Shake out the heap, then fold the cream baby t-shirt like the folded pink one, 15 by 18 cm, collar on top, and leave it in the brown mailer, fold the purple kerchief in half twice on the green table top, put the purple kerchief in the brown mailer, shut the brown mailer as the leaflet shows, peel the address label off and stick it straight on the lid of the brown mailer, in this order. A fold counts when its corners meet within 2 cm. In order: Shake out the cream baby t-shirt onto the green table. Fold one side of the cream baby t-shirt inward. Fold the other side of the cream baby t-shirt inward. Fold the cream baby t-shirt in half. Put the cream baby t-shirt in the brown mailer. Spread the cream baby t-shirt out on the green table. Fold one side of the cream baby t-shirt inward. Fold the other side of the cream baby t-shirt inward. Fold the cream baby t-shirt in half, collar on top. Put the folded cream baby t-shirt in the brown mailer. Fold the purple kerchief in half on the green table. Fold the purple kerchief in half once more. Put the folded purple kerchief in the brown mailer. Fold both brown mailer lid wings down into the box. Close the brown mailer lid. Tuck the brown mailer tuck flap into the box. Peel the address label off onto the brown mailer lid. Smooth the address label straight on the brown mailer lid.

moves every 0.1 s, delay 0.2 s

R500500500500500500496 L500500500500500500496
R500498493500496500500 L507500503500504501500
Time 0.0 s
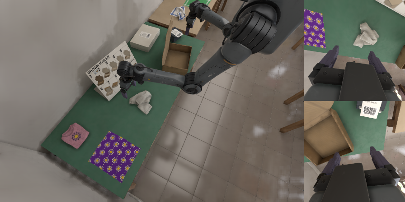C563 R584734545500600500547500588094e635673470 L465715375500600500547500588094e553668358

R500495483501489500493 L518500508500511501493
R501494476502484501500 L526501511499516501500
R500494475502483501500 L527501512499517502496
R499494475502483501496 L527501512499517502500
R499494475502483500492 L526501512500517502496
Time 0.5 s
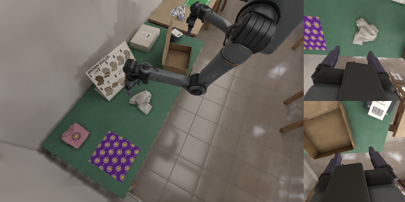C563 R584732537499600502530498595087e638673465 L473715379498600499562502578083e560670358

R500494475502483500500 L526501512500517502500
R500493476501484501497 L527500513499517502497
R500493475501484501500 L527500512499516502500
R499493474502483501496 L526501512500516501496
R500494475502483500500 L527501512500517501500
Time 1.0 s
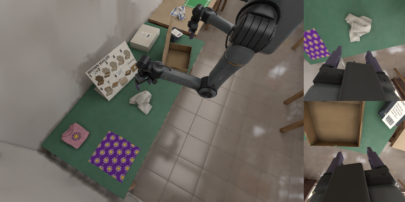C563 R584728523497600505499495600076e646673455 L488715386493600499584506554076e574673355

R499494475502483500496 L526500513499517502496
R499494475501484501500 L526501512499516502500
R499494475501484501497 L526501512500516502497
R499493475502483501500 L527500512500517502500
R500493476502483501496 L527500513499517501496
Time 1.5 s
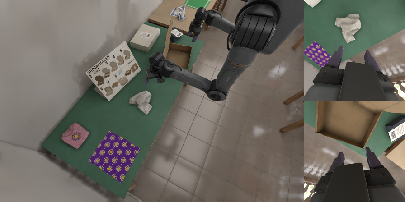C563 R583724509493599508467491594065e654671448 L503715393490599501597510524065e586673351

R500494475502484500500 L526501512499517501500
R499494475502484500496 L526501512500516502496
R500493475501483501500 L527501512500516502500
R499493475501483501497 L526500512500517502497
R499494475502484501500 L526500513499517502500
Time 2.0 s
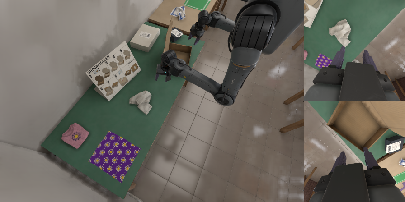C563 R583720495490599509438486578057e664669446 L518715399487599504599514492057e595672344

R499494475502483500496 L527501514499517501496
R499493475501483500500 L527501513500517501500
R498493475501484501500 L526500512500516502500
R500496481501488501500 L520500508500512501500
R500498492 L508500504
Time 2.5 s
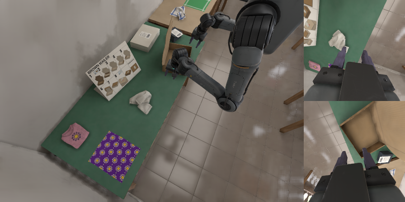C563 R582716481486599509417484553050e672666448 L533716406485599507590517460050e597670334

hold
hold
hold
B500500502
B501500507
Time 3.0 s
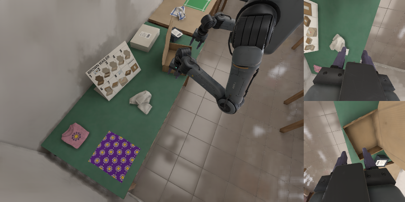C563 R582715477485598508413483547050e675666451 L537716408485598508587517453050e597669331

B502500515
B503500523
B504500530
B505499536
B505499543
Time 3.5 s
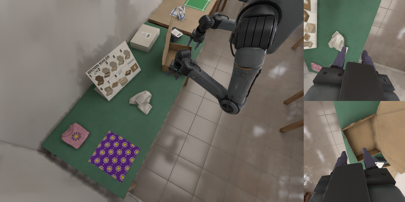C563 R577716475484598507411483542050e672666453 L536716404485599508589517458050e599669331

B506500549
B507500555
B508500560
B509499565
B509499569
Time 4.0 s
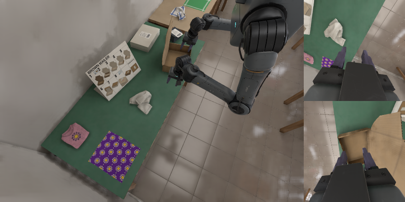C563 R561716468483598504405483525050e660666463 L534716390483598505596517476050e609669330

B509500572
B510500575
B510500578
B510500580
B510500581
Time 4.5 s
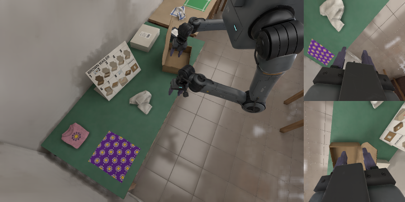C563 R541716451483599500402483497050e637666474 L536716368483599500598517503050e625669332

B511499582
B511499581
B510500580
B510500578
B510500576
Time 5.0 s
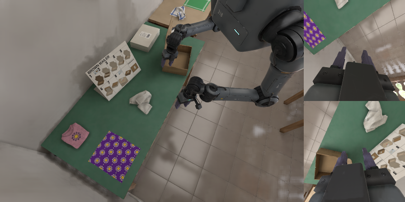C563 R524715427484598494407483467050e609666478 L546716347484598495593517534050e641669340

B510500573
B509500569
B508499565
B507499561
B507500556
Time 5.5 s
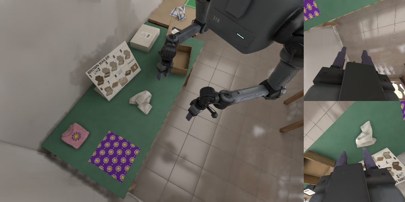C563 R517716401486599490420483442050e583666474 L560716330486599490579517559050e654669351

B507500550
B506500543
B505500537
B504499530
B503499523
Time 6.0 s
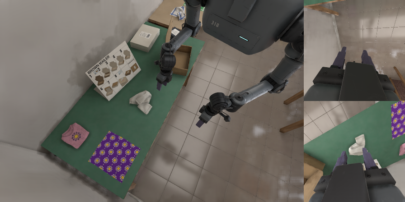C563 R516715382488598487433483427050e566666466 L572716321488598488566517573050e661669360

B502500516
B501500509
B500498503
B501492502
B502482505
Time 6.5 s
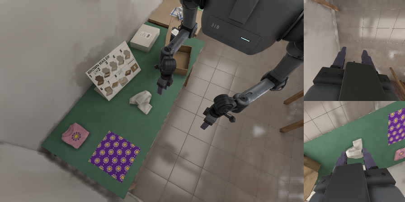C563 R517716376489598486439483423050e559666462 L577716319489599487561517577050e663669365

B504471508
B505461510
B506454512
B506447514
B507442516
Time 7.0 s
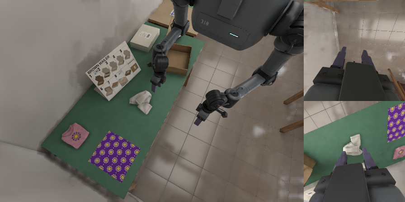C563 R505716381490598486441483421050e547666468 L566716326489598486559517579050e653669372

B508438517
B509435518
B509434518
B509436517
B508439517
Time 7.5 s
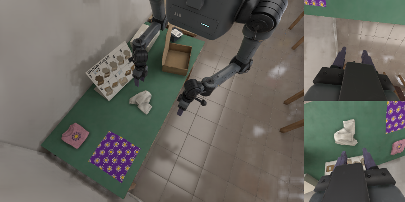C563 R476716393490598486446483418050e515666482 L541716341490598486554517583050e626669393

B507443516
B506448514
B506455512
B505463510
B504472507
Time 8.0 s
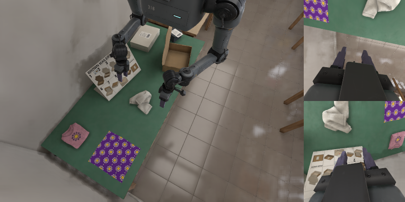C563 R449715402491598485451483415050e481666493 L517716355491599485549517586050e597669411

B502482505
B501492502
hold
hold
hold
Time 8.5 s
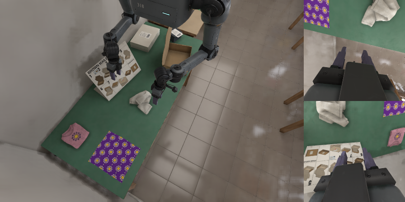C563 R439715405492598485453483414050e467666497 L508716359492599485547517587050e585669418

hold
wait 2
R500503500e500503500 L500503500e500503500
R500509500e500509500 L500509500e500509500
R500516500e500516500 L500516500e500516500
R500522500e496520501 L500522500e501520498
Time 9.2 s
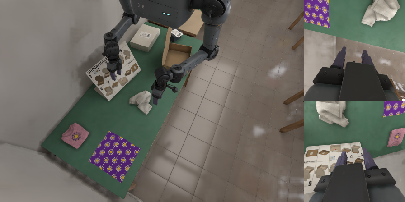C563 R440716404492598485453483414050e467666497 L508716358492599485547517587050e585670418

R500526500e493521502 L500526500e503520497
R500524500e495520501 L500524500e502520498
R501520500e499520500 L500520500e500520500
R500518500e502520500 L500518500e499520501
R500519500e502520500 L500519500e499520501
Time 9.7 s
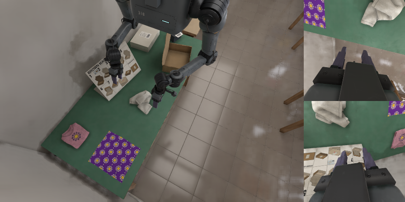C563 R439728405492598485453483414050e464676498 L509728358492599485547517587050e586680417

R500520500e501520500 L499519500e499520500
R500520500e500520500 L499520500e500520500
R500519500e502520499 L500519500e500520501
R500514500e508520498 L501514500e497520503
R500507500e508513498 L500507500e497513504
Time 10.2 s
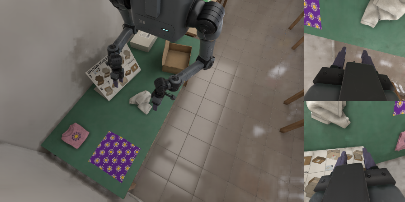C563 R440739405492598485453483414050e464688498 L508739358492599485547517587050e586691417

hold
hold
hold
hold
hold
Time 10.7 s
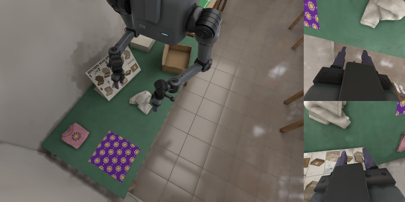C563 R440743405492598485453483414050e467693497 L508743358491598485547517587050e585697418

R500497500e500497500 L500497500e500497500
R500489500e500490500 L500489500e500489500
R500483500e500482500 L500483500e500482500
R500481500e498480500 L500482500e501480499
R500485500e498484501 L500485500e501484499
R500492500e499492500 L500492500e500492500
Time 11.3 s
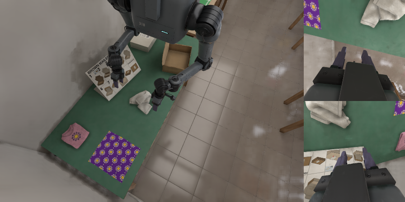C563 R440738405492598485453483414050e467689497 L508738358491598485547517587050e585693418

R500498500e500498500
hold
hold
R500500500 L485517507502501499500
L471534515504502497497
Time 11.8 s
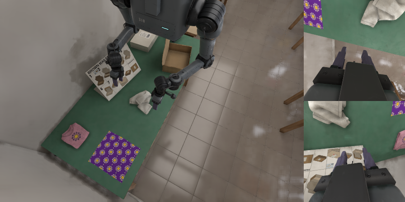C563 R440734405492598485453483414050e467684497 L508734358492599485547517587050e585688418

L467537516505503497500
L468535517505503498500
L470534518505502497500
L473531515505502497500
L475527513505503498500
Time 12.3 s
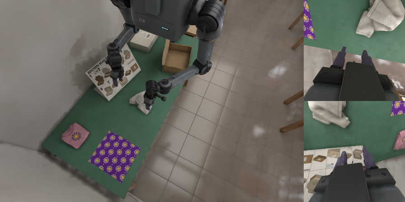C563 R439734405492598485453483414050e466684497 L495750366496600492551509586050e579691406

L479522512505503498500
L489513507
Le493500492
L501500500e495500488
Le493499484
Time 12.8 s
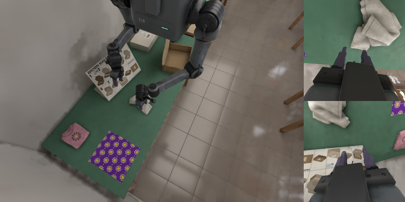C563 R439734405492598485453483414050e466684497 L483763372501600500554500584047e566692401

Le493498487
Le493498487
Le491497481
Le489495472
Le487493461
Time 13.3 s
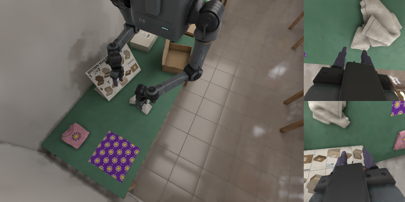C563 R440734405492598485453483414050e467685497 L483764372500600500554500584047e564692397

L499500501500500500497e485491450
L499504498502501498500e484492466
L493511506505502496500e479496489
L489514511507500496500
L489511508509498495500
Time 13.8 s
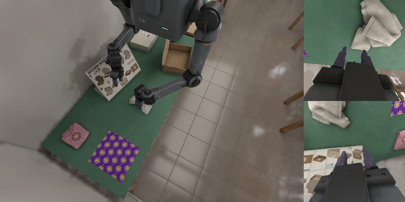C563 R439734404492598485453482414050e467684497 L483764372501600500555499583047e560690383

L493509507510498494500
L493508509510498494500
L494507510511497494500
L495505509511497494500
L497504508510498494500
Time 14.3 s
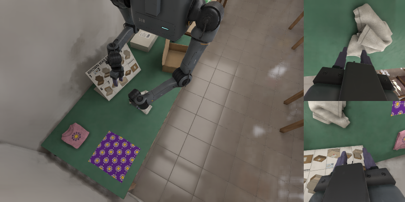C563 R440734405492598485453483414050e466684497 L478771378511598518552479583044e543687384

L498504508510498494500
L499502508510497494500e477488494
L501501508510497494500
L501500507507498496500
hold
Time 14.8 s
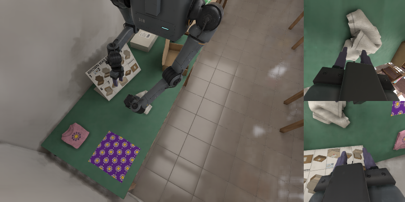C563 R439734404492598485453483414050e466684497 L476773382521590538544457579044e529681380

hold
L501504502500500500500
L501509504
L501510506e497498497
L501509506e496497497
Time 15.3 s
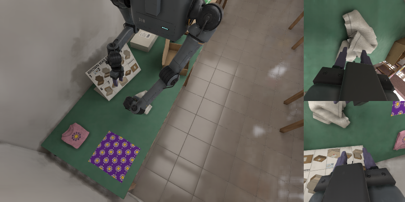C563 R440734404492598485453483414050e466684497 L476773384524587544541450577044e525679379

L500509505e497498499
L501509506e497499500
L501505504
hold
hold
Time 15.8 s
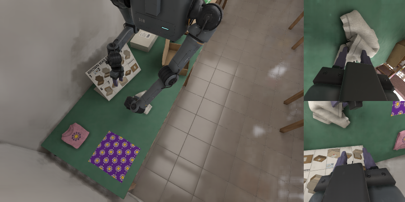C563 R440734405492598485453483414050e467684497 L477779388524587544541450576044e523678378

hold
L500500500500500500493
hold
hold
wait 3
L500500500500500500492
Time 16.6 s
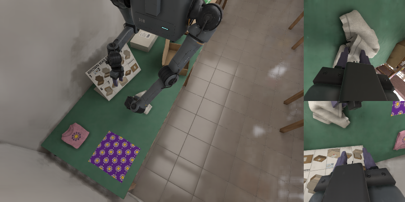C563 R440734405492598485453483414050e467684497 L477779388524587544541450577037e524678378

hold
hold
hold
L500500500500500500493
hold
hold
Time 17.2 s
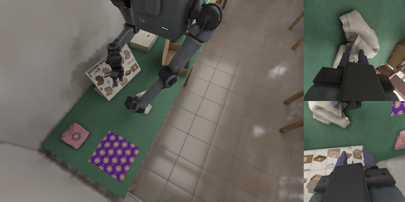C563 R440734405492598485453483414050e467684497 L477779388524587544541450577023e524678378

hold
L500500500500500500492
hold
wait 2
L500500500500500500494
hold
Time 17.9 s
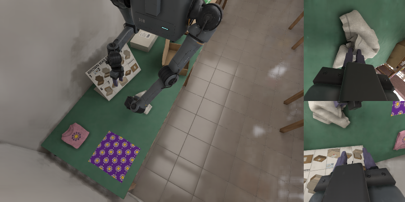C563 R440734405492598485453483414050e467684497 L477779388524587544541450577014e524678378

hold
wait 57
L500494500497500502500
L501489499494500503500
L504488499492500504500
L503488498492500504500
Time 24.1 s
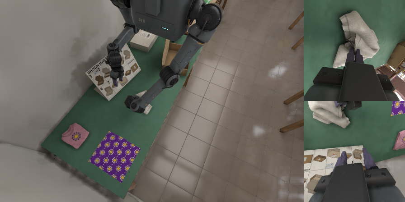C563 R439734404492598485453483414050e467684497 L477777388522589541542454578008e526679379

L504489497492500504500
L504490496492500504500e522511515
L506491496492500504500e523511518
L507491495491500504500e524510518
L508492493491500504500e527508515
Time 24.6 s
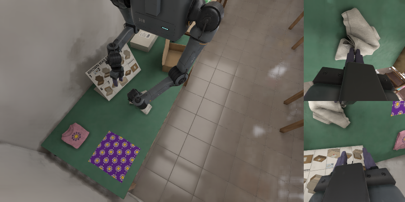C563 R440734404492598485453483414050e467684497 L479771386514595526545470584008e539687386

L509492492491500505500e529506512
L511493491491500505500e531505507
L512493490491500504500
L513493489491500505500
L513494490492500505500
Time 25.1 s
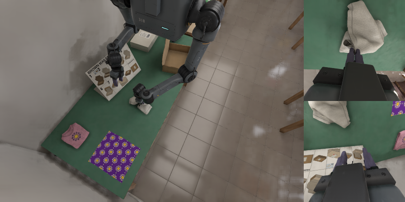C563 R440734405492598485453483414050e467684497 L484766382505599510547489588008e555691393

L509497494495500502500
hold
hold
L500500500
hold
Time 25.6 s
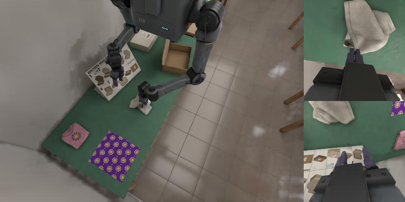C563 R439734405492598485453483414050e467684497 L488764379500600500547500588008e567691388

hold
hold
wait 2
R509516490501498499500 L500500500501500502500
R517531480502496499500 L500500500502500504500
R517535478503495499500 L500500499502500505500
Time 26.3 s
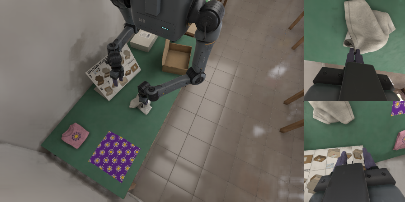C563 R440734405492598485453483414050e467684497 L488764379500600500547500588008e567691389

R517534480503495499497 L500500500502500505500
R518533481503495498500 L501500500503501504500
R515531482503496499500 L500501500503500504500
R514529483503496499500 L499500500502500504500
R513528486503495498500 L501500500502500504500
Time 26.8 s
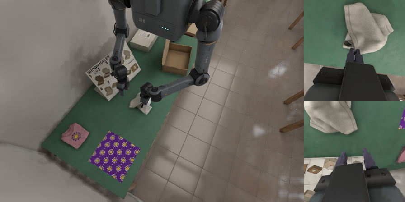C563 R449753394495599490460489409050e447689486 L488764379492600504547500588008e572690386

R512526487502495498500 L500500500502500505500
R510525489502495499500 L500500500502500505500
R507523491503495499500 L500500500503500504500
R507521493503496498497 L500500500503500504500
R505520496503496498500 L500500499502500505500
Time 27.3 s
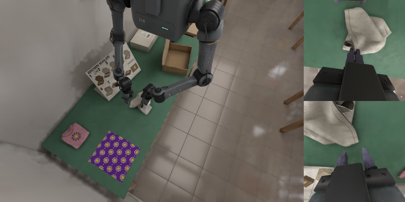C563 R455768386498600495468495405047e441691472 L488764379484598508547500588008e577689385

R503519498502495499500 L500499499502500504500
R502518498501497500500 L500499500501500502500
R499517500
R500515501
R500514501
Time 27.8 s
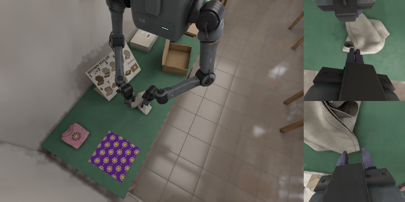C563 R458780383500600500475500403044e441691463 L488764378478597512547500588008e580688384

R500512499
R499510500
R500506500
hold
hold
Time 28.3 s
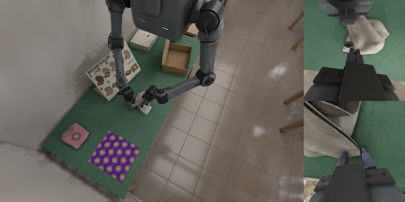C563 R458787383500600500475500403044e439691460 L488764378477597512547500588008e580688384

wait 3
R500500500500500500493
hold
R500501500
hold
hold
R500500500500500500497
hold
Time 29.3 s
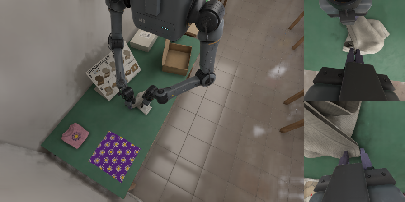C563 R458788383500600500475500403037e439691460 L488764378477597512547500588008e580688384

hold
R500501500500500500495
hold
hold
hold
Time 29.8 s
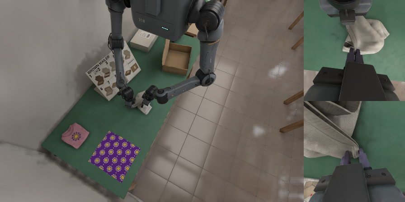C563 R458788384500600500475500403029e439691460 L488764378477597512547500588008e580688384

R500501500500500500492
hold
hold
hold
R500501499499500500492
hold
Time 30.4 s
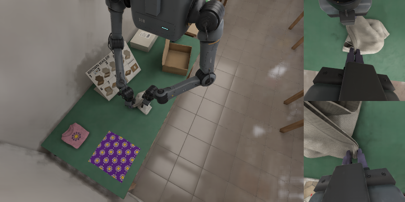C563 R458788384500600501475501403021e440691460 L488764378477597512547500588008e580688384

hold
hold
R500501500500500500495
hold
hold
R500501500500500500495
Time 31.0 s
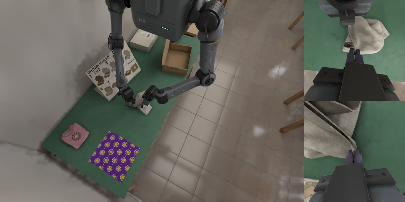C563 R458788383500600500476500403008e439691460 L488764378477597512547500588008e580688384

hold
hold
hold
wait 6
R499488502498502501500 L503496497498500499500
R499474502497504502500 L505492494497500498500
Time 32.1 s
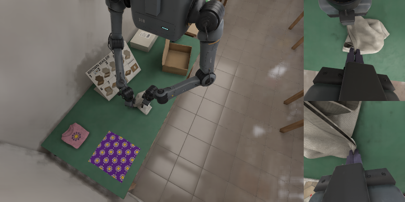C563 R458788383500600500476500403004e440691460 L488764378477597512547500588008e580688384

R500468502497504502500 L506490493496500498500
R500467500497504501500 L505487491496500498500
R499466500497505501500 L504485491496499497500
R498466500496505502500 L501484491495499497500
R498465498494504502500 L499482490493500500500
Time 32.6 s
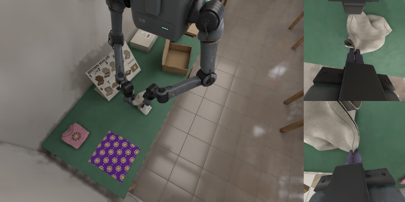C563 R458773384498600495469494405004e439691468 L491759375481598506547504588008e581688384

R497463496491503502500 L498479487491499502500
R496462493490503502500 L498475485490499503500
R494461491490502502500 L495472484490499504500
R493459488490502502500 L494469482490499504495
R492459487490503502500 L494467481490499504500
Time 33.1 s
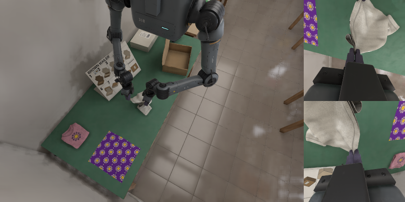C563 R455752382493598480463479410004e436689477 L490747368478597490545519587008e583687382

R492459487490503502500 L493466481490499504500
R491460486490503502500 L492465480490499503500
R491460485490503502500 L492464480490499503500
R490461484490503502500 L491465481490499503500
R491463484490503502500 L492466481490499504500
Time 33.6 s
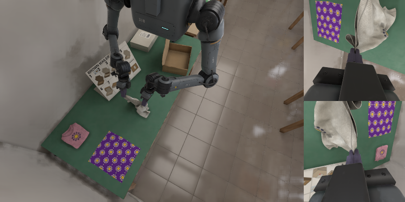C563 R451729375488592462459461418004e429686479 L486728357472592471541539582004e583687381

R491464485490502502500 L492466481490499504500
R492466484489501502500 L492468481491500505500
R492467485489501503500 L491469483491500506500
R491467484489500504500 L491469482491500507500
R491468483489500503500 L491470482491500507500
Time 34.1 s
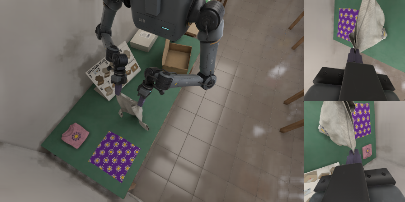C563 R446709366482582446458444429004e417683475 L481709347465582455536556574004e579687377

R492469483489500503500 L491470483491500507500
R492470483490499503500 L491470483491500507500
R491470482490499503500 L490470482491500507500
R493472483489500503500 L491471483492501507500
R490473483490500504500 L491473484492501506500
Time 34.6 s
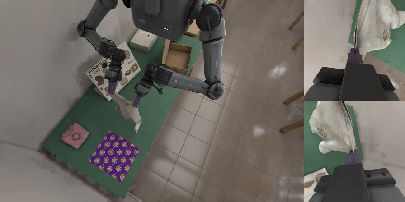C563 R441691357477568430463428442004e396668462 L476692337455567442527573563004e580673353

R486475484491500503500 L490475485493500506500e489459466
R498501503500500500500 L497503503501500500500e501506505
R498500503 Le508525520
hold
hold
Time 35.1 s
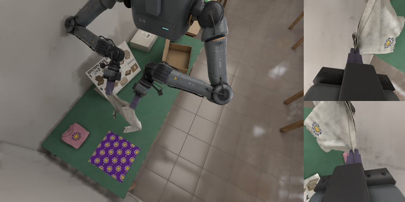C563 R441685352476561424464422449004e385654453 L475686333451561438524578558004e578658337

hold
R497499500
R500498498
R502498496
R506499495
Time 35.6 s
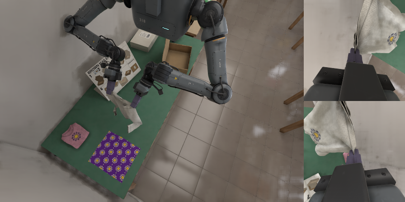C563 R441685353475561424465422449004e384653451 L475685333451560437523579557004e579660339

L500500500
hold
R500499500
hold
R500500500
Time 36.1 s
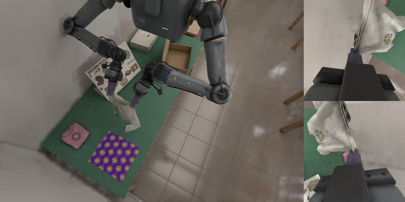C563 R442685351475560424465421449004e385653448 L474685333450560437523579557004e579660339

hold
hold
hold
hold
R500500500
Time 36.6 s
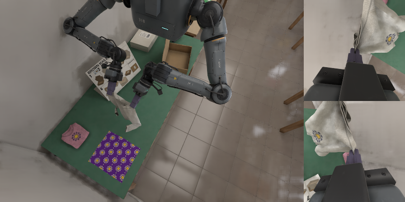C563 R442684351475560424465421449004e385653448 L474685333451560437523579557004e579660339

hold
hold
hold
hold
hold
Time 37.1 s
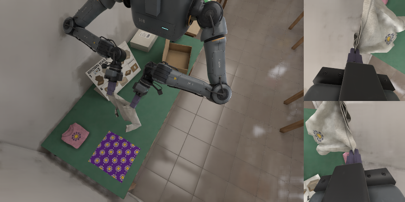C563 R442685351475560424465421449004e385653448 L474685333451560437523579557004e579660339

hold
hold
hold
hold
hold
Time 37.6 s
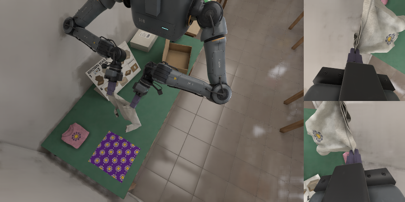C563 R442685351475560424465421449004e385653448 L474685333451560437523579557004e579660339

hold
hold
hold
hold
hold
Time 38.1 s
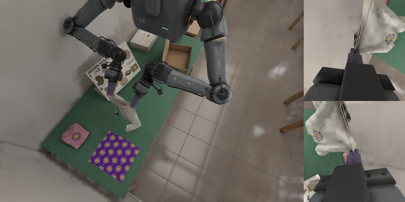C563 R442685351475560424465421449004e385653448 L474685333451560437523579557004e579660339

hold
hold
hold
hold
hold
hold
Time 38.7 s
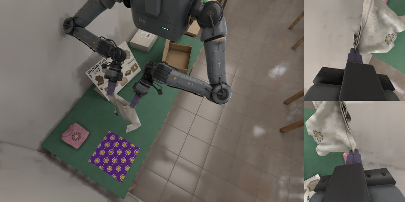C563 R442685351475560424465421449004e385653448 L474685333451560437523579557004e579660339

hold
hold
hold
hold
hold
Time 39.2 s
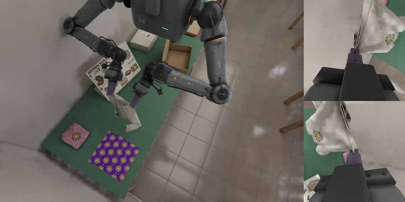C563 R442685351475560424465421449004e385653448 L474685333451560437523579557004e579660339

hold
R499500501 L499499501 B500501500
R497500502 L497499502 B500503500
R494500503 L494500503 B500506500
R493500503 L493500504 B500508500
R492499504 L492500505 B500510500
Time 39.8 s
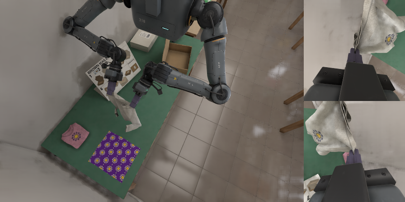C563 R442685351475560424465421449004e385652449 L474685333451560437523579557004e579661339

R490499506 L490500505 B500512500
R488500506 L489499505 B500513500
R488500506 L488499507 B500514501
R487500507 L487500507 B500515501
R487499506 L487500507 B500515500
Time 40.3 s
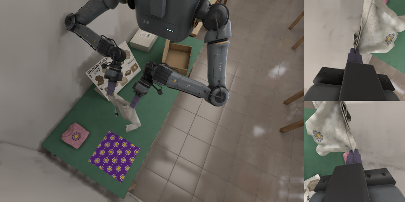C563 R442685351475560424465421449004e388650452 L474685333451560437523579557004e578665339

R487499506 L487499506 B500514500
R488500507 L488500507 B500514500
R489500506 L489500507 B500513500
R490500505 L490500505 B500512500
R491500505 L491500504 B500510500
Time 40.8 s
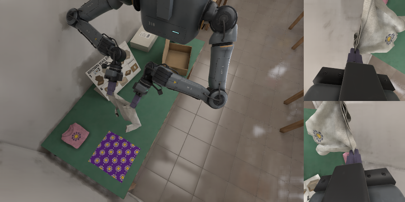C563 R443685351475560424465421449004e392645456 L474685333451560437523579557004e577668337

R493500504 L493500504 B500508500
R494500502 L495500503 B500506500
R496500501 L496499502 B500504500
R499499501
hold
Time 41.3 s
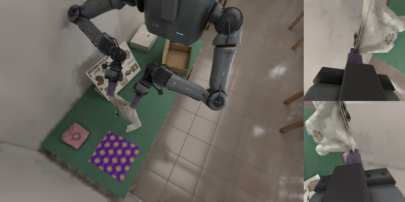C563 R443685351475560424465421449004e395642458 L474685333451560437523579557004e577669336

hold
hold
hold
R500500500
hold
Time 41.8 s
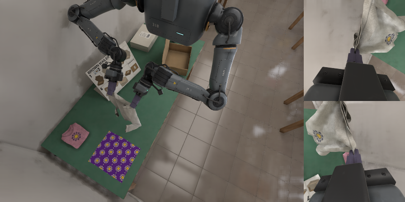C563 R443685351475560424465421449004e395641458 L474685333451560437523579557004e577669336

hold
hold
hold
hold
hold
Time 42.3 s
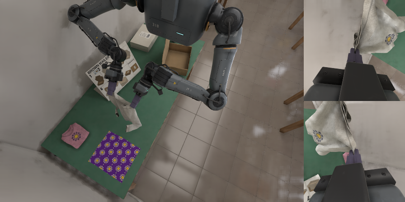C563 R443685351475560424465421449004e395641458 L474685333451560437523579557004e577669336

Re502504502
Re506512507
Re510519512
Re513522513
Re514522513
Re516523513
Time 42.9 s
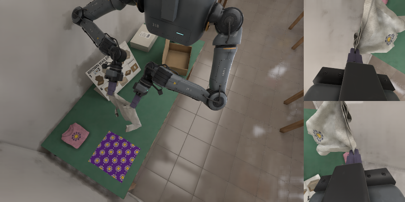C563 R443685351475561424465422449004e398646461 L474685333451560437523579557004e577669336

Re518524513
Re520524512
Re522524512
Re525524512
Re527524511
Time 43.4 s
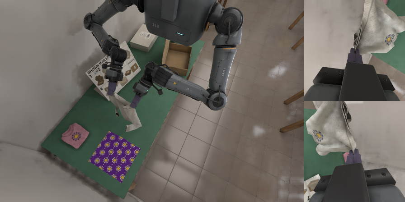C563 R443685351475561424465422449004e408660468 L474685333451560437523579557004e577669336

Re529523509 L500500500
Re531523508
Re533522507
Re536521506
Re538520504
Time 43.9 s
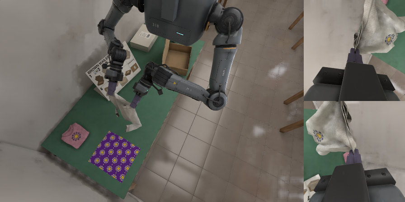C563 R443685351475561424465422449004e424674474 L474685333451560437523579557004e577669336

Re539519502
Re541517500
Re543514498
Re540511497
R498500500
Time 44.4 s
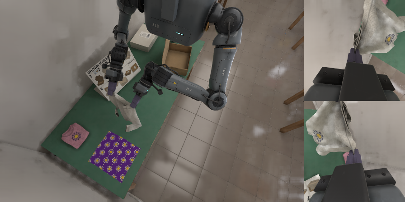C563 R443685351476560424465422449004e447685476 L474685333451560437523579557004e577669336

Re505501499
hold
hold
hold
hold
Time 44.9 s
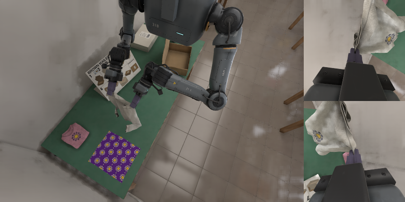C563 R443684351475560424465421449004e458688475 L474685333451560437523579557004e577669336

hold
hold
hold
hold
hold
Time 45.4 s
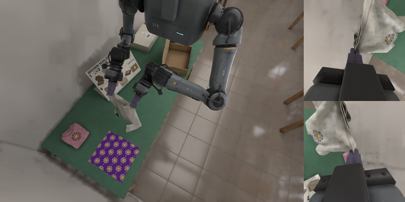C563 R443684351475560424465421449004e458688475 L474685333451560437523579557004e577669336

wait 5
R500498500 L500498500
R500493500e500493500 L500493500e500493500
R500485500e500484500 L500485500e500484499
R500478500e499480499 L500478499e500482502
R500475500e498480498 L500475500e500486506
R500477500e499480498 L500477501e500484504
R500480500e500480500 L500480500e500479499
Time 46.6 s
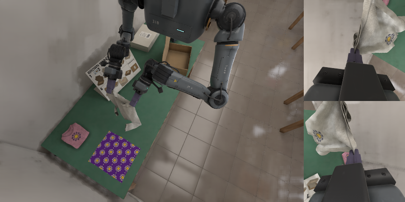C563 R443678351475560424465421449004e458683475 L474679333451560437523579557004e577664337

R500481500e500480500 L500480500e500479499
R500482500e500480500 L500481500e500480499
R500486500e502480502 L500485500e500475494
R500493500e502486503 L500493500e500478491
hold
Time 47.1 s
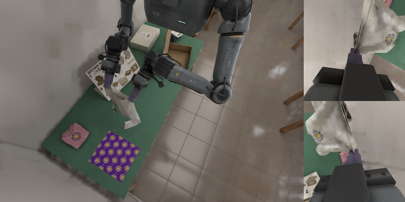C563 R443666351475560424465421449004e458672474 L474667333451560437523579557004e577654338

hold
hold
hold
hold
hold
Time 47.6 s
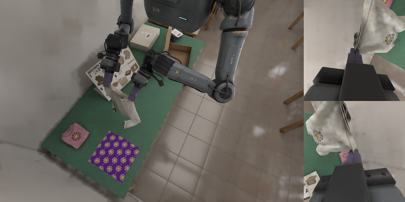C563 R443665351475560424465421449004e458668475 L474665333451560437523579557004e577649336

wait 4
L495510503504502503500
L490520505508505505500
L490523504509505505500
L491525504510505505500
L492526504510505505500
L493524503510506505500
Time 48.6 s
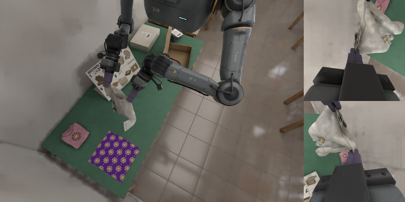C563 R443664351475560424465421449004e459668475 L471672335444562445521575563004e575632322

L492524505511506505500e498475491
L491523504510505506500e498487496
L491523504509505506500e500497499
L492521505509505505540e501503501
L495513503506503504540e501503501
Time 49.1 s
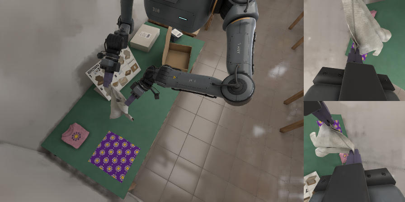C563 R443665351475560424465421449004e459669475 L466686337434565463521564574004e572613314

L498504501502501502540e501501500
L500500500500500500540
L500500500500500500529
hold
L500500500
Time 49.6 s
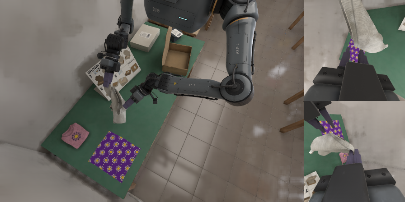C563 R443665351475560424465421449004e459669475 L464692338429564471521559578036e572614314

hold
L501501500501501500500
L506506501505503502500
L512510501508504503500
L515512500510505504500
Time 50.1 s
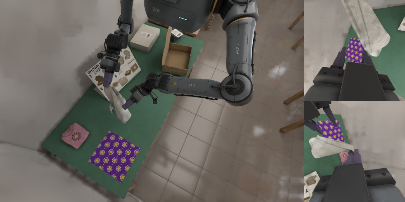C563 R443665351475560424465421449004e459669475 L464692339429564472522558578050e573614314

L515513501511506505500
L516513501510505505500
L516512501510505505500
L515512501511506505500
L515512501510506504500e514501502
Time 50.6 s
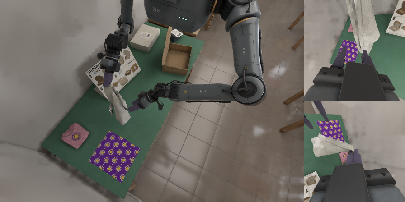C563 R443665351475560424465421449004e459669475 L472699339422562490525545586050e585616314

L515511501510505504500e512501502
L515511500511505505500
L515512501511505505500
L515512501509505504500
L509507500505503503500
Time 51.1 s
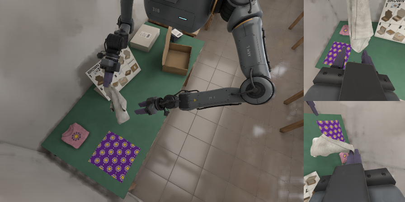C563 R443665351475560424465421449004e459669475 L480705339417555511531530590050e593617316

L503502500502501501500
hold
hold
hold
hold
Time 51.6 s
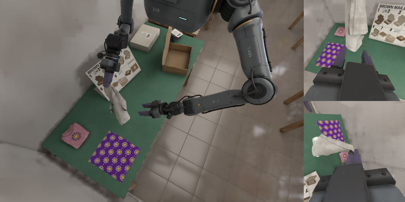C563 R443664351475560424465421449004e459669475 L484708339415550519534523591050e596619317

hold
hold
hold
hold
hold
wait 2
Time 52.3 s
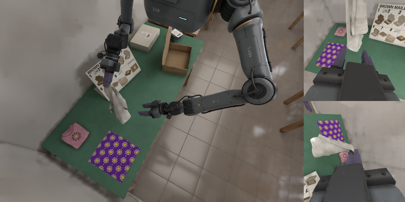C563 R443665351475560424465421449004e459669475 L484708339416550519534523591050e596619317

hold
hold
hold
hold
hold
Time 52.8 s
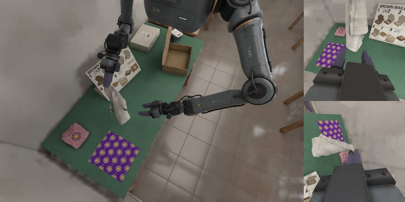C563 R443665351475560424465421449004e459669475 L484708339416550519534523591050e596619317

hold
hold
hold
hold
hold
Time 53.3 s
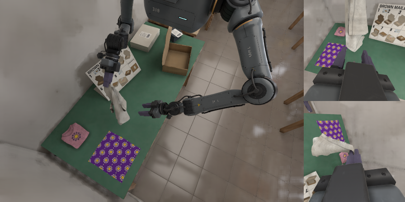C563 R443665351475560424465421449004e459669475 L484708339416550519534523591050e596619317

hold
hold
hold
hold
hold
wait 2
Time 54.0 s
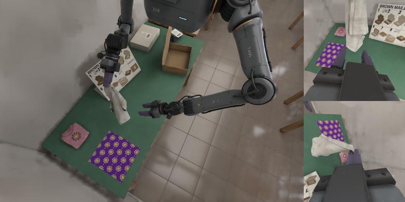C563 R443665351475560424465421449004e459669475 L484708339416550519534523591050e596619317

hold
hold
hold
hold
hold
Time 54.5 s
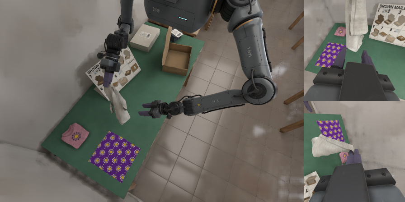C563 R443665351475560424465421449004e459669475 L484708339416550519534523591050e596619317

hold
L490500494505507499500
L481499488510513498500
L477497486512515497500
L480498491513515497497
L482498494512514497500
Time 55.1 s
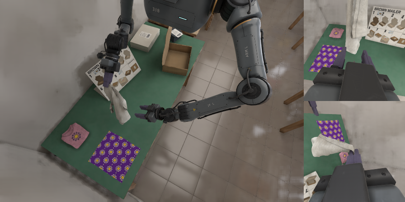C563 R443664351475560424465421449004e458669475 L479708336420549535546513588050e590618316

L483499496512514497500
L484498499512515497500
L485498502512515497500
L487498505512515497500
L488499507511514498500
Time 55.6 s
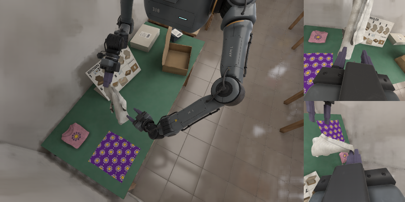C563 R443665351475560424465421449004e458669475 L469707334437541566569490571047e569621317

L488501509506508499500
L488502511
L490505512
L490507515500500500500
L490509519
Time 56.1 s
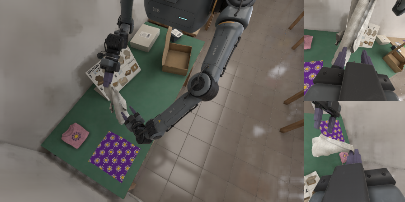C563 R443665351475560424465421449004e459669475 L463707339450533580579480558047e550628327

L492509519
L495505513
hold
hold
hold
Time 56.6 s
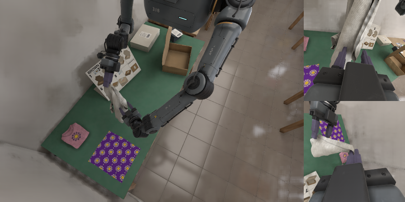C563 R443665351475560424465421449004e459669475 L459711347450533580579480557047e547631330

hold
hold
hold
hold
hold
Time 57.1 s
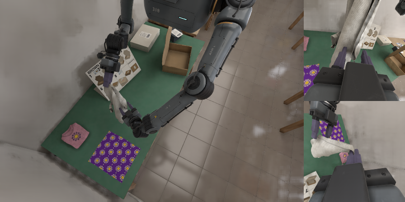C563 R443665351475560424465421449004e459669475 L459711347450533580579480558047e547631330

hold
hold
hold
hold
hold
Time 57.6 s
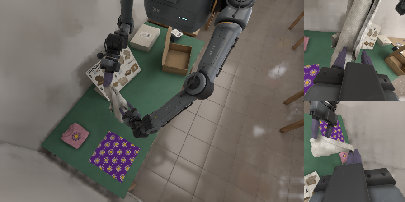C563 R443665351475560424465421449004e459669475 L459711347450533580579480558047e547631330

hold
hold
hold
hold
hold
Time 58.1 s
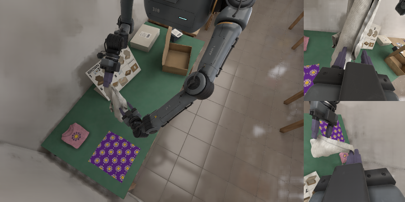C563 R443665351475560424465421449004e459669475 L459711347450533580579480558047e547631330

hold
hold
hold
hold
hold
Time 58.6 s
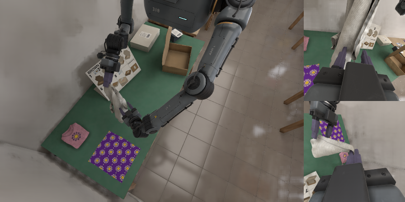C563 R443665351475560424465421449004e459669475 L459711347450533580579480558047e547631330

hold
hold
hold
hold
hold
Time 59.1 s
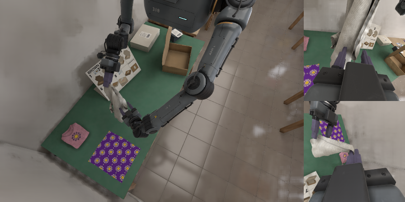C563 R443665351475560424465421449004e459669475 L459711347450533580579480558047e547631330

hold
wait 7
L500500500500500500460
L500500500500500500460
L500500500500500500460
hold
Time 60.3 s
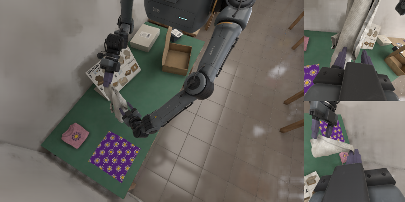C563 R443665351475560424465421449004e459669475 L459711347450533580579480558047e547631330

L500500500500500500460
L500500500500500500470
hold
hold
hold
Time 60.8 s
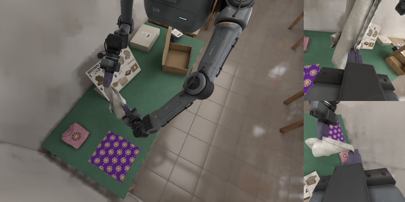C563 R443665351475560424465421449004e459669475 L459711347450533580579480558004e547631330

hold
hold
hold
hold
hold
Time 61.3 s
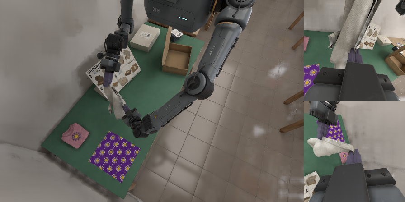C563 R443665351475560424465421449004e459669475 L459711347450533580579480558004e547631330

hold
hold
hold
hold
hold
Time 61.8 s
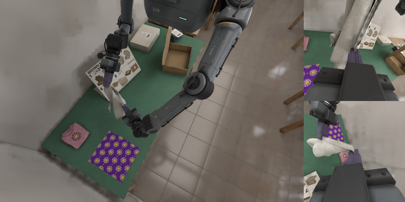C563 R443665351475560424465421449004e459669475 L459711347450533580579480558004e547631330

hold
hold
hold
hold
hold
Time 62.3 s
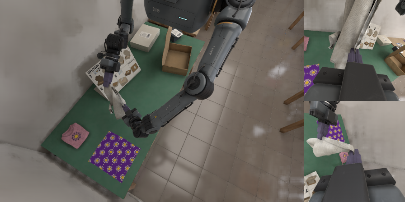C563 R443665351475560424465421449004e459669475 L459711347450533580579480558004e547631330

hold
hold
hold
hold
hold
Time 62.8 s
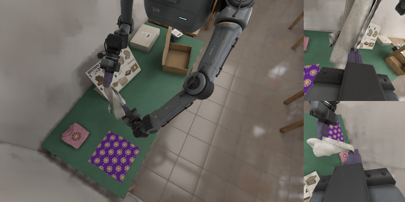C563 R443665351475560424465421449004e459669475 L459711347450533580579480558004e547631330

hold
hold
hold
hold
hold
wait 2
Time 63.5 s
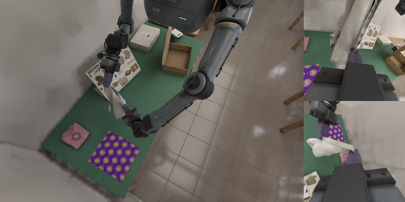C563 R443665351475560424465421449004e459669475 L459711347450533580579480558004e547631330

hold
hold
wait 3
R499500500501500500500 L507496495495496500500
R497500500 L513492491489492500500
R498500499501501500500 L517488488487491500500e538468470
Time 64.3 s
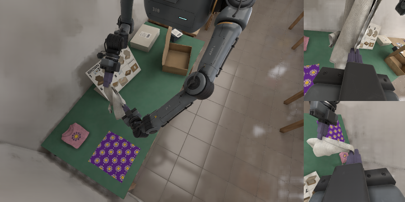C563 R443665351475560424465421449004e459669475 L459711347450533580579480558004e547631330

R497501501502501500500 L516488491487491500500
R495500501502500501500 L513487491487491501500
R498501500502500500500 L515487490487492500500
R496500500 L513487490487491500500
R496500500501501500500 L511486491487491501500
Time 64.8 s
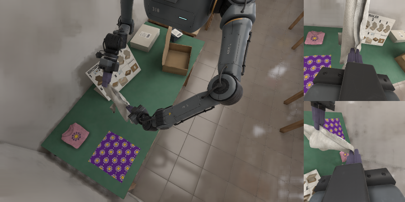C563 R441665351475563426465423447004e459669474 L466705342438550561568496573004e566615316

R498501501502501500500 L511486492488491500500
R496500500502500501500 L508485492488491500500e526489497
R497501500502500500500 L508484492487492501500
R498501500 L509485493487492500500
R497501500501500501500 L506483493487491500500
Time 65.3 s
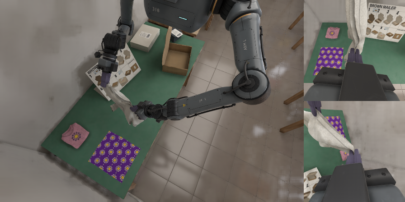C563 R439665351474565428465424445004e459669472 L472697337429561535555515582004e581605311

R496500501502500501500 L504483494487491501500
R496500501502500500500 L504483494487491501500
R497500500501501500500 L506481493487491500500
R497501500502501500500 L505480494487491500500
R495500500 L503480495487491501500e502491499
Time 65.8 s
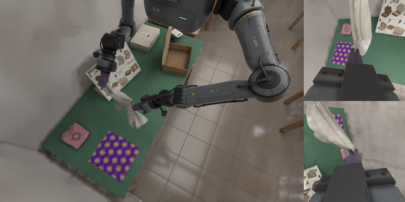C563 R438665352474567430465426442004e463670469 L476688333425566507540537584004e589600311

R499500500501500500500 L506481494487491500500e499492499
R497500501502500501500 L505480495487491500500
R495500501502500501500 L502478496487491501500
R498501500502501500500 L503477495487491501500
R497500500 L502477495487491500500
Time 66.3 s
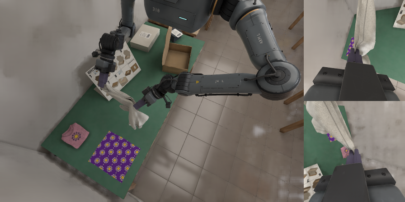C563 R436665352472569433465428440004e461670468 L479677330426564478526557578003e591595310

R496499500501500500500 L500478496488491500500e486494497
R500501500 L502487498492494500500e489496498
hold
hold
hold
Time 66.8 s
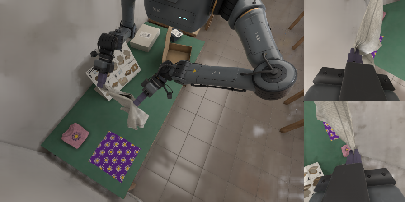C563 R435666352472570435464429439004e462671466 L480665327431556454515573567003e586593310

hold
hold
hold
hold
hold
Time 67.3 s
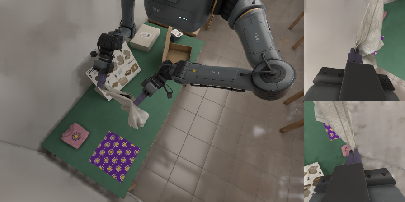C563 R435666352472570435464429439004e462671466 L480666328431556454515573566003e586594310

hold
hold
hold
hold
hold
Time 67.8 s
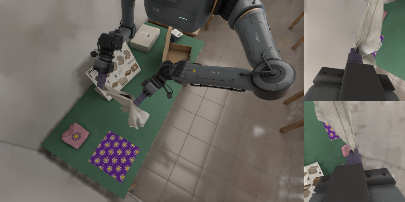C563 R435666352472570435464429439004e462671466 L480666328431556454515573566003e586594310

hold
hold
hold
hold
hold
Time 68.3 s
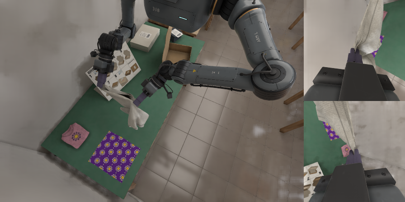C563 R435666352472570435464429439004e462671466 L480666328431556454515573566003e586594310

hold
hold
hold
hold
hold
hold
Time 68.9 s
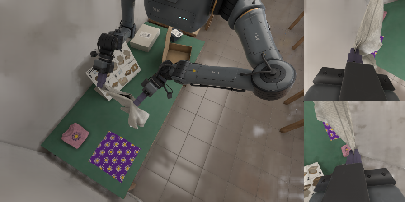C563 R435666352472570435464429439004e462671466 L480666328431556454515573566003e586594310

hold
hold
hold
Le505508501
Le513520503
L500500500e519529505
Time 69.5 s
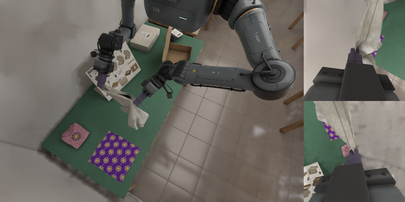C563 R435666352472570435464429439004e462671466 L480666328431556454515573566003e586594310

Le520533508
Le519533510
Le517531511
Le515530512
Le514530514
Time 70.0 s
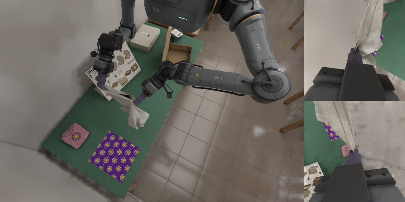C563 R435665352472570435464429439004e462671466 L480666328431556454515573567003e595609314

Le513529515
Le511529517
Le510528518
Le509528520
Le507528521
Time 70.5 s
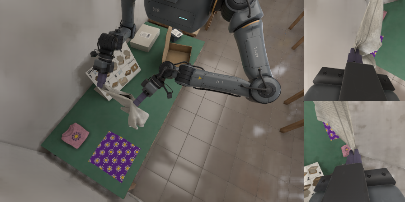C563 R435665352472570435464429439004e462671466 L480666328431556454515573566003e602626322

Le506527522
Le505527524
Le504526525
Le502526527
L500499499e500526529
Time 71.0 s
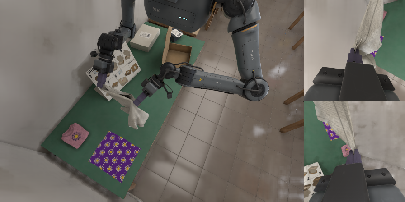C563 R435666352472570435464429439004e462671466 L480666328431556454515573566003e606642334

Le499525530
Le497524532
Le495523534
Le493521535
Le491520537
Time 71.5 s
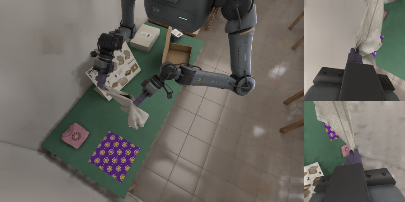C563 R435666352472570435464429439004e462671466 L480666328431556454515573566003e606656351

Le489518538
L501500500e492511526
hold
hold
hold
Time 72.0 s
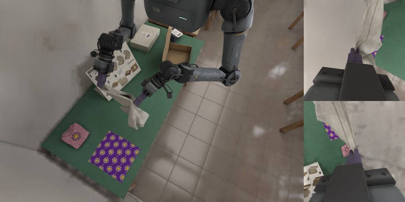C563 R435666352472570435464429439004e462671466 L480666328431556454515573566003e601667371

hold
hold
hold
hold
hold
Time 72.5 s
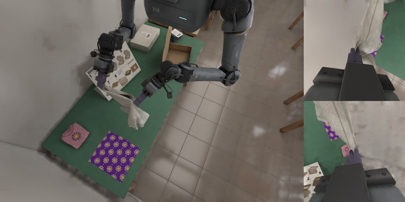C563 R435666352472570435464429439004e462671466 L480666328431556454515573566003e601667371

hold
R499500500501500500500 L502500499500500498500
L503500498501499497500
R499500501 L503500497501499497500
L504500498500499496500
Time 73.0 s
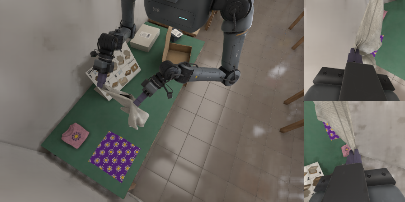C563 R435666352472571435464430439004e462671466 L481666328432557454516573566003e601667371

R499501501 L504500498500499496500
R498500500 L503500498501499496500
R498500501 L503501499501499496500
R498500501 L504500498501499496500
hold
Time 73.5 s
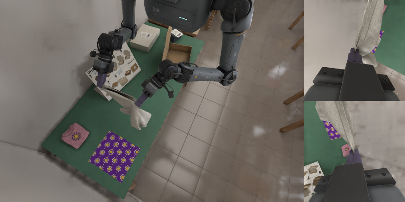C563 R434666352472571435464430438004e464671466 L482666326437562453520571568003e598668372

hold
hold
hold
hold
hold
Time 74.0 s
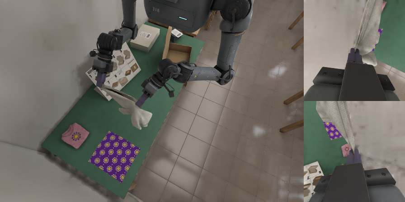C563 R434666352472571435464430438004e465671465 L483666326439565453522570568003e595669374

hold
hold
hold
hold
hold
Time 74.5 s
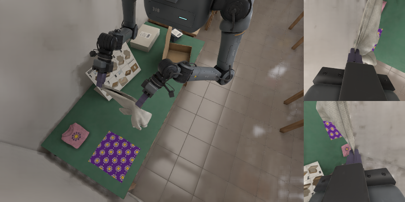C563 R434666352472571435464430438004e465671465 L483666326439564454522570568003e595669374

hold
hold
hold
hold
hold
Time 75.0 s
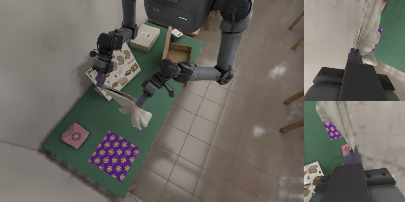C563 R434666352472571435464430438004e465671465 L483666326439564454522570569003e595669374

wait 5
R493486487 L493485487
R488478478 L489477478
R494504493 L495505493e496502505
R508541517 L508541515e554490477
R517559528e502492561 L518559526e569483469
R511546522e499491548 L514548521499500500500
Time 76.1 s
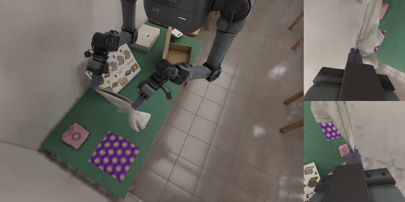C563 R430662347472571435464430438004e466672458 L479662321439564454521569569003e585671380

R499502501e499499503 L501503501
R491460481e496507460 L490459481
R484440472e493508439 L485440472
R490460483e493504457 L493462483
R502511506 L504512505e510500505
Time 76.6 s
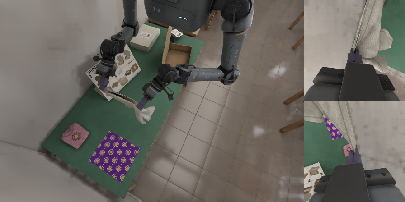C563 R434672352472571435465429439004e466671468 L482671325439564453522570568003e597668374

R513553524 L513552523e559491485
R517561529e502489562 L518561528e561486482
R503514507e492496518 L506515505e519495492
R489461482 L489461482
R484435468 L483434468
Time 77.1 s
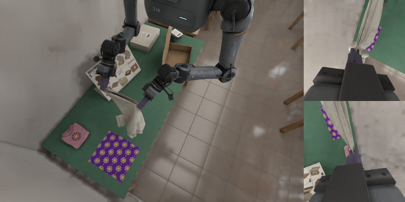C563 R436679355472571435464430438004e467670474 L485679329440564453522570568003e601668377

R493471487 L495473488e463507521
R507535517 L509537518e534497505
R519570534 L520569532e568490492
R510522517 L512523515
R495460493 L496461493
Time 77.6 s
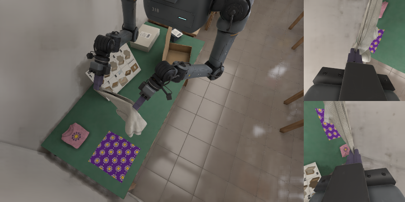C563 R432670350472571436464430438004e466671465 L481670325439565454522569569003e590671384

R493455486 L493455486
R498482496 L499483496
hold
hold
hold
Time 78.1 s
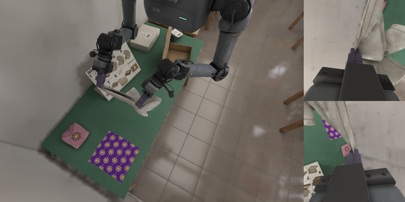C563 R434666352472571435464430438004e465671465 L483666326440565453522570568003e592671382

hold
hold
hold
hold
hold
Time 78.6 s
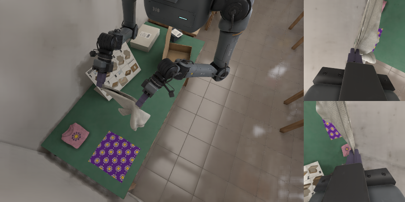C563 R434666352472571435464430438004e465671466 L483666326439564453522570568003e592671381

hold
hold
hold
hold
hold
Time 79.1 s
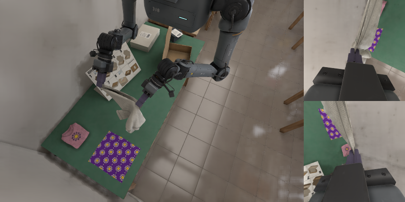C563 R434666352472571435464430438004e465671466 L483666326439564453522570568003e592671381

hold
hold
hold
hold
hold
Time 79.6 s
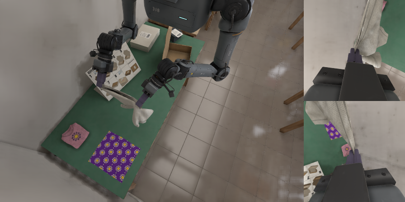C563 R434666352472571435464430438004e465671466 L483666326439564453522570568003e592671381

hold
hold
hold
hold
hold
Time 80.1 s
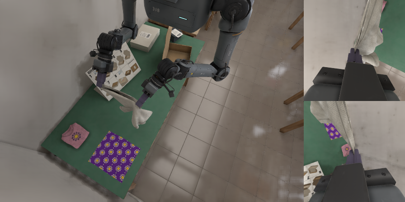C563 R434666352472571435464430438004e465671466 L483666326439564453522570568003e592671381

hold
hold
hold
hold
hold
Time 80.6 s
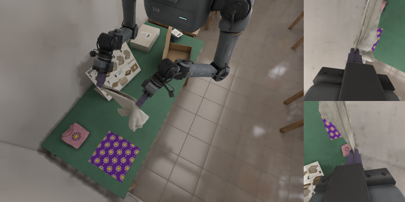C563 R434666352472571435464430438004e465671466 L483666326439564453522570568003e592671381

hold
hold
hold
hold
hold
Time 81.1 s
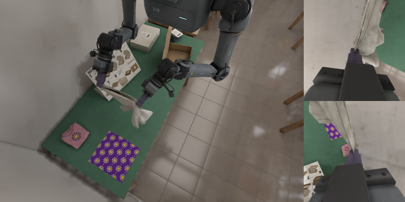C563 R434666352472571435464430438004e465671466 L483666326439564453522570568003e592671381

hold
hold
hold
hold
hold
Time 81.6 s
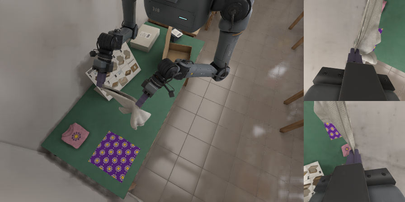C563 R434666352472571435464430438004e465671466 L483666326439564453522570568003e592671381

hold
hold
hold
hold
hold
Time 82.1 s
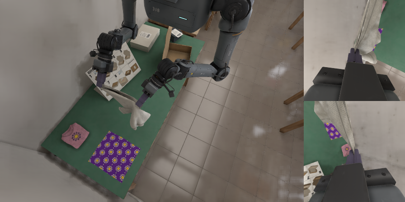C563 R434666352472571435464430438004e465671466 L483666326439564453522570568003e592671381

hold
hold
hold
hold
hold
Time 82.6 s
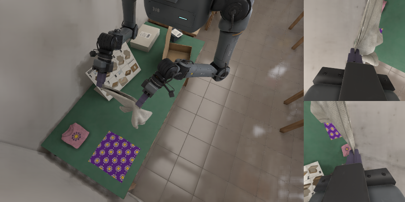C563 R434666352472571435464430438004e465671466 L483666326439564453522570568003e592671381

hold
hold
hold
hold
hold
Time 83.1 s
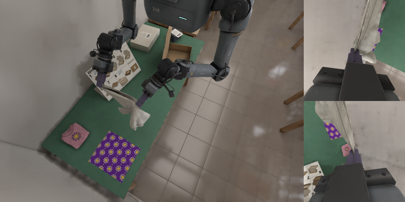C563 R434666352472571435464430438004e465671466 L483666326439564453522570568003e592671381

hold
hold
hold
hold
hold
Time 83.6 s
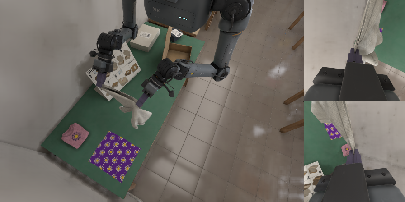C563 R434666352472571435464430438004e465671466 L483666326439564453522570568003e592671381

hold
hold
hold
hold
hold
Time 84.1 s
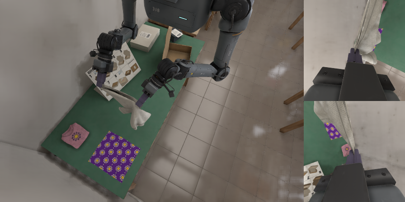C563 R434666352472571435464430438004e465671466 L483666326439564453522570568003e592671381

hold
hold
hold
hold
hold
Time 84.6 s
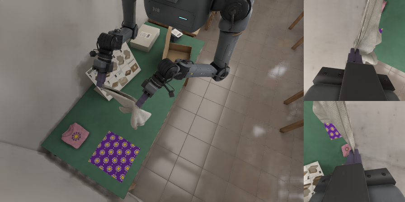C563 R434666352472571435464430438004e465671466 L483666326439564453522570568003e592671381

hold
Le502499496
Le506497488
L500499499e508496483
Le507495482
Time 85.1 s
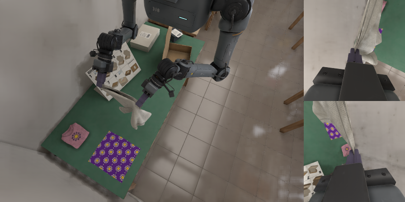C563 R434666353472571435464430438004e465671466 L483666326440564453521570568003e592671380

Le506495484
Le505494483
Le505493482
Le504493482
Le503492481
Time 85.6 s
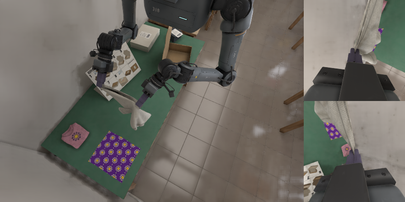C563 R434666353472571435464430438004e465671466 L483666326440564453521570568003e597667369

Le503490479
Le502489478
Le502488477
Le501486476
Le501484475
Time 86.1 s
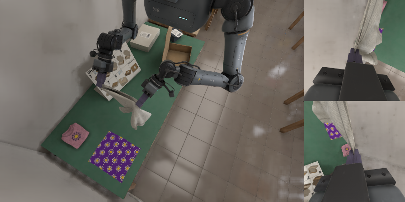C563 R434666352472571435464430438004e465671466 L483666326439564453521570568003e599661357

Le500483474
Le500481474
L500500500500500500500e499479474
Le498476474
Le498475474
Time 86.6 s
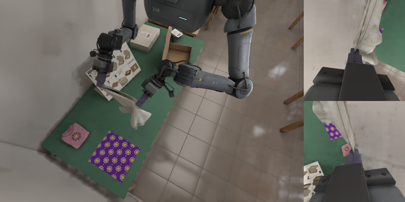C563 R434666352472571435464430438004e465671466 L483666326439564453521570568003e600651342

L500504501502501500500e500476479
R501500500 L499515505508505501500e508485490
R503500500499500500500 L498524508513508502500e514494499
R503500500 L497526509514509502500
R503499499499500500500 L496524510515509502500
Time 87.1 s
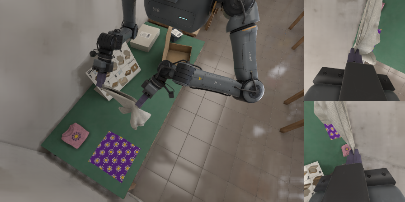C563 R434666352472571435464430438004e464671466 L483668327438566458523567571003e601639330

R503499499 L495524510515509503500
R503499499498499500500 L495524510515509503500
R504500500 L494522509515508502500
R505500500499500500500 L493521509514508502500
R501499500499500500500 L491520509514509502500
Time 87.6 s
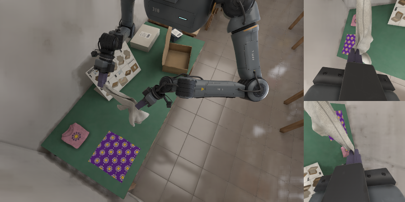C563 R436665352472569433465428440004e462671468 L481682332430571489533546582003e605640332

R503499499 L492520509515509502500
R506501499498500499500 L493519508515509502500
R501499500 L489519509515509502500
R503500500499500500500 L487518509514508502500
R503500499499500500500 L487517508514508502500e473500495
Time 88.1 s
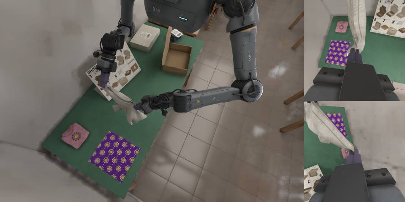C563 R438665352473568431465427442004e459670470 L477694337429567520546523586003e600643333

R503500500499499500500 L485516509515509502500
R504499499498499500500 L484516507514509502500
R504500500 L483516508514508502500
R502499500499500500500 L480515509514508502500
R504499499 L480514509514508502500
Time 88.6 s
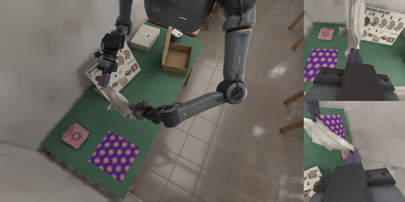C563 R440665352474566430465425443004e455668472 L469704342432555549560502580003e583645332

R503500499499500500500 L483512506513507501540
R501500500 L490506502507504500540
L497501499502501500540
L503502499500500499540
L500501499500500500540
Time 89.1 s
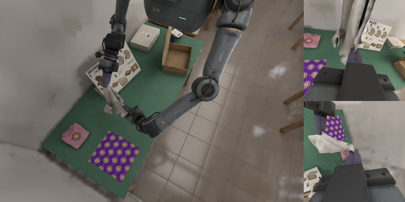C563 R440665352473565429465424444004e447666473 L459710346438539569570487570003e556641333

L499500500500500500527
hold
L501500500
hold
hold
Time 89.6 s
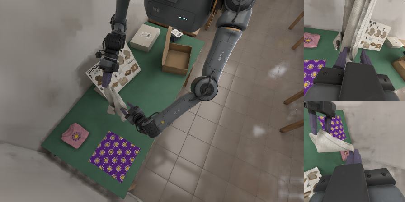C563 R441665351473565429465425444004e447666473 L460710346439539569570486570043e555640333

hold
hold
hold
hold
hold
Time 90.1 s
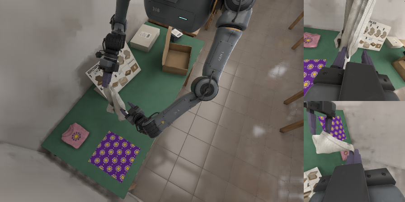C563 R441665352473565429465425444004e447666473 L460710346439539569570486570050e555640333

hold
hold
hold
hold
hold
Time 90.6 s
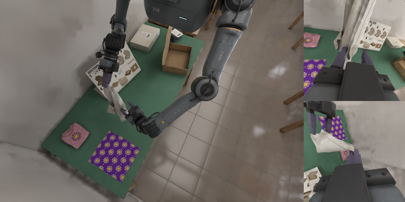C563 R441665352473565429465425444004e447666473 L460710346439539569570486570050e555640333

hold
hold
hold
hold
hold
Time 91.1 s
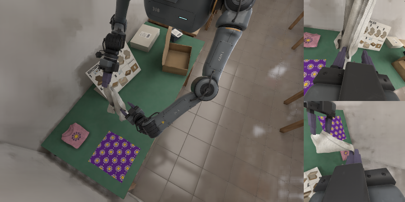C563 R441665352473565429465425444004e447666473 L460710346439539569570486570050e555640333

hold
hold
L500500500500500500492
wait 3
L501500499500500500492
hold
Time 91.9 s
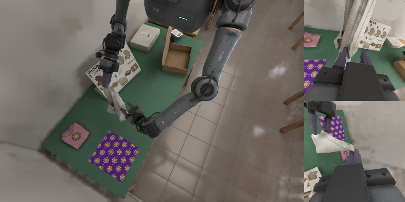C563 R441665352473565429465425444004e447666473 L460710346439539569570486570042e555640333

hold
L500500500500500500492
hold
L501501499500500500492
hold
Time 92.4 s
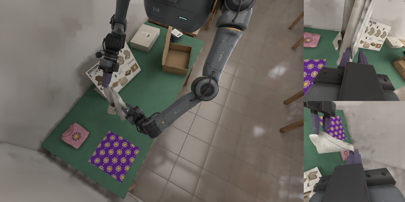C563 R441665352473565429465425444004e447666473 L460710345439539569570486570026e555640333

hold
L500500500
hold
hold
hold
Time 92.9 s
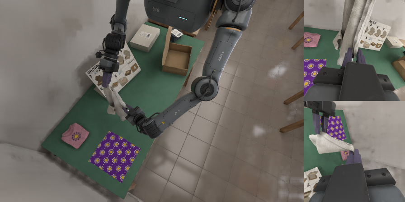C563 R441665352473565429465425444004e447666473 L460710345439539569570486570018e555640333

hold
hold
hold
hold
hold
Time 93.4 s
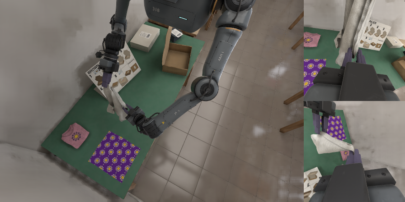C563 R441665352473565429465425444004e447666473 L460710345439539569570486570018e555640333

hold
hold
hold
hold
hold
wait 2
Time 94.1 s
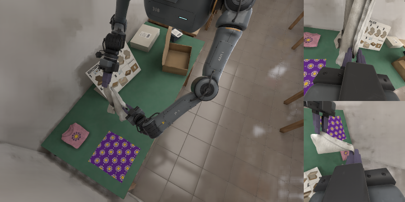C563 R441665352473565429465425444004e447666473 L460710345439539569570486570018e555640333

hold
hold
hold
L500500500500500500482
hold
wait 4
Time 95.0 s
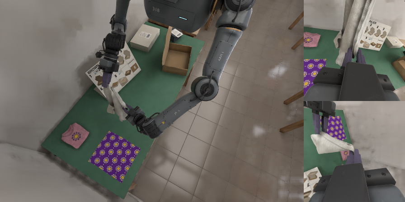C563 R441665352473565429465425444004e447666473 L460710345439539569570486570016e555640333

hold
hold
hold
hold
hold
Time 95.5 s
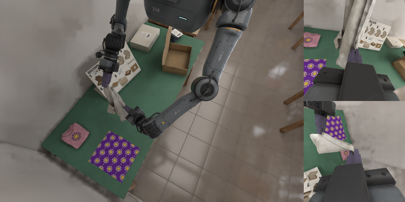C563 R441665352473565429465425444004e447666473 L460710345439539569570486570003e555640333

hold
hold
R499500500 L509495497494497500500
R498500500 L518489492488493500500
R500501500501500500500 L523486488486490499500
R496500500 L519484489486490500500
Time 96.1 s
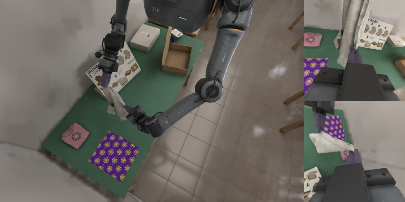C563 R440665352473565429465425444004e448666473 L462709344437543564568491573003e561642333

R495499500501500500500 L516484490485491500500
R499501500 L518485491486491500500
R497500500501501500500 L515484491486491500500e536502507
R496500501 L511485493487492500500e529501508
R498500500501500500500 L506491496492495500500
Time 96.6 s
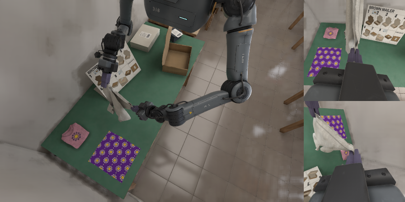C563 R440665351474566430465426443004e456669471 L473700338428558537553512584003e591646334

R500500500 L503497498
hold
hold
hold
hold
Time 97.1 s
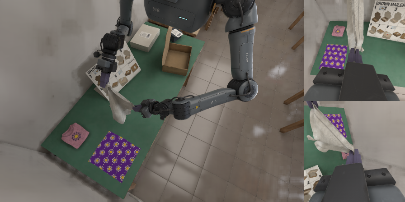C563 R439665352473567431465426442004e457669470 L476697336426561527548521585003e599646335

hold
hold
hold
hold
hold
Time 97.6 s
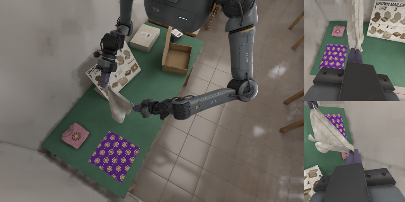C563 R439665352473567431465426442004e457669470 L476697337426561527548520585003e599646335

hold
hold
hold
hold
hold
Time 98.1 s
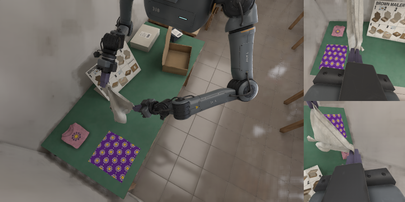C563 R439665352473567431465426442004e457669470 L476697337426561527548520585003e599646335

hold
hold
hold
hold
hold
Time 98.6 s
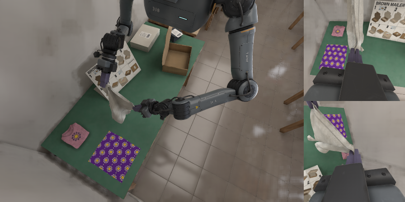C563 R439665352473567431465426442004e457669470 L476697337426561527548520585003e599646335

hold
hold
hold
hold
hold
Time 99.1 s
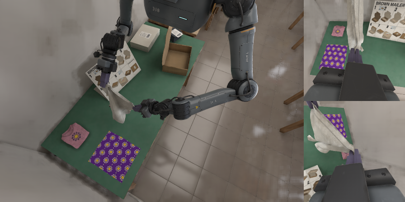C563 R439665352473567431465426442004e457669470 L476697337426561527548520585003e599646335

hold
hold
hold
hold
hold
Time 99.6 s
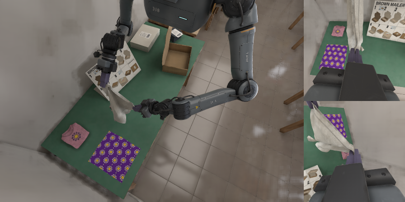C563 R439665352473567431465426442004e457669471 L476697337426561527548520585003e599646335

hold
hold
hold
hold
hold
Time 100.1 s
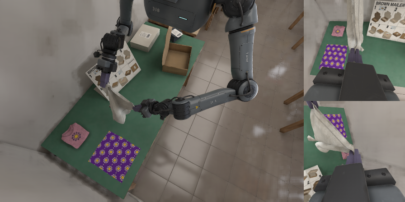C563 R439665352473567431465426442004e457669470 L476697337426561527548520585003e599646335

hold
hold
hold
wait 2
R499500500 L502492497494496500500
R498500500501500500500 L504484494489493500500
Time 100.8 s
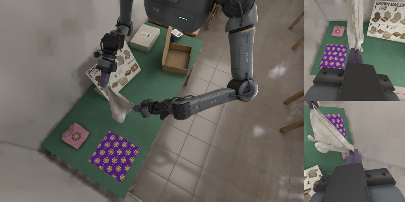C563 R439665352473567431465426442004e457669470 L476697337426561527548520585003e599646335

R498501500 L505481493488492499500
R497500500501501501500 L504480493488492500500
R497500501 L504480494488492500500
R495500501501500500500 L504481494488492500500
R500501499501500499500 L507481493488492499500
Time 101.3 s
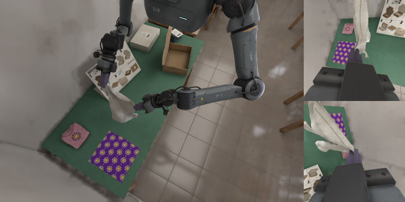C563 R437665352472568432465427441004e456669470 L478688333424565504537537585003e605645336

R498500500502500500500 L506481492488492499500
R494499501 L502479493488493500500
R499501500501501500500 L505480493487493500500
R498501500501501500500 L506480493487492500500
R495499501 L503479495488492500500
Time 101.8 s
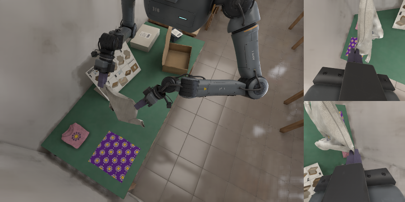C563 R436666352473570434464429440004e463671467 L481677329426564478525556579003e609643337

R501501500501500499500 L507479493488492500500
R497500500 L505480494488493500500
R496500500501500501500 L502488497493495500500
L502496498
hold
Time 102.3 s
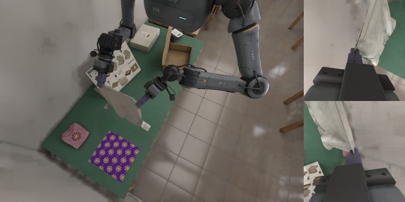C563 R435666352472571435464430438004e462671466 L483666326431556455516572567003e611644338

hold
R501500500
hold
hold
hold
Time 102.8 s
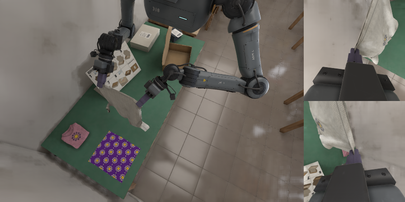C563 R435666352472571435465430438004e460670466 L483666326431556454515573567003e610644338

hold
hold
hold
hold
hold
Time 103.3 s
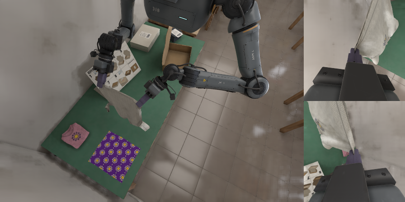C563 R435666352472571435465430438004e460670466 L483666326431556454515573567003e610644338

hold
hold
R493485487 L493485487
R488476478e506505457 L488476478
R495498489e501502488 L495499489
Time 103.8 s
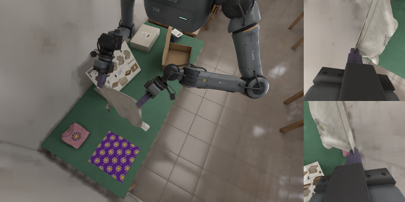C563 R434665352472571436465430438004e460670466 L483665326431556454515573567003e610644338

R505530512e499498531 L505531511
R511545523e500494548 L511544522
R511544520e499491546 L512544519e515510519
R509540517e497491538 L512540516499500500500e510514522
R502510506 L504511505
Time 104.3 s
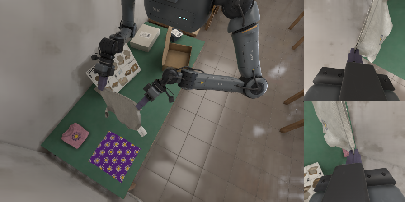C563 R435674352472571435465430438004e462671468 L483674326431556455515573567003e610645339

R495474488 L494475488
R490457478 L489458479
R489457480 L489457481
R491459482 L491458483
R496483493e505502481 L497483492
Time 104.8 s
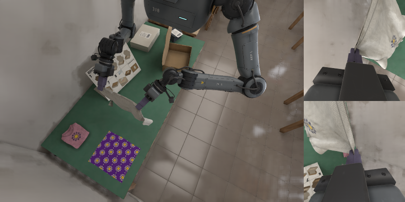C563 R434668350472571435465430438004e461671467 L482668324431556454515573567003e611647341

R504519509e505499521 L504520509
R511542520e497495546 L510542521
R510544521e487490549 L511544520e518506517
R510543519e482486545 L512543517e513513524
R505523511e485491523
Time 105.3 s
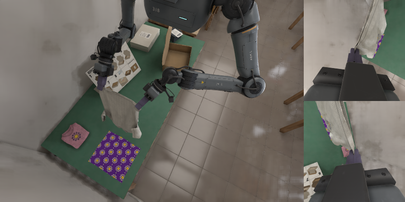C563 R434672352472571435465430438004e461671466 L483672326431556455515573567003e610647341

R497487495e506504489 L497488495
R492462481e520513463 L491462481
R490457479e520513452 L489456479
R490457481e511508449 L490457482
R492470487e505503465 L493471487
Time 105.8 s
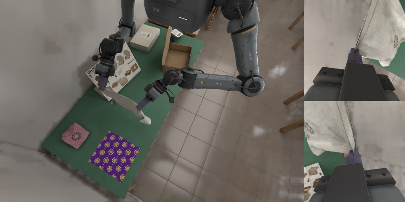C563 R434670351472571435465430438004e461670470 L483670324431556454515573567003e611649344

R502505502e500499506 L502505502
R508535516 L508534517
R510544522e487492550 L511544521e521502513
R509543519e487489546 L511543518e515510523
R509534516e485488534 L511534515e510510520
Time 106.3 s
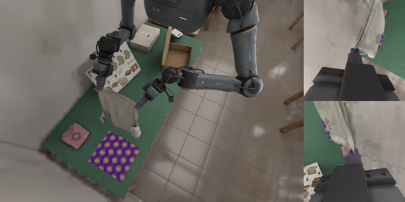C563 R434670351472571436465430438004e461671464 L482670325431556455515573567003e609649343

R501497505 L502498504
R496461490 L495461490
R495453485 L493452485
R497474493 L497474493
R498493500
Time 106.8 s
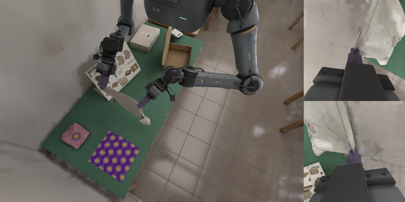C563 R435670353472571435465430439004e459669472 L484669327431556454515573566003e612651348

R500500501 L500500501
hold
hold
hold
hold
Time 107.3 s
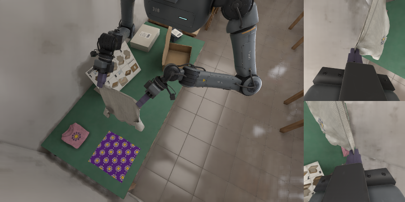C563 R435666352472571435465430438004e460671466 L483666326431556454515573567003e610651346

hold
hold
hold
hold
hold
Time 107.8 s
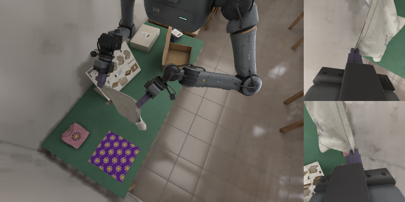C563 R435666352472571435465430438004e460671466 L483666326431556454515573567003e610651346

hold
hold
hold
hold
hold
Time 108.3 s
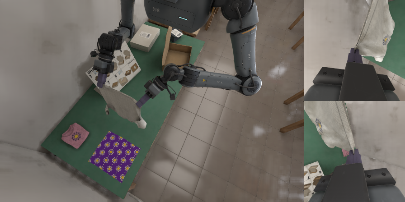C563 R435666352472571435465430438004e460671466 L483666326431556454515573567003e610651346

hold
hold
hold
hold
hold
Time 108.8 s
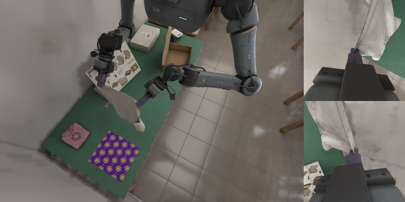C563 R435666352472571435465430438004e460671466 L483666326431556454515573567003e610651346

hold
hold
hold
hold
hold
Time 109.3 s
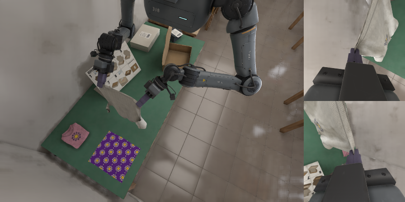C563 R435666352472571435465430438004e460671466 L483666326431556454515573567003e610651346

hold
hold
hold
hold
hold
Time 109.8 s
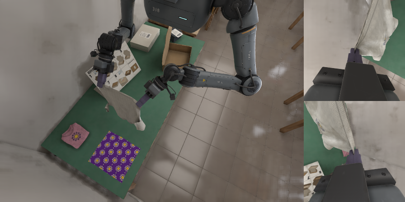C563 R435666352472571435465430438004e460671466 L483666326431556454515573567003e610651346

hold
hold
hold
hold
hold
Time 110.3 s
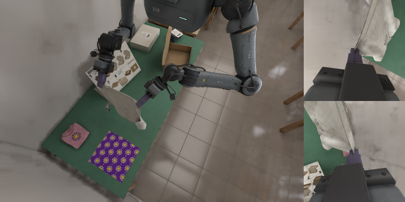C563 R435666352472571435465430438004e460671466 L483666326431556454515573567003e610651346

hold
hold
hold
hold
hold
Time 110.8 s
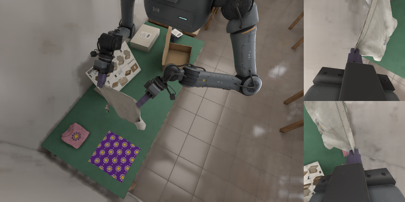C563 R435666352472571435465430438004e460671466 L483666326431556454515573567003e610651346

hold
hold
hold
hold
hold
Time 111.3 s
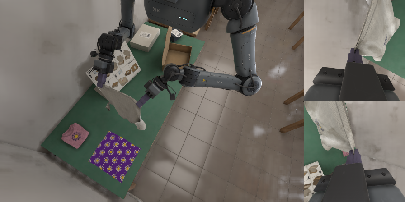C563 R435666352472571435465430438004e460671466 L483666326431556454515573567003e610651346

hold
hold
hold
hold
hold
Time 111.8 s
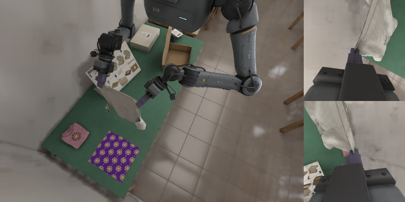C563 R435666352472571435465430438004e460671466 L483666326431556454515573567003e610651346

hold
hold
hold
R496512495499500501500 L497511495500499498500
R493523490498501502500 L494523490500498495500
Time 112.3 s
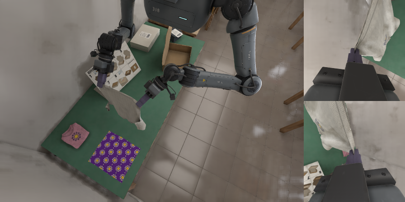C563 R435666352472571435465430438004e460671466 L483666326431556454515573567003e610651346

R493527491497501503500 L494527490499498494500
R494527494497500504500 L495527494499498494500
R498528497497500503500e480491512 L498528497500498494500
R498528500497501503500e489494510 L499529499500498495500
R501530503499501501500e497497509 L501530502500499495500
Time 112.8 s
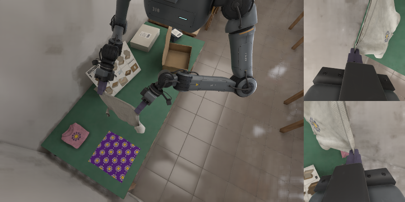C563 R432679348468567433468426441004e448667471 L481679322438562452520572567003e606653346

R503531506502500499500e503498509 L504530506500499495500
R506531511503500499500e505498511 L506531510499498495500
R508531514502500499500e505498513 L507532513499498496500
R508531517503500499500e505498514 L509532516500499496500
R509531518503500499500 L509531518500499495500
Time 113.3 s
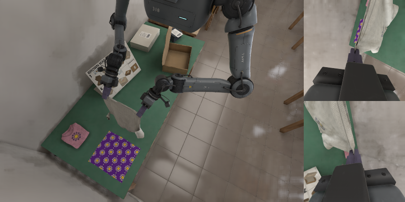C563 R433696352467567434467426441004e447665477 L482696325446567450524570567003e602653345

R510532519503500498500 L510531519500499495500
R510532521503500498500 L510532521500499496500
R512532522503500499500 L512533523501499496500
R513532524503500499500 L512532524501499496500
R514532526503500498500 L514532525501499496500
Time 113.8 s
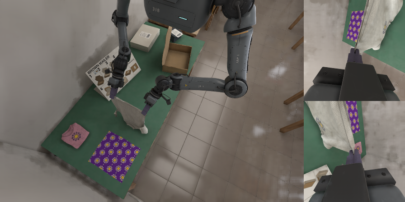C563 R439714362469572438465430437004e450663484 L488714336452571449529568568003e599655346

R514532527503500498500 L514532527501499496500
R514532527503500499500 L514532528501499496500e492508510
R513531527503500499500 L514531527501499496500
R514530526503500498500 L514530525501499496500
R514530526503500498500 L513530527502499496500
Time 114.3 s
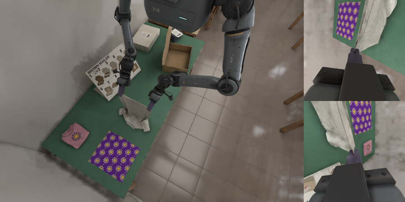C563 R447732377471576442463435434004e454661492 L496732350459576449532564570003e595659351

R514530527503500499500 L514530527502500497500
R513529527503500499500 L514530527501500497500
R514529526503500499500 L514530526501499497500
R513529526503500499500 L513529526502499497500
R514528526503500498500 L514528526502500496500
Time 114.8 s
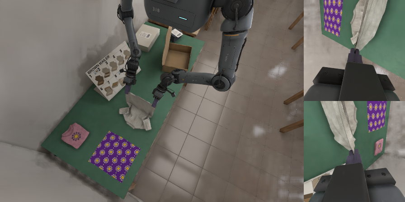C563 R454749392473580446462440430004e458659497 L504749365464579451535560571003e592665361

R514527526 L514527526501500497500
R513527525502500499500 L513527526501500497500e494506519
R513527525502500499500 L513527524e493506519
R513527524502500499500 L512526523501499498500e494506521
R513526524 L513525525501499498500
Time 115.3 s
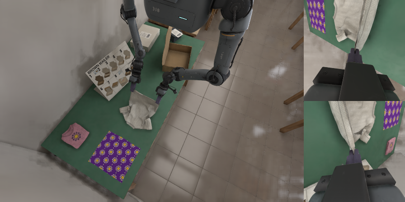C563 R462764406475582449460443428004e462659498 L511764379469582452538557573003e590669373

R512522523502499499500 L512523523501500498500
R511519521 L512520521501500498500
R510516519501500500500 L510516519501500498500
R510514518 L510513518
R508512517501500499500 L508511516
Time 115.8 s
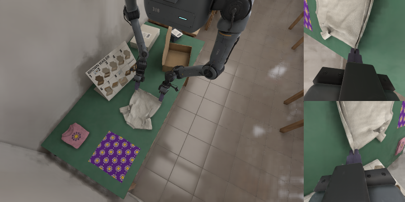C563 R469777418476584451460446426004e467660497 L518777392472584453539555574003e586672385

R507510515501500499500 L507510515501500500500
R507507513501500500500 L507508514
R507505511501500500500 L508505512501500499500
R504503507 L504502507
R500501502 L500501502
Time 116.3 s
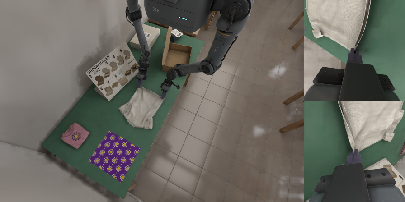C563 R473782427476585452460447425004e471660497 L523783400473585454540553575003e585673394

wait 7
R500500500500500500526 L500500500500500500527
hold
hold
hold
hold
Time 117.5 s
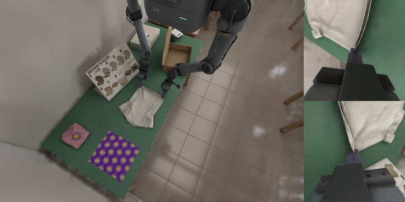C563 R474783428476585453460447425004e472660497 L523783401473585454540553575003e585673395

hold
hold
hold
R501498502 L501498501
R503492506 L504492506
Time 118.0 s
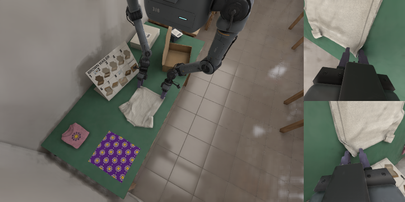C563 R474783428476585453460447425030e472660497 L523783401473585454540553575030e585673395

R505487510 L506487510
R504484509 L505484508
R502483504501501499503 L502483503501499500503e507499489
R499482497503502497503 L497483498504498499500
R496481492506503496500 L494482494507497498504
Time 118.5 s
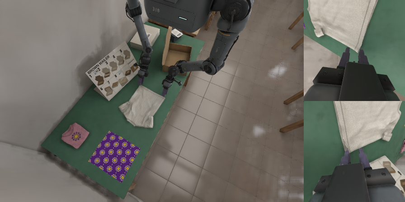C563 R476777432477585453459448425030e471657502 L525777405474585455540552575030e588672394

R493480486507504495500 L490481489508496497500
R493481482507504494500 L487480485509496497500
R491482481507504494500e495500499 L484481482509496497500
R491483479507504495503 L485483481508496497500
R490485480507504496500 L486485482507496498503
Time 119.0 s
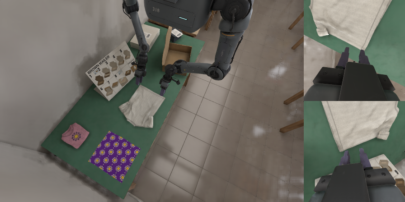C563 R472766425482592465450461423033e466654506 L520766399480592466537539584034e594671383

R490487480506504496500 L486487481507496498500
R489488480505504496500 L486488480506496498500
R489488479505504496500 L485488480506496498500
R488488478505504497500 L484488479506496497500
R488488477505504497503 L484488477506496497500
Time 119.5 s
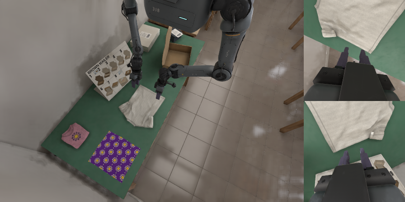C563 R467758414488597477441474423036e465656503 L512758389487596477531526591037e598670380

R488489477506504497500 L483489476506496498500
R488490476506504496500 L483490475506496498503
R487491475505504496500 L483491474505495497500
R487492475505504497500 L482491472505495497500
R487493474506503497500 L481492471506496498500
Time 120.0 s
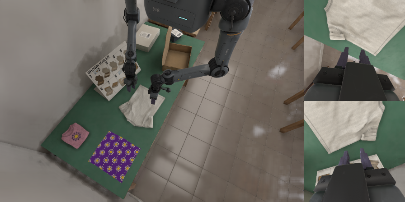C563 R460752401493599488434486426037e469663493 L503752375494599488525513596037e594671388

R486493472506503496500 L482494470506496498500
R485494471505504496500 L481495469506496497500
R487496474505504497500 L482495472505496497500
R492498485 L489497484503498499500
R498499496 L497499496
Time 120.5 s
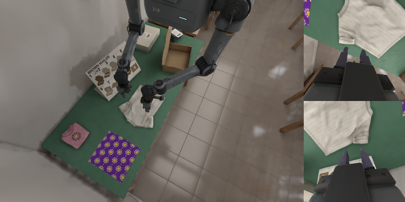C563 R452748386499600499429499430039e476670473 L492749359499600499517501598040e577672392

hold
hold
hold
hold
R500503500 L500503500
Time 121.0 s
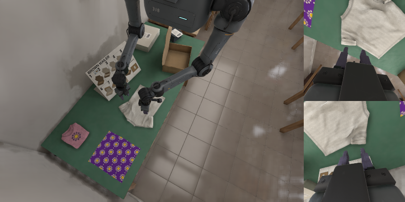C563 R451748383500600500428500431039e475671468 L490748356500600501516499599040e572672391

R500509500e501509499 L500509499e500509500
R500517500e502518500 L500516500e500518500
R501523501e500522500 L501523501e500522500
R500526500e499521499 L500526500e499521499
R499523500e499521499 L499524499e499520499
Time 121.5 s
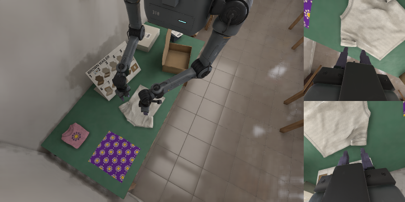C563 R451754384500600500428500431039e476675467 L490754356500600500516500599040e571676391

R500520500e500520499 L500520500e500520500
R500519500e500520500 L500518501e500520501
R500517500e501520500 L500517500e501520501
R500511500e501518501 L500512500e501519501
Re501509501
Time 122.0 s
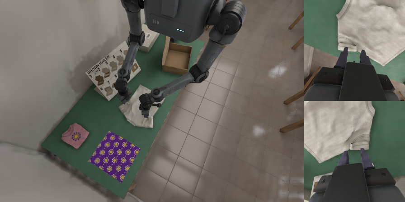C563 R451766383500600500428500431039e475687467 L490766356500600500516500599040e571687390

R500501500
hold
hold
R500500500
R500504498 L499505499
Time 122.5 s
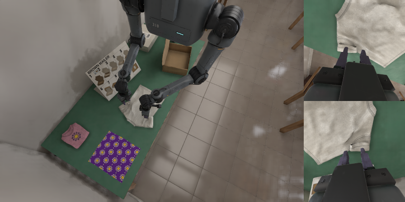C563 R451768383500600500428500431039e476691468 L490768356500600500516500599040e572692391

R501517492500501500500 L497517495
R502528487 L496527491
R501529487500501500500 L496528491
R501525489500501500500 L497525493499500500497
R501520492500501500500 L497521495
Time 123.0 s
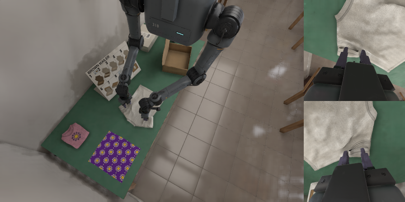C563 R451777380500600500427500431039e473692463 L489777354500600500516500599040e568691389

R501516493500501500497 L498516495
R500511495499502500500 L499511497
R500507498 L500507498
R499503501 L501504500500499500497
R498501502 L502501500
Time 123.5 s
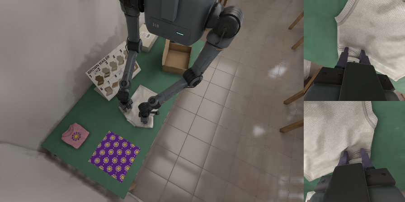C563 R451786376500600500425500433036e471692455 L488786351500600500516500599037e562690385

R497500503 L504500499
R496500504 L506500499
R495500506 L508500499
R494500508 L510500499
R493500509 L512500499500500500503
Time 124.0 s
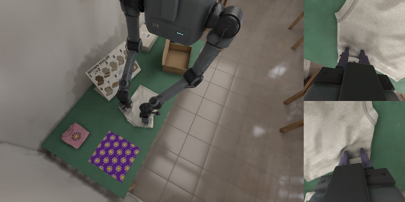C563 R450786377500600500425500434036e471692456 L490786351500600500515500599034e563690385

R491500510 L513500498
R490500510 L514500498
R490500510 L514500498
R491500511 L514500497
R490499511 L514500498
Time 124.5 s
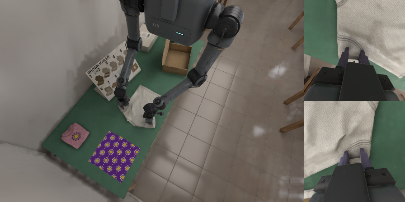C563 R445786383500600500425500433036e471692460 L497786350500600500515500599034e569691387

R490499510 L514499498
R491499510 L514499498500500500497
R490498511 L515498498
R490495511 L515495498
R492492509 L512492498
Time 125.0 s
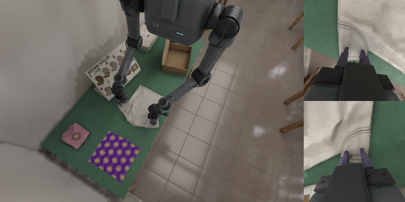C563 R440786388500600500425500433036e471692464 L505786348500600499515501599037e576692388

R494490507 L509490498
R497487503 L504487500
R499483500 L500483500
R501479499 L499479500500500500503
R501475499 L499475500
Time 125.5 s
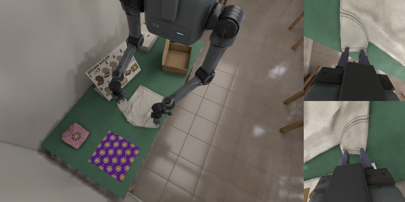C563 R437780392500600500425500433036e473691467 L510780348500600500515500599034e582692391

R502471498 L497471501
R503472496 L496473500
R502485498 L497485500
R501496500 L499496500
hold
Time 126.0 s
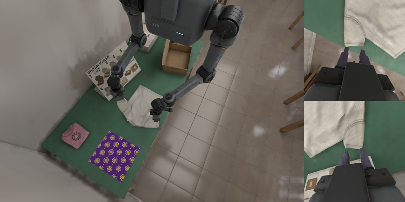C563 R438766391500600500425500434036e478691469 L508766348500600499515501599037e584692394

L500500500
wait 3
R501500499 L501500499 B500499500
R503500498 L503500498 B500497500
R504500498 L504500498 B500495500
R506500497 L506500497 B500492500
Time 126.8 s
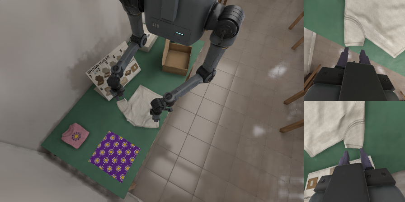C563 R438766391500600500425500433036e478691469 L508766348500600500515500599037e584692394

R508500496 L508500495 B500490500
R509500495 L510500495 B500488500
R511500494 L512500494 B500487500
R512500494 L512500494 B500486500
R512500494 L512500493 B500485500
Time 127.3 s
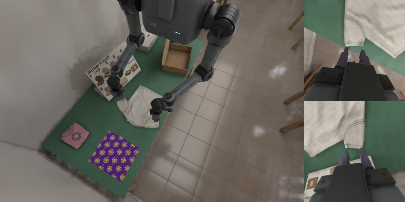C563 R438766391500600500425500434036e473691471 L508766348500600499515501599037e582692398

R512500493 L512500494 B500485501
R512500493 L512500494 B500486501
R512500494 L512500494 B500487500
R510500495 L510500494 B500488500
R508500496 L508500495 B500490500
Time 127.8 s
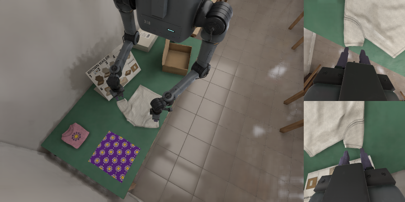C563 R437766391500600500425500433036e464691475 L508766348500600500515500599037e577692404

R507500496 L507500496 B500492500
R506500497 L506500497 B500494500
R503500498 L503500499 B500496500
L501500500
hold
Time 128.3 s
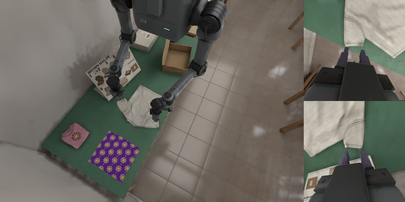C563 R437766391500600500425500433036e459691477 L508766348500600500515501599037e574692408

hold
hold
hold
R513500510500507500500 L501500498500494500500
R527500519500514500497 L503500496500488500500
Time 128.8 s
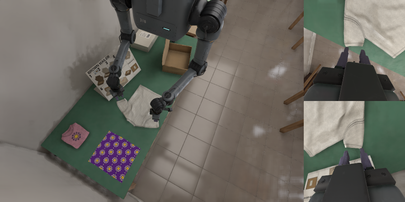C563 R437766391500600500425500433036e459691477 L508766348500600500515501599037e573692408

R533501523500515500500 L504500496500486500500
R532501521500515500500 L503500495500486500500
R532501518500516500500 L502500495500486500500
R532501516500516500500 L503500496500486500500
R532502514500515500500 L503500496500486500500
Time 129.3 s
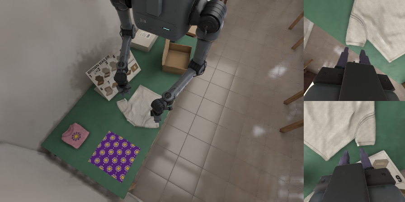C563 R450766400500600500412500452033e458688488 L509766346500600500495500600037e572692408

R530502511500514499500 L502500496500487500500
R518501506500509499500
R506500502e492500500 L500500499500498500500
Re489500499
R499500500500500500497
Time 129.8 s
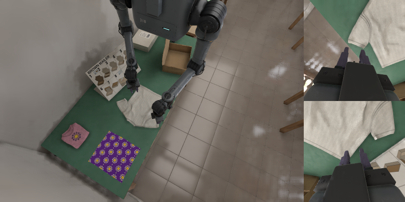C563 R466767407500600500403500476033e455687493 L510766344500600500473500596037e571692409

R510501502500505500500e492500498 L502500499500496500500
R524502505500511500500e488501496 L503501498500490500500
R530502505500514500500e490502493 L502501497500487500500
R534503503500514500500 L502500497500486500500
R537505501500514500500 L502500497500486500500
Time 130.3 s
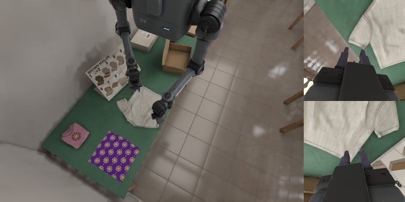C563 R471767408500600500401500485029e449687492 L511766344500600500465500594037e571692409

R538507500500514499500 L502501497500486500500
R541508498500514499500 L501501498500486500500
R542509497500514500500 L501500498500486500500
R541510495500513500500 L501500498500486500500
R540511495500513500500 L501501498500487499500
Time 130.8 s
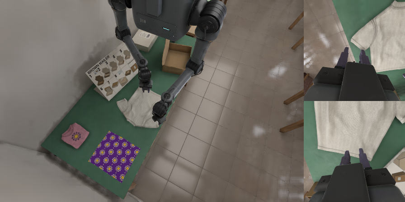C563 R491770408500600500401500512030e450690483 L512766342500600500441500581037e569692410

R538511494500514500500 L501501499500487499500
R534511493500514499500 L501501498500486500500
R530510492500514499500 L501501499500486500500
R525510493500513500500 L500501500500487500500
R521510492500509500500 L500503500500491500500
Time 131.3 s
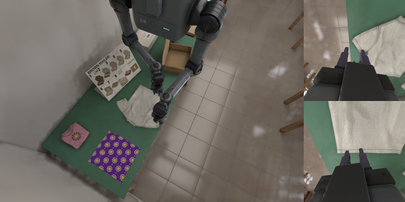C563 R513777405500600500408500538030e463692472 L512767341500600500422500562037e567692410

R518509492500504500500 L500507500500496500500
R514509492 L500513500
R510509494 L499519500
R505509497 L499524500
R501509500 L500528500
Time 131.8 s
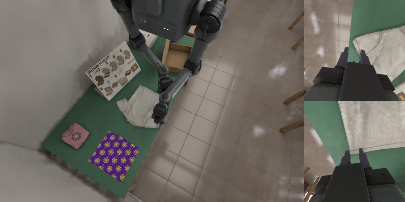C563 R524782400500600500414500551030e476690464 L512770341500600500414500551037e565692410

R500508500 L500529501
R500508500 L500529500
R500506500e498500497 L500520500
L500507500
L500501500
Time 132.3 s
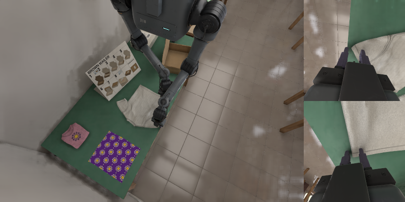C563 R526787400500600500414500551030e479690462 L512786341501600500414500551037e560692407

hold
hold
R499500501500500500494 L499500501500500500492
R498501501500500500488 L498500502500500500485
R497501501 L497501502
R497500502500500500482 L497501502500500500478
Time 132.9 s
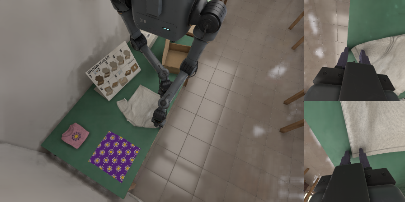C563 R525787400500600500414500551030e478690461 L512787341500600500414500551037e559692407

R497501502 L497500501
R498501501500500500486 L498501502500500500494
R499501501 L497501502
R498501501499500500495 L497501502500500500495
R497501502 L497501502
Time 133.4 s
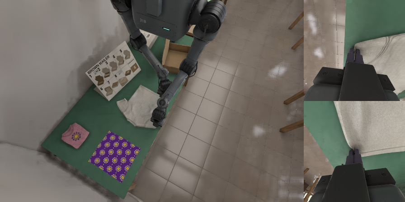C563 R524788400500600500414500551005e477690462 L510788342500600500414500551008e558692407

R497501502500500500500 L497501502
hold
hold
hold
R498497501 L498491502
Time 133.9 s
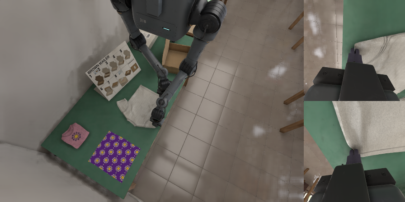C563 R523788401500600500414500551002e476690464 L509788343500600500414500551003e558692407

R498493501 L496481503
R498492502 L493477504
R498491501500500499500 L491477505499500500500
R496492502499500497500 L488478507498500501500
R495492503498500496500 L485479509498500501500
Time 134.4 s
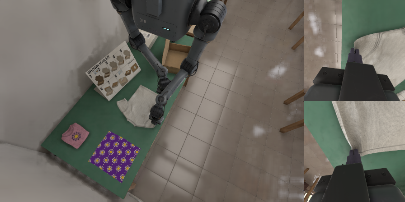C563 R522785402500600500414500551002e475690465 L507779344500600500414500551003e560692409

R495493504497500496500 L482480510498500501500
R494493503497500496500 L480482511497500501500
R493494504498500495500 L478485513497500502500
R492495504498500495500 L476488514498500502500
R492496505498500496500 L475491514498500501500
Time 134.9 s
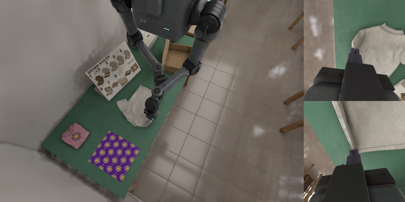C563 R519780403508600496414509551002e471691473 L498768350498600495414501551003e564692409

R492497504497500496500 L475494514497500501500
R492499504497500496500 L475498514497500502500
R492500505498500496500 L474501515498501502500
R492500505498500495500 L474504514498501502500
R492501504498500495500 L476508513497500501500
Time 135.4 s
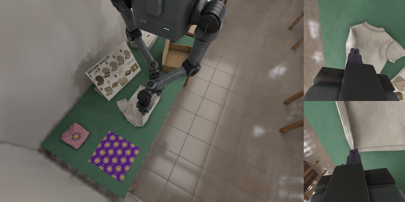C563 R515779406516598491415518550002e469689483 L484765358495599490414501551003e563692407

R493504505498500496500 L478512513497500501500
R493505504497500496500 L479515512497500502500
R494505503497500496500 L481517511497500502500
R495506503498500495500 L484518510498500502500
R496507502498500495500 L488519508498500502500
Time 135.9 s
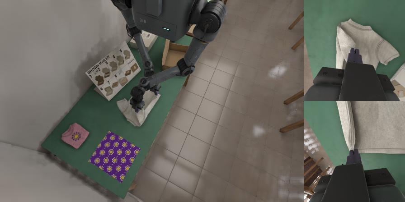C563 R511780408524596487417527549002e470686491 L471771365492598485414501551003e554692406

R497507502498500496500 L490521506497500502500
R498507501497500496500 L493521505497500502500
R499506500497500496500 L496518503497500501500e494499496
R500503501499500497500 L498511501e499500494
Le501500497
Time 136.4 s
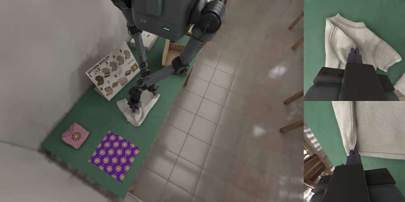C563 R509784409531593483420536547002e472685493 L465782369489597480414501551003e546690408

hold
hold
hold
R500500500500500500528 L500500500500500500528
hold
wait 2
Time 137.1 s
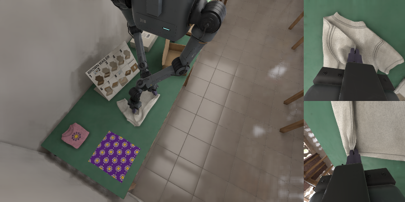C563 R509784409533593482420537547002e472685493 L465784369489597479414501551003e546690407

hold
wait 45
R500499500 L500499500
R499494500 L498493501
R498488501 L496488502
R496486502 L496486502
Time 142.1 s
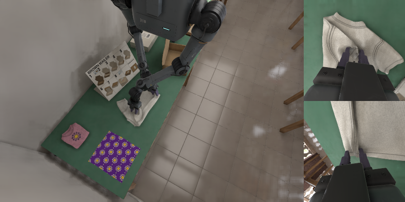C563 R509784409533593482420537547030e472685493 L465784369489597479414501551031e546690407

R495487502 L497487501
R494488503 L499488500
R492489504500500501500 L500489500
R487490507502500504500 L505491501503500498500
R480491509504500507500 L510491502506500497500
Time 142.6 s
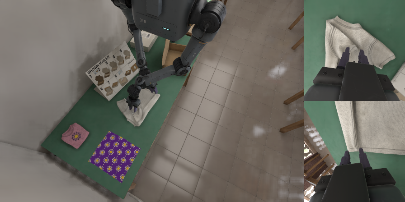C563 R506777411533593482420537547030e472683498 L463776370489597479414501551031e547691407

R471492511504500508500 L516491502507500497500
R464492514504500509500 L522492502507500496500
R459492517505500509500 L525493504507500496500
R456493516505500509500 L525493506507500496500
R455494515505500509500 L522496509507500496500
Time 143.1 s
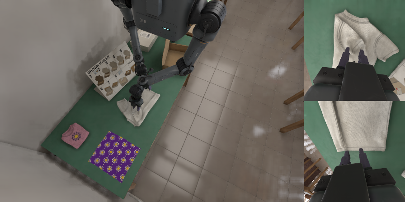C563 R491772417519597489416522549030e464681503 L472771371495599490414501551031e553692407

R456495513505500509500 L518498513507500497500
R461496510505500509500 L515499519504500498500
R467496505504500508500 L512500524
R470497496502500505500 L512502529
R471498488501500502503 L513503533
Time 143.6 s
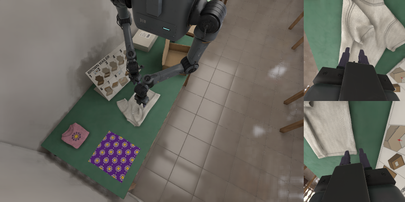C563 R468769424503600498414503551030e452679508 L482769379500600500414500551031e561692411

R471499478 L513504538
R468499471 L513504539
R465498464 L511504538
R466499462500500500504 L509505536
R468499463 L505505532
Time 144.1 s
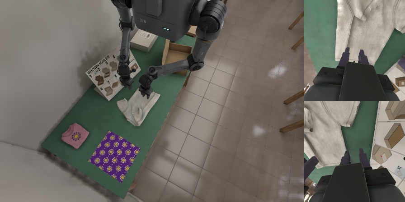C563 R450768414500600500414500551033e457683501 L490771399500600500414500551031e570691416

R471499466 L502505528
R476499474 L497505525
R482499482 L491505523
R487501490 L485505524
R491504495 L480506525
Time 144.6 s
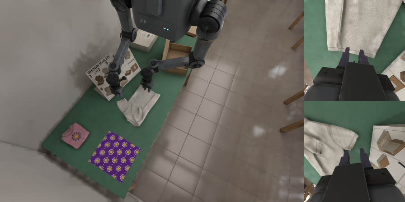C563 R435767396500600500414500551034e460690481 L491774415500600500414500551031e573690420

R493507498 L478507524
R494510499 L478507522
R496511499 L481507518
R497511500 L486507513e483498503
R499507500 L493505506
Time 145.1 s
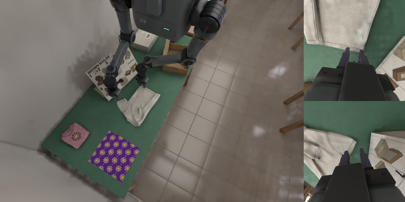C563 R430771394500600500414500551034e458691476 L480778428500600500414500551031e560689426

L498501501
hold
R500500500
hold
Le502502492
Le504504485
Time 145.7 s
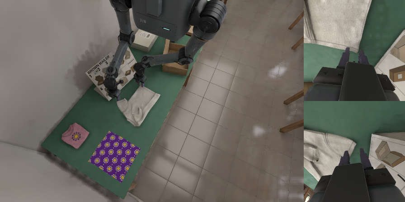C563 R430773394500600500414500551034e457691476 L477779431500600500414500551031e556689427

L500500499e504504484
R500501500 L499501500e503504485
R500509500 L497505502e498502491
R500517500 L494509503e491500498
R500519500 L493511504
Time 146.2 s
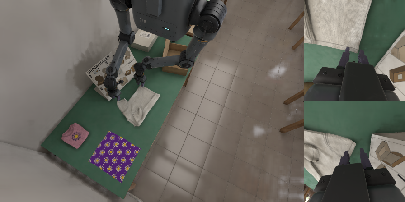C563 R430773394500600500414500551034e457691476 L477780430500600500414500551031e558690420

R501518500 L495510503
R501516500 L498509501
R500514500 L500508500
R499512500 L500507500
R500511500 L500506500
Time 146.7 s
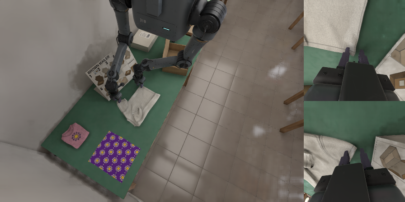C563 R430783394500600500414500551034e454692473 L474785432500600500414500551031e553690420

R500507500 Le499501497
R500502500500500500494 L500501500500500500494
R501500500 L501501499
R503501499500500500487 L502501499500500500488
R504501498 L503501498
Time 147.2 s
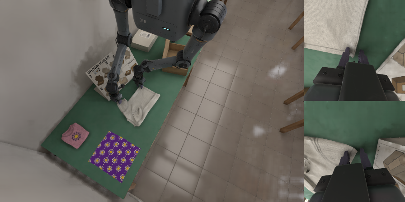C563 R430787394500600500414500551034e453692471 L474787432500600500414500551031e552690420

R503500498500500500490 L503501498500500500482
R503501499 L503501499
R503501499500500500495 L503501499500500500495
R504501498 L503501498
R503501498500500500495 L503501498500500500495
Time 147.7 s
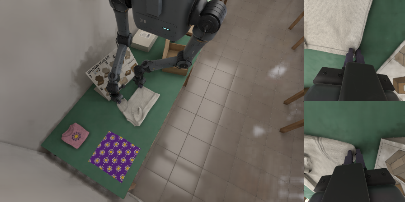C563 R431788393500600500414500551013e453692471 L475787431500600500414500551013e553690420

R503501499 L504501498
R503501499 L504501499
R503501499
hold
hold
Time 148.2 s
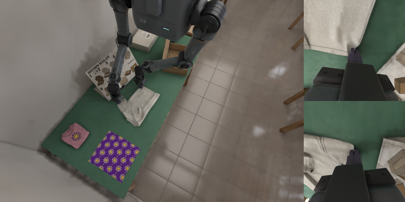C563 R433788392500600500414500551002e453692470 L476787430500600500414500551003e555690419

hold
R502491500 L502498499
R504480499 L503494499
R507476496 L503492499
R509477494 L502491499501500501500
R512478493499500501500 L503492498502500502500
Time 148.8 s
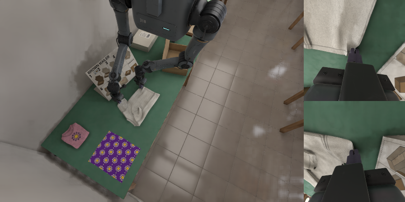C563 R434783391500600499414500551002e454692472 L477786430500600500414500551003e556691419

R515479491 L505493497502500504500
R517480490499500501500 L506493497502500505500
R519481489498500501500 L507493496502500504500
R521484488498500501500 L506494496502500504500
R522487487498500501500 L506495496502500504500
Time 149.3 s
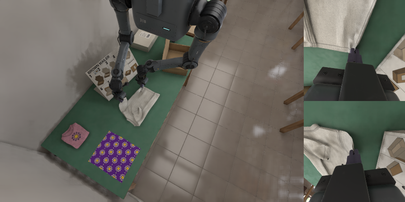C563 R441771387499600498414500551002e456692474 L479782429495600503414494551003e564691419

R524490485498500501500 L508497496502500504500
R525493485498500501500 L508497495502500505500
R524497486498500501500 L508498495503500505500
R524500486498500500500 L507499496503500505500
R524503487498500500500 L507501496502500504500
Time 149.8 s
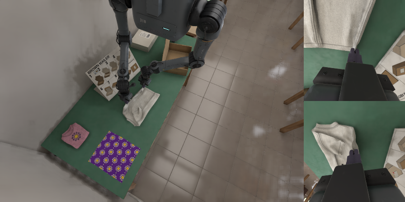C563 R454764380496600494414500551002e453692472 L483779426487599507415485551003e574690421

R524507487498500501500 L508502496502500504500
R521511487498499501500 L507503496502499505500
R520514488498499501500 L507504496502500505500
R518516490497500501500 L506505497502500504500
R516518491e499499485 L505506497503500504500
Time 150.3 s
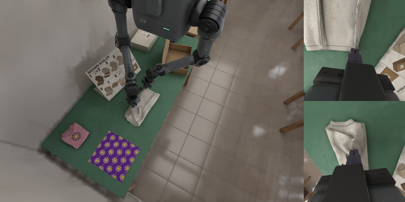C563 R466767372495599491414500551002e451692464 L487780424478597511416476549003e581688425

R512519493498500501500e501499486 L503507498503500505500
R509519493498500501500e504500488 L503506498502500505500
R508520496498500500500 L503506499502500504500
R505518498498500500500 L502506500502500504500
R501511500
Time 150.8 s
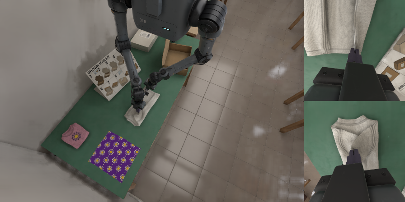C563 R474777367492599487414500551002e452692455 L490783422470594516419466548003e584687427

L499501500501500501500
hold
L500500500
R500500500500500501500
R500500500500500501527 L500500500500500500528
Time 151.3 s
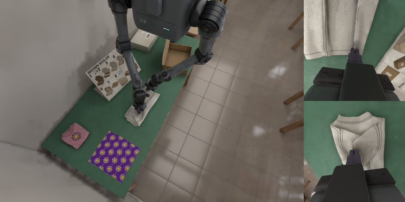C563 R476782367492599485414501551002e453692454 L490784422467593518420462547003e584687428

L500500500
hold
hold
hold
hold
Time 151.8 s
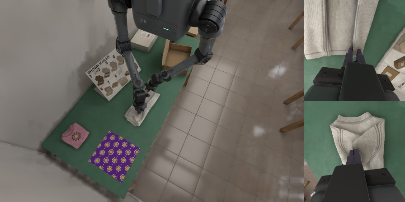C563 R476782367492599485414500551002e453692453 L490784422467593518420462547023e584687428

hold
hold
R501499500 L500499500
R503493499 L501493499
R505487498 L503487498
R504486498 L505485497
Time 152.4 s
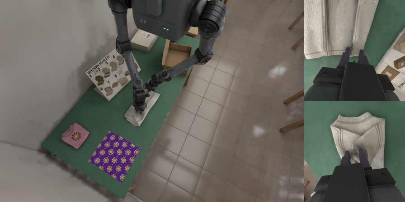C563 R476782367492598485414500551029e453692453 L490784422467593518420462547031e585687428

R502487498 L505486497
R501488500 L505488497
R500490501500499500500 L506491497499501500500
R497492503500493500500 L509493497497507499500
R494494507501487499500 L511495496495513499500
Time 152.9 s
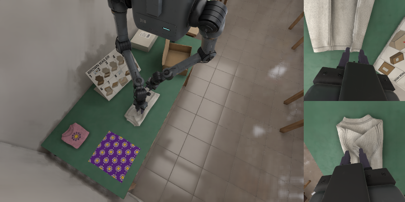C563 R477775366492598485414500551029e452692455 L493777421467593518420462547031e589685430

R490495514502484499500 L512496493494516499500
R485495520502484500500 L515496493494517499500
R482495524501484500500 L517496493494517499500
R480495527501484499500 L518497494495516499500
R480496530502485499500 L517498493495516499500
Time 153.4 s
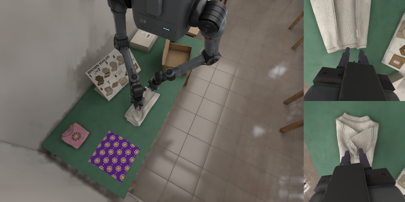C563 R473771372496599485405500530029e448692463 L499774418472595516434469568031e596684423

R481497531502485499500 L516498493494516499500
R484498530501484499500 L516498494494516499500
R488498529501484500500 L514498495494516499500
R493499526502485500500 L510499496494516499500
R499499522502485499500e494495514 L507500496494516500500
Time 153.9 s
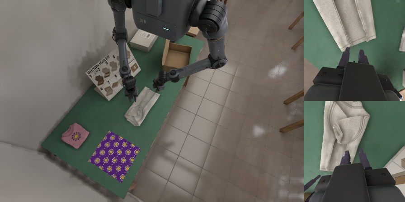C563 R463769388502599487400502499029e445690480 L509772414479597513458479588031e603683413

R507500520501485500500e490494511 L504500497496516500500
R512501520500485500503e488494511 L502500499497515499500
R516503522500485500500 L502501500497514499500
R518503524500485500500 L501502500497514500503
R521504525500485500500 L501502499497514500500
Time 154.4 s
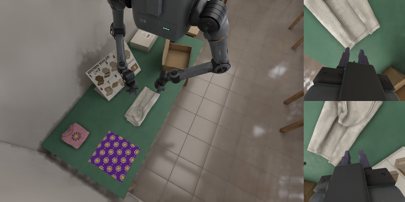C563 R464768401505599490405502470029e440686488 L512772412483598510487488598031e605683403

R523505526500485500504 L502502500497514500500
R524505525499486500500 L502503500498514500500
R524506524499486500500 L501503499498514499500
R522507524500485500500 L500504500497515499500
R520507522500485499500 L500504500497515500500
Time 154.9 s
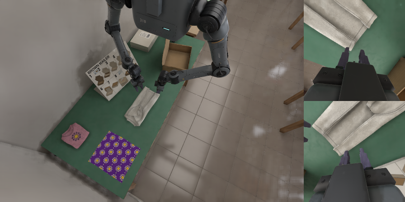C563 R476771415507599491417501444033e430683491 L513773412485599509514494599034e603683396

R518507519500485499500 L501504499497514500500
R515508516500485500503 L501504500498514500503
R511508511500485500500 L501505500498514500500
R507508507500487500500 L500505499497513500500
R504505503500492500500 L500503499498508500500
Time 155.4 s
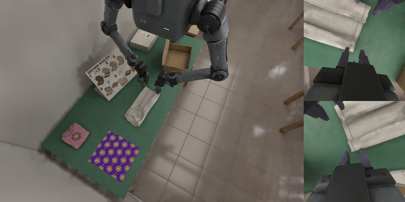C563 R487775426510599493437501422033e425682488 L514776412488599507541499591034e600684390

hold
hold
hold
hold
hold
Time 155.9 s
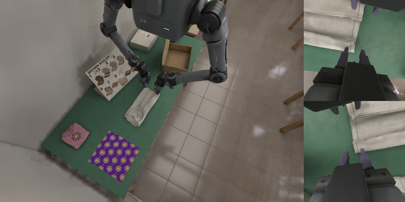C563 R489777428511599495447501415036e424682486 L514777412489599506552501585037e598684387

hold
R500507500500500501500 L500507500500500499500
R499514499500499502500 L500514500499500498500
R499515499501499502500 L500515500499499498500
R500513500 L500513499499499498500
R500511500501500501500 L500511500
R500510500 L500510501
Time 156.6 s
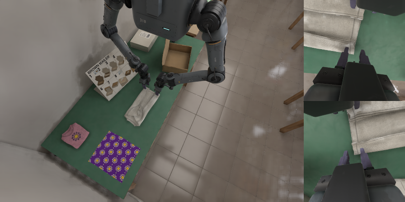C563 R489782428509600495448500415036e426684484 L514782412491600505552500585037e596685387

R500508499 L501508500
R500506500 L501506500
R500503500 L499504500
R500502500500500500492 L499502500500500500493
R499501499 L499501499
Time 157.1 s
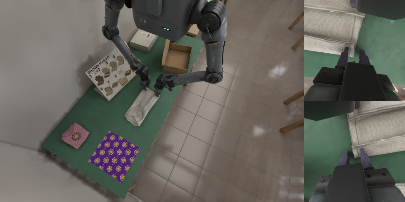C563 R489787428508600496448501415036e428685482 L514787412492600504552500586037e593686388

R498501498500500500485 L499501497500500500486
R498501497 L498501496
R498501497500500500478 L499501498500500500492
R498501497 L499501497
R498501498500500500492 L499501497500500499494
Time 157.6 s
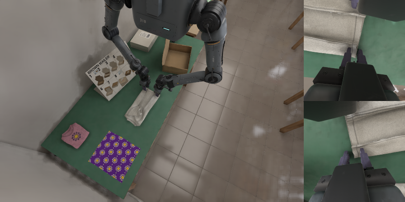C563 R488787427508600496448500415029e428685481 L513787411492600504552501586022e592686388

R498501497 L498501496
R498501497 L498501497501500500495
R498502497 L499501497
R498502497 L499502497500500500500
L499501497
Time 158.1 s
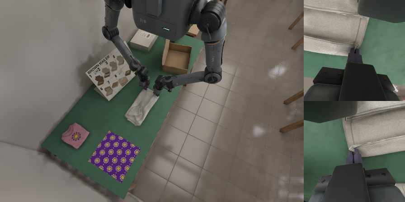C563 R487787425507600496448500415006e428685481 L512787410493600504552500586003e592687388

hold
R499501499
hold
hold
R498491498 L500491498
R497480496501500499500 L499480496501500500500e507497497
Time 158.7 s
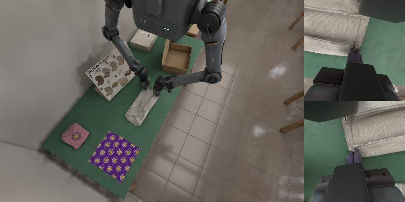C563 R487787425508600496448500415006e428685481 L512787409492600504552500586003e591687388

R496475493 L496476493e507497500
R495475491501500499495 L494475490501500500500e505499506
R493475488501500499500 L493475489502500499500e503501511
R492475485501500499500 L491476486
R490476481501500499500 L489477482501500500500
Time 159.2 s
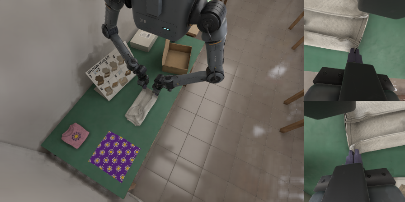C563 R485777422509600497448502415006e427684484 L510777406492600506552499586003e595686388

R488478480501499499500 L488478480502500500500
R487480477501499499500 L487479477
R486483477502500499500 L486482478501500499500
R491490486 L492490486
L498498496
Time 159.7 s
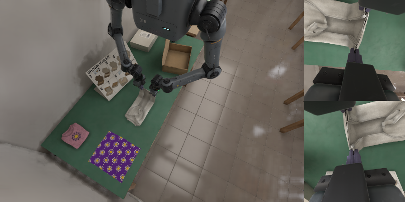C563 R479764411511599498449504414003e438687487 L504764396492599509552496586003e590689399

hold
hold
R500500499
hold
R496497493 L496497493
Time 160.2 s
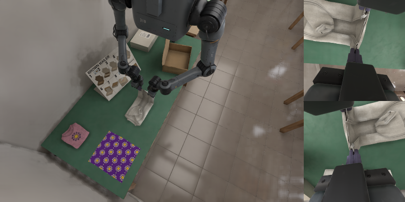C563 R477761408512599500449506414003e446688485 L502762392493599509552496586003e585690403

R489491481 L489491482501501500500
R484489472501500499500e549507476 L484489473
R482492470e553505471 L483492471502500499500e456503522
R484495471501500499500e539502471 L483495471e459502517
R482498472501500500500e520502471 L482498474501500499500
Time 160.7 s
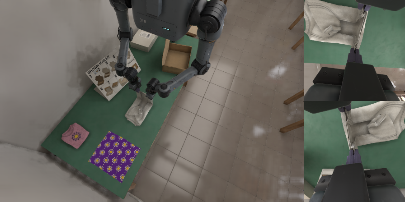C563 R472758400513599500449506414003e458691479 L498758385493599510552495585003e575692408

R482501471501500500500e503502470 L482501470501500500500
R483504470 L483504470
R483508472501500499500 L484507473501500500500
R484512474 L485512474
R486514475501500499500 L485515475501500500500
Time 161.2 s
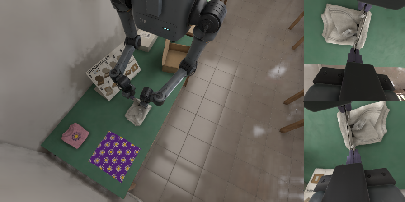C563 R463758384514599502449509415003e467692462 L488758369494599513552492585003e557692407

R487517477501500499500 L487517478502500500500
R488520480 L488519481
R489521483500500499500 L490521483501500501500
R491522486 L492521486501500501500
R494522488501500499500 L494521488501500500500
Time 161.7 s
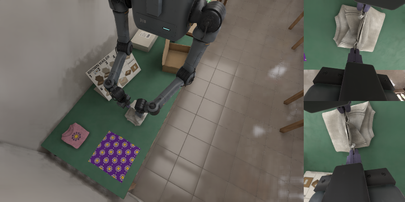C563 R455767371516599504449512415003e453691449 L480767356495599516552489585003e552690388

R495522492501500499500 L495522492501500500500
R497521495500500499500 L496521495501500500500
R498516499500500499500 L498516498501500500500
R499507500
L501501500
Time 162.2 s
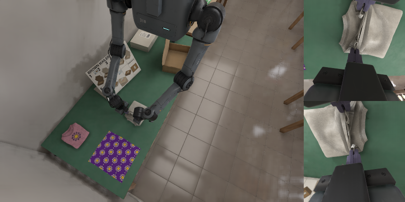C563 R451779365518598505449514415003e444688439 L477779350495598518552487584003e546686377

R501500500
hold
hold
hold
R500500500500500500525 L500500500500500500525
hold
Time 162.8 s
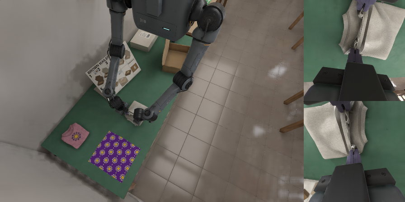C563 R451781365519598505449514415003e443688438 L477781350494598519552487584003e546686376

hold
hold
hold
hold
hold
hold
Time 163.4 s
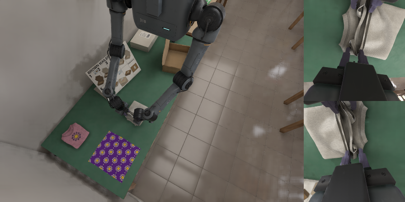C563 R451781365519598505449514415028e443688438 L477781350494598519552487584028e546686376

R499496498 L499497498
R497488496 L498491495
R495483494 L497486494
R496483495 L498485495
R498485497 L499486497
R500488499 L500485498
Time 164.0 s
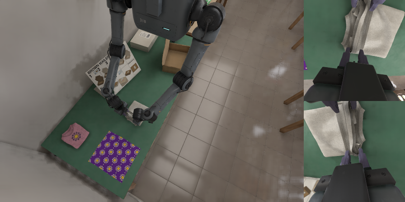C563 R449777364519598505449514415028e443688438 L476778349494598519552487584028e545685376

R500492500500500501504 L501484498499499500500
R501495501 L503484498497496500500
R502496502500500502507 L505485499496495500503
R504496503500500503500 L508484499496494500500
R505497504499500503511 L510483500496494500504
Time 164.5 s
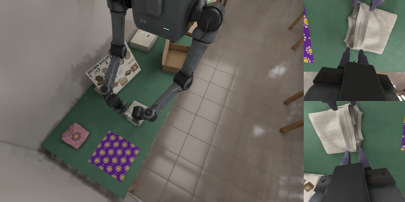C563 R449771363518598505449513415028e446689439 L476769347494598516550489586028e547687379

R507498505499500503500 L512484500496494500500
R509498507499500503503 L515484501496494500500
R511497507499500502500 L518483501496494500500
R513497510499500502504 L520482502496495500503
R514497510499500503500 L522482503496495500500
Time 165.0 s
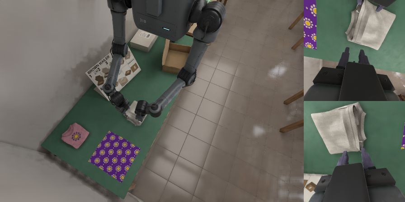C563 R452769365512599503449509415042e447690444 L482759347492599507539497592032e554690388

R516498512500500503504 L525482503495494500500
R518499513499500503500 L527481503495494500500
R519499514499500503503 L530481504496494499500
R519499516 L531481506496494500500
R521499516499500502504 L533481506496494500504
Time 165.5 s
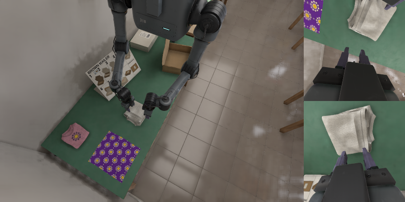C563 R461768371507600502448505415050e449692452 L496749348491600497529505596035e561692404

R524500518499500503500 L535480506496494500500
R525499519499500503503 L537480508496495500505e513493536
R526500520499500502500 L539480508496494499500e518491536
R521500516500500502500 L531484507496495499500e511492527
R509500508500500501500 L514492503498498500500e504496512
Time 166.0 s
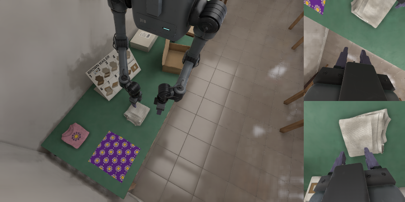C563 R473767381501600500448501415060e448692461 L515737351491599488518513598040e565690424

Le502499502
R499500499
hold
hold
R501508499494499503493
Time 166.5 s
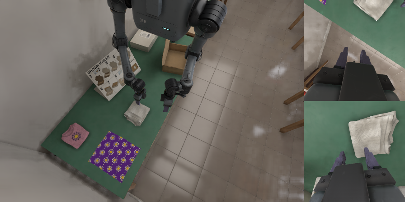C563 R479767385500600500448500415060e446692463 L523733353492598485514516598040e568688431

R502516499489499507487
R500519502487500508500
R501519502487501507480 L500500500
R501519502487500507500
R500518502488500507491
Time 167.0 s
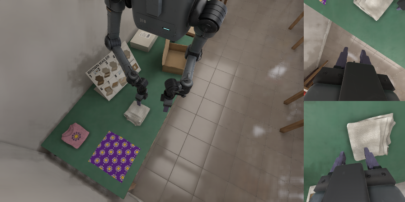C563 R480773385491599487449484415060e431688457 L523733353492598485513516598040e568688431

R498516500493500504500
R499514499497500501497
R500512498
R499511498
R499507499
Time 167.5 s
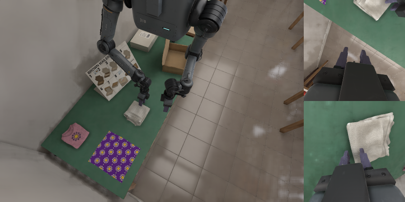C563 R479782385482594471451466420034e425685446 L523733353492598485514516598040e568688431

R500502500501499500494
R500501499
R499501497500500500495
R499501497
R499501498500500500493
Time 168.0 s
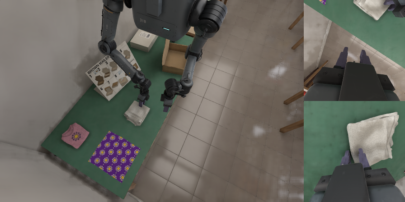C563 R479785385482594471452466419028e427685445 L523733353492599485513516598040e568688431

R499501498
R498501498500500500495
R498501498
R498501497500500500496
R498501497
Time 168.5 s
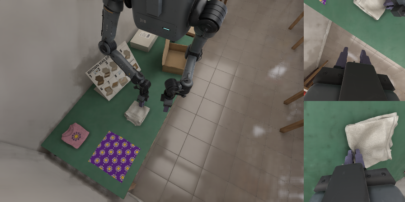C563 R478786383482594471452466419011e427685445 L523733353492599485513516598040e568688431

R498501498
R498501498
R498501498
R499501498
hold
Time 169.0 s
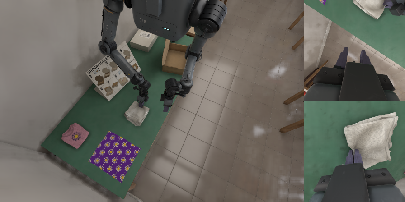C563 R477786382482594471452466419006e427685445 L523733353492599485513516598040e568688431

hold
hold
Re504503507
Re507506514
Re509506516
R500499500e509505515
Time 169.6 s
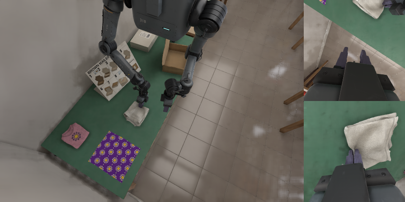C563 R477786381482594471452466419006e428686446 L523733353492598485513516598040e568688431

R499491497501500499500e503502512
R497482494502500498500
R494477491503500499500
R494476490503500499500
R495477491503500498500
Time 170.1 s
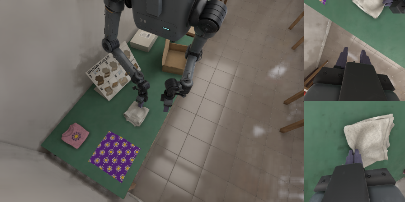C563 R477782380484595473451468419005e430688453 L523733353492599485513516598040e568688431

R494477491503500498500
R493477489503500498500
R493478488
R493478487503500499500
R492479486504500498500
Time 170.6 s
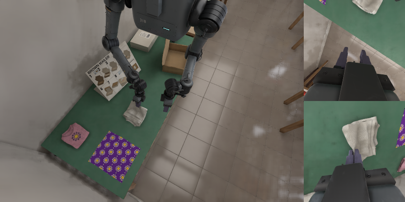C563 R473769375487597478450475417005e430688457 L523733353492599485513516598040e568688431

R491479483504500497500
R489479482504501498500
R490479482504501498500
R491479483504500498500
R493480487504500498500
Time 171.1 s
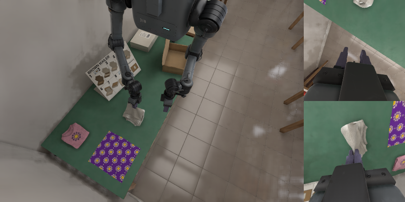C563 R468757366491598485449482416005e441691458 L523733353492599485513516598040e568688431

R494480491504500498500
R495480495502502499500
R497479497500504500500
R497480499500505500500
R498480499500505499500
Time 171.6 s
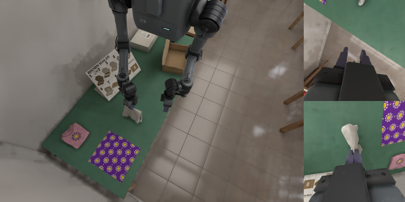C563 R464746360495599491447489416005e453692453 L523733353492598485514516598040e568688431

R498480499500506500500
R498480500500505500500
R498488500500503500500
hold
R500500500
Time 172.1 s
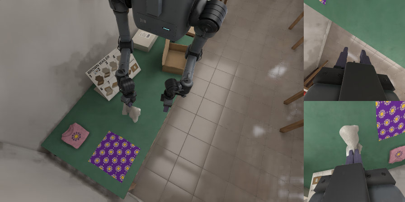C563 R463734360495599491439490421005e458692452 L523733353492599485513516598040e568688431

hold
hold
hold
hold
hold
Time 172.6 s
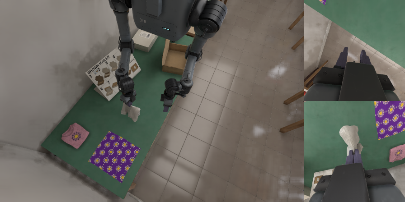C563 R462733360494599491438490422005e458692452 L523733353492599485513516598040e568688431

hold
hold
hold
hold
hold
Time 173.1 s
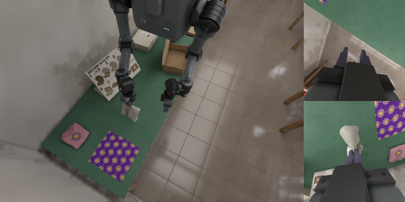C563 R462733360494599491439490422005e458692452 L523733353492599485513516598040e568688431

hold
hold
hold
hold
hold
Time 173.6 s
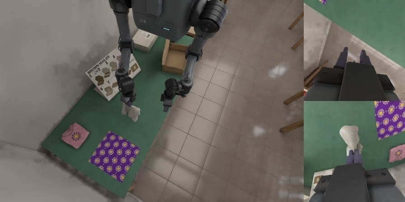C563 R462733360494599491439490422005e458692452 L523733353492599485513516598040e568688431

hold
hold
hold
hold
hold
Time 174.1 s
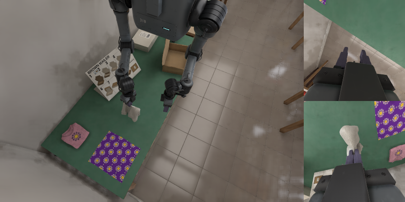C563 R462733360494599491439490422005e458692452 L523733353492599485513516598040e568688431

R501499503499508499500
R501499506499516498500
R500500508499518498495
R500501507499518499500
R501500507499517499500
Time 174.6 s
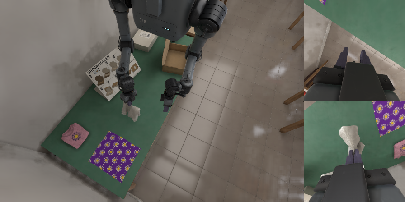C563 R463733362495599491427490432005e458692454 L523733353492599485514516598040e568688431

R501500507499517498500
R501500508499518498500
R501500507499518498500
R500500507499518498500
R500500507500518498500
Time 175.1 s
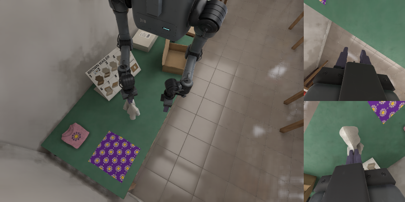C563 R463733366495599491408491461004e455692459 L523733353492599485513516598040e568688431

R501500507500518498500
R501500507499518499500
R500500508499518499500
R500500507499517498500
R501500507499517498500
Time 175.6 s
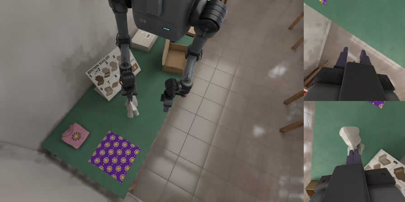C563 R463733370495599491400494495004e453692463 L523733353492599485513516598040e568688431

R501500507499518499500
R500499507499518499500
R500499507499518498500
R501500507499518498500
R501501507499516498500
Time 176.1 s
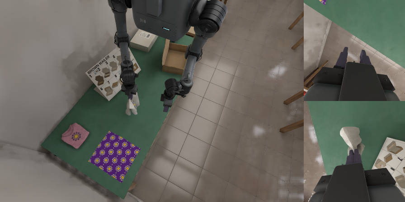C563 R464733374495599491404498529004e450692466 L523733353492599485513516598040e568688431

R500500504500510499500
hold
hold
hold
hold
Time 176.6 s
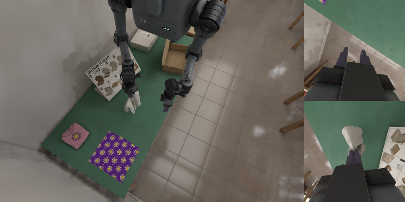C563 R464733376495599491412500547004e448692468 L523733353492599485513516598040e568688431

hold
hold
hold
hold
hold
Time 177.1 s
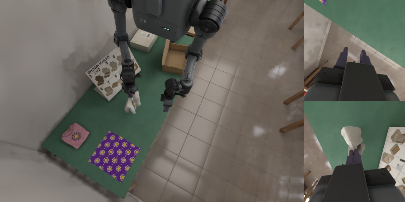C563 R464733376495599491412500547004e448692468 L523733353492599485513516598040e568688431

R500496500e499496501 L500496500e499497500
R500489500e499489501 L500489500e499489500
R500481500e500482501 L500481500e499482500
R500476500e500479500 L500476500e495478503
R500475500e500479500 L500475500e492478504
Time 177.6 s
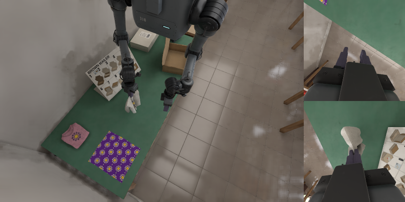C563 R464730376495599491412500547004e448690468 L523730353492598485513516598040e567685432

R499477500e499480500 L499477500e495479502
R500480500e500480500 L500480500e501480500
R501482500e500480501 L500482500e504481498
R500487500e500480502 L500487500e512482494
hold
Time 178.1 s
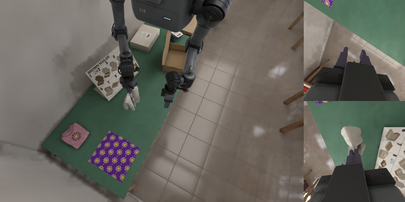C563 R464717376495599491412500547004e448678468 L523717353492599485513516598040e565673433

hold
hold
R500498500
hold
hold
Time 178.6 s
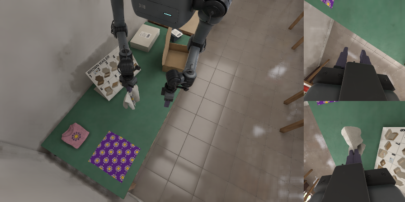C563 R464715376495599491412500547004e448673469 L523715353492599485513516598040e568669431

hold
hold
hold
hold
hold
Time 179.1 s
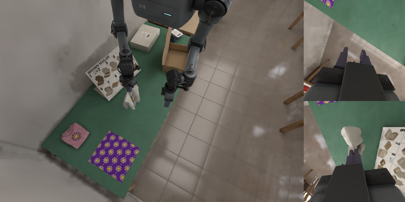C563 R464714376495599491412500547004e448673468 L523715353492599485513516598040e568669431

hold
hold
hold
hold
hold
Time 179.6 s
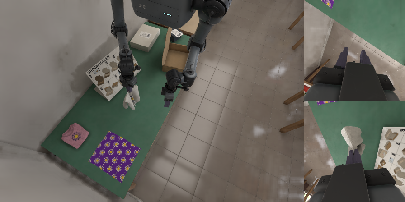C563 R464714376495599491412500547004e448673468 L523715353492599485513516598040e568669431

hold
B499505499
B498514496
B498525492
B497535489
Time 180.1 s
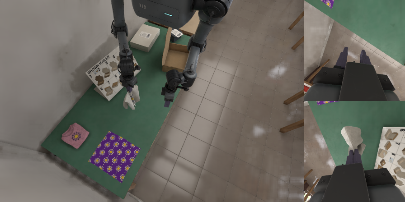C563 R465714376495599491412500547004e449673468 L523715353492598485514516598040e569669431

L501499499 B495544486
B494551484
B494557483
B495561481
B494564480
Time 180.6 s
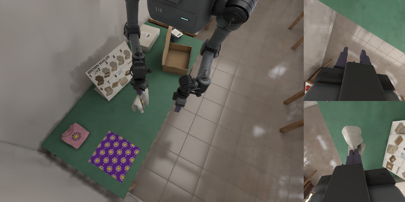C563 R483714369495599491414500552004e469673463 L541714343491599485519516597040e587669421

B494565480
B494564481
B494562481
B494557482
B495550484
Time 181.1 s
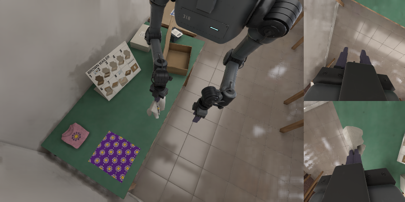C563 R511714357494599492419500558004e503673452 L566714327490599486526516595040e618669401

B496543487
B497535489
B497525492
B498514496
B499505498
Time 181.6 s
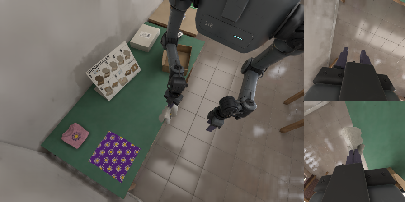C563 R529714347494599492422500562004e529673442 L583714314489599486531516594040e640669384

B499500494
B497499486
B495499477
B493499469
B491499461
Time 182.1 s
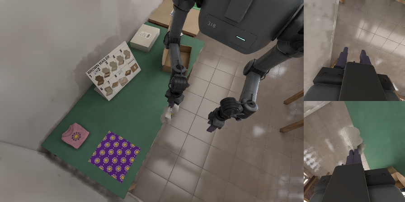C563 R529714349493599492424500565004e533673442 L582714314489599487534516593040e643669381

B489499454
B488499447
B486499441
B485499436
B484499431
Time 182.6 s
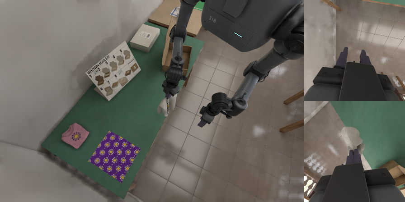C563 R525714366492599494436500577004e544673456 L570714322487599489550516585040e642669378

B483499427
B483499424
B482499421
B482499420
B482499420
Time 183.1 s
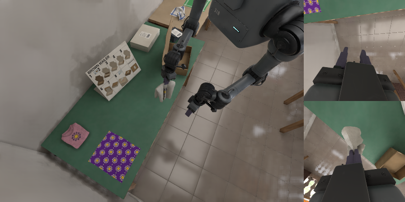C563 R524714394491599496460500592004e566673474 L555714339484599493572516568040e640669373

B482498421
B482498423
B483499425
B484499428
B485499433
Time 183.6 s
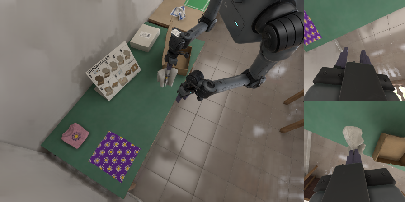C563 R531714423490599499490500600004e596673487 L544714362483599498589516543040e635669368

B486499438
B487499444
B488499451
B490499458
B492499465
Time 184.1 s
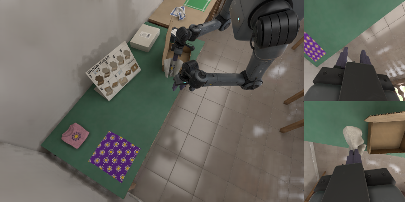C563 R543714444490599502515500599004e623673490 L541714381483599502597516520040e630669365

B494499473
B496499481
B498500489
hold
hold
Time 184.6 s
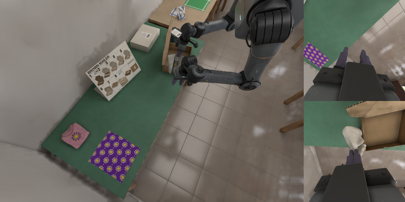C563 R550714452490599503525500597004e636673489 L541714390483599504598516509040e628669364

hold
hold
hold
hold
hold
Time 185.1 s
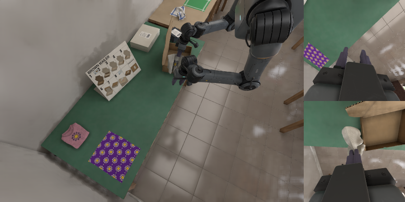C563 R550714452490599503526500597004e636673489 L541714390483598504598516509040e628669364

hold
hold
hold
hold
hold
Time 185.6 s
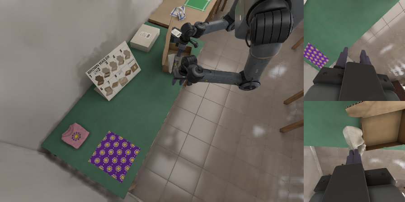C563 R550714452490599503526500597004e636673489 L541714390483599504598516509040e628669364

hold
hold
hold
hold
hold
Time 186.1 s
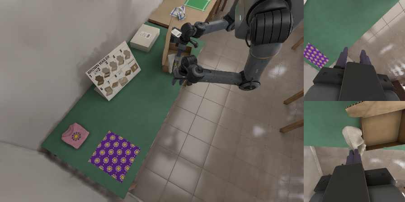C563 R550714452490599503526500597004e636673489 L541714390483599504598516509040e628669364

hold
hold
hold
hold
hold
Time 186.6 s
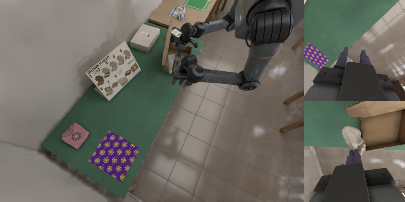C563 R550714452490599503526500597004e636673489 L541714390483599504598516509040e628669364

hold
hold
hold
Re503500495
Re505501490
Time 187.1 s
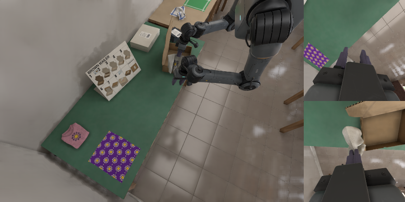C563 R550714452490599503526500597004e636673489 L541714390483599504598516509040e628669364

Re504501489
Re503501490
R500508500499500500500
R500521501
R499526501498500500500
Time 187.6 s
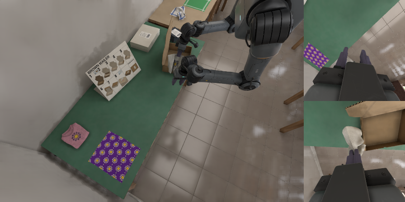C563 R550715452490599503526500597004e638673484 L541714390483598504598516509040e628669364

R499525502498500500500
R499524502498500500500
R499523504498499500500
R499520504498499500500
R499518504498500500500
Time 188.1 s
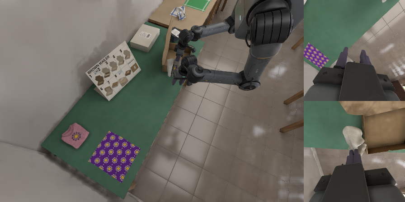C563 R550729453491600499525503597004e640673484 L541714390483599504598516509040e628669364

R499516505498500500500
R499514506498500500500
R500512509498500500500
R501509513497500500500
R504507519497500501500
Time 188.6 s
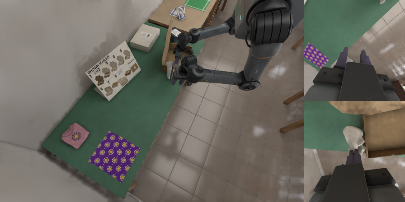C563 R549738456491599495524507597004e641673481 L541714390483599504598516509040e628669364

R506506524497500501500
R507506529497500501500
R507506530497500501500
R508506530497500501500
R508507530497500500500e497499487
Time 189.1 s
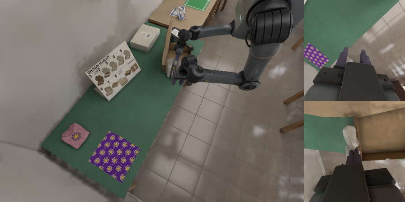C563 R552742469490599489524513596004e646673474 L541714390483599504598516509040e628669364

R508509527497500500500e493500492
R506510525497500501500
R506511522497500501500
R505512522497500500500
R504513522498500500500
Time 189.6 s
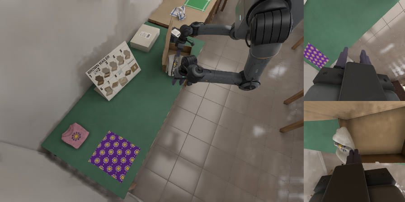C563 R556747484488598483523520595004e644672467 L541714390483598504598516509040e628669364

R505514521498500501500
R506514520
R505514520499501500500
R504514520
R504515519500500500500
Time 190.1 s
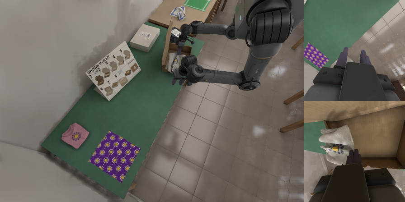C563 R559755495487597479523524594004e639673468 L541714390483598504598516509040e628669364

R505515517
R504514517
R504515516501500500500
R504515516502500500500
R504515515503500499500
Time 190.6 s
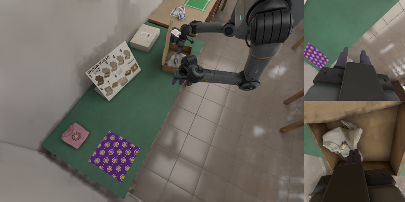C563 R561763505487597479523524594004e636674476 L541714390483598504598516509040e628669364

R503514514503500499500
R503514513503500499500
R504514513503501499500
R503514511503501500500
R502513511503500500500
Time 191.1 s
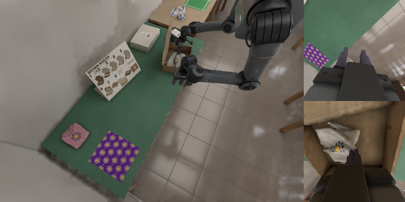C563 R563771513489598484523518596004e636674484 L541714390483598504598516509040e628669364

R502512509503500499500
R502512509503500499500
R502513508503500499500
R502512508503500500500
R501507505502500500500
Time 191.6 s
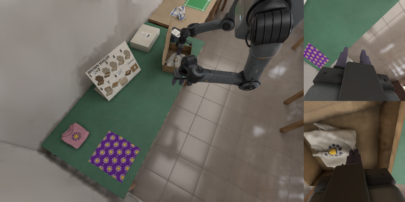C563 R565779519490599489524513596004e634673490 L541714390483598504598516509040e628669364

R501503501
hold
hold
R500500501500500500524
hold
R500500500
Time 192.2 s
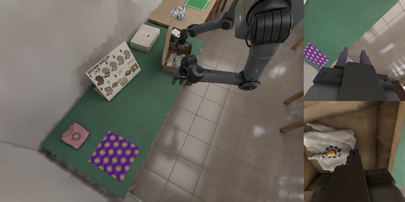C563 R565782521491599492524510597004e633673492 L541714390483599504598516509040e628669364

hold
hold
hold
R500499500
R500494500
R500487501501500500500
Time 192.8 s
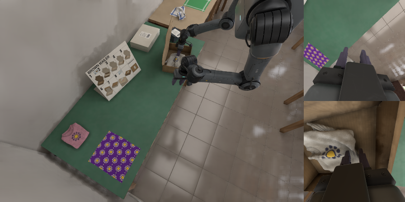C563 R565782521491599492524510597028e633673492 L541714390483599504598516509040e628669364

R501482501
R500480501
R500480501
R500479500501500500503
R501478499502500499500
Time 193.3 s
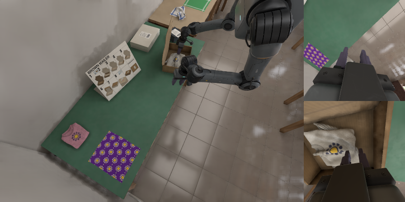C563 R565774521491599492524510597028e637673490 L541714390483599504598516509040e628669364

R501478498
R501477496501501498500
R502476494502500498504
R504475491502500499500
R505474489502500498500
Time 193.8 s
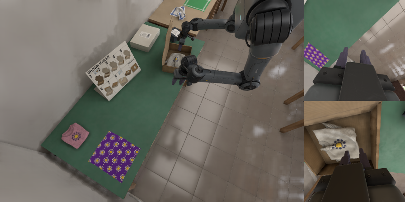C563 R566762520492600495524507597031e642673485 L541714390483599504598516509040e628669364

R505474487502500498500
R504473485502500499503
R506472483502500498500
R506472483
R504480488501500499500
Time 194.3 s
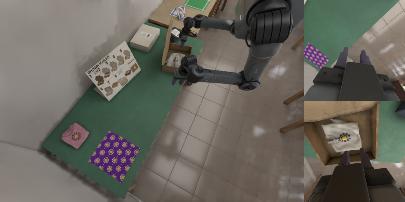C563 R568747514495600499524502597035e648672476 L541714390483599504598516509040e628669364

R502492495
hold
hold
hold
hold
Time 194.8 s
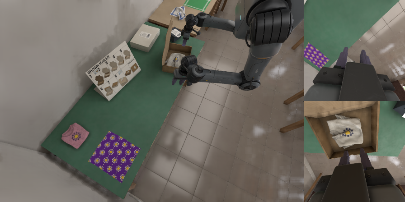C563 R570738509497600501524500597035e651671471 L541714390483599504598516509040e628669364

R497513508
R494525516501500500500
R494529519502500500500
R495529516502500500500
R494530512
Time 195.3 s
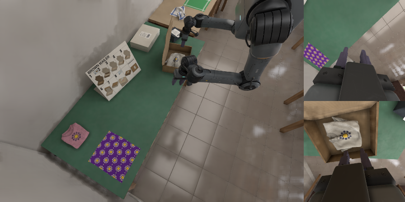C563 R568745513497600502524499597035e650672477 L541714390483598504598516509040e628669364

R494530511501500500500
R493532511502500500500
R493534510
R495533509501500500500
R496530506501500500500
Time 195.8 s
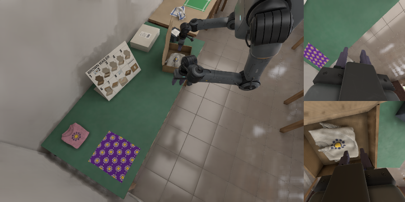C563 R565763520498600505524496597035e645672491 L541714390483598504598516509040e628669364

R498526503
R499523501
R500520500
R500516499
R500513499
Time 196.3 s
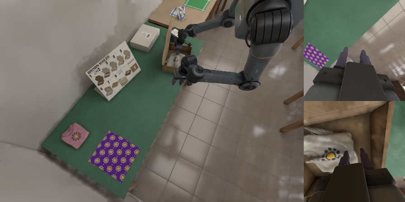C563 R564779523498600506524495597035e636672497 L541714390483598504598516509040e628669364

R500511500
R500509500
R500507500
R500504500
R501502500500500500493
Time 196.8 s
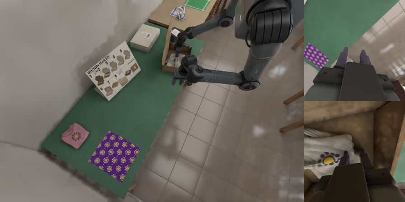C563 R564785522498600506524495597035e630672498 L541714390483598504598516509040e628669364

R501502498
R500502497501500499486
R500502496
R500502496500501500490
R501502497500500500492
R500502497500500500491
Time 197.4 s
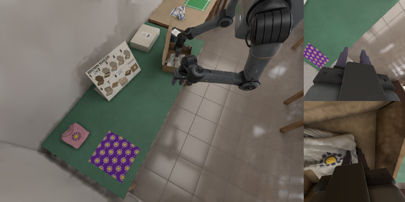C563 R563786521498600506524495597021e629672497 L541714390483598504598516509040e628669364

R500502497
R501502497501500499495
R500502496
R500502495500500500500
hold
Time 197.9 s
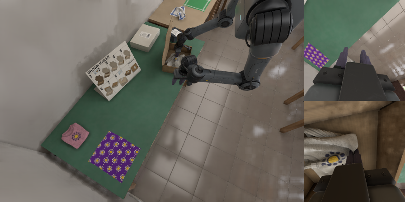C563 R563786520498600506524494597004e630672497 L541714390483598504598516509040e628669364

hold
hold
R500493496498500500500
R499482493
R499476494498500500500
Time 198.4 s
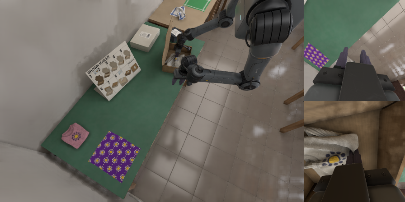C563 R563785519498600506524495597004e630672496 L541714390483598504598516509040e628669364

R499475494497500501500
R498475493497500501500
R499474492498500500500
R498472492499500500500
R498471491
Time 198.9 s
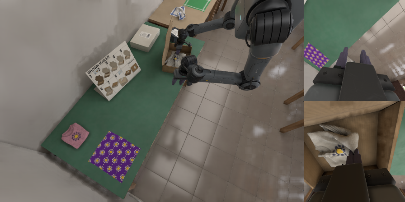C563 R562772515496600502524499597004e638673493 L541714390483599504598516509040e628669364

R498470489
R498469488500500501500
R499469487
R499469486
R498470486
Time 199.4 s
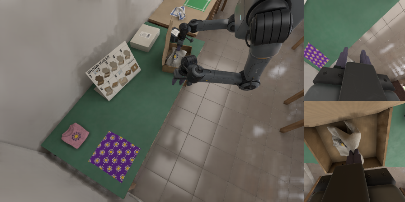C563 R561755509495600501524500597004e645673486 L541714390483599504598516509040e628669364

R499471486500499500500
R501470486501497501500
R502469486501494502500
R503468486501492502500
R504468486501492502500
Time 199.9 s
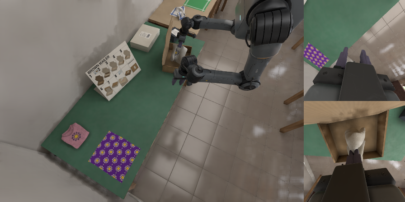C563 R561737501494600502521499598004e649672477 L541714390483599504598516509040e628669364

R505470485501492503500
R505474484501492503500
R504480483502492502500
R504485482502492502500
R504490482502488502500
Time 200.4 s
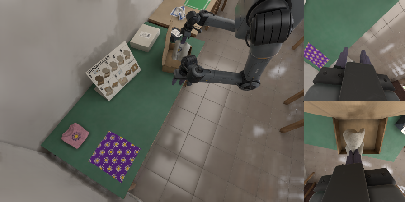C563 R563721493488599503506497600004e654670468 L541714390483599504598516509040e628669364

R504495481502485501500
R502496480502484501500
R502496479503483501500
R502497478503483501500
R502497478502484501500
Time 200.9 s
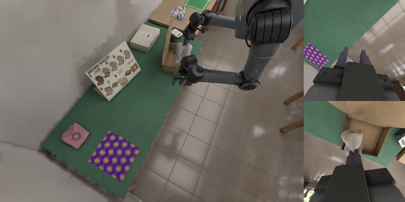C563 R565717482484599505480492598004e660669473 L541714390483599504598516509040e628669364

R501497476502484501500
R501497475503483501500
R501497475503483501500
R501498474502484501500
R501499473502483501500
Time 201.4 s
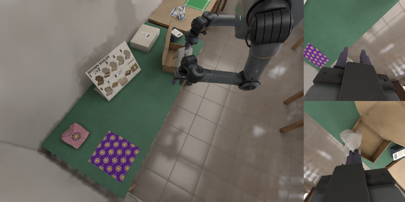C563 R566715469481598505451486586004e661669485 L541714390483599504598516509040e628669364

R501498472503483501500
R500498471503484501500e482503509
R500499470502484501500e481504504
R500499469502483501500e480504501
R500499469503483501500e479505499
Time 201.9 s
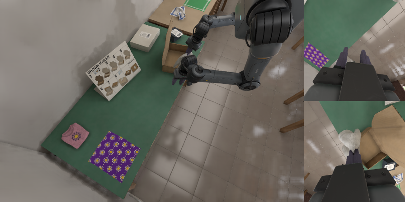C563 R566714453477597504427480565004e653670494 L541714390483598504598516509040e628669364

R499499468503483501500e478505495
R499499466502483501500e478505492
R499499465502484501500e478504490
R499499468502485501500e479503488
R499500481502490501500e487502492
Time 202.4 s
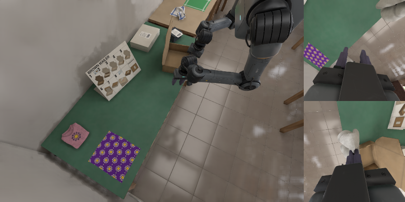C563 R566713435474597501410475537004e641672493 L541714390483598504598516509040e628669364

R499500494e496501497
Re501500499
R501500500
hold
hold
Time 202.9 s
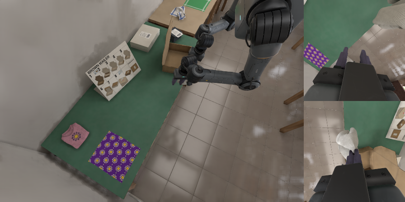C563 R565713428473596500407474526004e635673490 L541714390483598504598516509040e628669364

hold
hold
hold
hold
hold
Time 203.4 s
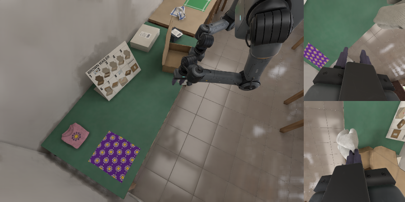C563 R565713428473596500407474526004e635673490 L541714390483599504598516509040e628669364

B506502505
B517507515
B530514527
B541519538
B549522544
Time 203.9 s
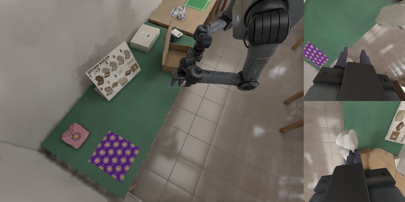C563 R560713426473596500406474523004e630673490 L537715387483599504598516512040e625669363

B552524547
B551524546
B546521542
B537516534
B525511524
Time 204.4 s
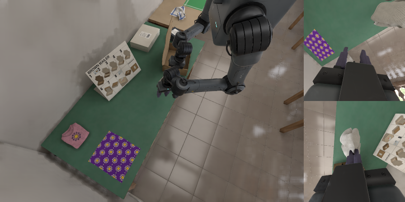C563 R530713408473596495404474507004e589673483 L514714365483598501594516529040e606669358

B512505511
hold
hold
hold
hold
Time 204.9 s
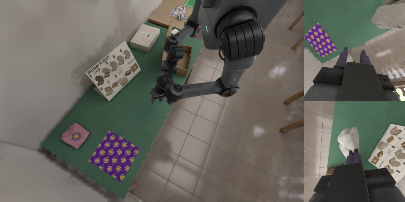C563 R521713401474596494403474501004e571673478 L507714358483599500592516534040e597669355

hold
hold
hold
hold
hold
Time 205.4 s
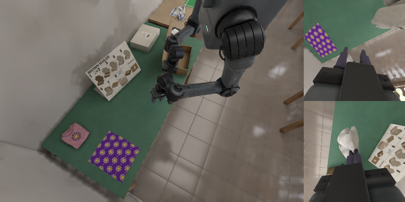C563 R521713401474596493404474501004e572673479 L507714358483599500593516534040e598669355

hold
hold
hold
hold
hold
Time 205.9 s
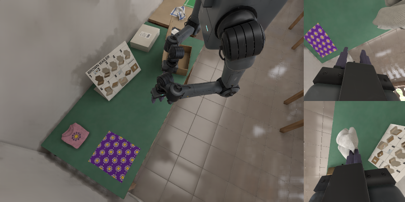C563 R521713401474596493404474501004e572673478 L507714357483599500593516534040e598669355

hold
hold
hold
hold
hold
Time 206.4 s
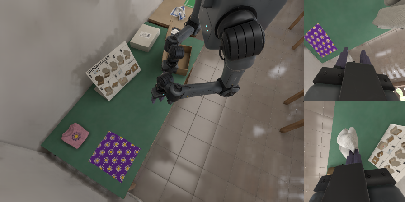C563 R521713401474596493404474501004e572673478 L507714357483599500593516534040e598669355

hold
hold
hold
hold
hold
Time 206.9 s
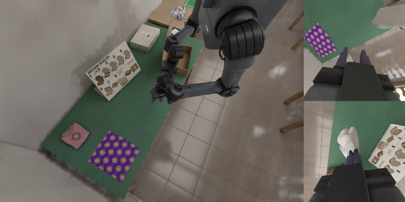C563 R521713401474596493404474501004e572673478 L507714357483599500593516534040e598669355

hold
hold
hold
hold
hold
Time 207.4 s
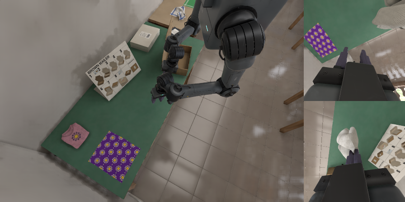C563 R521713401474596493404474501004e572673478 L507714357483599500593516534040e598669355

hold
hold
hold
hold
hold
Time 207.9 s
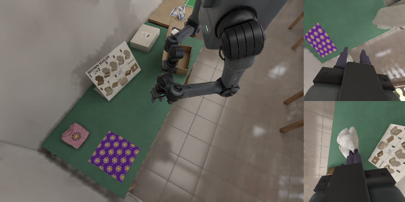C563 R521713401474596493404474501004e572673478 L507714357483599500593516534040e598669355

hold
R500501500 L500502500
R500506500e500507500 L500507500e500507500
R500514500e501515499 L500514500e500515503
R500521500e499520500 L500520501e500520500
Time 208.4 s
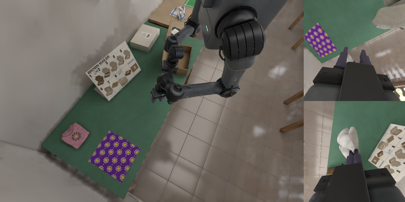C563 R521714401474596493404474501004e571673479 L507715357483599500592516534040e598669354

R500525500e494520504 L500525500e500522490
R499524500e495520504 L500525500e500521491
R500522500e498520501 L500522500e500521496
R501520500e501520499 L500520500e500520501
R500519500e501520499 L500519500e500520502
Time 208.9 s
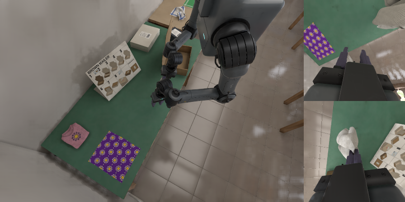C563 R520726401474596494404474501004e569683480 L507727357483598500593516534040e598680351

R500518500e502520499 L500519501e500519503
R500519500e501520499 L500519500e500520502
R500518500e502520498 L500518500e501519504
R500512499e508520495 L500513500e501517513
R500505500e507511496 Le500509511
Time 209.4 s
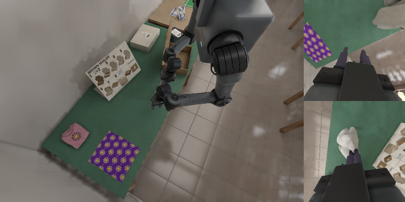C563 R521737401474596493404474501004e570694480 L507738357483599500592516534040e597691352

hold
hold
hold
hold
hold
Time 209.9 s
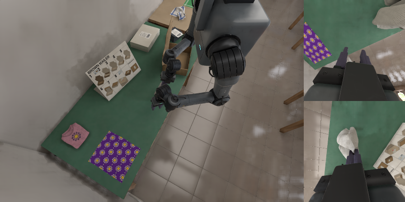C563 R520739401474596493404474501004e572699478 L507741357483598500592516534040e598695355

hold
hold
hold
hold
hold
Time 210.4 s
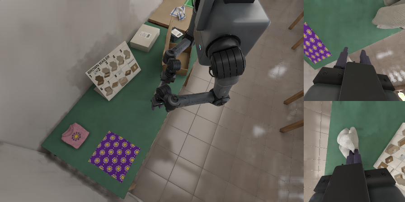C563 R520739401474596493404474501004e572699478 L507741358483599500593516534040e597695355

hold
hold
hold
hold
hold
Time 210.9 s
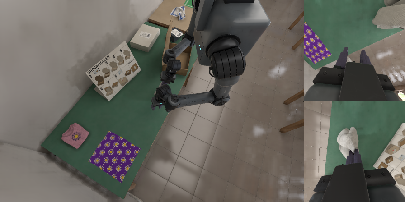C563 R520739401474596493404474501004e572699478 L507741358483599500593516534040e598695355

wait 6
R500498500 L500498500
R500492500e500493500 L500492500e501492500
R501484500e499484500 L500485500e501484498
R500478499e501480499 L500478500e500479503
R499475500e505480496 L500475500e500478510
R500477500e504480497 L500477500e500479506
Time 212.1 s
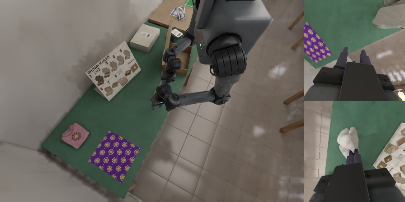C563 R521736401474596493404474501004e572696478 L507737357483599500592516534040e598692356

R500480500e500480500 L500480500e500480499
R500483500e496480503 L500483500e500481493
R500490500e492483505 L500490500e500485487
hold
hold
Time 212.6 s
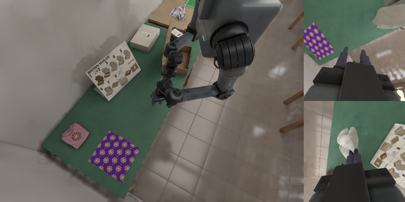C563 R521724401474596493404474501004e573685478 L507725357483599500592516534040e598680357

hold
hold
hold
hold
hold
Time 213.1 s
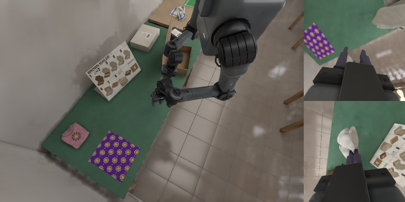C563 R521723401474596493404474501004e571683478 L507724357483598500593516534040e598678355

hold
hold
hold
B499500503
B498501510
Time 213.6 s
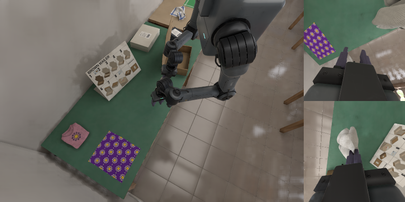C563 R521723401474596493404474501004e572683478 L507724357483598500592516534040e598678355

B497502520
B497503531
L500500500 B496504541
B494505550
B493506557
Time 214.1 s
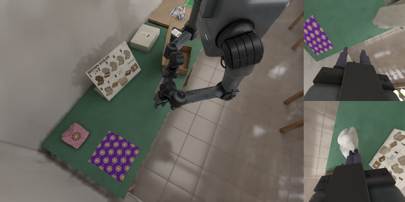C563 R522723395474596492404474494004e568683477 L512724351483598499590516541040e602678355

B492506563
B491507569
B491507573
B491507575
B491508577
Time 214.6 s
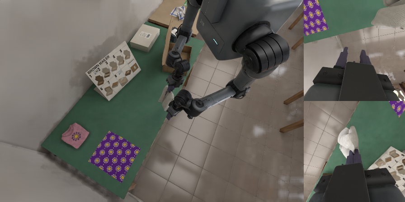C563 R531723378477596486408474471004e557683469 L532724333484599495577516562040e617678358

B491508577
B491507576
B491507573
B491507568
B492506563
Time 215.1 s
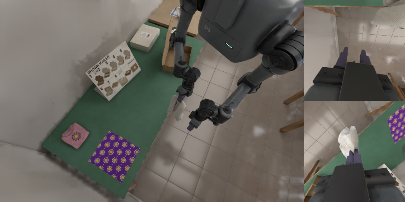C563 R547723361482596480421474445004e545683455 L561724318486598490556516581040e635678367

B493505556
B495505548
B496504539
B496503530
B497502521
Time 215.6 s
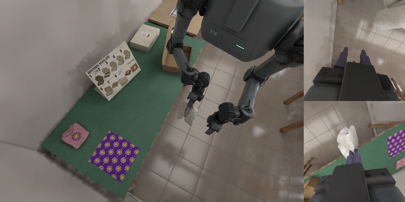C563 R562723351487596476435474429004e538683442 L585724312488598487536516592040e647678377

B499501511
B501497503
B502489502
B503479506
B504469510
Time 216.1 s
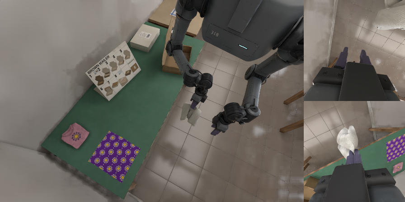C563 R565723350489596475439474426004e537683438 L590724312489598486531516594040e649678381

B505459513
B506451516
B508445518
B509440519
B509437519
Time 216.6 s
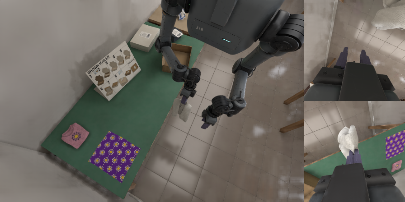C563 R549723360490596475442474423004e519683445 L576724323490599486527516595040e634678393

B509436520
B509437520
B509439520
B508442518
B507447516
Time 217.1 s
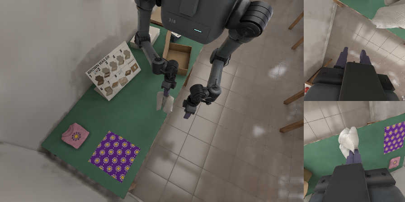C563 R521723373492596474448474418004e485683456 L551724339491598485520516597040e604678413

B506455514
B505464512
B504472509
B502482506
B501493502
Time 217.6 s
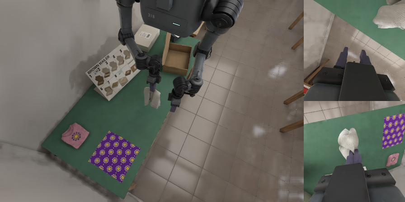C563 R500723382493596474453474416004e458683463 L532724350492598485514516598040e579678427

hold
hold
hold
hold
hold
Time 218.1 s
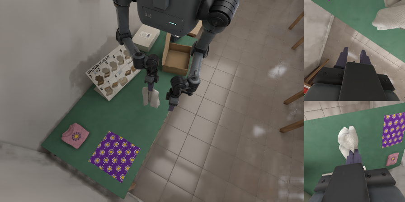C563 R498723383493596474454474415004e454683464 L530724351492599485513516598040e575678429

hold
hold
hold
hold
hold
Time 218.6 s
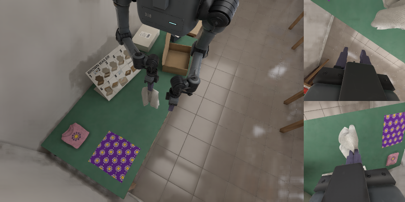C563 R498723383493596474454474415004e453683464 L530724351492599485513516598040e575678429

hold
hold
hold
hold
hold
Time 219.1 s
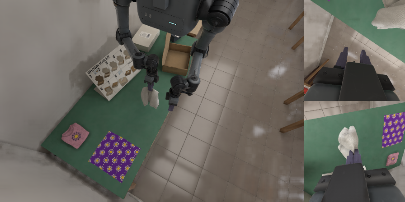C563 R498723383493596474454474415004e453683464 L530724351492599485513516598040e575678429

hold
hold
hold
hold
hold
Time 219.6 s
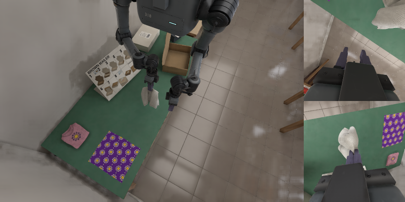C563 R498723383493596474454474415004e453683464 L530724351492599485513516598040e575678429

hold
hold
hold
hold
hold
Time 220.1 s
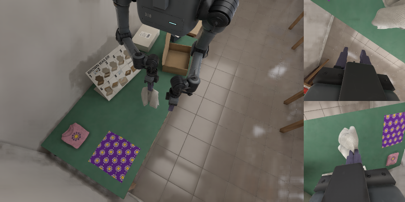C563 R498723383493596474454474415004e453683464 L530724351492599485513516598040e575678429

hold
hold
hold
hold
hold
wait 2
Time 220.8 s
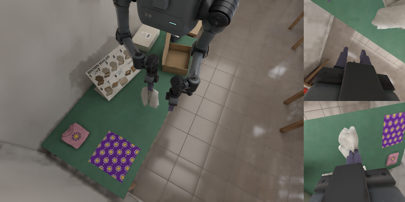C563 R498723383493596474454474415004e453683464 L530724351492599485513516598040e575678429

hold
hold
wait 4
R503508513502500499500
R505517525503500498500
R505520528503500498500
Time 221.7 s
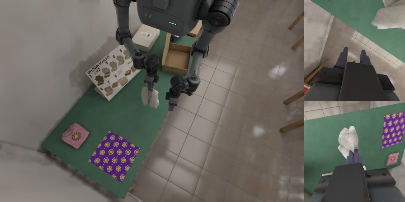C563 R498723383494596474453474415004e453683464 L530724351492598485513516598040e575678429

R504518523504499498500
R505518520504499498500
R505519518504500498500
R502518511504500498500
R502517507504500497500
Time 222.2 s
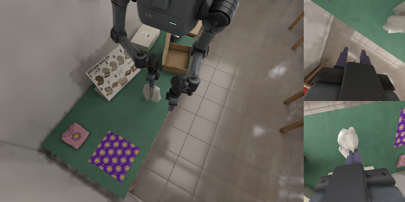C563 R501734397497598481453481414004e444681467 L530724351492599485513516598040e575678429

R502517504
R500517502502499499500
R499516499502499499500
R501516500502500498500
R498516497502500499500
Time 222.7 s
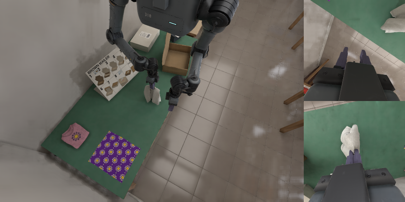C563 R501744400500599486453488413004e438679463 L530724351492598485513516598040e575678429

R496516494502500499500
R495516489502500498500
R493516486502500498500
R492516483502500499500
R491517483502499499500e500499483
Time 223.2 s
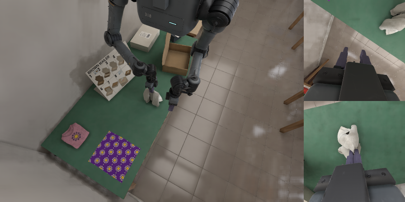C563 R499753396503599490452492412004e436679457 L530724351492598485513516598040e575678429

R491518483502500499500e500498481
R490518483502500500500
R491519482502500500500
R491519480502500499500
R489519480503500499500
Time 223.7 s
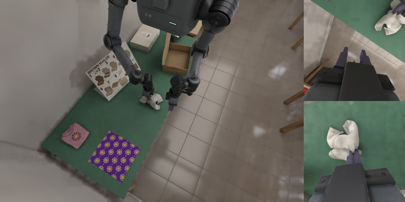C563 R494763387504600494453496412004e436678448 L530724351492598485513516598040e575678429

R489518481
R491518483502500499500
R491518484502500499500
R491517483502500499500
R491516483502499499500
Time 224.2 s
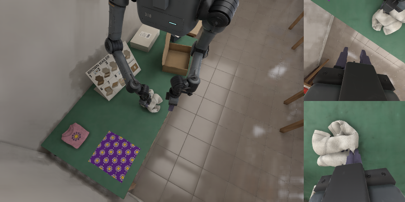C563 R489774376505600499453501412004e440677438 L530724351492598485513516598040e575678429

R492516484 L500501501501502500500
R493515485502500499524 L499503503501503500500
R495509491 L497505506501504500500
R499500497 L497506508502504500500
R499488500499500500500 L496509511502504500500
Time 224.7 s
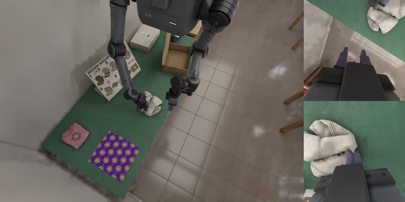C563 R484783368507600503453506412004e446674426 L529725352492599486516515597040e574678429

R498478500 L495511513501504500500
R498474499498501500500 L495512513501504500500
R499476500 L494513515502503500497
R498479505498501500500 L493515518502504500500
R498480508498502500503 L493516519501504500500
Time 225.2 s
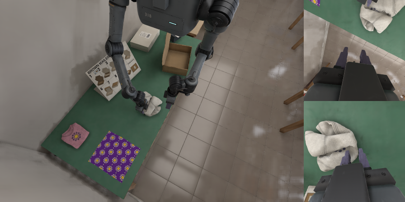C563 R484773367507600500452503412028e442675429 L527730358491599489524513596040e582679427

R499481515498502501500 L493517521501504500500
R499482521498502501500 L492518521502504500500
R498483528498502501500 L491520523502504501500
R498484534498502501503 L491520523502504501500
R500485539498503501500 L493520522502504500500
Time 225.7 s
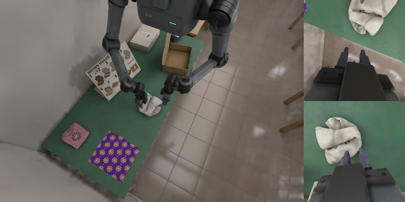C563 R483762375506600495450499414031e436676440 L523740370491599493531510595037e601677411

R499487545499503501500 L490520525502504501500
R499488550499502501500 L491520524502503500500
R500490548498502501500 L493519521502503500500
R499494531 L495511514
R500498510500500500503 L499503504
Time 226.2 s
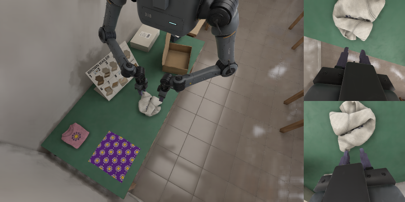C563 R482754399504600491446495416034e427675461 L518751383491600497537507592037e608675392

R502500499500500500500
hold
L500500501500501500500
hold
L500500499
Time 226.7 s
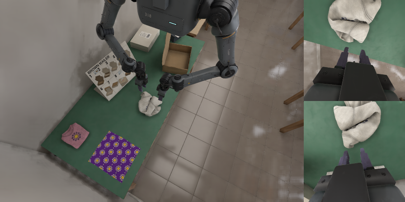C563 R482753404503600491445494417037e423673466 L518753385491600497539506592037e607675389

hold
hold
R507517508501498499500 L499516511501501500500
R515533517501497498504e494497490 L499532522502503500503
R516535519501496498500e497499489 L500535522503504500500
R513532515501496497507 L499532519503504500505
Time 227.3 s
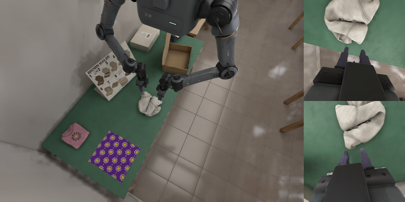C563 R485758406504600492447495416037e423673466 L517758388491600499541505591037e606675387

R510530511502496497500 L499530514503504500500
R506527508502496498500 L500527510503504500500
R504524503 L500524504
R501522500 L500522501
R500519500 L499519500
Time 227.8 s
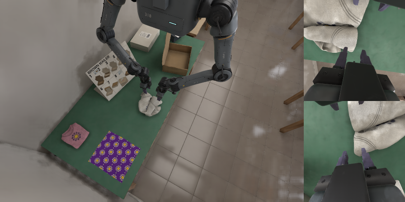C563 R491775413509600495453500412044e425674461 L517775396491600504547500588042e600677384

R500517501 L500517499
R500514500 L500514500
R500511500 L501511501
R500508500 L500508500
R500506500 L500506500
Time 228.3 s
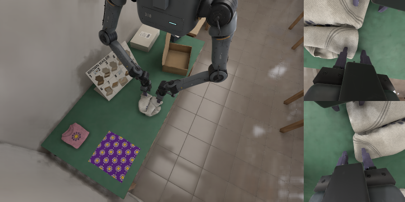C563 R491785413509599495453500412044e429676458 L517785396491600505547500588042e595678384

R501503500 L500503500
R500502501500500499491 L500502500501500500492
R499502499 L500502499
R498502498500500500482 L499501497500500500483
R498502496 L498502496
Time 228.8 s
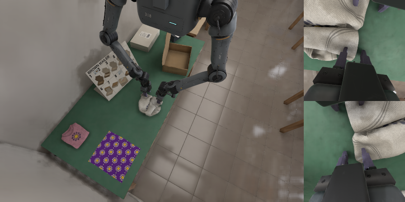C563 R491787413509599495453500412044e430676457 L517787396491599505547500588042e594679384

R498502497501500500480 L499502497501500500487
R499502499 L499501497
R498502498501500500491 L500502498500500499492
R497502497 L499502496
R498502498500500499495 L499502497501500500495
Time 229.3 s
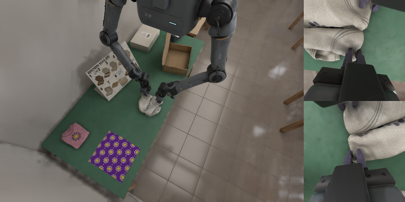C563 R490787410509599495452500412011e430676456 L516787394490599505547500588010e593679384

R497502496 L499502496
R497502496 L499502497500500499500
L499502497
hold
hold
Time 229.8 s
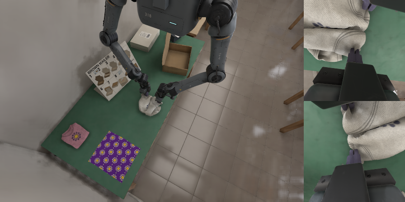C563 R489787409510599495452500412002e430676456 L515787393491599505547500588004e592679384

hold
hold
R495490500500503501500 L502490498499497500500
R492479500500506501500 L503478497499493500500
R491473501500507501500e485493511 L503473497499492500500
R490472501500508501500 L504472497499493500500
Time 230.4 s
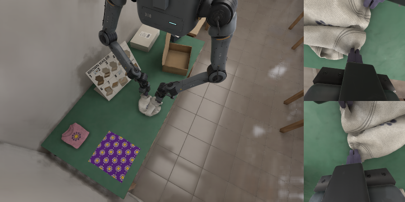C563 R488784409509599494450499414002e429676457 L515784392491599504544501590004e593679384

R490471500500508501500 L505471497499493500500
R490470501500508501500 L506470496499492499500
R487469502499510502500 L507469494499490499500
R485468502499512502500 L509468491498488500500
R484466502499513502500 L511467489497487500500
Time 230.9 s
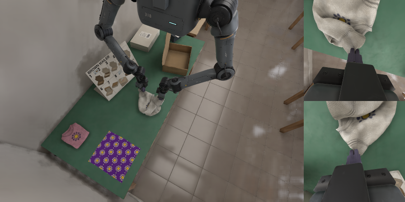C563 R482767409506600493437498422002e421672464 L518767390491600501530502595004e603676386

R484466502499513503500 L512466487497487499500
R484467502499513503500 L510467487497487499500
R486468501499512502500 L509468488497487500500
R488470499498510502500 L507470490497489500500
R491472498498509502500 L505472491498491501500
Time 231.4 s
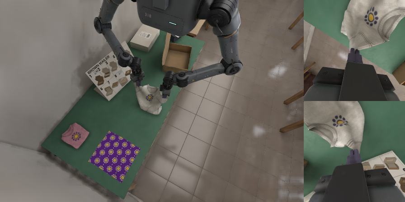C563 R474748411500599490420494440002e419669476 L523749384492599494506507600004e613672393

R492473497498508502500 L503473491498492501500
R493474497498507502500e563515528 L504474492497493501500
R492475498498508502500e575511530 L502474492497493501500
R493477499498508502500e568504524 L502476492497493501500
R492477498498508503500e549500516 L500478495498492501500
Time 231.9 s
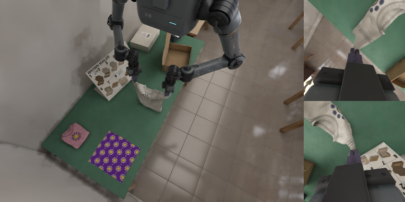C563 R469733409496599485412489453002e439674489 L526733379491599488490511599004e618670402

R494479496498507502500e531497510 L499479493497493501500
R497487498499504501500 L499488497
L500497498
L500500500500499500500
hold
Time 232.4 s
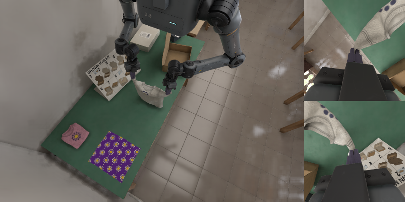C563 R466723408491598483408486464002e465674498 L526723376491598483480515597004e618669403

R500500500500501500500 L500500499
R500500500
hold
hold
hold
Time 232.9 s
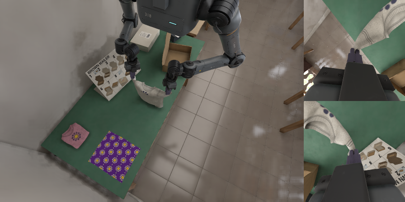C563 R466723408491598483408486464002e464674498 L526723376491598483479515597004e618669404

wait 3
L500499500
R500495500e498495500 L500495500e498496505
R500487500e498487500 L500487500e498488504
R500480500e501481500 L500480501e500481502
R500475499e508479501 L500476500e500479503
R500474500e512479501 L500474500e499480505
R500478500e505480500 L500477500e500480502
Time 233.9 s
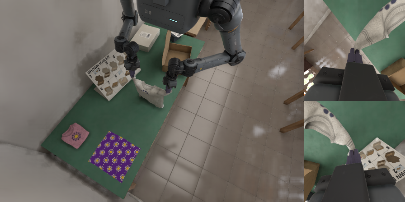C563 R466718408491598483408486464002e465669498 L526718376491598483479515597004e618665405

R499483500e492481499 L500483500e501480496
R499489500e482484498 L500490499e502482492
Re488493499 Le502491495
hold
hold
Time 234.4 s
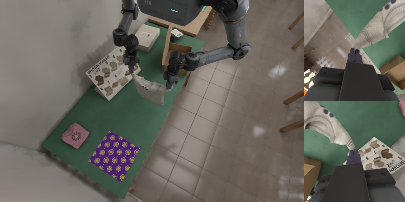C563 R466707408491598483408485464002e464658498 L526707376491598483479515597004e618654405

hold
hold
L500500500
R500500500
hold
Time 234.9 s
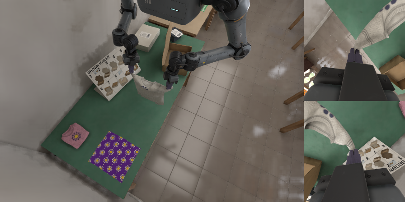C563 R466707408491598483408486464002e464658498 L526707376491598483479515597004e618653405

hold
hold
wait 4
R503502507500499500500 L502507507501501500500
R507504514501498500500 L505515515501501499500
R507505515 L505517515501501499500
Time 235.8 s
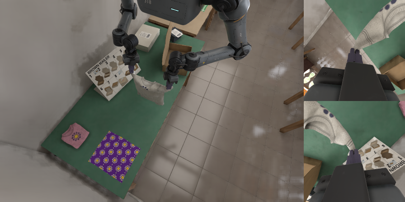C563 R466707408491598483408486464002e464658498 L526707376491598483479515597004e618653405

R506506511502499499500 L505516511502502499500
R503507508502498499500 L503516510
R503509506502498499500 L503515506501502499500
R499509500501498500500 L500513499501503499500
R499511498501497500500e479500493 L499512499502503499500
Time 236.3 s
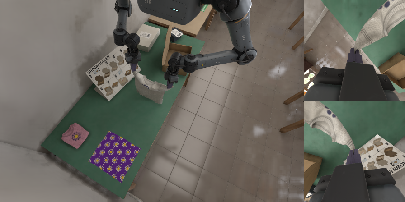C563 R469710415492599486409487461002e454656501 L529716384492599486481513597004e621651392

R497513495501497500500e481501491 L497512497501503499500
R495514491501497500500e484502487 L496512492500503499500
R494514488501497500500e480503483 L495513489500503499500
R492515486500497500500e476502479 L493514487500502500500
R490516480500497500500e477502476 L491515483500502500500
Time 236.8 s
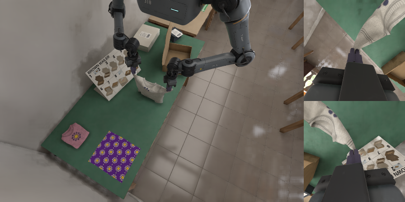C563 R468717413493599487411488456002e444656496 L528723381494599488488511599004e618653392

R488517476500497500500e481502475 L489516479500503500500
R487518474500497500500e482502473 L488516477500503500500
R485518473500497500500e483501473 L487516475499503500500
R485518473500497500500 L487517476499503500500
R487519474500497500500 L488518476500503499500
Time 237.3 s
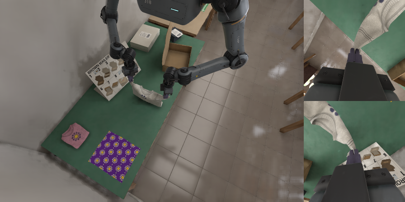C563 R462726402493599488414488451002e432658482 L522732372493599488493511599004e611657391

R488520476500498500500 L489518478
R488519477500498500500 L489518480501502500500
R489520478501498500500 L490518481501503500500
R488520478501498500500 L490518480
R489521478500497499500 L490519480500502499500
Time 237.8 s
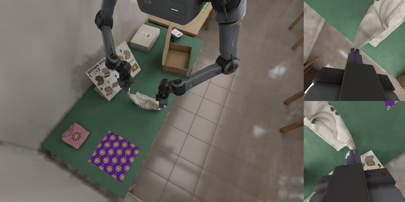C563 R454737387493599488416488447002e426658468 L515742359494599489498511599004e600660384

R489521478500497500500 L489519480500502499500
R488522479501498500500 L489519480501502499500
R489522479501498500500 L490520481501502500500
R489522479500498500500 L490521481500503500500
R490521480500498500500 L491519482
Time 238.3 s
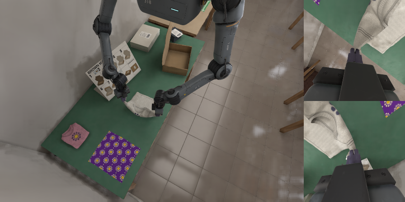C563 R448750375494599490419490443002e426658454 L509753348495599490502510599004e589662377

R494513488 L494511489500501500500
R498504496500499500500
hold
hold
R500499500
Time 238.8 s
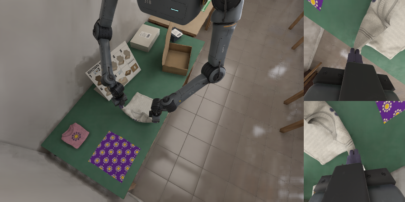C563 R444758367495599490420490440002e427657444 L506761341495599491505510599004e580661372

hold
hold
hold
hold
hold
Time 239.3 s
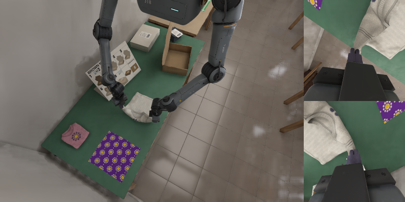C563 R444758367495599490420490440002e427657444 L506761341495599491505510599004e580661372

hold
Re498504501 Le501505502
R500499500e497508502 L500499500e503509503
Re498511503 Le504511502
Re498513504 Le504513502
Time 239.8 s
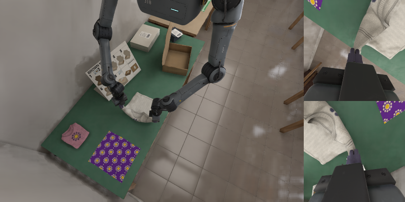C563 R444758367495599490421490440002e427658444 L506761341495599490505510599004e581662372

Re498515504 Le504516503
Re498517504 Le504518504
Re499518504 Le503519505
Re500519503 Le502520505
Re501520502 Le501521506
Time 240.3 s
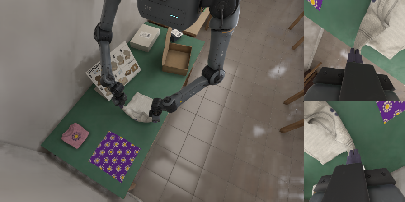C563 R444758367495599490421490440002e426665447 L506761341495599491505510599004e583670374

Re502521502 Le500522507
Re503522501 Le498523509
Re504522499 Le496524511
Re505523498 Le493525513
Re507523497 Le491525514
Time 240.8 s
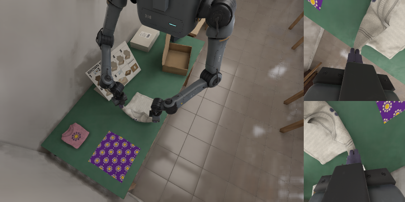C563 R444758368495599490421490440002e426677449 L506760341495599490505510599004e584682378

Re507522496 Le489523515
R500501500e507518495 L500501500e489520513
Re506514494 Le490516512
Re505511494 Le490513510
Le491510508
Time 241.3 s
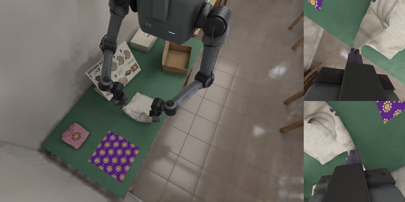C563 R444758367495599490421490440002e429689448 L506761341495599491505510599004e580695386

R500501500e491500494
Re488495495
hold
hold
L501501500
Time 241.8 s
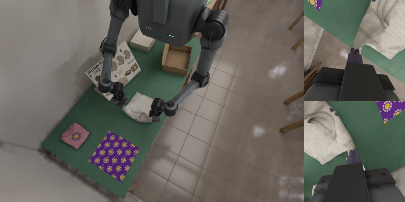C563 R443758367494599490420490440002e427691445 L506761341495599491505510599004e577700390

hold
hold
hold
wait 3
R494511490503501498500 L495510490503499499500
R489522480505502497500 L490520481505498497500
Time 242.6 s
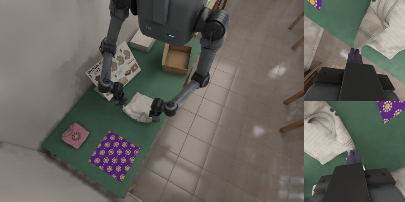C563 R444758367495599490421490440002e427691445 L506761341495599491505510599004e577700389

R487522474505503497500 L487520476505498497500
R489522478505503497500 L489520480505498498500
R491522483505502497500 L491520484505498498500
R491520484504502498500 L492518484505498498500
R492518484503502498500 L491516485504499498500
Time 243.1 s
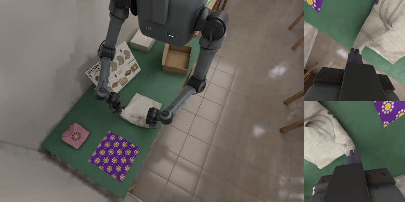C563 R439768358499600499418499443002e428688433 L501770332500600499502501600004e569697378

R493518485502502499500 L493516487502499499500
R493518487 L494515488501498500500
R494517489501501500500 L495514489501498500500
R495515490501502499500 L495513490501499499500
R495512491 L496511492501499499500
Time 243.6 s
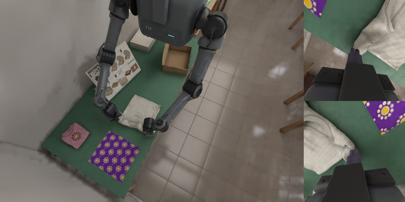C563 R434779350503600505416505446002e430683419 L497780324503600505499495600004e560692366

R497508495 L497507496
hold
R501500501501500500500
hold
hold
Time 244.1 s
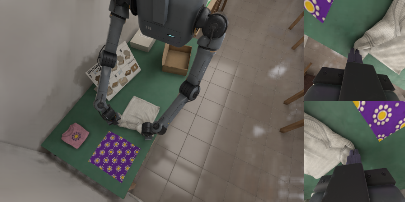C563 R432784346504600506415506447002e434679411 L495784321504600506497494600004e554689362

R500500500
hold
R500500500500500500528 L500500500500500500527
hold
hold
hold
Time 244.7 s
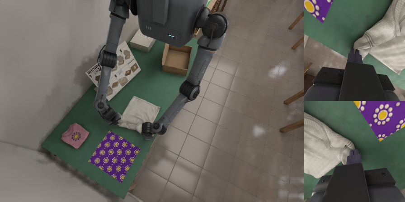C563 R432784346504600507415507447002e434679410 L495784321504600506497494600004e555689362

hold
hold
R500498499499500500500 L500498500
R500487499498500501500 L499487498
R499477500497500502500 L498477497
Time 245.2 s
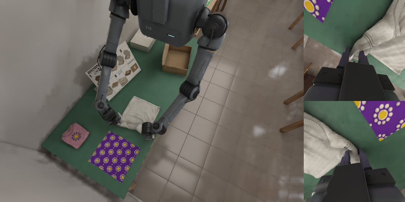C563 R432784346504600506415506447030e434679410 L495784321504600506497494600031e555689362

R498475500496500502500 L498475498
R499478500496501502500 L499478500
R500484500497502501500 L501484502500499500500
R502488501499503500500 L501488503499497501500
R503489502499504501500 L501489506499497502500
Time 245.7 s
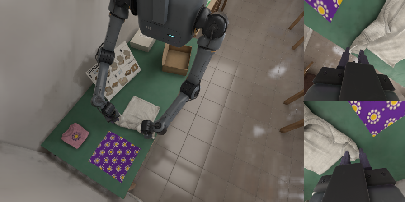C563 R432773346500600500415500448030e429682420 L494773320503600506497494600031e556691364

R505490503498504501500 L501489510499497502500
R506491506499504500500 L502491515498497501500
R507491507499505500500 L503492518498497501500
R508491507499505501500 L504492521499497502500
R510492509499504501500 L505492524499498502500
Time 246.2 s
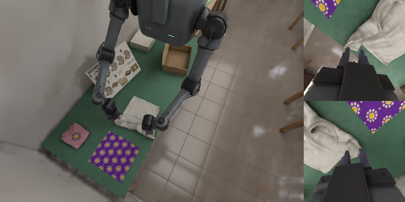C563 R434767348499600497411498455030e428685425 L495767326500600503491497600031e558695372

R511493510498504500500 L505493528499498501500
R512494511498504500500 L506494531499497501500
R513495512499504501500 L506495534498497502500
R515495513499504501500 L507495537498497502500
R516496514499504500500 L509496540499497501500
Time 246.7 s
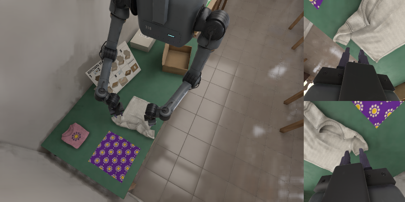C563 R440762353497600494407495463030e431689432 L498763341496600500486499599031e563699389

R516497515499504500500 L508498542499497501500
R517498515498504501500 L509499544499497502500
R518499514498504501500 L510499543499498502500
R511500510 L506500528
L501500509
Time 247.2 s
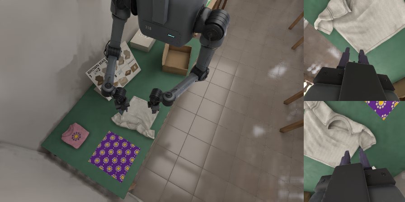C563 R450761361495599491405493470030e436694440 L503761364493600497480501598031e578700403

hold
R500500499
hold
hold
R500500500
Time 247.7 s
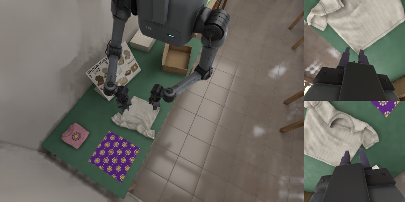C563 R451761363495599491404493471030e437695443 L504761369492600497480501598031e584700404

hold
R501501500
hold
hold
hold
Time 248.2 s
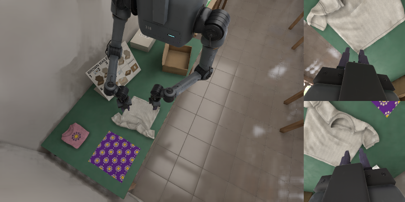C563 R452761363495599491404493471030e437695443 L504761369492600497480501598031e584700404

R512506498501507499512 L503501493500492500500
R523513496502513498525 L505501486500485500500
R528515495502515498500 L507501483500483500500
R523515495502515499538 L506501484501483500500
R520515495502514498500 L505501485501483500500
R518515495501514498534 L506502485500483500500
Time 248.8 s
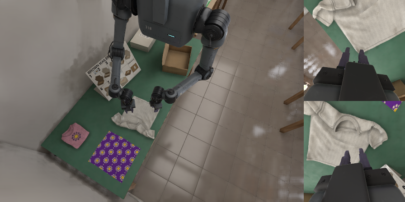C563 R460765361496600494401495487032e442696441 L506761364493600496463501593031e585700404

R515515496501515498500 L506501484500484500500
R513515496502515498518 L506501484500484500503
R510516497502515498500 L505501484500483501500
R507516498501514498500 L506501483500483500500
R504517498501509499500 L506502485500483500500
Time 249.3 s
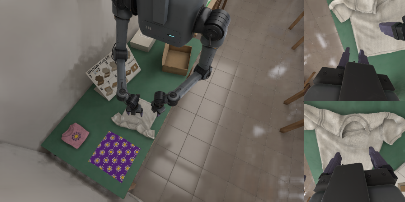C563 R469774359499600499401499515094e448696437 L509762355494600495435500576031e583700405

R501519497500504500500 L505502485500484500500
R500516495499502500500 L507501484501484500500
R497512494500502500500 L506501484501483500500
R496507491500502500500 L506502485500483500500
R495502487500502500500 L506501485500485500500
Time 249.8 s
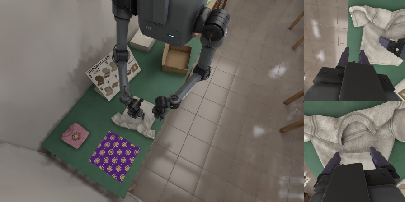C563 R471784357500600500405500531094e449695433 L512763346496600495414499551034e581700405

R493500484500502500500 L504500491500491500500
R490499482500502500500
R490499481500502500500
R491500480499502500500
R491500482499503500500
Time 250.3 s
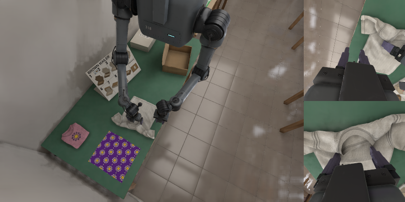C563 R467786349500600501406500534094e449692425 L515763340497600494405499532034e580700404

R491499483499503501500
R492499483498503501500
R493499483498503501500
R492500484499503501500
R491499483499503501500
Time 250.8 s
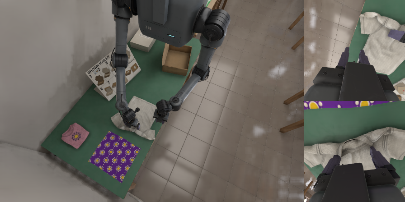C563 R462785339500600499408500539094e450687415 L515763340497600494405499532034e580700404

R491499480497503501500
R490500479496503501500
R490500481496503502500 L500500500
R492498484496503502500
R495492490497502502500e495499500
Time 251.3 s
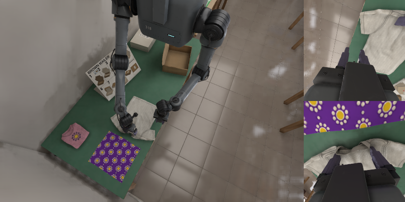C563 R457785329498600495411500545094e453680405 L515763340497600494405499532034e580700404

R497484495497501502500e487509513
R497478499
R498474501498500501492
R500475503499500500500
R502479508501500499483
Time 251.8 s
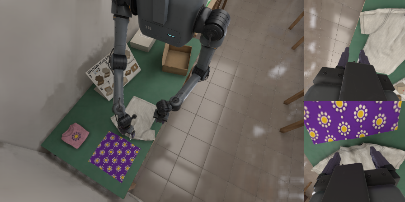C563 R454779324494599489412500548094e449681407 L515763340497600494405499532034e580700404

R504481513
R507481519501500500484
R509482526502500499500
R511483530502500499492
R513485534
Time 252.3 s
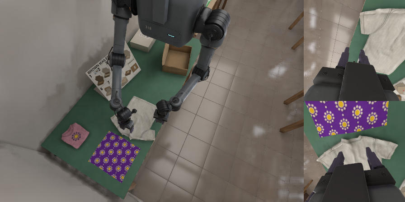C563 R456766330494599489412500547068e446688418 L515763340497600494405499532034e580700404

R513486534
R508492522
R503498507501500500500
hold
hold
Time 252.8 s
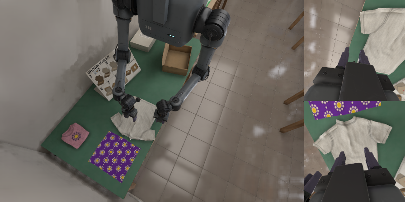C563 R462758346495599490412500547060e452696435 L515763341497600494405499532034e580700404

R511502519501500499496 L495501493
R521503537501500499492 L491501485501502500500
R526505541 L490502484501503499500
R525506537501500500488 L490503484501503499500
R525507533 L491503484501503500500
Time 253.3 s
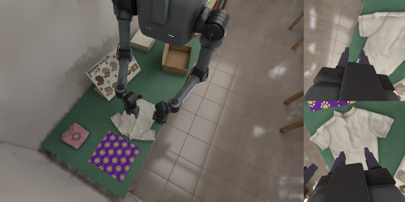C563 R467759353496600491412501547060e456698442 L513764337497600495406499533034e577700401

R525507530501500499496 L491504486501503500500
R525508527e498501514 L492505487501503499500
R525508522501500500496 L493506487501503499500
R522508518501500500500 L493507489
R524509515501500499500 L494507491500503500500e496497483
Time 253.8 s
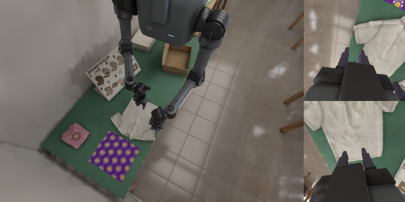C563 R481762372497600493412500548044e456700456 L507766329498600497408500539034e570700392

R529510509 L495508492501503500500
R537511501500500500496 L496508492501503499500
R544512496 L496509494501503499500
R546513493 L498510495501503500500
R539514492 L499510497501502500500
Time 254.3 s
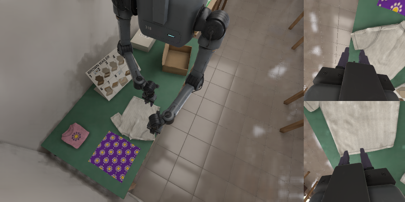C563 R497768378496600494412500548036e454700454 L504770324499600499410500543034e566699384

R528515494 L499510498500502500500
R514517497 L499514500500502500500
R504519499500500499497 L500518501
R500519500 L500519500
R499518500 L500518500
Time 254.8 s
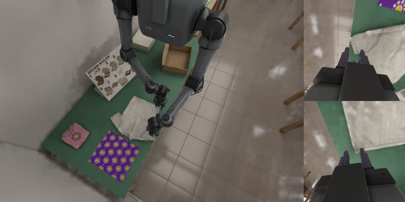C563 R515776374496600494412499548036e459699440 L503777322500600500412500548034e566698379

R500515500 L500515500
R500511500 L500512500
R500508500e500498494 L500509500
R500506500 L501506501
R500503500 L500503500
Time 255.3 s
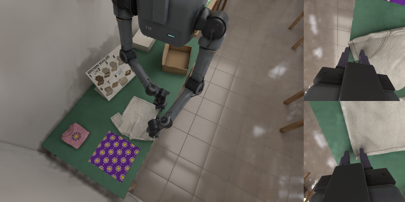C563 R515786374497600494412500548033e460698437 L503786322500600500412500548034e565696375

R500501501500500500494 L500501500500500500493
L499500501
R498500501500500500493 L498501501500500500490
R497500502 L497501502500500500490
R497500502500500500493 L497501502500500500490
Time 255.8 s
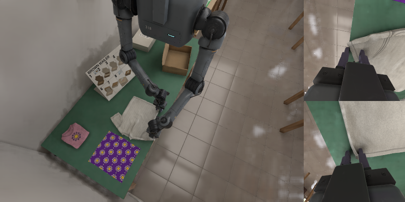C563 R515787374497600494412500548027e459697436 L503788322500600500412500548034e565696374

R497501502 L497501502500500500490
R497501502500500500495 L497501502500500500492
R497500502 L497501502
R497500502500500500495 L497501502
R497501501 L497501502
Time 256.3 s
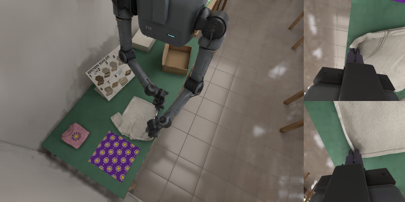C563 R513787375497600494412500548007e458698437 L502788323500600500412500548006e564696375

R497501501 L497501502
L498501502
hold
hold
hold
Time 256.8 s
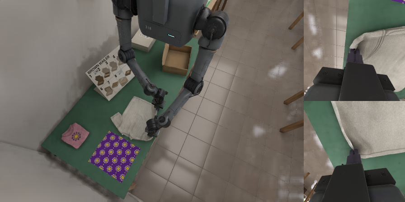C563 R512787376497600494412500548002e457698438 L501788324500600500412500548006e563696375

R499497501500500499500 L498493502
R498493502499499499500 L496485503
R497492502499500499500 L494482503
R497492501499500498500 L492481504499500500495
R497492501499500498500 L489481505
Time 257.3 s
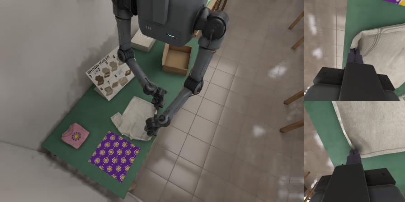C563 R512785376498600493412502547002e456698439 L499783325500600500412500548006e564697376

R495493503499500499500 L487483507
R493493503499500499500 L485484508
R493493503498500498500 L483485509
R493495504 L481487510
R493496505499500499500 L479489511499500501500
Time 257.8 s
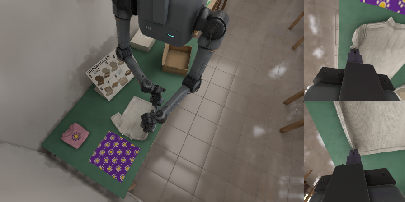C563 R509781377501600491412505547002e452698444 L493773328500600499412500548004e562697380

R492497504499500498500 L479492511
R492497504499500498500 L479494511
R491498504499500499500 L477497511
R492500504499500499500 L478500511
R492501505499500498500e487498504 L479503511499500501500
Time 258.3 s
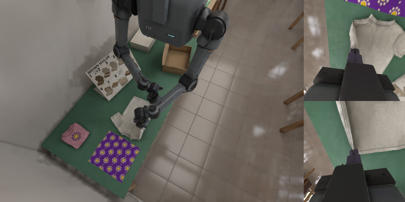C563 R505779380504599488412509547002e447698449 L481769334499600498412500548004e556697381

R492502505498500498500e487497504 L480506511
R492504504e490498505 L481509510
R494504503499500498500e492498504 L482512510
R494505503499500498500 L484514508
R494506502498500498500 L486515507499500501500
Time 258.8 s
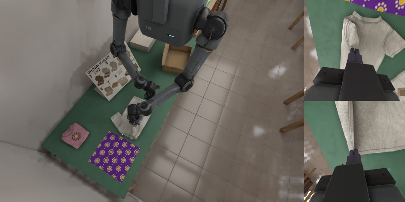C563 R500780382506599486413512547002e441697452 L470772341498600497412500548004e549695379

R495507502 L489515506
R497507502499499499500 L491516505
R498506501499499498500 L494516503
R498506500499500498500 L497515502499500500500
L499508501
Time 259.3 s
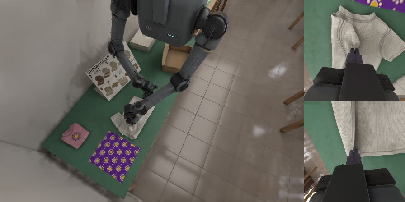C563 R498784384509598484413516546002e437696453 L463781344498600497412500548004e542692377

L500502500
hold
hold
R497500502
R495500503500500500525 L500500501500500500525
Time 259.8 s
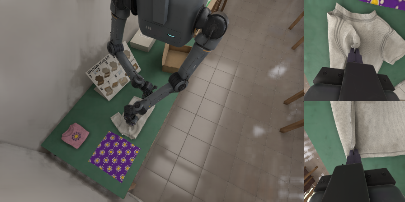C563 R497785384511598483413517546002e437696454 L463784344498600496412500548004e539690377

R496500503
R499500501
hold
hold
hold
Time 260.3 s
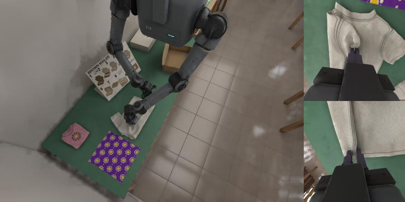C563 R496785385511598483413517546025e436696455 L463784344498600496412500548010e539690377

R500498500 L499499500
R499489502501500502500 L496489502
R497479504502500503500 L493479503
R494478505502501504500 L494478503
R491481506502501505500 L497481501
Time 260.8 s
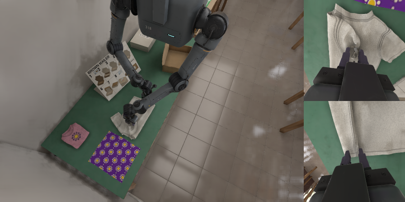C563 R496781385509598484412515546027e436696455 L461780345498600496412500548029e540691377

R487485506503500505500 L503484499
R482489506504500504503 L509486496500500500503
R475490507505500504500e509503512 L516488493
R469491508505500505504 L522489491499500500504
R464492507505500505500 L526491490
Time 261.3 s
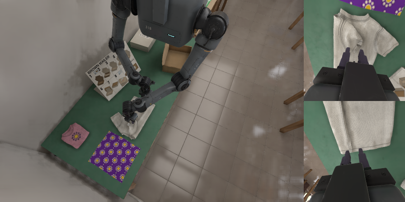C563 R488772389501599490412506547028e438697462 L463770344498600495412500548029e544693379

R462493507505500505500 L526492491
R461494505505500505500 L521494493
R461495503505501506500 L517497496500500501500
R465497501505501506503 L513499502
R471498498504500505500 L513500509
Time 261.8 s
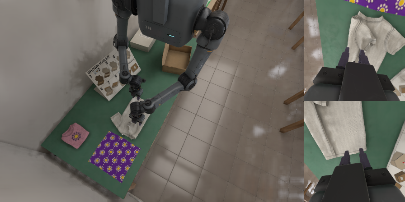C563 R467768392492600499412494547031e446698469 L476766340497600495412500548033e555697383

R475499493502500502500 L513500516
R477499488 L516500523
R478500483500500499500 L519500528
R478500479 L520500530
R476500476499500499500 L520500531
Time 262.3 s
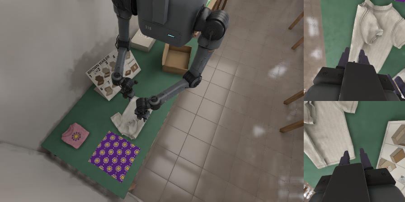C563 R452767389488599503413488547034e451700467 L484766348496600495412499548033e564700389

R476500474 L519501531
R477500474499500499500 L518501531
R478499474499500498500 L517500528
R480499476 L514500524
R482500479499500499500 L510500519
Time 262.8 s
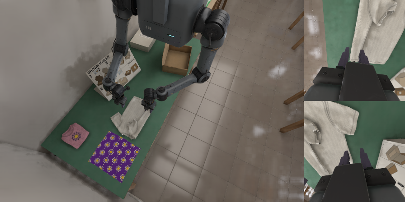C563 R439767375490599502412490547034e446699455 L495766365496600494412499548033e579700398

R485500483499500499500 L505501516500500499500
R487500488499500499500 L499501515
R491501491499500498500 L493502516
R493502494500500498500 L487502519
R494504495499500498500 L481503521
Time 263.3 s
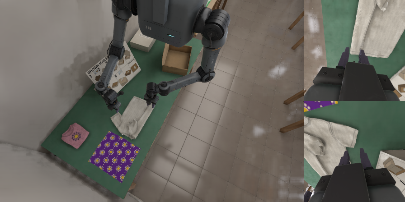C563 R430767366493600501412493547034e440696445 L498766375497600494412500547033e586699399

R494506496499500498500 L476503522
R494507497500500497500 L471504524
R496508497500500497500 L468505523
R497509498500500498500 L466504522
R498509499500500498500 L467504521e467499495
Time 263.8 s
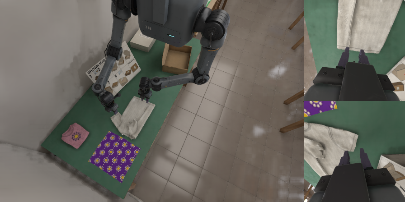C563 R427770363498600500412498547034e437695442 L485768388497600494412500547033e578700395

R499505499 L479502513
L493500503
hold
hold
hold
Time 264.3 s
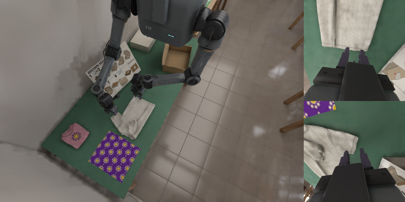C563 R426773362500600500412500547034e435694440 L474769395497600494412500547033e564700394

B502493500
B504483501
B504479501
B503486500
hold
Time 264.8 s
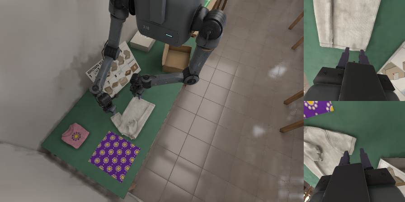C563 R422773364500600500412500547034e432694441 L470769396497600494412500547033e561700395

hold
hold
hold
hold
hold
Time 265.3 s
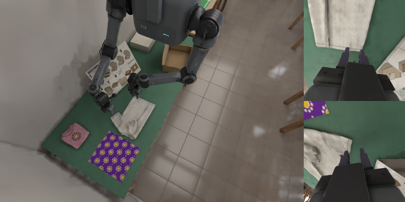C563 R420773364500600500412500547034e429694442 L468769396497600494412500547033e558700396

hold
hold
R508505498 L491508507501500500500
R516511497 L483516514
R514513498 L484517514501500499500
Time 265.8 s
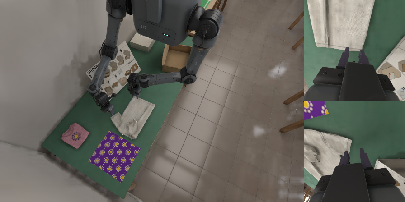C563 R420773364500600500412500547034e428694442 L467770397497600495412500547033e558700396

R509512498 L490516509502500499500
R505511498 L495516505
R503511500 L498515501
R500511501 L500514500
R499511500 L500512500
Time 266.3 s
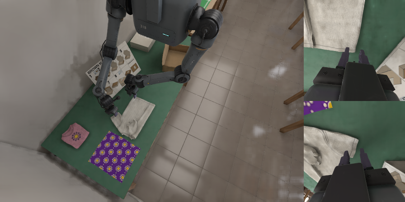C563 R426780363500600500412500547034e429694441 L461780402499600497412500547033e548699397

R500510499 L500511500
R500509500 L500510500
R500508500 L500509500
R500507500 L500507500
hold
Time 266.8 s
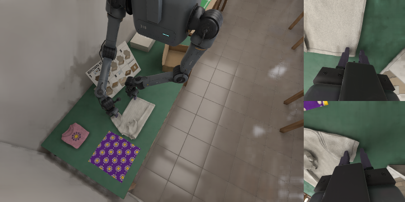C563 R426786363500600500412500547034e429693440 L461786402498600497412500547033e546698397

R501501500500500500494 L500501500500500500495
R501501500 L501500500
R503501499500500500487 L502500499500500500488
R504500499 L504501498
R504500499500500500480 L504500498500500500482
R503501499 L503500499
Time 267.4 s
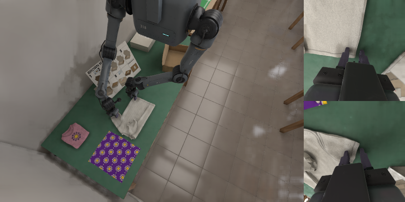C563 R426787363500600500412500547034e429693439 L461787402498600497412500547032e546698396

R502501498500500500494 L502501499500500500494
R502500498 L503501499
R503500499500500500495 L503500499500500500495
R504501499 L504501498
R503501499
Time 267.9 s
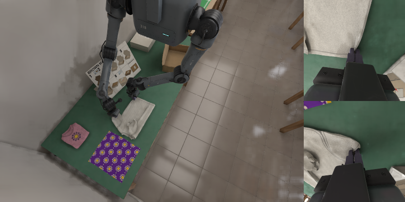C563 R428787362500600500412500547007e429693438 L463787401498600497412500547006e547699396

R502501499 L502500499
hold
L501501500
hold
hold
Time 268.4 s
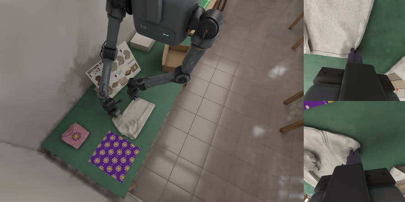C563 R429787361500600500412500547002e430693438 L464787401498600497412500547003e549699396

R502493500 L501497500500500501500
R503485499 L502493499500500502500
R505482497499500500500 L503492499500500502500
R507482496 L503491498500500502500
R509482495500500501500 L504491497500500502500
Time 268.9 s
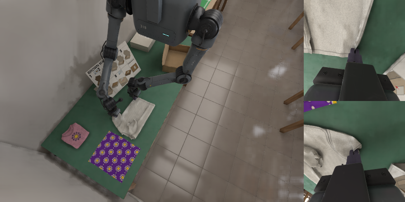C563 R430783361500600500412500547002e430694439 L465786400497600497412498547003e550699396

R512483494 L506492497500500502500
R514485493500500500500 L507493497501500502500
R515486492 L507493496501500502500
R517487490499500500500 L507494496500500502500
R518489490 L509495496500500502500
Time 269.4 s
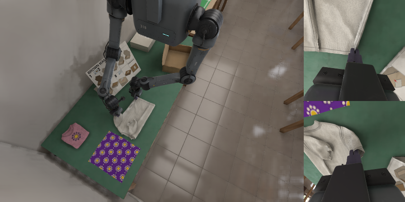C563 R436774358500600499412500547002e435695439 L468781399493600498412495547003e557700395

R519491491500500501500 L509496496500500502500
R519493490 L509498495500500502500
R519496489499500500500 L509499494500500502500
R519499490499500500500 L509500495500500502500
R519502491 L509501496501500502500
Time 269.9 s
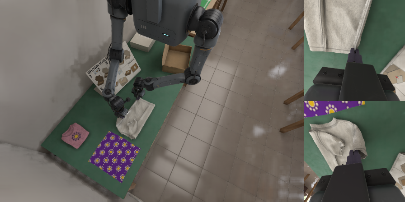C563 R446769352499600498412500547002e441695436 L472779396489599498412491547003e565700395

R518504490 L509502495501500502500e511499496
R517507490499500500500 L508503495500500502500
R516510491 L507505495500500502500
R514513494 L506506498501500502500
R512513494499500501500 L506507498500500502500
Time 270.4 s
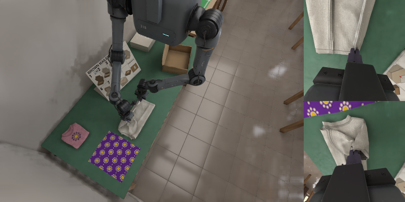C563 R457771346498600497412500547002e443694431 L477780393485599498413488547003e571700393

R510514494 L505507497500500502500
R508514496 L504507498500500502500
R505514498 L503507499500500502500
R503513499 L502506499500500502500
R501508499499500500500 L501504499
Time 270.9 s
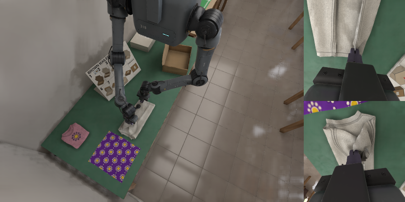C563 R462779343498600496412500548002e444692425 L480784392482598499413484547003e575700392

L499501500500500501500
hold
L500500500
hold
hold
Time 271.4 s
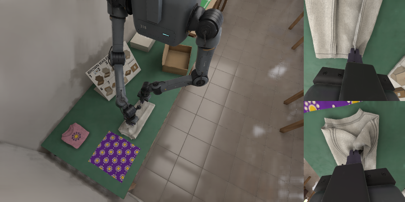C563 R463782343498600495412500548002e444691424 L480785392480598499414483547003e576699391

R500500500
R503500497e500497494
R507500493
R507500493500500500526 L500500500500500500525
R504499496
hold
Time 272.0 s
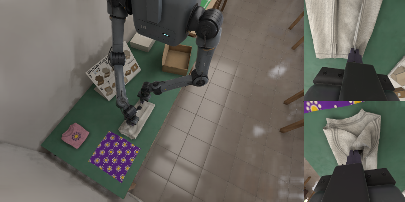C563 R464782342497600495412500548002e445690422 L480785392480598499414483547003e576699391

hold
hold
hold
hold
hold
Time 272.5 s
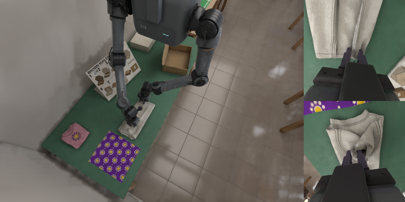C563 R465782341498600495412500548028e446690421 L480785392480598499414483547028e576699391

R502494499 L502494499
R506483497 L504483498500500499500
R507478496 L507478496499500498500
R505479497 L509479495499500497500
R501484499500497500500 L511483494499503497500
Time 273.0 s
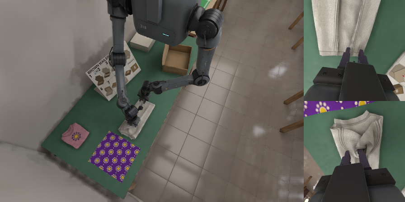C563 R467777340498600495412500548028e446690421 L481780391481598498413484547028e577699392

R497489502500492500500 L513487492498507498500
R492492505500490500500 L516489487498510498503
R488493507500489501500 L519490483498511497500
R484494509500489501503 L521491480499511497500
R481495510500489500500 L523492477499511497500
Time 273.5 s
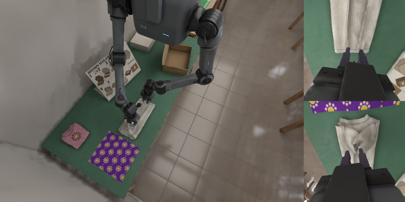C563 R465769341498600494407500537028e445691424 L489772386485599497419489558028e583698393

R480496511500489500500 L523492476498511497500
R479496512499489500500e485501510 L522493475498511497500
R480496511499489500500 L519495474498511497500
R480497510500489500500 L515495476498511497500e494502501
R484499508500489500500 L511496477498511497503e490503499
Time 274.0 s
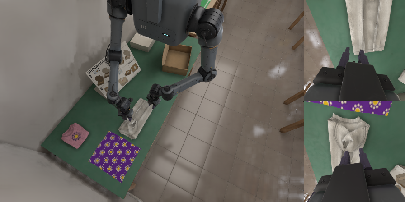C563 R454766347499600493401500516031e439693430 L501767373489599497433495574031e588698399

R489499506500489500500 L505498480498510497500e487502497
R492499505500488501503 L499499483499511497500e486502493
R494499502499487501500 L495500485499513499500
R495500501499486500500 L493500485499514500500
R497500500500486500500 L492500485499514500500
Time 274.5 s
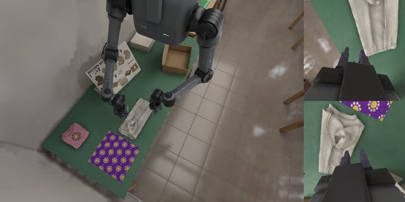C563 R448766351500600492400499493031e433692433 L504766361493600496451500587034e583699397

R496500500500486501500 L490500484499514500500
R497500500499486501500 L490500482499514500500
R497500500499486500500 L489499482499514500500
R497500499500486500500 L488499481499513500500
R496500498500487501500 L486500480500513500500
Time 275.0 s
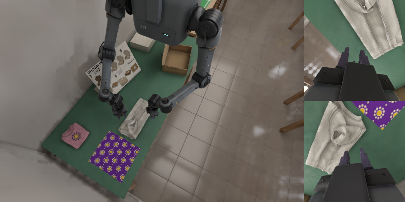C563 R446766351501600491406498466034e427690433 L499766352492600496476502597034e578698387

R497500497499487501500 L486500480500514500500
R497500498499486500500 L485499480499514501500
R496500498499486500500 L484500479499514501500
R497500497499486500500 L483500478499514500500
R498500497500486501500 L481499478499514500500
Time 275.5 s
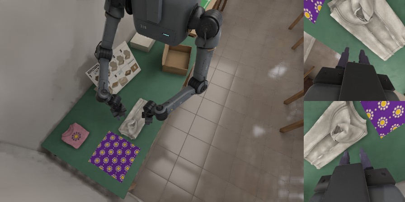C563 R444766350503599490418496442034e423688431 L491766341490599497503503600034e570696375

R497500497500486501500 L480500478499514500500
R498500496499486500500 L480500477499513500500
R498500497499490500500 L484499482499510501500
R499500499500496500500 L492499492
R500500501500499500500 L499500499500501500500
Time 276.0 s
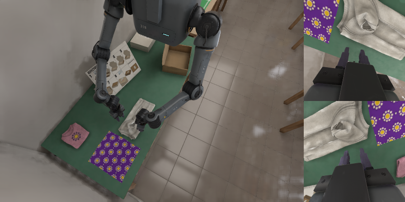C563 R442766348504599490437495423034e420685428 L480766329490599498529505596034e559690362

hold
hold
hold
R500508486501497500503 L488508492500503500504
R499516472501494500507 L475516484501506499508
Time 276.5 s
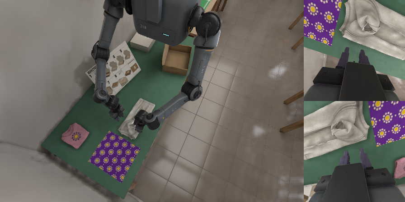C563 R442766348504599490438495422034e419684428 L479766328489599498531505595034e557689360

R497516467500493500500 L473516480501507499500
R497516474501492500511 L477516485500508500511
R500517484501492500500 L485517492500508500500
R500516490500493500500 L491515494500507500500
R499515495 L496515497500504500500
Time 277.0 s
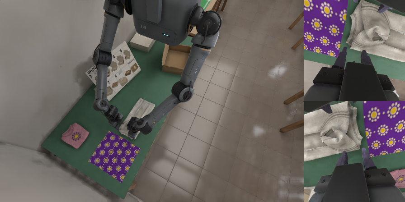C563 R441774335506600492448497414045e426678412 L468774321490600501543504590046e542681354

R500514498500499501500 L499515500
R501514500 L500514501
R500513500 L500513500
R500511500 L499511500
R500510500 L500510500
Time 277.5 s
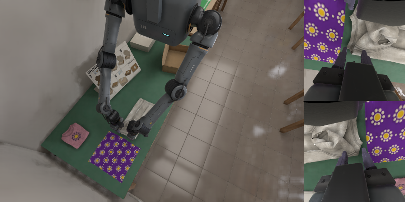C563 R441782333506600493453497412045e434674404 L466782319491600501547503588046e532677354

R500508499 L500508500
R500507500e509497494 L500507500
R500504500 L500504500
R500502501500500500490 L501502500500500500490
R501502502 L502501502
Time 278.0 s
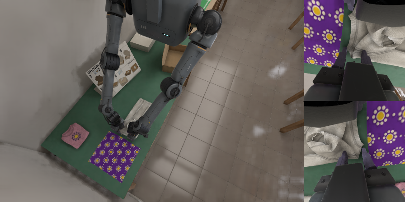C563 R441787333506600493453496412045e440672400 L466787319490600501547503588046e525674356

R501502504500500500490 L502501504500500500490
R502502506 L503502505
R503502506500500500490 L503502505500500500490
R502502505500500500490 L503501504500500500490
R503502506500500500490 L503501505500500500490
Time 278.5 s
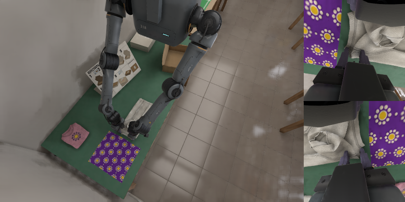C563 R441787334506600493453497412033e439674401 L467787320490600501547503588036e528676356

R502502506500500500490 L503502506500500500490
R502502507500500500490 L503502506
R502502506500500500492 L503501504500500500490
R502502506500500500493 L503502505500500500490
R502502505 L503502504500500500490
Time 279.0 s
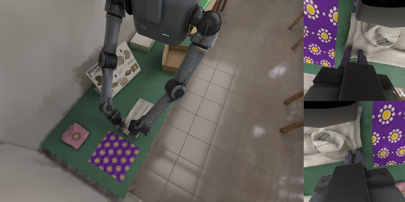C563 R443787336506600493453496412008e435677406 L468787322490600501547504588026e532679356

L502501503
L501501501500500500492
L501501501500500500492
hold
hold
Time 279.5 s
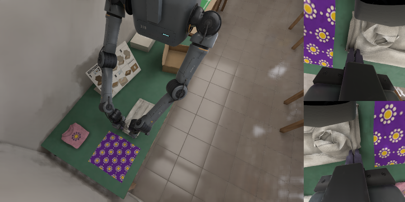C563 R443787337506600492453496412006e434678408 L468787323491600501547504588007e534680357

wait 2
R502491504 L501490502
R503480506500500500500 L502478504
R503474508499500500490 L505474506499500501495
R504472510499500500500 L506473509498500501500
R506473513499500500500 L508473512
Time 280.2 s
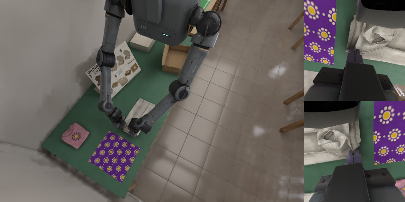C563 R444782338506600492453496412005e430679411 L469782324490600501547504588006e539682356

R508474516499500501500 L509473515
R510474519 L510474518499500501500
R511476521499500500500 L511476521e519508508
R512478523 L514478523
R513480526499500500500 L514480524499500500500
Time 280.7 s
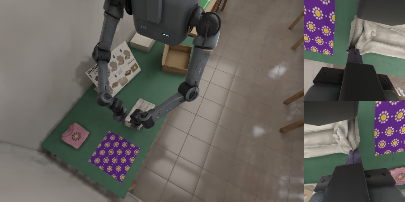C563 R448767345504599490453493412004e421683424 L473767332488599498547507588004e553688359

R514483527 L515483526
R515487529500500501500 L515486529499500500500
R515490529499500501500e493501515 L515490528499500501500e517504507
R516493529e485495511 L516494529e521495491
R515497529499500500500e484493509 L516497529499500500500e522492486
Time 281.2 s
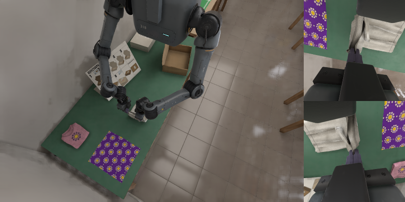C563 R455757360504599487453490412004e419688435 L481756346487599496547510588004e562692366

R515500529e485494509 L516500529e521493489
R515505530499500500500e491499512 L516505530500500501500e520493491
R515508528e497503518 L516508528e521496497
R515512527499500500500 L516512527499500501500e521499505
R514515526499500501500e502506525 L514516526
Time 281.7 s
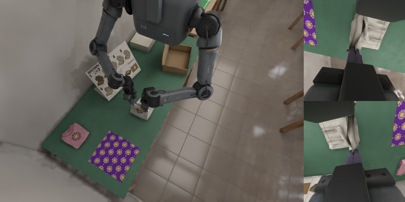C563 R464756376503599485453488413004e412686442 L490755362486599494547512588004e574689361

R513519524499500501500 L513519524499500501500
R511521521 L512521521
R509522518498500500500 L510523518499500501500
R508523516498500500500 L509524516498500501500
R507524513498500500500 L507524513
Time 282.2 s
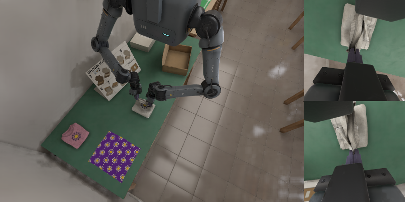C563 R472765389502599484453486413004e412688453 L498765376485599493546514588004e585688364

R506524510 L506524509499500501500
R503524506498500501500 L504524505499500501500
R502522503 L503523503499500501500
R500513502 L501513501499500501500
L500504500
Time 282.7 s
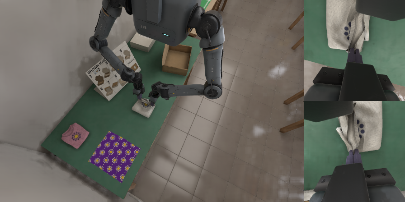C563 R476778396501598481453483413004e410686454 L502778383484598490546516587004e587687362

hold
hold
hold
R500501500
hold
R499495497 L499495497
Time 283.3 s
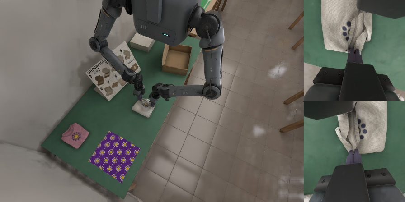C563 R476782397501598480453483413004e410687453 L502782383483598490546517587004e586687361

R496485492 L496485491501500500500
R492479487501500499500 L493479486
R491478484 L491479484501500499500
R490480482501500500500e502501494 L489480482e493502499
R488481478501500500500e503501489 L488480478
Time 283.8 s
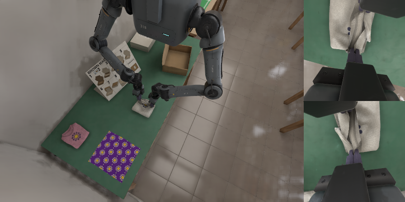C563 R474776393502598480453484413004e410686454 L500776379483598491546517587004e587686361

R486481473 L487481473500500499500
R486482472501500500500 L485482472501500499500
R486485474 L486485474
R488489476501500500500 L488489477501500499500
R490496482 L491495481
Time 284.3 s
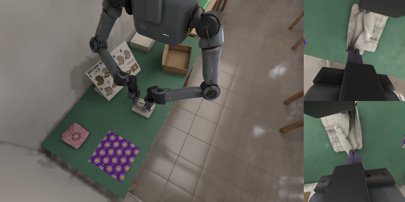C563 R467765381502598482453485413004e411687449 L493765367484598492546515587004e581688360

R493502486 L492502486
R495508491 L495509491
R497512494 L497513494
R500515499 L500515500
R503517505499500500500 L503517506499500501500
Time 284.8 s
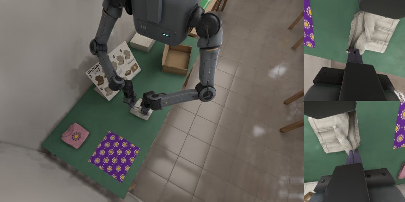C563 R462764371502599483453486413004e412686442 L488764357485599493546513588004e575687358

R506519513 L507519512
R509518517499500501500 L509518517499500501500
R509516518498500501500 L509516517
R509513517 L509513517499500501500
R508511516 L508511516
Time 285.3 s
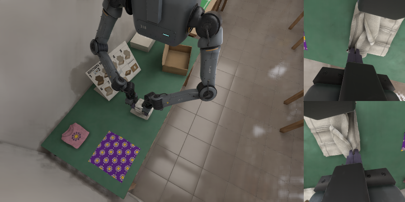C563 R464774375502598482453485413004e413687445 L490774361484598492546515588004e578688359

R508509516499500500500 L509509515499500500500
R508508517 L509508516499500500500
R508506517 L509506517499500501500
R507504513 L507504513
hold
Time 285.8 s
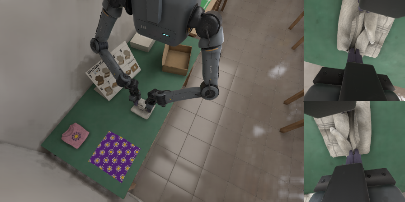C563 R469780384501598480453483413004e412687450 L495780370483598491546516587004e582688361

R500500501500500501500 L500500501
hold
hold
hold
hold
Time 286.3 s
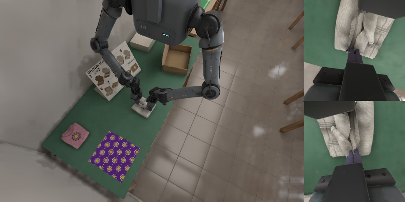C563 R471781388501598480453483413004e412687452 L497781374482598490546517587004e584688362

hold
R497486496 L498486496e500498498
R495473492501500499500 L495472492501500499500e500499499
R493470488 L493470487e497501501
R492473487501500500500 L493473487501500499500
R493477486502500500500e504501490 L492477486501500499500
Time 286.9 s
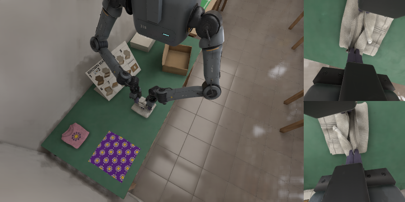C563 R469773385502598481453484413004e411687452 L495773371483598491546516587004e584687361

R491480484502500499500 L491481484501500498500
R489483480 L490484481502500499500
R489487479502500500500 L489486479502500499500
R489489476 L488488476
R486489473501500499500 L486490474501500499500
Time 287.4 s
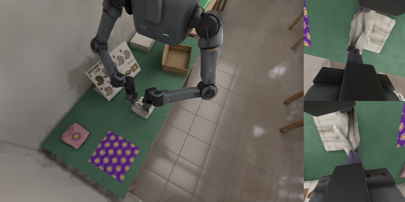C563 R464761376503598483453486413004e412687448 L490761363484599494546513588004e579689361

R486492474502500499500 L486492474
R486495474 L486495474501500499500
R488499475501500500500 L488499475501500499500
R487503476501500499500 L487503476501500499500
R487508476501500499500 L487508476501500499500
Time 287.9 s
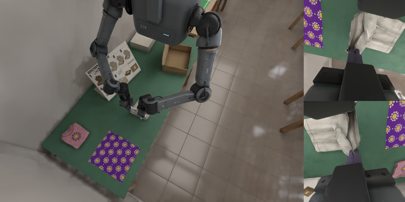C563 R457757362504599486453489413004e414685436 L483757348486599496547510588004e568686356

R487511476501500500500 L487511476501500500500
R488514476501500500500 L488515476501500500500
R489516479501500499500 L490516479501500499500
R493511488 L494510487
R497503496 L497503496
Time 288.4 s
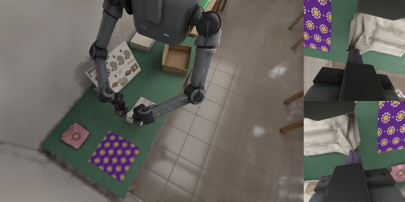C563 R450763349505599489453493412004e416681425 L476763335488599498547507588004e558683351

L501501500
hold
hold
hold
hold
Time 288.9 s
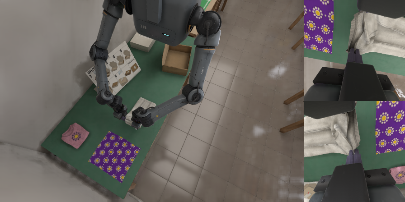C563 R449765347506599489453493412004e417681423 L474765333488599499547507588004e555682351

R500500501
L500500500
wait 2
R506494509 L506494509
R512488518 L512488518499500501500
R514489523499500501500 L515489523
R514493524 L515493524
R513496525499500501500 L513496526499500500500
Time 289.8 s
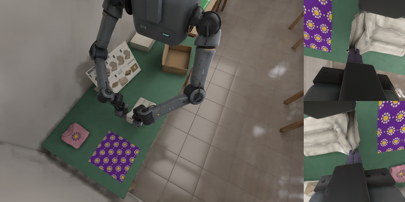C563 R451762351506599488453492412004e416682426 L477762337487599498547508588004e560683352

R514499527498500501500 L514499527498500501500
R515501528 L514501528498500501500
R514501527498500501500 L515501526498500501500
R512503524 L513503524
R512506523499500500500 L512506523499500501500
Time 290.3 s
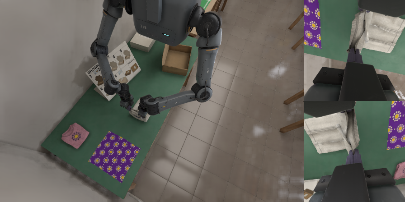C563 R459760365504599486453489412004e415686438 L485760351486599495546511588004e571687357

R511509520499500501500 L511510520
R510513519499500501500 L510513519499500500500
R509514518498501500500 L510515517498500500500
R508515517 L508515516498500501500
R508515515499500501500 L508515516
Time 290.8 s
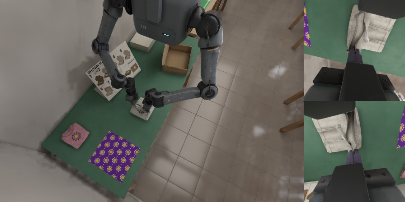C563 R466764377502599483453486413004e414688447 L492764363485599493546514588004e580689362

R507516514499500501500 L508515514499500501500
R507517513 L507517512
R506518512499500500500 L507518511499500501500
R505519511 L506519510
R504518510499500500500 L505518509
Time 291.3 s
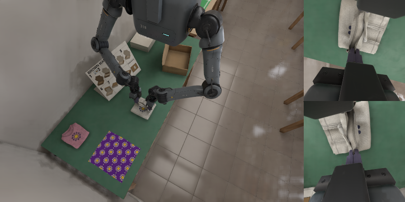C563 R470773386501598481452484413004e412688453 L496773372483598491546516587004e585688363

R502511505 L503511506
hold
R500500500
hold
R500500501500500501540 L500501501499500500540
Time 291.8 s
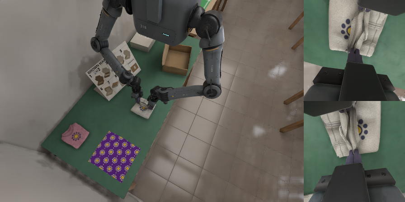C563 R472780390501598480452483414004e412687453 L499780376483598490546517587004e586688363

R500500500500500501540 L500500500499500500540
R500500499500500500540 L500500499500500500540
R499500499500500500540 L500500499500500500540
R500500500 L500500500500500500540
L500500501500500500534
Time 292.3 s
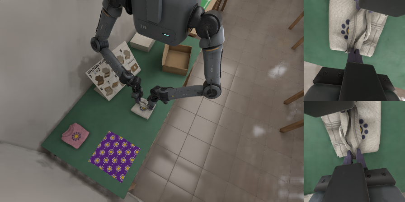C563 R472780390501598480453483414023e412688453 L499780375483598490546518587004e586688363

hold
hold
hold
hold
hold
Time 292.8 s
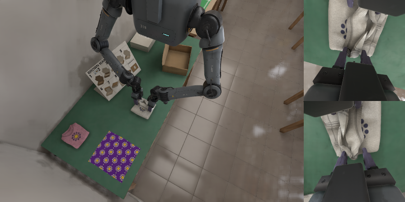C563 R472780390501598480453483414049e412688453 L499780376483598490546518587045e586688363

R501499503501500499500 L501499503501500499500
R503498506 L503498506502500499500
R504498508502500499500 L504497508502500499500
R506498510 L505498509502500499500
R507498511502500499500 L506499511502500499500
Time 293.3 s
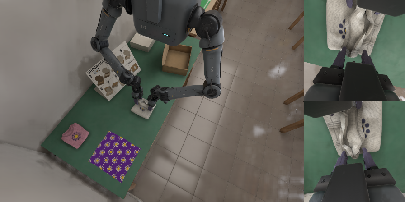C563 R473780391502598481452484413049e412688454 L499780377484598491546515587050e586688363

R507499513502500499500 L507500514502500499500
R508500515502500499500 L508500516502500499500
R509500517502499499500 L509500516502500499500
R509500517502499499500 L509500517502500499500
R508500516502500499500e500500504 L509500517502500499500
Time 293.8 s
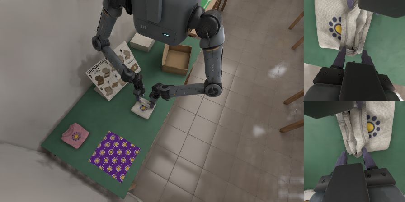C563 R477779399504599485452489413049e413689457 L503779385485599495546511588050e588689366

R508499516502500499500e499500504 L508499515502500499500
R507499515 L507498514
R506498513501500499500 L506498512501500499500e502499500
R505497509 L505497510e501499500
R503494504501500500500 L502494504
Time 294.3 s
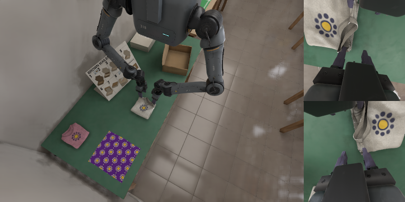C563 R482779407505599488453492412049e413689460 L508779393487599498547508588050e592689368

R501492501 L501492501
R500488499 L500488499
R498484498 L498483498
R499480497 L498480497
R498479496 L498480496
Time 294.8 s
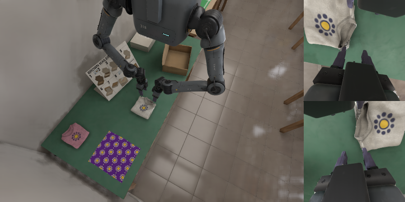C563 R483774409506599489453493412049e413689463 L509774395487599498547507588050e593688369

R499487497 L499487497
hold
hold
hold
hold
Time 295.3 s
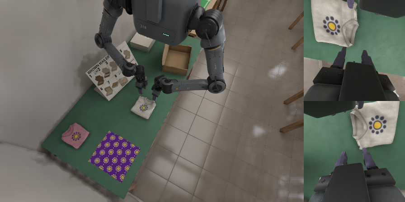C563 R482767408506599489453493412049e416690465 L508767393488599499547507588050e594690373

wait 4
R497508493499500501500 L496508493499500500500
R494516486499500502503 L492517487498500500503
R493519486499500502500 L491519486498500500500
R496518491498500501500 L495518491498500500500
R498518496 L498518497
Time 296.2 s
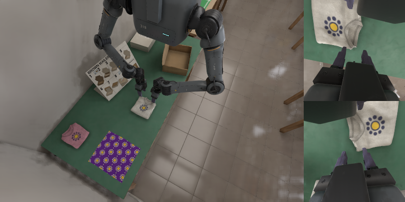C563 R480772403504599488453491412049e415690462 L506772390488599497547509588050e592689370

R499518499 L500517499
R501516499 L500516500
R501515500 L500515500
R500513501 L500512500
R499510501 L500510500
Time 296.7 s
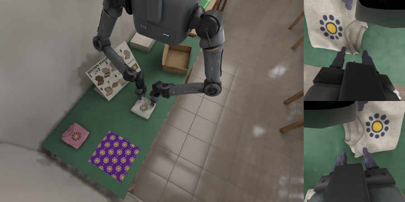C563 R480781402503599487453490412052e414689458 L505782388488599495547510588053e588689368

R500508500 L500509500
R500506500 L500507500
R500504500 L500503500
R500502500500500500489 L500501500500500500489
R499500498 L500501498
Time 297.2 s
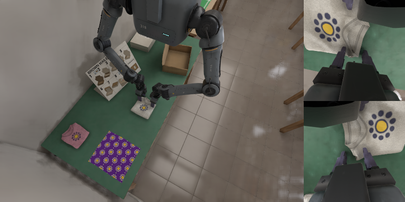C563 R479786402503599487453490412052e415690456 L505786388488599495547510588053e586690367

R498500496500500500479 L499501496500500500479
R498500495 L497500495
R498500495500500500469 L497500495500500500478
R498500497 L498501497
R498500497500500500490 L498501497500500500490
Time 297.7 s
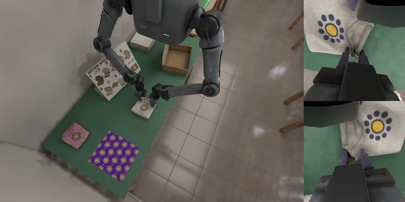C563 R479786400503599486453489412030e415690456 L504786386488599495546510588026e586690367

R498501496500500500490 L498501495
R498501495501500500493 L498501495500500500493
R497501495501500500494 L498501495500500500493
R496501495 L497501495
R497501497 L498501496
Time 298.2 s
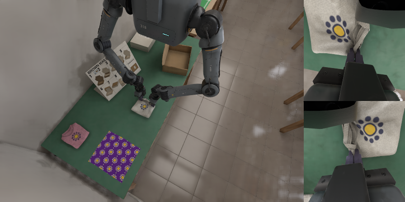C563 R478786398503599487453490412006e416690455 L503786385487599495546510588008e585690367

L499502498
R499501500500501501490
hold
R499501500499500500500
hold
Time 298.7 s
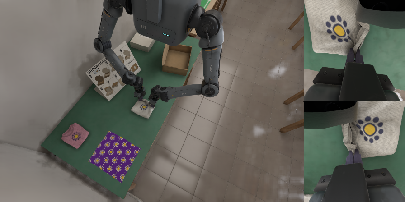C563 R477786397503599487452490413005e416690454 L502786383487599495546510588008e585690366

hold
R498495499e498499498 L500495499
R498488499e496499499 L500489498e502498496
R498485498 L499485497
R498483497 L499483497
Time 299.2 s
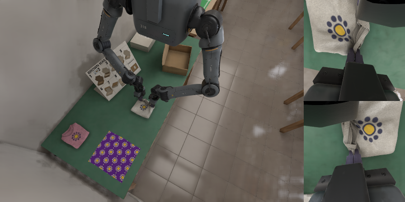C563 R477784397503599486453489413005e415689454 L502784383487599495546510588007e585690366

R498482496 L498482497
R497482495 L497481495
R496480492 L495480492
R496480491 L495481492
R497488494 L497488495
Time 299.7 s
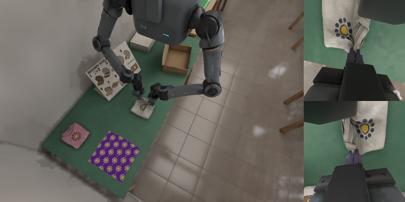C563 R475774395503599486453489413005e414689456 L501774381487599495546511588007e587689366

hold
L500500500
hold
hold
hold
R498490496 L498490496500500501500
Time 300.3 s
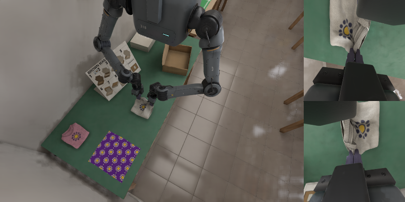C563 R474770393503599486453489413005e415690456 L500770379487599495546510588007e586690367

R496480493499500500500 L496479492499500502500
R495476491498500500500 L495476491499500502500
R495477491498500499500 L495477493
R495477492498500499500 L495477492500500502500
R496479492498500500500 L496479491499500502500
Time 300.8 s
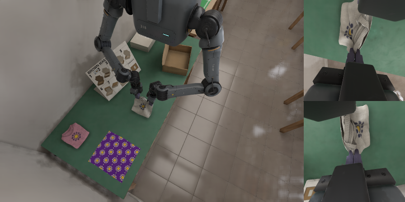C563 R473762390504599484453488413005e416690456 L498762376485599494546512588007e586690368

R499487494 L499487494
R499496498
hold
hold
hold
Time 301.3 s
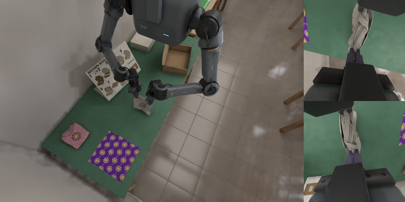C563 R471754387504598482452486413005e418691455 L497754373483598493546514588007e583692369

hold
hold
hold
hold
R500499500 L500499500
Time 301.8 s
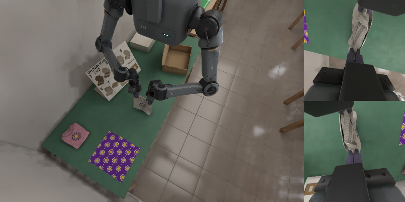C563 R471754387504598482452486413005e418691455 L497754373483598493546514588007e583692369

R500495500e498494499 L500495500e501494498
R500489500e497487499 L499489500e501487498
R500482499e499481500 L499482499e501481499
R500477500e501479499 L500477500e500479500
R500473500e502480498 L500473500e497480501
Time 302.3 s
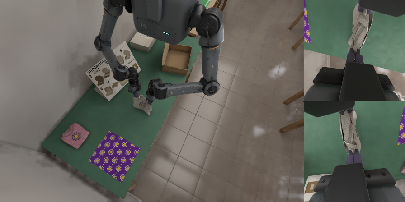C563 R471751387504598482453486413005e417688454 L497751373483598493546514588007e583689369

R500476500e501480498 L500476500e498480500
R500478500e501480499 L500478500e499480500
R500479500e500480500 L500480500e500480500
R500480500e500480500 L500480500e501480500
R500480500e500480500 L500480500e501480500
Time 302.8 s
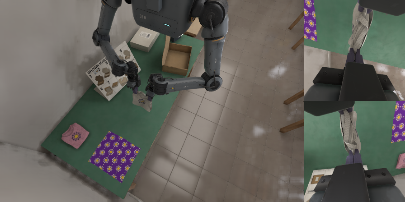C563 R471737387504598482453486413005e418677454 L497737373483598493546514588007e582678369

R500480499e500480500 L500479500e500480500
R500480499e499480501 L500480500e501480500
R500481500e499480501 L500481500e501479500
R500482500e499479501 L500482500e502479500
R500486500e497478503 L500486500e505478499
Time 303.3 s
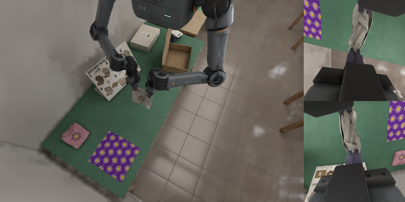C563 R471726387504598482452486413005e418665454 L497726373483598493546514588007e582666369

R500492500e497487503 L500493500e504486499
hold
hold
hold
hold
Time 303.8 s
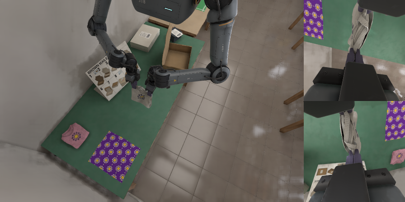C563 R471721387504598482453486413005e417657454 L497721373483598493546514588007e583658369

R500500500
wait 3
B499503498
B497510493
B494519486
B491529479
B489538472
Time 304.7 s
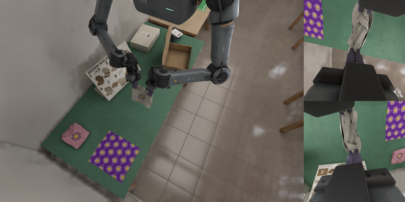C563 R473721387504598482451486414005e419657455 L498721373483598494547514587007e584658368

B487545466
B486552462
B485557458
B484560456
B483562454
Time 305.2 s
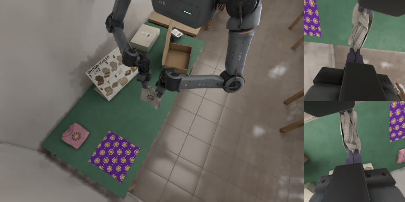C563 R491721387502598482441486421005e444657460 L515721369482598496558514580007e598658355

B482564453
B483563454
B484560456
B485556458
B486551462
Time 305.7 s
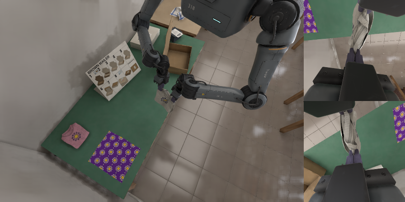C563 R517721382498598482428486432005e483657463 L537721361482598499571514569007e616658332

B487545467
B489538472
B492529479
B494519485
B497510492
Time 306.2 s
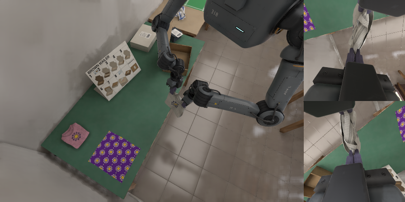C563 R535721375496598482419486442005e514657460 L552721352482598501580514559007e627658312

B498501496
B495493491
B490487480
B485481469
B480476459
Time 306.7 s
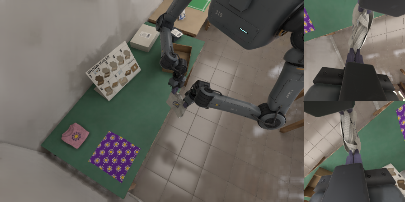C563 R537721378495598482417486446005e521657461 L553721353482598502582514556007e628658308

B475471450
B471466442
B468462435
B466459431
B463457427
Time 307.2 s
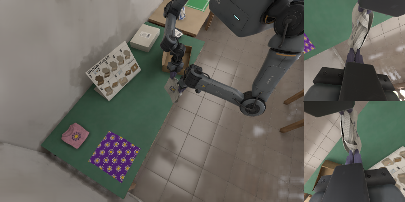C563 R536721411492598484409486462005e534657493 L547721384483598505591514539007e614658324

B461456424
B461455423
B462456424
B463457426
B465459429
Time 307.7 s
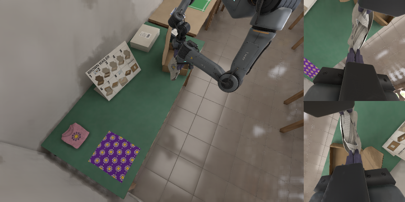C563 R547721461488598487401486490005e568657540 L550721432485598510598514512007e597658355

B468462434
B471465441
B475469449
B479475458
B484480467
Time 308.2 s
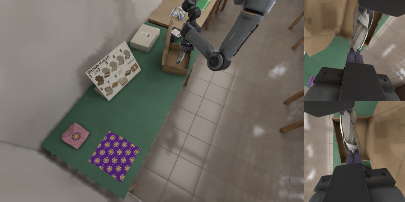C563 R569721501484598490402486515005e610657573 L564721472488598514598514486007e589658387

B489486476
B494492487
hold
hold
hold
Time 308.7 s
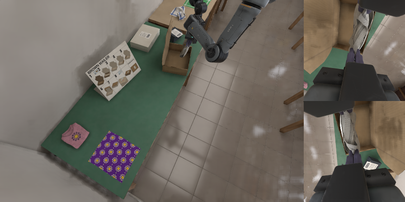C563 R579721514483598492404486525005e631657583 L572721486489598515596514477007e589658401

hold
hold
hold
hold
hold
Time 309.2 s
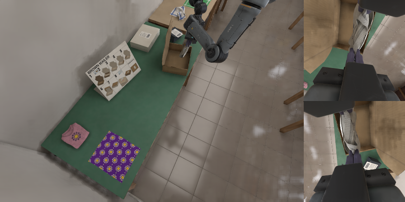C563 R579721514484598492404486524005e631657583 L572721486489598515596514477007e589658401

hold
hold
hold
hold
hold
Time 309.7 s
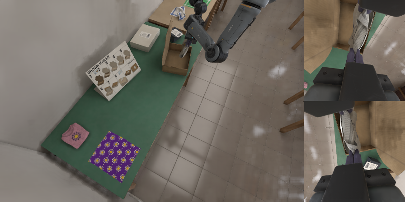C563 R579721514484598492404486524005e631657583 L572721486489598515596514477007e589658401

hold
hold
hold
R488503503501500502500 L488503503500500502500
R476506505501501503500 L476506506500500503500
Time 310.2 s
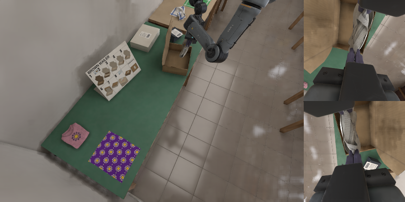C563 R579721514484598492404486524005e631657583 L572721486489598515596514477007e589658401

R472508506501501504500 L472508506501500504500
R475510505501500504500 L474510506501500504500
R478512505501500504500 L478512505500500504500
R478513506501501504500 L478512506501500504500
R481515505501501504500 L480514504501500504500
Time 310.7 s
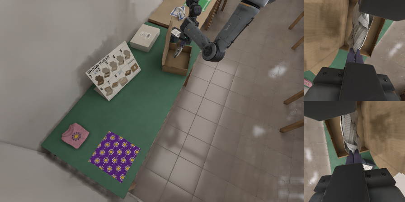C563 R567726516478597494405480524005e627655585 L559726489483597515595520478007e584656401

R483516504501501504500 L483516502501500504500
R484518504501501504500 L485519503501500504500
R485521504501500504500 L485522504501500504500
R487525504500500503500 L486525503501500503500
R489527503500500503500 L488527503501500503500
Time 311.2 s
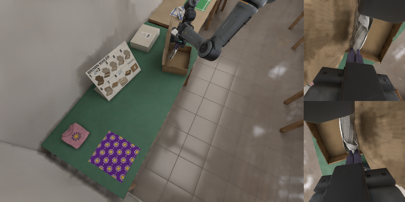C563 R556735519471596497407473525005e621653587 L549735491476596516594527478007e578653401

R491527501501500503500 L492527502501500503500
R494526501501500503500 L495525501501500503500
R498523500500500501500 L499523500
R502520500499500499500 L502521500500501499500
R504519499499500498500 L504519499500501497500
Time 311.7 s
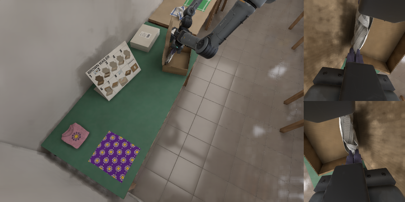C563 R551750521467594498408468525005e617653583 L544750492472594517592532479007e575653406

R505518499499500497500 L505518499499500497500
R506517498499500497500 L506517498499500497500
R507517498499500497500 L507517499499500497500
R509518497499500496500 L508518497499500496500
R510518498499500496500 L510518498499500496500
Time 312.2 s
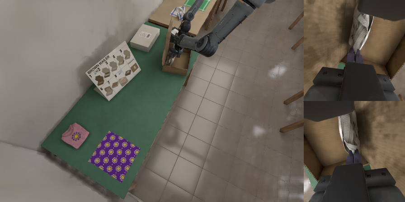C563 R554760520471596496407473525005e616655578 L547760492476596516594527478007e576655411

R511517497499500496500 L511517497499500496500
R513517497499500496500 L513517498499501496500
R513517496499500496500 L514517496499501496500
R514517497499500495500 L515516497499500495500
R514515497499500496500 L513515497499500496500
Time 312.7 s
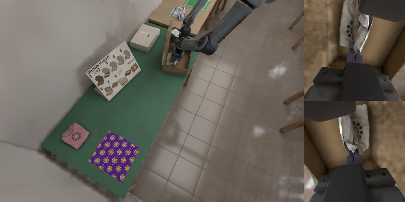C563 R560770518479598494405481525005e616657572 L553770490484598514595519477007e579658417

R513514498499500496500 L512514497499500496500
R514514497499500496500 L514514497499500496500
R514513496499500496500 L514514496499501497500
R514513496499500496500 L514513496499501496500
R513511497499500497500 L513511497499500496500
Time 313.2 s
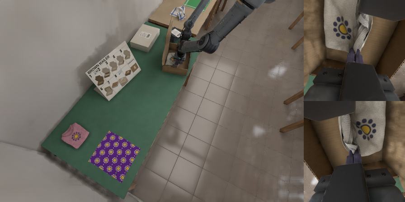C563 R567779516487599492404489525005e617659566 L560779488492599513597511476007e582660422

R508506498500500498500 L508506498
hold
hold
hold
hold
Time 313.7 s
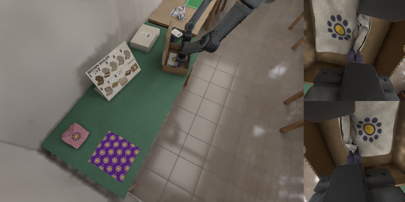C563 R572783515491599492403493525005e617660562 L565783487496599512597507476007e585661425

hold
R504500499500500499524 L504500499500500499522
R508500498500500499533 L507500498500500499531
R509499498499500499500 L508499498500500499500
R507499498499500499500 L508499498
R504499500500500499500e498499503 L505499499499500499500
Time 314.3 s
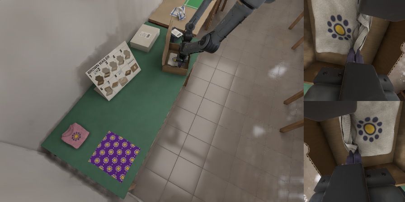C563 R574782515491599492403494525006e618661562 L567782487496599512597506476007e585661424

R503498499500500499500 L503498499499500498500e496499500
R502497500500500499500 L502497500e496498499
R504497499 L503497499500500499500
R505497498499500498500 L506498498
R505496499 L505497499500500499500
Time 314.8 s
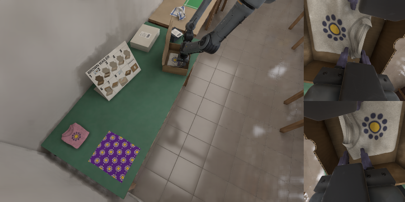C563 R576781514493599491403496525038e619660564 L569781486499599511597504476038e585661422

R504495499 L505495499
R506493499500500499500 L505492500500500499500
R504487499 L504486499
R501480499500500501500 L501480499
R501475500 L501475500500500501500
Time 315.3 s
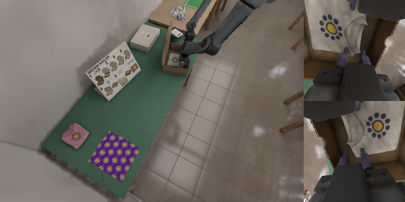C563 R579778514496599490403498525038e620660567 L572778485500599511597502476038e585661419

R501472500 L501472500
R500472501500504500500 L501472499500497500500
R500474501500507500500 L499474498500493500500
R501475502500509500500 L501475497500491500500
R501475504500509500500 L500475496501490500500
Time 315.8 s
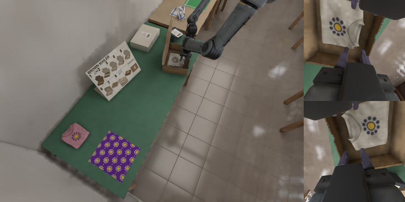C563 R579763514494599491404497529038e624658577 L572763485499599511598503479038e584659409

R501475505499509500500 L498475495501491500500
R501475506499509500500 L498475495500491500500
R501475507500509500500 L498475494500491499500
R501475508500509500500e509498508 L497475492500491499500
R501475508499509500500e508498508 L496475491500491500500
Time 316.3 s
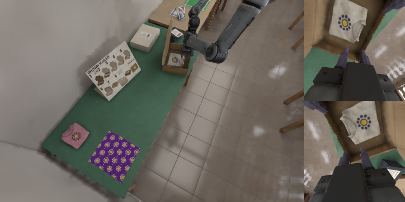C563 R580749516492599491411497545038e631657583 L572749483497599512600504497038e588658400

R501477509500508500500 L497477493501492500500e504498491
R501486506500505500500 L499487495500495500500
hold
L500500501
hold
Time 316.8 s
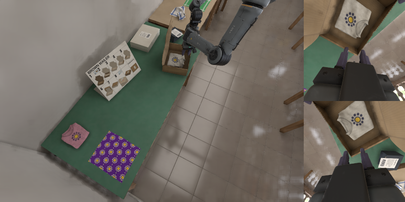C563 R581738520490599492417497556038e636656587 L570738479495599512599503511038e591657395

hold
hold
R500503500 L500503500
R500509500e500509499 L500509500e500508500
R500517500e500518499 L500517500e500517499
R501522500e500522499 L500522499e500521499
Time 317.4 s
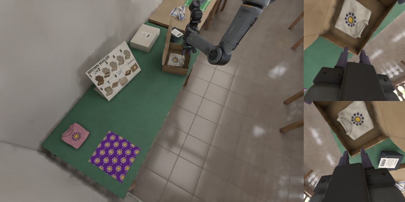C563 R581739520490599492417497556038e636656587 L570739479496599512599503511038e591657395

R500522500e500521500 L500522500e500520499
R500519500e500520500 L500519500e500520500
R500512500e500516500 L500512501e500516500
hold
L500500500
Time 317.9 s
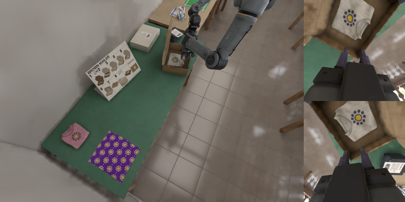C563 R581750520490599492417497556038e636667586 L570750479496599512599503511038e591667395

hold
hold
hold
R490508489501497499500 L498496487500498500500
R481517477502493499500 L497491474500495500500
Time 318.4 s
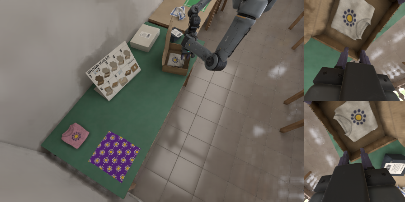C563 R581751520490599492417497556038e636669587 L570751479496599512599503510038e591669395

R477519471502491500500 L496489467500494501500
R480520478502491500500 L498489470500495501500
R483521483502492499500 L498489472499495500500
R484521484502492500503 L496489471499494500500
R486521486502492500500 L496490470500494501500
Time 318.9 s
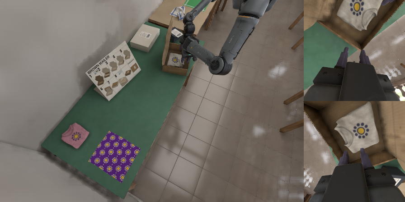C563 R571760509493600494410496544038e624671575 L569745465494599511598504519038e593664384

R489523490502492499500 L498491472500495501500
R490524493502493499500 L498494483
R491525496502494499500 L500498496500499500500
R493525498502495499500 L500500501
R495523498502495499500
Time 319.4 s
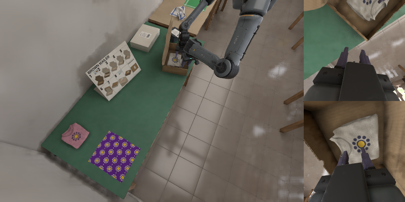C563 R564773503495600497405496531041e613671562 L567741452492599510596505527038e595657373

R497518499
R498513500500499500500
R499510501500500500497
R499507501
R496503501500500501500
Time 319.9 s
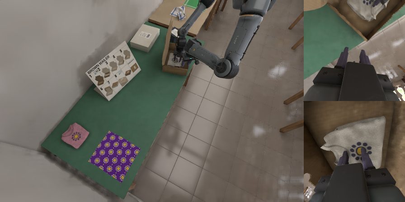C563 R562784503497600499403497525041e607670551 L567741452492599510596505527038e595657373

R494501502500500501496
R491501503
R489501503501500501503
R490500502
R492499502500500501500
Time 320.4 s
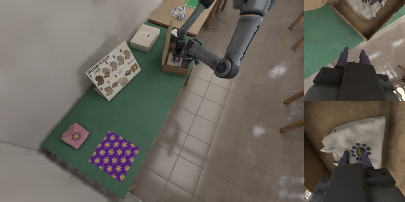C563 R559785504496600499403496525037e606669549 L567741452492599510596505527038e595657373

R496493502
R499485501
R502478500
R503474499500500500495
R506475499
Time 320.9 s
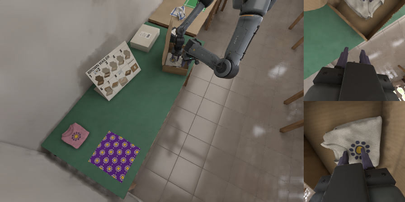C563 R556780504495600499403495525040e605668551 L567741452492599510596505527038e595657373

R509478498500500501490e506501517
R514480496
R517483495501500501500
R512490497
hold
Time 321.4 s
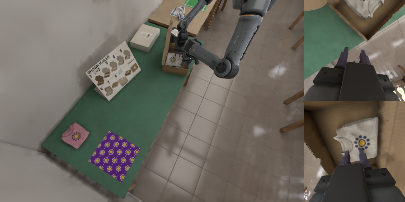C563 R561767503493600500403494525030e609669562 L567741452492599510596505527038e595657373

hold
hold
hold
hold
R502514496499500498496
R503528493499500496500
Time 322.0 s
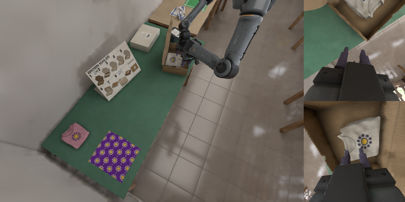C563 R563766502493600500403493525030e611670563 L567741452492599510596505527038e595657373

R502526495
R500518499
R500514502
R500512500
R500510499
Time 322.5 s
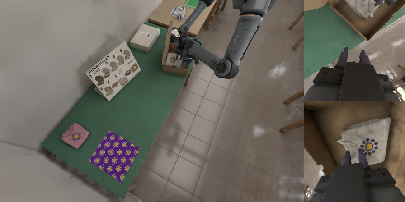C563 R564776501497600500403497525026e609670556 L567741452492599510596505527038e595657373

R500509500
R500508500
R500507499
R501504500
R501501500500500500494
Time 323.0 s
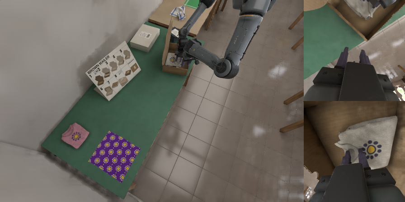C563 R564782501497600499403497525026e608670552 L567741452492599510596505527038e595657373

R499500501
R498500501500500500490
R497500500
R498500500500500500490
R498500500500500500490
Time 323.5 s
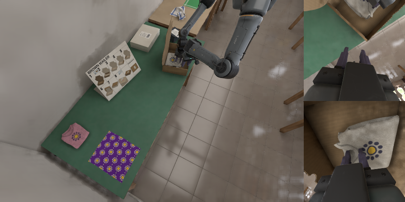C563 R564783501497600500403497525026e608670551 L567741452492599510596505527038e595657373

R498500501500500500492
R498500500
R498500501500500500495
R498500501
R498500501
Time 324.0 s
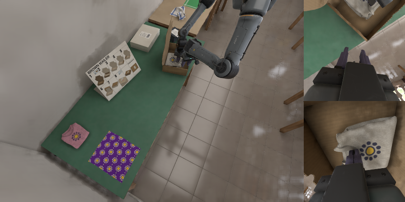C563 R563783501497600499403497525006e607670551 L567741452492599510596505527038e595657373

hold
hold
hold
hold
R504500499
R508500498
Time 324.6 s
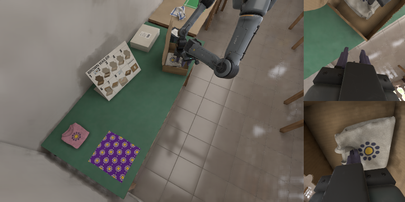C563 R562783501497600499403497525001e607670550 L567741452492599510596505527038e595657373

R510501498
R510500497
R510500497
R509500498
R506501499
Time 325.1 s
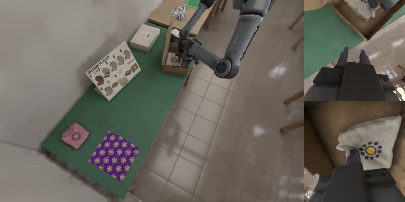C563 R566783500496600499403497525001e609671552 L567741452492599510596505527038e595657373

hold
hold
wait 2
R504500499
R507499498500500500511
R506499499
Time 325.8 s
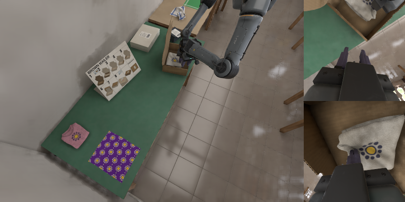C563 R568783500497600499403497525001e611671553 L567741452492599510596505527038e595657373

R501497500500500500514
R499490501
R499483501
R500480500
R500479500500500500505
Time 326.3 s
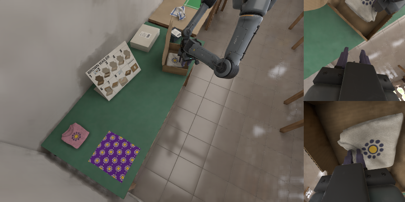C563 R570781499496600499403497525015e612672555 L567741452492599510596505527038e595657373

R500478500e501498510 L500500501
R500478500500501500503 L501500503
R501477501499506500500 L501499505499500500500
R503477503499511501503 L502499507
R505477507499513501500 L502498510
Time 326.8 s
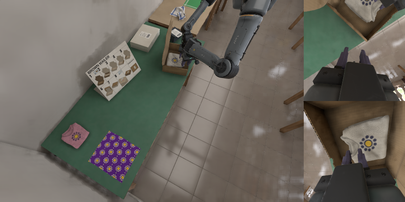C563 R570769499496600499403496525023e614671562 L568741453492599510596505527038e595657373

R506475508498513501500 L503498512500500500497
R508475511499513502500 L503498514
R511475513499514502505 L504498515499500500500
R513474515499514501500 L505498516
R514473517499513501503 L505498518
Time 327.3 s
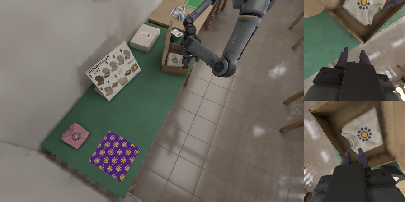C563 R573755503493600498412495547026e625674568 L569740459492599509596506527038e595661379

R515472518498513501500 L505497519
R514474518499513501500e544509481 L504497518
R509485512500508501500e531507481 L503499511
R504496504e512503491
Re502501496
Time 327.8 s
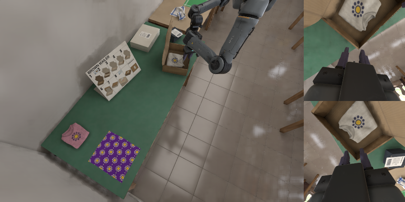C563 R581739512489599497427494568034e645677566 L571738469492599508596506527035e595667389

hold
hold
hold
R500500499
hold
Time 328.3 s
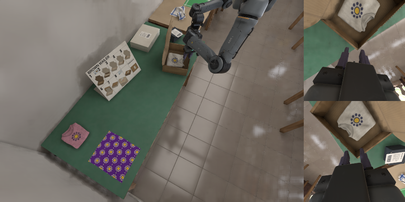C563 R581738513489599497429494570034e648678564 L572738469492599508596506527035e595668390

R500500499
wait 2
B500501501
B502503505
B505508513
B509513523
B512519532
B515524541
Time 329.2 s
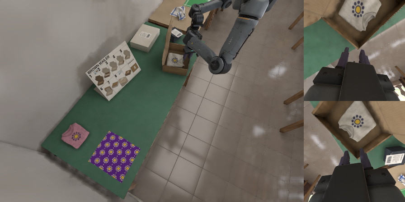C563 R580738511489599497427494568034e645678562 L571738467492599508596506529035e595668388

B518528549
B521532556
B523536562
B524540567
B525543571
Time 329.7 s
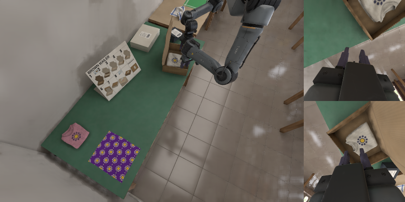C563 R564738488489599495417494555034e620678550 L563738443490599507589506545035e600668369

B526545575
B527546578
B527546579
B527546579
B527546577
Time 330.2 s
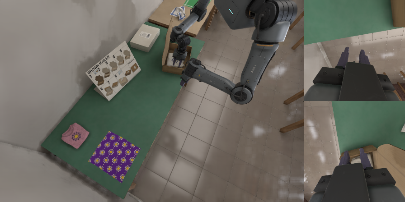C563 R548738445491599493405494530034e585678520 L559738401489599504573506568035e616668341

B526545575
B525542571
B524539567
B522536561
B520532555
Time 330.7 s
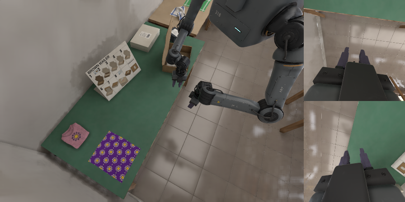C563 R545738396494599490400494501034e558678479 L569738358488599500550506586035e640668317

B517528548
B514523540
B512518531
B509513522
B505507513
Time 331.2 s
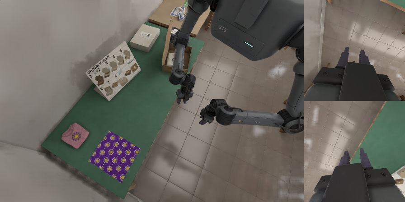C563 R552738364496599489402494480034e547678447 L582738331489599498532506595035e661668305

B502501505
B501494503
B503485506
B505475510
R498500501 B507467514
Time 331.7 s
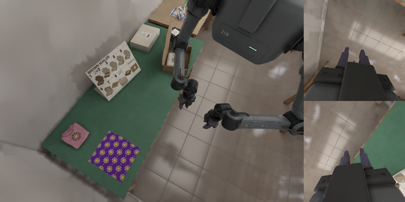C563 R553738357496599489403494476034e545678440 L585738326489599497527506596035e665668304

B509459518
L499500500 B510452520
B512446522
B513441525
B514438527
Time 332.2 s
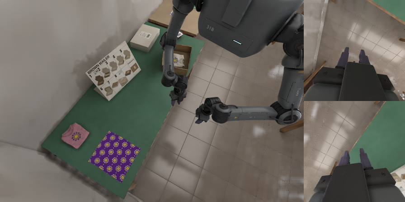C563 R538738365497599489405494470034e525678448 L572738336489599496521506598035e653668319

B514436527
B514435527
B514435527
B514437527
B513440526
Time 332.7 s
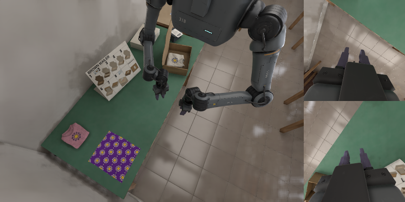C563 R511738377498599489408494460034e490678457 L548738351489599495511506599035e630668342

R501500499 B512444524
B511450521
B510456518
B508464515
B505472512
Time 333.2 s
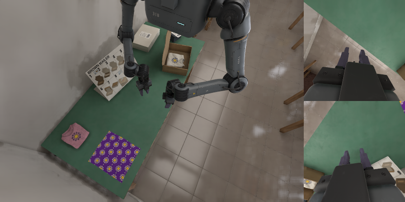C563 R485738385499599489413494452034e456678463 L524738363490599494502506600035e607668362

B503481508
B502490504
hold
hold
hold
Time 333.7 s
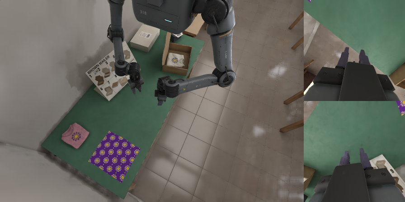C563 R473738388500599489415494448034e441678465 L513738368490599494498506600035e596668370

hold
hold
hold
R491501490499506500500e500500500 L494501488500494501500
R481501480498511499500e499500500 L488501476500488502500
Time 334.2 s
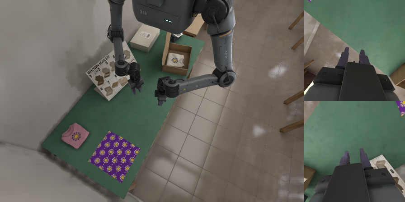C563 R474738388500599489415494448034e441678465 L513738367490599494498506600035e596668370

R477501477498513499500 L485501472500487502500
R478501478498513499500 L486501473499487502500
R478501478498513499500 L486502473499486502500
R477501477498514499500 L486501473500486502500
R478501477498513499500 L486501473500487502500
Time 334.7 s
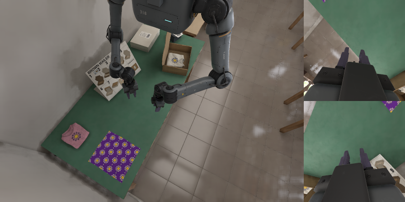C563 R463739377499599486406494468034e440678463 L507739355489599491476506597035e591669368

R479501477497513500500 L486501473499487502500
R478502478497513500500 L487501473499487502500
R477501478498513499500 L486501473499487503500
R478501477498513499500 L486501472499486503500
R479501477498513499500 L487501473500486502500
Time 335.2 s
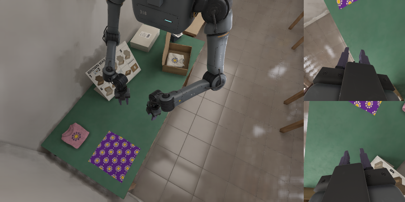C563 R450740365496598483400494493034e436677456 L499740340488598487451505587035e583670366

R477501478498513499500 L487501473500487502500
R478501478498513499500 L486501473499487502497
R478502478498513500500 L487502473499486502500
R478501478497513500500 L486502474499487502500
R478501478497513499500 L486501473499487502500
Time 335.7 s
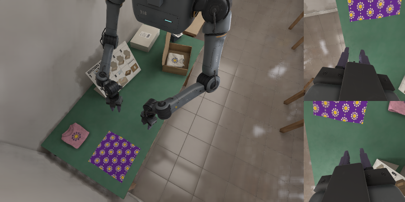C563 R438741352493598481402497519034e434676448 L491741324488598484430503571035e575670362

R478501478498513499500 L487501473499487502500
R478501478498514499500 L487501473499487503500
R480501480498513499500 L488500475499487503500
R488501488499507500500 L493500485500492501500
hold
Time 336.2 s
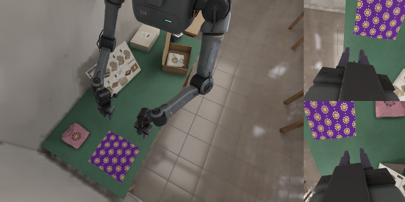C563 R426742340490597479410500544034e431673438 L484742309488597479414500551032e565669358

hold
R500500501
R499500500
R500504500e497502500 L500504500e501502497
R501510500e497509500 L500511500e501508497
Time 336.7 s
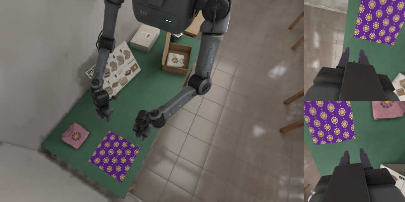C563 R424742338489597479412500547034e431672436 L482742307489597479412500547032e562668357

R500517500e499517500 L500517500e500516499
R500523500e499520500 L500522500e500520500
R500525500e499520500 L500525500e500520500
R500522500e499520501 L500523500e501520500
R500521500e499520501 L500521500e501520500
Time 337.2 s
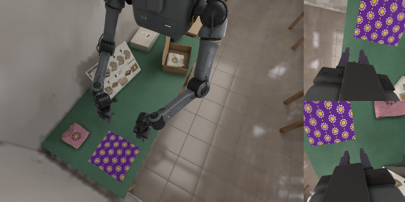C563 R424751338489597479412500547034e430678435 L482751307489597479412500547032e562674356

R500520500e500520501 L500520500e501520500
R500519500e500520501 L500519500e500520500
R500520500e500520501 L500520500e501520500
R500521500e500520501 L500521500e501520500
R500520500e500520501 L500520500e501520500
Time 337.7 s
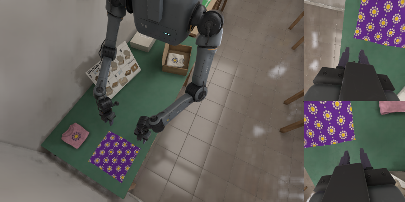C563 R424763338489597479412500547034e429689435 L482763307489597479412500547032e562685356

R500518500e500520501 L500518500e501520500
R500514500e500520501 L500514500e501520501
R500508500e501515501 L500508500e501515501
hold
hold
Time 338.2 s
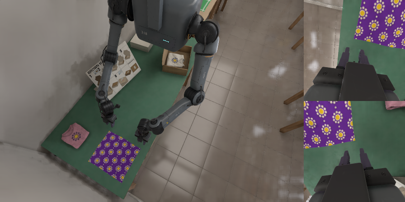C563 R424772338489597479412500547034e430701435 L482772307489597479412500547032e562696356

L500501500
hold
hold
R492507487503500499500 L493507485503500499500
R485513475505501497500 L487513472506500497500
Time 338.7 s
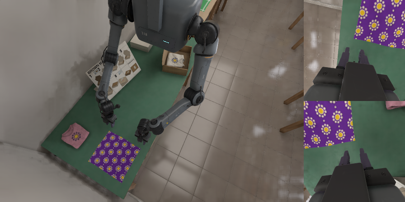C563 R424772338489597479412500547034e430702435 L482772307489597479412500547032e562698356

R485511473506501496500 L485511471506500497500
R492512485506500496500 L490511483506500497500
R499514496504500498500 L498513496504500497500
R500513500 L500512500
R500511500 L501512500500500500500
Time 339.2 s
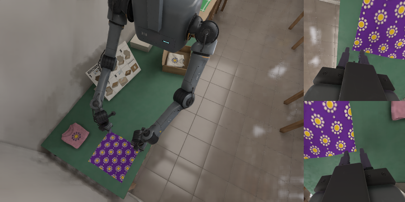C563 R418779329494599489412500548034e430694418 L477779296494599489412500547032e545689349

R500510500 L500511500
R500509500 L500509499
R499509500 L500509499
R500509500 L501509500
R501507500 L500507500
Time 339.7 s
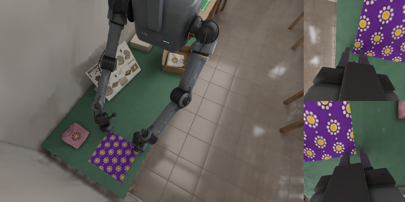C563 R418785329494599489412500548034e431692414 L477785296494599489412500547032e540687348

R500504500 L500504501
R499501500500500500492 L499501501500500500494
R501500500
R502500499500500500485 L498500501500500500488
R503501499 L497501501
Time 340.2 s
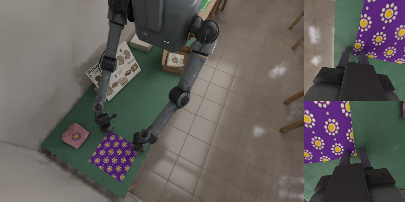C563 R418787329494599489412500548034e432691412 L477787296494599489412500547032e538686349

R503500499500500500479 L497501502500500500491
R502500499 L497500502
R503501498500500500495 L498500501500500500495
R503500498 L498500501
R503500498500500500495 L498500501500500500495
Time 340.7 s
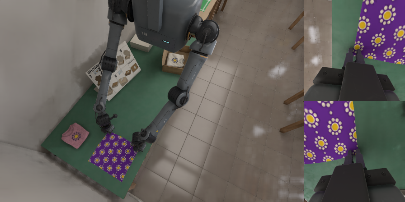C563 R419787328494599489412500548007e432691412 L476787297494599489412500547007e537686349

R503501499 L497501502
R502500499 L497500501
hold
R501501500
hold
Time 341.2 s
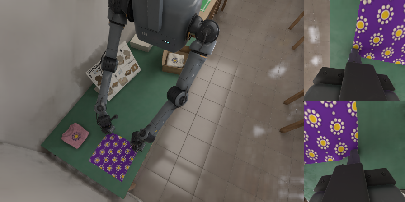C563 R421787327494599489412500548000e433690411 L474787297494599489412500547000e535686349

hold
hold
hold
R500495501500500500512 L500495500500500500512
R499489501500500500523 L501489499500500500523
R498488501 L503488499
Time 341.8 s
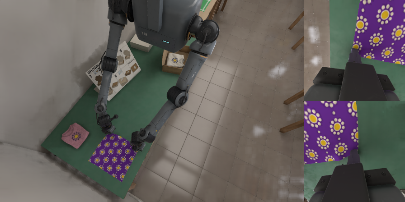C563 R421787327494599489412500548000e433690410 L474787298494599489412500547000e535686349

R497490501500500500531 L505490498500500500534
R496492502 L506492497
R496493502 L507493497
L504496498
R500499500
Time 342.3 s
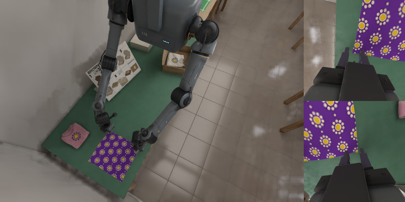C563 R419782328494599489412500548034e432692414 L476781296494599489412500547034e541688349

hold
hold
R500505500 L499505501
R499509500 L498509502
R499511500 L497511503
R499511500 L497511503
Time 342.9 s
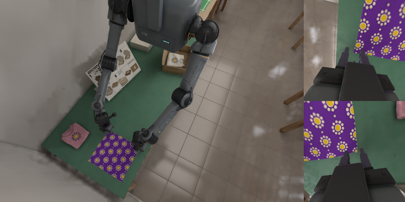C563 R419782328494599489412500548034e431693415 L477782296494599489412500547034e542688349

R499511500 L498510502
R499510501 L498509502
R499505500 L498506501
R500503501500500500493 L500502501500500500493
R502503501 L500502502
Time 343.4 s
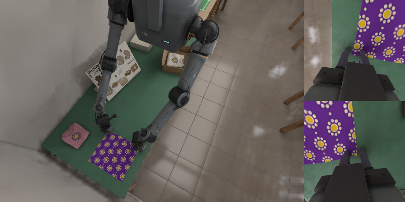C563 R419787328494599489412500548034e432690411 L476788298494599489412500547034e537687350

R503503500500500500486 L499502503500500500486
R504503500 L498502503
R503503501501500501492 L498502503500499499488
R504503501 L498502503
R503503500500500500495 L498502503500500500494
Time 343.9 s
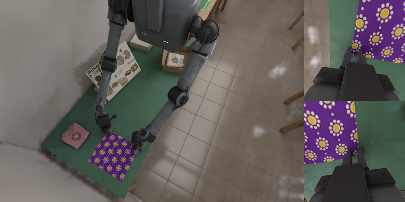C563 R419787327495599488412501547020e433690411 L474788298494599489412499548020e536687350

R504503500500500500500 L498502503
R504503501500500501495 L499502503500500500495
R505503501 L498502503
R504503501 L499503503
L499503503
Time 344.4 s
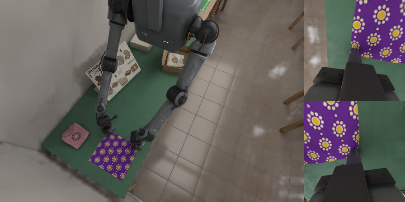C563 R421787326494599489412500547002e434690410 L472788299494599489412500547000e535686350

hold
hold
R503498505 L502497505
R504492508 L504491508
R504488509 L505488507
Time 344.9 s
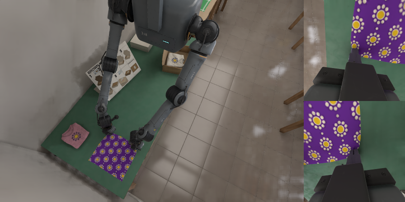C563 R422787326494599489412500547002e434690409 L472788299494599489412500547000e534686350

R503487507 L503487505
R502487506 L502487505e512504500
R503488506 L503489506
R503493504 L502493504
Re498499499 L501498501
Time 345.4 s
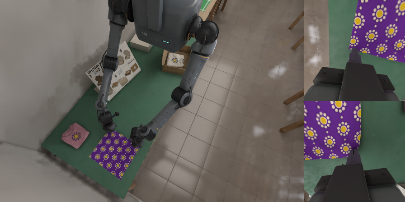C563 R424781330494599488412500547002e433695418 L474781303494599489412500547000e543691352

hold
hold
hold
L496503498501500499514
L492505494502500498529
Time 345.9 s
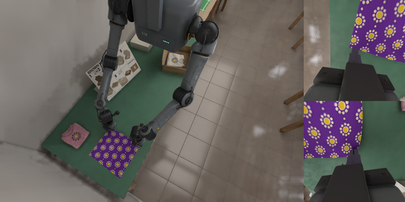C563 R424780331494599489412500547002e432696419 L474780304494599489412500547000e545691352

L491506493503500498500
L495508496503500499500
L498511499
L499512501
L499512501
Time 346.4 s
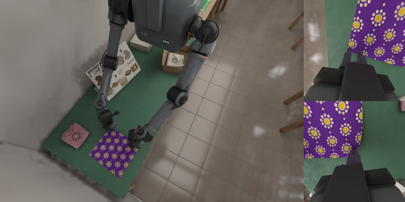C563 R424779331494599489412500547002e432696419 L471783301496600493412500547029e535685350

L500510500
L500505499
L500501500500500500495
L500502501
L499502501500500500490
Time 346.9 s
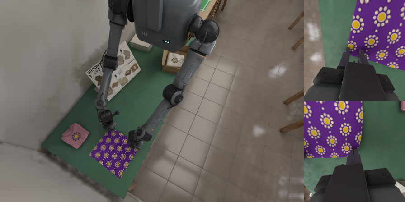C563 R424780331494599489412500547002e432696420 L471788302496600494412500547029e529683350

L498502502
L498502503500500500490
L499502502500500500493
L499502502500500500490
L498502503
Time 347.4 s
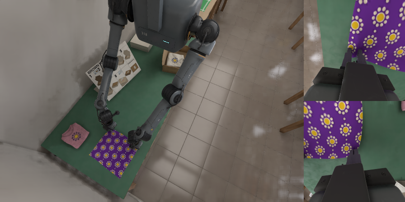C563 R424780331494599489412500547002e432696419 L470788302496600494412500547020e528682350

L498502503500500500490
L498502503
L498502503500500500494
hold
L499502502
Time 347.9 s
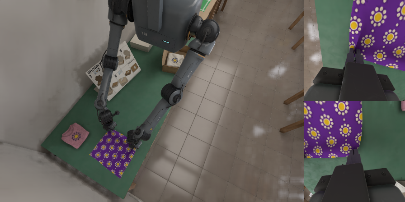C563 R424780331494599489412500547002e432696419 L469788302497600494412500547009e527682351

hold
hold
hold
hold
hold
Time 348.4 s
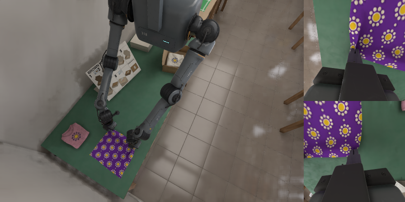C563 R424780331494599489412500547002e432696419 L468788303497600494412500547003e526681351

R500495501e500495499 L500497502e499494500
R500487501e500486499 L500489502e499486500
R499480500e500480499 L500480500e501481500
R499475499e500479500 L500475499e505481499
R500474500e501480500 L501474500e507483499
R501478501e501480500 L500477500e503481499
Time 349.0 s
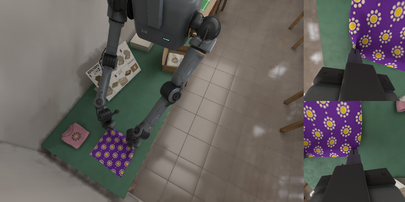C563 R424774331494599489412500547002e432691420 L468783303497600494412500547003e526676351

R501483500e500479498 L500483500e496478501
R500491500e500482497 L500490500e491479501
L500497501e494489501
Le499499500
hold
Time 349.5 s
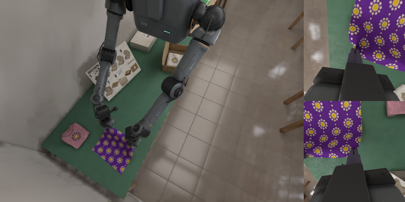C563 R424763331494599489412500547002e432680419 L468772303497600494412500547003e526665351

hold
R499499499
hold
R503502504 L504499504
R508507511501500499500 L509498512
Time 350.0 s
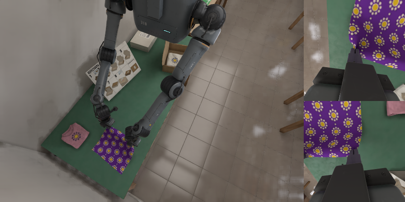C563 R424763331494599489412500547002e432680419 L468772303497600494412500547003e526665351

R511510517 L515498519500500500500
R512510518502501499500 L515498521
R511509518 L514498520
R511507517501500499500 L514498519499500501500
R511506519 L514498520
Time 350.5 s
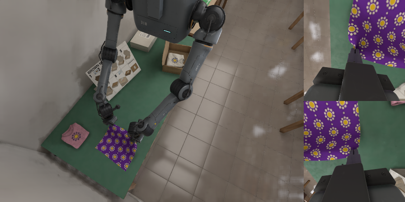C563 R428767337495599491412500548002e434683424 L474771310497600493412500547003e540675353

R511504520501500500500 L513499522
R511502521502500500500 L512500522
R511501522 L512501522
R512501523501500499500 L513500523501500499500e517508510
R512500524 L513500524e516507510
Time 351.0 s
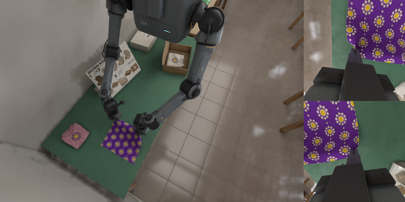C563 R435770347496600493412500548002e436687434 L481770322496600492412500547003e555683360

R512500524 L513500524
R513501525501500500500 L513501525
R514501526 L513501525501500499500
R514500526501500500500 L514500525
R513500526501500499500 L513500525
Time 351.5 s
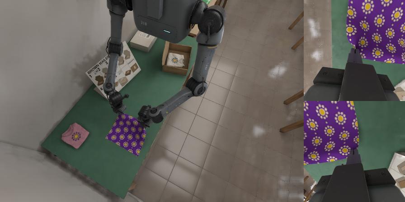C563 R442770361497600494412500548002e439692448 L488770335496600493412500547003e565687367

R514500525501500499500 L513501525501500499500
R513500525 L513501525
R513500525501500500500 L513500524501500500500
R513500525e500499520 L513500525501500500500e515501511
R513500524501500499500e500498519 L513500524501500499500e514501510
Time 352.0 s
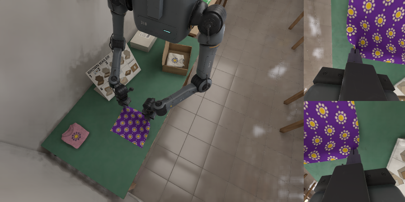C563 R450770375497600495412500548002e442693462 L496770349498600495412500547003e574690375

R512499524502500499500 L512499523501500499500e513501512
R512498524 L513498524502500499500e513501513
R513498523 L513498524e513500514
R512497523501500499500 L512497523e513500513
R512497524502500499500 L512497524501500499500e513500513
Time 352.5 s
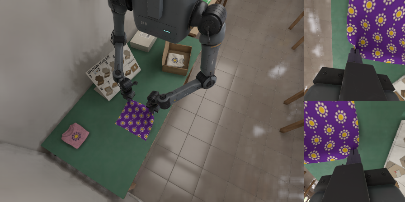C563 R457769389499600497412500547002e443692473 L503769363498600497412500548003e582691382

R513497524 L513497523502500499500e512499513
R512496523501500500500 L512497523
R512496523502500499500 L512496523501500499500
R510497517 L509497517
L504499507
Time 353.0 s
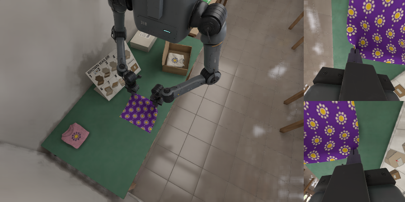C563 R464767402499600499412500548002e443690484 L510768376499600499412500547003e590690389

L500500500
hold
hold
R500500501
hold
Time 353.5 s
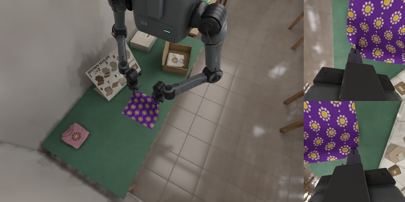C563 R467766406500600500412500547002e444689487 L512767380500600500412500547003e593689391

R499500501
hold
hold
R499499499 L500499499
R497494495501500499500 L497494495502500499500
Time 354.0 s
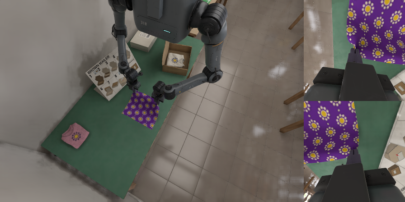C563 R467766406500600500412500547002e444689487 L512767380500600500412500547003e592689391

R495489491502500499500 L495489491503500499500
R493490488503501499500 L494490488503500498500
R493494485504501499500 L494494485503500498500e466507531
R491498484505500499500 L492498483504500497500e462505527
R490500482506500498500 L491501482505500496500e459503518
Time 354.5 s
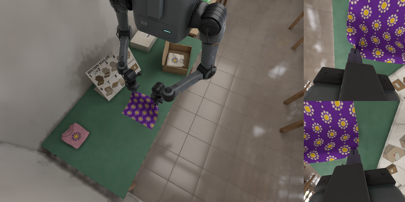C563 R465763403502600503412501548002e455691485 L511763377501600504412500547003e583693402

R488502481506500497500 L489502481505500496500e461502507
R489504480506500497500 L490503479505500496500e466501496
R490507481506500498500 L490506480506500496500
R490509481507500497500 L490509482506500497500
R491511483507500497500 L491511483506500497500
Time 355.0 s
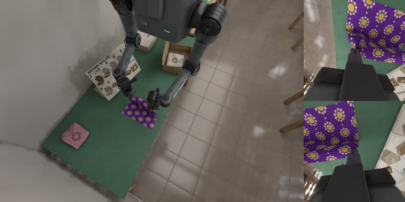C563 R459763393508599514412500548002e468693468 L505764367507599514412500547003e562694410

R493513485506500497500 L493513484506500496500
R493514488507500497500 L493513487506500496500
R493514489507500496500 L494514489507500496500
R495513490506500496500 L496514490507500496500
R496513492506500497500 L496513492506500497500
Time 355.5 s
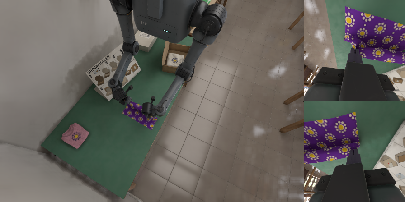C563 R454770384514595527412499548002e464693449 L500770358514595526412500547003e550693396

R497513494506500497500 L496512495505500498500
R497511496504500498500 L497511495504500498500
R498510497503500498500 L499510496504500498500
R499509498503500498500 L500508498503500498500
R499504498502500499500 L500504499502500499500
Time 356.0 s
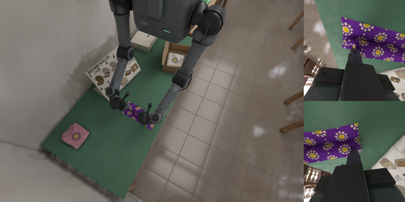C563 R452777380520591537412500547002e456691436 L498778354520591537412500548003e544689381

R499501500501500500500 L500501499
hold
L500500500
R500498500 L500498501
R502490503498500501500 L502490506498500501500
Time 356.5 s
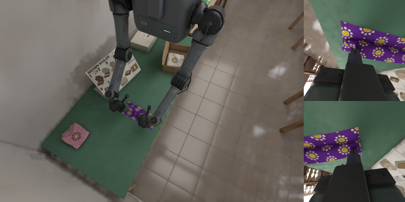C563 R452780379522589540412500548002e454690432 L498780353521589540412500547003e542687376

R504482507496500502500 L505482511496500502500
R506482511495500503500 L508482514495500502500
R505484510495500503500 L507485512495500502500
R504488509496500502500 L507489510495500502500
R504493508497500502500 L506493510496500502500
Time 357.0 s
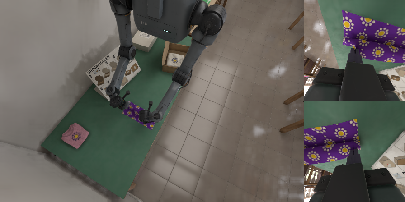C563 R453774382519592535412500548002e461692440 L500774357519592536412500547003e545691388

R502500504500500501500 L503500505499500500500
R499507498502500499500 L499507499502500498500
R496511493502500499500 L497511493503500498500
R496514493503500499500 L497514494503500499500
R498514495503500498500 L498513496503500499500
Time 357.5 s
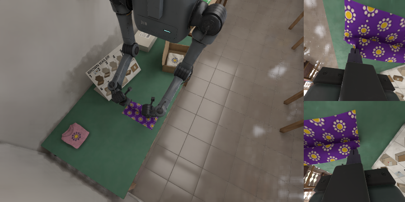C563 R455772385517593533412500547002e464693446 L502772361517593532412500547003e548692395

R498511495502500498500 L498511496503500498500e496495477
R497510496503500499500 L497510496503500498500
R497509496503500499500 L498509496503500499500
R499505498 L500506497
R500502500
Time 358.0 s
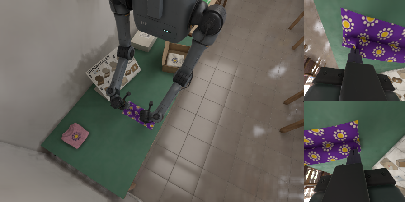C563 R453779382520590538412499547002e457691437 L500779358521590537412501547003e546690383

hold
hold
hold
L500500500
R500500500500500499538 L500500500500500500538
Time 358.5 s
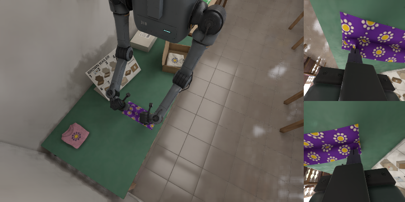C563 R453780381520590539412500547002e455691435 L500780357521590539412500547003e545689380

hold
hold
hold
hold
hold
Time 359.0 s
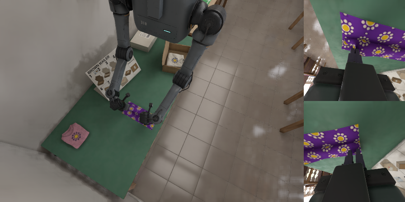C563 R453780381521590539412500547020e455690435 L500780357520590539412500547003e545689380

hold
hold
R499498499499500501500 L499498499499500500500
R498495496497500502500 L497495495497500501500
R496491492495500502500 L495491491495500503500
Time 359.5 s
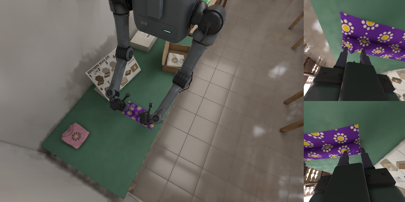C563 R453780381521590539412500547040e455690435 L500780357521590539412500547041e545689380

R494488488493500503500 L493488485493500504500
R493485486492501505500 L491485483492500504500
R492483485491500505500 L491483483491500504500
R492482486491500505500 L493482486491500505500
R492481488491500505500 L495482490491500505500
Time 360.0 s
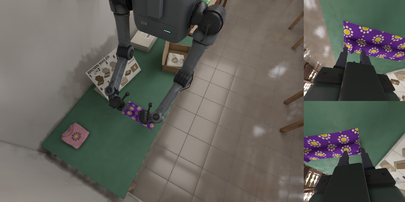C563 R450774376516594529412500548040e457692439 L497775351515594529412500547041e547690383

R492481490490500505500 L497481493490500505500
R491480491490500505500 L497480495490500505500
R491479492490500505500 L498479496490500505500
R491478493490500505500 L498478496490500505500
R493483496493500504500 L498483498493500504500
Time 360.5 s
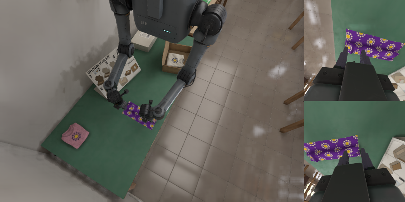C563 R445763369506599511412500548040e457693447 L494764346506599511412500547041e554693390

R497492499497500502500 L499493499497500502500
hold
hold
L500500501
R506505504500500500505 L502504505500500500505
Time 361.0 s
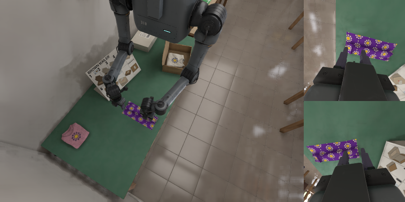C563 R442756367500600500412500548040e456694452 L493757344500600500412500547041e559694392

R517513511e494501510 L505512512
R524518517500500500510 L508518518500500500510
R523519517 L508518518
R521518515500500500505 L507518516500500500515e520498490
R518518513 L506518514
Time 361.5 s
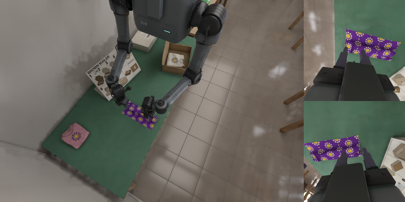C563 R449761372500600500412500548050e453694456 L495761349500600500412500547041e565694392

R514518512500500499505 L506518512500500500505
R511518512 L505518511
R508518511 L505518510
R506518508 L505518509
R504518507 L504517507
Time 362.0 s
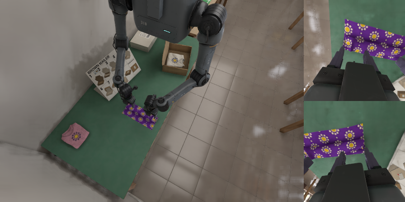C563 R458772379500600501412500548060e447694462 L499772357501600500412501547061e574693387

R503517505 L503517505
R501516503 L501517503
R500516500 L499516500
R498513497 L498512496
R497507494 L497507494
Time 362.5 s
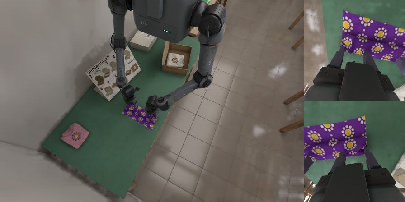C563 R460781383500600501412500548060e443693462 L501782360501600500412501547061e577692383

R497504493 L496504494
R496503492 L496503493
R496501491 L496502492
R496501491 L495501491
R495501491 L495500491
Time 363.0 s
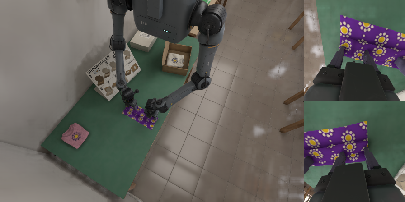C563 R459786380501600500412500548060e442693458 L499786358500600500412500547061e573691380

R494500491 L495500491
R495500490 L495500490
R495500489 L495500489
R495500491 L496500491
R498500497 L497500496
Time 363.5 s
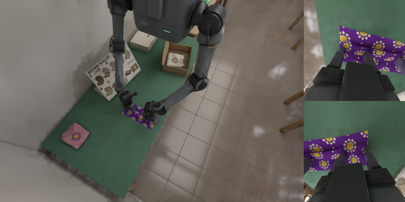C563 R456786375501600501412500548060e442693453 L496786352500600500412500547061e569691378

hold
hold
hold
hold
hold
R498500496 L498500496
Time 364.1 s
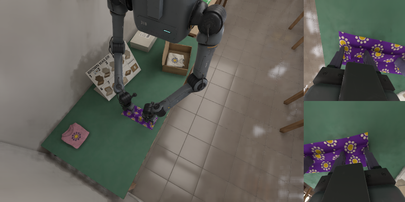C563 R455786372501600500412500548060e442692451 L495786350500600500412500547061e567691377

R495500492 L496500492
R494500489 L495499489
R495500490e496497488 L495500490
R496500491 L495500491
R493500490 L494500490
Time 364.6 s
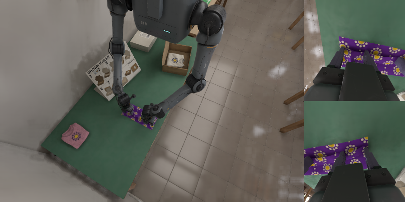C563 R453786369501600500412500548060e442692448 L493786346500600500412500547061e565690375

R494500490 L494500490
R495500489 L495499489
R495500489 L495500489
R494500489 L495500489
R494500489 L494500489
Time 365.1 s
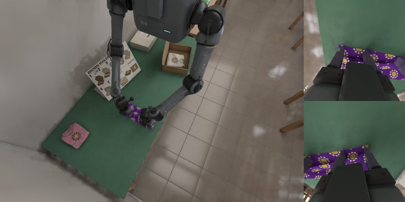C563 R450786363501600501412500548060e441691441 L490786341500600500412500547061e560689372

R494499488 L494500489
R494500488 L493499488
R493499488 L493499488
R493496488 L493496488
R494493488 L494493488e493495490
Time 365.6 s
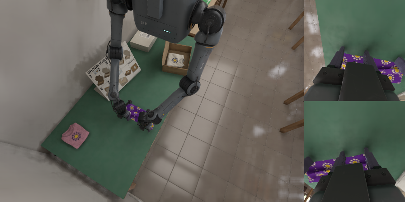C563 R446786357501600500412500548060e441688434 L487786335500600500412500547061e555687368

R496488491 L496488490e498496492
R497483494 L498483494
R498479498 L499478498
R499474499 L499474499
R500468498 L499469499
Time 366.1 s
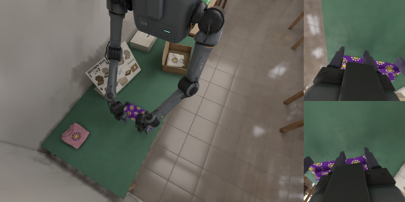C563 R444780352501600500412500548060e440687431 L484779330500600500412500547061e552685365

R500467498 L499467499
R499479500 L500479499
hold
hold
hold
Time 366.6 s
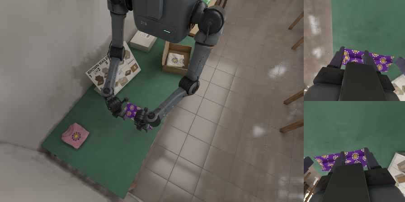C563 R443766351501600500412500548060e444689435 L484766329500600499412500547061e554687369

hold
hold
R501500499
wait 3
R504500518498500501489 L512500519499500501488
R509501535497500502478 L524501537498500502477
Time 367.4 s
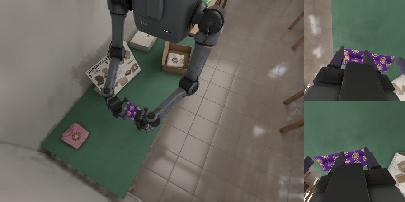C563 R443766351501600500412500548060e444689434 L484766329500600500412500547061e554687369

R512506544498500502500 L529506546497500501500
R509505536497500501467 L525505538496500501466
R506504529496500501500 L521504530497500502500
R507506528497500502472e484498531 L519507529497500502469e536497504
R507508525497500502500 L516508526497500502500e532494496
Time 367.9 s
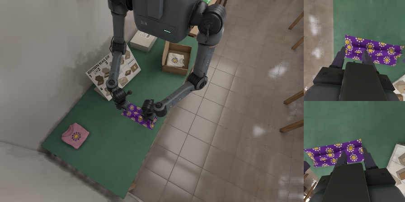C563 R448767367498600496412500548043e444693453 L495767345498600495412501547047e571692380

R505508519497500502492 L513508520497500502489
R504509515497500501500 L510509515497500502500
R504510511497500501500 L507510511497500501500
R503513507497500501500 L504513506498501501500
R502517504498500501500 L502517504498501502500
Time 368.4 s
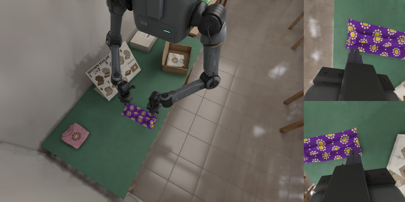C563 R451771379494599490412500548004e434691467 L503771358494599489412500547004e588689379

R502519503498500501500 L502519502498500502500
R501520502498500501500 L501520501498500501500
R499518501 L500517501
R499515500 L499514500
R500511499 L499510499
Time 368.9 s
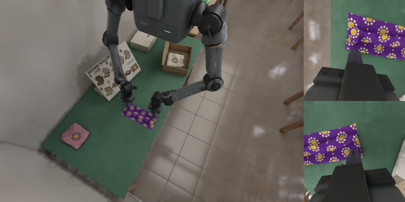C563 R452781382492599486412500548004e429689466 L505781361492599485412500547004e589687374

R500508498 L499507498
R498504496 L499504496
R497501493 L498501495
R495500492 L496499492
R495499491 L495498490
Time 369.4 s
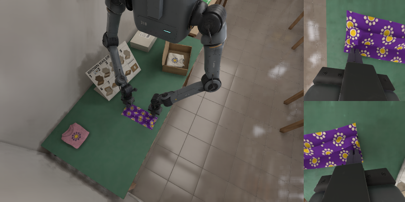C563 R452786381492599485412500548004e429689464 L504786360492598485412500548004e586687373

R496497492 L494494490
R497495493 L494489490
R496494494 L494488490
R496494493 L495489489e496499496
R496495493 L494492487
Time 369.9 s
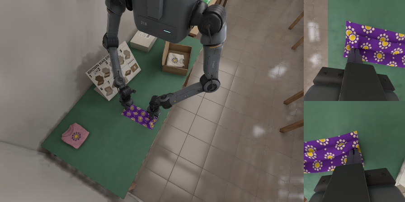C563 R449785377492599485412500548004e430690461 L501783355492598485412500548004e584687373

R496496492 L493495486
L496498493
L499499498
hold
hold
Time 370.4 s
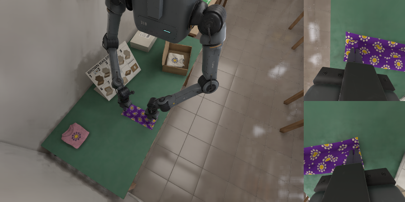C563 R447783373492599485412500548004e430690459 L498779349492598485412500547004e582687371

hold
hold
R498500496 L496501494501500500500
R496501492502500499500 L493502487502500499500
R494502489503500498500 L491504484503500498500
R495503490504500498500 L493507486504500498500
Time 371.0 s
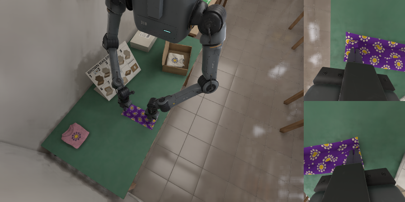C563 R447783373492599485412500548004e430690458 L498780348492599485412500548004e581687371

R496505493505500498500 L494510488505499498500
R496506493505500497500 L496511490505500497500
R496506493506500497500 L496510493505500497500
R498505495506500497500e504498478 L497508496506500497500
R499503497504500497500 L499506498505500497500
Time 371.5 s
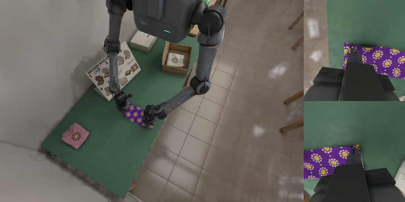C563 R444785368496600493412500548004e434690450 L494784341496600493412500547004e569688369

R499502498502500499500
L500501501501500500500
R501500500501500500500
hold
hold
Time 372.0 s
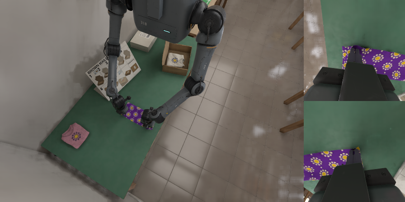C563 R444787366500600500412500548004e436690443 L493787340500600500412500547004e562688368

hold
hold
R500500500500500500526 L500500500500500500540
L500501500500500500540
L500501500500500500540
L500500500500500500540
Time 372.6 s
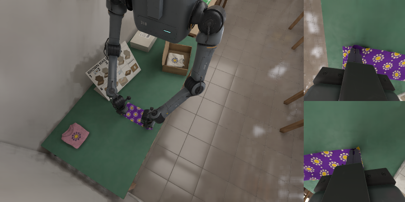C563 R444787366500600500412500548004e436690442 L493787339500600500412500547004e562688368

L500500500500500500540
L500500500500500500540
L500500500500500500529
hold
hold
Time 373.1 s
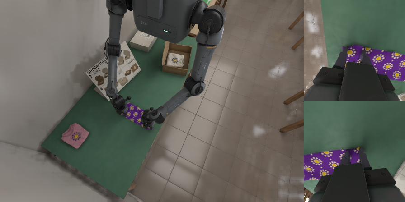C563 R444787366500600500412500548030e436690442 L493787339500600500412500547044e562688368

hold
R500497500 L500496500
R499491500 L500490500
R499485500 L500484500
R500481499 L500481500
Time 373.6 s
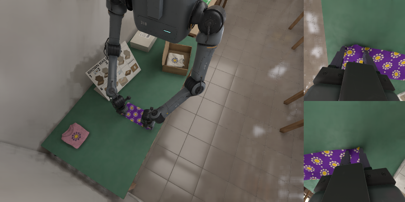C563 R444786366500600501412500548030e436690442 L493786339500600500412500547058e562688368

R499478499 L500479501e504501502
R499475499 L500477501
R497471499499500500500 L500473501500500499494
R494467499497500501500 L500470503
R489463500496500502500 L498467505500500500487
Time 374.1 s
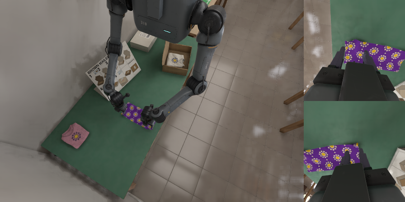C563 R443773366500600500412500548030e438691446 L493774340500600500412500547058e565688370

R487458500495500503500 L497463506e478508531
R488465500496500503500 L499471504e473507534
R494484501 L500488503e483503519
R499497500 Le495500505
hold
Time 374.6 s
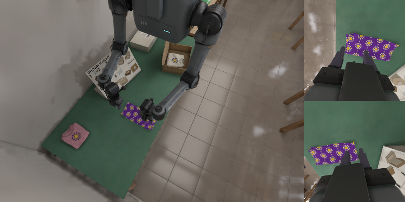C563 R437754366496600492412500548030e446693452 L492757342499600500412499547058e558692383

hold
hold
hold
L502512500500500500490e513499492
L503524501500500500479e524498483
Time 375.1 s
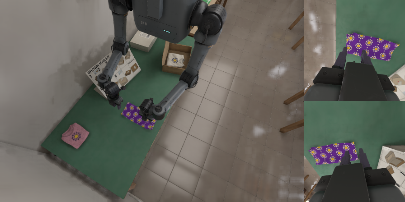C563 R437754366496600492412500548030e447693452 L493757342500600500412500547045e557692384

L505528500
L504527500500500501489
L504528500
L504528500
L502525500
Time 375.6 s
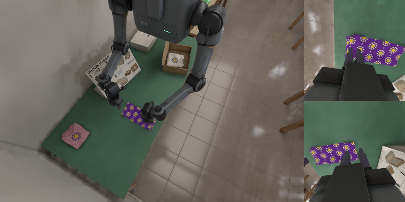C563 R437754366496600492412500548030e447693452 L494770342500600500412500547013e565691377

L501523500
L499522500
L499521498500500500500
L498513494
L496505490
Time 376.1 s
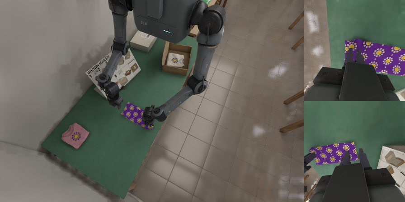C563 R437754366496600492412500548030e447693452 L495784342500600500412500547013e566689372

L495502488
L495501487
L496501489
L497501491
L497501492
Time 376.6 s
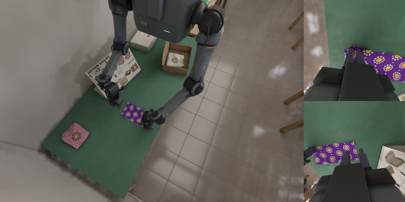C563 R437754366496600492412500548030e447693452 L493787336500600500412500547013e561688368

L497501492
L498501495
L501503499
L503502500
L505500498
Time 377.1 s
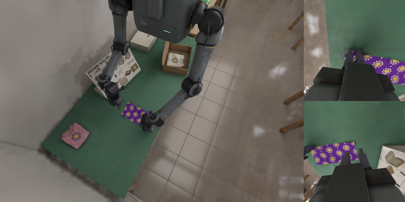C563 R437754366496600492412500548030e447693452 L492787332500600500412500547013e557686366

L507500497
L507501497
L506500498
L506499498
L504495499
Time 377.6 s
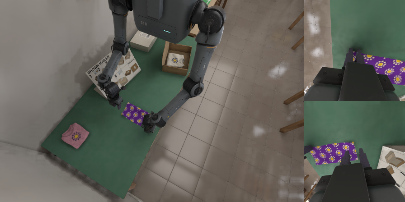C563 R437754366496600492412500548030e447693452 L495788331500600500412500547013e559686365

L501489501500500500506
L497479505e507501502
L495471508500500500512
L494468510
L494468511500500500518
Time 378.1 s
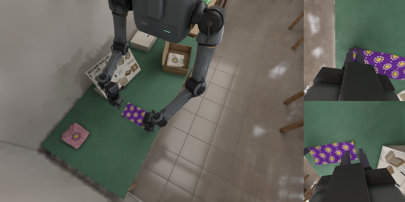C563 R437754366496600492412500548030e447693452 L495780332500600500412500547013e563687366

L493467511
L494470510
L496482506
hold
hold
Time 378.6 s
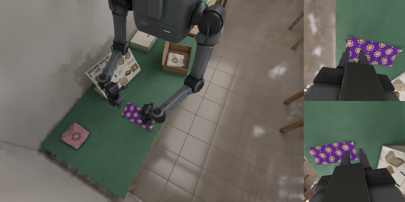C563 R437754366496600492412500548030e447693452 L492763338499600499412500547031e563690374

L500500500
R500501500
R500505500e500505498 L500505500e498505499
R500512500e501513498 L500513500e498512499
R500518500e502518499 L500517500e499518500
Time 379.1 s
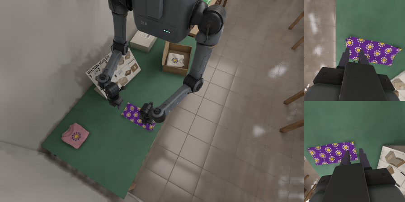C563 R437754366496600492412500548030e447693452 L492763338500600500412500547031e562690376

R501517501e502517500 L500516501e499517501
R500510500e501510500 L500510500e499510501
hold
hold
hold
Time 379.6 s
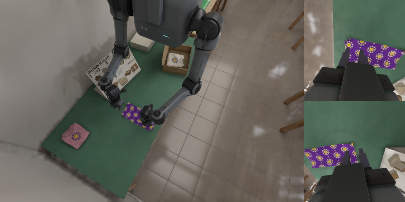C563 R437762366496600492412500548030e447701451 L492770338500600500412500547031e561698375

hold
R492497498500500501500 L502501495503506502500
R484493495499500502500 L504501490505512504497
R481491492498500503500 L505501487505514504500
R481491494498500504500 L505502490506514504500
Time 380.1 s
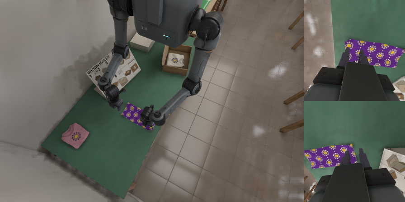C563 R435761365495600492412499548030e446701451 L493771337498600503415497553031e561697374

R481491494499500503500 L504503492506515505500
R481491494499500503500 L503503492505514505500
R481492493498500503500 L504504493505514504500
R480492494498500503500 L503505495506514505500
R481491494499500503500 L502505496506514505500
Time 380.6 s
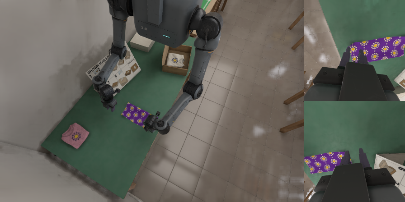C563 R424756362489599489412495548030e442700449 L495772331492599515433484573028e561694366

R482491494499500503500 L503505497506514504497
R481491494499500503500 L502506498506514504500
R480491494498500504500 L500506500505514505500
R481492494498500504500 L500506500505514505500
R481492494499500503500 L501506501505513504500
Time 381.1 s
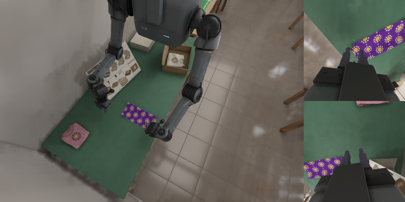C563 R413751358483598487413491548030e437698447 L496775329489595529458469585028e557689357

R482491493499500503500 L500507501503508502500
R481491494498500503500 L500509502
R481492495498500503500 L500511504
R481492494499500503500 L499513505500500500500
R481491493499500503500 L498513505
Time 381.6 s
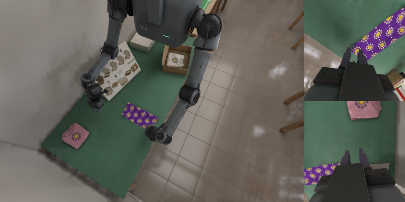C563 R403746355477596484413487548030e429696445 L496780330490593536473463589025e552685352

R483491494498500503500 L497512506
R489495497 L499508505
L500503502
hold
hold
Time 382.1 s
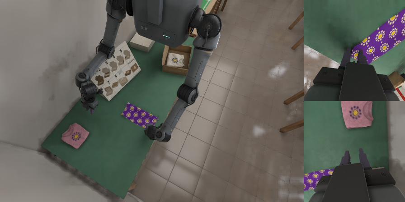C563 R394742352473594482414485549030e423693444 L495785333490593536473463589025e550685354

L500501500500500500493
L500501499500500500488
L500501499
L500501499500500500484
hold
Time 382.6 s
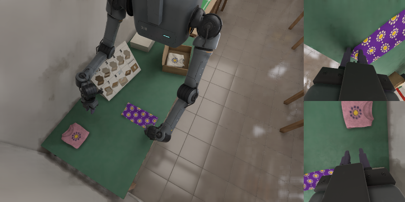C563 R395742352473594482414485549030e423693444 L495786333490593536473463589023e550685353

L501501499500500500493
L501502499
hold
hold
L500500499
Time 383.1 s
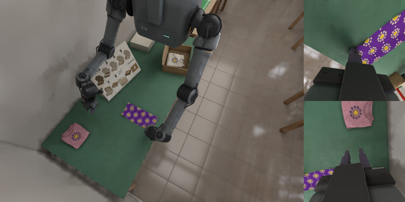C563 R395742352473594482414485549030e423693444 L496786332490593536473463589001e549685353

hold
L500499500
L501491502
L503484503
L505486504
L506492504
L508499504
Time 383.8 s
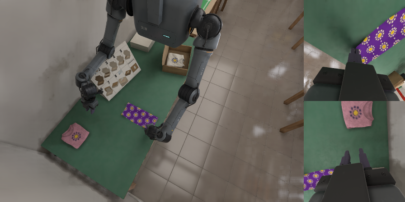C563 R395742352473594482414485549030e423693444 L496783333490593536473463589001e552686354

L509504503
L507508502
L505509500
L502509498
L501509497
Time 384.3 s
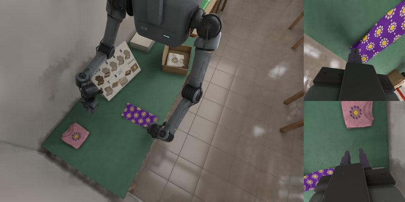C563 R395742352473594482414485549030e423693444 L500783334490593536473463589001e557688356

L500506498
hold
hold
L499499503500500500515
L499498505500500500517
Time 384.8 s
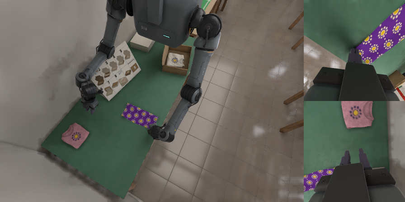C563 R395742352473594482414485549030e423693444 L501786334490593536473463589001e555687355

L499499504
hold
hold
hold
hold
hold
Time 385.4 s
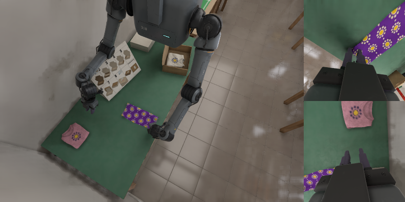C563 R395742352473594482414485549030e423693444 L501786335490593536473463589018e556688356

hold
L500498500
L501491496
L503485492
L503482492
L502483495500499500503
L499485498498494499500
L497486500496488498504
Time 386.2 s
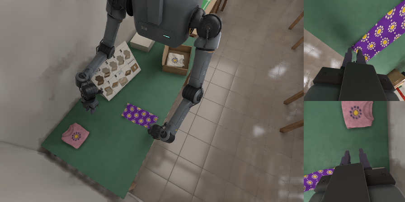C563 R395742352473594481414485549030e423693444 L501780332489593536473463589018e558688355

L496486501495486497500
L495487502495486497500
L492487503496485497500e510504507
L491487506496485497504e510502503
Re497498498 L489488507495486497500e508502503
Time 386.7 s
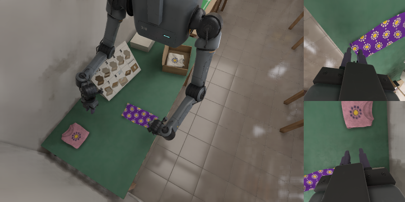C563 R395742352473594482414485549030e423693444 L500772332487596526454471584022e564691360

L487489509495486497500e505502503
L485489511495486498500e502501502
L484489513495486498504e500500501
L483490516496485497500e496499499
L481491517496485497500e492498496
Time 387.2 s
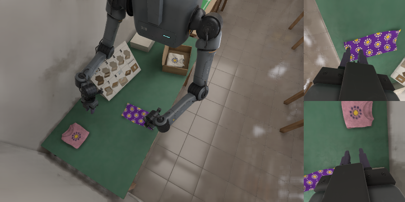C563 R395742352473594481414485549030e422693444 L493765337486598513431481570026e567692362

L479492519495486497500e488497495
L480493520495487497500e485499499
L487495513497492499500
L496499505500497500503
L501500500
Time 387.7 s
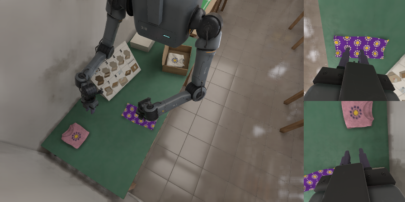C563 R395742352473594482414485549030e422692444 L483760347490599500413491549030e562692361

hold
hold
hold
hold
L483504513500500499500
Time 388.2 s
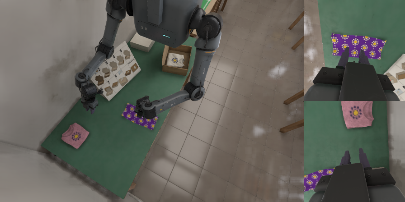C563 R395742352473594482414485549030e422692444 L482760348490599500412491547033e561692362

L466507527499500498496
L460508532
L465509528499500498494
L470511524
L471511523500500499500
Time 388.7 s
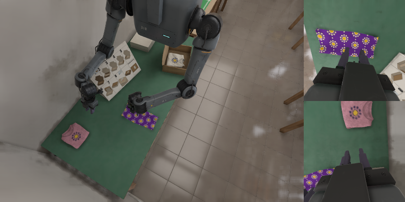C563 R394742352473594482414485549030e422692444 L468763359492600499412494547033e551692365

L474512521500500499500
L477513518499500498497
L482513515
L485513512499500499500
L490515508
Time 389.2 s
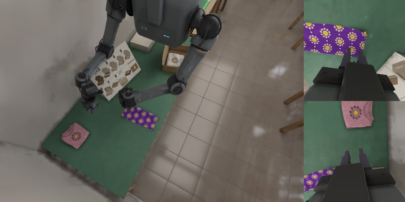C563 R395742352473594482414485549030e422692444 L454770371497600498412498547024e536690370

L492515505500500499500
L495517503
L497519502500500500497
L499519501500500500497
L500517500500500500497
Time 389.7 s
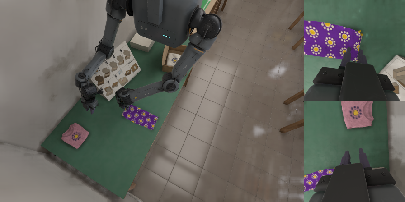C563 R395742352473594482414485549030e422692444 L449779374499600497412500547024e527687373

L499514501
L500511501
L500508500
L500506500
hold
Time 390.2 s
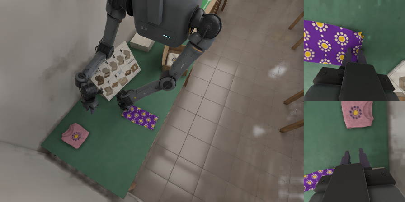C563 R395742352473594482414485549030e422692444 L449787375499600497412500547021e523685375

L501502499500500500497
L502502499
L503502499499500500492
L503502499
L504502498500500499490
L505502498500500499496
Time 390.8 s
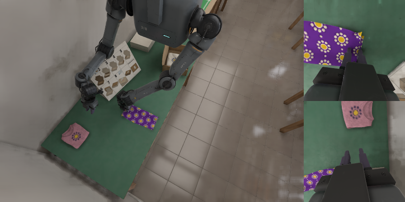C563 R395742352473594482414485549030e422692444 L449788374498600497412500547021e523685375

L505502498500500500496
Le501500496
L504502499499500499495
L504502499
L504502499500500500500
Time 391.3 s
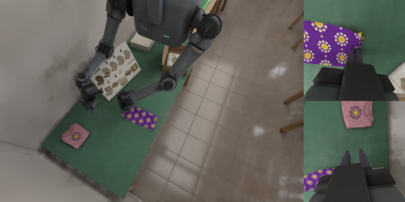C563 R395742352473594482414485549030e422692444 L450788374498600498412499547005e524685374

L504502499
hold
hold
hold
hold
L502495500501500499500
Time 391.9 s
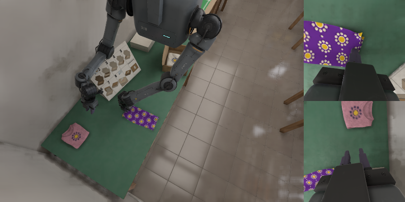C563 R395742352473594482414485549030e423693444 L451788373498600497412500547000e524686373

L503488500502500499510
L507481497501500499500
L515478493500500499513
L524484487
L532493484500500500515
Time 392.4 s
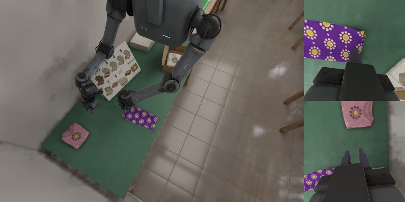C563 R395742352473594481414485549030e423693444 L453781372499600499412500547000e528687372

L539497481
L545498478e542505486
L548499476e543502485
L548499476500500500505
L544499479
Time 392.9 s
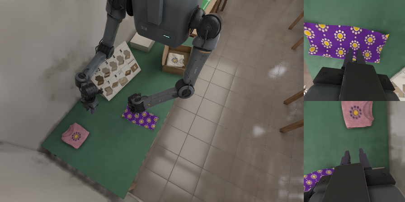C563 R395742352473594482414485549030e422692444 L473777362499600498412500547015e548692365

L538501481
L530510484
L522518488
L514520494
L506517498
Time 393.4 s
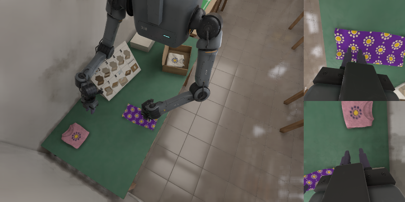C563 R395742352473594481414485549030e422692444 L494780351499600498412500547020e568691360

L501514499
L500511499
hold
L501501500
L505502498
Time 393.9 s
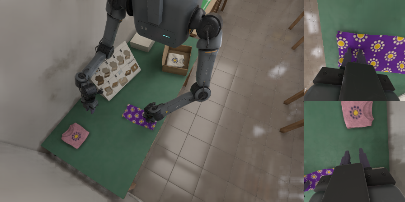C563 R395742352473594482414485549030e422692444 L497788350499600499412500547020e570691360

L509501496
L512501494
L512501494
L511501495
L511501495e507496495
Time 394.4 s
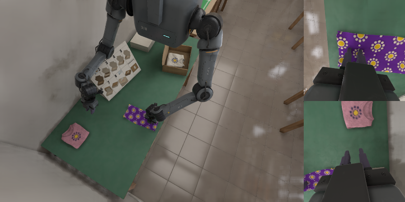C563 R395742352473594482414485549030e422692444 L500788348499600499412500547020e572690359

L512501495
L512501494
L511501495
L511501495
L512501494
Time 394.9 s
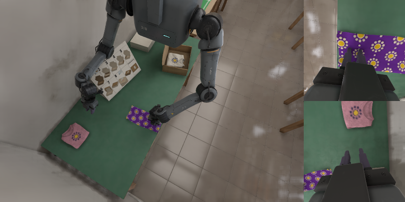C563 R395742352473594482414485549030e422692444 L506788345499600498412500547020e577689357

L511501495
L507501497
hold
hold
hold
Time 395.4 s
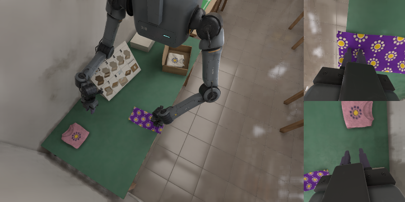C563 R395742352473594481414485549030e422692444 L511788343499600499412500547020e581688357

hold
L501494500
L502487500501500500503
L503484499503500505500
L504484498506500511507
L509485497508500513500
L511485496508500513503
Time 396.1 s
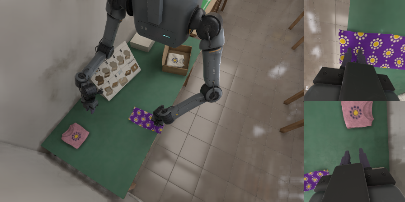C563 R395742352473594482414485549030e422692444 L511783342496600501412496547024e585686356

L510488496508500513500
L511492496508500513500
L511496495507500513500
L511500494507500514500
L510503494508500514500
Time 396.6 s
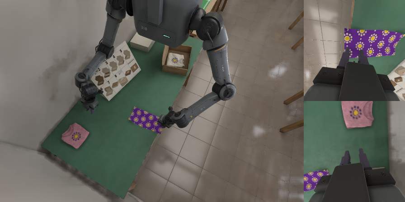C563 R395742352473594481414485549030e422692444 L517776340472595516416468544030e600681356

L511505494508500514500
L510506495507500514500
L509508496507500514500
L505508497507500514500
L502508498507500514500
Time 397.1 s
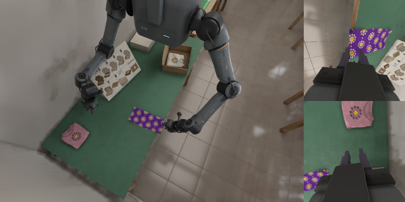C563 R395742352473594481414485549030e422692444 L523778337448581528429441538030e604679357

L500512500507500513500
L498516502506500511500
L497514503506500510500e457506485
L498512503506499510500e449504485
L499506498503499506500e462502491
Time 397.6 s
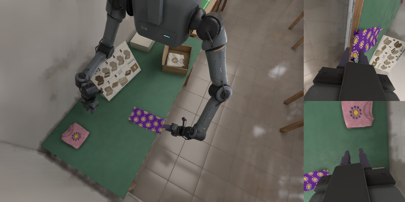C563 R395742352473594482414485549030e422692444 L524784337430561538446421529030e591683354

L497501498500500502500e487500497
L495501502e502500501
L493501506e504502503
L489500507e504503504
L486500507
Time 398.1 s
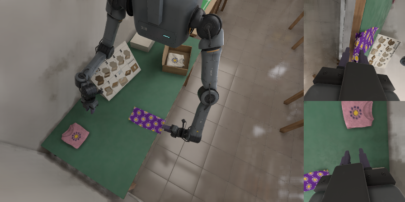C563 R395742352473594481414485549030e422692444 L522787337424552540455414524030e577684350

L491500504
L496500502
hold
hold
L501500500500500500492
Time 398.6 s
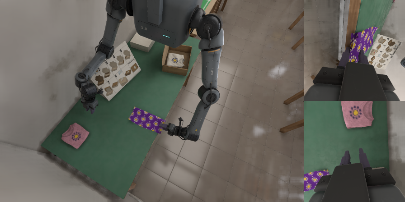C563 R395742352473594482414485549030e422692444 L517787340425552540454414524030e578685352

L502501500500500500485
L502501499
L501500499500500500479
L501500499
L502501499500500500488
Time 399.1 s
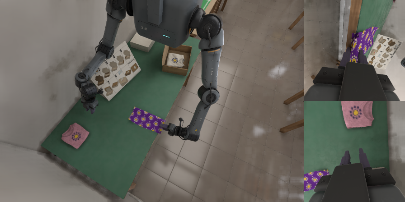C563 R395742352473594482414485549030e422692444 L518787340425552540454414524019e578685351

hold
L502501499
hold
L502502500
hold
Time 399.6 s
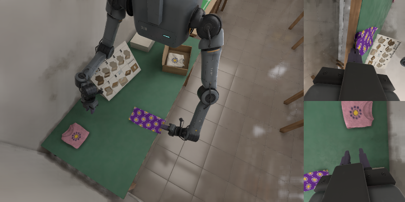C563 R395742352473594482414485549030e422692444 L518787339424551541455414524003e577684351

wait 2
L499497503499500495500
L498490503496500492500
L498485501495500491500e548496516
L496482501495500491500e538493512
L492481502494500490500
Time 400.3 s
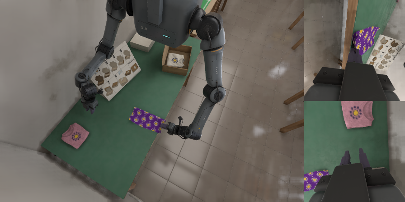C563 R395742352473594482414485549030e422692444 L518784340429559539448419527003e586685355

L491481504494500489500
L489480506494500489500
L488480506494500488500
L487480506494500487500
L485481507493500487500
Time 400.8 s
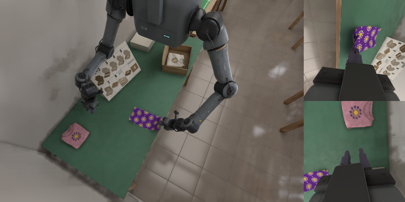C563 R395742352473594482414485549030e422692444 L513774343443576531433435536003e602681359

L484482508493499486500
L483483509494499486500
L482485509494499486500
L481486508493499485500e468504484
L480488509493500485500e460504484
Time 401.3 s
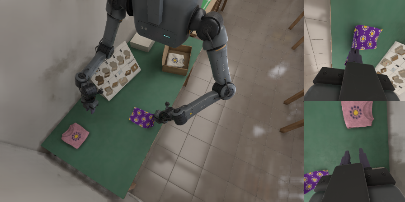C563 R395742352473594482414485549030e422692444 L505763347464591519418459541003e599682357

L479490509493499486500e453503484
L479494510494499486500e449499483
L480496510494499487500e446495483
L478497510494499488500e442485478
L480499509494499488500e439473473
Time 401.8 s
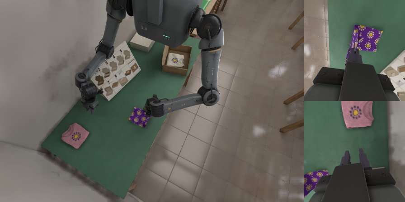C563 R395742352473594482414485549030e422692444 L493758352489599506411488543003e577683349

L488499503496499492500e459477481
Le485490493
hold
hold
hold
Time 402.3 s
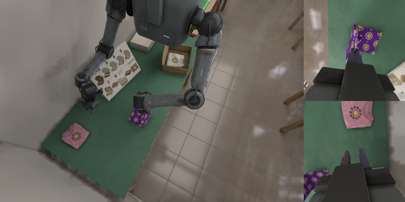C563 R395742352473594482414485549030e422693444 L487757355503600498409504542003e554674339

hold
hold
L492503504498500498500e483498502
L483505508497499496500e468495504
L480506509496499495500e463495507
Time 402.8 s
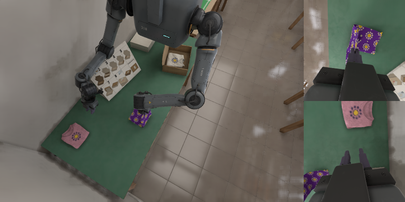C563 R395742352473594482414485549030e422693444 L487758355504600498409504542003e554674339

L483508508496499495500e465496509
L484510508497499496500e467494509
L484511507498499496500e469493510
L485513506498499496500e472496514
L487515506498499497500
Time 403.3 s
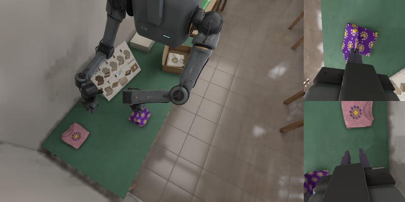C563 R395742352473594482414485549030e423693444 L477762360512599492409514540003e535671344

L488516506498499498500
L489516505
L490516504499500499500
L492516504
L492516504
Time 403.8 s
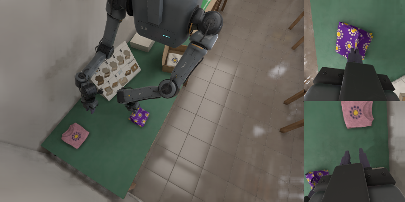C563 R395742352473594482414485549030e422692444 L470771362517598489410520538003e523671353

L493515503
L494513503
L495511503
L497507502
hold
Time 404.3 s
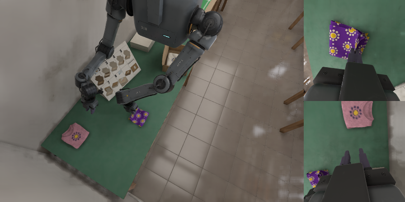C563 R395742352473594482414485549030e422692444 L466779364518598489410521538003e516673361

hold
hold
L504494497
L507490495
L506495496
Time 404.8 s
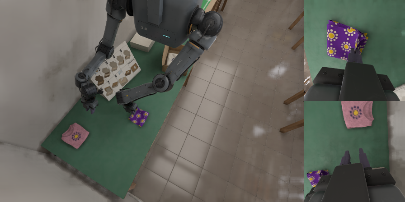C563 R395742352473594482414485549030e422692444 L465780365517598489410520538003e515673363

L501502500
L497509503500500499500
L495513503500500499540
L496509502500500500540
L499503500500500501540
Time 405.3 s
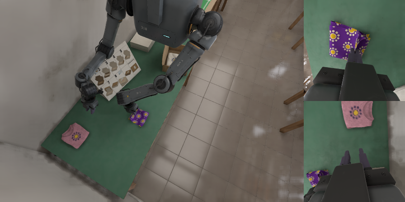C563 R395742352473594482414485549030e422692444 L466781364518598489410521538003e517673361

L501500499500500500540
L501500499500500500535
hold
hold
hold
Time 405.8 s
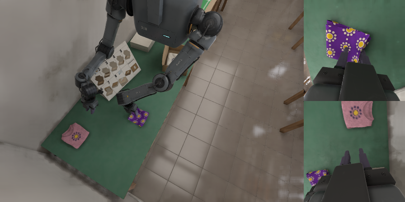C563 R395742352473594482414485549030e422692444 L466782364518598489410521538045e515674363

L499500501
L495501503501500503500
L491502505503500506500
L490502505504500507500
L489502506504500507500
L489503506503500506500
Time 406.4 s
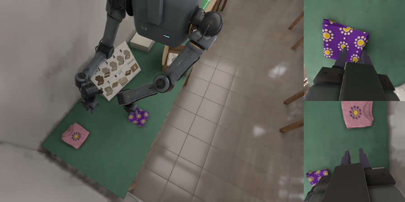C563 R395742352473594482414485549030e422692444 L464783365513599491409516538045e517674362

L489504505502500505500
L490505505502500504500
L491505505502500504500
L492504505502500503500
L493502504501500502500
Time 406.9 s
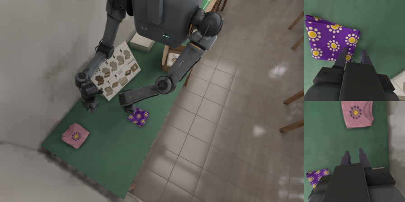C563 R395742352473594482414485549030e422692444 L458785368503600497408504539045e519675362

L495496502
L499489500500500501500
L501483498501500502500
L502480498501500502500
L503477498501500502500
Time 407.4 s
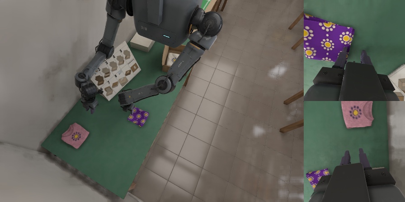C563 R395742352473594482414485549030e422692444 L455783370499600498408500539045e519675361

L504474498502500503500
L507471496e517493479
L508471496501500502500e515491480
L504481498
L502494499501500500500
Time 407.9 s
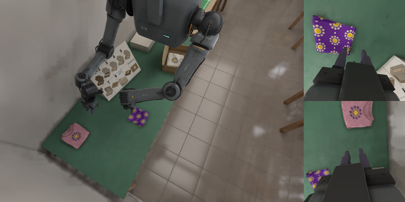C563 R395742352473594481414485549030e422692444 L457769369495600501408495539045e528673350

L500500501
hold
L500500500500502500497
L502501499500508500500
L504501498500514499500
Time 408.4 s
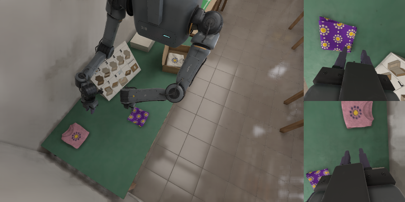C563 R395742352473594482414485549030e422692444 L459765368493600502408493539045e531672347

L504501497499517499500
L504501497499518499495
L504502498499517499500
L504502498499517499497
L504502498500517500500
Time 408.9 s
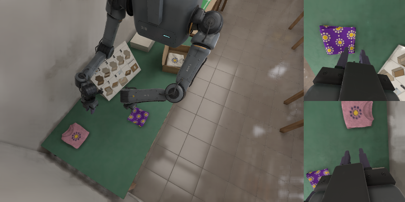C563 R395742352473594482414485549030e422692444 L460765367495600502421495561037e530670345

L504502497500517500497
L504503497499517499500
L503502498499517499500
L503502498499517499500e495492496
L504503498499518499495
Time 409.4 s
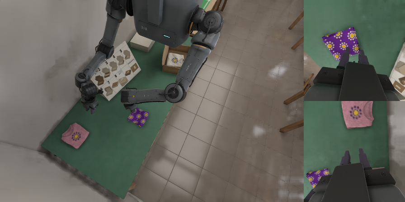C563 R395742352473594481414485549030e422692444 L463766365497600502446496584031e529668344

L504503498499518499500
L504503498499517499497
L503503497499517500500
L503503497500517500500
L503504498500517499500
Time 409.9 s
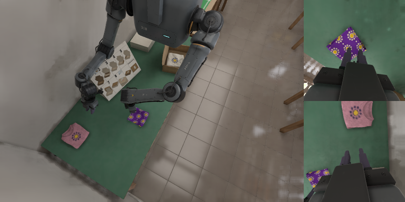C563 R395742352473594482414485549030e422692444 L465768364499600501477499597023e527664342

L503504499499517499500
L503503499499517500500
L503503498500517500497
L502504498500517500500e494494499
L502504499500517500500
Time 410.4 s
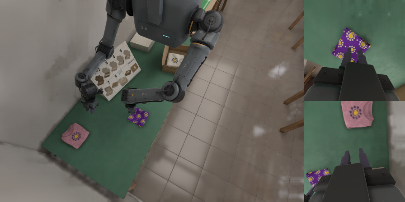C563 R395742352473594482414485549030e422692444 L466770363500600500510500599023e526662342

L502504499500517500500
L503505498500517500500
L503505498500518500500
L503506498500518500500
L502506499500517500500
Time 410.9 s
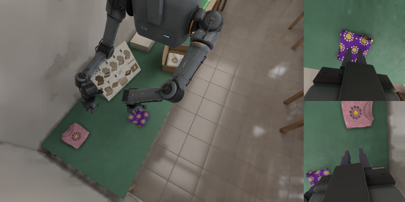C563 R395742352473594482414485549030e422692444 L468772362500600500543500590020e524660341

L502506499500517500500
L502506499500517500500
L502506499500517500500
L502506499500517500500e493495502
L501507499500517500500e494495502
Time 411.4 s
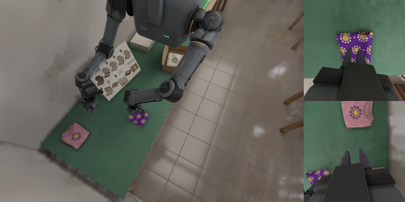C563 R395742352473594482414485549030e422692444 L469776362500600500571500571020e522659341

L501508499500517500500e498502503
L501508499500517500500e502507503
L501508499500517500500e503508504
L501509500500516500500e502508505
L500510500500510500500e500508506
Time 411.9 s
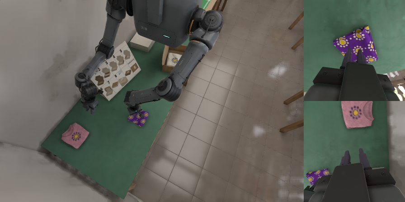C563 R395742352473594482414485549030e422693444 L470780361500600500590500543020e520659343

L500512500
L500513500
L500513501
L500508501
hold
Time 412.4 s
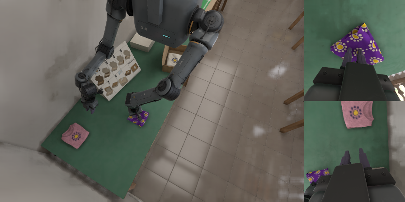C563 R395742352473594482414485549030e422693444 L470786361501600500596499529020e520664347

hold
hold
hold
L505502498500493500500
L509502497500485500500
L512502496500483500500
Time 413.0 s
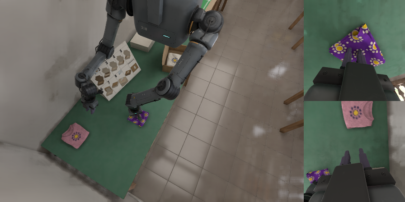C563 R395742352473594482414485549030e422692444 L470788361500600500595500530020e520665348

L512502496500483499500
L512502496500483499500
L511502496500483500500
L512502496500482500500
L512502496500482499500
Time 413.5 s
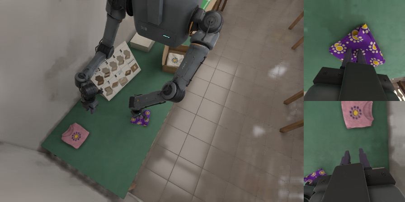C563 R395742352473594481414485549030e422692444 L475788359500600500581500559020e527667345

L512501496500483499500
L512502496500483499500
L512502497500483500500
L512501496500482500500
L512502496500482499500
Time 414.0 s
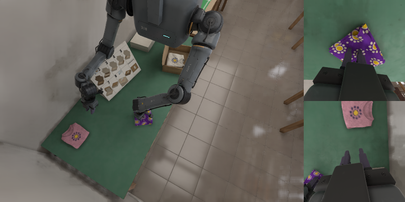C563 R395742352473594481414485549030e422693444 L480788357500600500558500582020e534669342

L511502496500483499500
L512501496500483499500
L512501496500483500500
L511502496500483500500
L510502497500484499500
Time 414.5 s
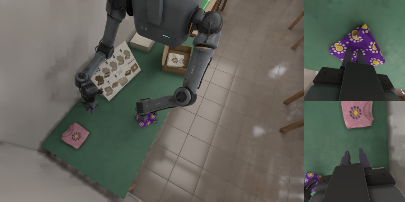C563 R395742352473594481414485549030e422692444 L486788355500600500528500596020e542672341

L508501498500490499500
L504502499500496500500
hold
hold
L506501499500492500500
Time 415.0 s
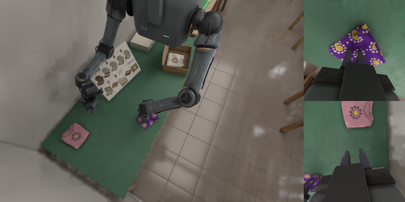C563 R395742352473594481414485549030e422692444 L489788354500600500510500599020e548674341

L510501497500485500500
L511502496500483499500e510502500
L511502496500483499500e510502500
L511501496500483500500e512503500
L512501496500482500500
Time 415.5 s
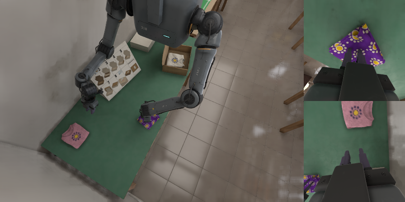C563 R395742352473594481414485549030e422692444 L492788352500600500490500599020e551674340

L511502496500482500500
L511502497500483500500
L512501497500483499500
L512501496500483499500
L511502496500483500500
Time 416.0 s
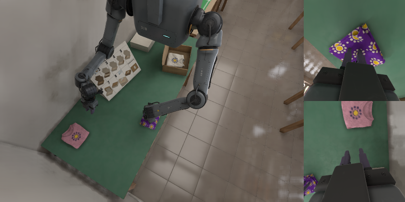C563 R395742352473594481414485549030e422692444 L497788351500600500458500591020e559676341

L511501496500482500500
L512501496500482499500
L511502496500483500500e510501501
L511502496500483500500
L512501496500483500500
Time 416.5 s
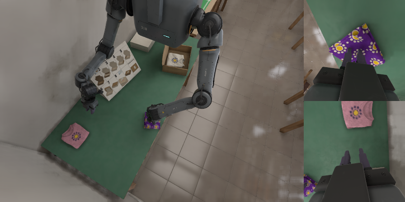C563 R395742352473594481414485549030e422692444 L502788348500600500431500572020e566678342

L511501497500483500500
L511502497500484499500
L507501498500489499500
L504501499500496500500
hold
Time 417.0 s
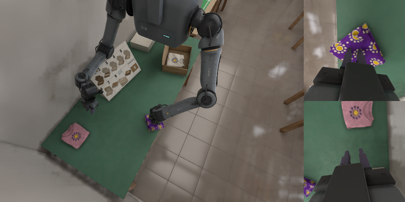C563 R395742352473594481414485549030e422692444 L507788347500600500413500549020e572679343

hold
hold
L501494500
L502486499500500501505
L503482498503500506500
L505481497506500510510
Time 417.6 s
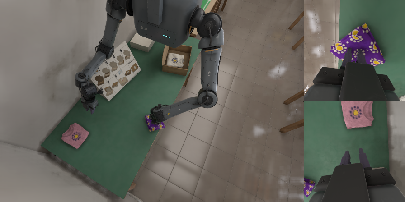C563 R395742352473594482414485549030e422692444 L508787347500600500412500547020e573679343

L510482495507500512500
L513483494507500514511
L514486494507500514500e538482499
L515490493507500513500
L514495492508500514500
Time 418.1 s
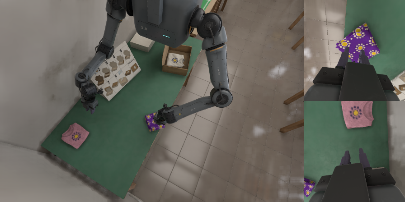C563 R395742352473594481414485549030e422692444 L512777344482598510414479546035e591672341

L515500493508500514500
L517504492507500514500
L518506492507499514500
L517507492507499514500
L515508493508500514500
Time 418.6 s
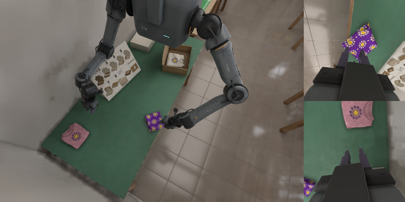C563 R395742352473594481414485549030e422693444 L521775340458587524423451541035e605666344

L511509495508500515500
L507510497507500514500
L504512499506500512500
L500514500506500512500
L499517500506500511500
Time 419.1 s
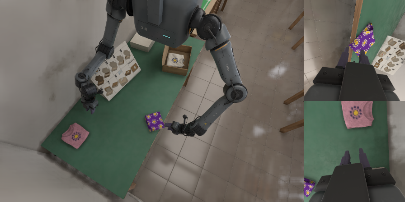C563 R395742352473594482414485549030e422693444 L528779337436569535439427532035e604669346

L499517500505500510500
L499510500503500506500
hold
hold
hold
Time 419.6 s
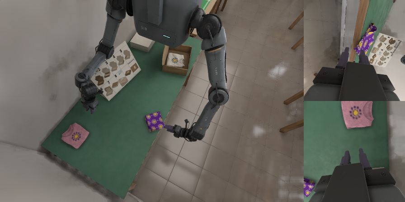C563 R395742352473594482414485549030e422693444 L528787337425552541455414524035e588679348

hold
L497502502500500500505
L494504503500500500511
L491504504
L491503505
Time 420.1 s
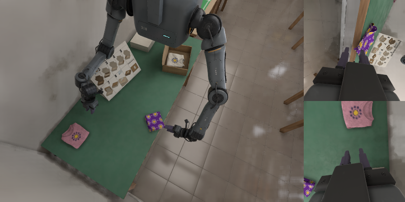C563 R395742352473594482414485549030e422693444 L528787337425552541454414524035e587680348

L490502505
L489501505
L488500506
L490499506500500500497
L492499504
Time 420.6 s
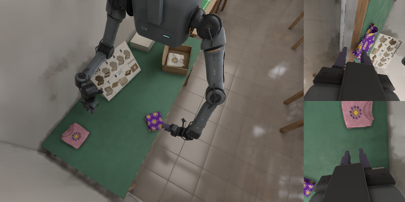C563 R395742352473594482414485549030e422693444 L522789340425552541454414524046e585681349

L494498502500500500495
L496497502
L498496502
hold
hold
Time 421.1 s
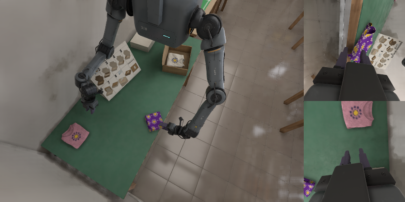C563 R395742352473594482414485549030e422693444 L518788342425552541454414524041e586681350

hold
L501497499500500500496
L502495499500500500488
L503495499
L502497499500500500478
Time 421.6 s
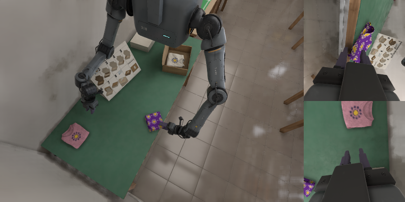C563 R395742352473594482414485549030e422693444 L518787342425552541454415524041e588681349

L501500499
L500502500500500500491
L501503500
L502504499500500500495
L502503499
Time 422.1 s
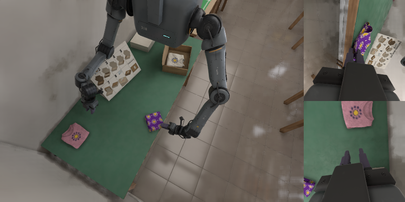C563 R395742352473594482414485549030e422693444 L519786342425552541454415524008e589680349

L502504499
hold
hold
hold
hold
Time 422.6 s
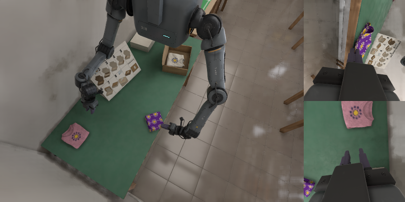C563 R395742352473594482414485549030e422693444 L519787341424551541455414524004e587681349

hold
L501495500499500498500
L500488500498500496500
R501500500 L500484500498499496500
L497482502498500497500e523486498
L495482503497500495500e522484496
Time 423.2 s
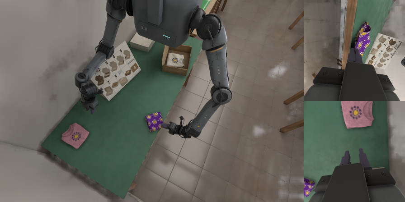C563 R395742352473594481414485549030e422693444 L519783341426554540452416525003e592679349

L494481503496500492500e521485497
L494481504495500491500
L492481506495500491500
L491481508496500491500
L490481508496501491500
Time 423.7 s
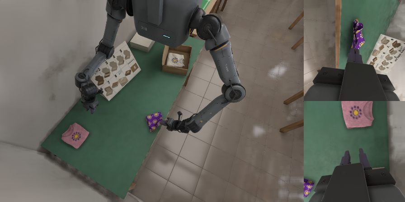C563 R395742352473594481414485549030e423693444 L516773343434567535441425531003e604671348

L490482508494500489500
L490482508493500487500
L489482510493500487500
L488481510492500487500
L488481511492500487500
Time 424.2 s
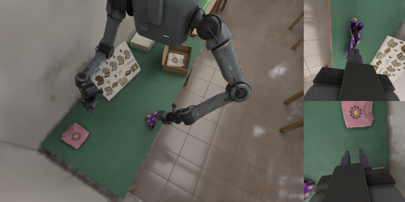C563 R395742352473594482414485549030e423693444 L511763348450582527427443539003e608666346

L488483511493500488500
L492490506496500493500
hold
L501500500500500499500
hold
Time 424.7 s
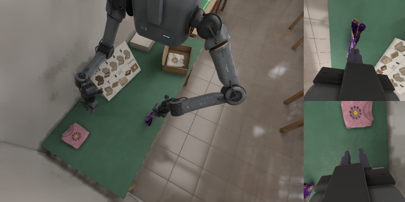C563 R395742352473594482414485549030e422693444 L505755353466593516418462544003e601667341

hold
hold
hold
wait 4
R500496500e500496500 L500496500e500494498
R500490500e500489500 L500489500e500487498
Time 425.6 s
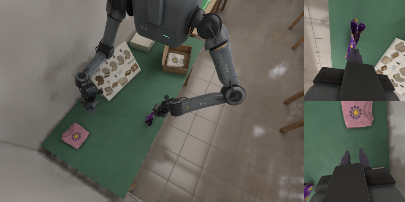C563 R395742352473594482414485549030e422693444 L506755353467593516418463544003e600667341

R500483500e500483500 L500483500e500482500
R500478500e503481498 L500478500e500480500
R500474500e506482497 L500475500e501478499
R500477500e504481498 L500477500e500479499
R500481500e500480500 L500480500e500480500
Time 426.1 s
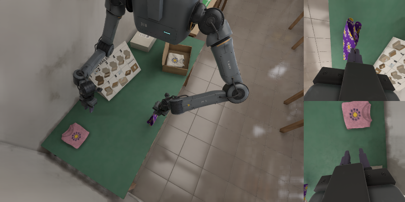C563 R395735352473594482414485549030e423686443 L506747353467593516418463544003e600659341

R500481500e499480500 L500481500e500481500
R500481500e500480500 L500481500e500481500
R500480500e501480500 L500481500e500480500
R500480500e500480500 L500480500e500480500
R500481500e499480500 L500481500e500481500
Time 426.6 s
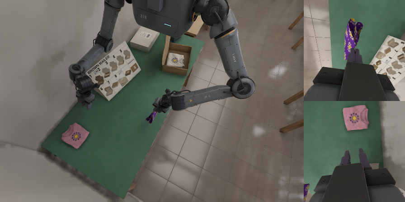C563 R395723352473594482414485549030e424676443 L506735353467593516418463544003e600648341

R500482500e499480500 L500482500e500481500
R500483500e498480501 L500483500e500481501
R500487500e494479503 L500487500e499483501
Re496488502
hold
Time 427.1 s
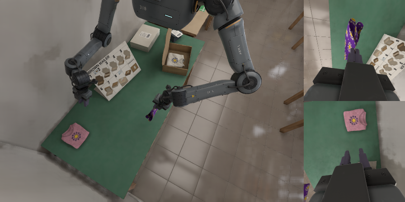C563 R395712352473594482414485549030e424664443 L506725353467593516418463544003e600637341

hold
hold
hold
hold
hold
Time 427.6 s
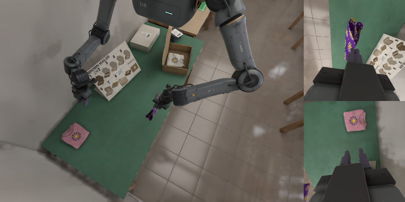C563 R395711352473594482414485549030e423661444 L506723353467593516418463544003e600635341

hold
R499494497498499500500 L497497502500498499500
R498487493495499500500 L494494504500496499500
R496485492494499499500 L492494505499496499500
R497486493494499499500 L493495505499496498500
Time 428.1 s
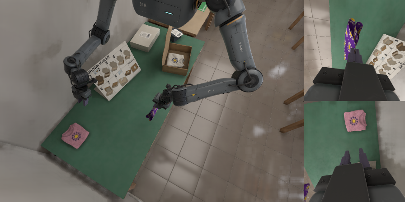C563 R395710352473594480414485548030e423661444 L505723353467593516417463543003e600635341

R497486493494499499500 L493494504500496498500
R497486493494499500500 L493493504500496499500
R497486492494499500500 L493494504500495499500
R497486493495499499500 L494495505500495498500
R497485492494499499500 L493494505499496498500
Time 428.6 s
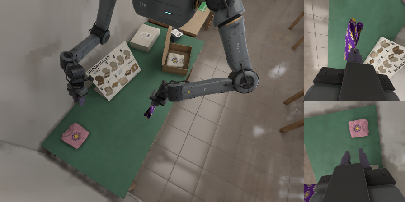C563 R393702347474591469413492548030e422661445 L501719356468594513413466536003e596637340

R498485492494499499500 L493493505499496499500
R497486493494499499500 L493494505500496499500
R498487492495500500500 L494495504500496498500
R498492496497500500500 L496497503500497499500
hold
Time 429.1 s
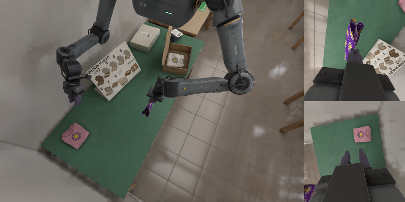C563 R392694343477588458412499547030e421661445 L497716359469595509410468529003e592639340

hold
R500500500
hold
hold
hold
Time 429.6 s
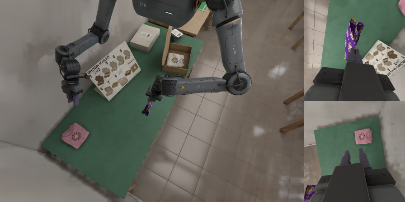C563 R391692342477587456412500547030e421661445 L496715359470595508409469527003e590639340

hold
hold
hold
B500501499
B497505495
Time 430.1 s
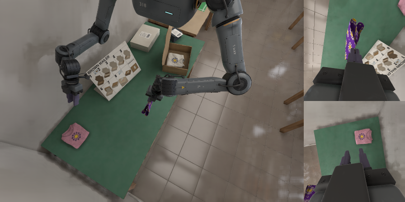C563 R391692342477587456412500547030e421661445 L496716359470595508409469527003e590639340

B492513486
B487522475
B483531465
B479539457
B475546450
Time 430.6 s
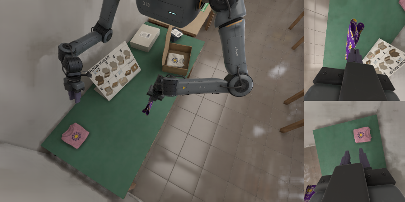C563 R393692348475587457414500551030e428661449 L499716360470595510410469530003e592639337

B473551444
B471555440
B470557437
B470558437
B471557438
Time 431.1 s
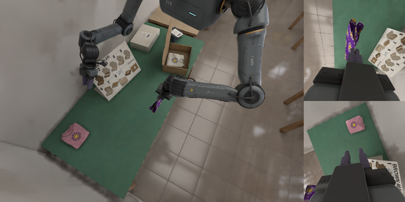C563 R407692373467587463426500567030e461661465 L513716364473595515418469548003e600639322

B472554441
B474550445
B477544451
B480537459
B484529467
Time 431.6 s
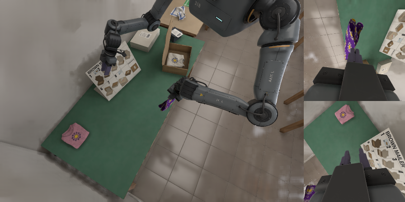C563 R429692397459587472443500582030e503661474 L531716364477595521431469566003e605639303

B488521476
B493512487
B497503494
B496495492
B491488481
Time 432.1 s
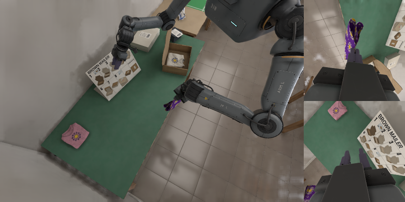C563 R442692407456587477453500588030e524661475 L539716362480595524439469573003e606639294

B485483469
B480479458
B475474449
B470470441
B467467434
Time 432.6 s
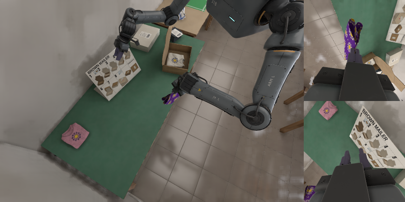C563 R444692430454587481461500592030e532661491 L536715377482595526446469578003e597639303

B465465429
B463463426
B462462425
B463462425
B464464427
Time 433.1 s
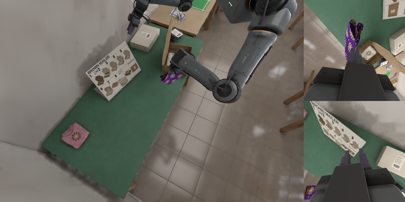C563 R462692495451587493486500599030e563661531 L537715419489595529468469589003e577639332

B466466430
B469468436
B472471443
B476475452
B481480461
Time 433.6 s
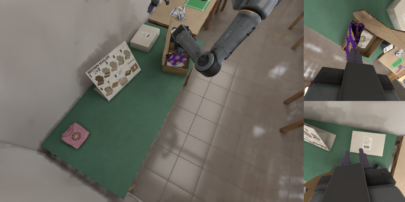C563 R499692556451587507514500599030e605661563 L551716463498595531494469595003e564639368

B487486472
B492492483
hold
hold
hold
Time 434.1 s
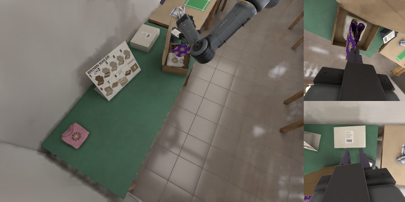C563 R523692582452587514527500596030e629661574 L562716482502595531507469595003e562639386

hold
hold
hold
hold
hold
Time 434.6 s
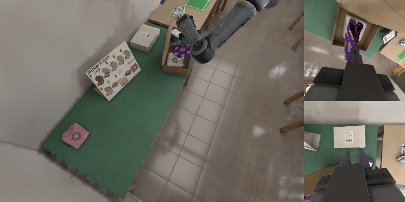C563 R522692581452587514527500596030e629661573 L561716482502595531507469595003e562639386

L496502517501494500500
L492504533502489501500
L491506538502487501500
L491506534502486501500
L492507530502486501500
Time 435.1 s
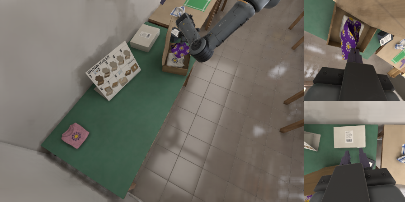C563 R522692582452587514527500596030e629661574 L560717489499595533499467595003e562642392

L493508529502487501500
L494509527502487501500e514518521
L494510524502487501500e520521518
L496511521502487501500e521519515
L495511519502486501500e520516513
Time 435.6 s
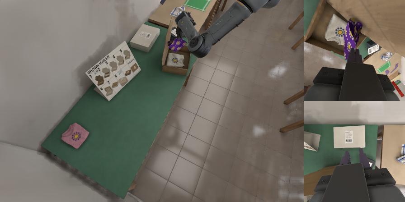C563 R522692582452587514527500596030e629661574 L555721507489593534475464590003e565651406

L496512516502486501500e519513511
L497513513502487501500e518512509
L497513511502487501500e516510507
L497513508502486502500e515508505
L498513505502486502500e513506504
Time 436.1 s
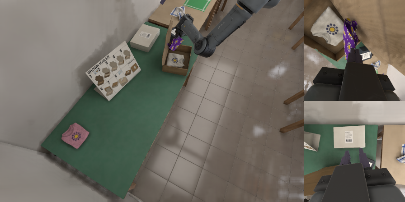C563 R523692582452587514527500596030e629661574 L553728517480592533453461579003e576660414

L499513502502488501500e507504503
L499508501502493501500
L499502500
hold
hold
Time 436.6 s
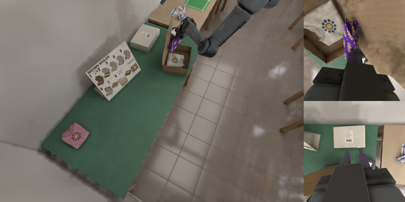C563 R523692582452587514527500596030e629661574 L552734520471591530438458566003e581663417

hold
hold
L501509504
L502518507
L502519506501500501500
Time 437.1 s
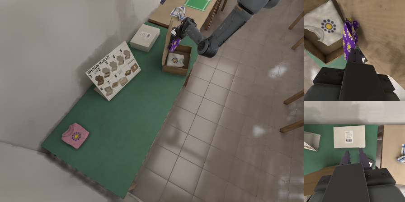C563 R523692582452587514527500596030e629661573 L552734519471591531438458566003e581663416

L502515502502500501500
L506512495502501502500
L511510488503502503500
L514508484503503503500
L514507482503504502500e497496480
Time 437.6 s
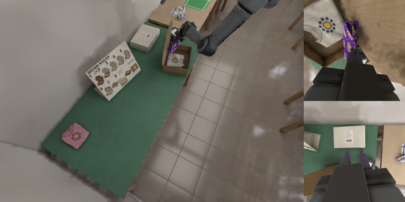C563 R522692582452587514527500596030e629661574 L554743521469589533439455565003e581663419

L513507483503504502500
L511508482502504502500
L512510482501506501500
L510512481501507500500
L507513481501506500500
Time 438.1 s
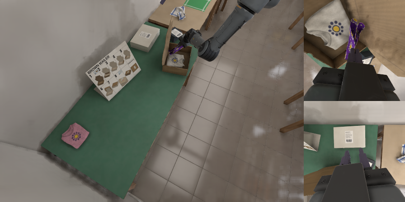C563 R522692582452587514527500596030e629661574 L561748511468586539446449567003e581661408

L506515481500506500500e497496489
L506516483498506499500
L504517484497505498500
L504518485496505497500
L503518487496504497500
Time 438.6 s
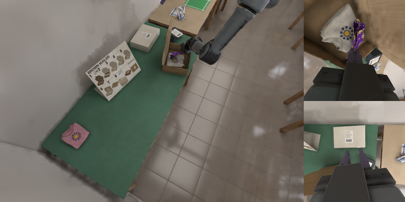C563 R523692582452587514527500596030e629661574 L565755501473586543454450573003e580659401

L501518489496503498500
L502519491495503498500
L502519492495503497500e498502511
L501517494495502497500e497501511
L500509497
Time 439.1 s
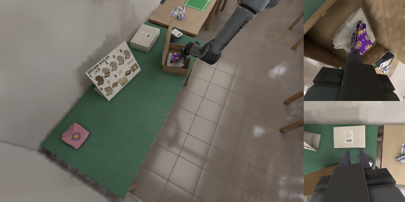C563 R523692582452587514527500596030e629661573 L567766494480591537458458580003e581660402

L501503499
hold
hold
L500504499499500500500
L501509498498500499500
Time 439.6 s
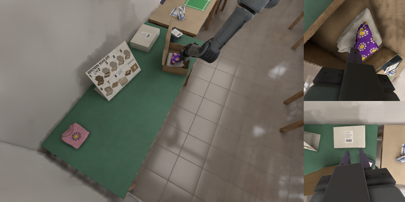C563 R523692582452587514527500596030e629661574 L567770492483593534458462583003e580660405

L502510498498500499500
L501509498498500499524
L500506498
hold
hold
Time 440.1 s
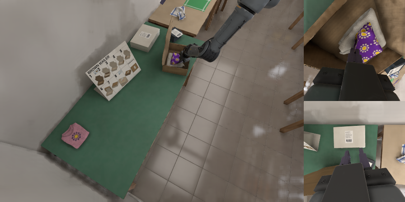C563 R523692582452587514527500596030e629661574 L567775491484594531458465584003e581662408

hold
hold
hold
hold
L502501496496500498500
L503502493492500496500
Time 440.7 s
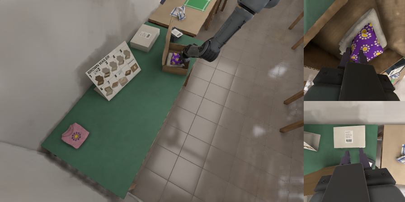C563 R523692582452587514527500596030e629661574 L567775491484594531458466584027e581662408

L503502493491500495500
L504502492491500495500
L506504491491500496500
L506505490492500496500
L506505490492500495500
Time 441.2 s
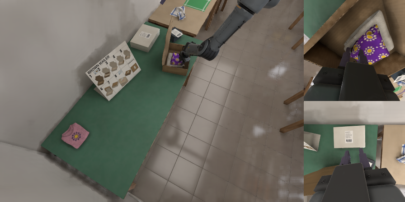C563 R522692582452587514527500596030e629661574 L569776488491598518456480587027e581662411

L504505490492500496500
L504504494493500496500e498500515
L503503496494500497500e497500514
L500495498496500498500
L501488498498501499500
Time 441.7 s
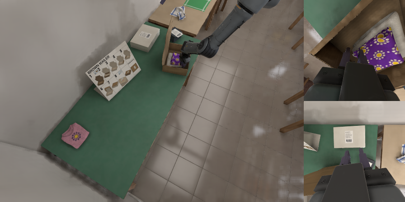C563 R523692582452587514527500596030e629661574 L572779483499600503455496589027e581663418

L499482499500504500500
L500479501500508500500
L499475501500510500500
L499471501500510500500
L499467501500509500500
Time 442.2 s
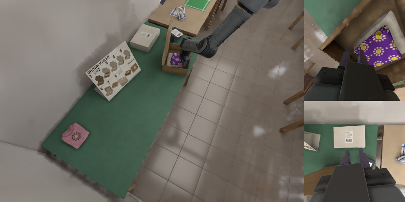C563 R522692581452587514527500596030e629661573 L572771482500600500461500592027e579662415

L499468501500509500500e500499491
L500480501e503501496
Le503501500
hold
hold
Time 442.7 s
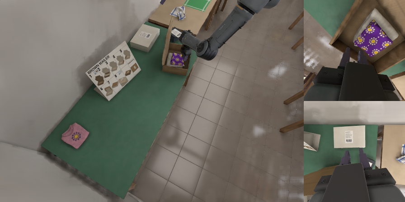C563 R523692582452587514527500596030e629661573 L571756483500600501476499597027e578660409

R500500492500497500497 L496489493500507502500
R499500485500494500500 L491478486500513504500
R498501482500493500500 L488475482500515504500
R498500484500494500497 L489476483500515504500
R499500484500494500500 L489477484500515505500
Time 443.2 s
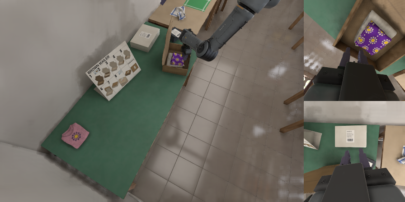C563 R522692578451587511523500597026e629661573 L570751480497600501486499599027e577658405

R499500482500493500500 L489478483499515505503
R499500483500493500500 L489478484500514504500e488485482
R499500484500493500496 L488479485500514504500e488483481
R500500484499493500500 L488481484500515504500
R500500484499493500500 L489482485500515504500
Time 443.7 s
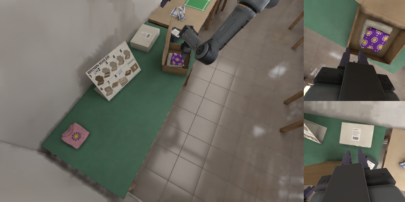C563 R522692569450587506510500599023e628662570 L564738471488599503515499599031e571651394

R500500484500494500500 L487482485502515505500
R500500484500494500495 L485482485504516505500
R500501484500493500500 L483482484504516505500
R500501485500493500500 L481482485505517505500
R500500485500493500500 L480482485505517505500
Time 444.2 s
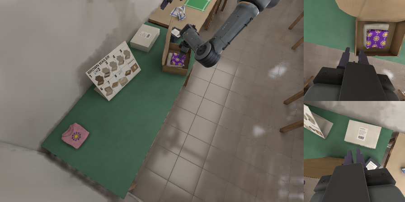C563 R522692560450587499498500600014e627662568 L556727462481598511543498590030e568640379

R501500484500493500496 L479483484505516506500
R501501485500494500500 L478484487505516506500
R501501485500494500500 L479485489504517505500
R501500486500493500500 L480487492505517505500
R501500486500493500500 L482489494505517505500
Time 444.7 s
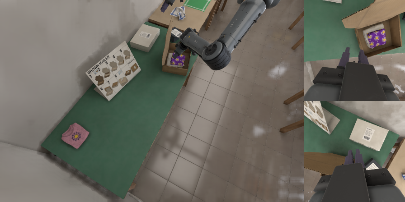C563 R522692551451587492484500599010e625663566 L545717454477594526570497572030e570625364

R501501486500493500500 L485492497504517505500
R501501486500493500496 L487495501505516505500
R502501486500494500500 L490497505506514504500
R502501485500494500500 L491499506507513502500
R502501485500493500500 L492499507507513501500
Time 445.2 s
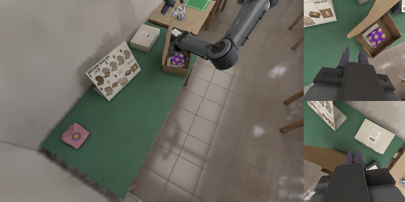C563 R522693543452587486471500596010e624663565 L535712452480589541589499545030e572617358

R501500486499493500495 L492499508507513500500e494499504
R502500487499493500500 L492499508507512500500e493500505
R502501487500494500500e495497504 L492499508508512501500e494502505
R502502487e496497507 L493499508507513501500
R502502488500499500500e499498504 L492498508507513501500
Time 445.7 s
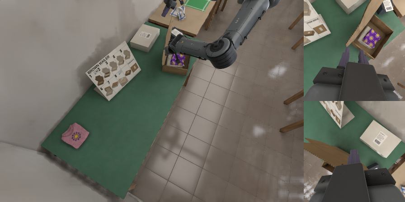C563 R523693535454586479459500591000e623662563 L531711456490582557598497521030e570617359

R502503487 L492498509507512501500
R503504487 L493499508507512500500
R503505488 L494499509507513500500
R503505488 L493499510507513501500
R503505488 L494500510507512501500
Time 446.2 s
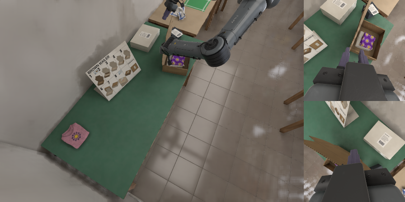C563 R524694528455587478457500590000e623662564 L527711460504573569600497497030e565619364

R503505489 L494499510507511501500
R502503494 L496499506504507500500
hold
hold
hold
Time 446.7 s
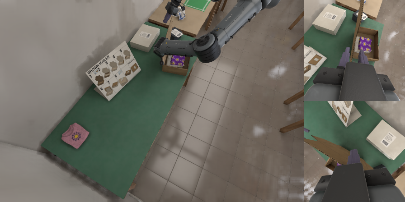C563 R526697522455587478457500590000e625663562 L523710465519564574597500476030e559622372

hold
hold
R499500500
hold
hold
hold
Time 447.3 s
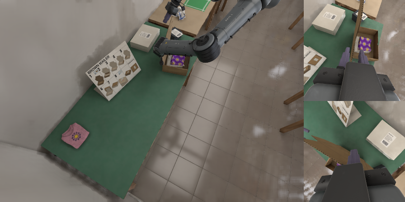C563 R526697523455586478457500590000e624663562 L523710465519564574597500476030e559622372

L502507508500500500496
L504514516500500500493
L506517520
L505517519500500500489
L504516519
L504516519500500500497
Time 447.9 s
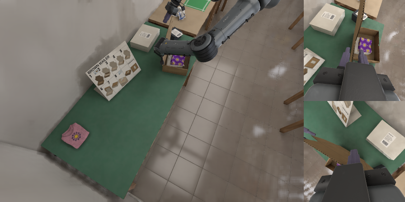C563 R526697523455587478457500590000e624663562 L525715471519564574597500476023e558626377

L505516518
L504515517
L502509510
hold
L500500500
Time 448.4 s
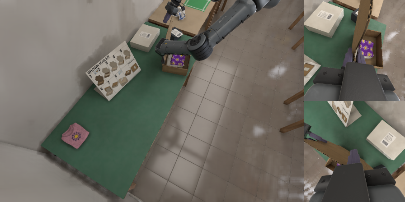C563 R526697522455587478457500590000e624663562 L528724481519564574597500475016e557633386

L500500500500500500484
hold
hold
hold
hold
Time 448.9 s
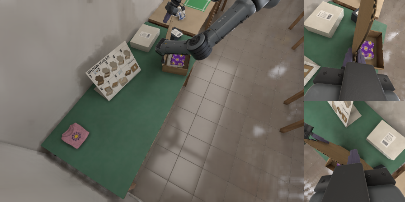C563 R526697522455586478457500590000e624663562 L528725482519564574597500475016e557633386

hold
hold
hold
R507499498
R514499497
R517499496
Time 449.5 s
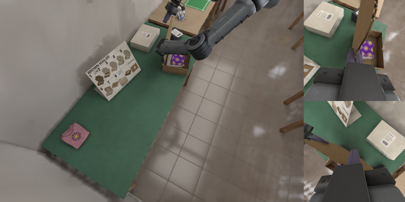C563 R526697522455586478457500590000e624663562 L528725482519564574597500475007e557633386

R516499496
R514498497
R513498497
R513499497
R514500496
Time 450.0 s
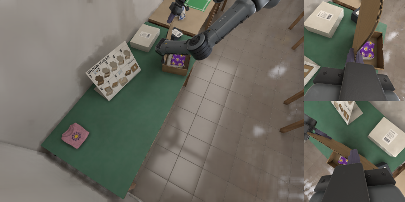C563 R534696520455586478457500590000e630665561 L528725482519564574597500475007e557633386

R515502496 L500500500
R515503496
R514505497
R513506498
R511507498
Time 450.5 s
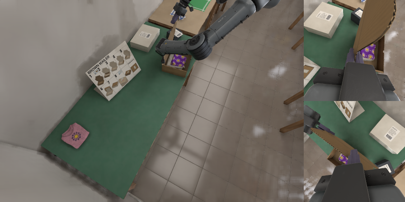C563 R541696518454586478457500590000e636667561 L528725482519564574597501474008e557633386

R509507499
R506506500
R503505501
hold
hold
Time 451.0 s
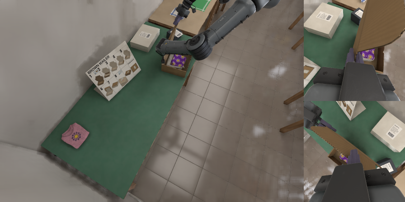C563 R545698517454586478457500590000e642667563 L528725482519564575597501474008e557633386

R505506500
R507508499
R508509499
R507509500
R506510500
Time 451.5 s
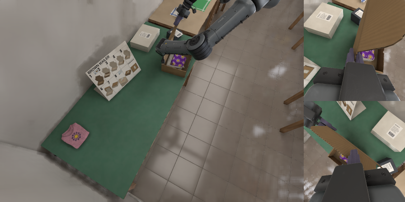C563 R547699517454586478457500590000e643667563 L528725482519564575597501474008e557633386

R504512501
R502512501
R501512501
hold
R500505501
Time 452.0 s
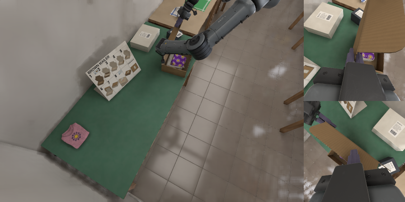C563 R549702516454586478457500590000e647667566 L528725482519564574597501474008e556633386

hold
hold
R501507501
R503510500
R504512500
R503512501
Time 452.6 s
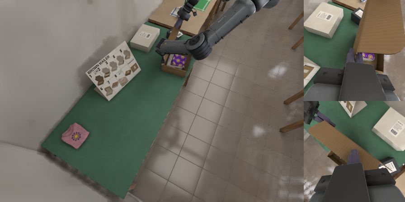C563 R549704516454586478457500590000e648666567 L528725482519564574597500475008e556633386

R502512501
R502512501
R501512501
R500512501
hold
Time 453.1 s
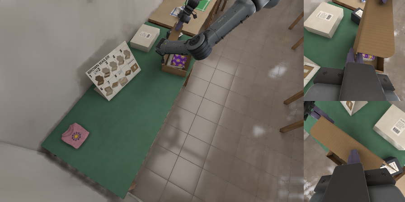C563 R550709516454586478457500590000e650665570 L528725482519564574597500475008e557633386

hold
hold
R500498501
R500492501
R499489501
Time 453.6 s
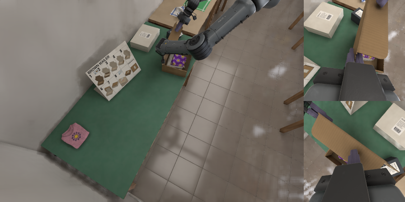C563 R550711516454586478456500590000e650665571 L528725482519564574597500475008e557633386

R499487501
R497485501
R497485501
R498490500
hold
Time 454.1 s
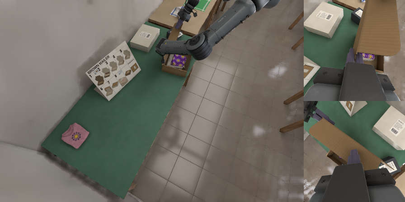C563 R550705517455586478457500590000e648666567 L528725482519564574597500475008e557633386

hold
hold
R496493506500497500500 L500500501500500500517
R494485513500493500500e481497504
R494484518500492500500e478491519
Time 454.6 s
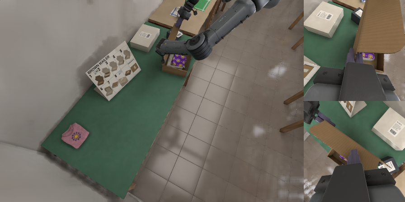C563 R549702517455587478456500590000e647667565 L528725482519564574597500475007e557633386

R496488520499493500500e482487529
R498492520499493500500e489486533
R499494520499492501510e494483534
R500498523499490501507e501480537
R503501526498489502510e507477540
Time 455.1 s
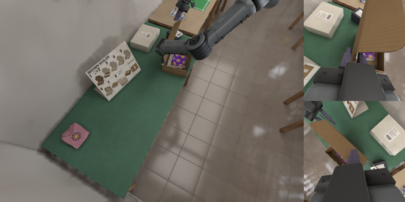C563 R547695527458586471444500583000e638662576 L528725482519564574597500475024e556633386

R506504529498489502500e512474541 L500500500
R507506532498489502515e514476533 L500500499
R508507532498489502500 L498501494499500501500
R509509531498489502516 L497503489497501501500
R509510528497489502500 L497504487497502501500
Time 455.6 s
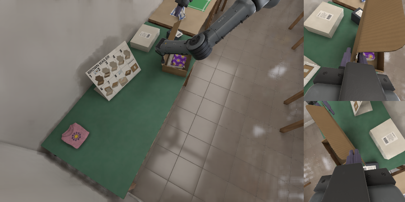C563 R549696543462583460428500569009e643650596 L527725482519564574597500475024e557633386

R506510525497489502500 L495504488497502501500
R506511520498490502500 L496504488497502500500
R505512517498491502505 L496503487497502500500
R505514515497492501500 L496504487497502501500
R504515514497492501500 L496504487497502501500
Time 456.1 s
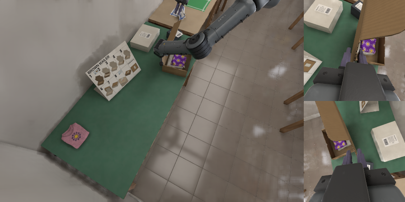C563 R554702556468580449415500553025e648644603 L525727475521569570596500472024e555631386

R504517513497492501500 L496504488497502501500
R504518511497492501505 L496504488497502501500
R504519508497491502500 L496504487497502501500
R503519506497492502500 L496503488497501501500
R502512503e492498501 L498501493
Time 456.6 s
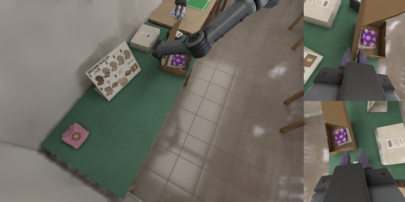C563 R556711563475576440408500538030e645643603 L523729468522573565595500468024e554629386

R500504501500499500500
R500500501 L500500500
hold
hold
hold
R498507494500500500497
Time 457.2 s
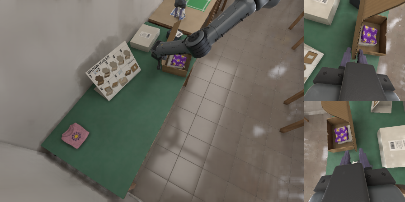C563 R557716565478574437406500533030e642642603 L522730465522574563595500468024e554629385

R497514488500500500494 L501501500500501500497
R496516485
R497516487500500500491 L501500500
R496516487
R497515487501500500497 L501500499
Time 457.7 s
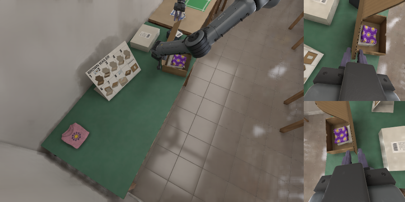C563 R555721560478574437406500533021e640645601 L523730465522574563594500467024e554629386

R497515486 L501500500500500500497
R497514488500500500500 L501500500
R498509493
R499503498
hold
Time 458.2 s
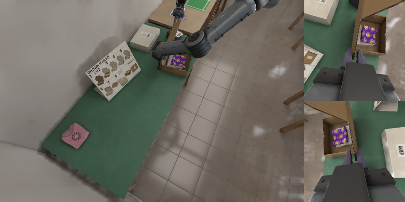C563 R554729553478574437406500533018e637649596 L523730465522574563594500467018e554629385

R500500500500500500482 L500500500500500500482
hold
hold
hold
hold
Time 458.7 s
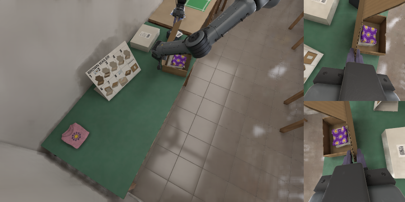C563 R553730553478574437406500533018e636649595 L523730465522574563594500467007e554629385

hold
hold
hold
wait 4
R502500499500507500500 L504500499500492500500
R504500498500513500500 L507500499500485500500
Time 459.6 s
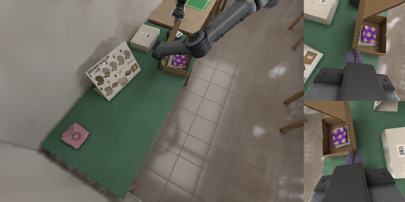C563 R553730553478574437406500533006e636649595 L523730465522574563594500467007e554629385

R506501496500515499500 L510501498500482500500e519501475
R503500497500516499500 L507500500500482500500
R503500497500517500500 L507500500500482500500
R503500496500517500500 L508500501501482500500
R503500495500516500500 L508500502501482501500
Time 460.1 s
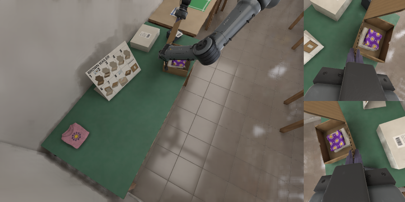C563 R555730552463574444417500555006e649652595 L526730464504575566600500495007e562629375

R502500495500516499500 L507500502500482501500
R502500495500517499500 L507500503500482500500
R501500494500517500500 L507500504501482500500
R501500494500516500500 L507500504501483501500
R501500494500516500500 L507500505500483501500
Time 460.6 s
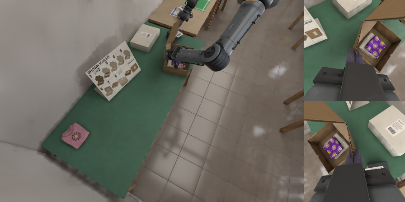C563 R557730550448574458438500578006e663654590 L531730464481575564596500529007e571631367

R500500493500516500500 L506500505500482500500
R500500494500515500500 L506501505500483500500
R500500496500509500500 L504500504500490500500
hold
hold
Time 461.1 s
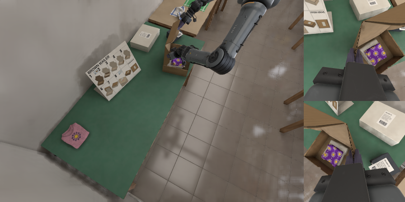C563 R558730547438575475462500593006e673658581 L534730466462575555582500558007e578636366

L500501501500500501500
hold
hold
R499500496500507500500 L502500503500492500500
R499500493500514500500 L505500505500484500500
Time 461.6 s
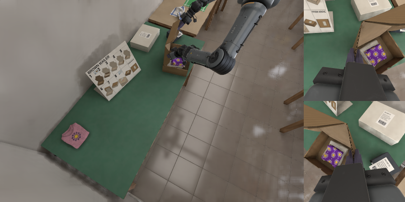C563 R557730547438574475463500593006e673658580 L534730466461574554581500558007e579637366

R500500492500517500500 L507501506500482500500e508515510
R499500493500517500500 L506501508500482500500e507517513
R498500493500516500500 L505500508500482500500
R498500493500516501500 L504501508500482500500
R498500493500517501500 L503501508500482501500
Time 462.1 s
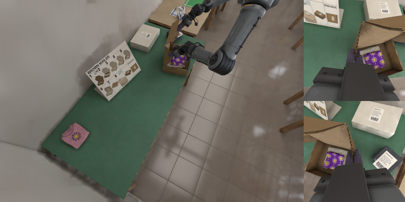C563 R557730544434575493489500599006e677661570 L537730469447575540560500580007e583643370

R497500493500517500500 L503500509500482501500
R496500493500516500500 L503500509500482500500
R496500493500516500500 L502500509500482500500
R496500492500517500500 L502500509500482500500e501519535
R497500492500517500500 L502501508500482500500
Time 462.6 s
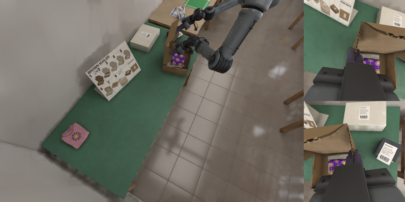C563 R556730540435575513520500598006e676666555 L538730473436574520529500596007e588654382

R496500492500517500500 L501501508500483500500
R497500492500516500500 L501500508499484500500
R498500494500510500500 L500500506499490500500
hold
hold
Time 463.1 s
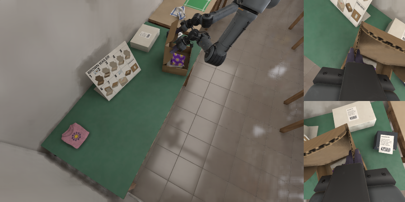C563 R554730537442574533549500587006e668669537 L539730477433574499498500600007e589663401

hold
hold
R501500503500492500500 L500500497500508500500
R502500506500485500500 L499500494500516500500
R503500507500482500500 L499500492500518500500
R503500507500482500500 L499500492500518500500e497482463
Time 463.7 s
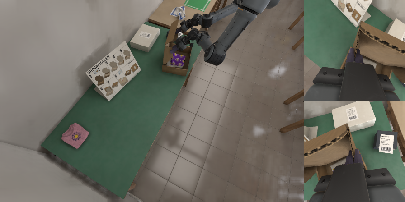C563 R554730537441574531546500589006e668669538 L539730477433574501502500600007e589663400

R503500507500483500500 L498500493500518500500e495480465
R503499506500483501500 L498500492500519500500e494479468
R503499506500483501500 L497500492500519500500
R503500507500483500500 L497500493500519500500
R502499507500483500500 L496500493501519500500
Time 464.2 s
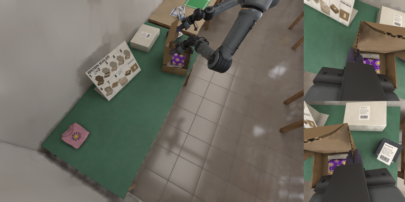C563 R556730541434574509514500599006e677665556 L538730472438574524537500593007e587653380

R501499506500483500500 L496500493501519500500
R501500506500483500500 L495500493500519500500
R501500506500484500526 L495500495500517500526
R501500504500490500500 L497500497500510499500
hold
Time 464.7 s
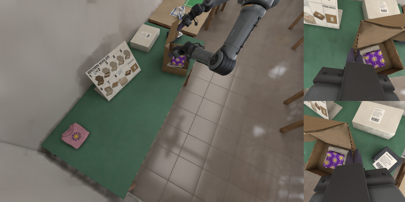C563 R557730545434574487481500598006e677661572 L536730468451574546568500573007e582642369

hold
hold
hold
R501498501 L501498499500501501500
R505489505500497500500 L505489493500503501500
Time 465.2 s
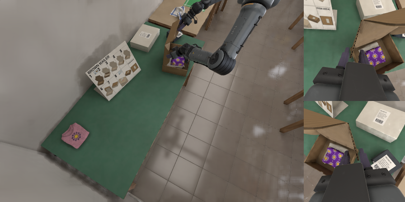C563 R557730546436574482472500596032e675660576 L535730468456574550574499567033e581639367

R509481510500493500500 L510480486500505500500
R509479513500491500500 L510478484500506500500
R509481512499491500500 L507481486500506500500
R507485512499491500500 L503486487500506500500
R506490511500491500492 L499491488500507500492
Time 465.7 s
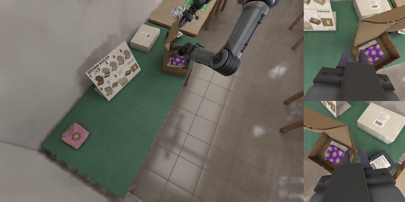C563 R561723549438574476464500593032e677655583 L539723462458574553578500562033e582632361

R503495510500489500500 L494496489500509500500
R501499511499488501484 L490499489501511500484
R496501514499488501500 L487501489501512500500
R494502514499487500480 L484501489501513500492
R491501514499487501500 L482501491501513500500
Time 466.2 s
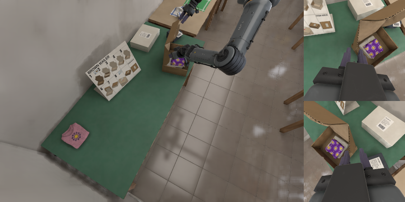C563 R563718555443574464446500584028e675648593 L537718456467574559587500549017e581623356

R491502513499488501493 L482502493501512500492
R492503511500488501500 L485502496501512500500
R493502507500488501500 L487502500501512501500
R494503502499490500500 L490503504501509501500e488503509
R494505498499493500500 L495505507501507500500
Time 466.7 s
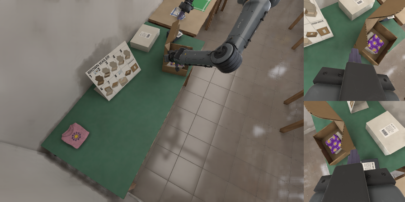C563 R559719563452572450428500569000e663646599 L528719452482572567596500526000e576621357

R493506493499494500500 L497507510501506500500
R492508489500494500500 L499509512500506500500
R490509485500494501500 L500509516500506500500
R491509484499495501500 L502509517500506500500
R495506490499497500500 L502505512
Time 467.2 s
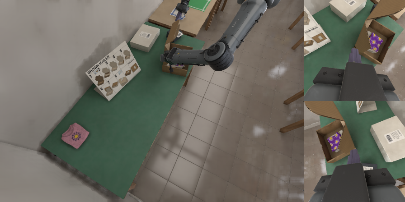C563 R555722561460571443418500558000e653648599 L525722456491571570599500512000e570625363

hold
R500500499 L500500500
hold
hold
hold
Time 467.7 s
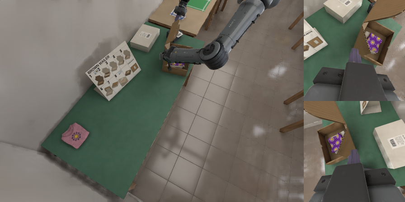C563 R553725556462570440415500553000e648650597 L526725461495571570600500507000e568628367

R507500492 L508500504
R512500484 L515500508
R512500484 L517501508
R507500487 L512500508
R504500488 L510500508
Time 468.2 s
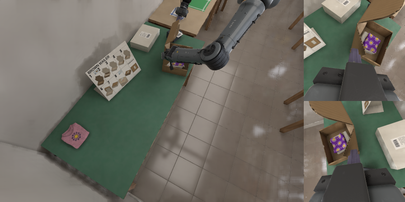C563 R556725552462571440415500553000e651650596 L530725463495571570600500507000e569628367

R503500486 L511500510
R502500486 L509500511
R500500486 L507500512
R498501487 L505501512
R498502488 L505502510
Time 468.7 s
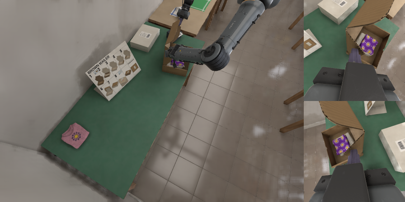C563 R558725545462571440415500553000e654652595 L535725468495571570600500507000e570630367

R504504491 L508504505
R511505494 L512506499
R516507496 L516507496
R517508495 L518508496
R518510495 L518509496
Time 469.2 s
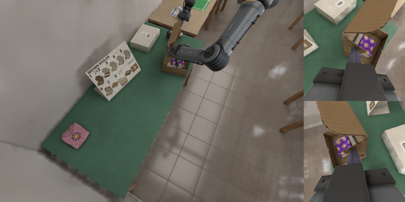C563 R560726540462570440415500553000e655653593 L540727471495571570600500507000e571632368

R518511495 L518511495
R517511494 L518512495
R517512494 L517512495
R516513495 L516513496e504503500
R515513496 L515513496
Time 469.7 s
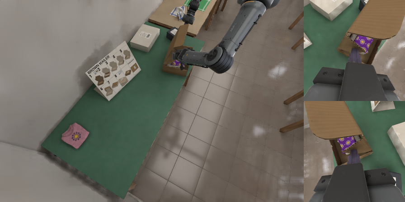C563 R570732537462570440415500553000e663653592 L550732468495571570600500507000e575633366

R508508497 L509508498
R503503498
hold
R500500500
R501501500 L501501500
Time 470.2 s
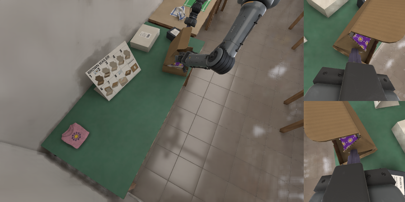C563 R575736535462570440415500553000e667653590 L555736466495571570600500507000e577635366

R505506498 L505506499
R510511497 L510511498
R512515496 L513515497
R512517496 L513517497
R511517496 L511517497
R511517496 L510518497
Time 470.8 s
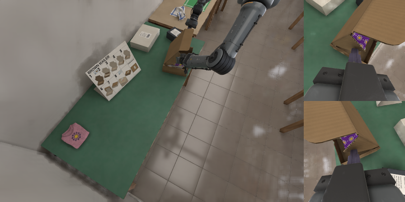C563 R579740535462570440415500553000e668654589 L558740465495571570600500507000e579637366

R510518497 L510518498
R509519497 L509519498
R508519497 L508519498
R507520498 L507520498
R506520498 L506520498
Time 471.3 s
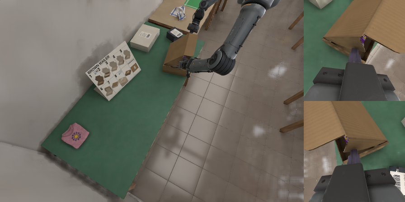C563 R584750533462570440415500553000e669656586 L564750464495571570600500507000e582642369

R505519498 L505520499
R503517499 L503517499
R502514499 L502514500500500500500
R501508499 L501508500
hold
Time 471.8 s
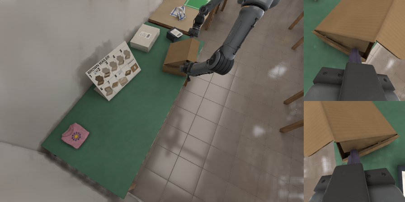C563 R587761532462570440415500553000e667659582 L567761463495571570600500507000e585648374

hold
hold
R501496507
R503492513
R501489514
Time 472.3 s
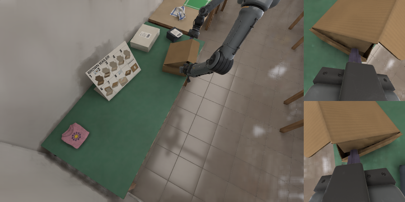C563 R588763532462570440415500553000e666660581 L567763462495571570600500507000e585649375

R498489510501500500500
R491487507502500499500
R484485505503501498500
R477483505504501498500
R473482504504501497500
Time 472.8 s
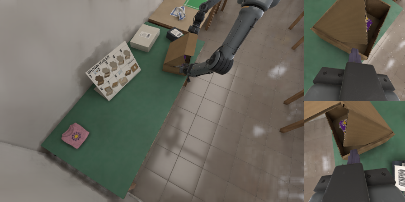C563 R587757537463572441415500553000e668656585 L567763463495571570600500507000e585649376

R471483501503501497500
R470485498503501498500 L500500500
R475489495504501498500
R480492491504501497500
R486497486504501497500
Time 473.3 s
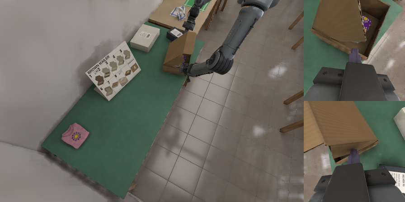C563 R572748539465577447417500555000e660657587 L567763463495571570600500507000e585649376

R489500483504502498500
R490501479503502498500
R489502476503502497500
R486502473503502497500
R485503471504502497500
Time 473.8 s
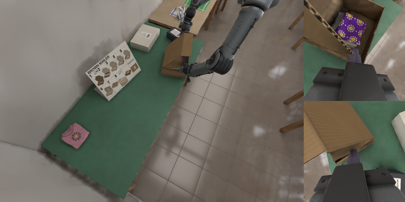C563 R564746531468583454418500558000e654660583 L567763463495571570600500507000e585649376

R485505468504502497500
R484506466503502498500
R484507464503501498500
R484509461504501497500
R482511458504502497500
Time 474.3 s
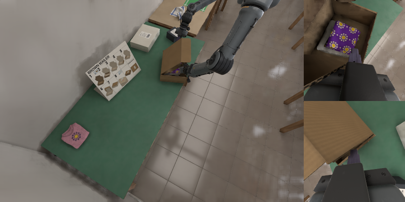C563 R555748515470587461421500561000e644665571 L567763462495571571600500507000e585649375

R484511458503502498500
R492508468502501499500
hold
hold
hold
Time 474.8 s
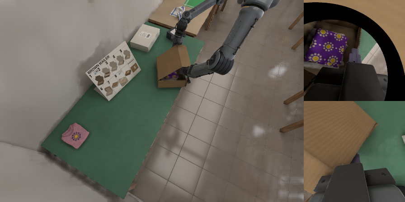C563 R546752500474590466422501563000e631666558 L567764460495572570600500507000e585648375

hold
R503501487
R503501488
R502501493
R501502499
R501502504
R500501508
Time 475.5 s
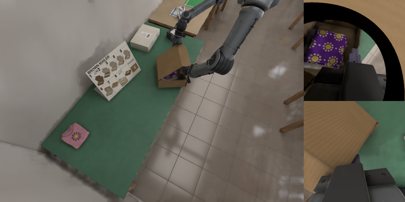C563 R546752500475590465422503563000e630666557 L567763461495572570600500507000e585648375

R499501512
R498501516
R498501518
R498501516
R499500510
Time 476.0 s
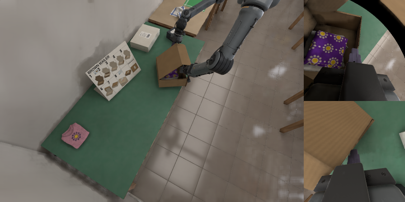C563 R546753507474590467422501563000e631666560 L567763463495571571600500507000e585649375

R500500504
hold
hold
hold
hold
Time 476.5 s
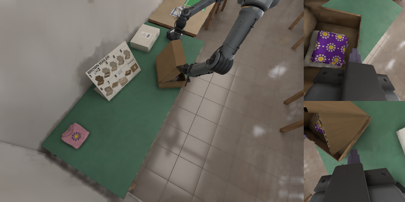C563 R545753510473590467422500563000e632666562 L567763463495571570600500507000e585649376

hold
R500498511501504500500 L510497495
R501495521501507499500 L521493490
R502494523500508499500 L525492488e506490485
R499492519500508500500 L521491490
R494490515501508500500 L517491491
R492488512501509499510 L516491490
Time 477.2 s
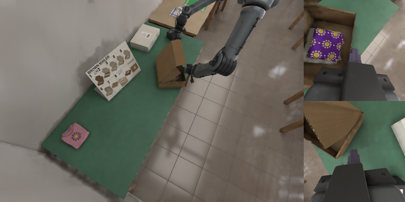C563 R546751517471591470428500570000e635665566 L575760459495571570600500507000e587646371

R489485508501510498508 L512491486500499500500
R485481504502511497513 L507491481500498500500
R480475500502512496500 L501490473501497500500
R478472498502512496519 L495490465501497500500
R477472497502512497500 L492491461500497500500
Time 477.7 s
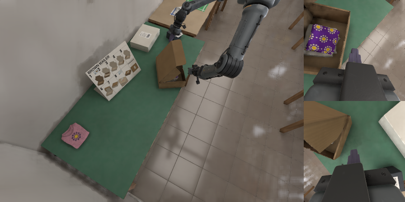C563 R541743523469592478442500582000e635665565 L582755452494571570600500508000e590641363

R479474495502513497517 L490491460500497500500
R483480493502512496500 L489490463500497500500
R487486492501512496506 L486490467500497500500
R492494491498512494500 L482489475500496500500
R495499490494512491506 L480489481500495500500
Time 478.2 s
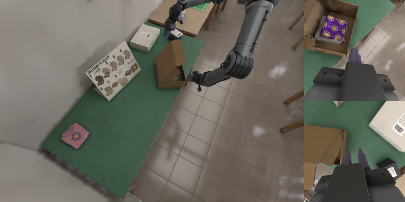C563 R529729521471595488463501593025e626665556 L578750431490571570599500514000e592629354

R496500487492512490500 L475489485500495500500
R497500487491511490506 L471488489500495500500
R498501487491511490500 L470488493500495500500
R499501488492511491500 L472490496500495500500
R499501492495507494500e489495494 L484495499
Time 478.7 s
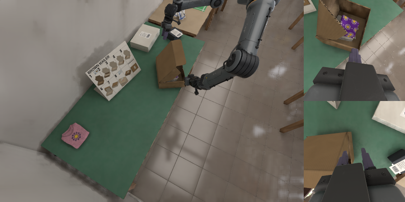C563 R526727515484597482487516598043e619664542 L565743421484571568597500523000e591622350

Re490496508 L495499500
Re492496513
R500500500500500500507e491495513 L498499500
R500501494496505496500e488493505 L490496500
R501502489492510492513e486492493 L481494501
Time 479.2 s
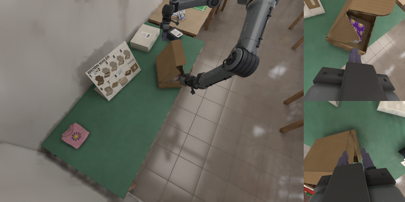C563 R526727512490597476499524597043e613661540 L557741420481571568596500527000e589620350

R501502485491511490500e487493487 L477493501
R503503484491511490519 L478493503
R504504483491511490500 L478494505
R504505484492511490500 L479495507
R503503491495507494500 L488497505
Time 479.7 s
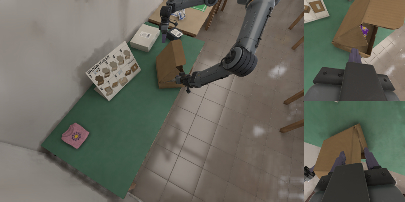C563 R526729505499593464519535592062e607658537 L548738421481571568596500527000e587619351

L497499502
R501500500 Le497499501
L500500500
hold
R501501499 L502501501
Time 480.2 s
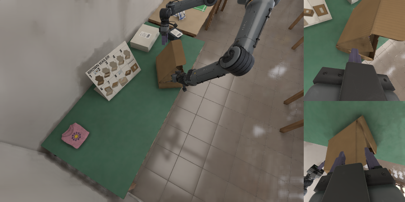C563 R528730501503590457531540586062e605656535 L542736423481571568596500527000e585619352

R507505493500499500500 L507504505501499500500
R513509487500498500500 L511507510501498500500
R515509485500498500500e509505498 L510505513500498500500
R510506486e505503501 L503502513
R507505490e504503501 L500502510
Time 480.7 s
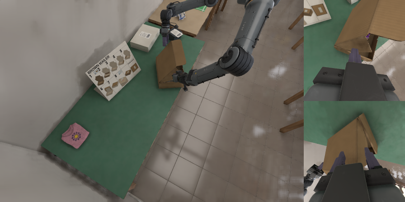C563 R531732498504590457530540587062e607658533 L545738425480571568596500529000e585621352

R507505493 L503503507
R509508497 L507506505
R511512499 L510510502
R512515500 L511514501
R512516500 L511515501
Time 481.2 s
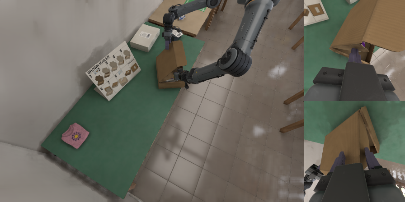C563 R535735493504590457529540587062e610660534 L547740430479571568596500530000e586624354

R511516500 L511515502
R511517500 L511516501
R509516501 L510516501
R507515501 L508515501
R506514500 L506514501
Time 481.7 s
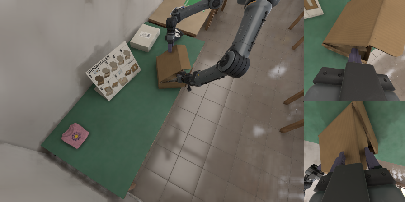C563 R542744494504590457529540587062e615662535 L553748430479571568596500530000e588630356

R505514500 L505513501
R504513500 L505512501
R503511501 L504511501
R502506501 L502506500
hold
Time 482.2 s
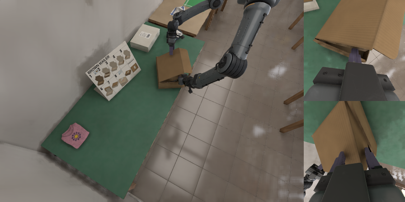C563 R545752494504590457529540587062e616663537 L557756430479571568596500529000e589636360

R500501500
hold
R500501501 L500500501
R502501503501501500500 L500500503500501500500
R505501506501502500500 L501500505
R509501510500503500500 L502500509500502500500
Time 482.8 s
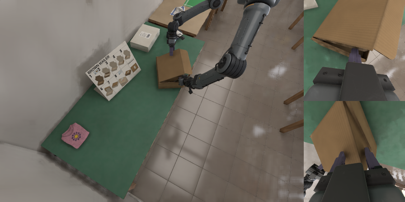C563 R545753494504590457529540587062e616663537 L557758430479571568596500530000e590637361

R512501513500503500500 L504500513500504500500
R515501517501504500500 L504500517500505500500
R517501521501506500500 L504500519500506500500
R520500523500506500500 L505500521500506500500
R521500524500506500500 L505500523500506500500e490504509
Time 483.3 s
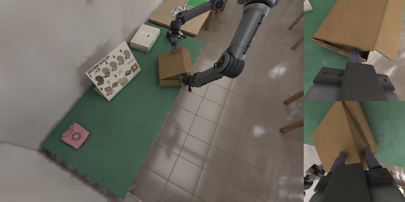C563 R550753500501590457534540585062e624666539 L559758436483571568597500524000e588638362

R521501525500507500500 L505500525500507500500
R521501525500507500500 L503499525501507500500
R520501525500507500500 L505500525501507499500
R520501524500507499500 L505500524500507500500
R518500522500506499500 L503500524500507500500
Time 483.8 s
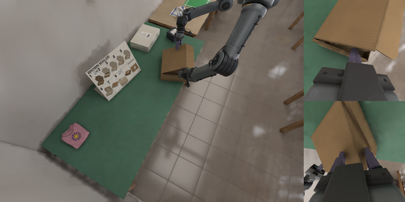C563 R562753513495590457545540580062e640670542 L561758449492571570599500511000e584641367

R517500520500506500500 L503500522500506500500
R514501517500505500500 L502500518500505500500
R512501514501504500500 L503500515500504500500
R508500510501503500500 L501500511500503500500
R506501506 L501500507
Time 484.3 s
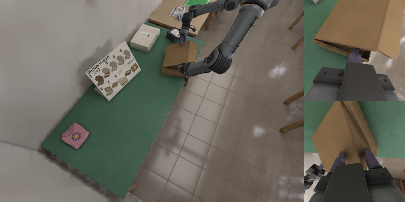C563 R571753525491590457554540574062e651671544 L564758461500571571600500499000e580644373

R502501503500501500500
hold
L500500501
hold
L501499499500500500510
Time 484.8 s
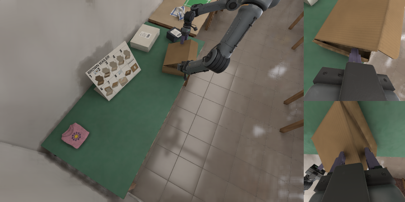C563 R574753528489590458556540572062e655671545 L564758464502571570600500497000e579645375

L502494490500500500507
L503489480500499500510
L505486479500498500500
L507485485500498500522
L508483492496499503500
L509481496492501506531
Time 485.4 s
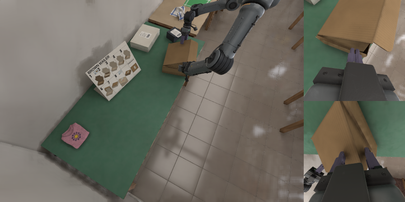C563 R574753528489590458556540572062e655671545 L565753457501571570600500498004e580640369

L512479501490502507500
L513477504490502507517
L513477507490502507500
L512480510490503507512e497496499
L512485512490503507500e496503504
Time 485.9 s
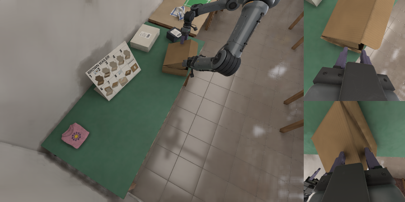C563 R574753528489590458556540572062e655671545 L571742456494580560599510496048e582633361

L510490514490502507500e498509508
L509496515491500507500
L507499517492499508500
L508501518492499508500
L509501520492499508500
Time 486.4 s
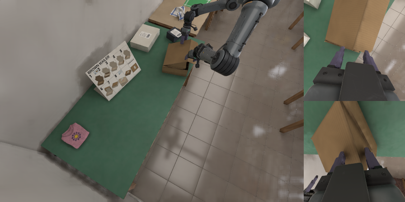C563 R574753528489590458556540572062e655670545 L577735463484588544597522490060e581635364

L510502522492498508500
L510502523492498508500
L510503525492499508500e495527543
L510504527491499508500e488526554
L509504530491498509500
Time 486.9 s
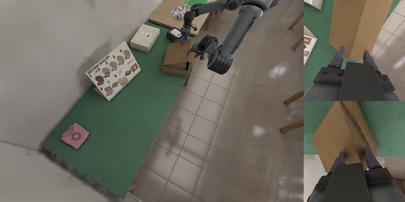C563 R574753528489590458556540572062e655670545 L582735474470591530593535487060e584649377

L509505531492498508500
L508506533492499508500
L508507532492499508500
L504504521495499505500
L501501506
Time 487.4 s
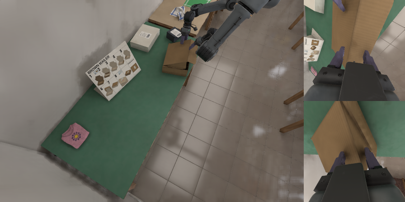C563 R574753528489590458556540572062e655671545 L588738490455588515587547483060e578660411

hold
hold
hold
L498507501
L495513502
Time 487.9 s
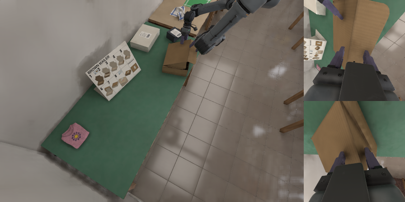C563 R574753528489590458556540572062e655671545 L589739496451587510585550481060e578661422

L495513501
L495511500
L495510500
R500499500 L495508500
R499497502 L496505500
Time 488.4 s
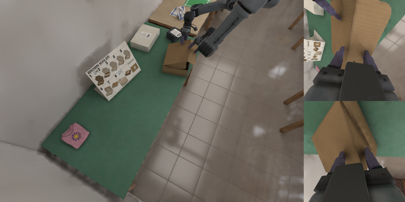C563 R574753528489590458556540572062e655671545 L587745496452587510585549481060e583664419

R497495503
R497494504
R497494504
R498496503
hold
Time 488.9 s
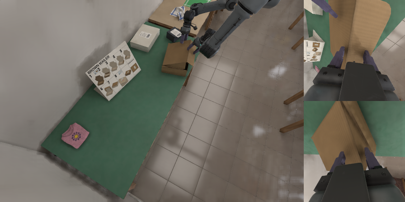C563 R573752529489590458556540572062e654671545 L586747496452587510585549481060e585664418

hold
hold
R490495502503495504494
R481491504507491508489
R478491505508490510500
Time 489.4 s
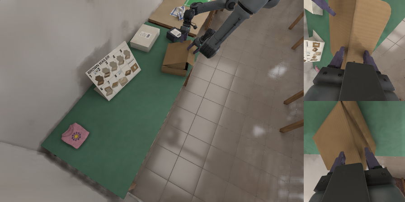C563 R572750530489590459555540573062e654671545 L586747496452587510585550481060e585664418

R479493504508489511483
R478495503508489511500
R477497502508490510491
R477500500509488508500
R477502499509486507491
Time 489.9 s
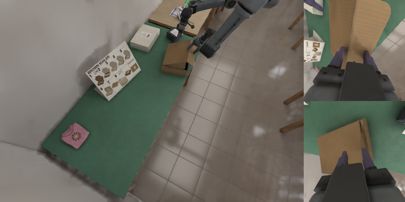C563 R560746532479593470531536588038e653670551 L585747496452587511585550481060e585664418

R475503498509486506500
R475505497509486506491
R474507495508486506500
R474509495509486506491
R475510494509486506500
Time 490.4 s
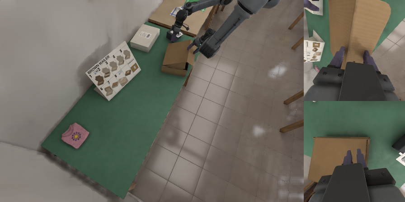C563 R546748531474594480502522598018e643668558 L586747496452587511585550481060e585664418

R478511494509486506492
R480511493509486506500
R482513492508486506500
R485518491504485505500
R488523490501484503500
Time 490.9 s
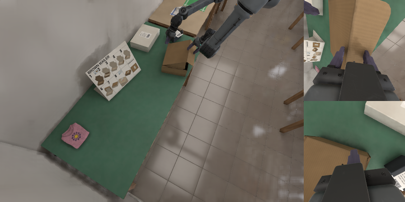C563 R533755528468594488474503596000e629665561 L586747496452587511585550481060e585664418

R491525490499483502500
R494525491499484502500
R501519495499491501500
R507512497
R507507500500500500500
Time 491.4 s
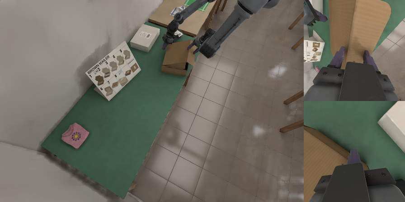C563 R528768523467592479447500585000e613660554 L585747496452587510585550481060e585664418

hold
hold
L497503500500500502500
L495506500
L493507501501500502500
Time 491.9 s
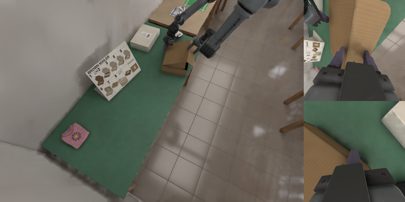C563 R530770523467592479446500584000e612660553 L585747496451587511585550481060e585664418

L492507501501500503500
L491506501501500503500
L491505501501500503500
L491504501500500504500
L491503502500500504500
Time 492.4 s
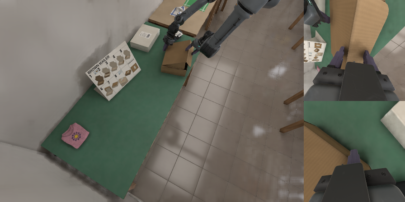C563 R530770523467592479446500584000e612660553 L582750497448584512582554482061e585665419

L491502502501500504500
L491502502
L494501501500499502500
hold
hold
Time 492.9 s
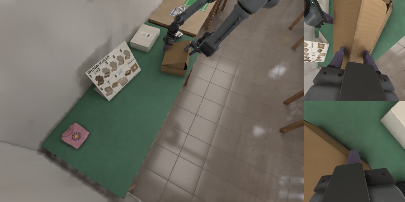C563 R530770523467592479446500584000e612660553 L579752498444582513580558482061e585665421

hold
L495500501
L493501502
L494503501
L497505501
L499505500
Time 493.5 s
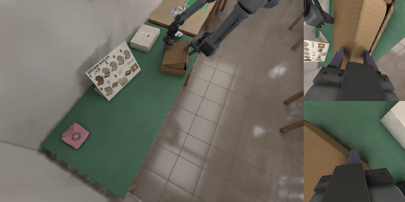C563 R530770523467592479446500584000e612660553 L577752498443581512579558482061e585665422

hold
hold
hold
L499504500
L499507500
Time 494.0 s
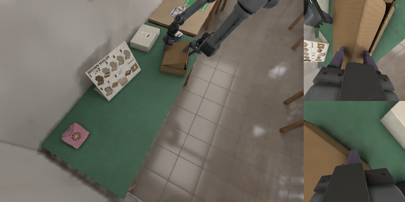C563 R530770523467592479446500584000e612660553 L577753498443581512579558482061e586665422

L499508500
L499508500
L499508500
L499507500
L498505500
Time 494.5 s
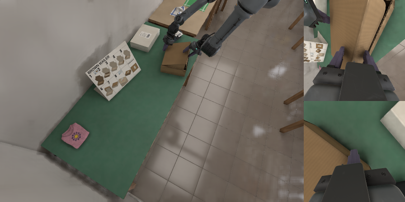C563 R530770523467592479446500584000e612660553 L578757498443581512579558482062e588666422

hold
hold
hold
L501500500499501493500
L503499500498502486500
L503501499498501484500
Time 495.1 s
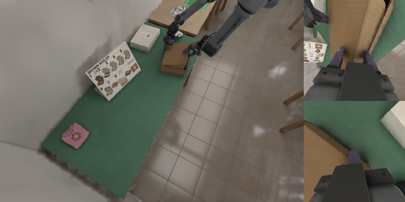C563 R530770523467592479446500584000e612660553 L578758498443581512579559482061e589666423

L504503499498501486500
L503502499498500492500
hold
L501501500
hold
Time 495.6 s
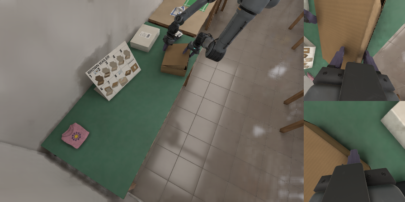C563 R530770523467592479446500584000e612660553 L579759498463592509590538479061e594667413

L500500500
hold
hold
L501500500
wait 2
L503503500499500495500
L505505499498500489500
L505507499497500487500
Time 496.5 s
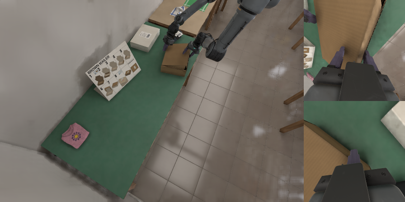C563 R530770523467592479446500584000e612660553 L579759498463592509590538479060e594667413

L503508499497500488500
L502508499498500490500
L502508499498500492500
L501509499498500494500
L501509499499500495500
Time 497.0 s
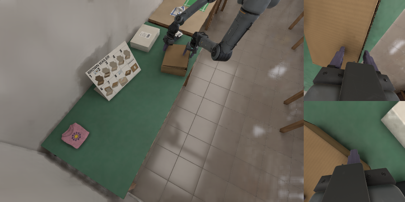C563 R530770523467592479446500584000e612660553 L581762497483598505596518477061e604669414

L501508499
L501508499
L500507500
L500506500
L500504500
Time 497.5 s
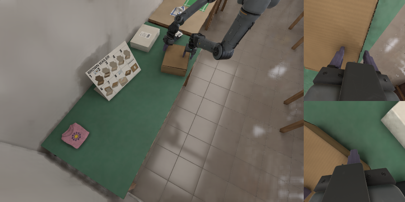C563 R530770523467592479446500584000e612660553 L582767497490599503597511477060e606670417

hold
hold
R498500500 L500498500
R497499501 L500496500
R496495501 L499494500
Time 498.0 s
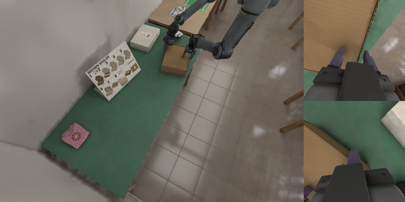C563 R530770523467592479446500584000e612660553 L582768497489599503597511477060e606670418

R496492501 L500492500
R496487501 L500490500
R497485501 L500490500
R499490501 L500494501
L500498500
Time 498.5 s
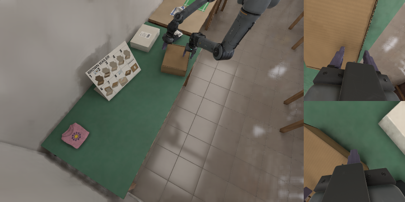C563 R528765523467592479446500584000e613660555 L582764497490599503597511477060e607670416

hold
hold
R498489501501500501500 L498492496500500500493
R498478503502500501500 L496483492500500500487
R499476505502500501500 L495480490
R500479506502500501500 L495481491500500500480
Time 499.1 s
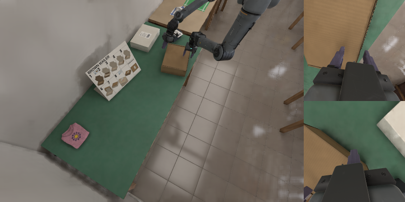C563 R527762523467592480446499584000e615661557 L581761496490599503597511477060e607670414

R500482506502500501500 L495483490
R500485506503500501510 L494484490500500500496
R500488509507499503506 L493485489499499499500
R500490510510499505508 L493486490499499499497
R501492512511500505500 L491486491500499499500
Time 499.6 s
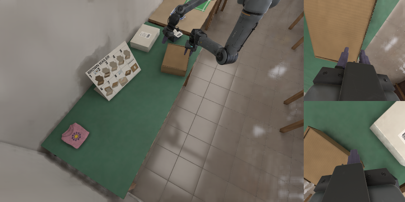C563 R527750527465592484446494584000e621662564 L578751491489599503597511477036e610669407

R502492513512499505509 L489487491500498499496
R502491514512499505500 L487487493500498499500
R503491516512500506509 L485487495499499499496
R504491516512500506500 L483487495499498499500
R505492517512499505512 L482487494500498498497
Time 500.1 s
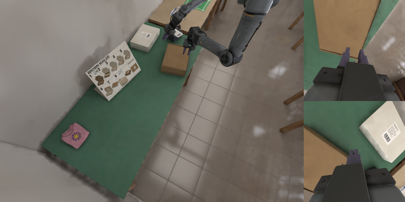C563 R528745533456590503446472580002e625661571 L573743486492600502598509480029e615669405

R505493519512499505500 L480488495
R505493521512499506500 L477488496499498499496
R506493521512500506500 L475488497499498499500
R507493522512500505505 L475489498500498499497
R508493523512499505500 L473489498500498499500
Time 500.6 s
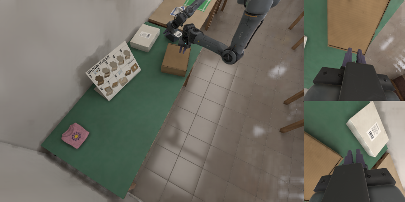C563 R531741544447582522450449570014e625656580 L562736483494600501598506483018e619670412

R509493525512499506503 L471489498499499499496
R509494526512500506500e489487512 L470490499499499499500
R510495526512500505500 L468491500500498499500
R510495527512499505500 L467492500500498499500
R511495529512499505505 L466492500500498499496
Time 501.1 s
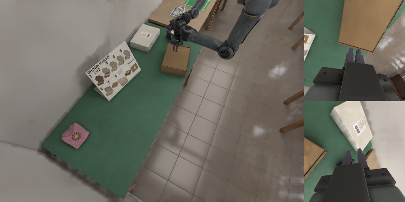C563 R536737557439569539456429555022e622650588 L546730482497600501599503486011e615671423

R512495530512500506500 L464492501500498499500
R512496530512500506503 L463492501499498499495
R512497530512500505500 L462494502
R512497529511500505500 L464495502500499499500
R508498518507500504500 L478496501
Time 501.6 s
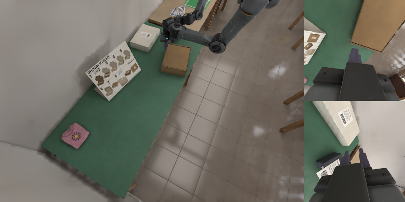C563 R542734573432552552463415536030e617646590 L527726482499600500599501490000e601669433

L493499500
L500501499
hold
B499501499
B493505495
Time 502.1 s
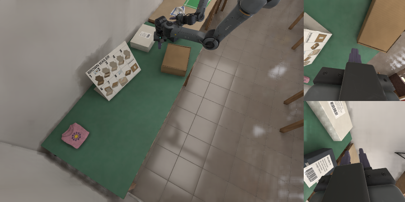C563 R546733581429542557467409527030e616646589 L517724483500600500600500490000e592666437

B483513488
B471523479
B462530473
B458534470
B458534470
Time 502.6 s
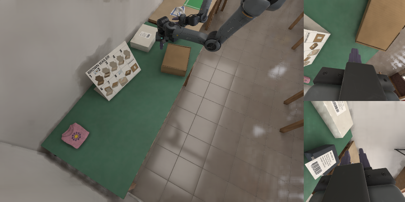C563 R554733578432542560469409528030e626646583 L522724481500600500599500487000e596666431

B462531472
B469524478
B480515486
B493506494
hold
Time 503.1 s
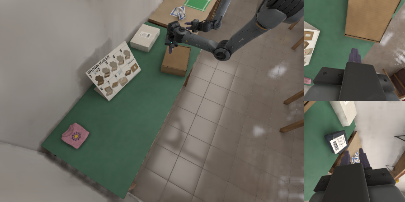C563 R581733562439542566472409531030e652646561 L538725470500600500597500476000e607666414

hold
hold
hold
hold
hold
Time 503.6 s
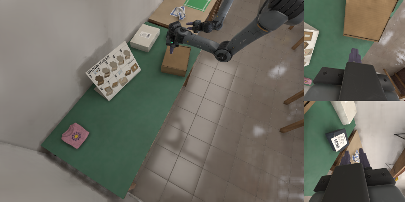C563 R583733562439542567472409532030e654646559 L539724470500600500597500475000e607666412

R500504500e500504500 L500504500e500504500
R500512500e500512500 L500512500e500512500
R500520500e500519499 L500520500e500519500
R500524500e501523498 L500524500e499521499
R500524500e501523498 L500524500e499520499
R500523500e500521498 L500522500e499520499
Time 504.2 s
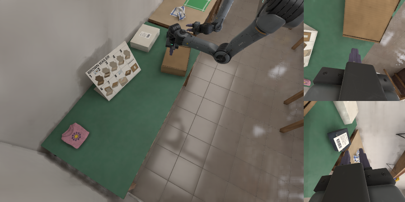C563 R583739562439542567472409532030e654651559 L539730469500600500597500475000e607671412

R500520500e500520500 L500519500e500520500
R500519500e500520501 L500519500e500520500
R500519500e500520500 L500520500e500520500
R500518500e499519501 L500518500e501520500
R500513500e498515504 L500512500e502520502
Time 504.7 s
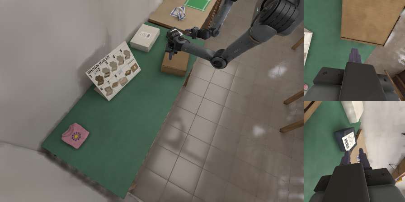C563 R583751562439542567472409532030e655664558 L539742469500600500597500475000e607682412

L500505501
hold
hold
hold
hold
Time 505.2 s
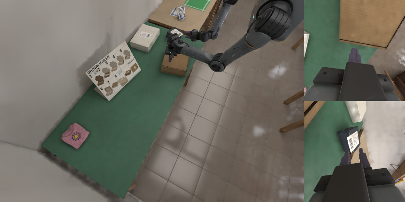C563 R583756562439542567472409532030e654669559 L539747470500600500597500475000e607689412

R497505503
R494510507499500499500
R494512508
R494512509499500499500
R494512508
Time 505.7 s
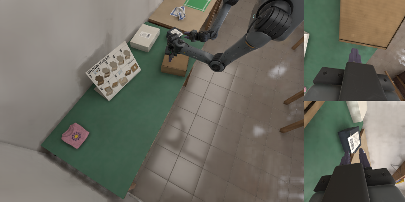C563 R582759563440543567472410532030e655670559 L539747469500600500597500475000e607689412

R494511508499500499500
R494511508498499499500
R494512508
R495512508499500498500
R494511506
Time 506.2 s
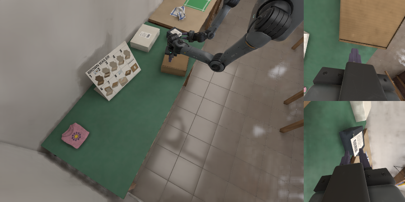C563 R578765568440545566470411534030e656672557 L539747469500600500597500475000e607689412

R496506504
hold
hold
hold
R498500503
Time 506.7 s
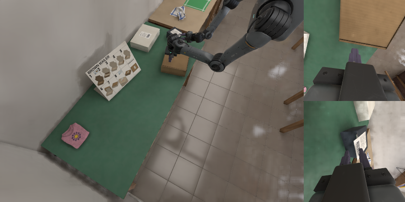C563 R576769571441547566469412535030e656674554 L539747469500600500597500475000e607689412

R496501505
R495501505
R495500504
R495500505
R495500505
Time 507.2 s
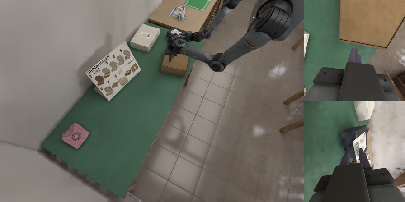C563 R575770573441547566469412534030e656674554 L539747470500600500597500475000e607689412

R495501505
R495501504
R497500502
hold
hold
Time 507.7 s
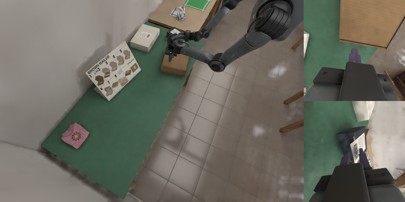C563 R572770575441547566469412534030e655674553 L539747470500600500597500475000e607689412

R501500500500500500470
hold
hold
hold
hold
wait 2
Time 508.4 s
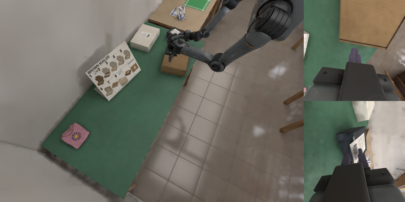C563 R572770576441547566469412535017e655674554 L539748470500600500597500475000e607689412

hold
hold
L500500499
hold
R500506500
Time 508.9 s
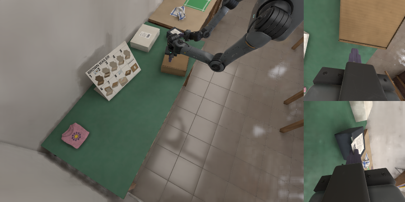C563 R572768576440545566470411533003e655674554 L539748470500600500597500475000e607689412

hold
hold
R499504501496500496500
R499502501494500494500
R498501502494500494500
R498501502494500494500
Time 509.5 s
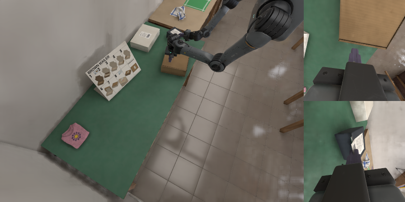C563 R572768576441547565469412535003e655673555 L539748469500600500597500475000e607689412

R498501502494500494500
R498501502495499495500
R498500502496500496500
R498498502496500496500
R497497503496500497500
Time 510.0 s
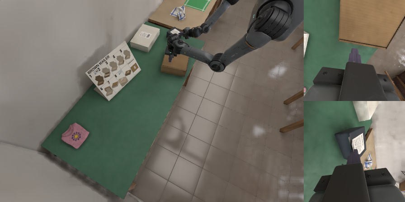C563 R571766576445556561462417542000e658669561 L539748469500600500597500475000e607689412

R497495503497500497500
R496494504497500497500
R498495502497500498500
R499496501497500498500
R499497501497499497500
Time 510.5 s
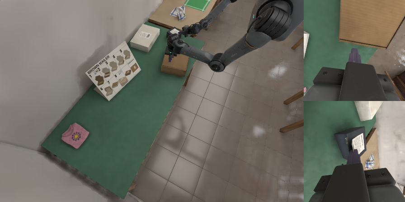C563 R570764578448564557458423547000e660667565 L539747469500600500597500475000e607689412

R499497502
R499499501
hold
hold
hold
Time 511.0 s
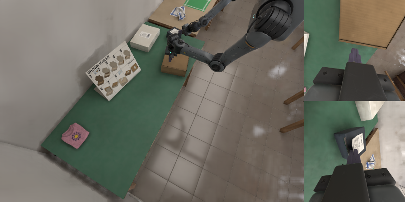C563 R570763578450567555455426549000e661665567 L539748469500600500597500475000e607689412

R500489500501500501500e500493507
R500478499
R501475499502499502500
R500478498502499502500
R500479497502499502500
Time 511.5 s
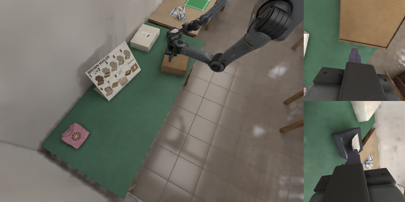C563 R570756578449565555456424548000e662662569 L539748469500600500597500475000e607689412

R500480498502499502500
R500483497502499502500
R500485496502500502500
R500488494502499502500
R501490494502499502500
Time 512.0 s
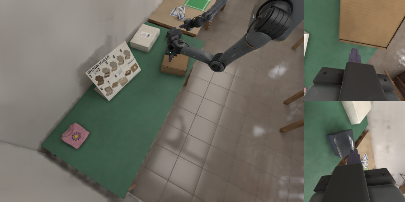C563 R570745576445561557458421544000e665657574 L539748469500600500597500475000e607689412

R501493492502497501500
R501495488501495501500
R501496482501495501500
R501496478501495500500
R501497472500494500500e491497499
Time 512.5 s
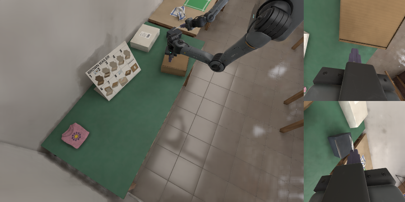C563 R571741571440558556458419540000e665655576 L539748469500600500597500475000e607689412

R502497469500494501500
R502497467501494501500
R502498465501494501500
R501498465500495501500
R501498466500495500500
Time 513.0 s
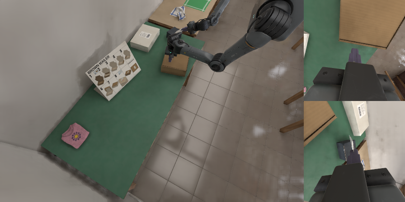C563 R571739554434557549454418534000e659655574 L539748469500600500597500475000e607689412

R501499467501494500500
R500500469501494501500
R499500470500495501500e481503488
R498500471500495501500e483503488
R498500472501494501500e490508487
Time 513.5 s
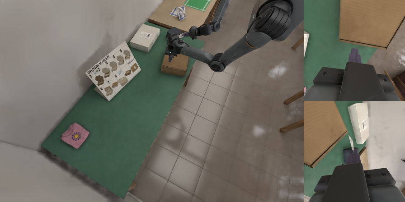C563 R572738536428556542452417528000e651658569 L539748469500600500597500475000e607689412

R499501472500494501500e496512487
R499502472500494501500e496512488
R497501472501494501500e496512487
R497502472501494501500e499513486
R497502472500494501500
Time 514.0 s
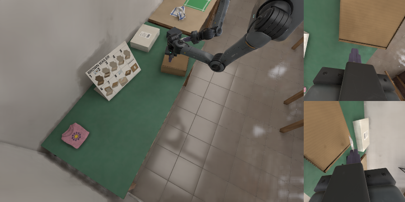C563 R570739520423554534450416522000e645662562 L539748469500600500597500475000e607689412

R497502472500494501500
R496503473500494501500
R496504472500494500500
R497503473500494500500
R498502484
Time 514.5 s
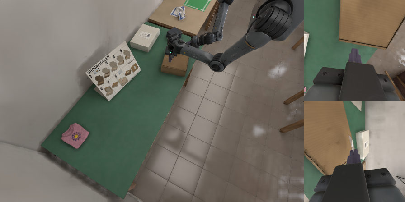C563 R568740504419553525449415516000e643668554 L539748469500600500597500475000e607689412

hold
hold
hold
hold
R496504501500500501500 L500501501
R493509502501500502500 L500501502
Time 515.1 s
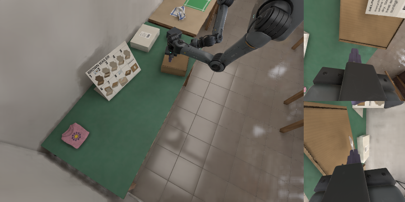C563 R568741498418553522449415514000e641669550 L539748469500600500597500475000e607689412

R492511502501500502500 L499501503
R492511501500500502500 L499502505500501500500
R492511502500500502500 L501502510
R493510502501500502500e497503493 L502503514
R495509502501500502500 L504503519
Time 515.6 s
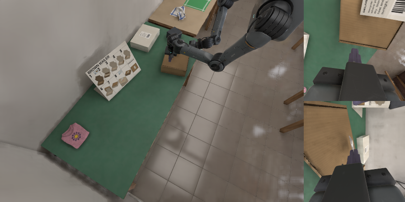C563 R564745499416550522451414513000e642671548 L539748471500600500597500475000e606689413

R497509501500500502500 L505503524
R503510500500500502500 L506504529
R506509498 L507504530
R506509498500499501500 L508504530
R506510499501500501500e508508493 L508505529
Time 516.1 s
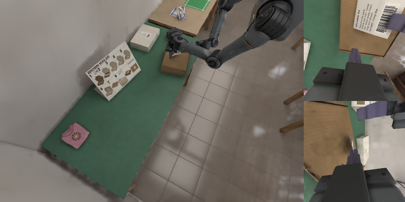C563 R562751500414547523455412512000e642674544 L541750483500600500597500474000e602686418

R506510499501500501500e510510491 L508506524
R505510498500500501500e509509492 L507506519
R505510499500500501500 L506507515
R504510499500500501500 L506509513
R503509499500500501500 L506511510
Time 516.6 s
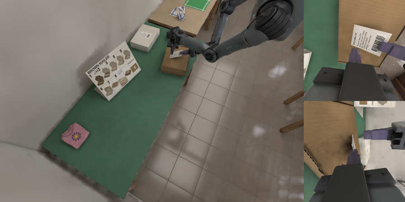C563 R565756499413545523457411511000e646678540 L546753497500600500597500474000e598682426

R503508499500500501500 L505513508
R502507500501500501500 L503514507
R501507500501500501500 L503514506
R501504499 L502509503
hold
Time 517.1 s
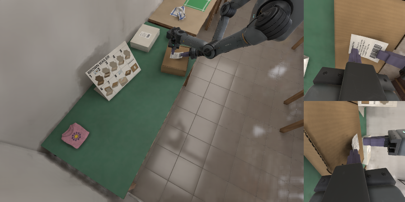C563 R567761499413543523459410511000e648681536 L548760502500600500597500475000e597679431

hold
L500500500
hold
L501503500
L501507500
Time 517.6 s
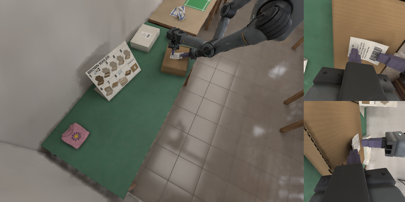C563 R567762499412542523459409510000e648682535 L549762503500600500597500474000e596678432

L501509500
L501509500
L501507500
L500503500
L500502500
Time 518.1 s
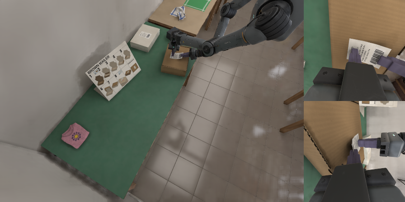C563 R567762498412542523459409510000e648682535 L549766503500600500597500474000e595677434

L500503500
L500503500
L500504500
hold
hold
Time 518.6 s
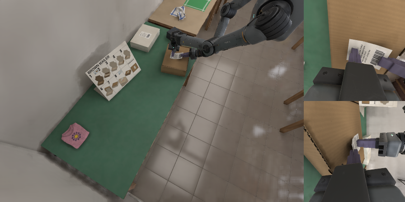C563 R567762498412542523459409511000e648682535 L549767503500600500597500474000e595676434

hold
R501500500500500500514
hold
hold
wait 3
R502499500
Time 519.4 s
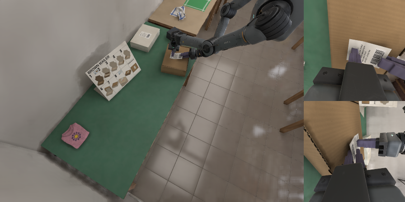C563 R567762498412542523459409511014e648682534 L549767503500600500597500474000e595676434

R506498498
R510498497
R511497497
R511495498e508502502
R511494498e510503503
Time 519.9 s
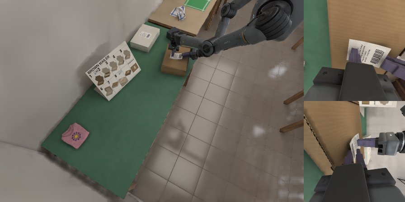C563 R570762497412542523459409511014e649682535 L549767503500600500597500474000e595676434

R513495499500500499505e511502506
R514493501499500497500e513501510
R516492502499500496510e513499514
R518491504499500495500e513497516
R517490507499500495516e513495518
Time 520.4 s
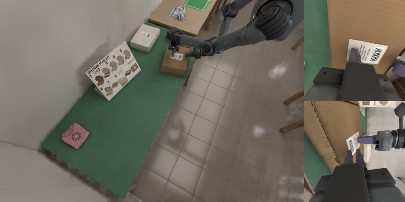C563 R577758497413545523457411511014e654683538 L549767503500600500597500474000e595676434

R515490510499500495500
R512491512498501495506
R510490516498503496500
R509490519499504496507
R508491521499505496500
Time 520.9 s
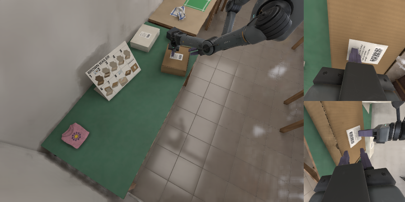C563 R586753501418554522448416514036e661680548 L549767503500600500597500474000e595676434

R508491523498505496507e505488520
R508491526498504495500
R507491529499504495506
R506491531498505496500
R505491534498505496507
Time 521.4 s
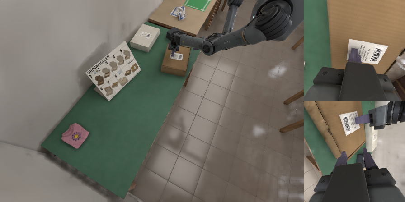C563 R590748513425561526443421521050e665673559 L549767503500600500597500474000e595676434

R505491537499504495500
R503491539498504495507e517472526
R501491541498505495500e519470525
R501492533e517477518
R501497515499501499500
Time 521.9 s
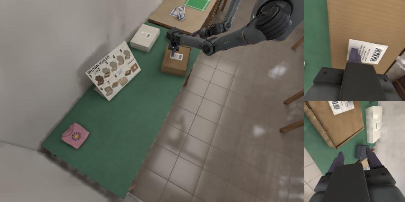C563 R593743532434568531438427529070e673661573 L549767503500600500597500474000e595676434

R501500502
hold
hold
hold
hold
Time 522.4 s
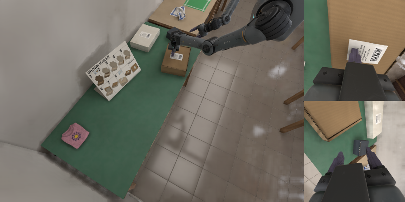C563 R593741541436570532437429532070e678655577 L549767503500600500597500474000e595676434

R500500501
hold
hold
R501500500
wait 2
L503500499
L505495498
L510493497
L515495496
L519500495
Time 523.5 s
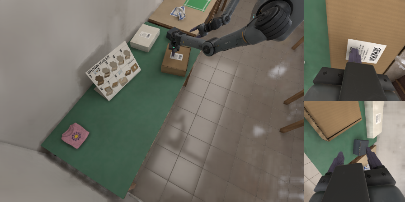C563 R594741541436570532437429532070e678655578 L550766503500600500597500474000e596677433

L518504495
L511506497
L504506499
L500506500
L500505500
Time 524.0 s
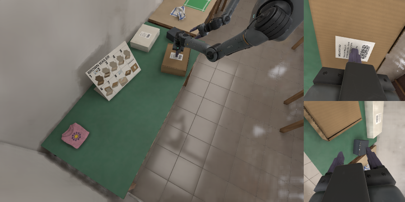C563 R594741541436570532437429532070e678655578 L559766501500600500597500474000e602683427

L500505500
hold
hold
L501499499
L504495499
R500500500 L510493498
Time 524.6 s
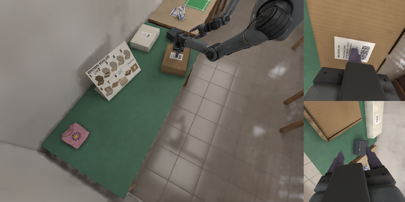C563 R594741541436570532437429532070e678655578 L559767501500600500597500474000e602682428

L516494496
L519499495
L519504495
L512506497
L504506499
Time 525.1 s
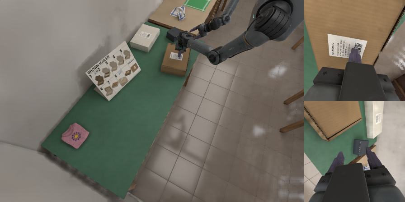C563 R594741541436570532437429532070e678655578 L565765499500600500597500474000e607686423

L500506500
L500506500
L500505500
hold
hold
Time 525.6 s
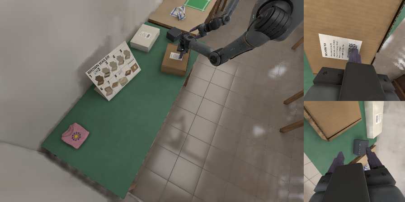C563 R593741541436570532437429532070e678655578 L568767498500600500597500474000e608687422

L500499500
L499493500500500500540
L496490502500500500540
L494492505500500500540
L493495508500500500540
L492498509500500501540
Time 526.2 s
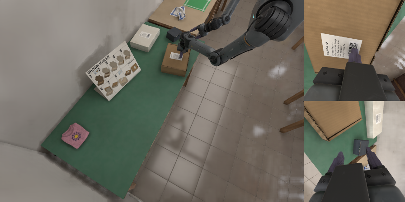C563 R594741541436570532437429532070e678655578 L567765499500600500597500475000e608687422

L491500509500500501540
L491501508501500501540
L491500508501500501538
L492501507500500501500
L495503506
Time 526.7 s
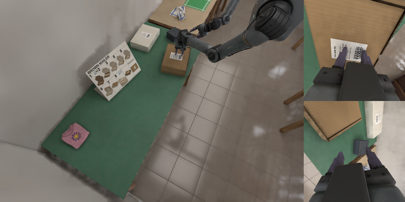C563 R593741541436570532437429532070e678655578 L563764503499600500597501475052e605684427

L497505503
L499507501
L500507500
L500506500
L500506500
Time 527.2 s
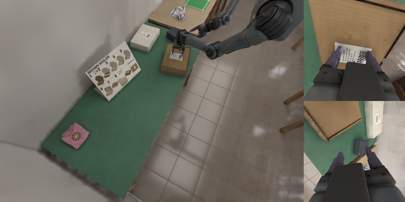C563 R593741541436570532437429532070e678655578 L560766506498600500597502475076e602681431

hold
hold
L500500499
L500495496
L498492489
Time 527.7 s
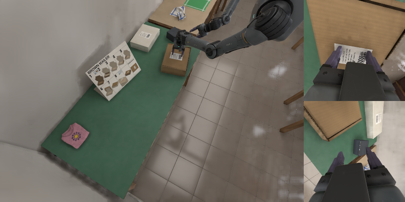C563 R593741541436570532437429532070e678655577 L560767506498600500597502475076e601681431

L495494482
L495499479
L495503481
L497506488
L499507496
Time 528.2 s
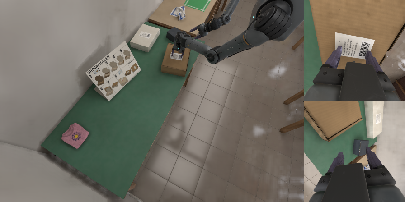C563 R593741541436570532437429532070e678655578 L558765498498600500597502475076e603685424

L500507500
L500506500
hold
hold
L501498499
L501490499
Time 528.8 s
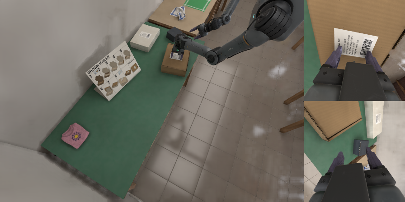C563 R593741541436570532437429532070e678655577 L557767496498600501597502474076e603685422

L500484499
L499483498
L498484497500500501500
L498485495501500502500
L498486491501500503500
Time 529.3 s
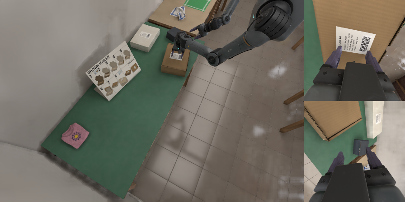C563 R594741541436570532437429532070e678655578 L557761495498600501597502474076e605686421

L498486488500500503500
L497486485500500503500
L496486482501500503503
L496487478501500503500
L495488475500500503500
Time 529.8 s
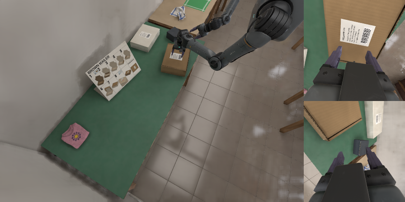C563 R594741541436570532437429532070e678655578 L556753490493600502596508474076e608689414

L495488472500500503500
L494488470501500503500
L494489466501500502500
L494489464500500502500
L493489462500500503500
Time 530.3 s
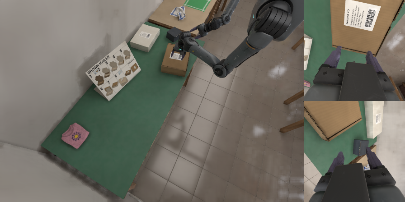C563 R594741541436570532437429532070e678655578 L553746475487599504596514475079e614693402

L493490459501500503500
L493491456501500503500
L493492458500499503500
L495495474
hold
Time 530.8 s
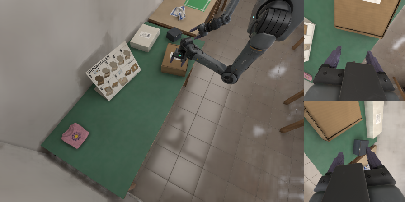C563 R594741541436570532437429532070e678655578 L549740453482598506595519475079e625694391

hold
hold
hold
hold
hold
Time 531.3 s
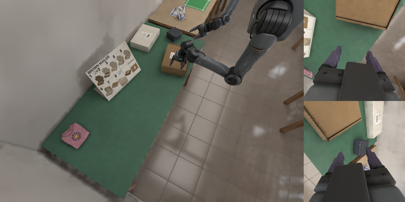C563 R594741541436570532437429532070e678655578 L548738447480598505595521475079e628694389

L500500501
hold
hold
hold
hold
hold
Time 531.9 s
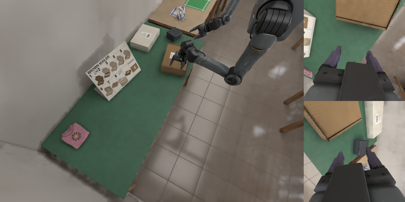C563 R594741541436570532437429532070e678655578 L548738447480598505595520475079e628694389

hold
hold
hold
hold
hold
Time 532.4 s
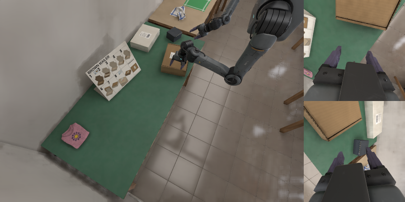C563 R594741541436570532437429532070e678655578 L548738447480598505595520475079e628694389

done
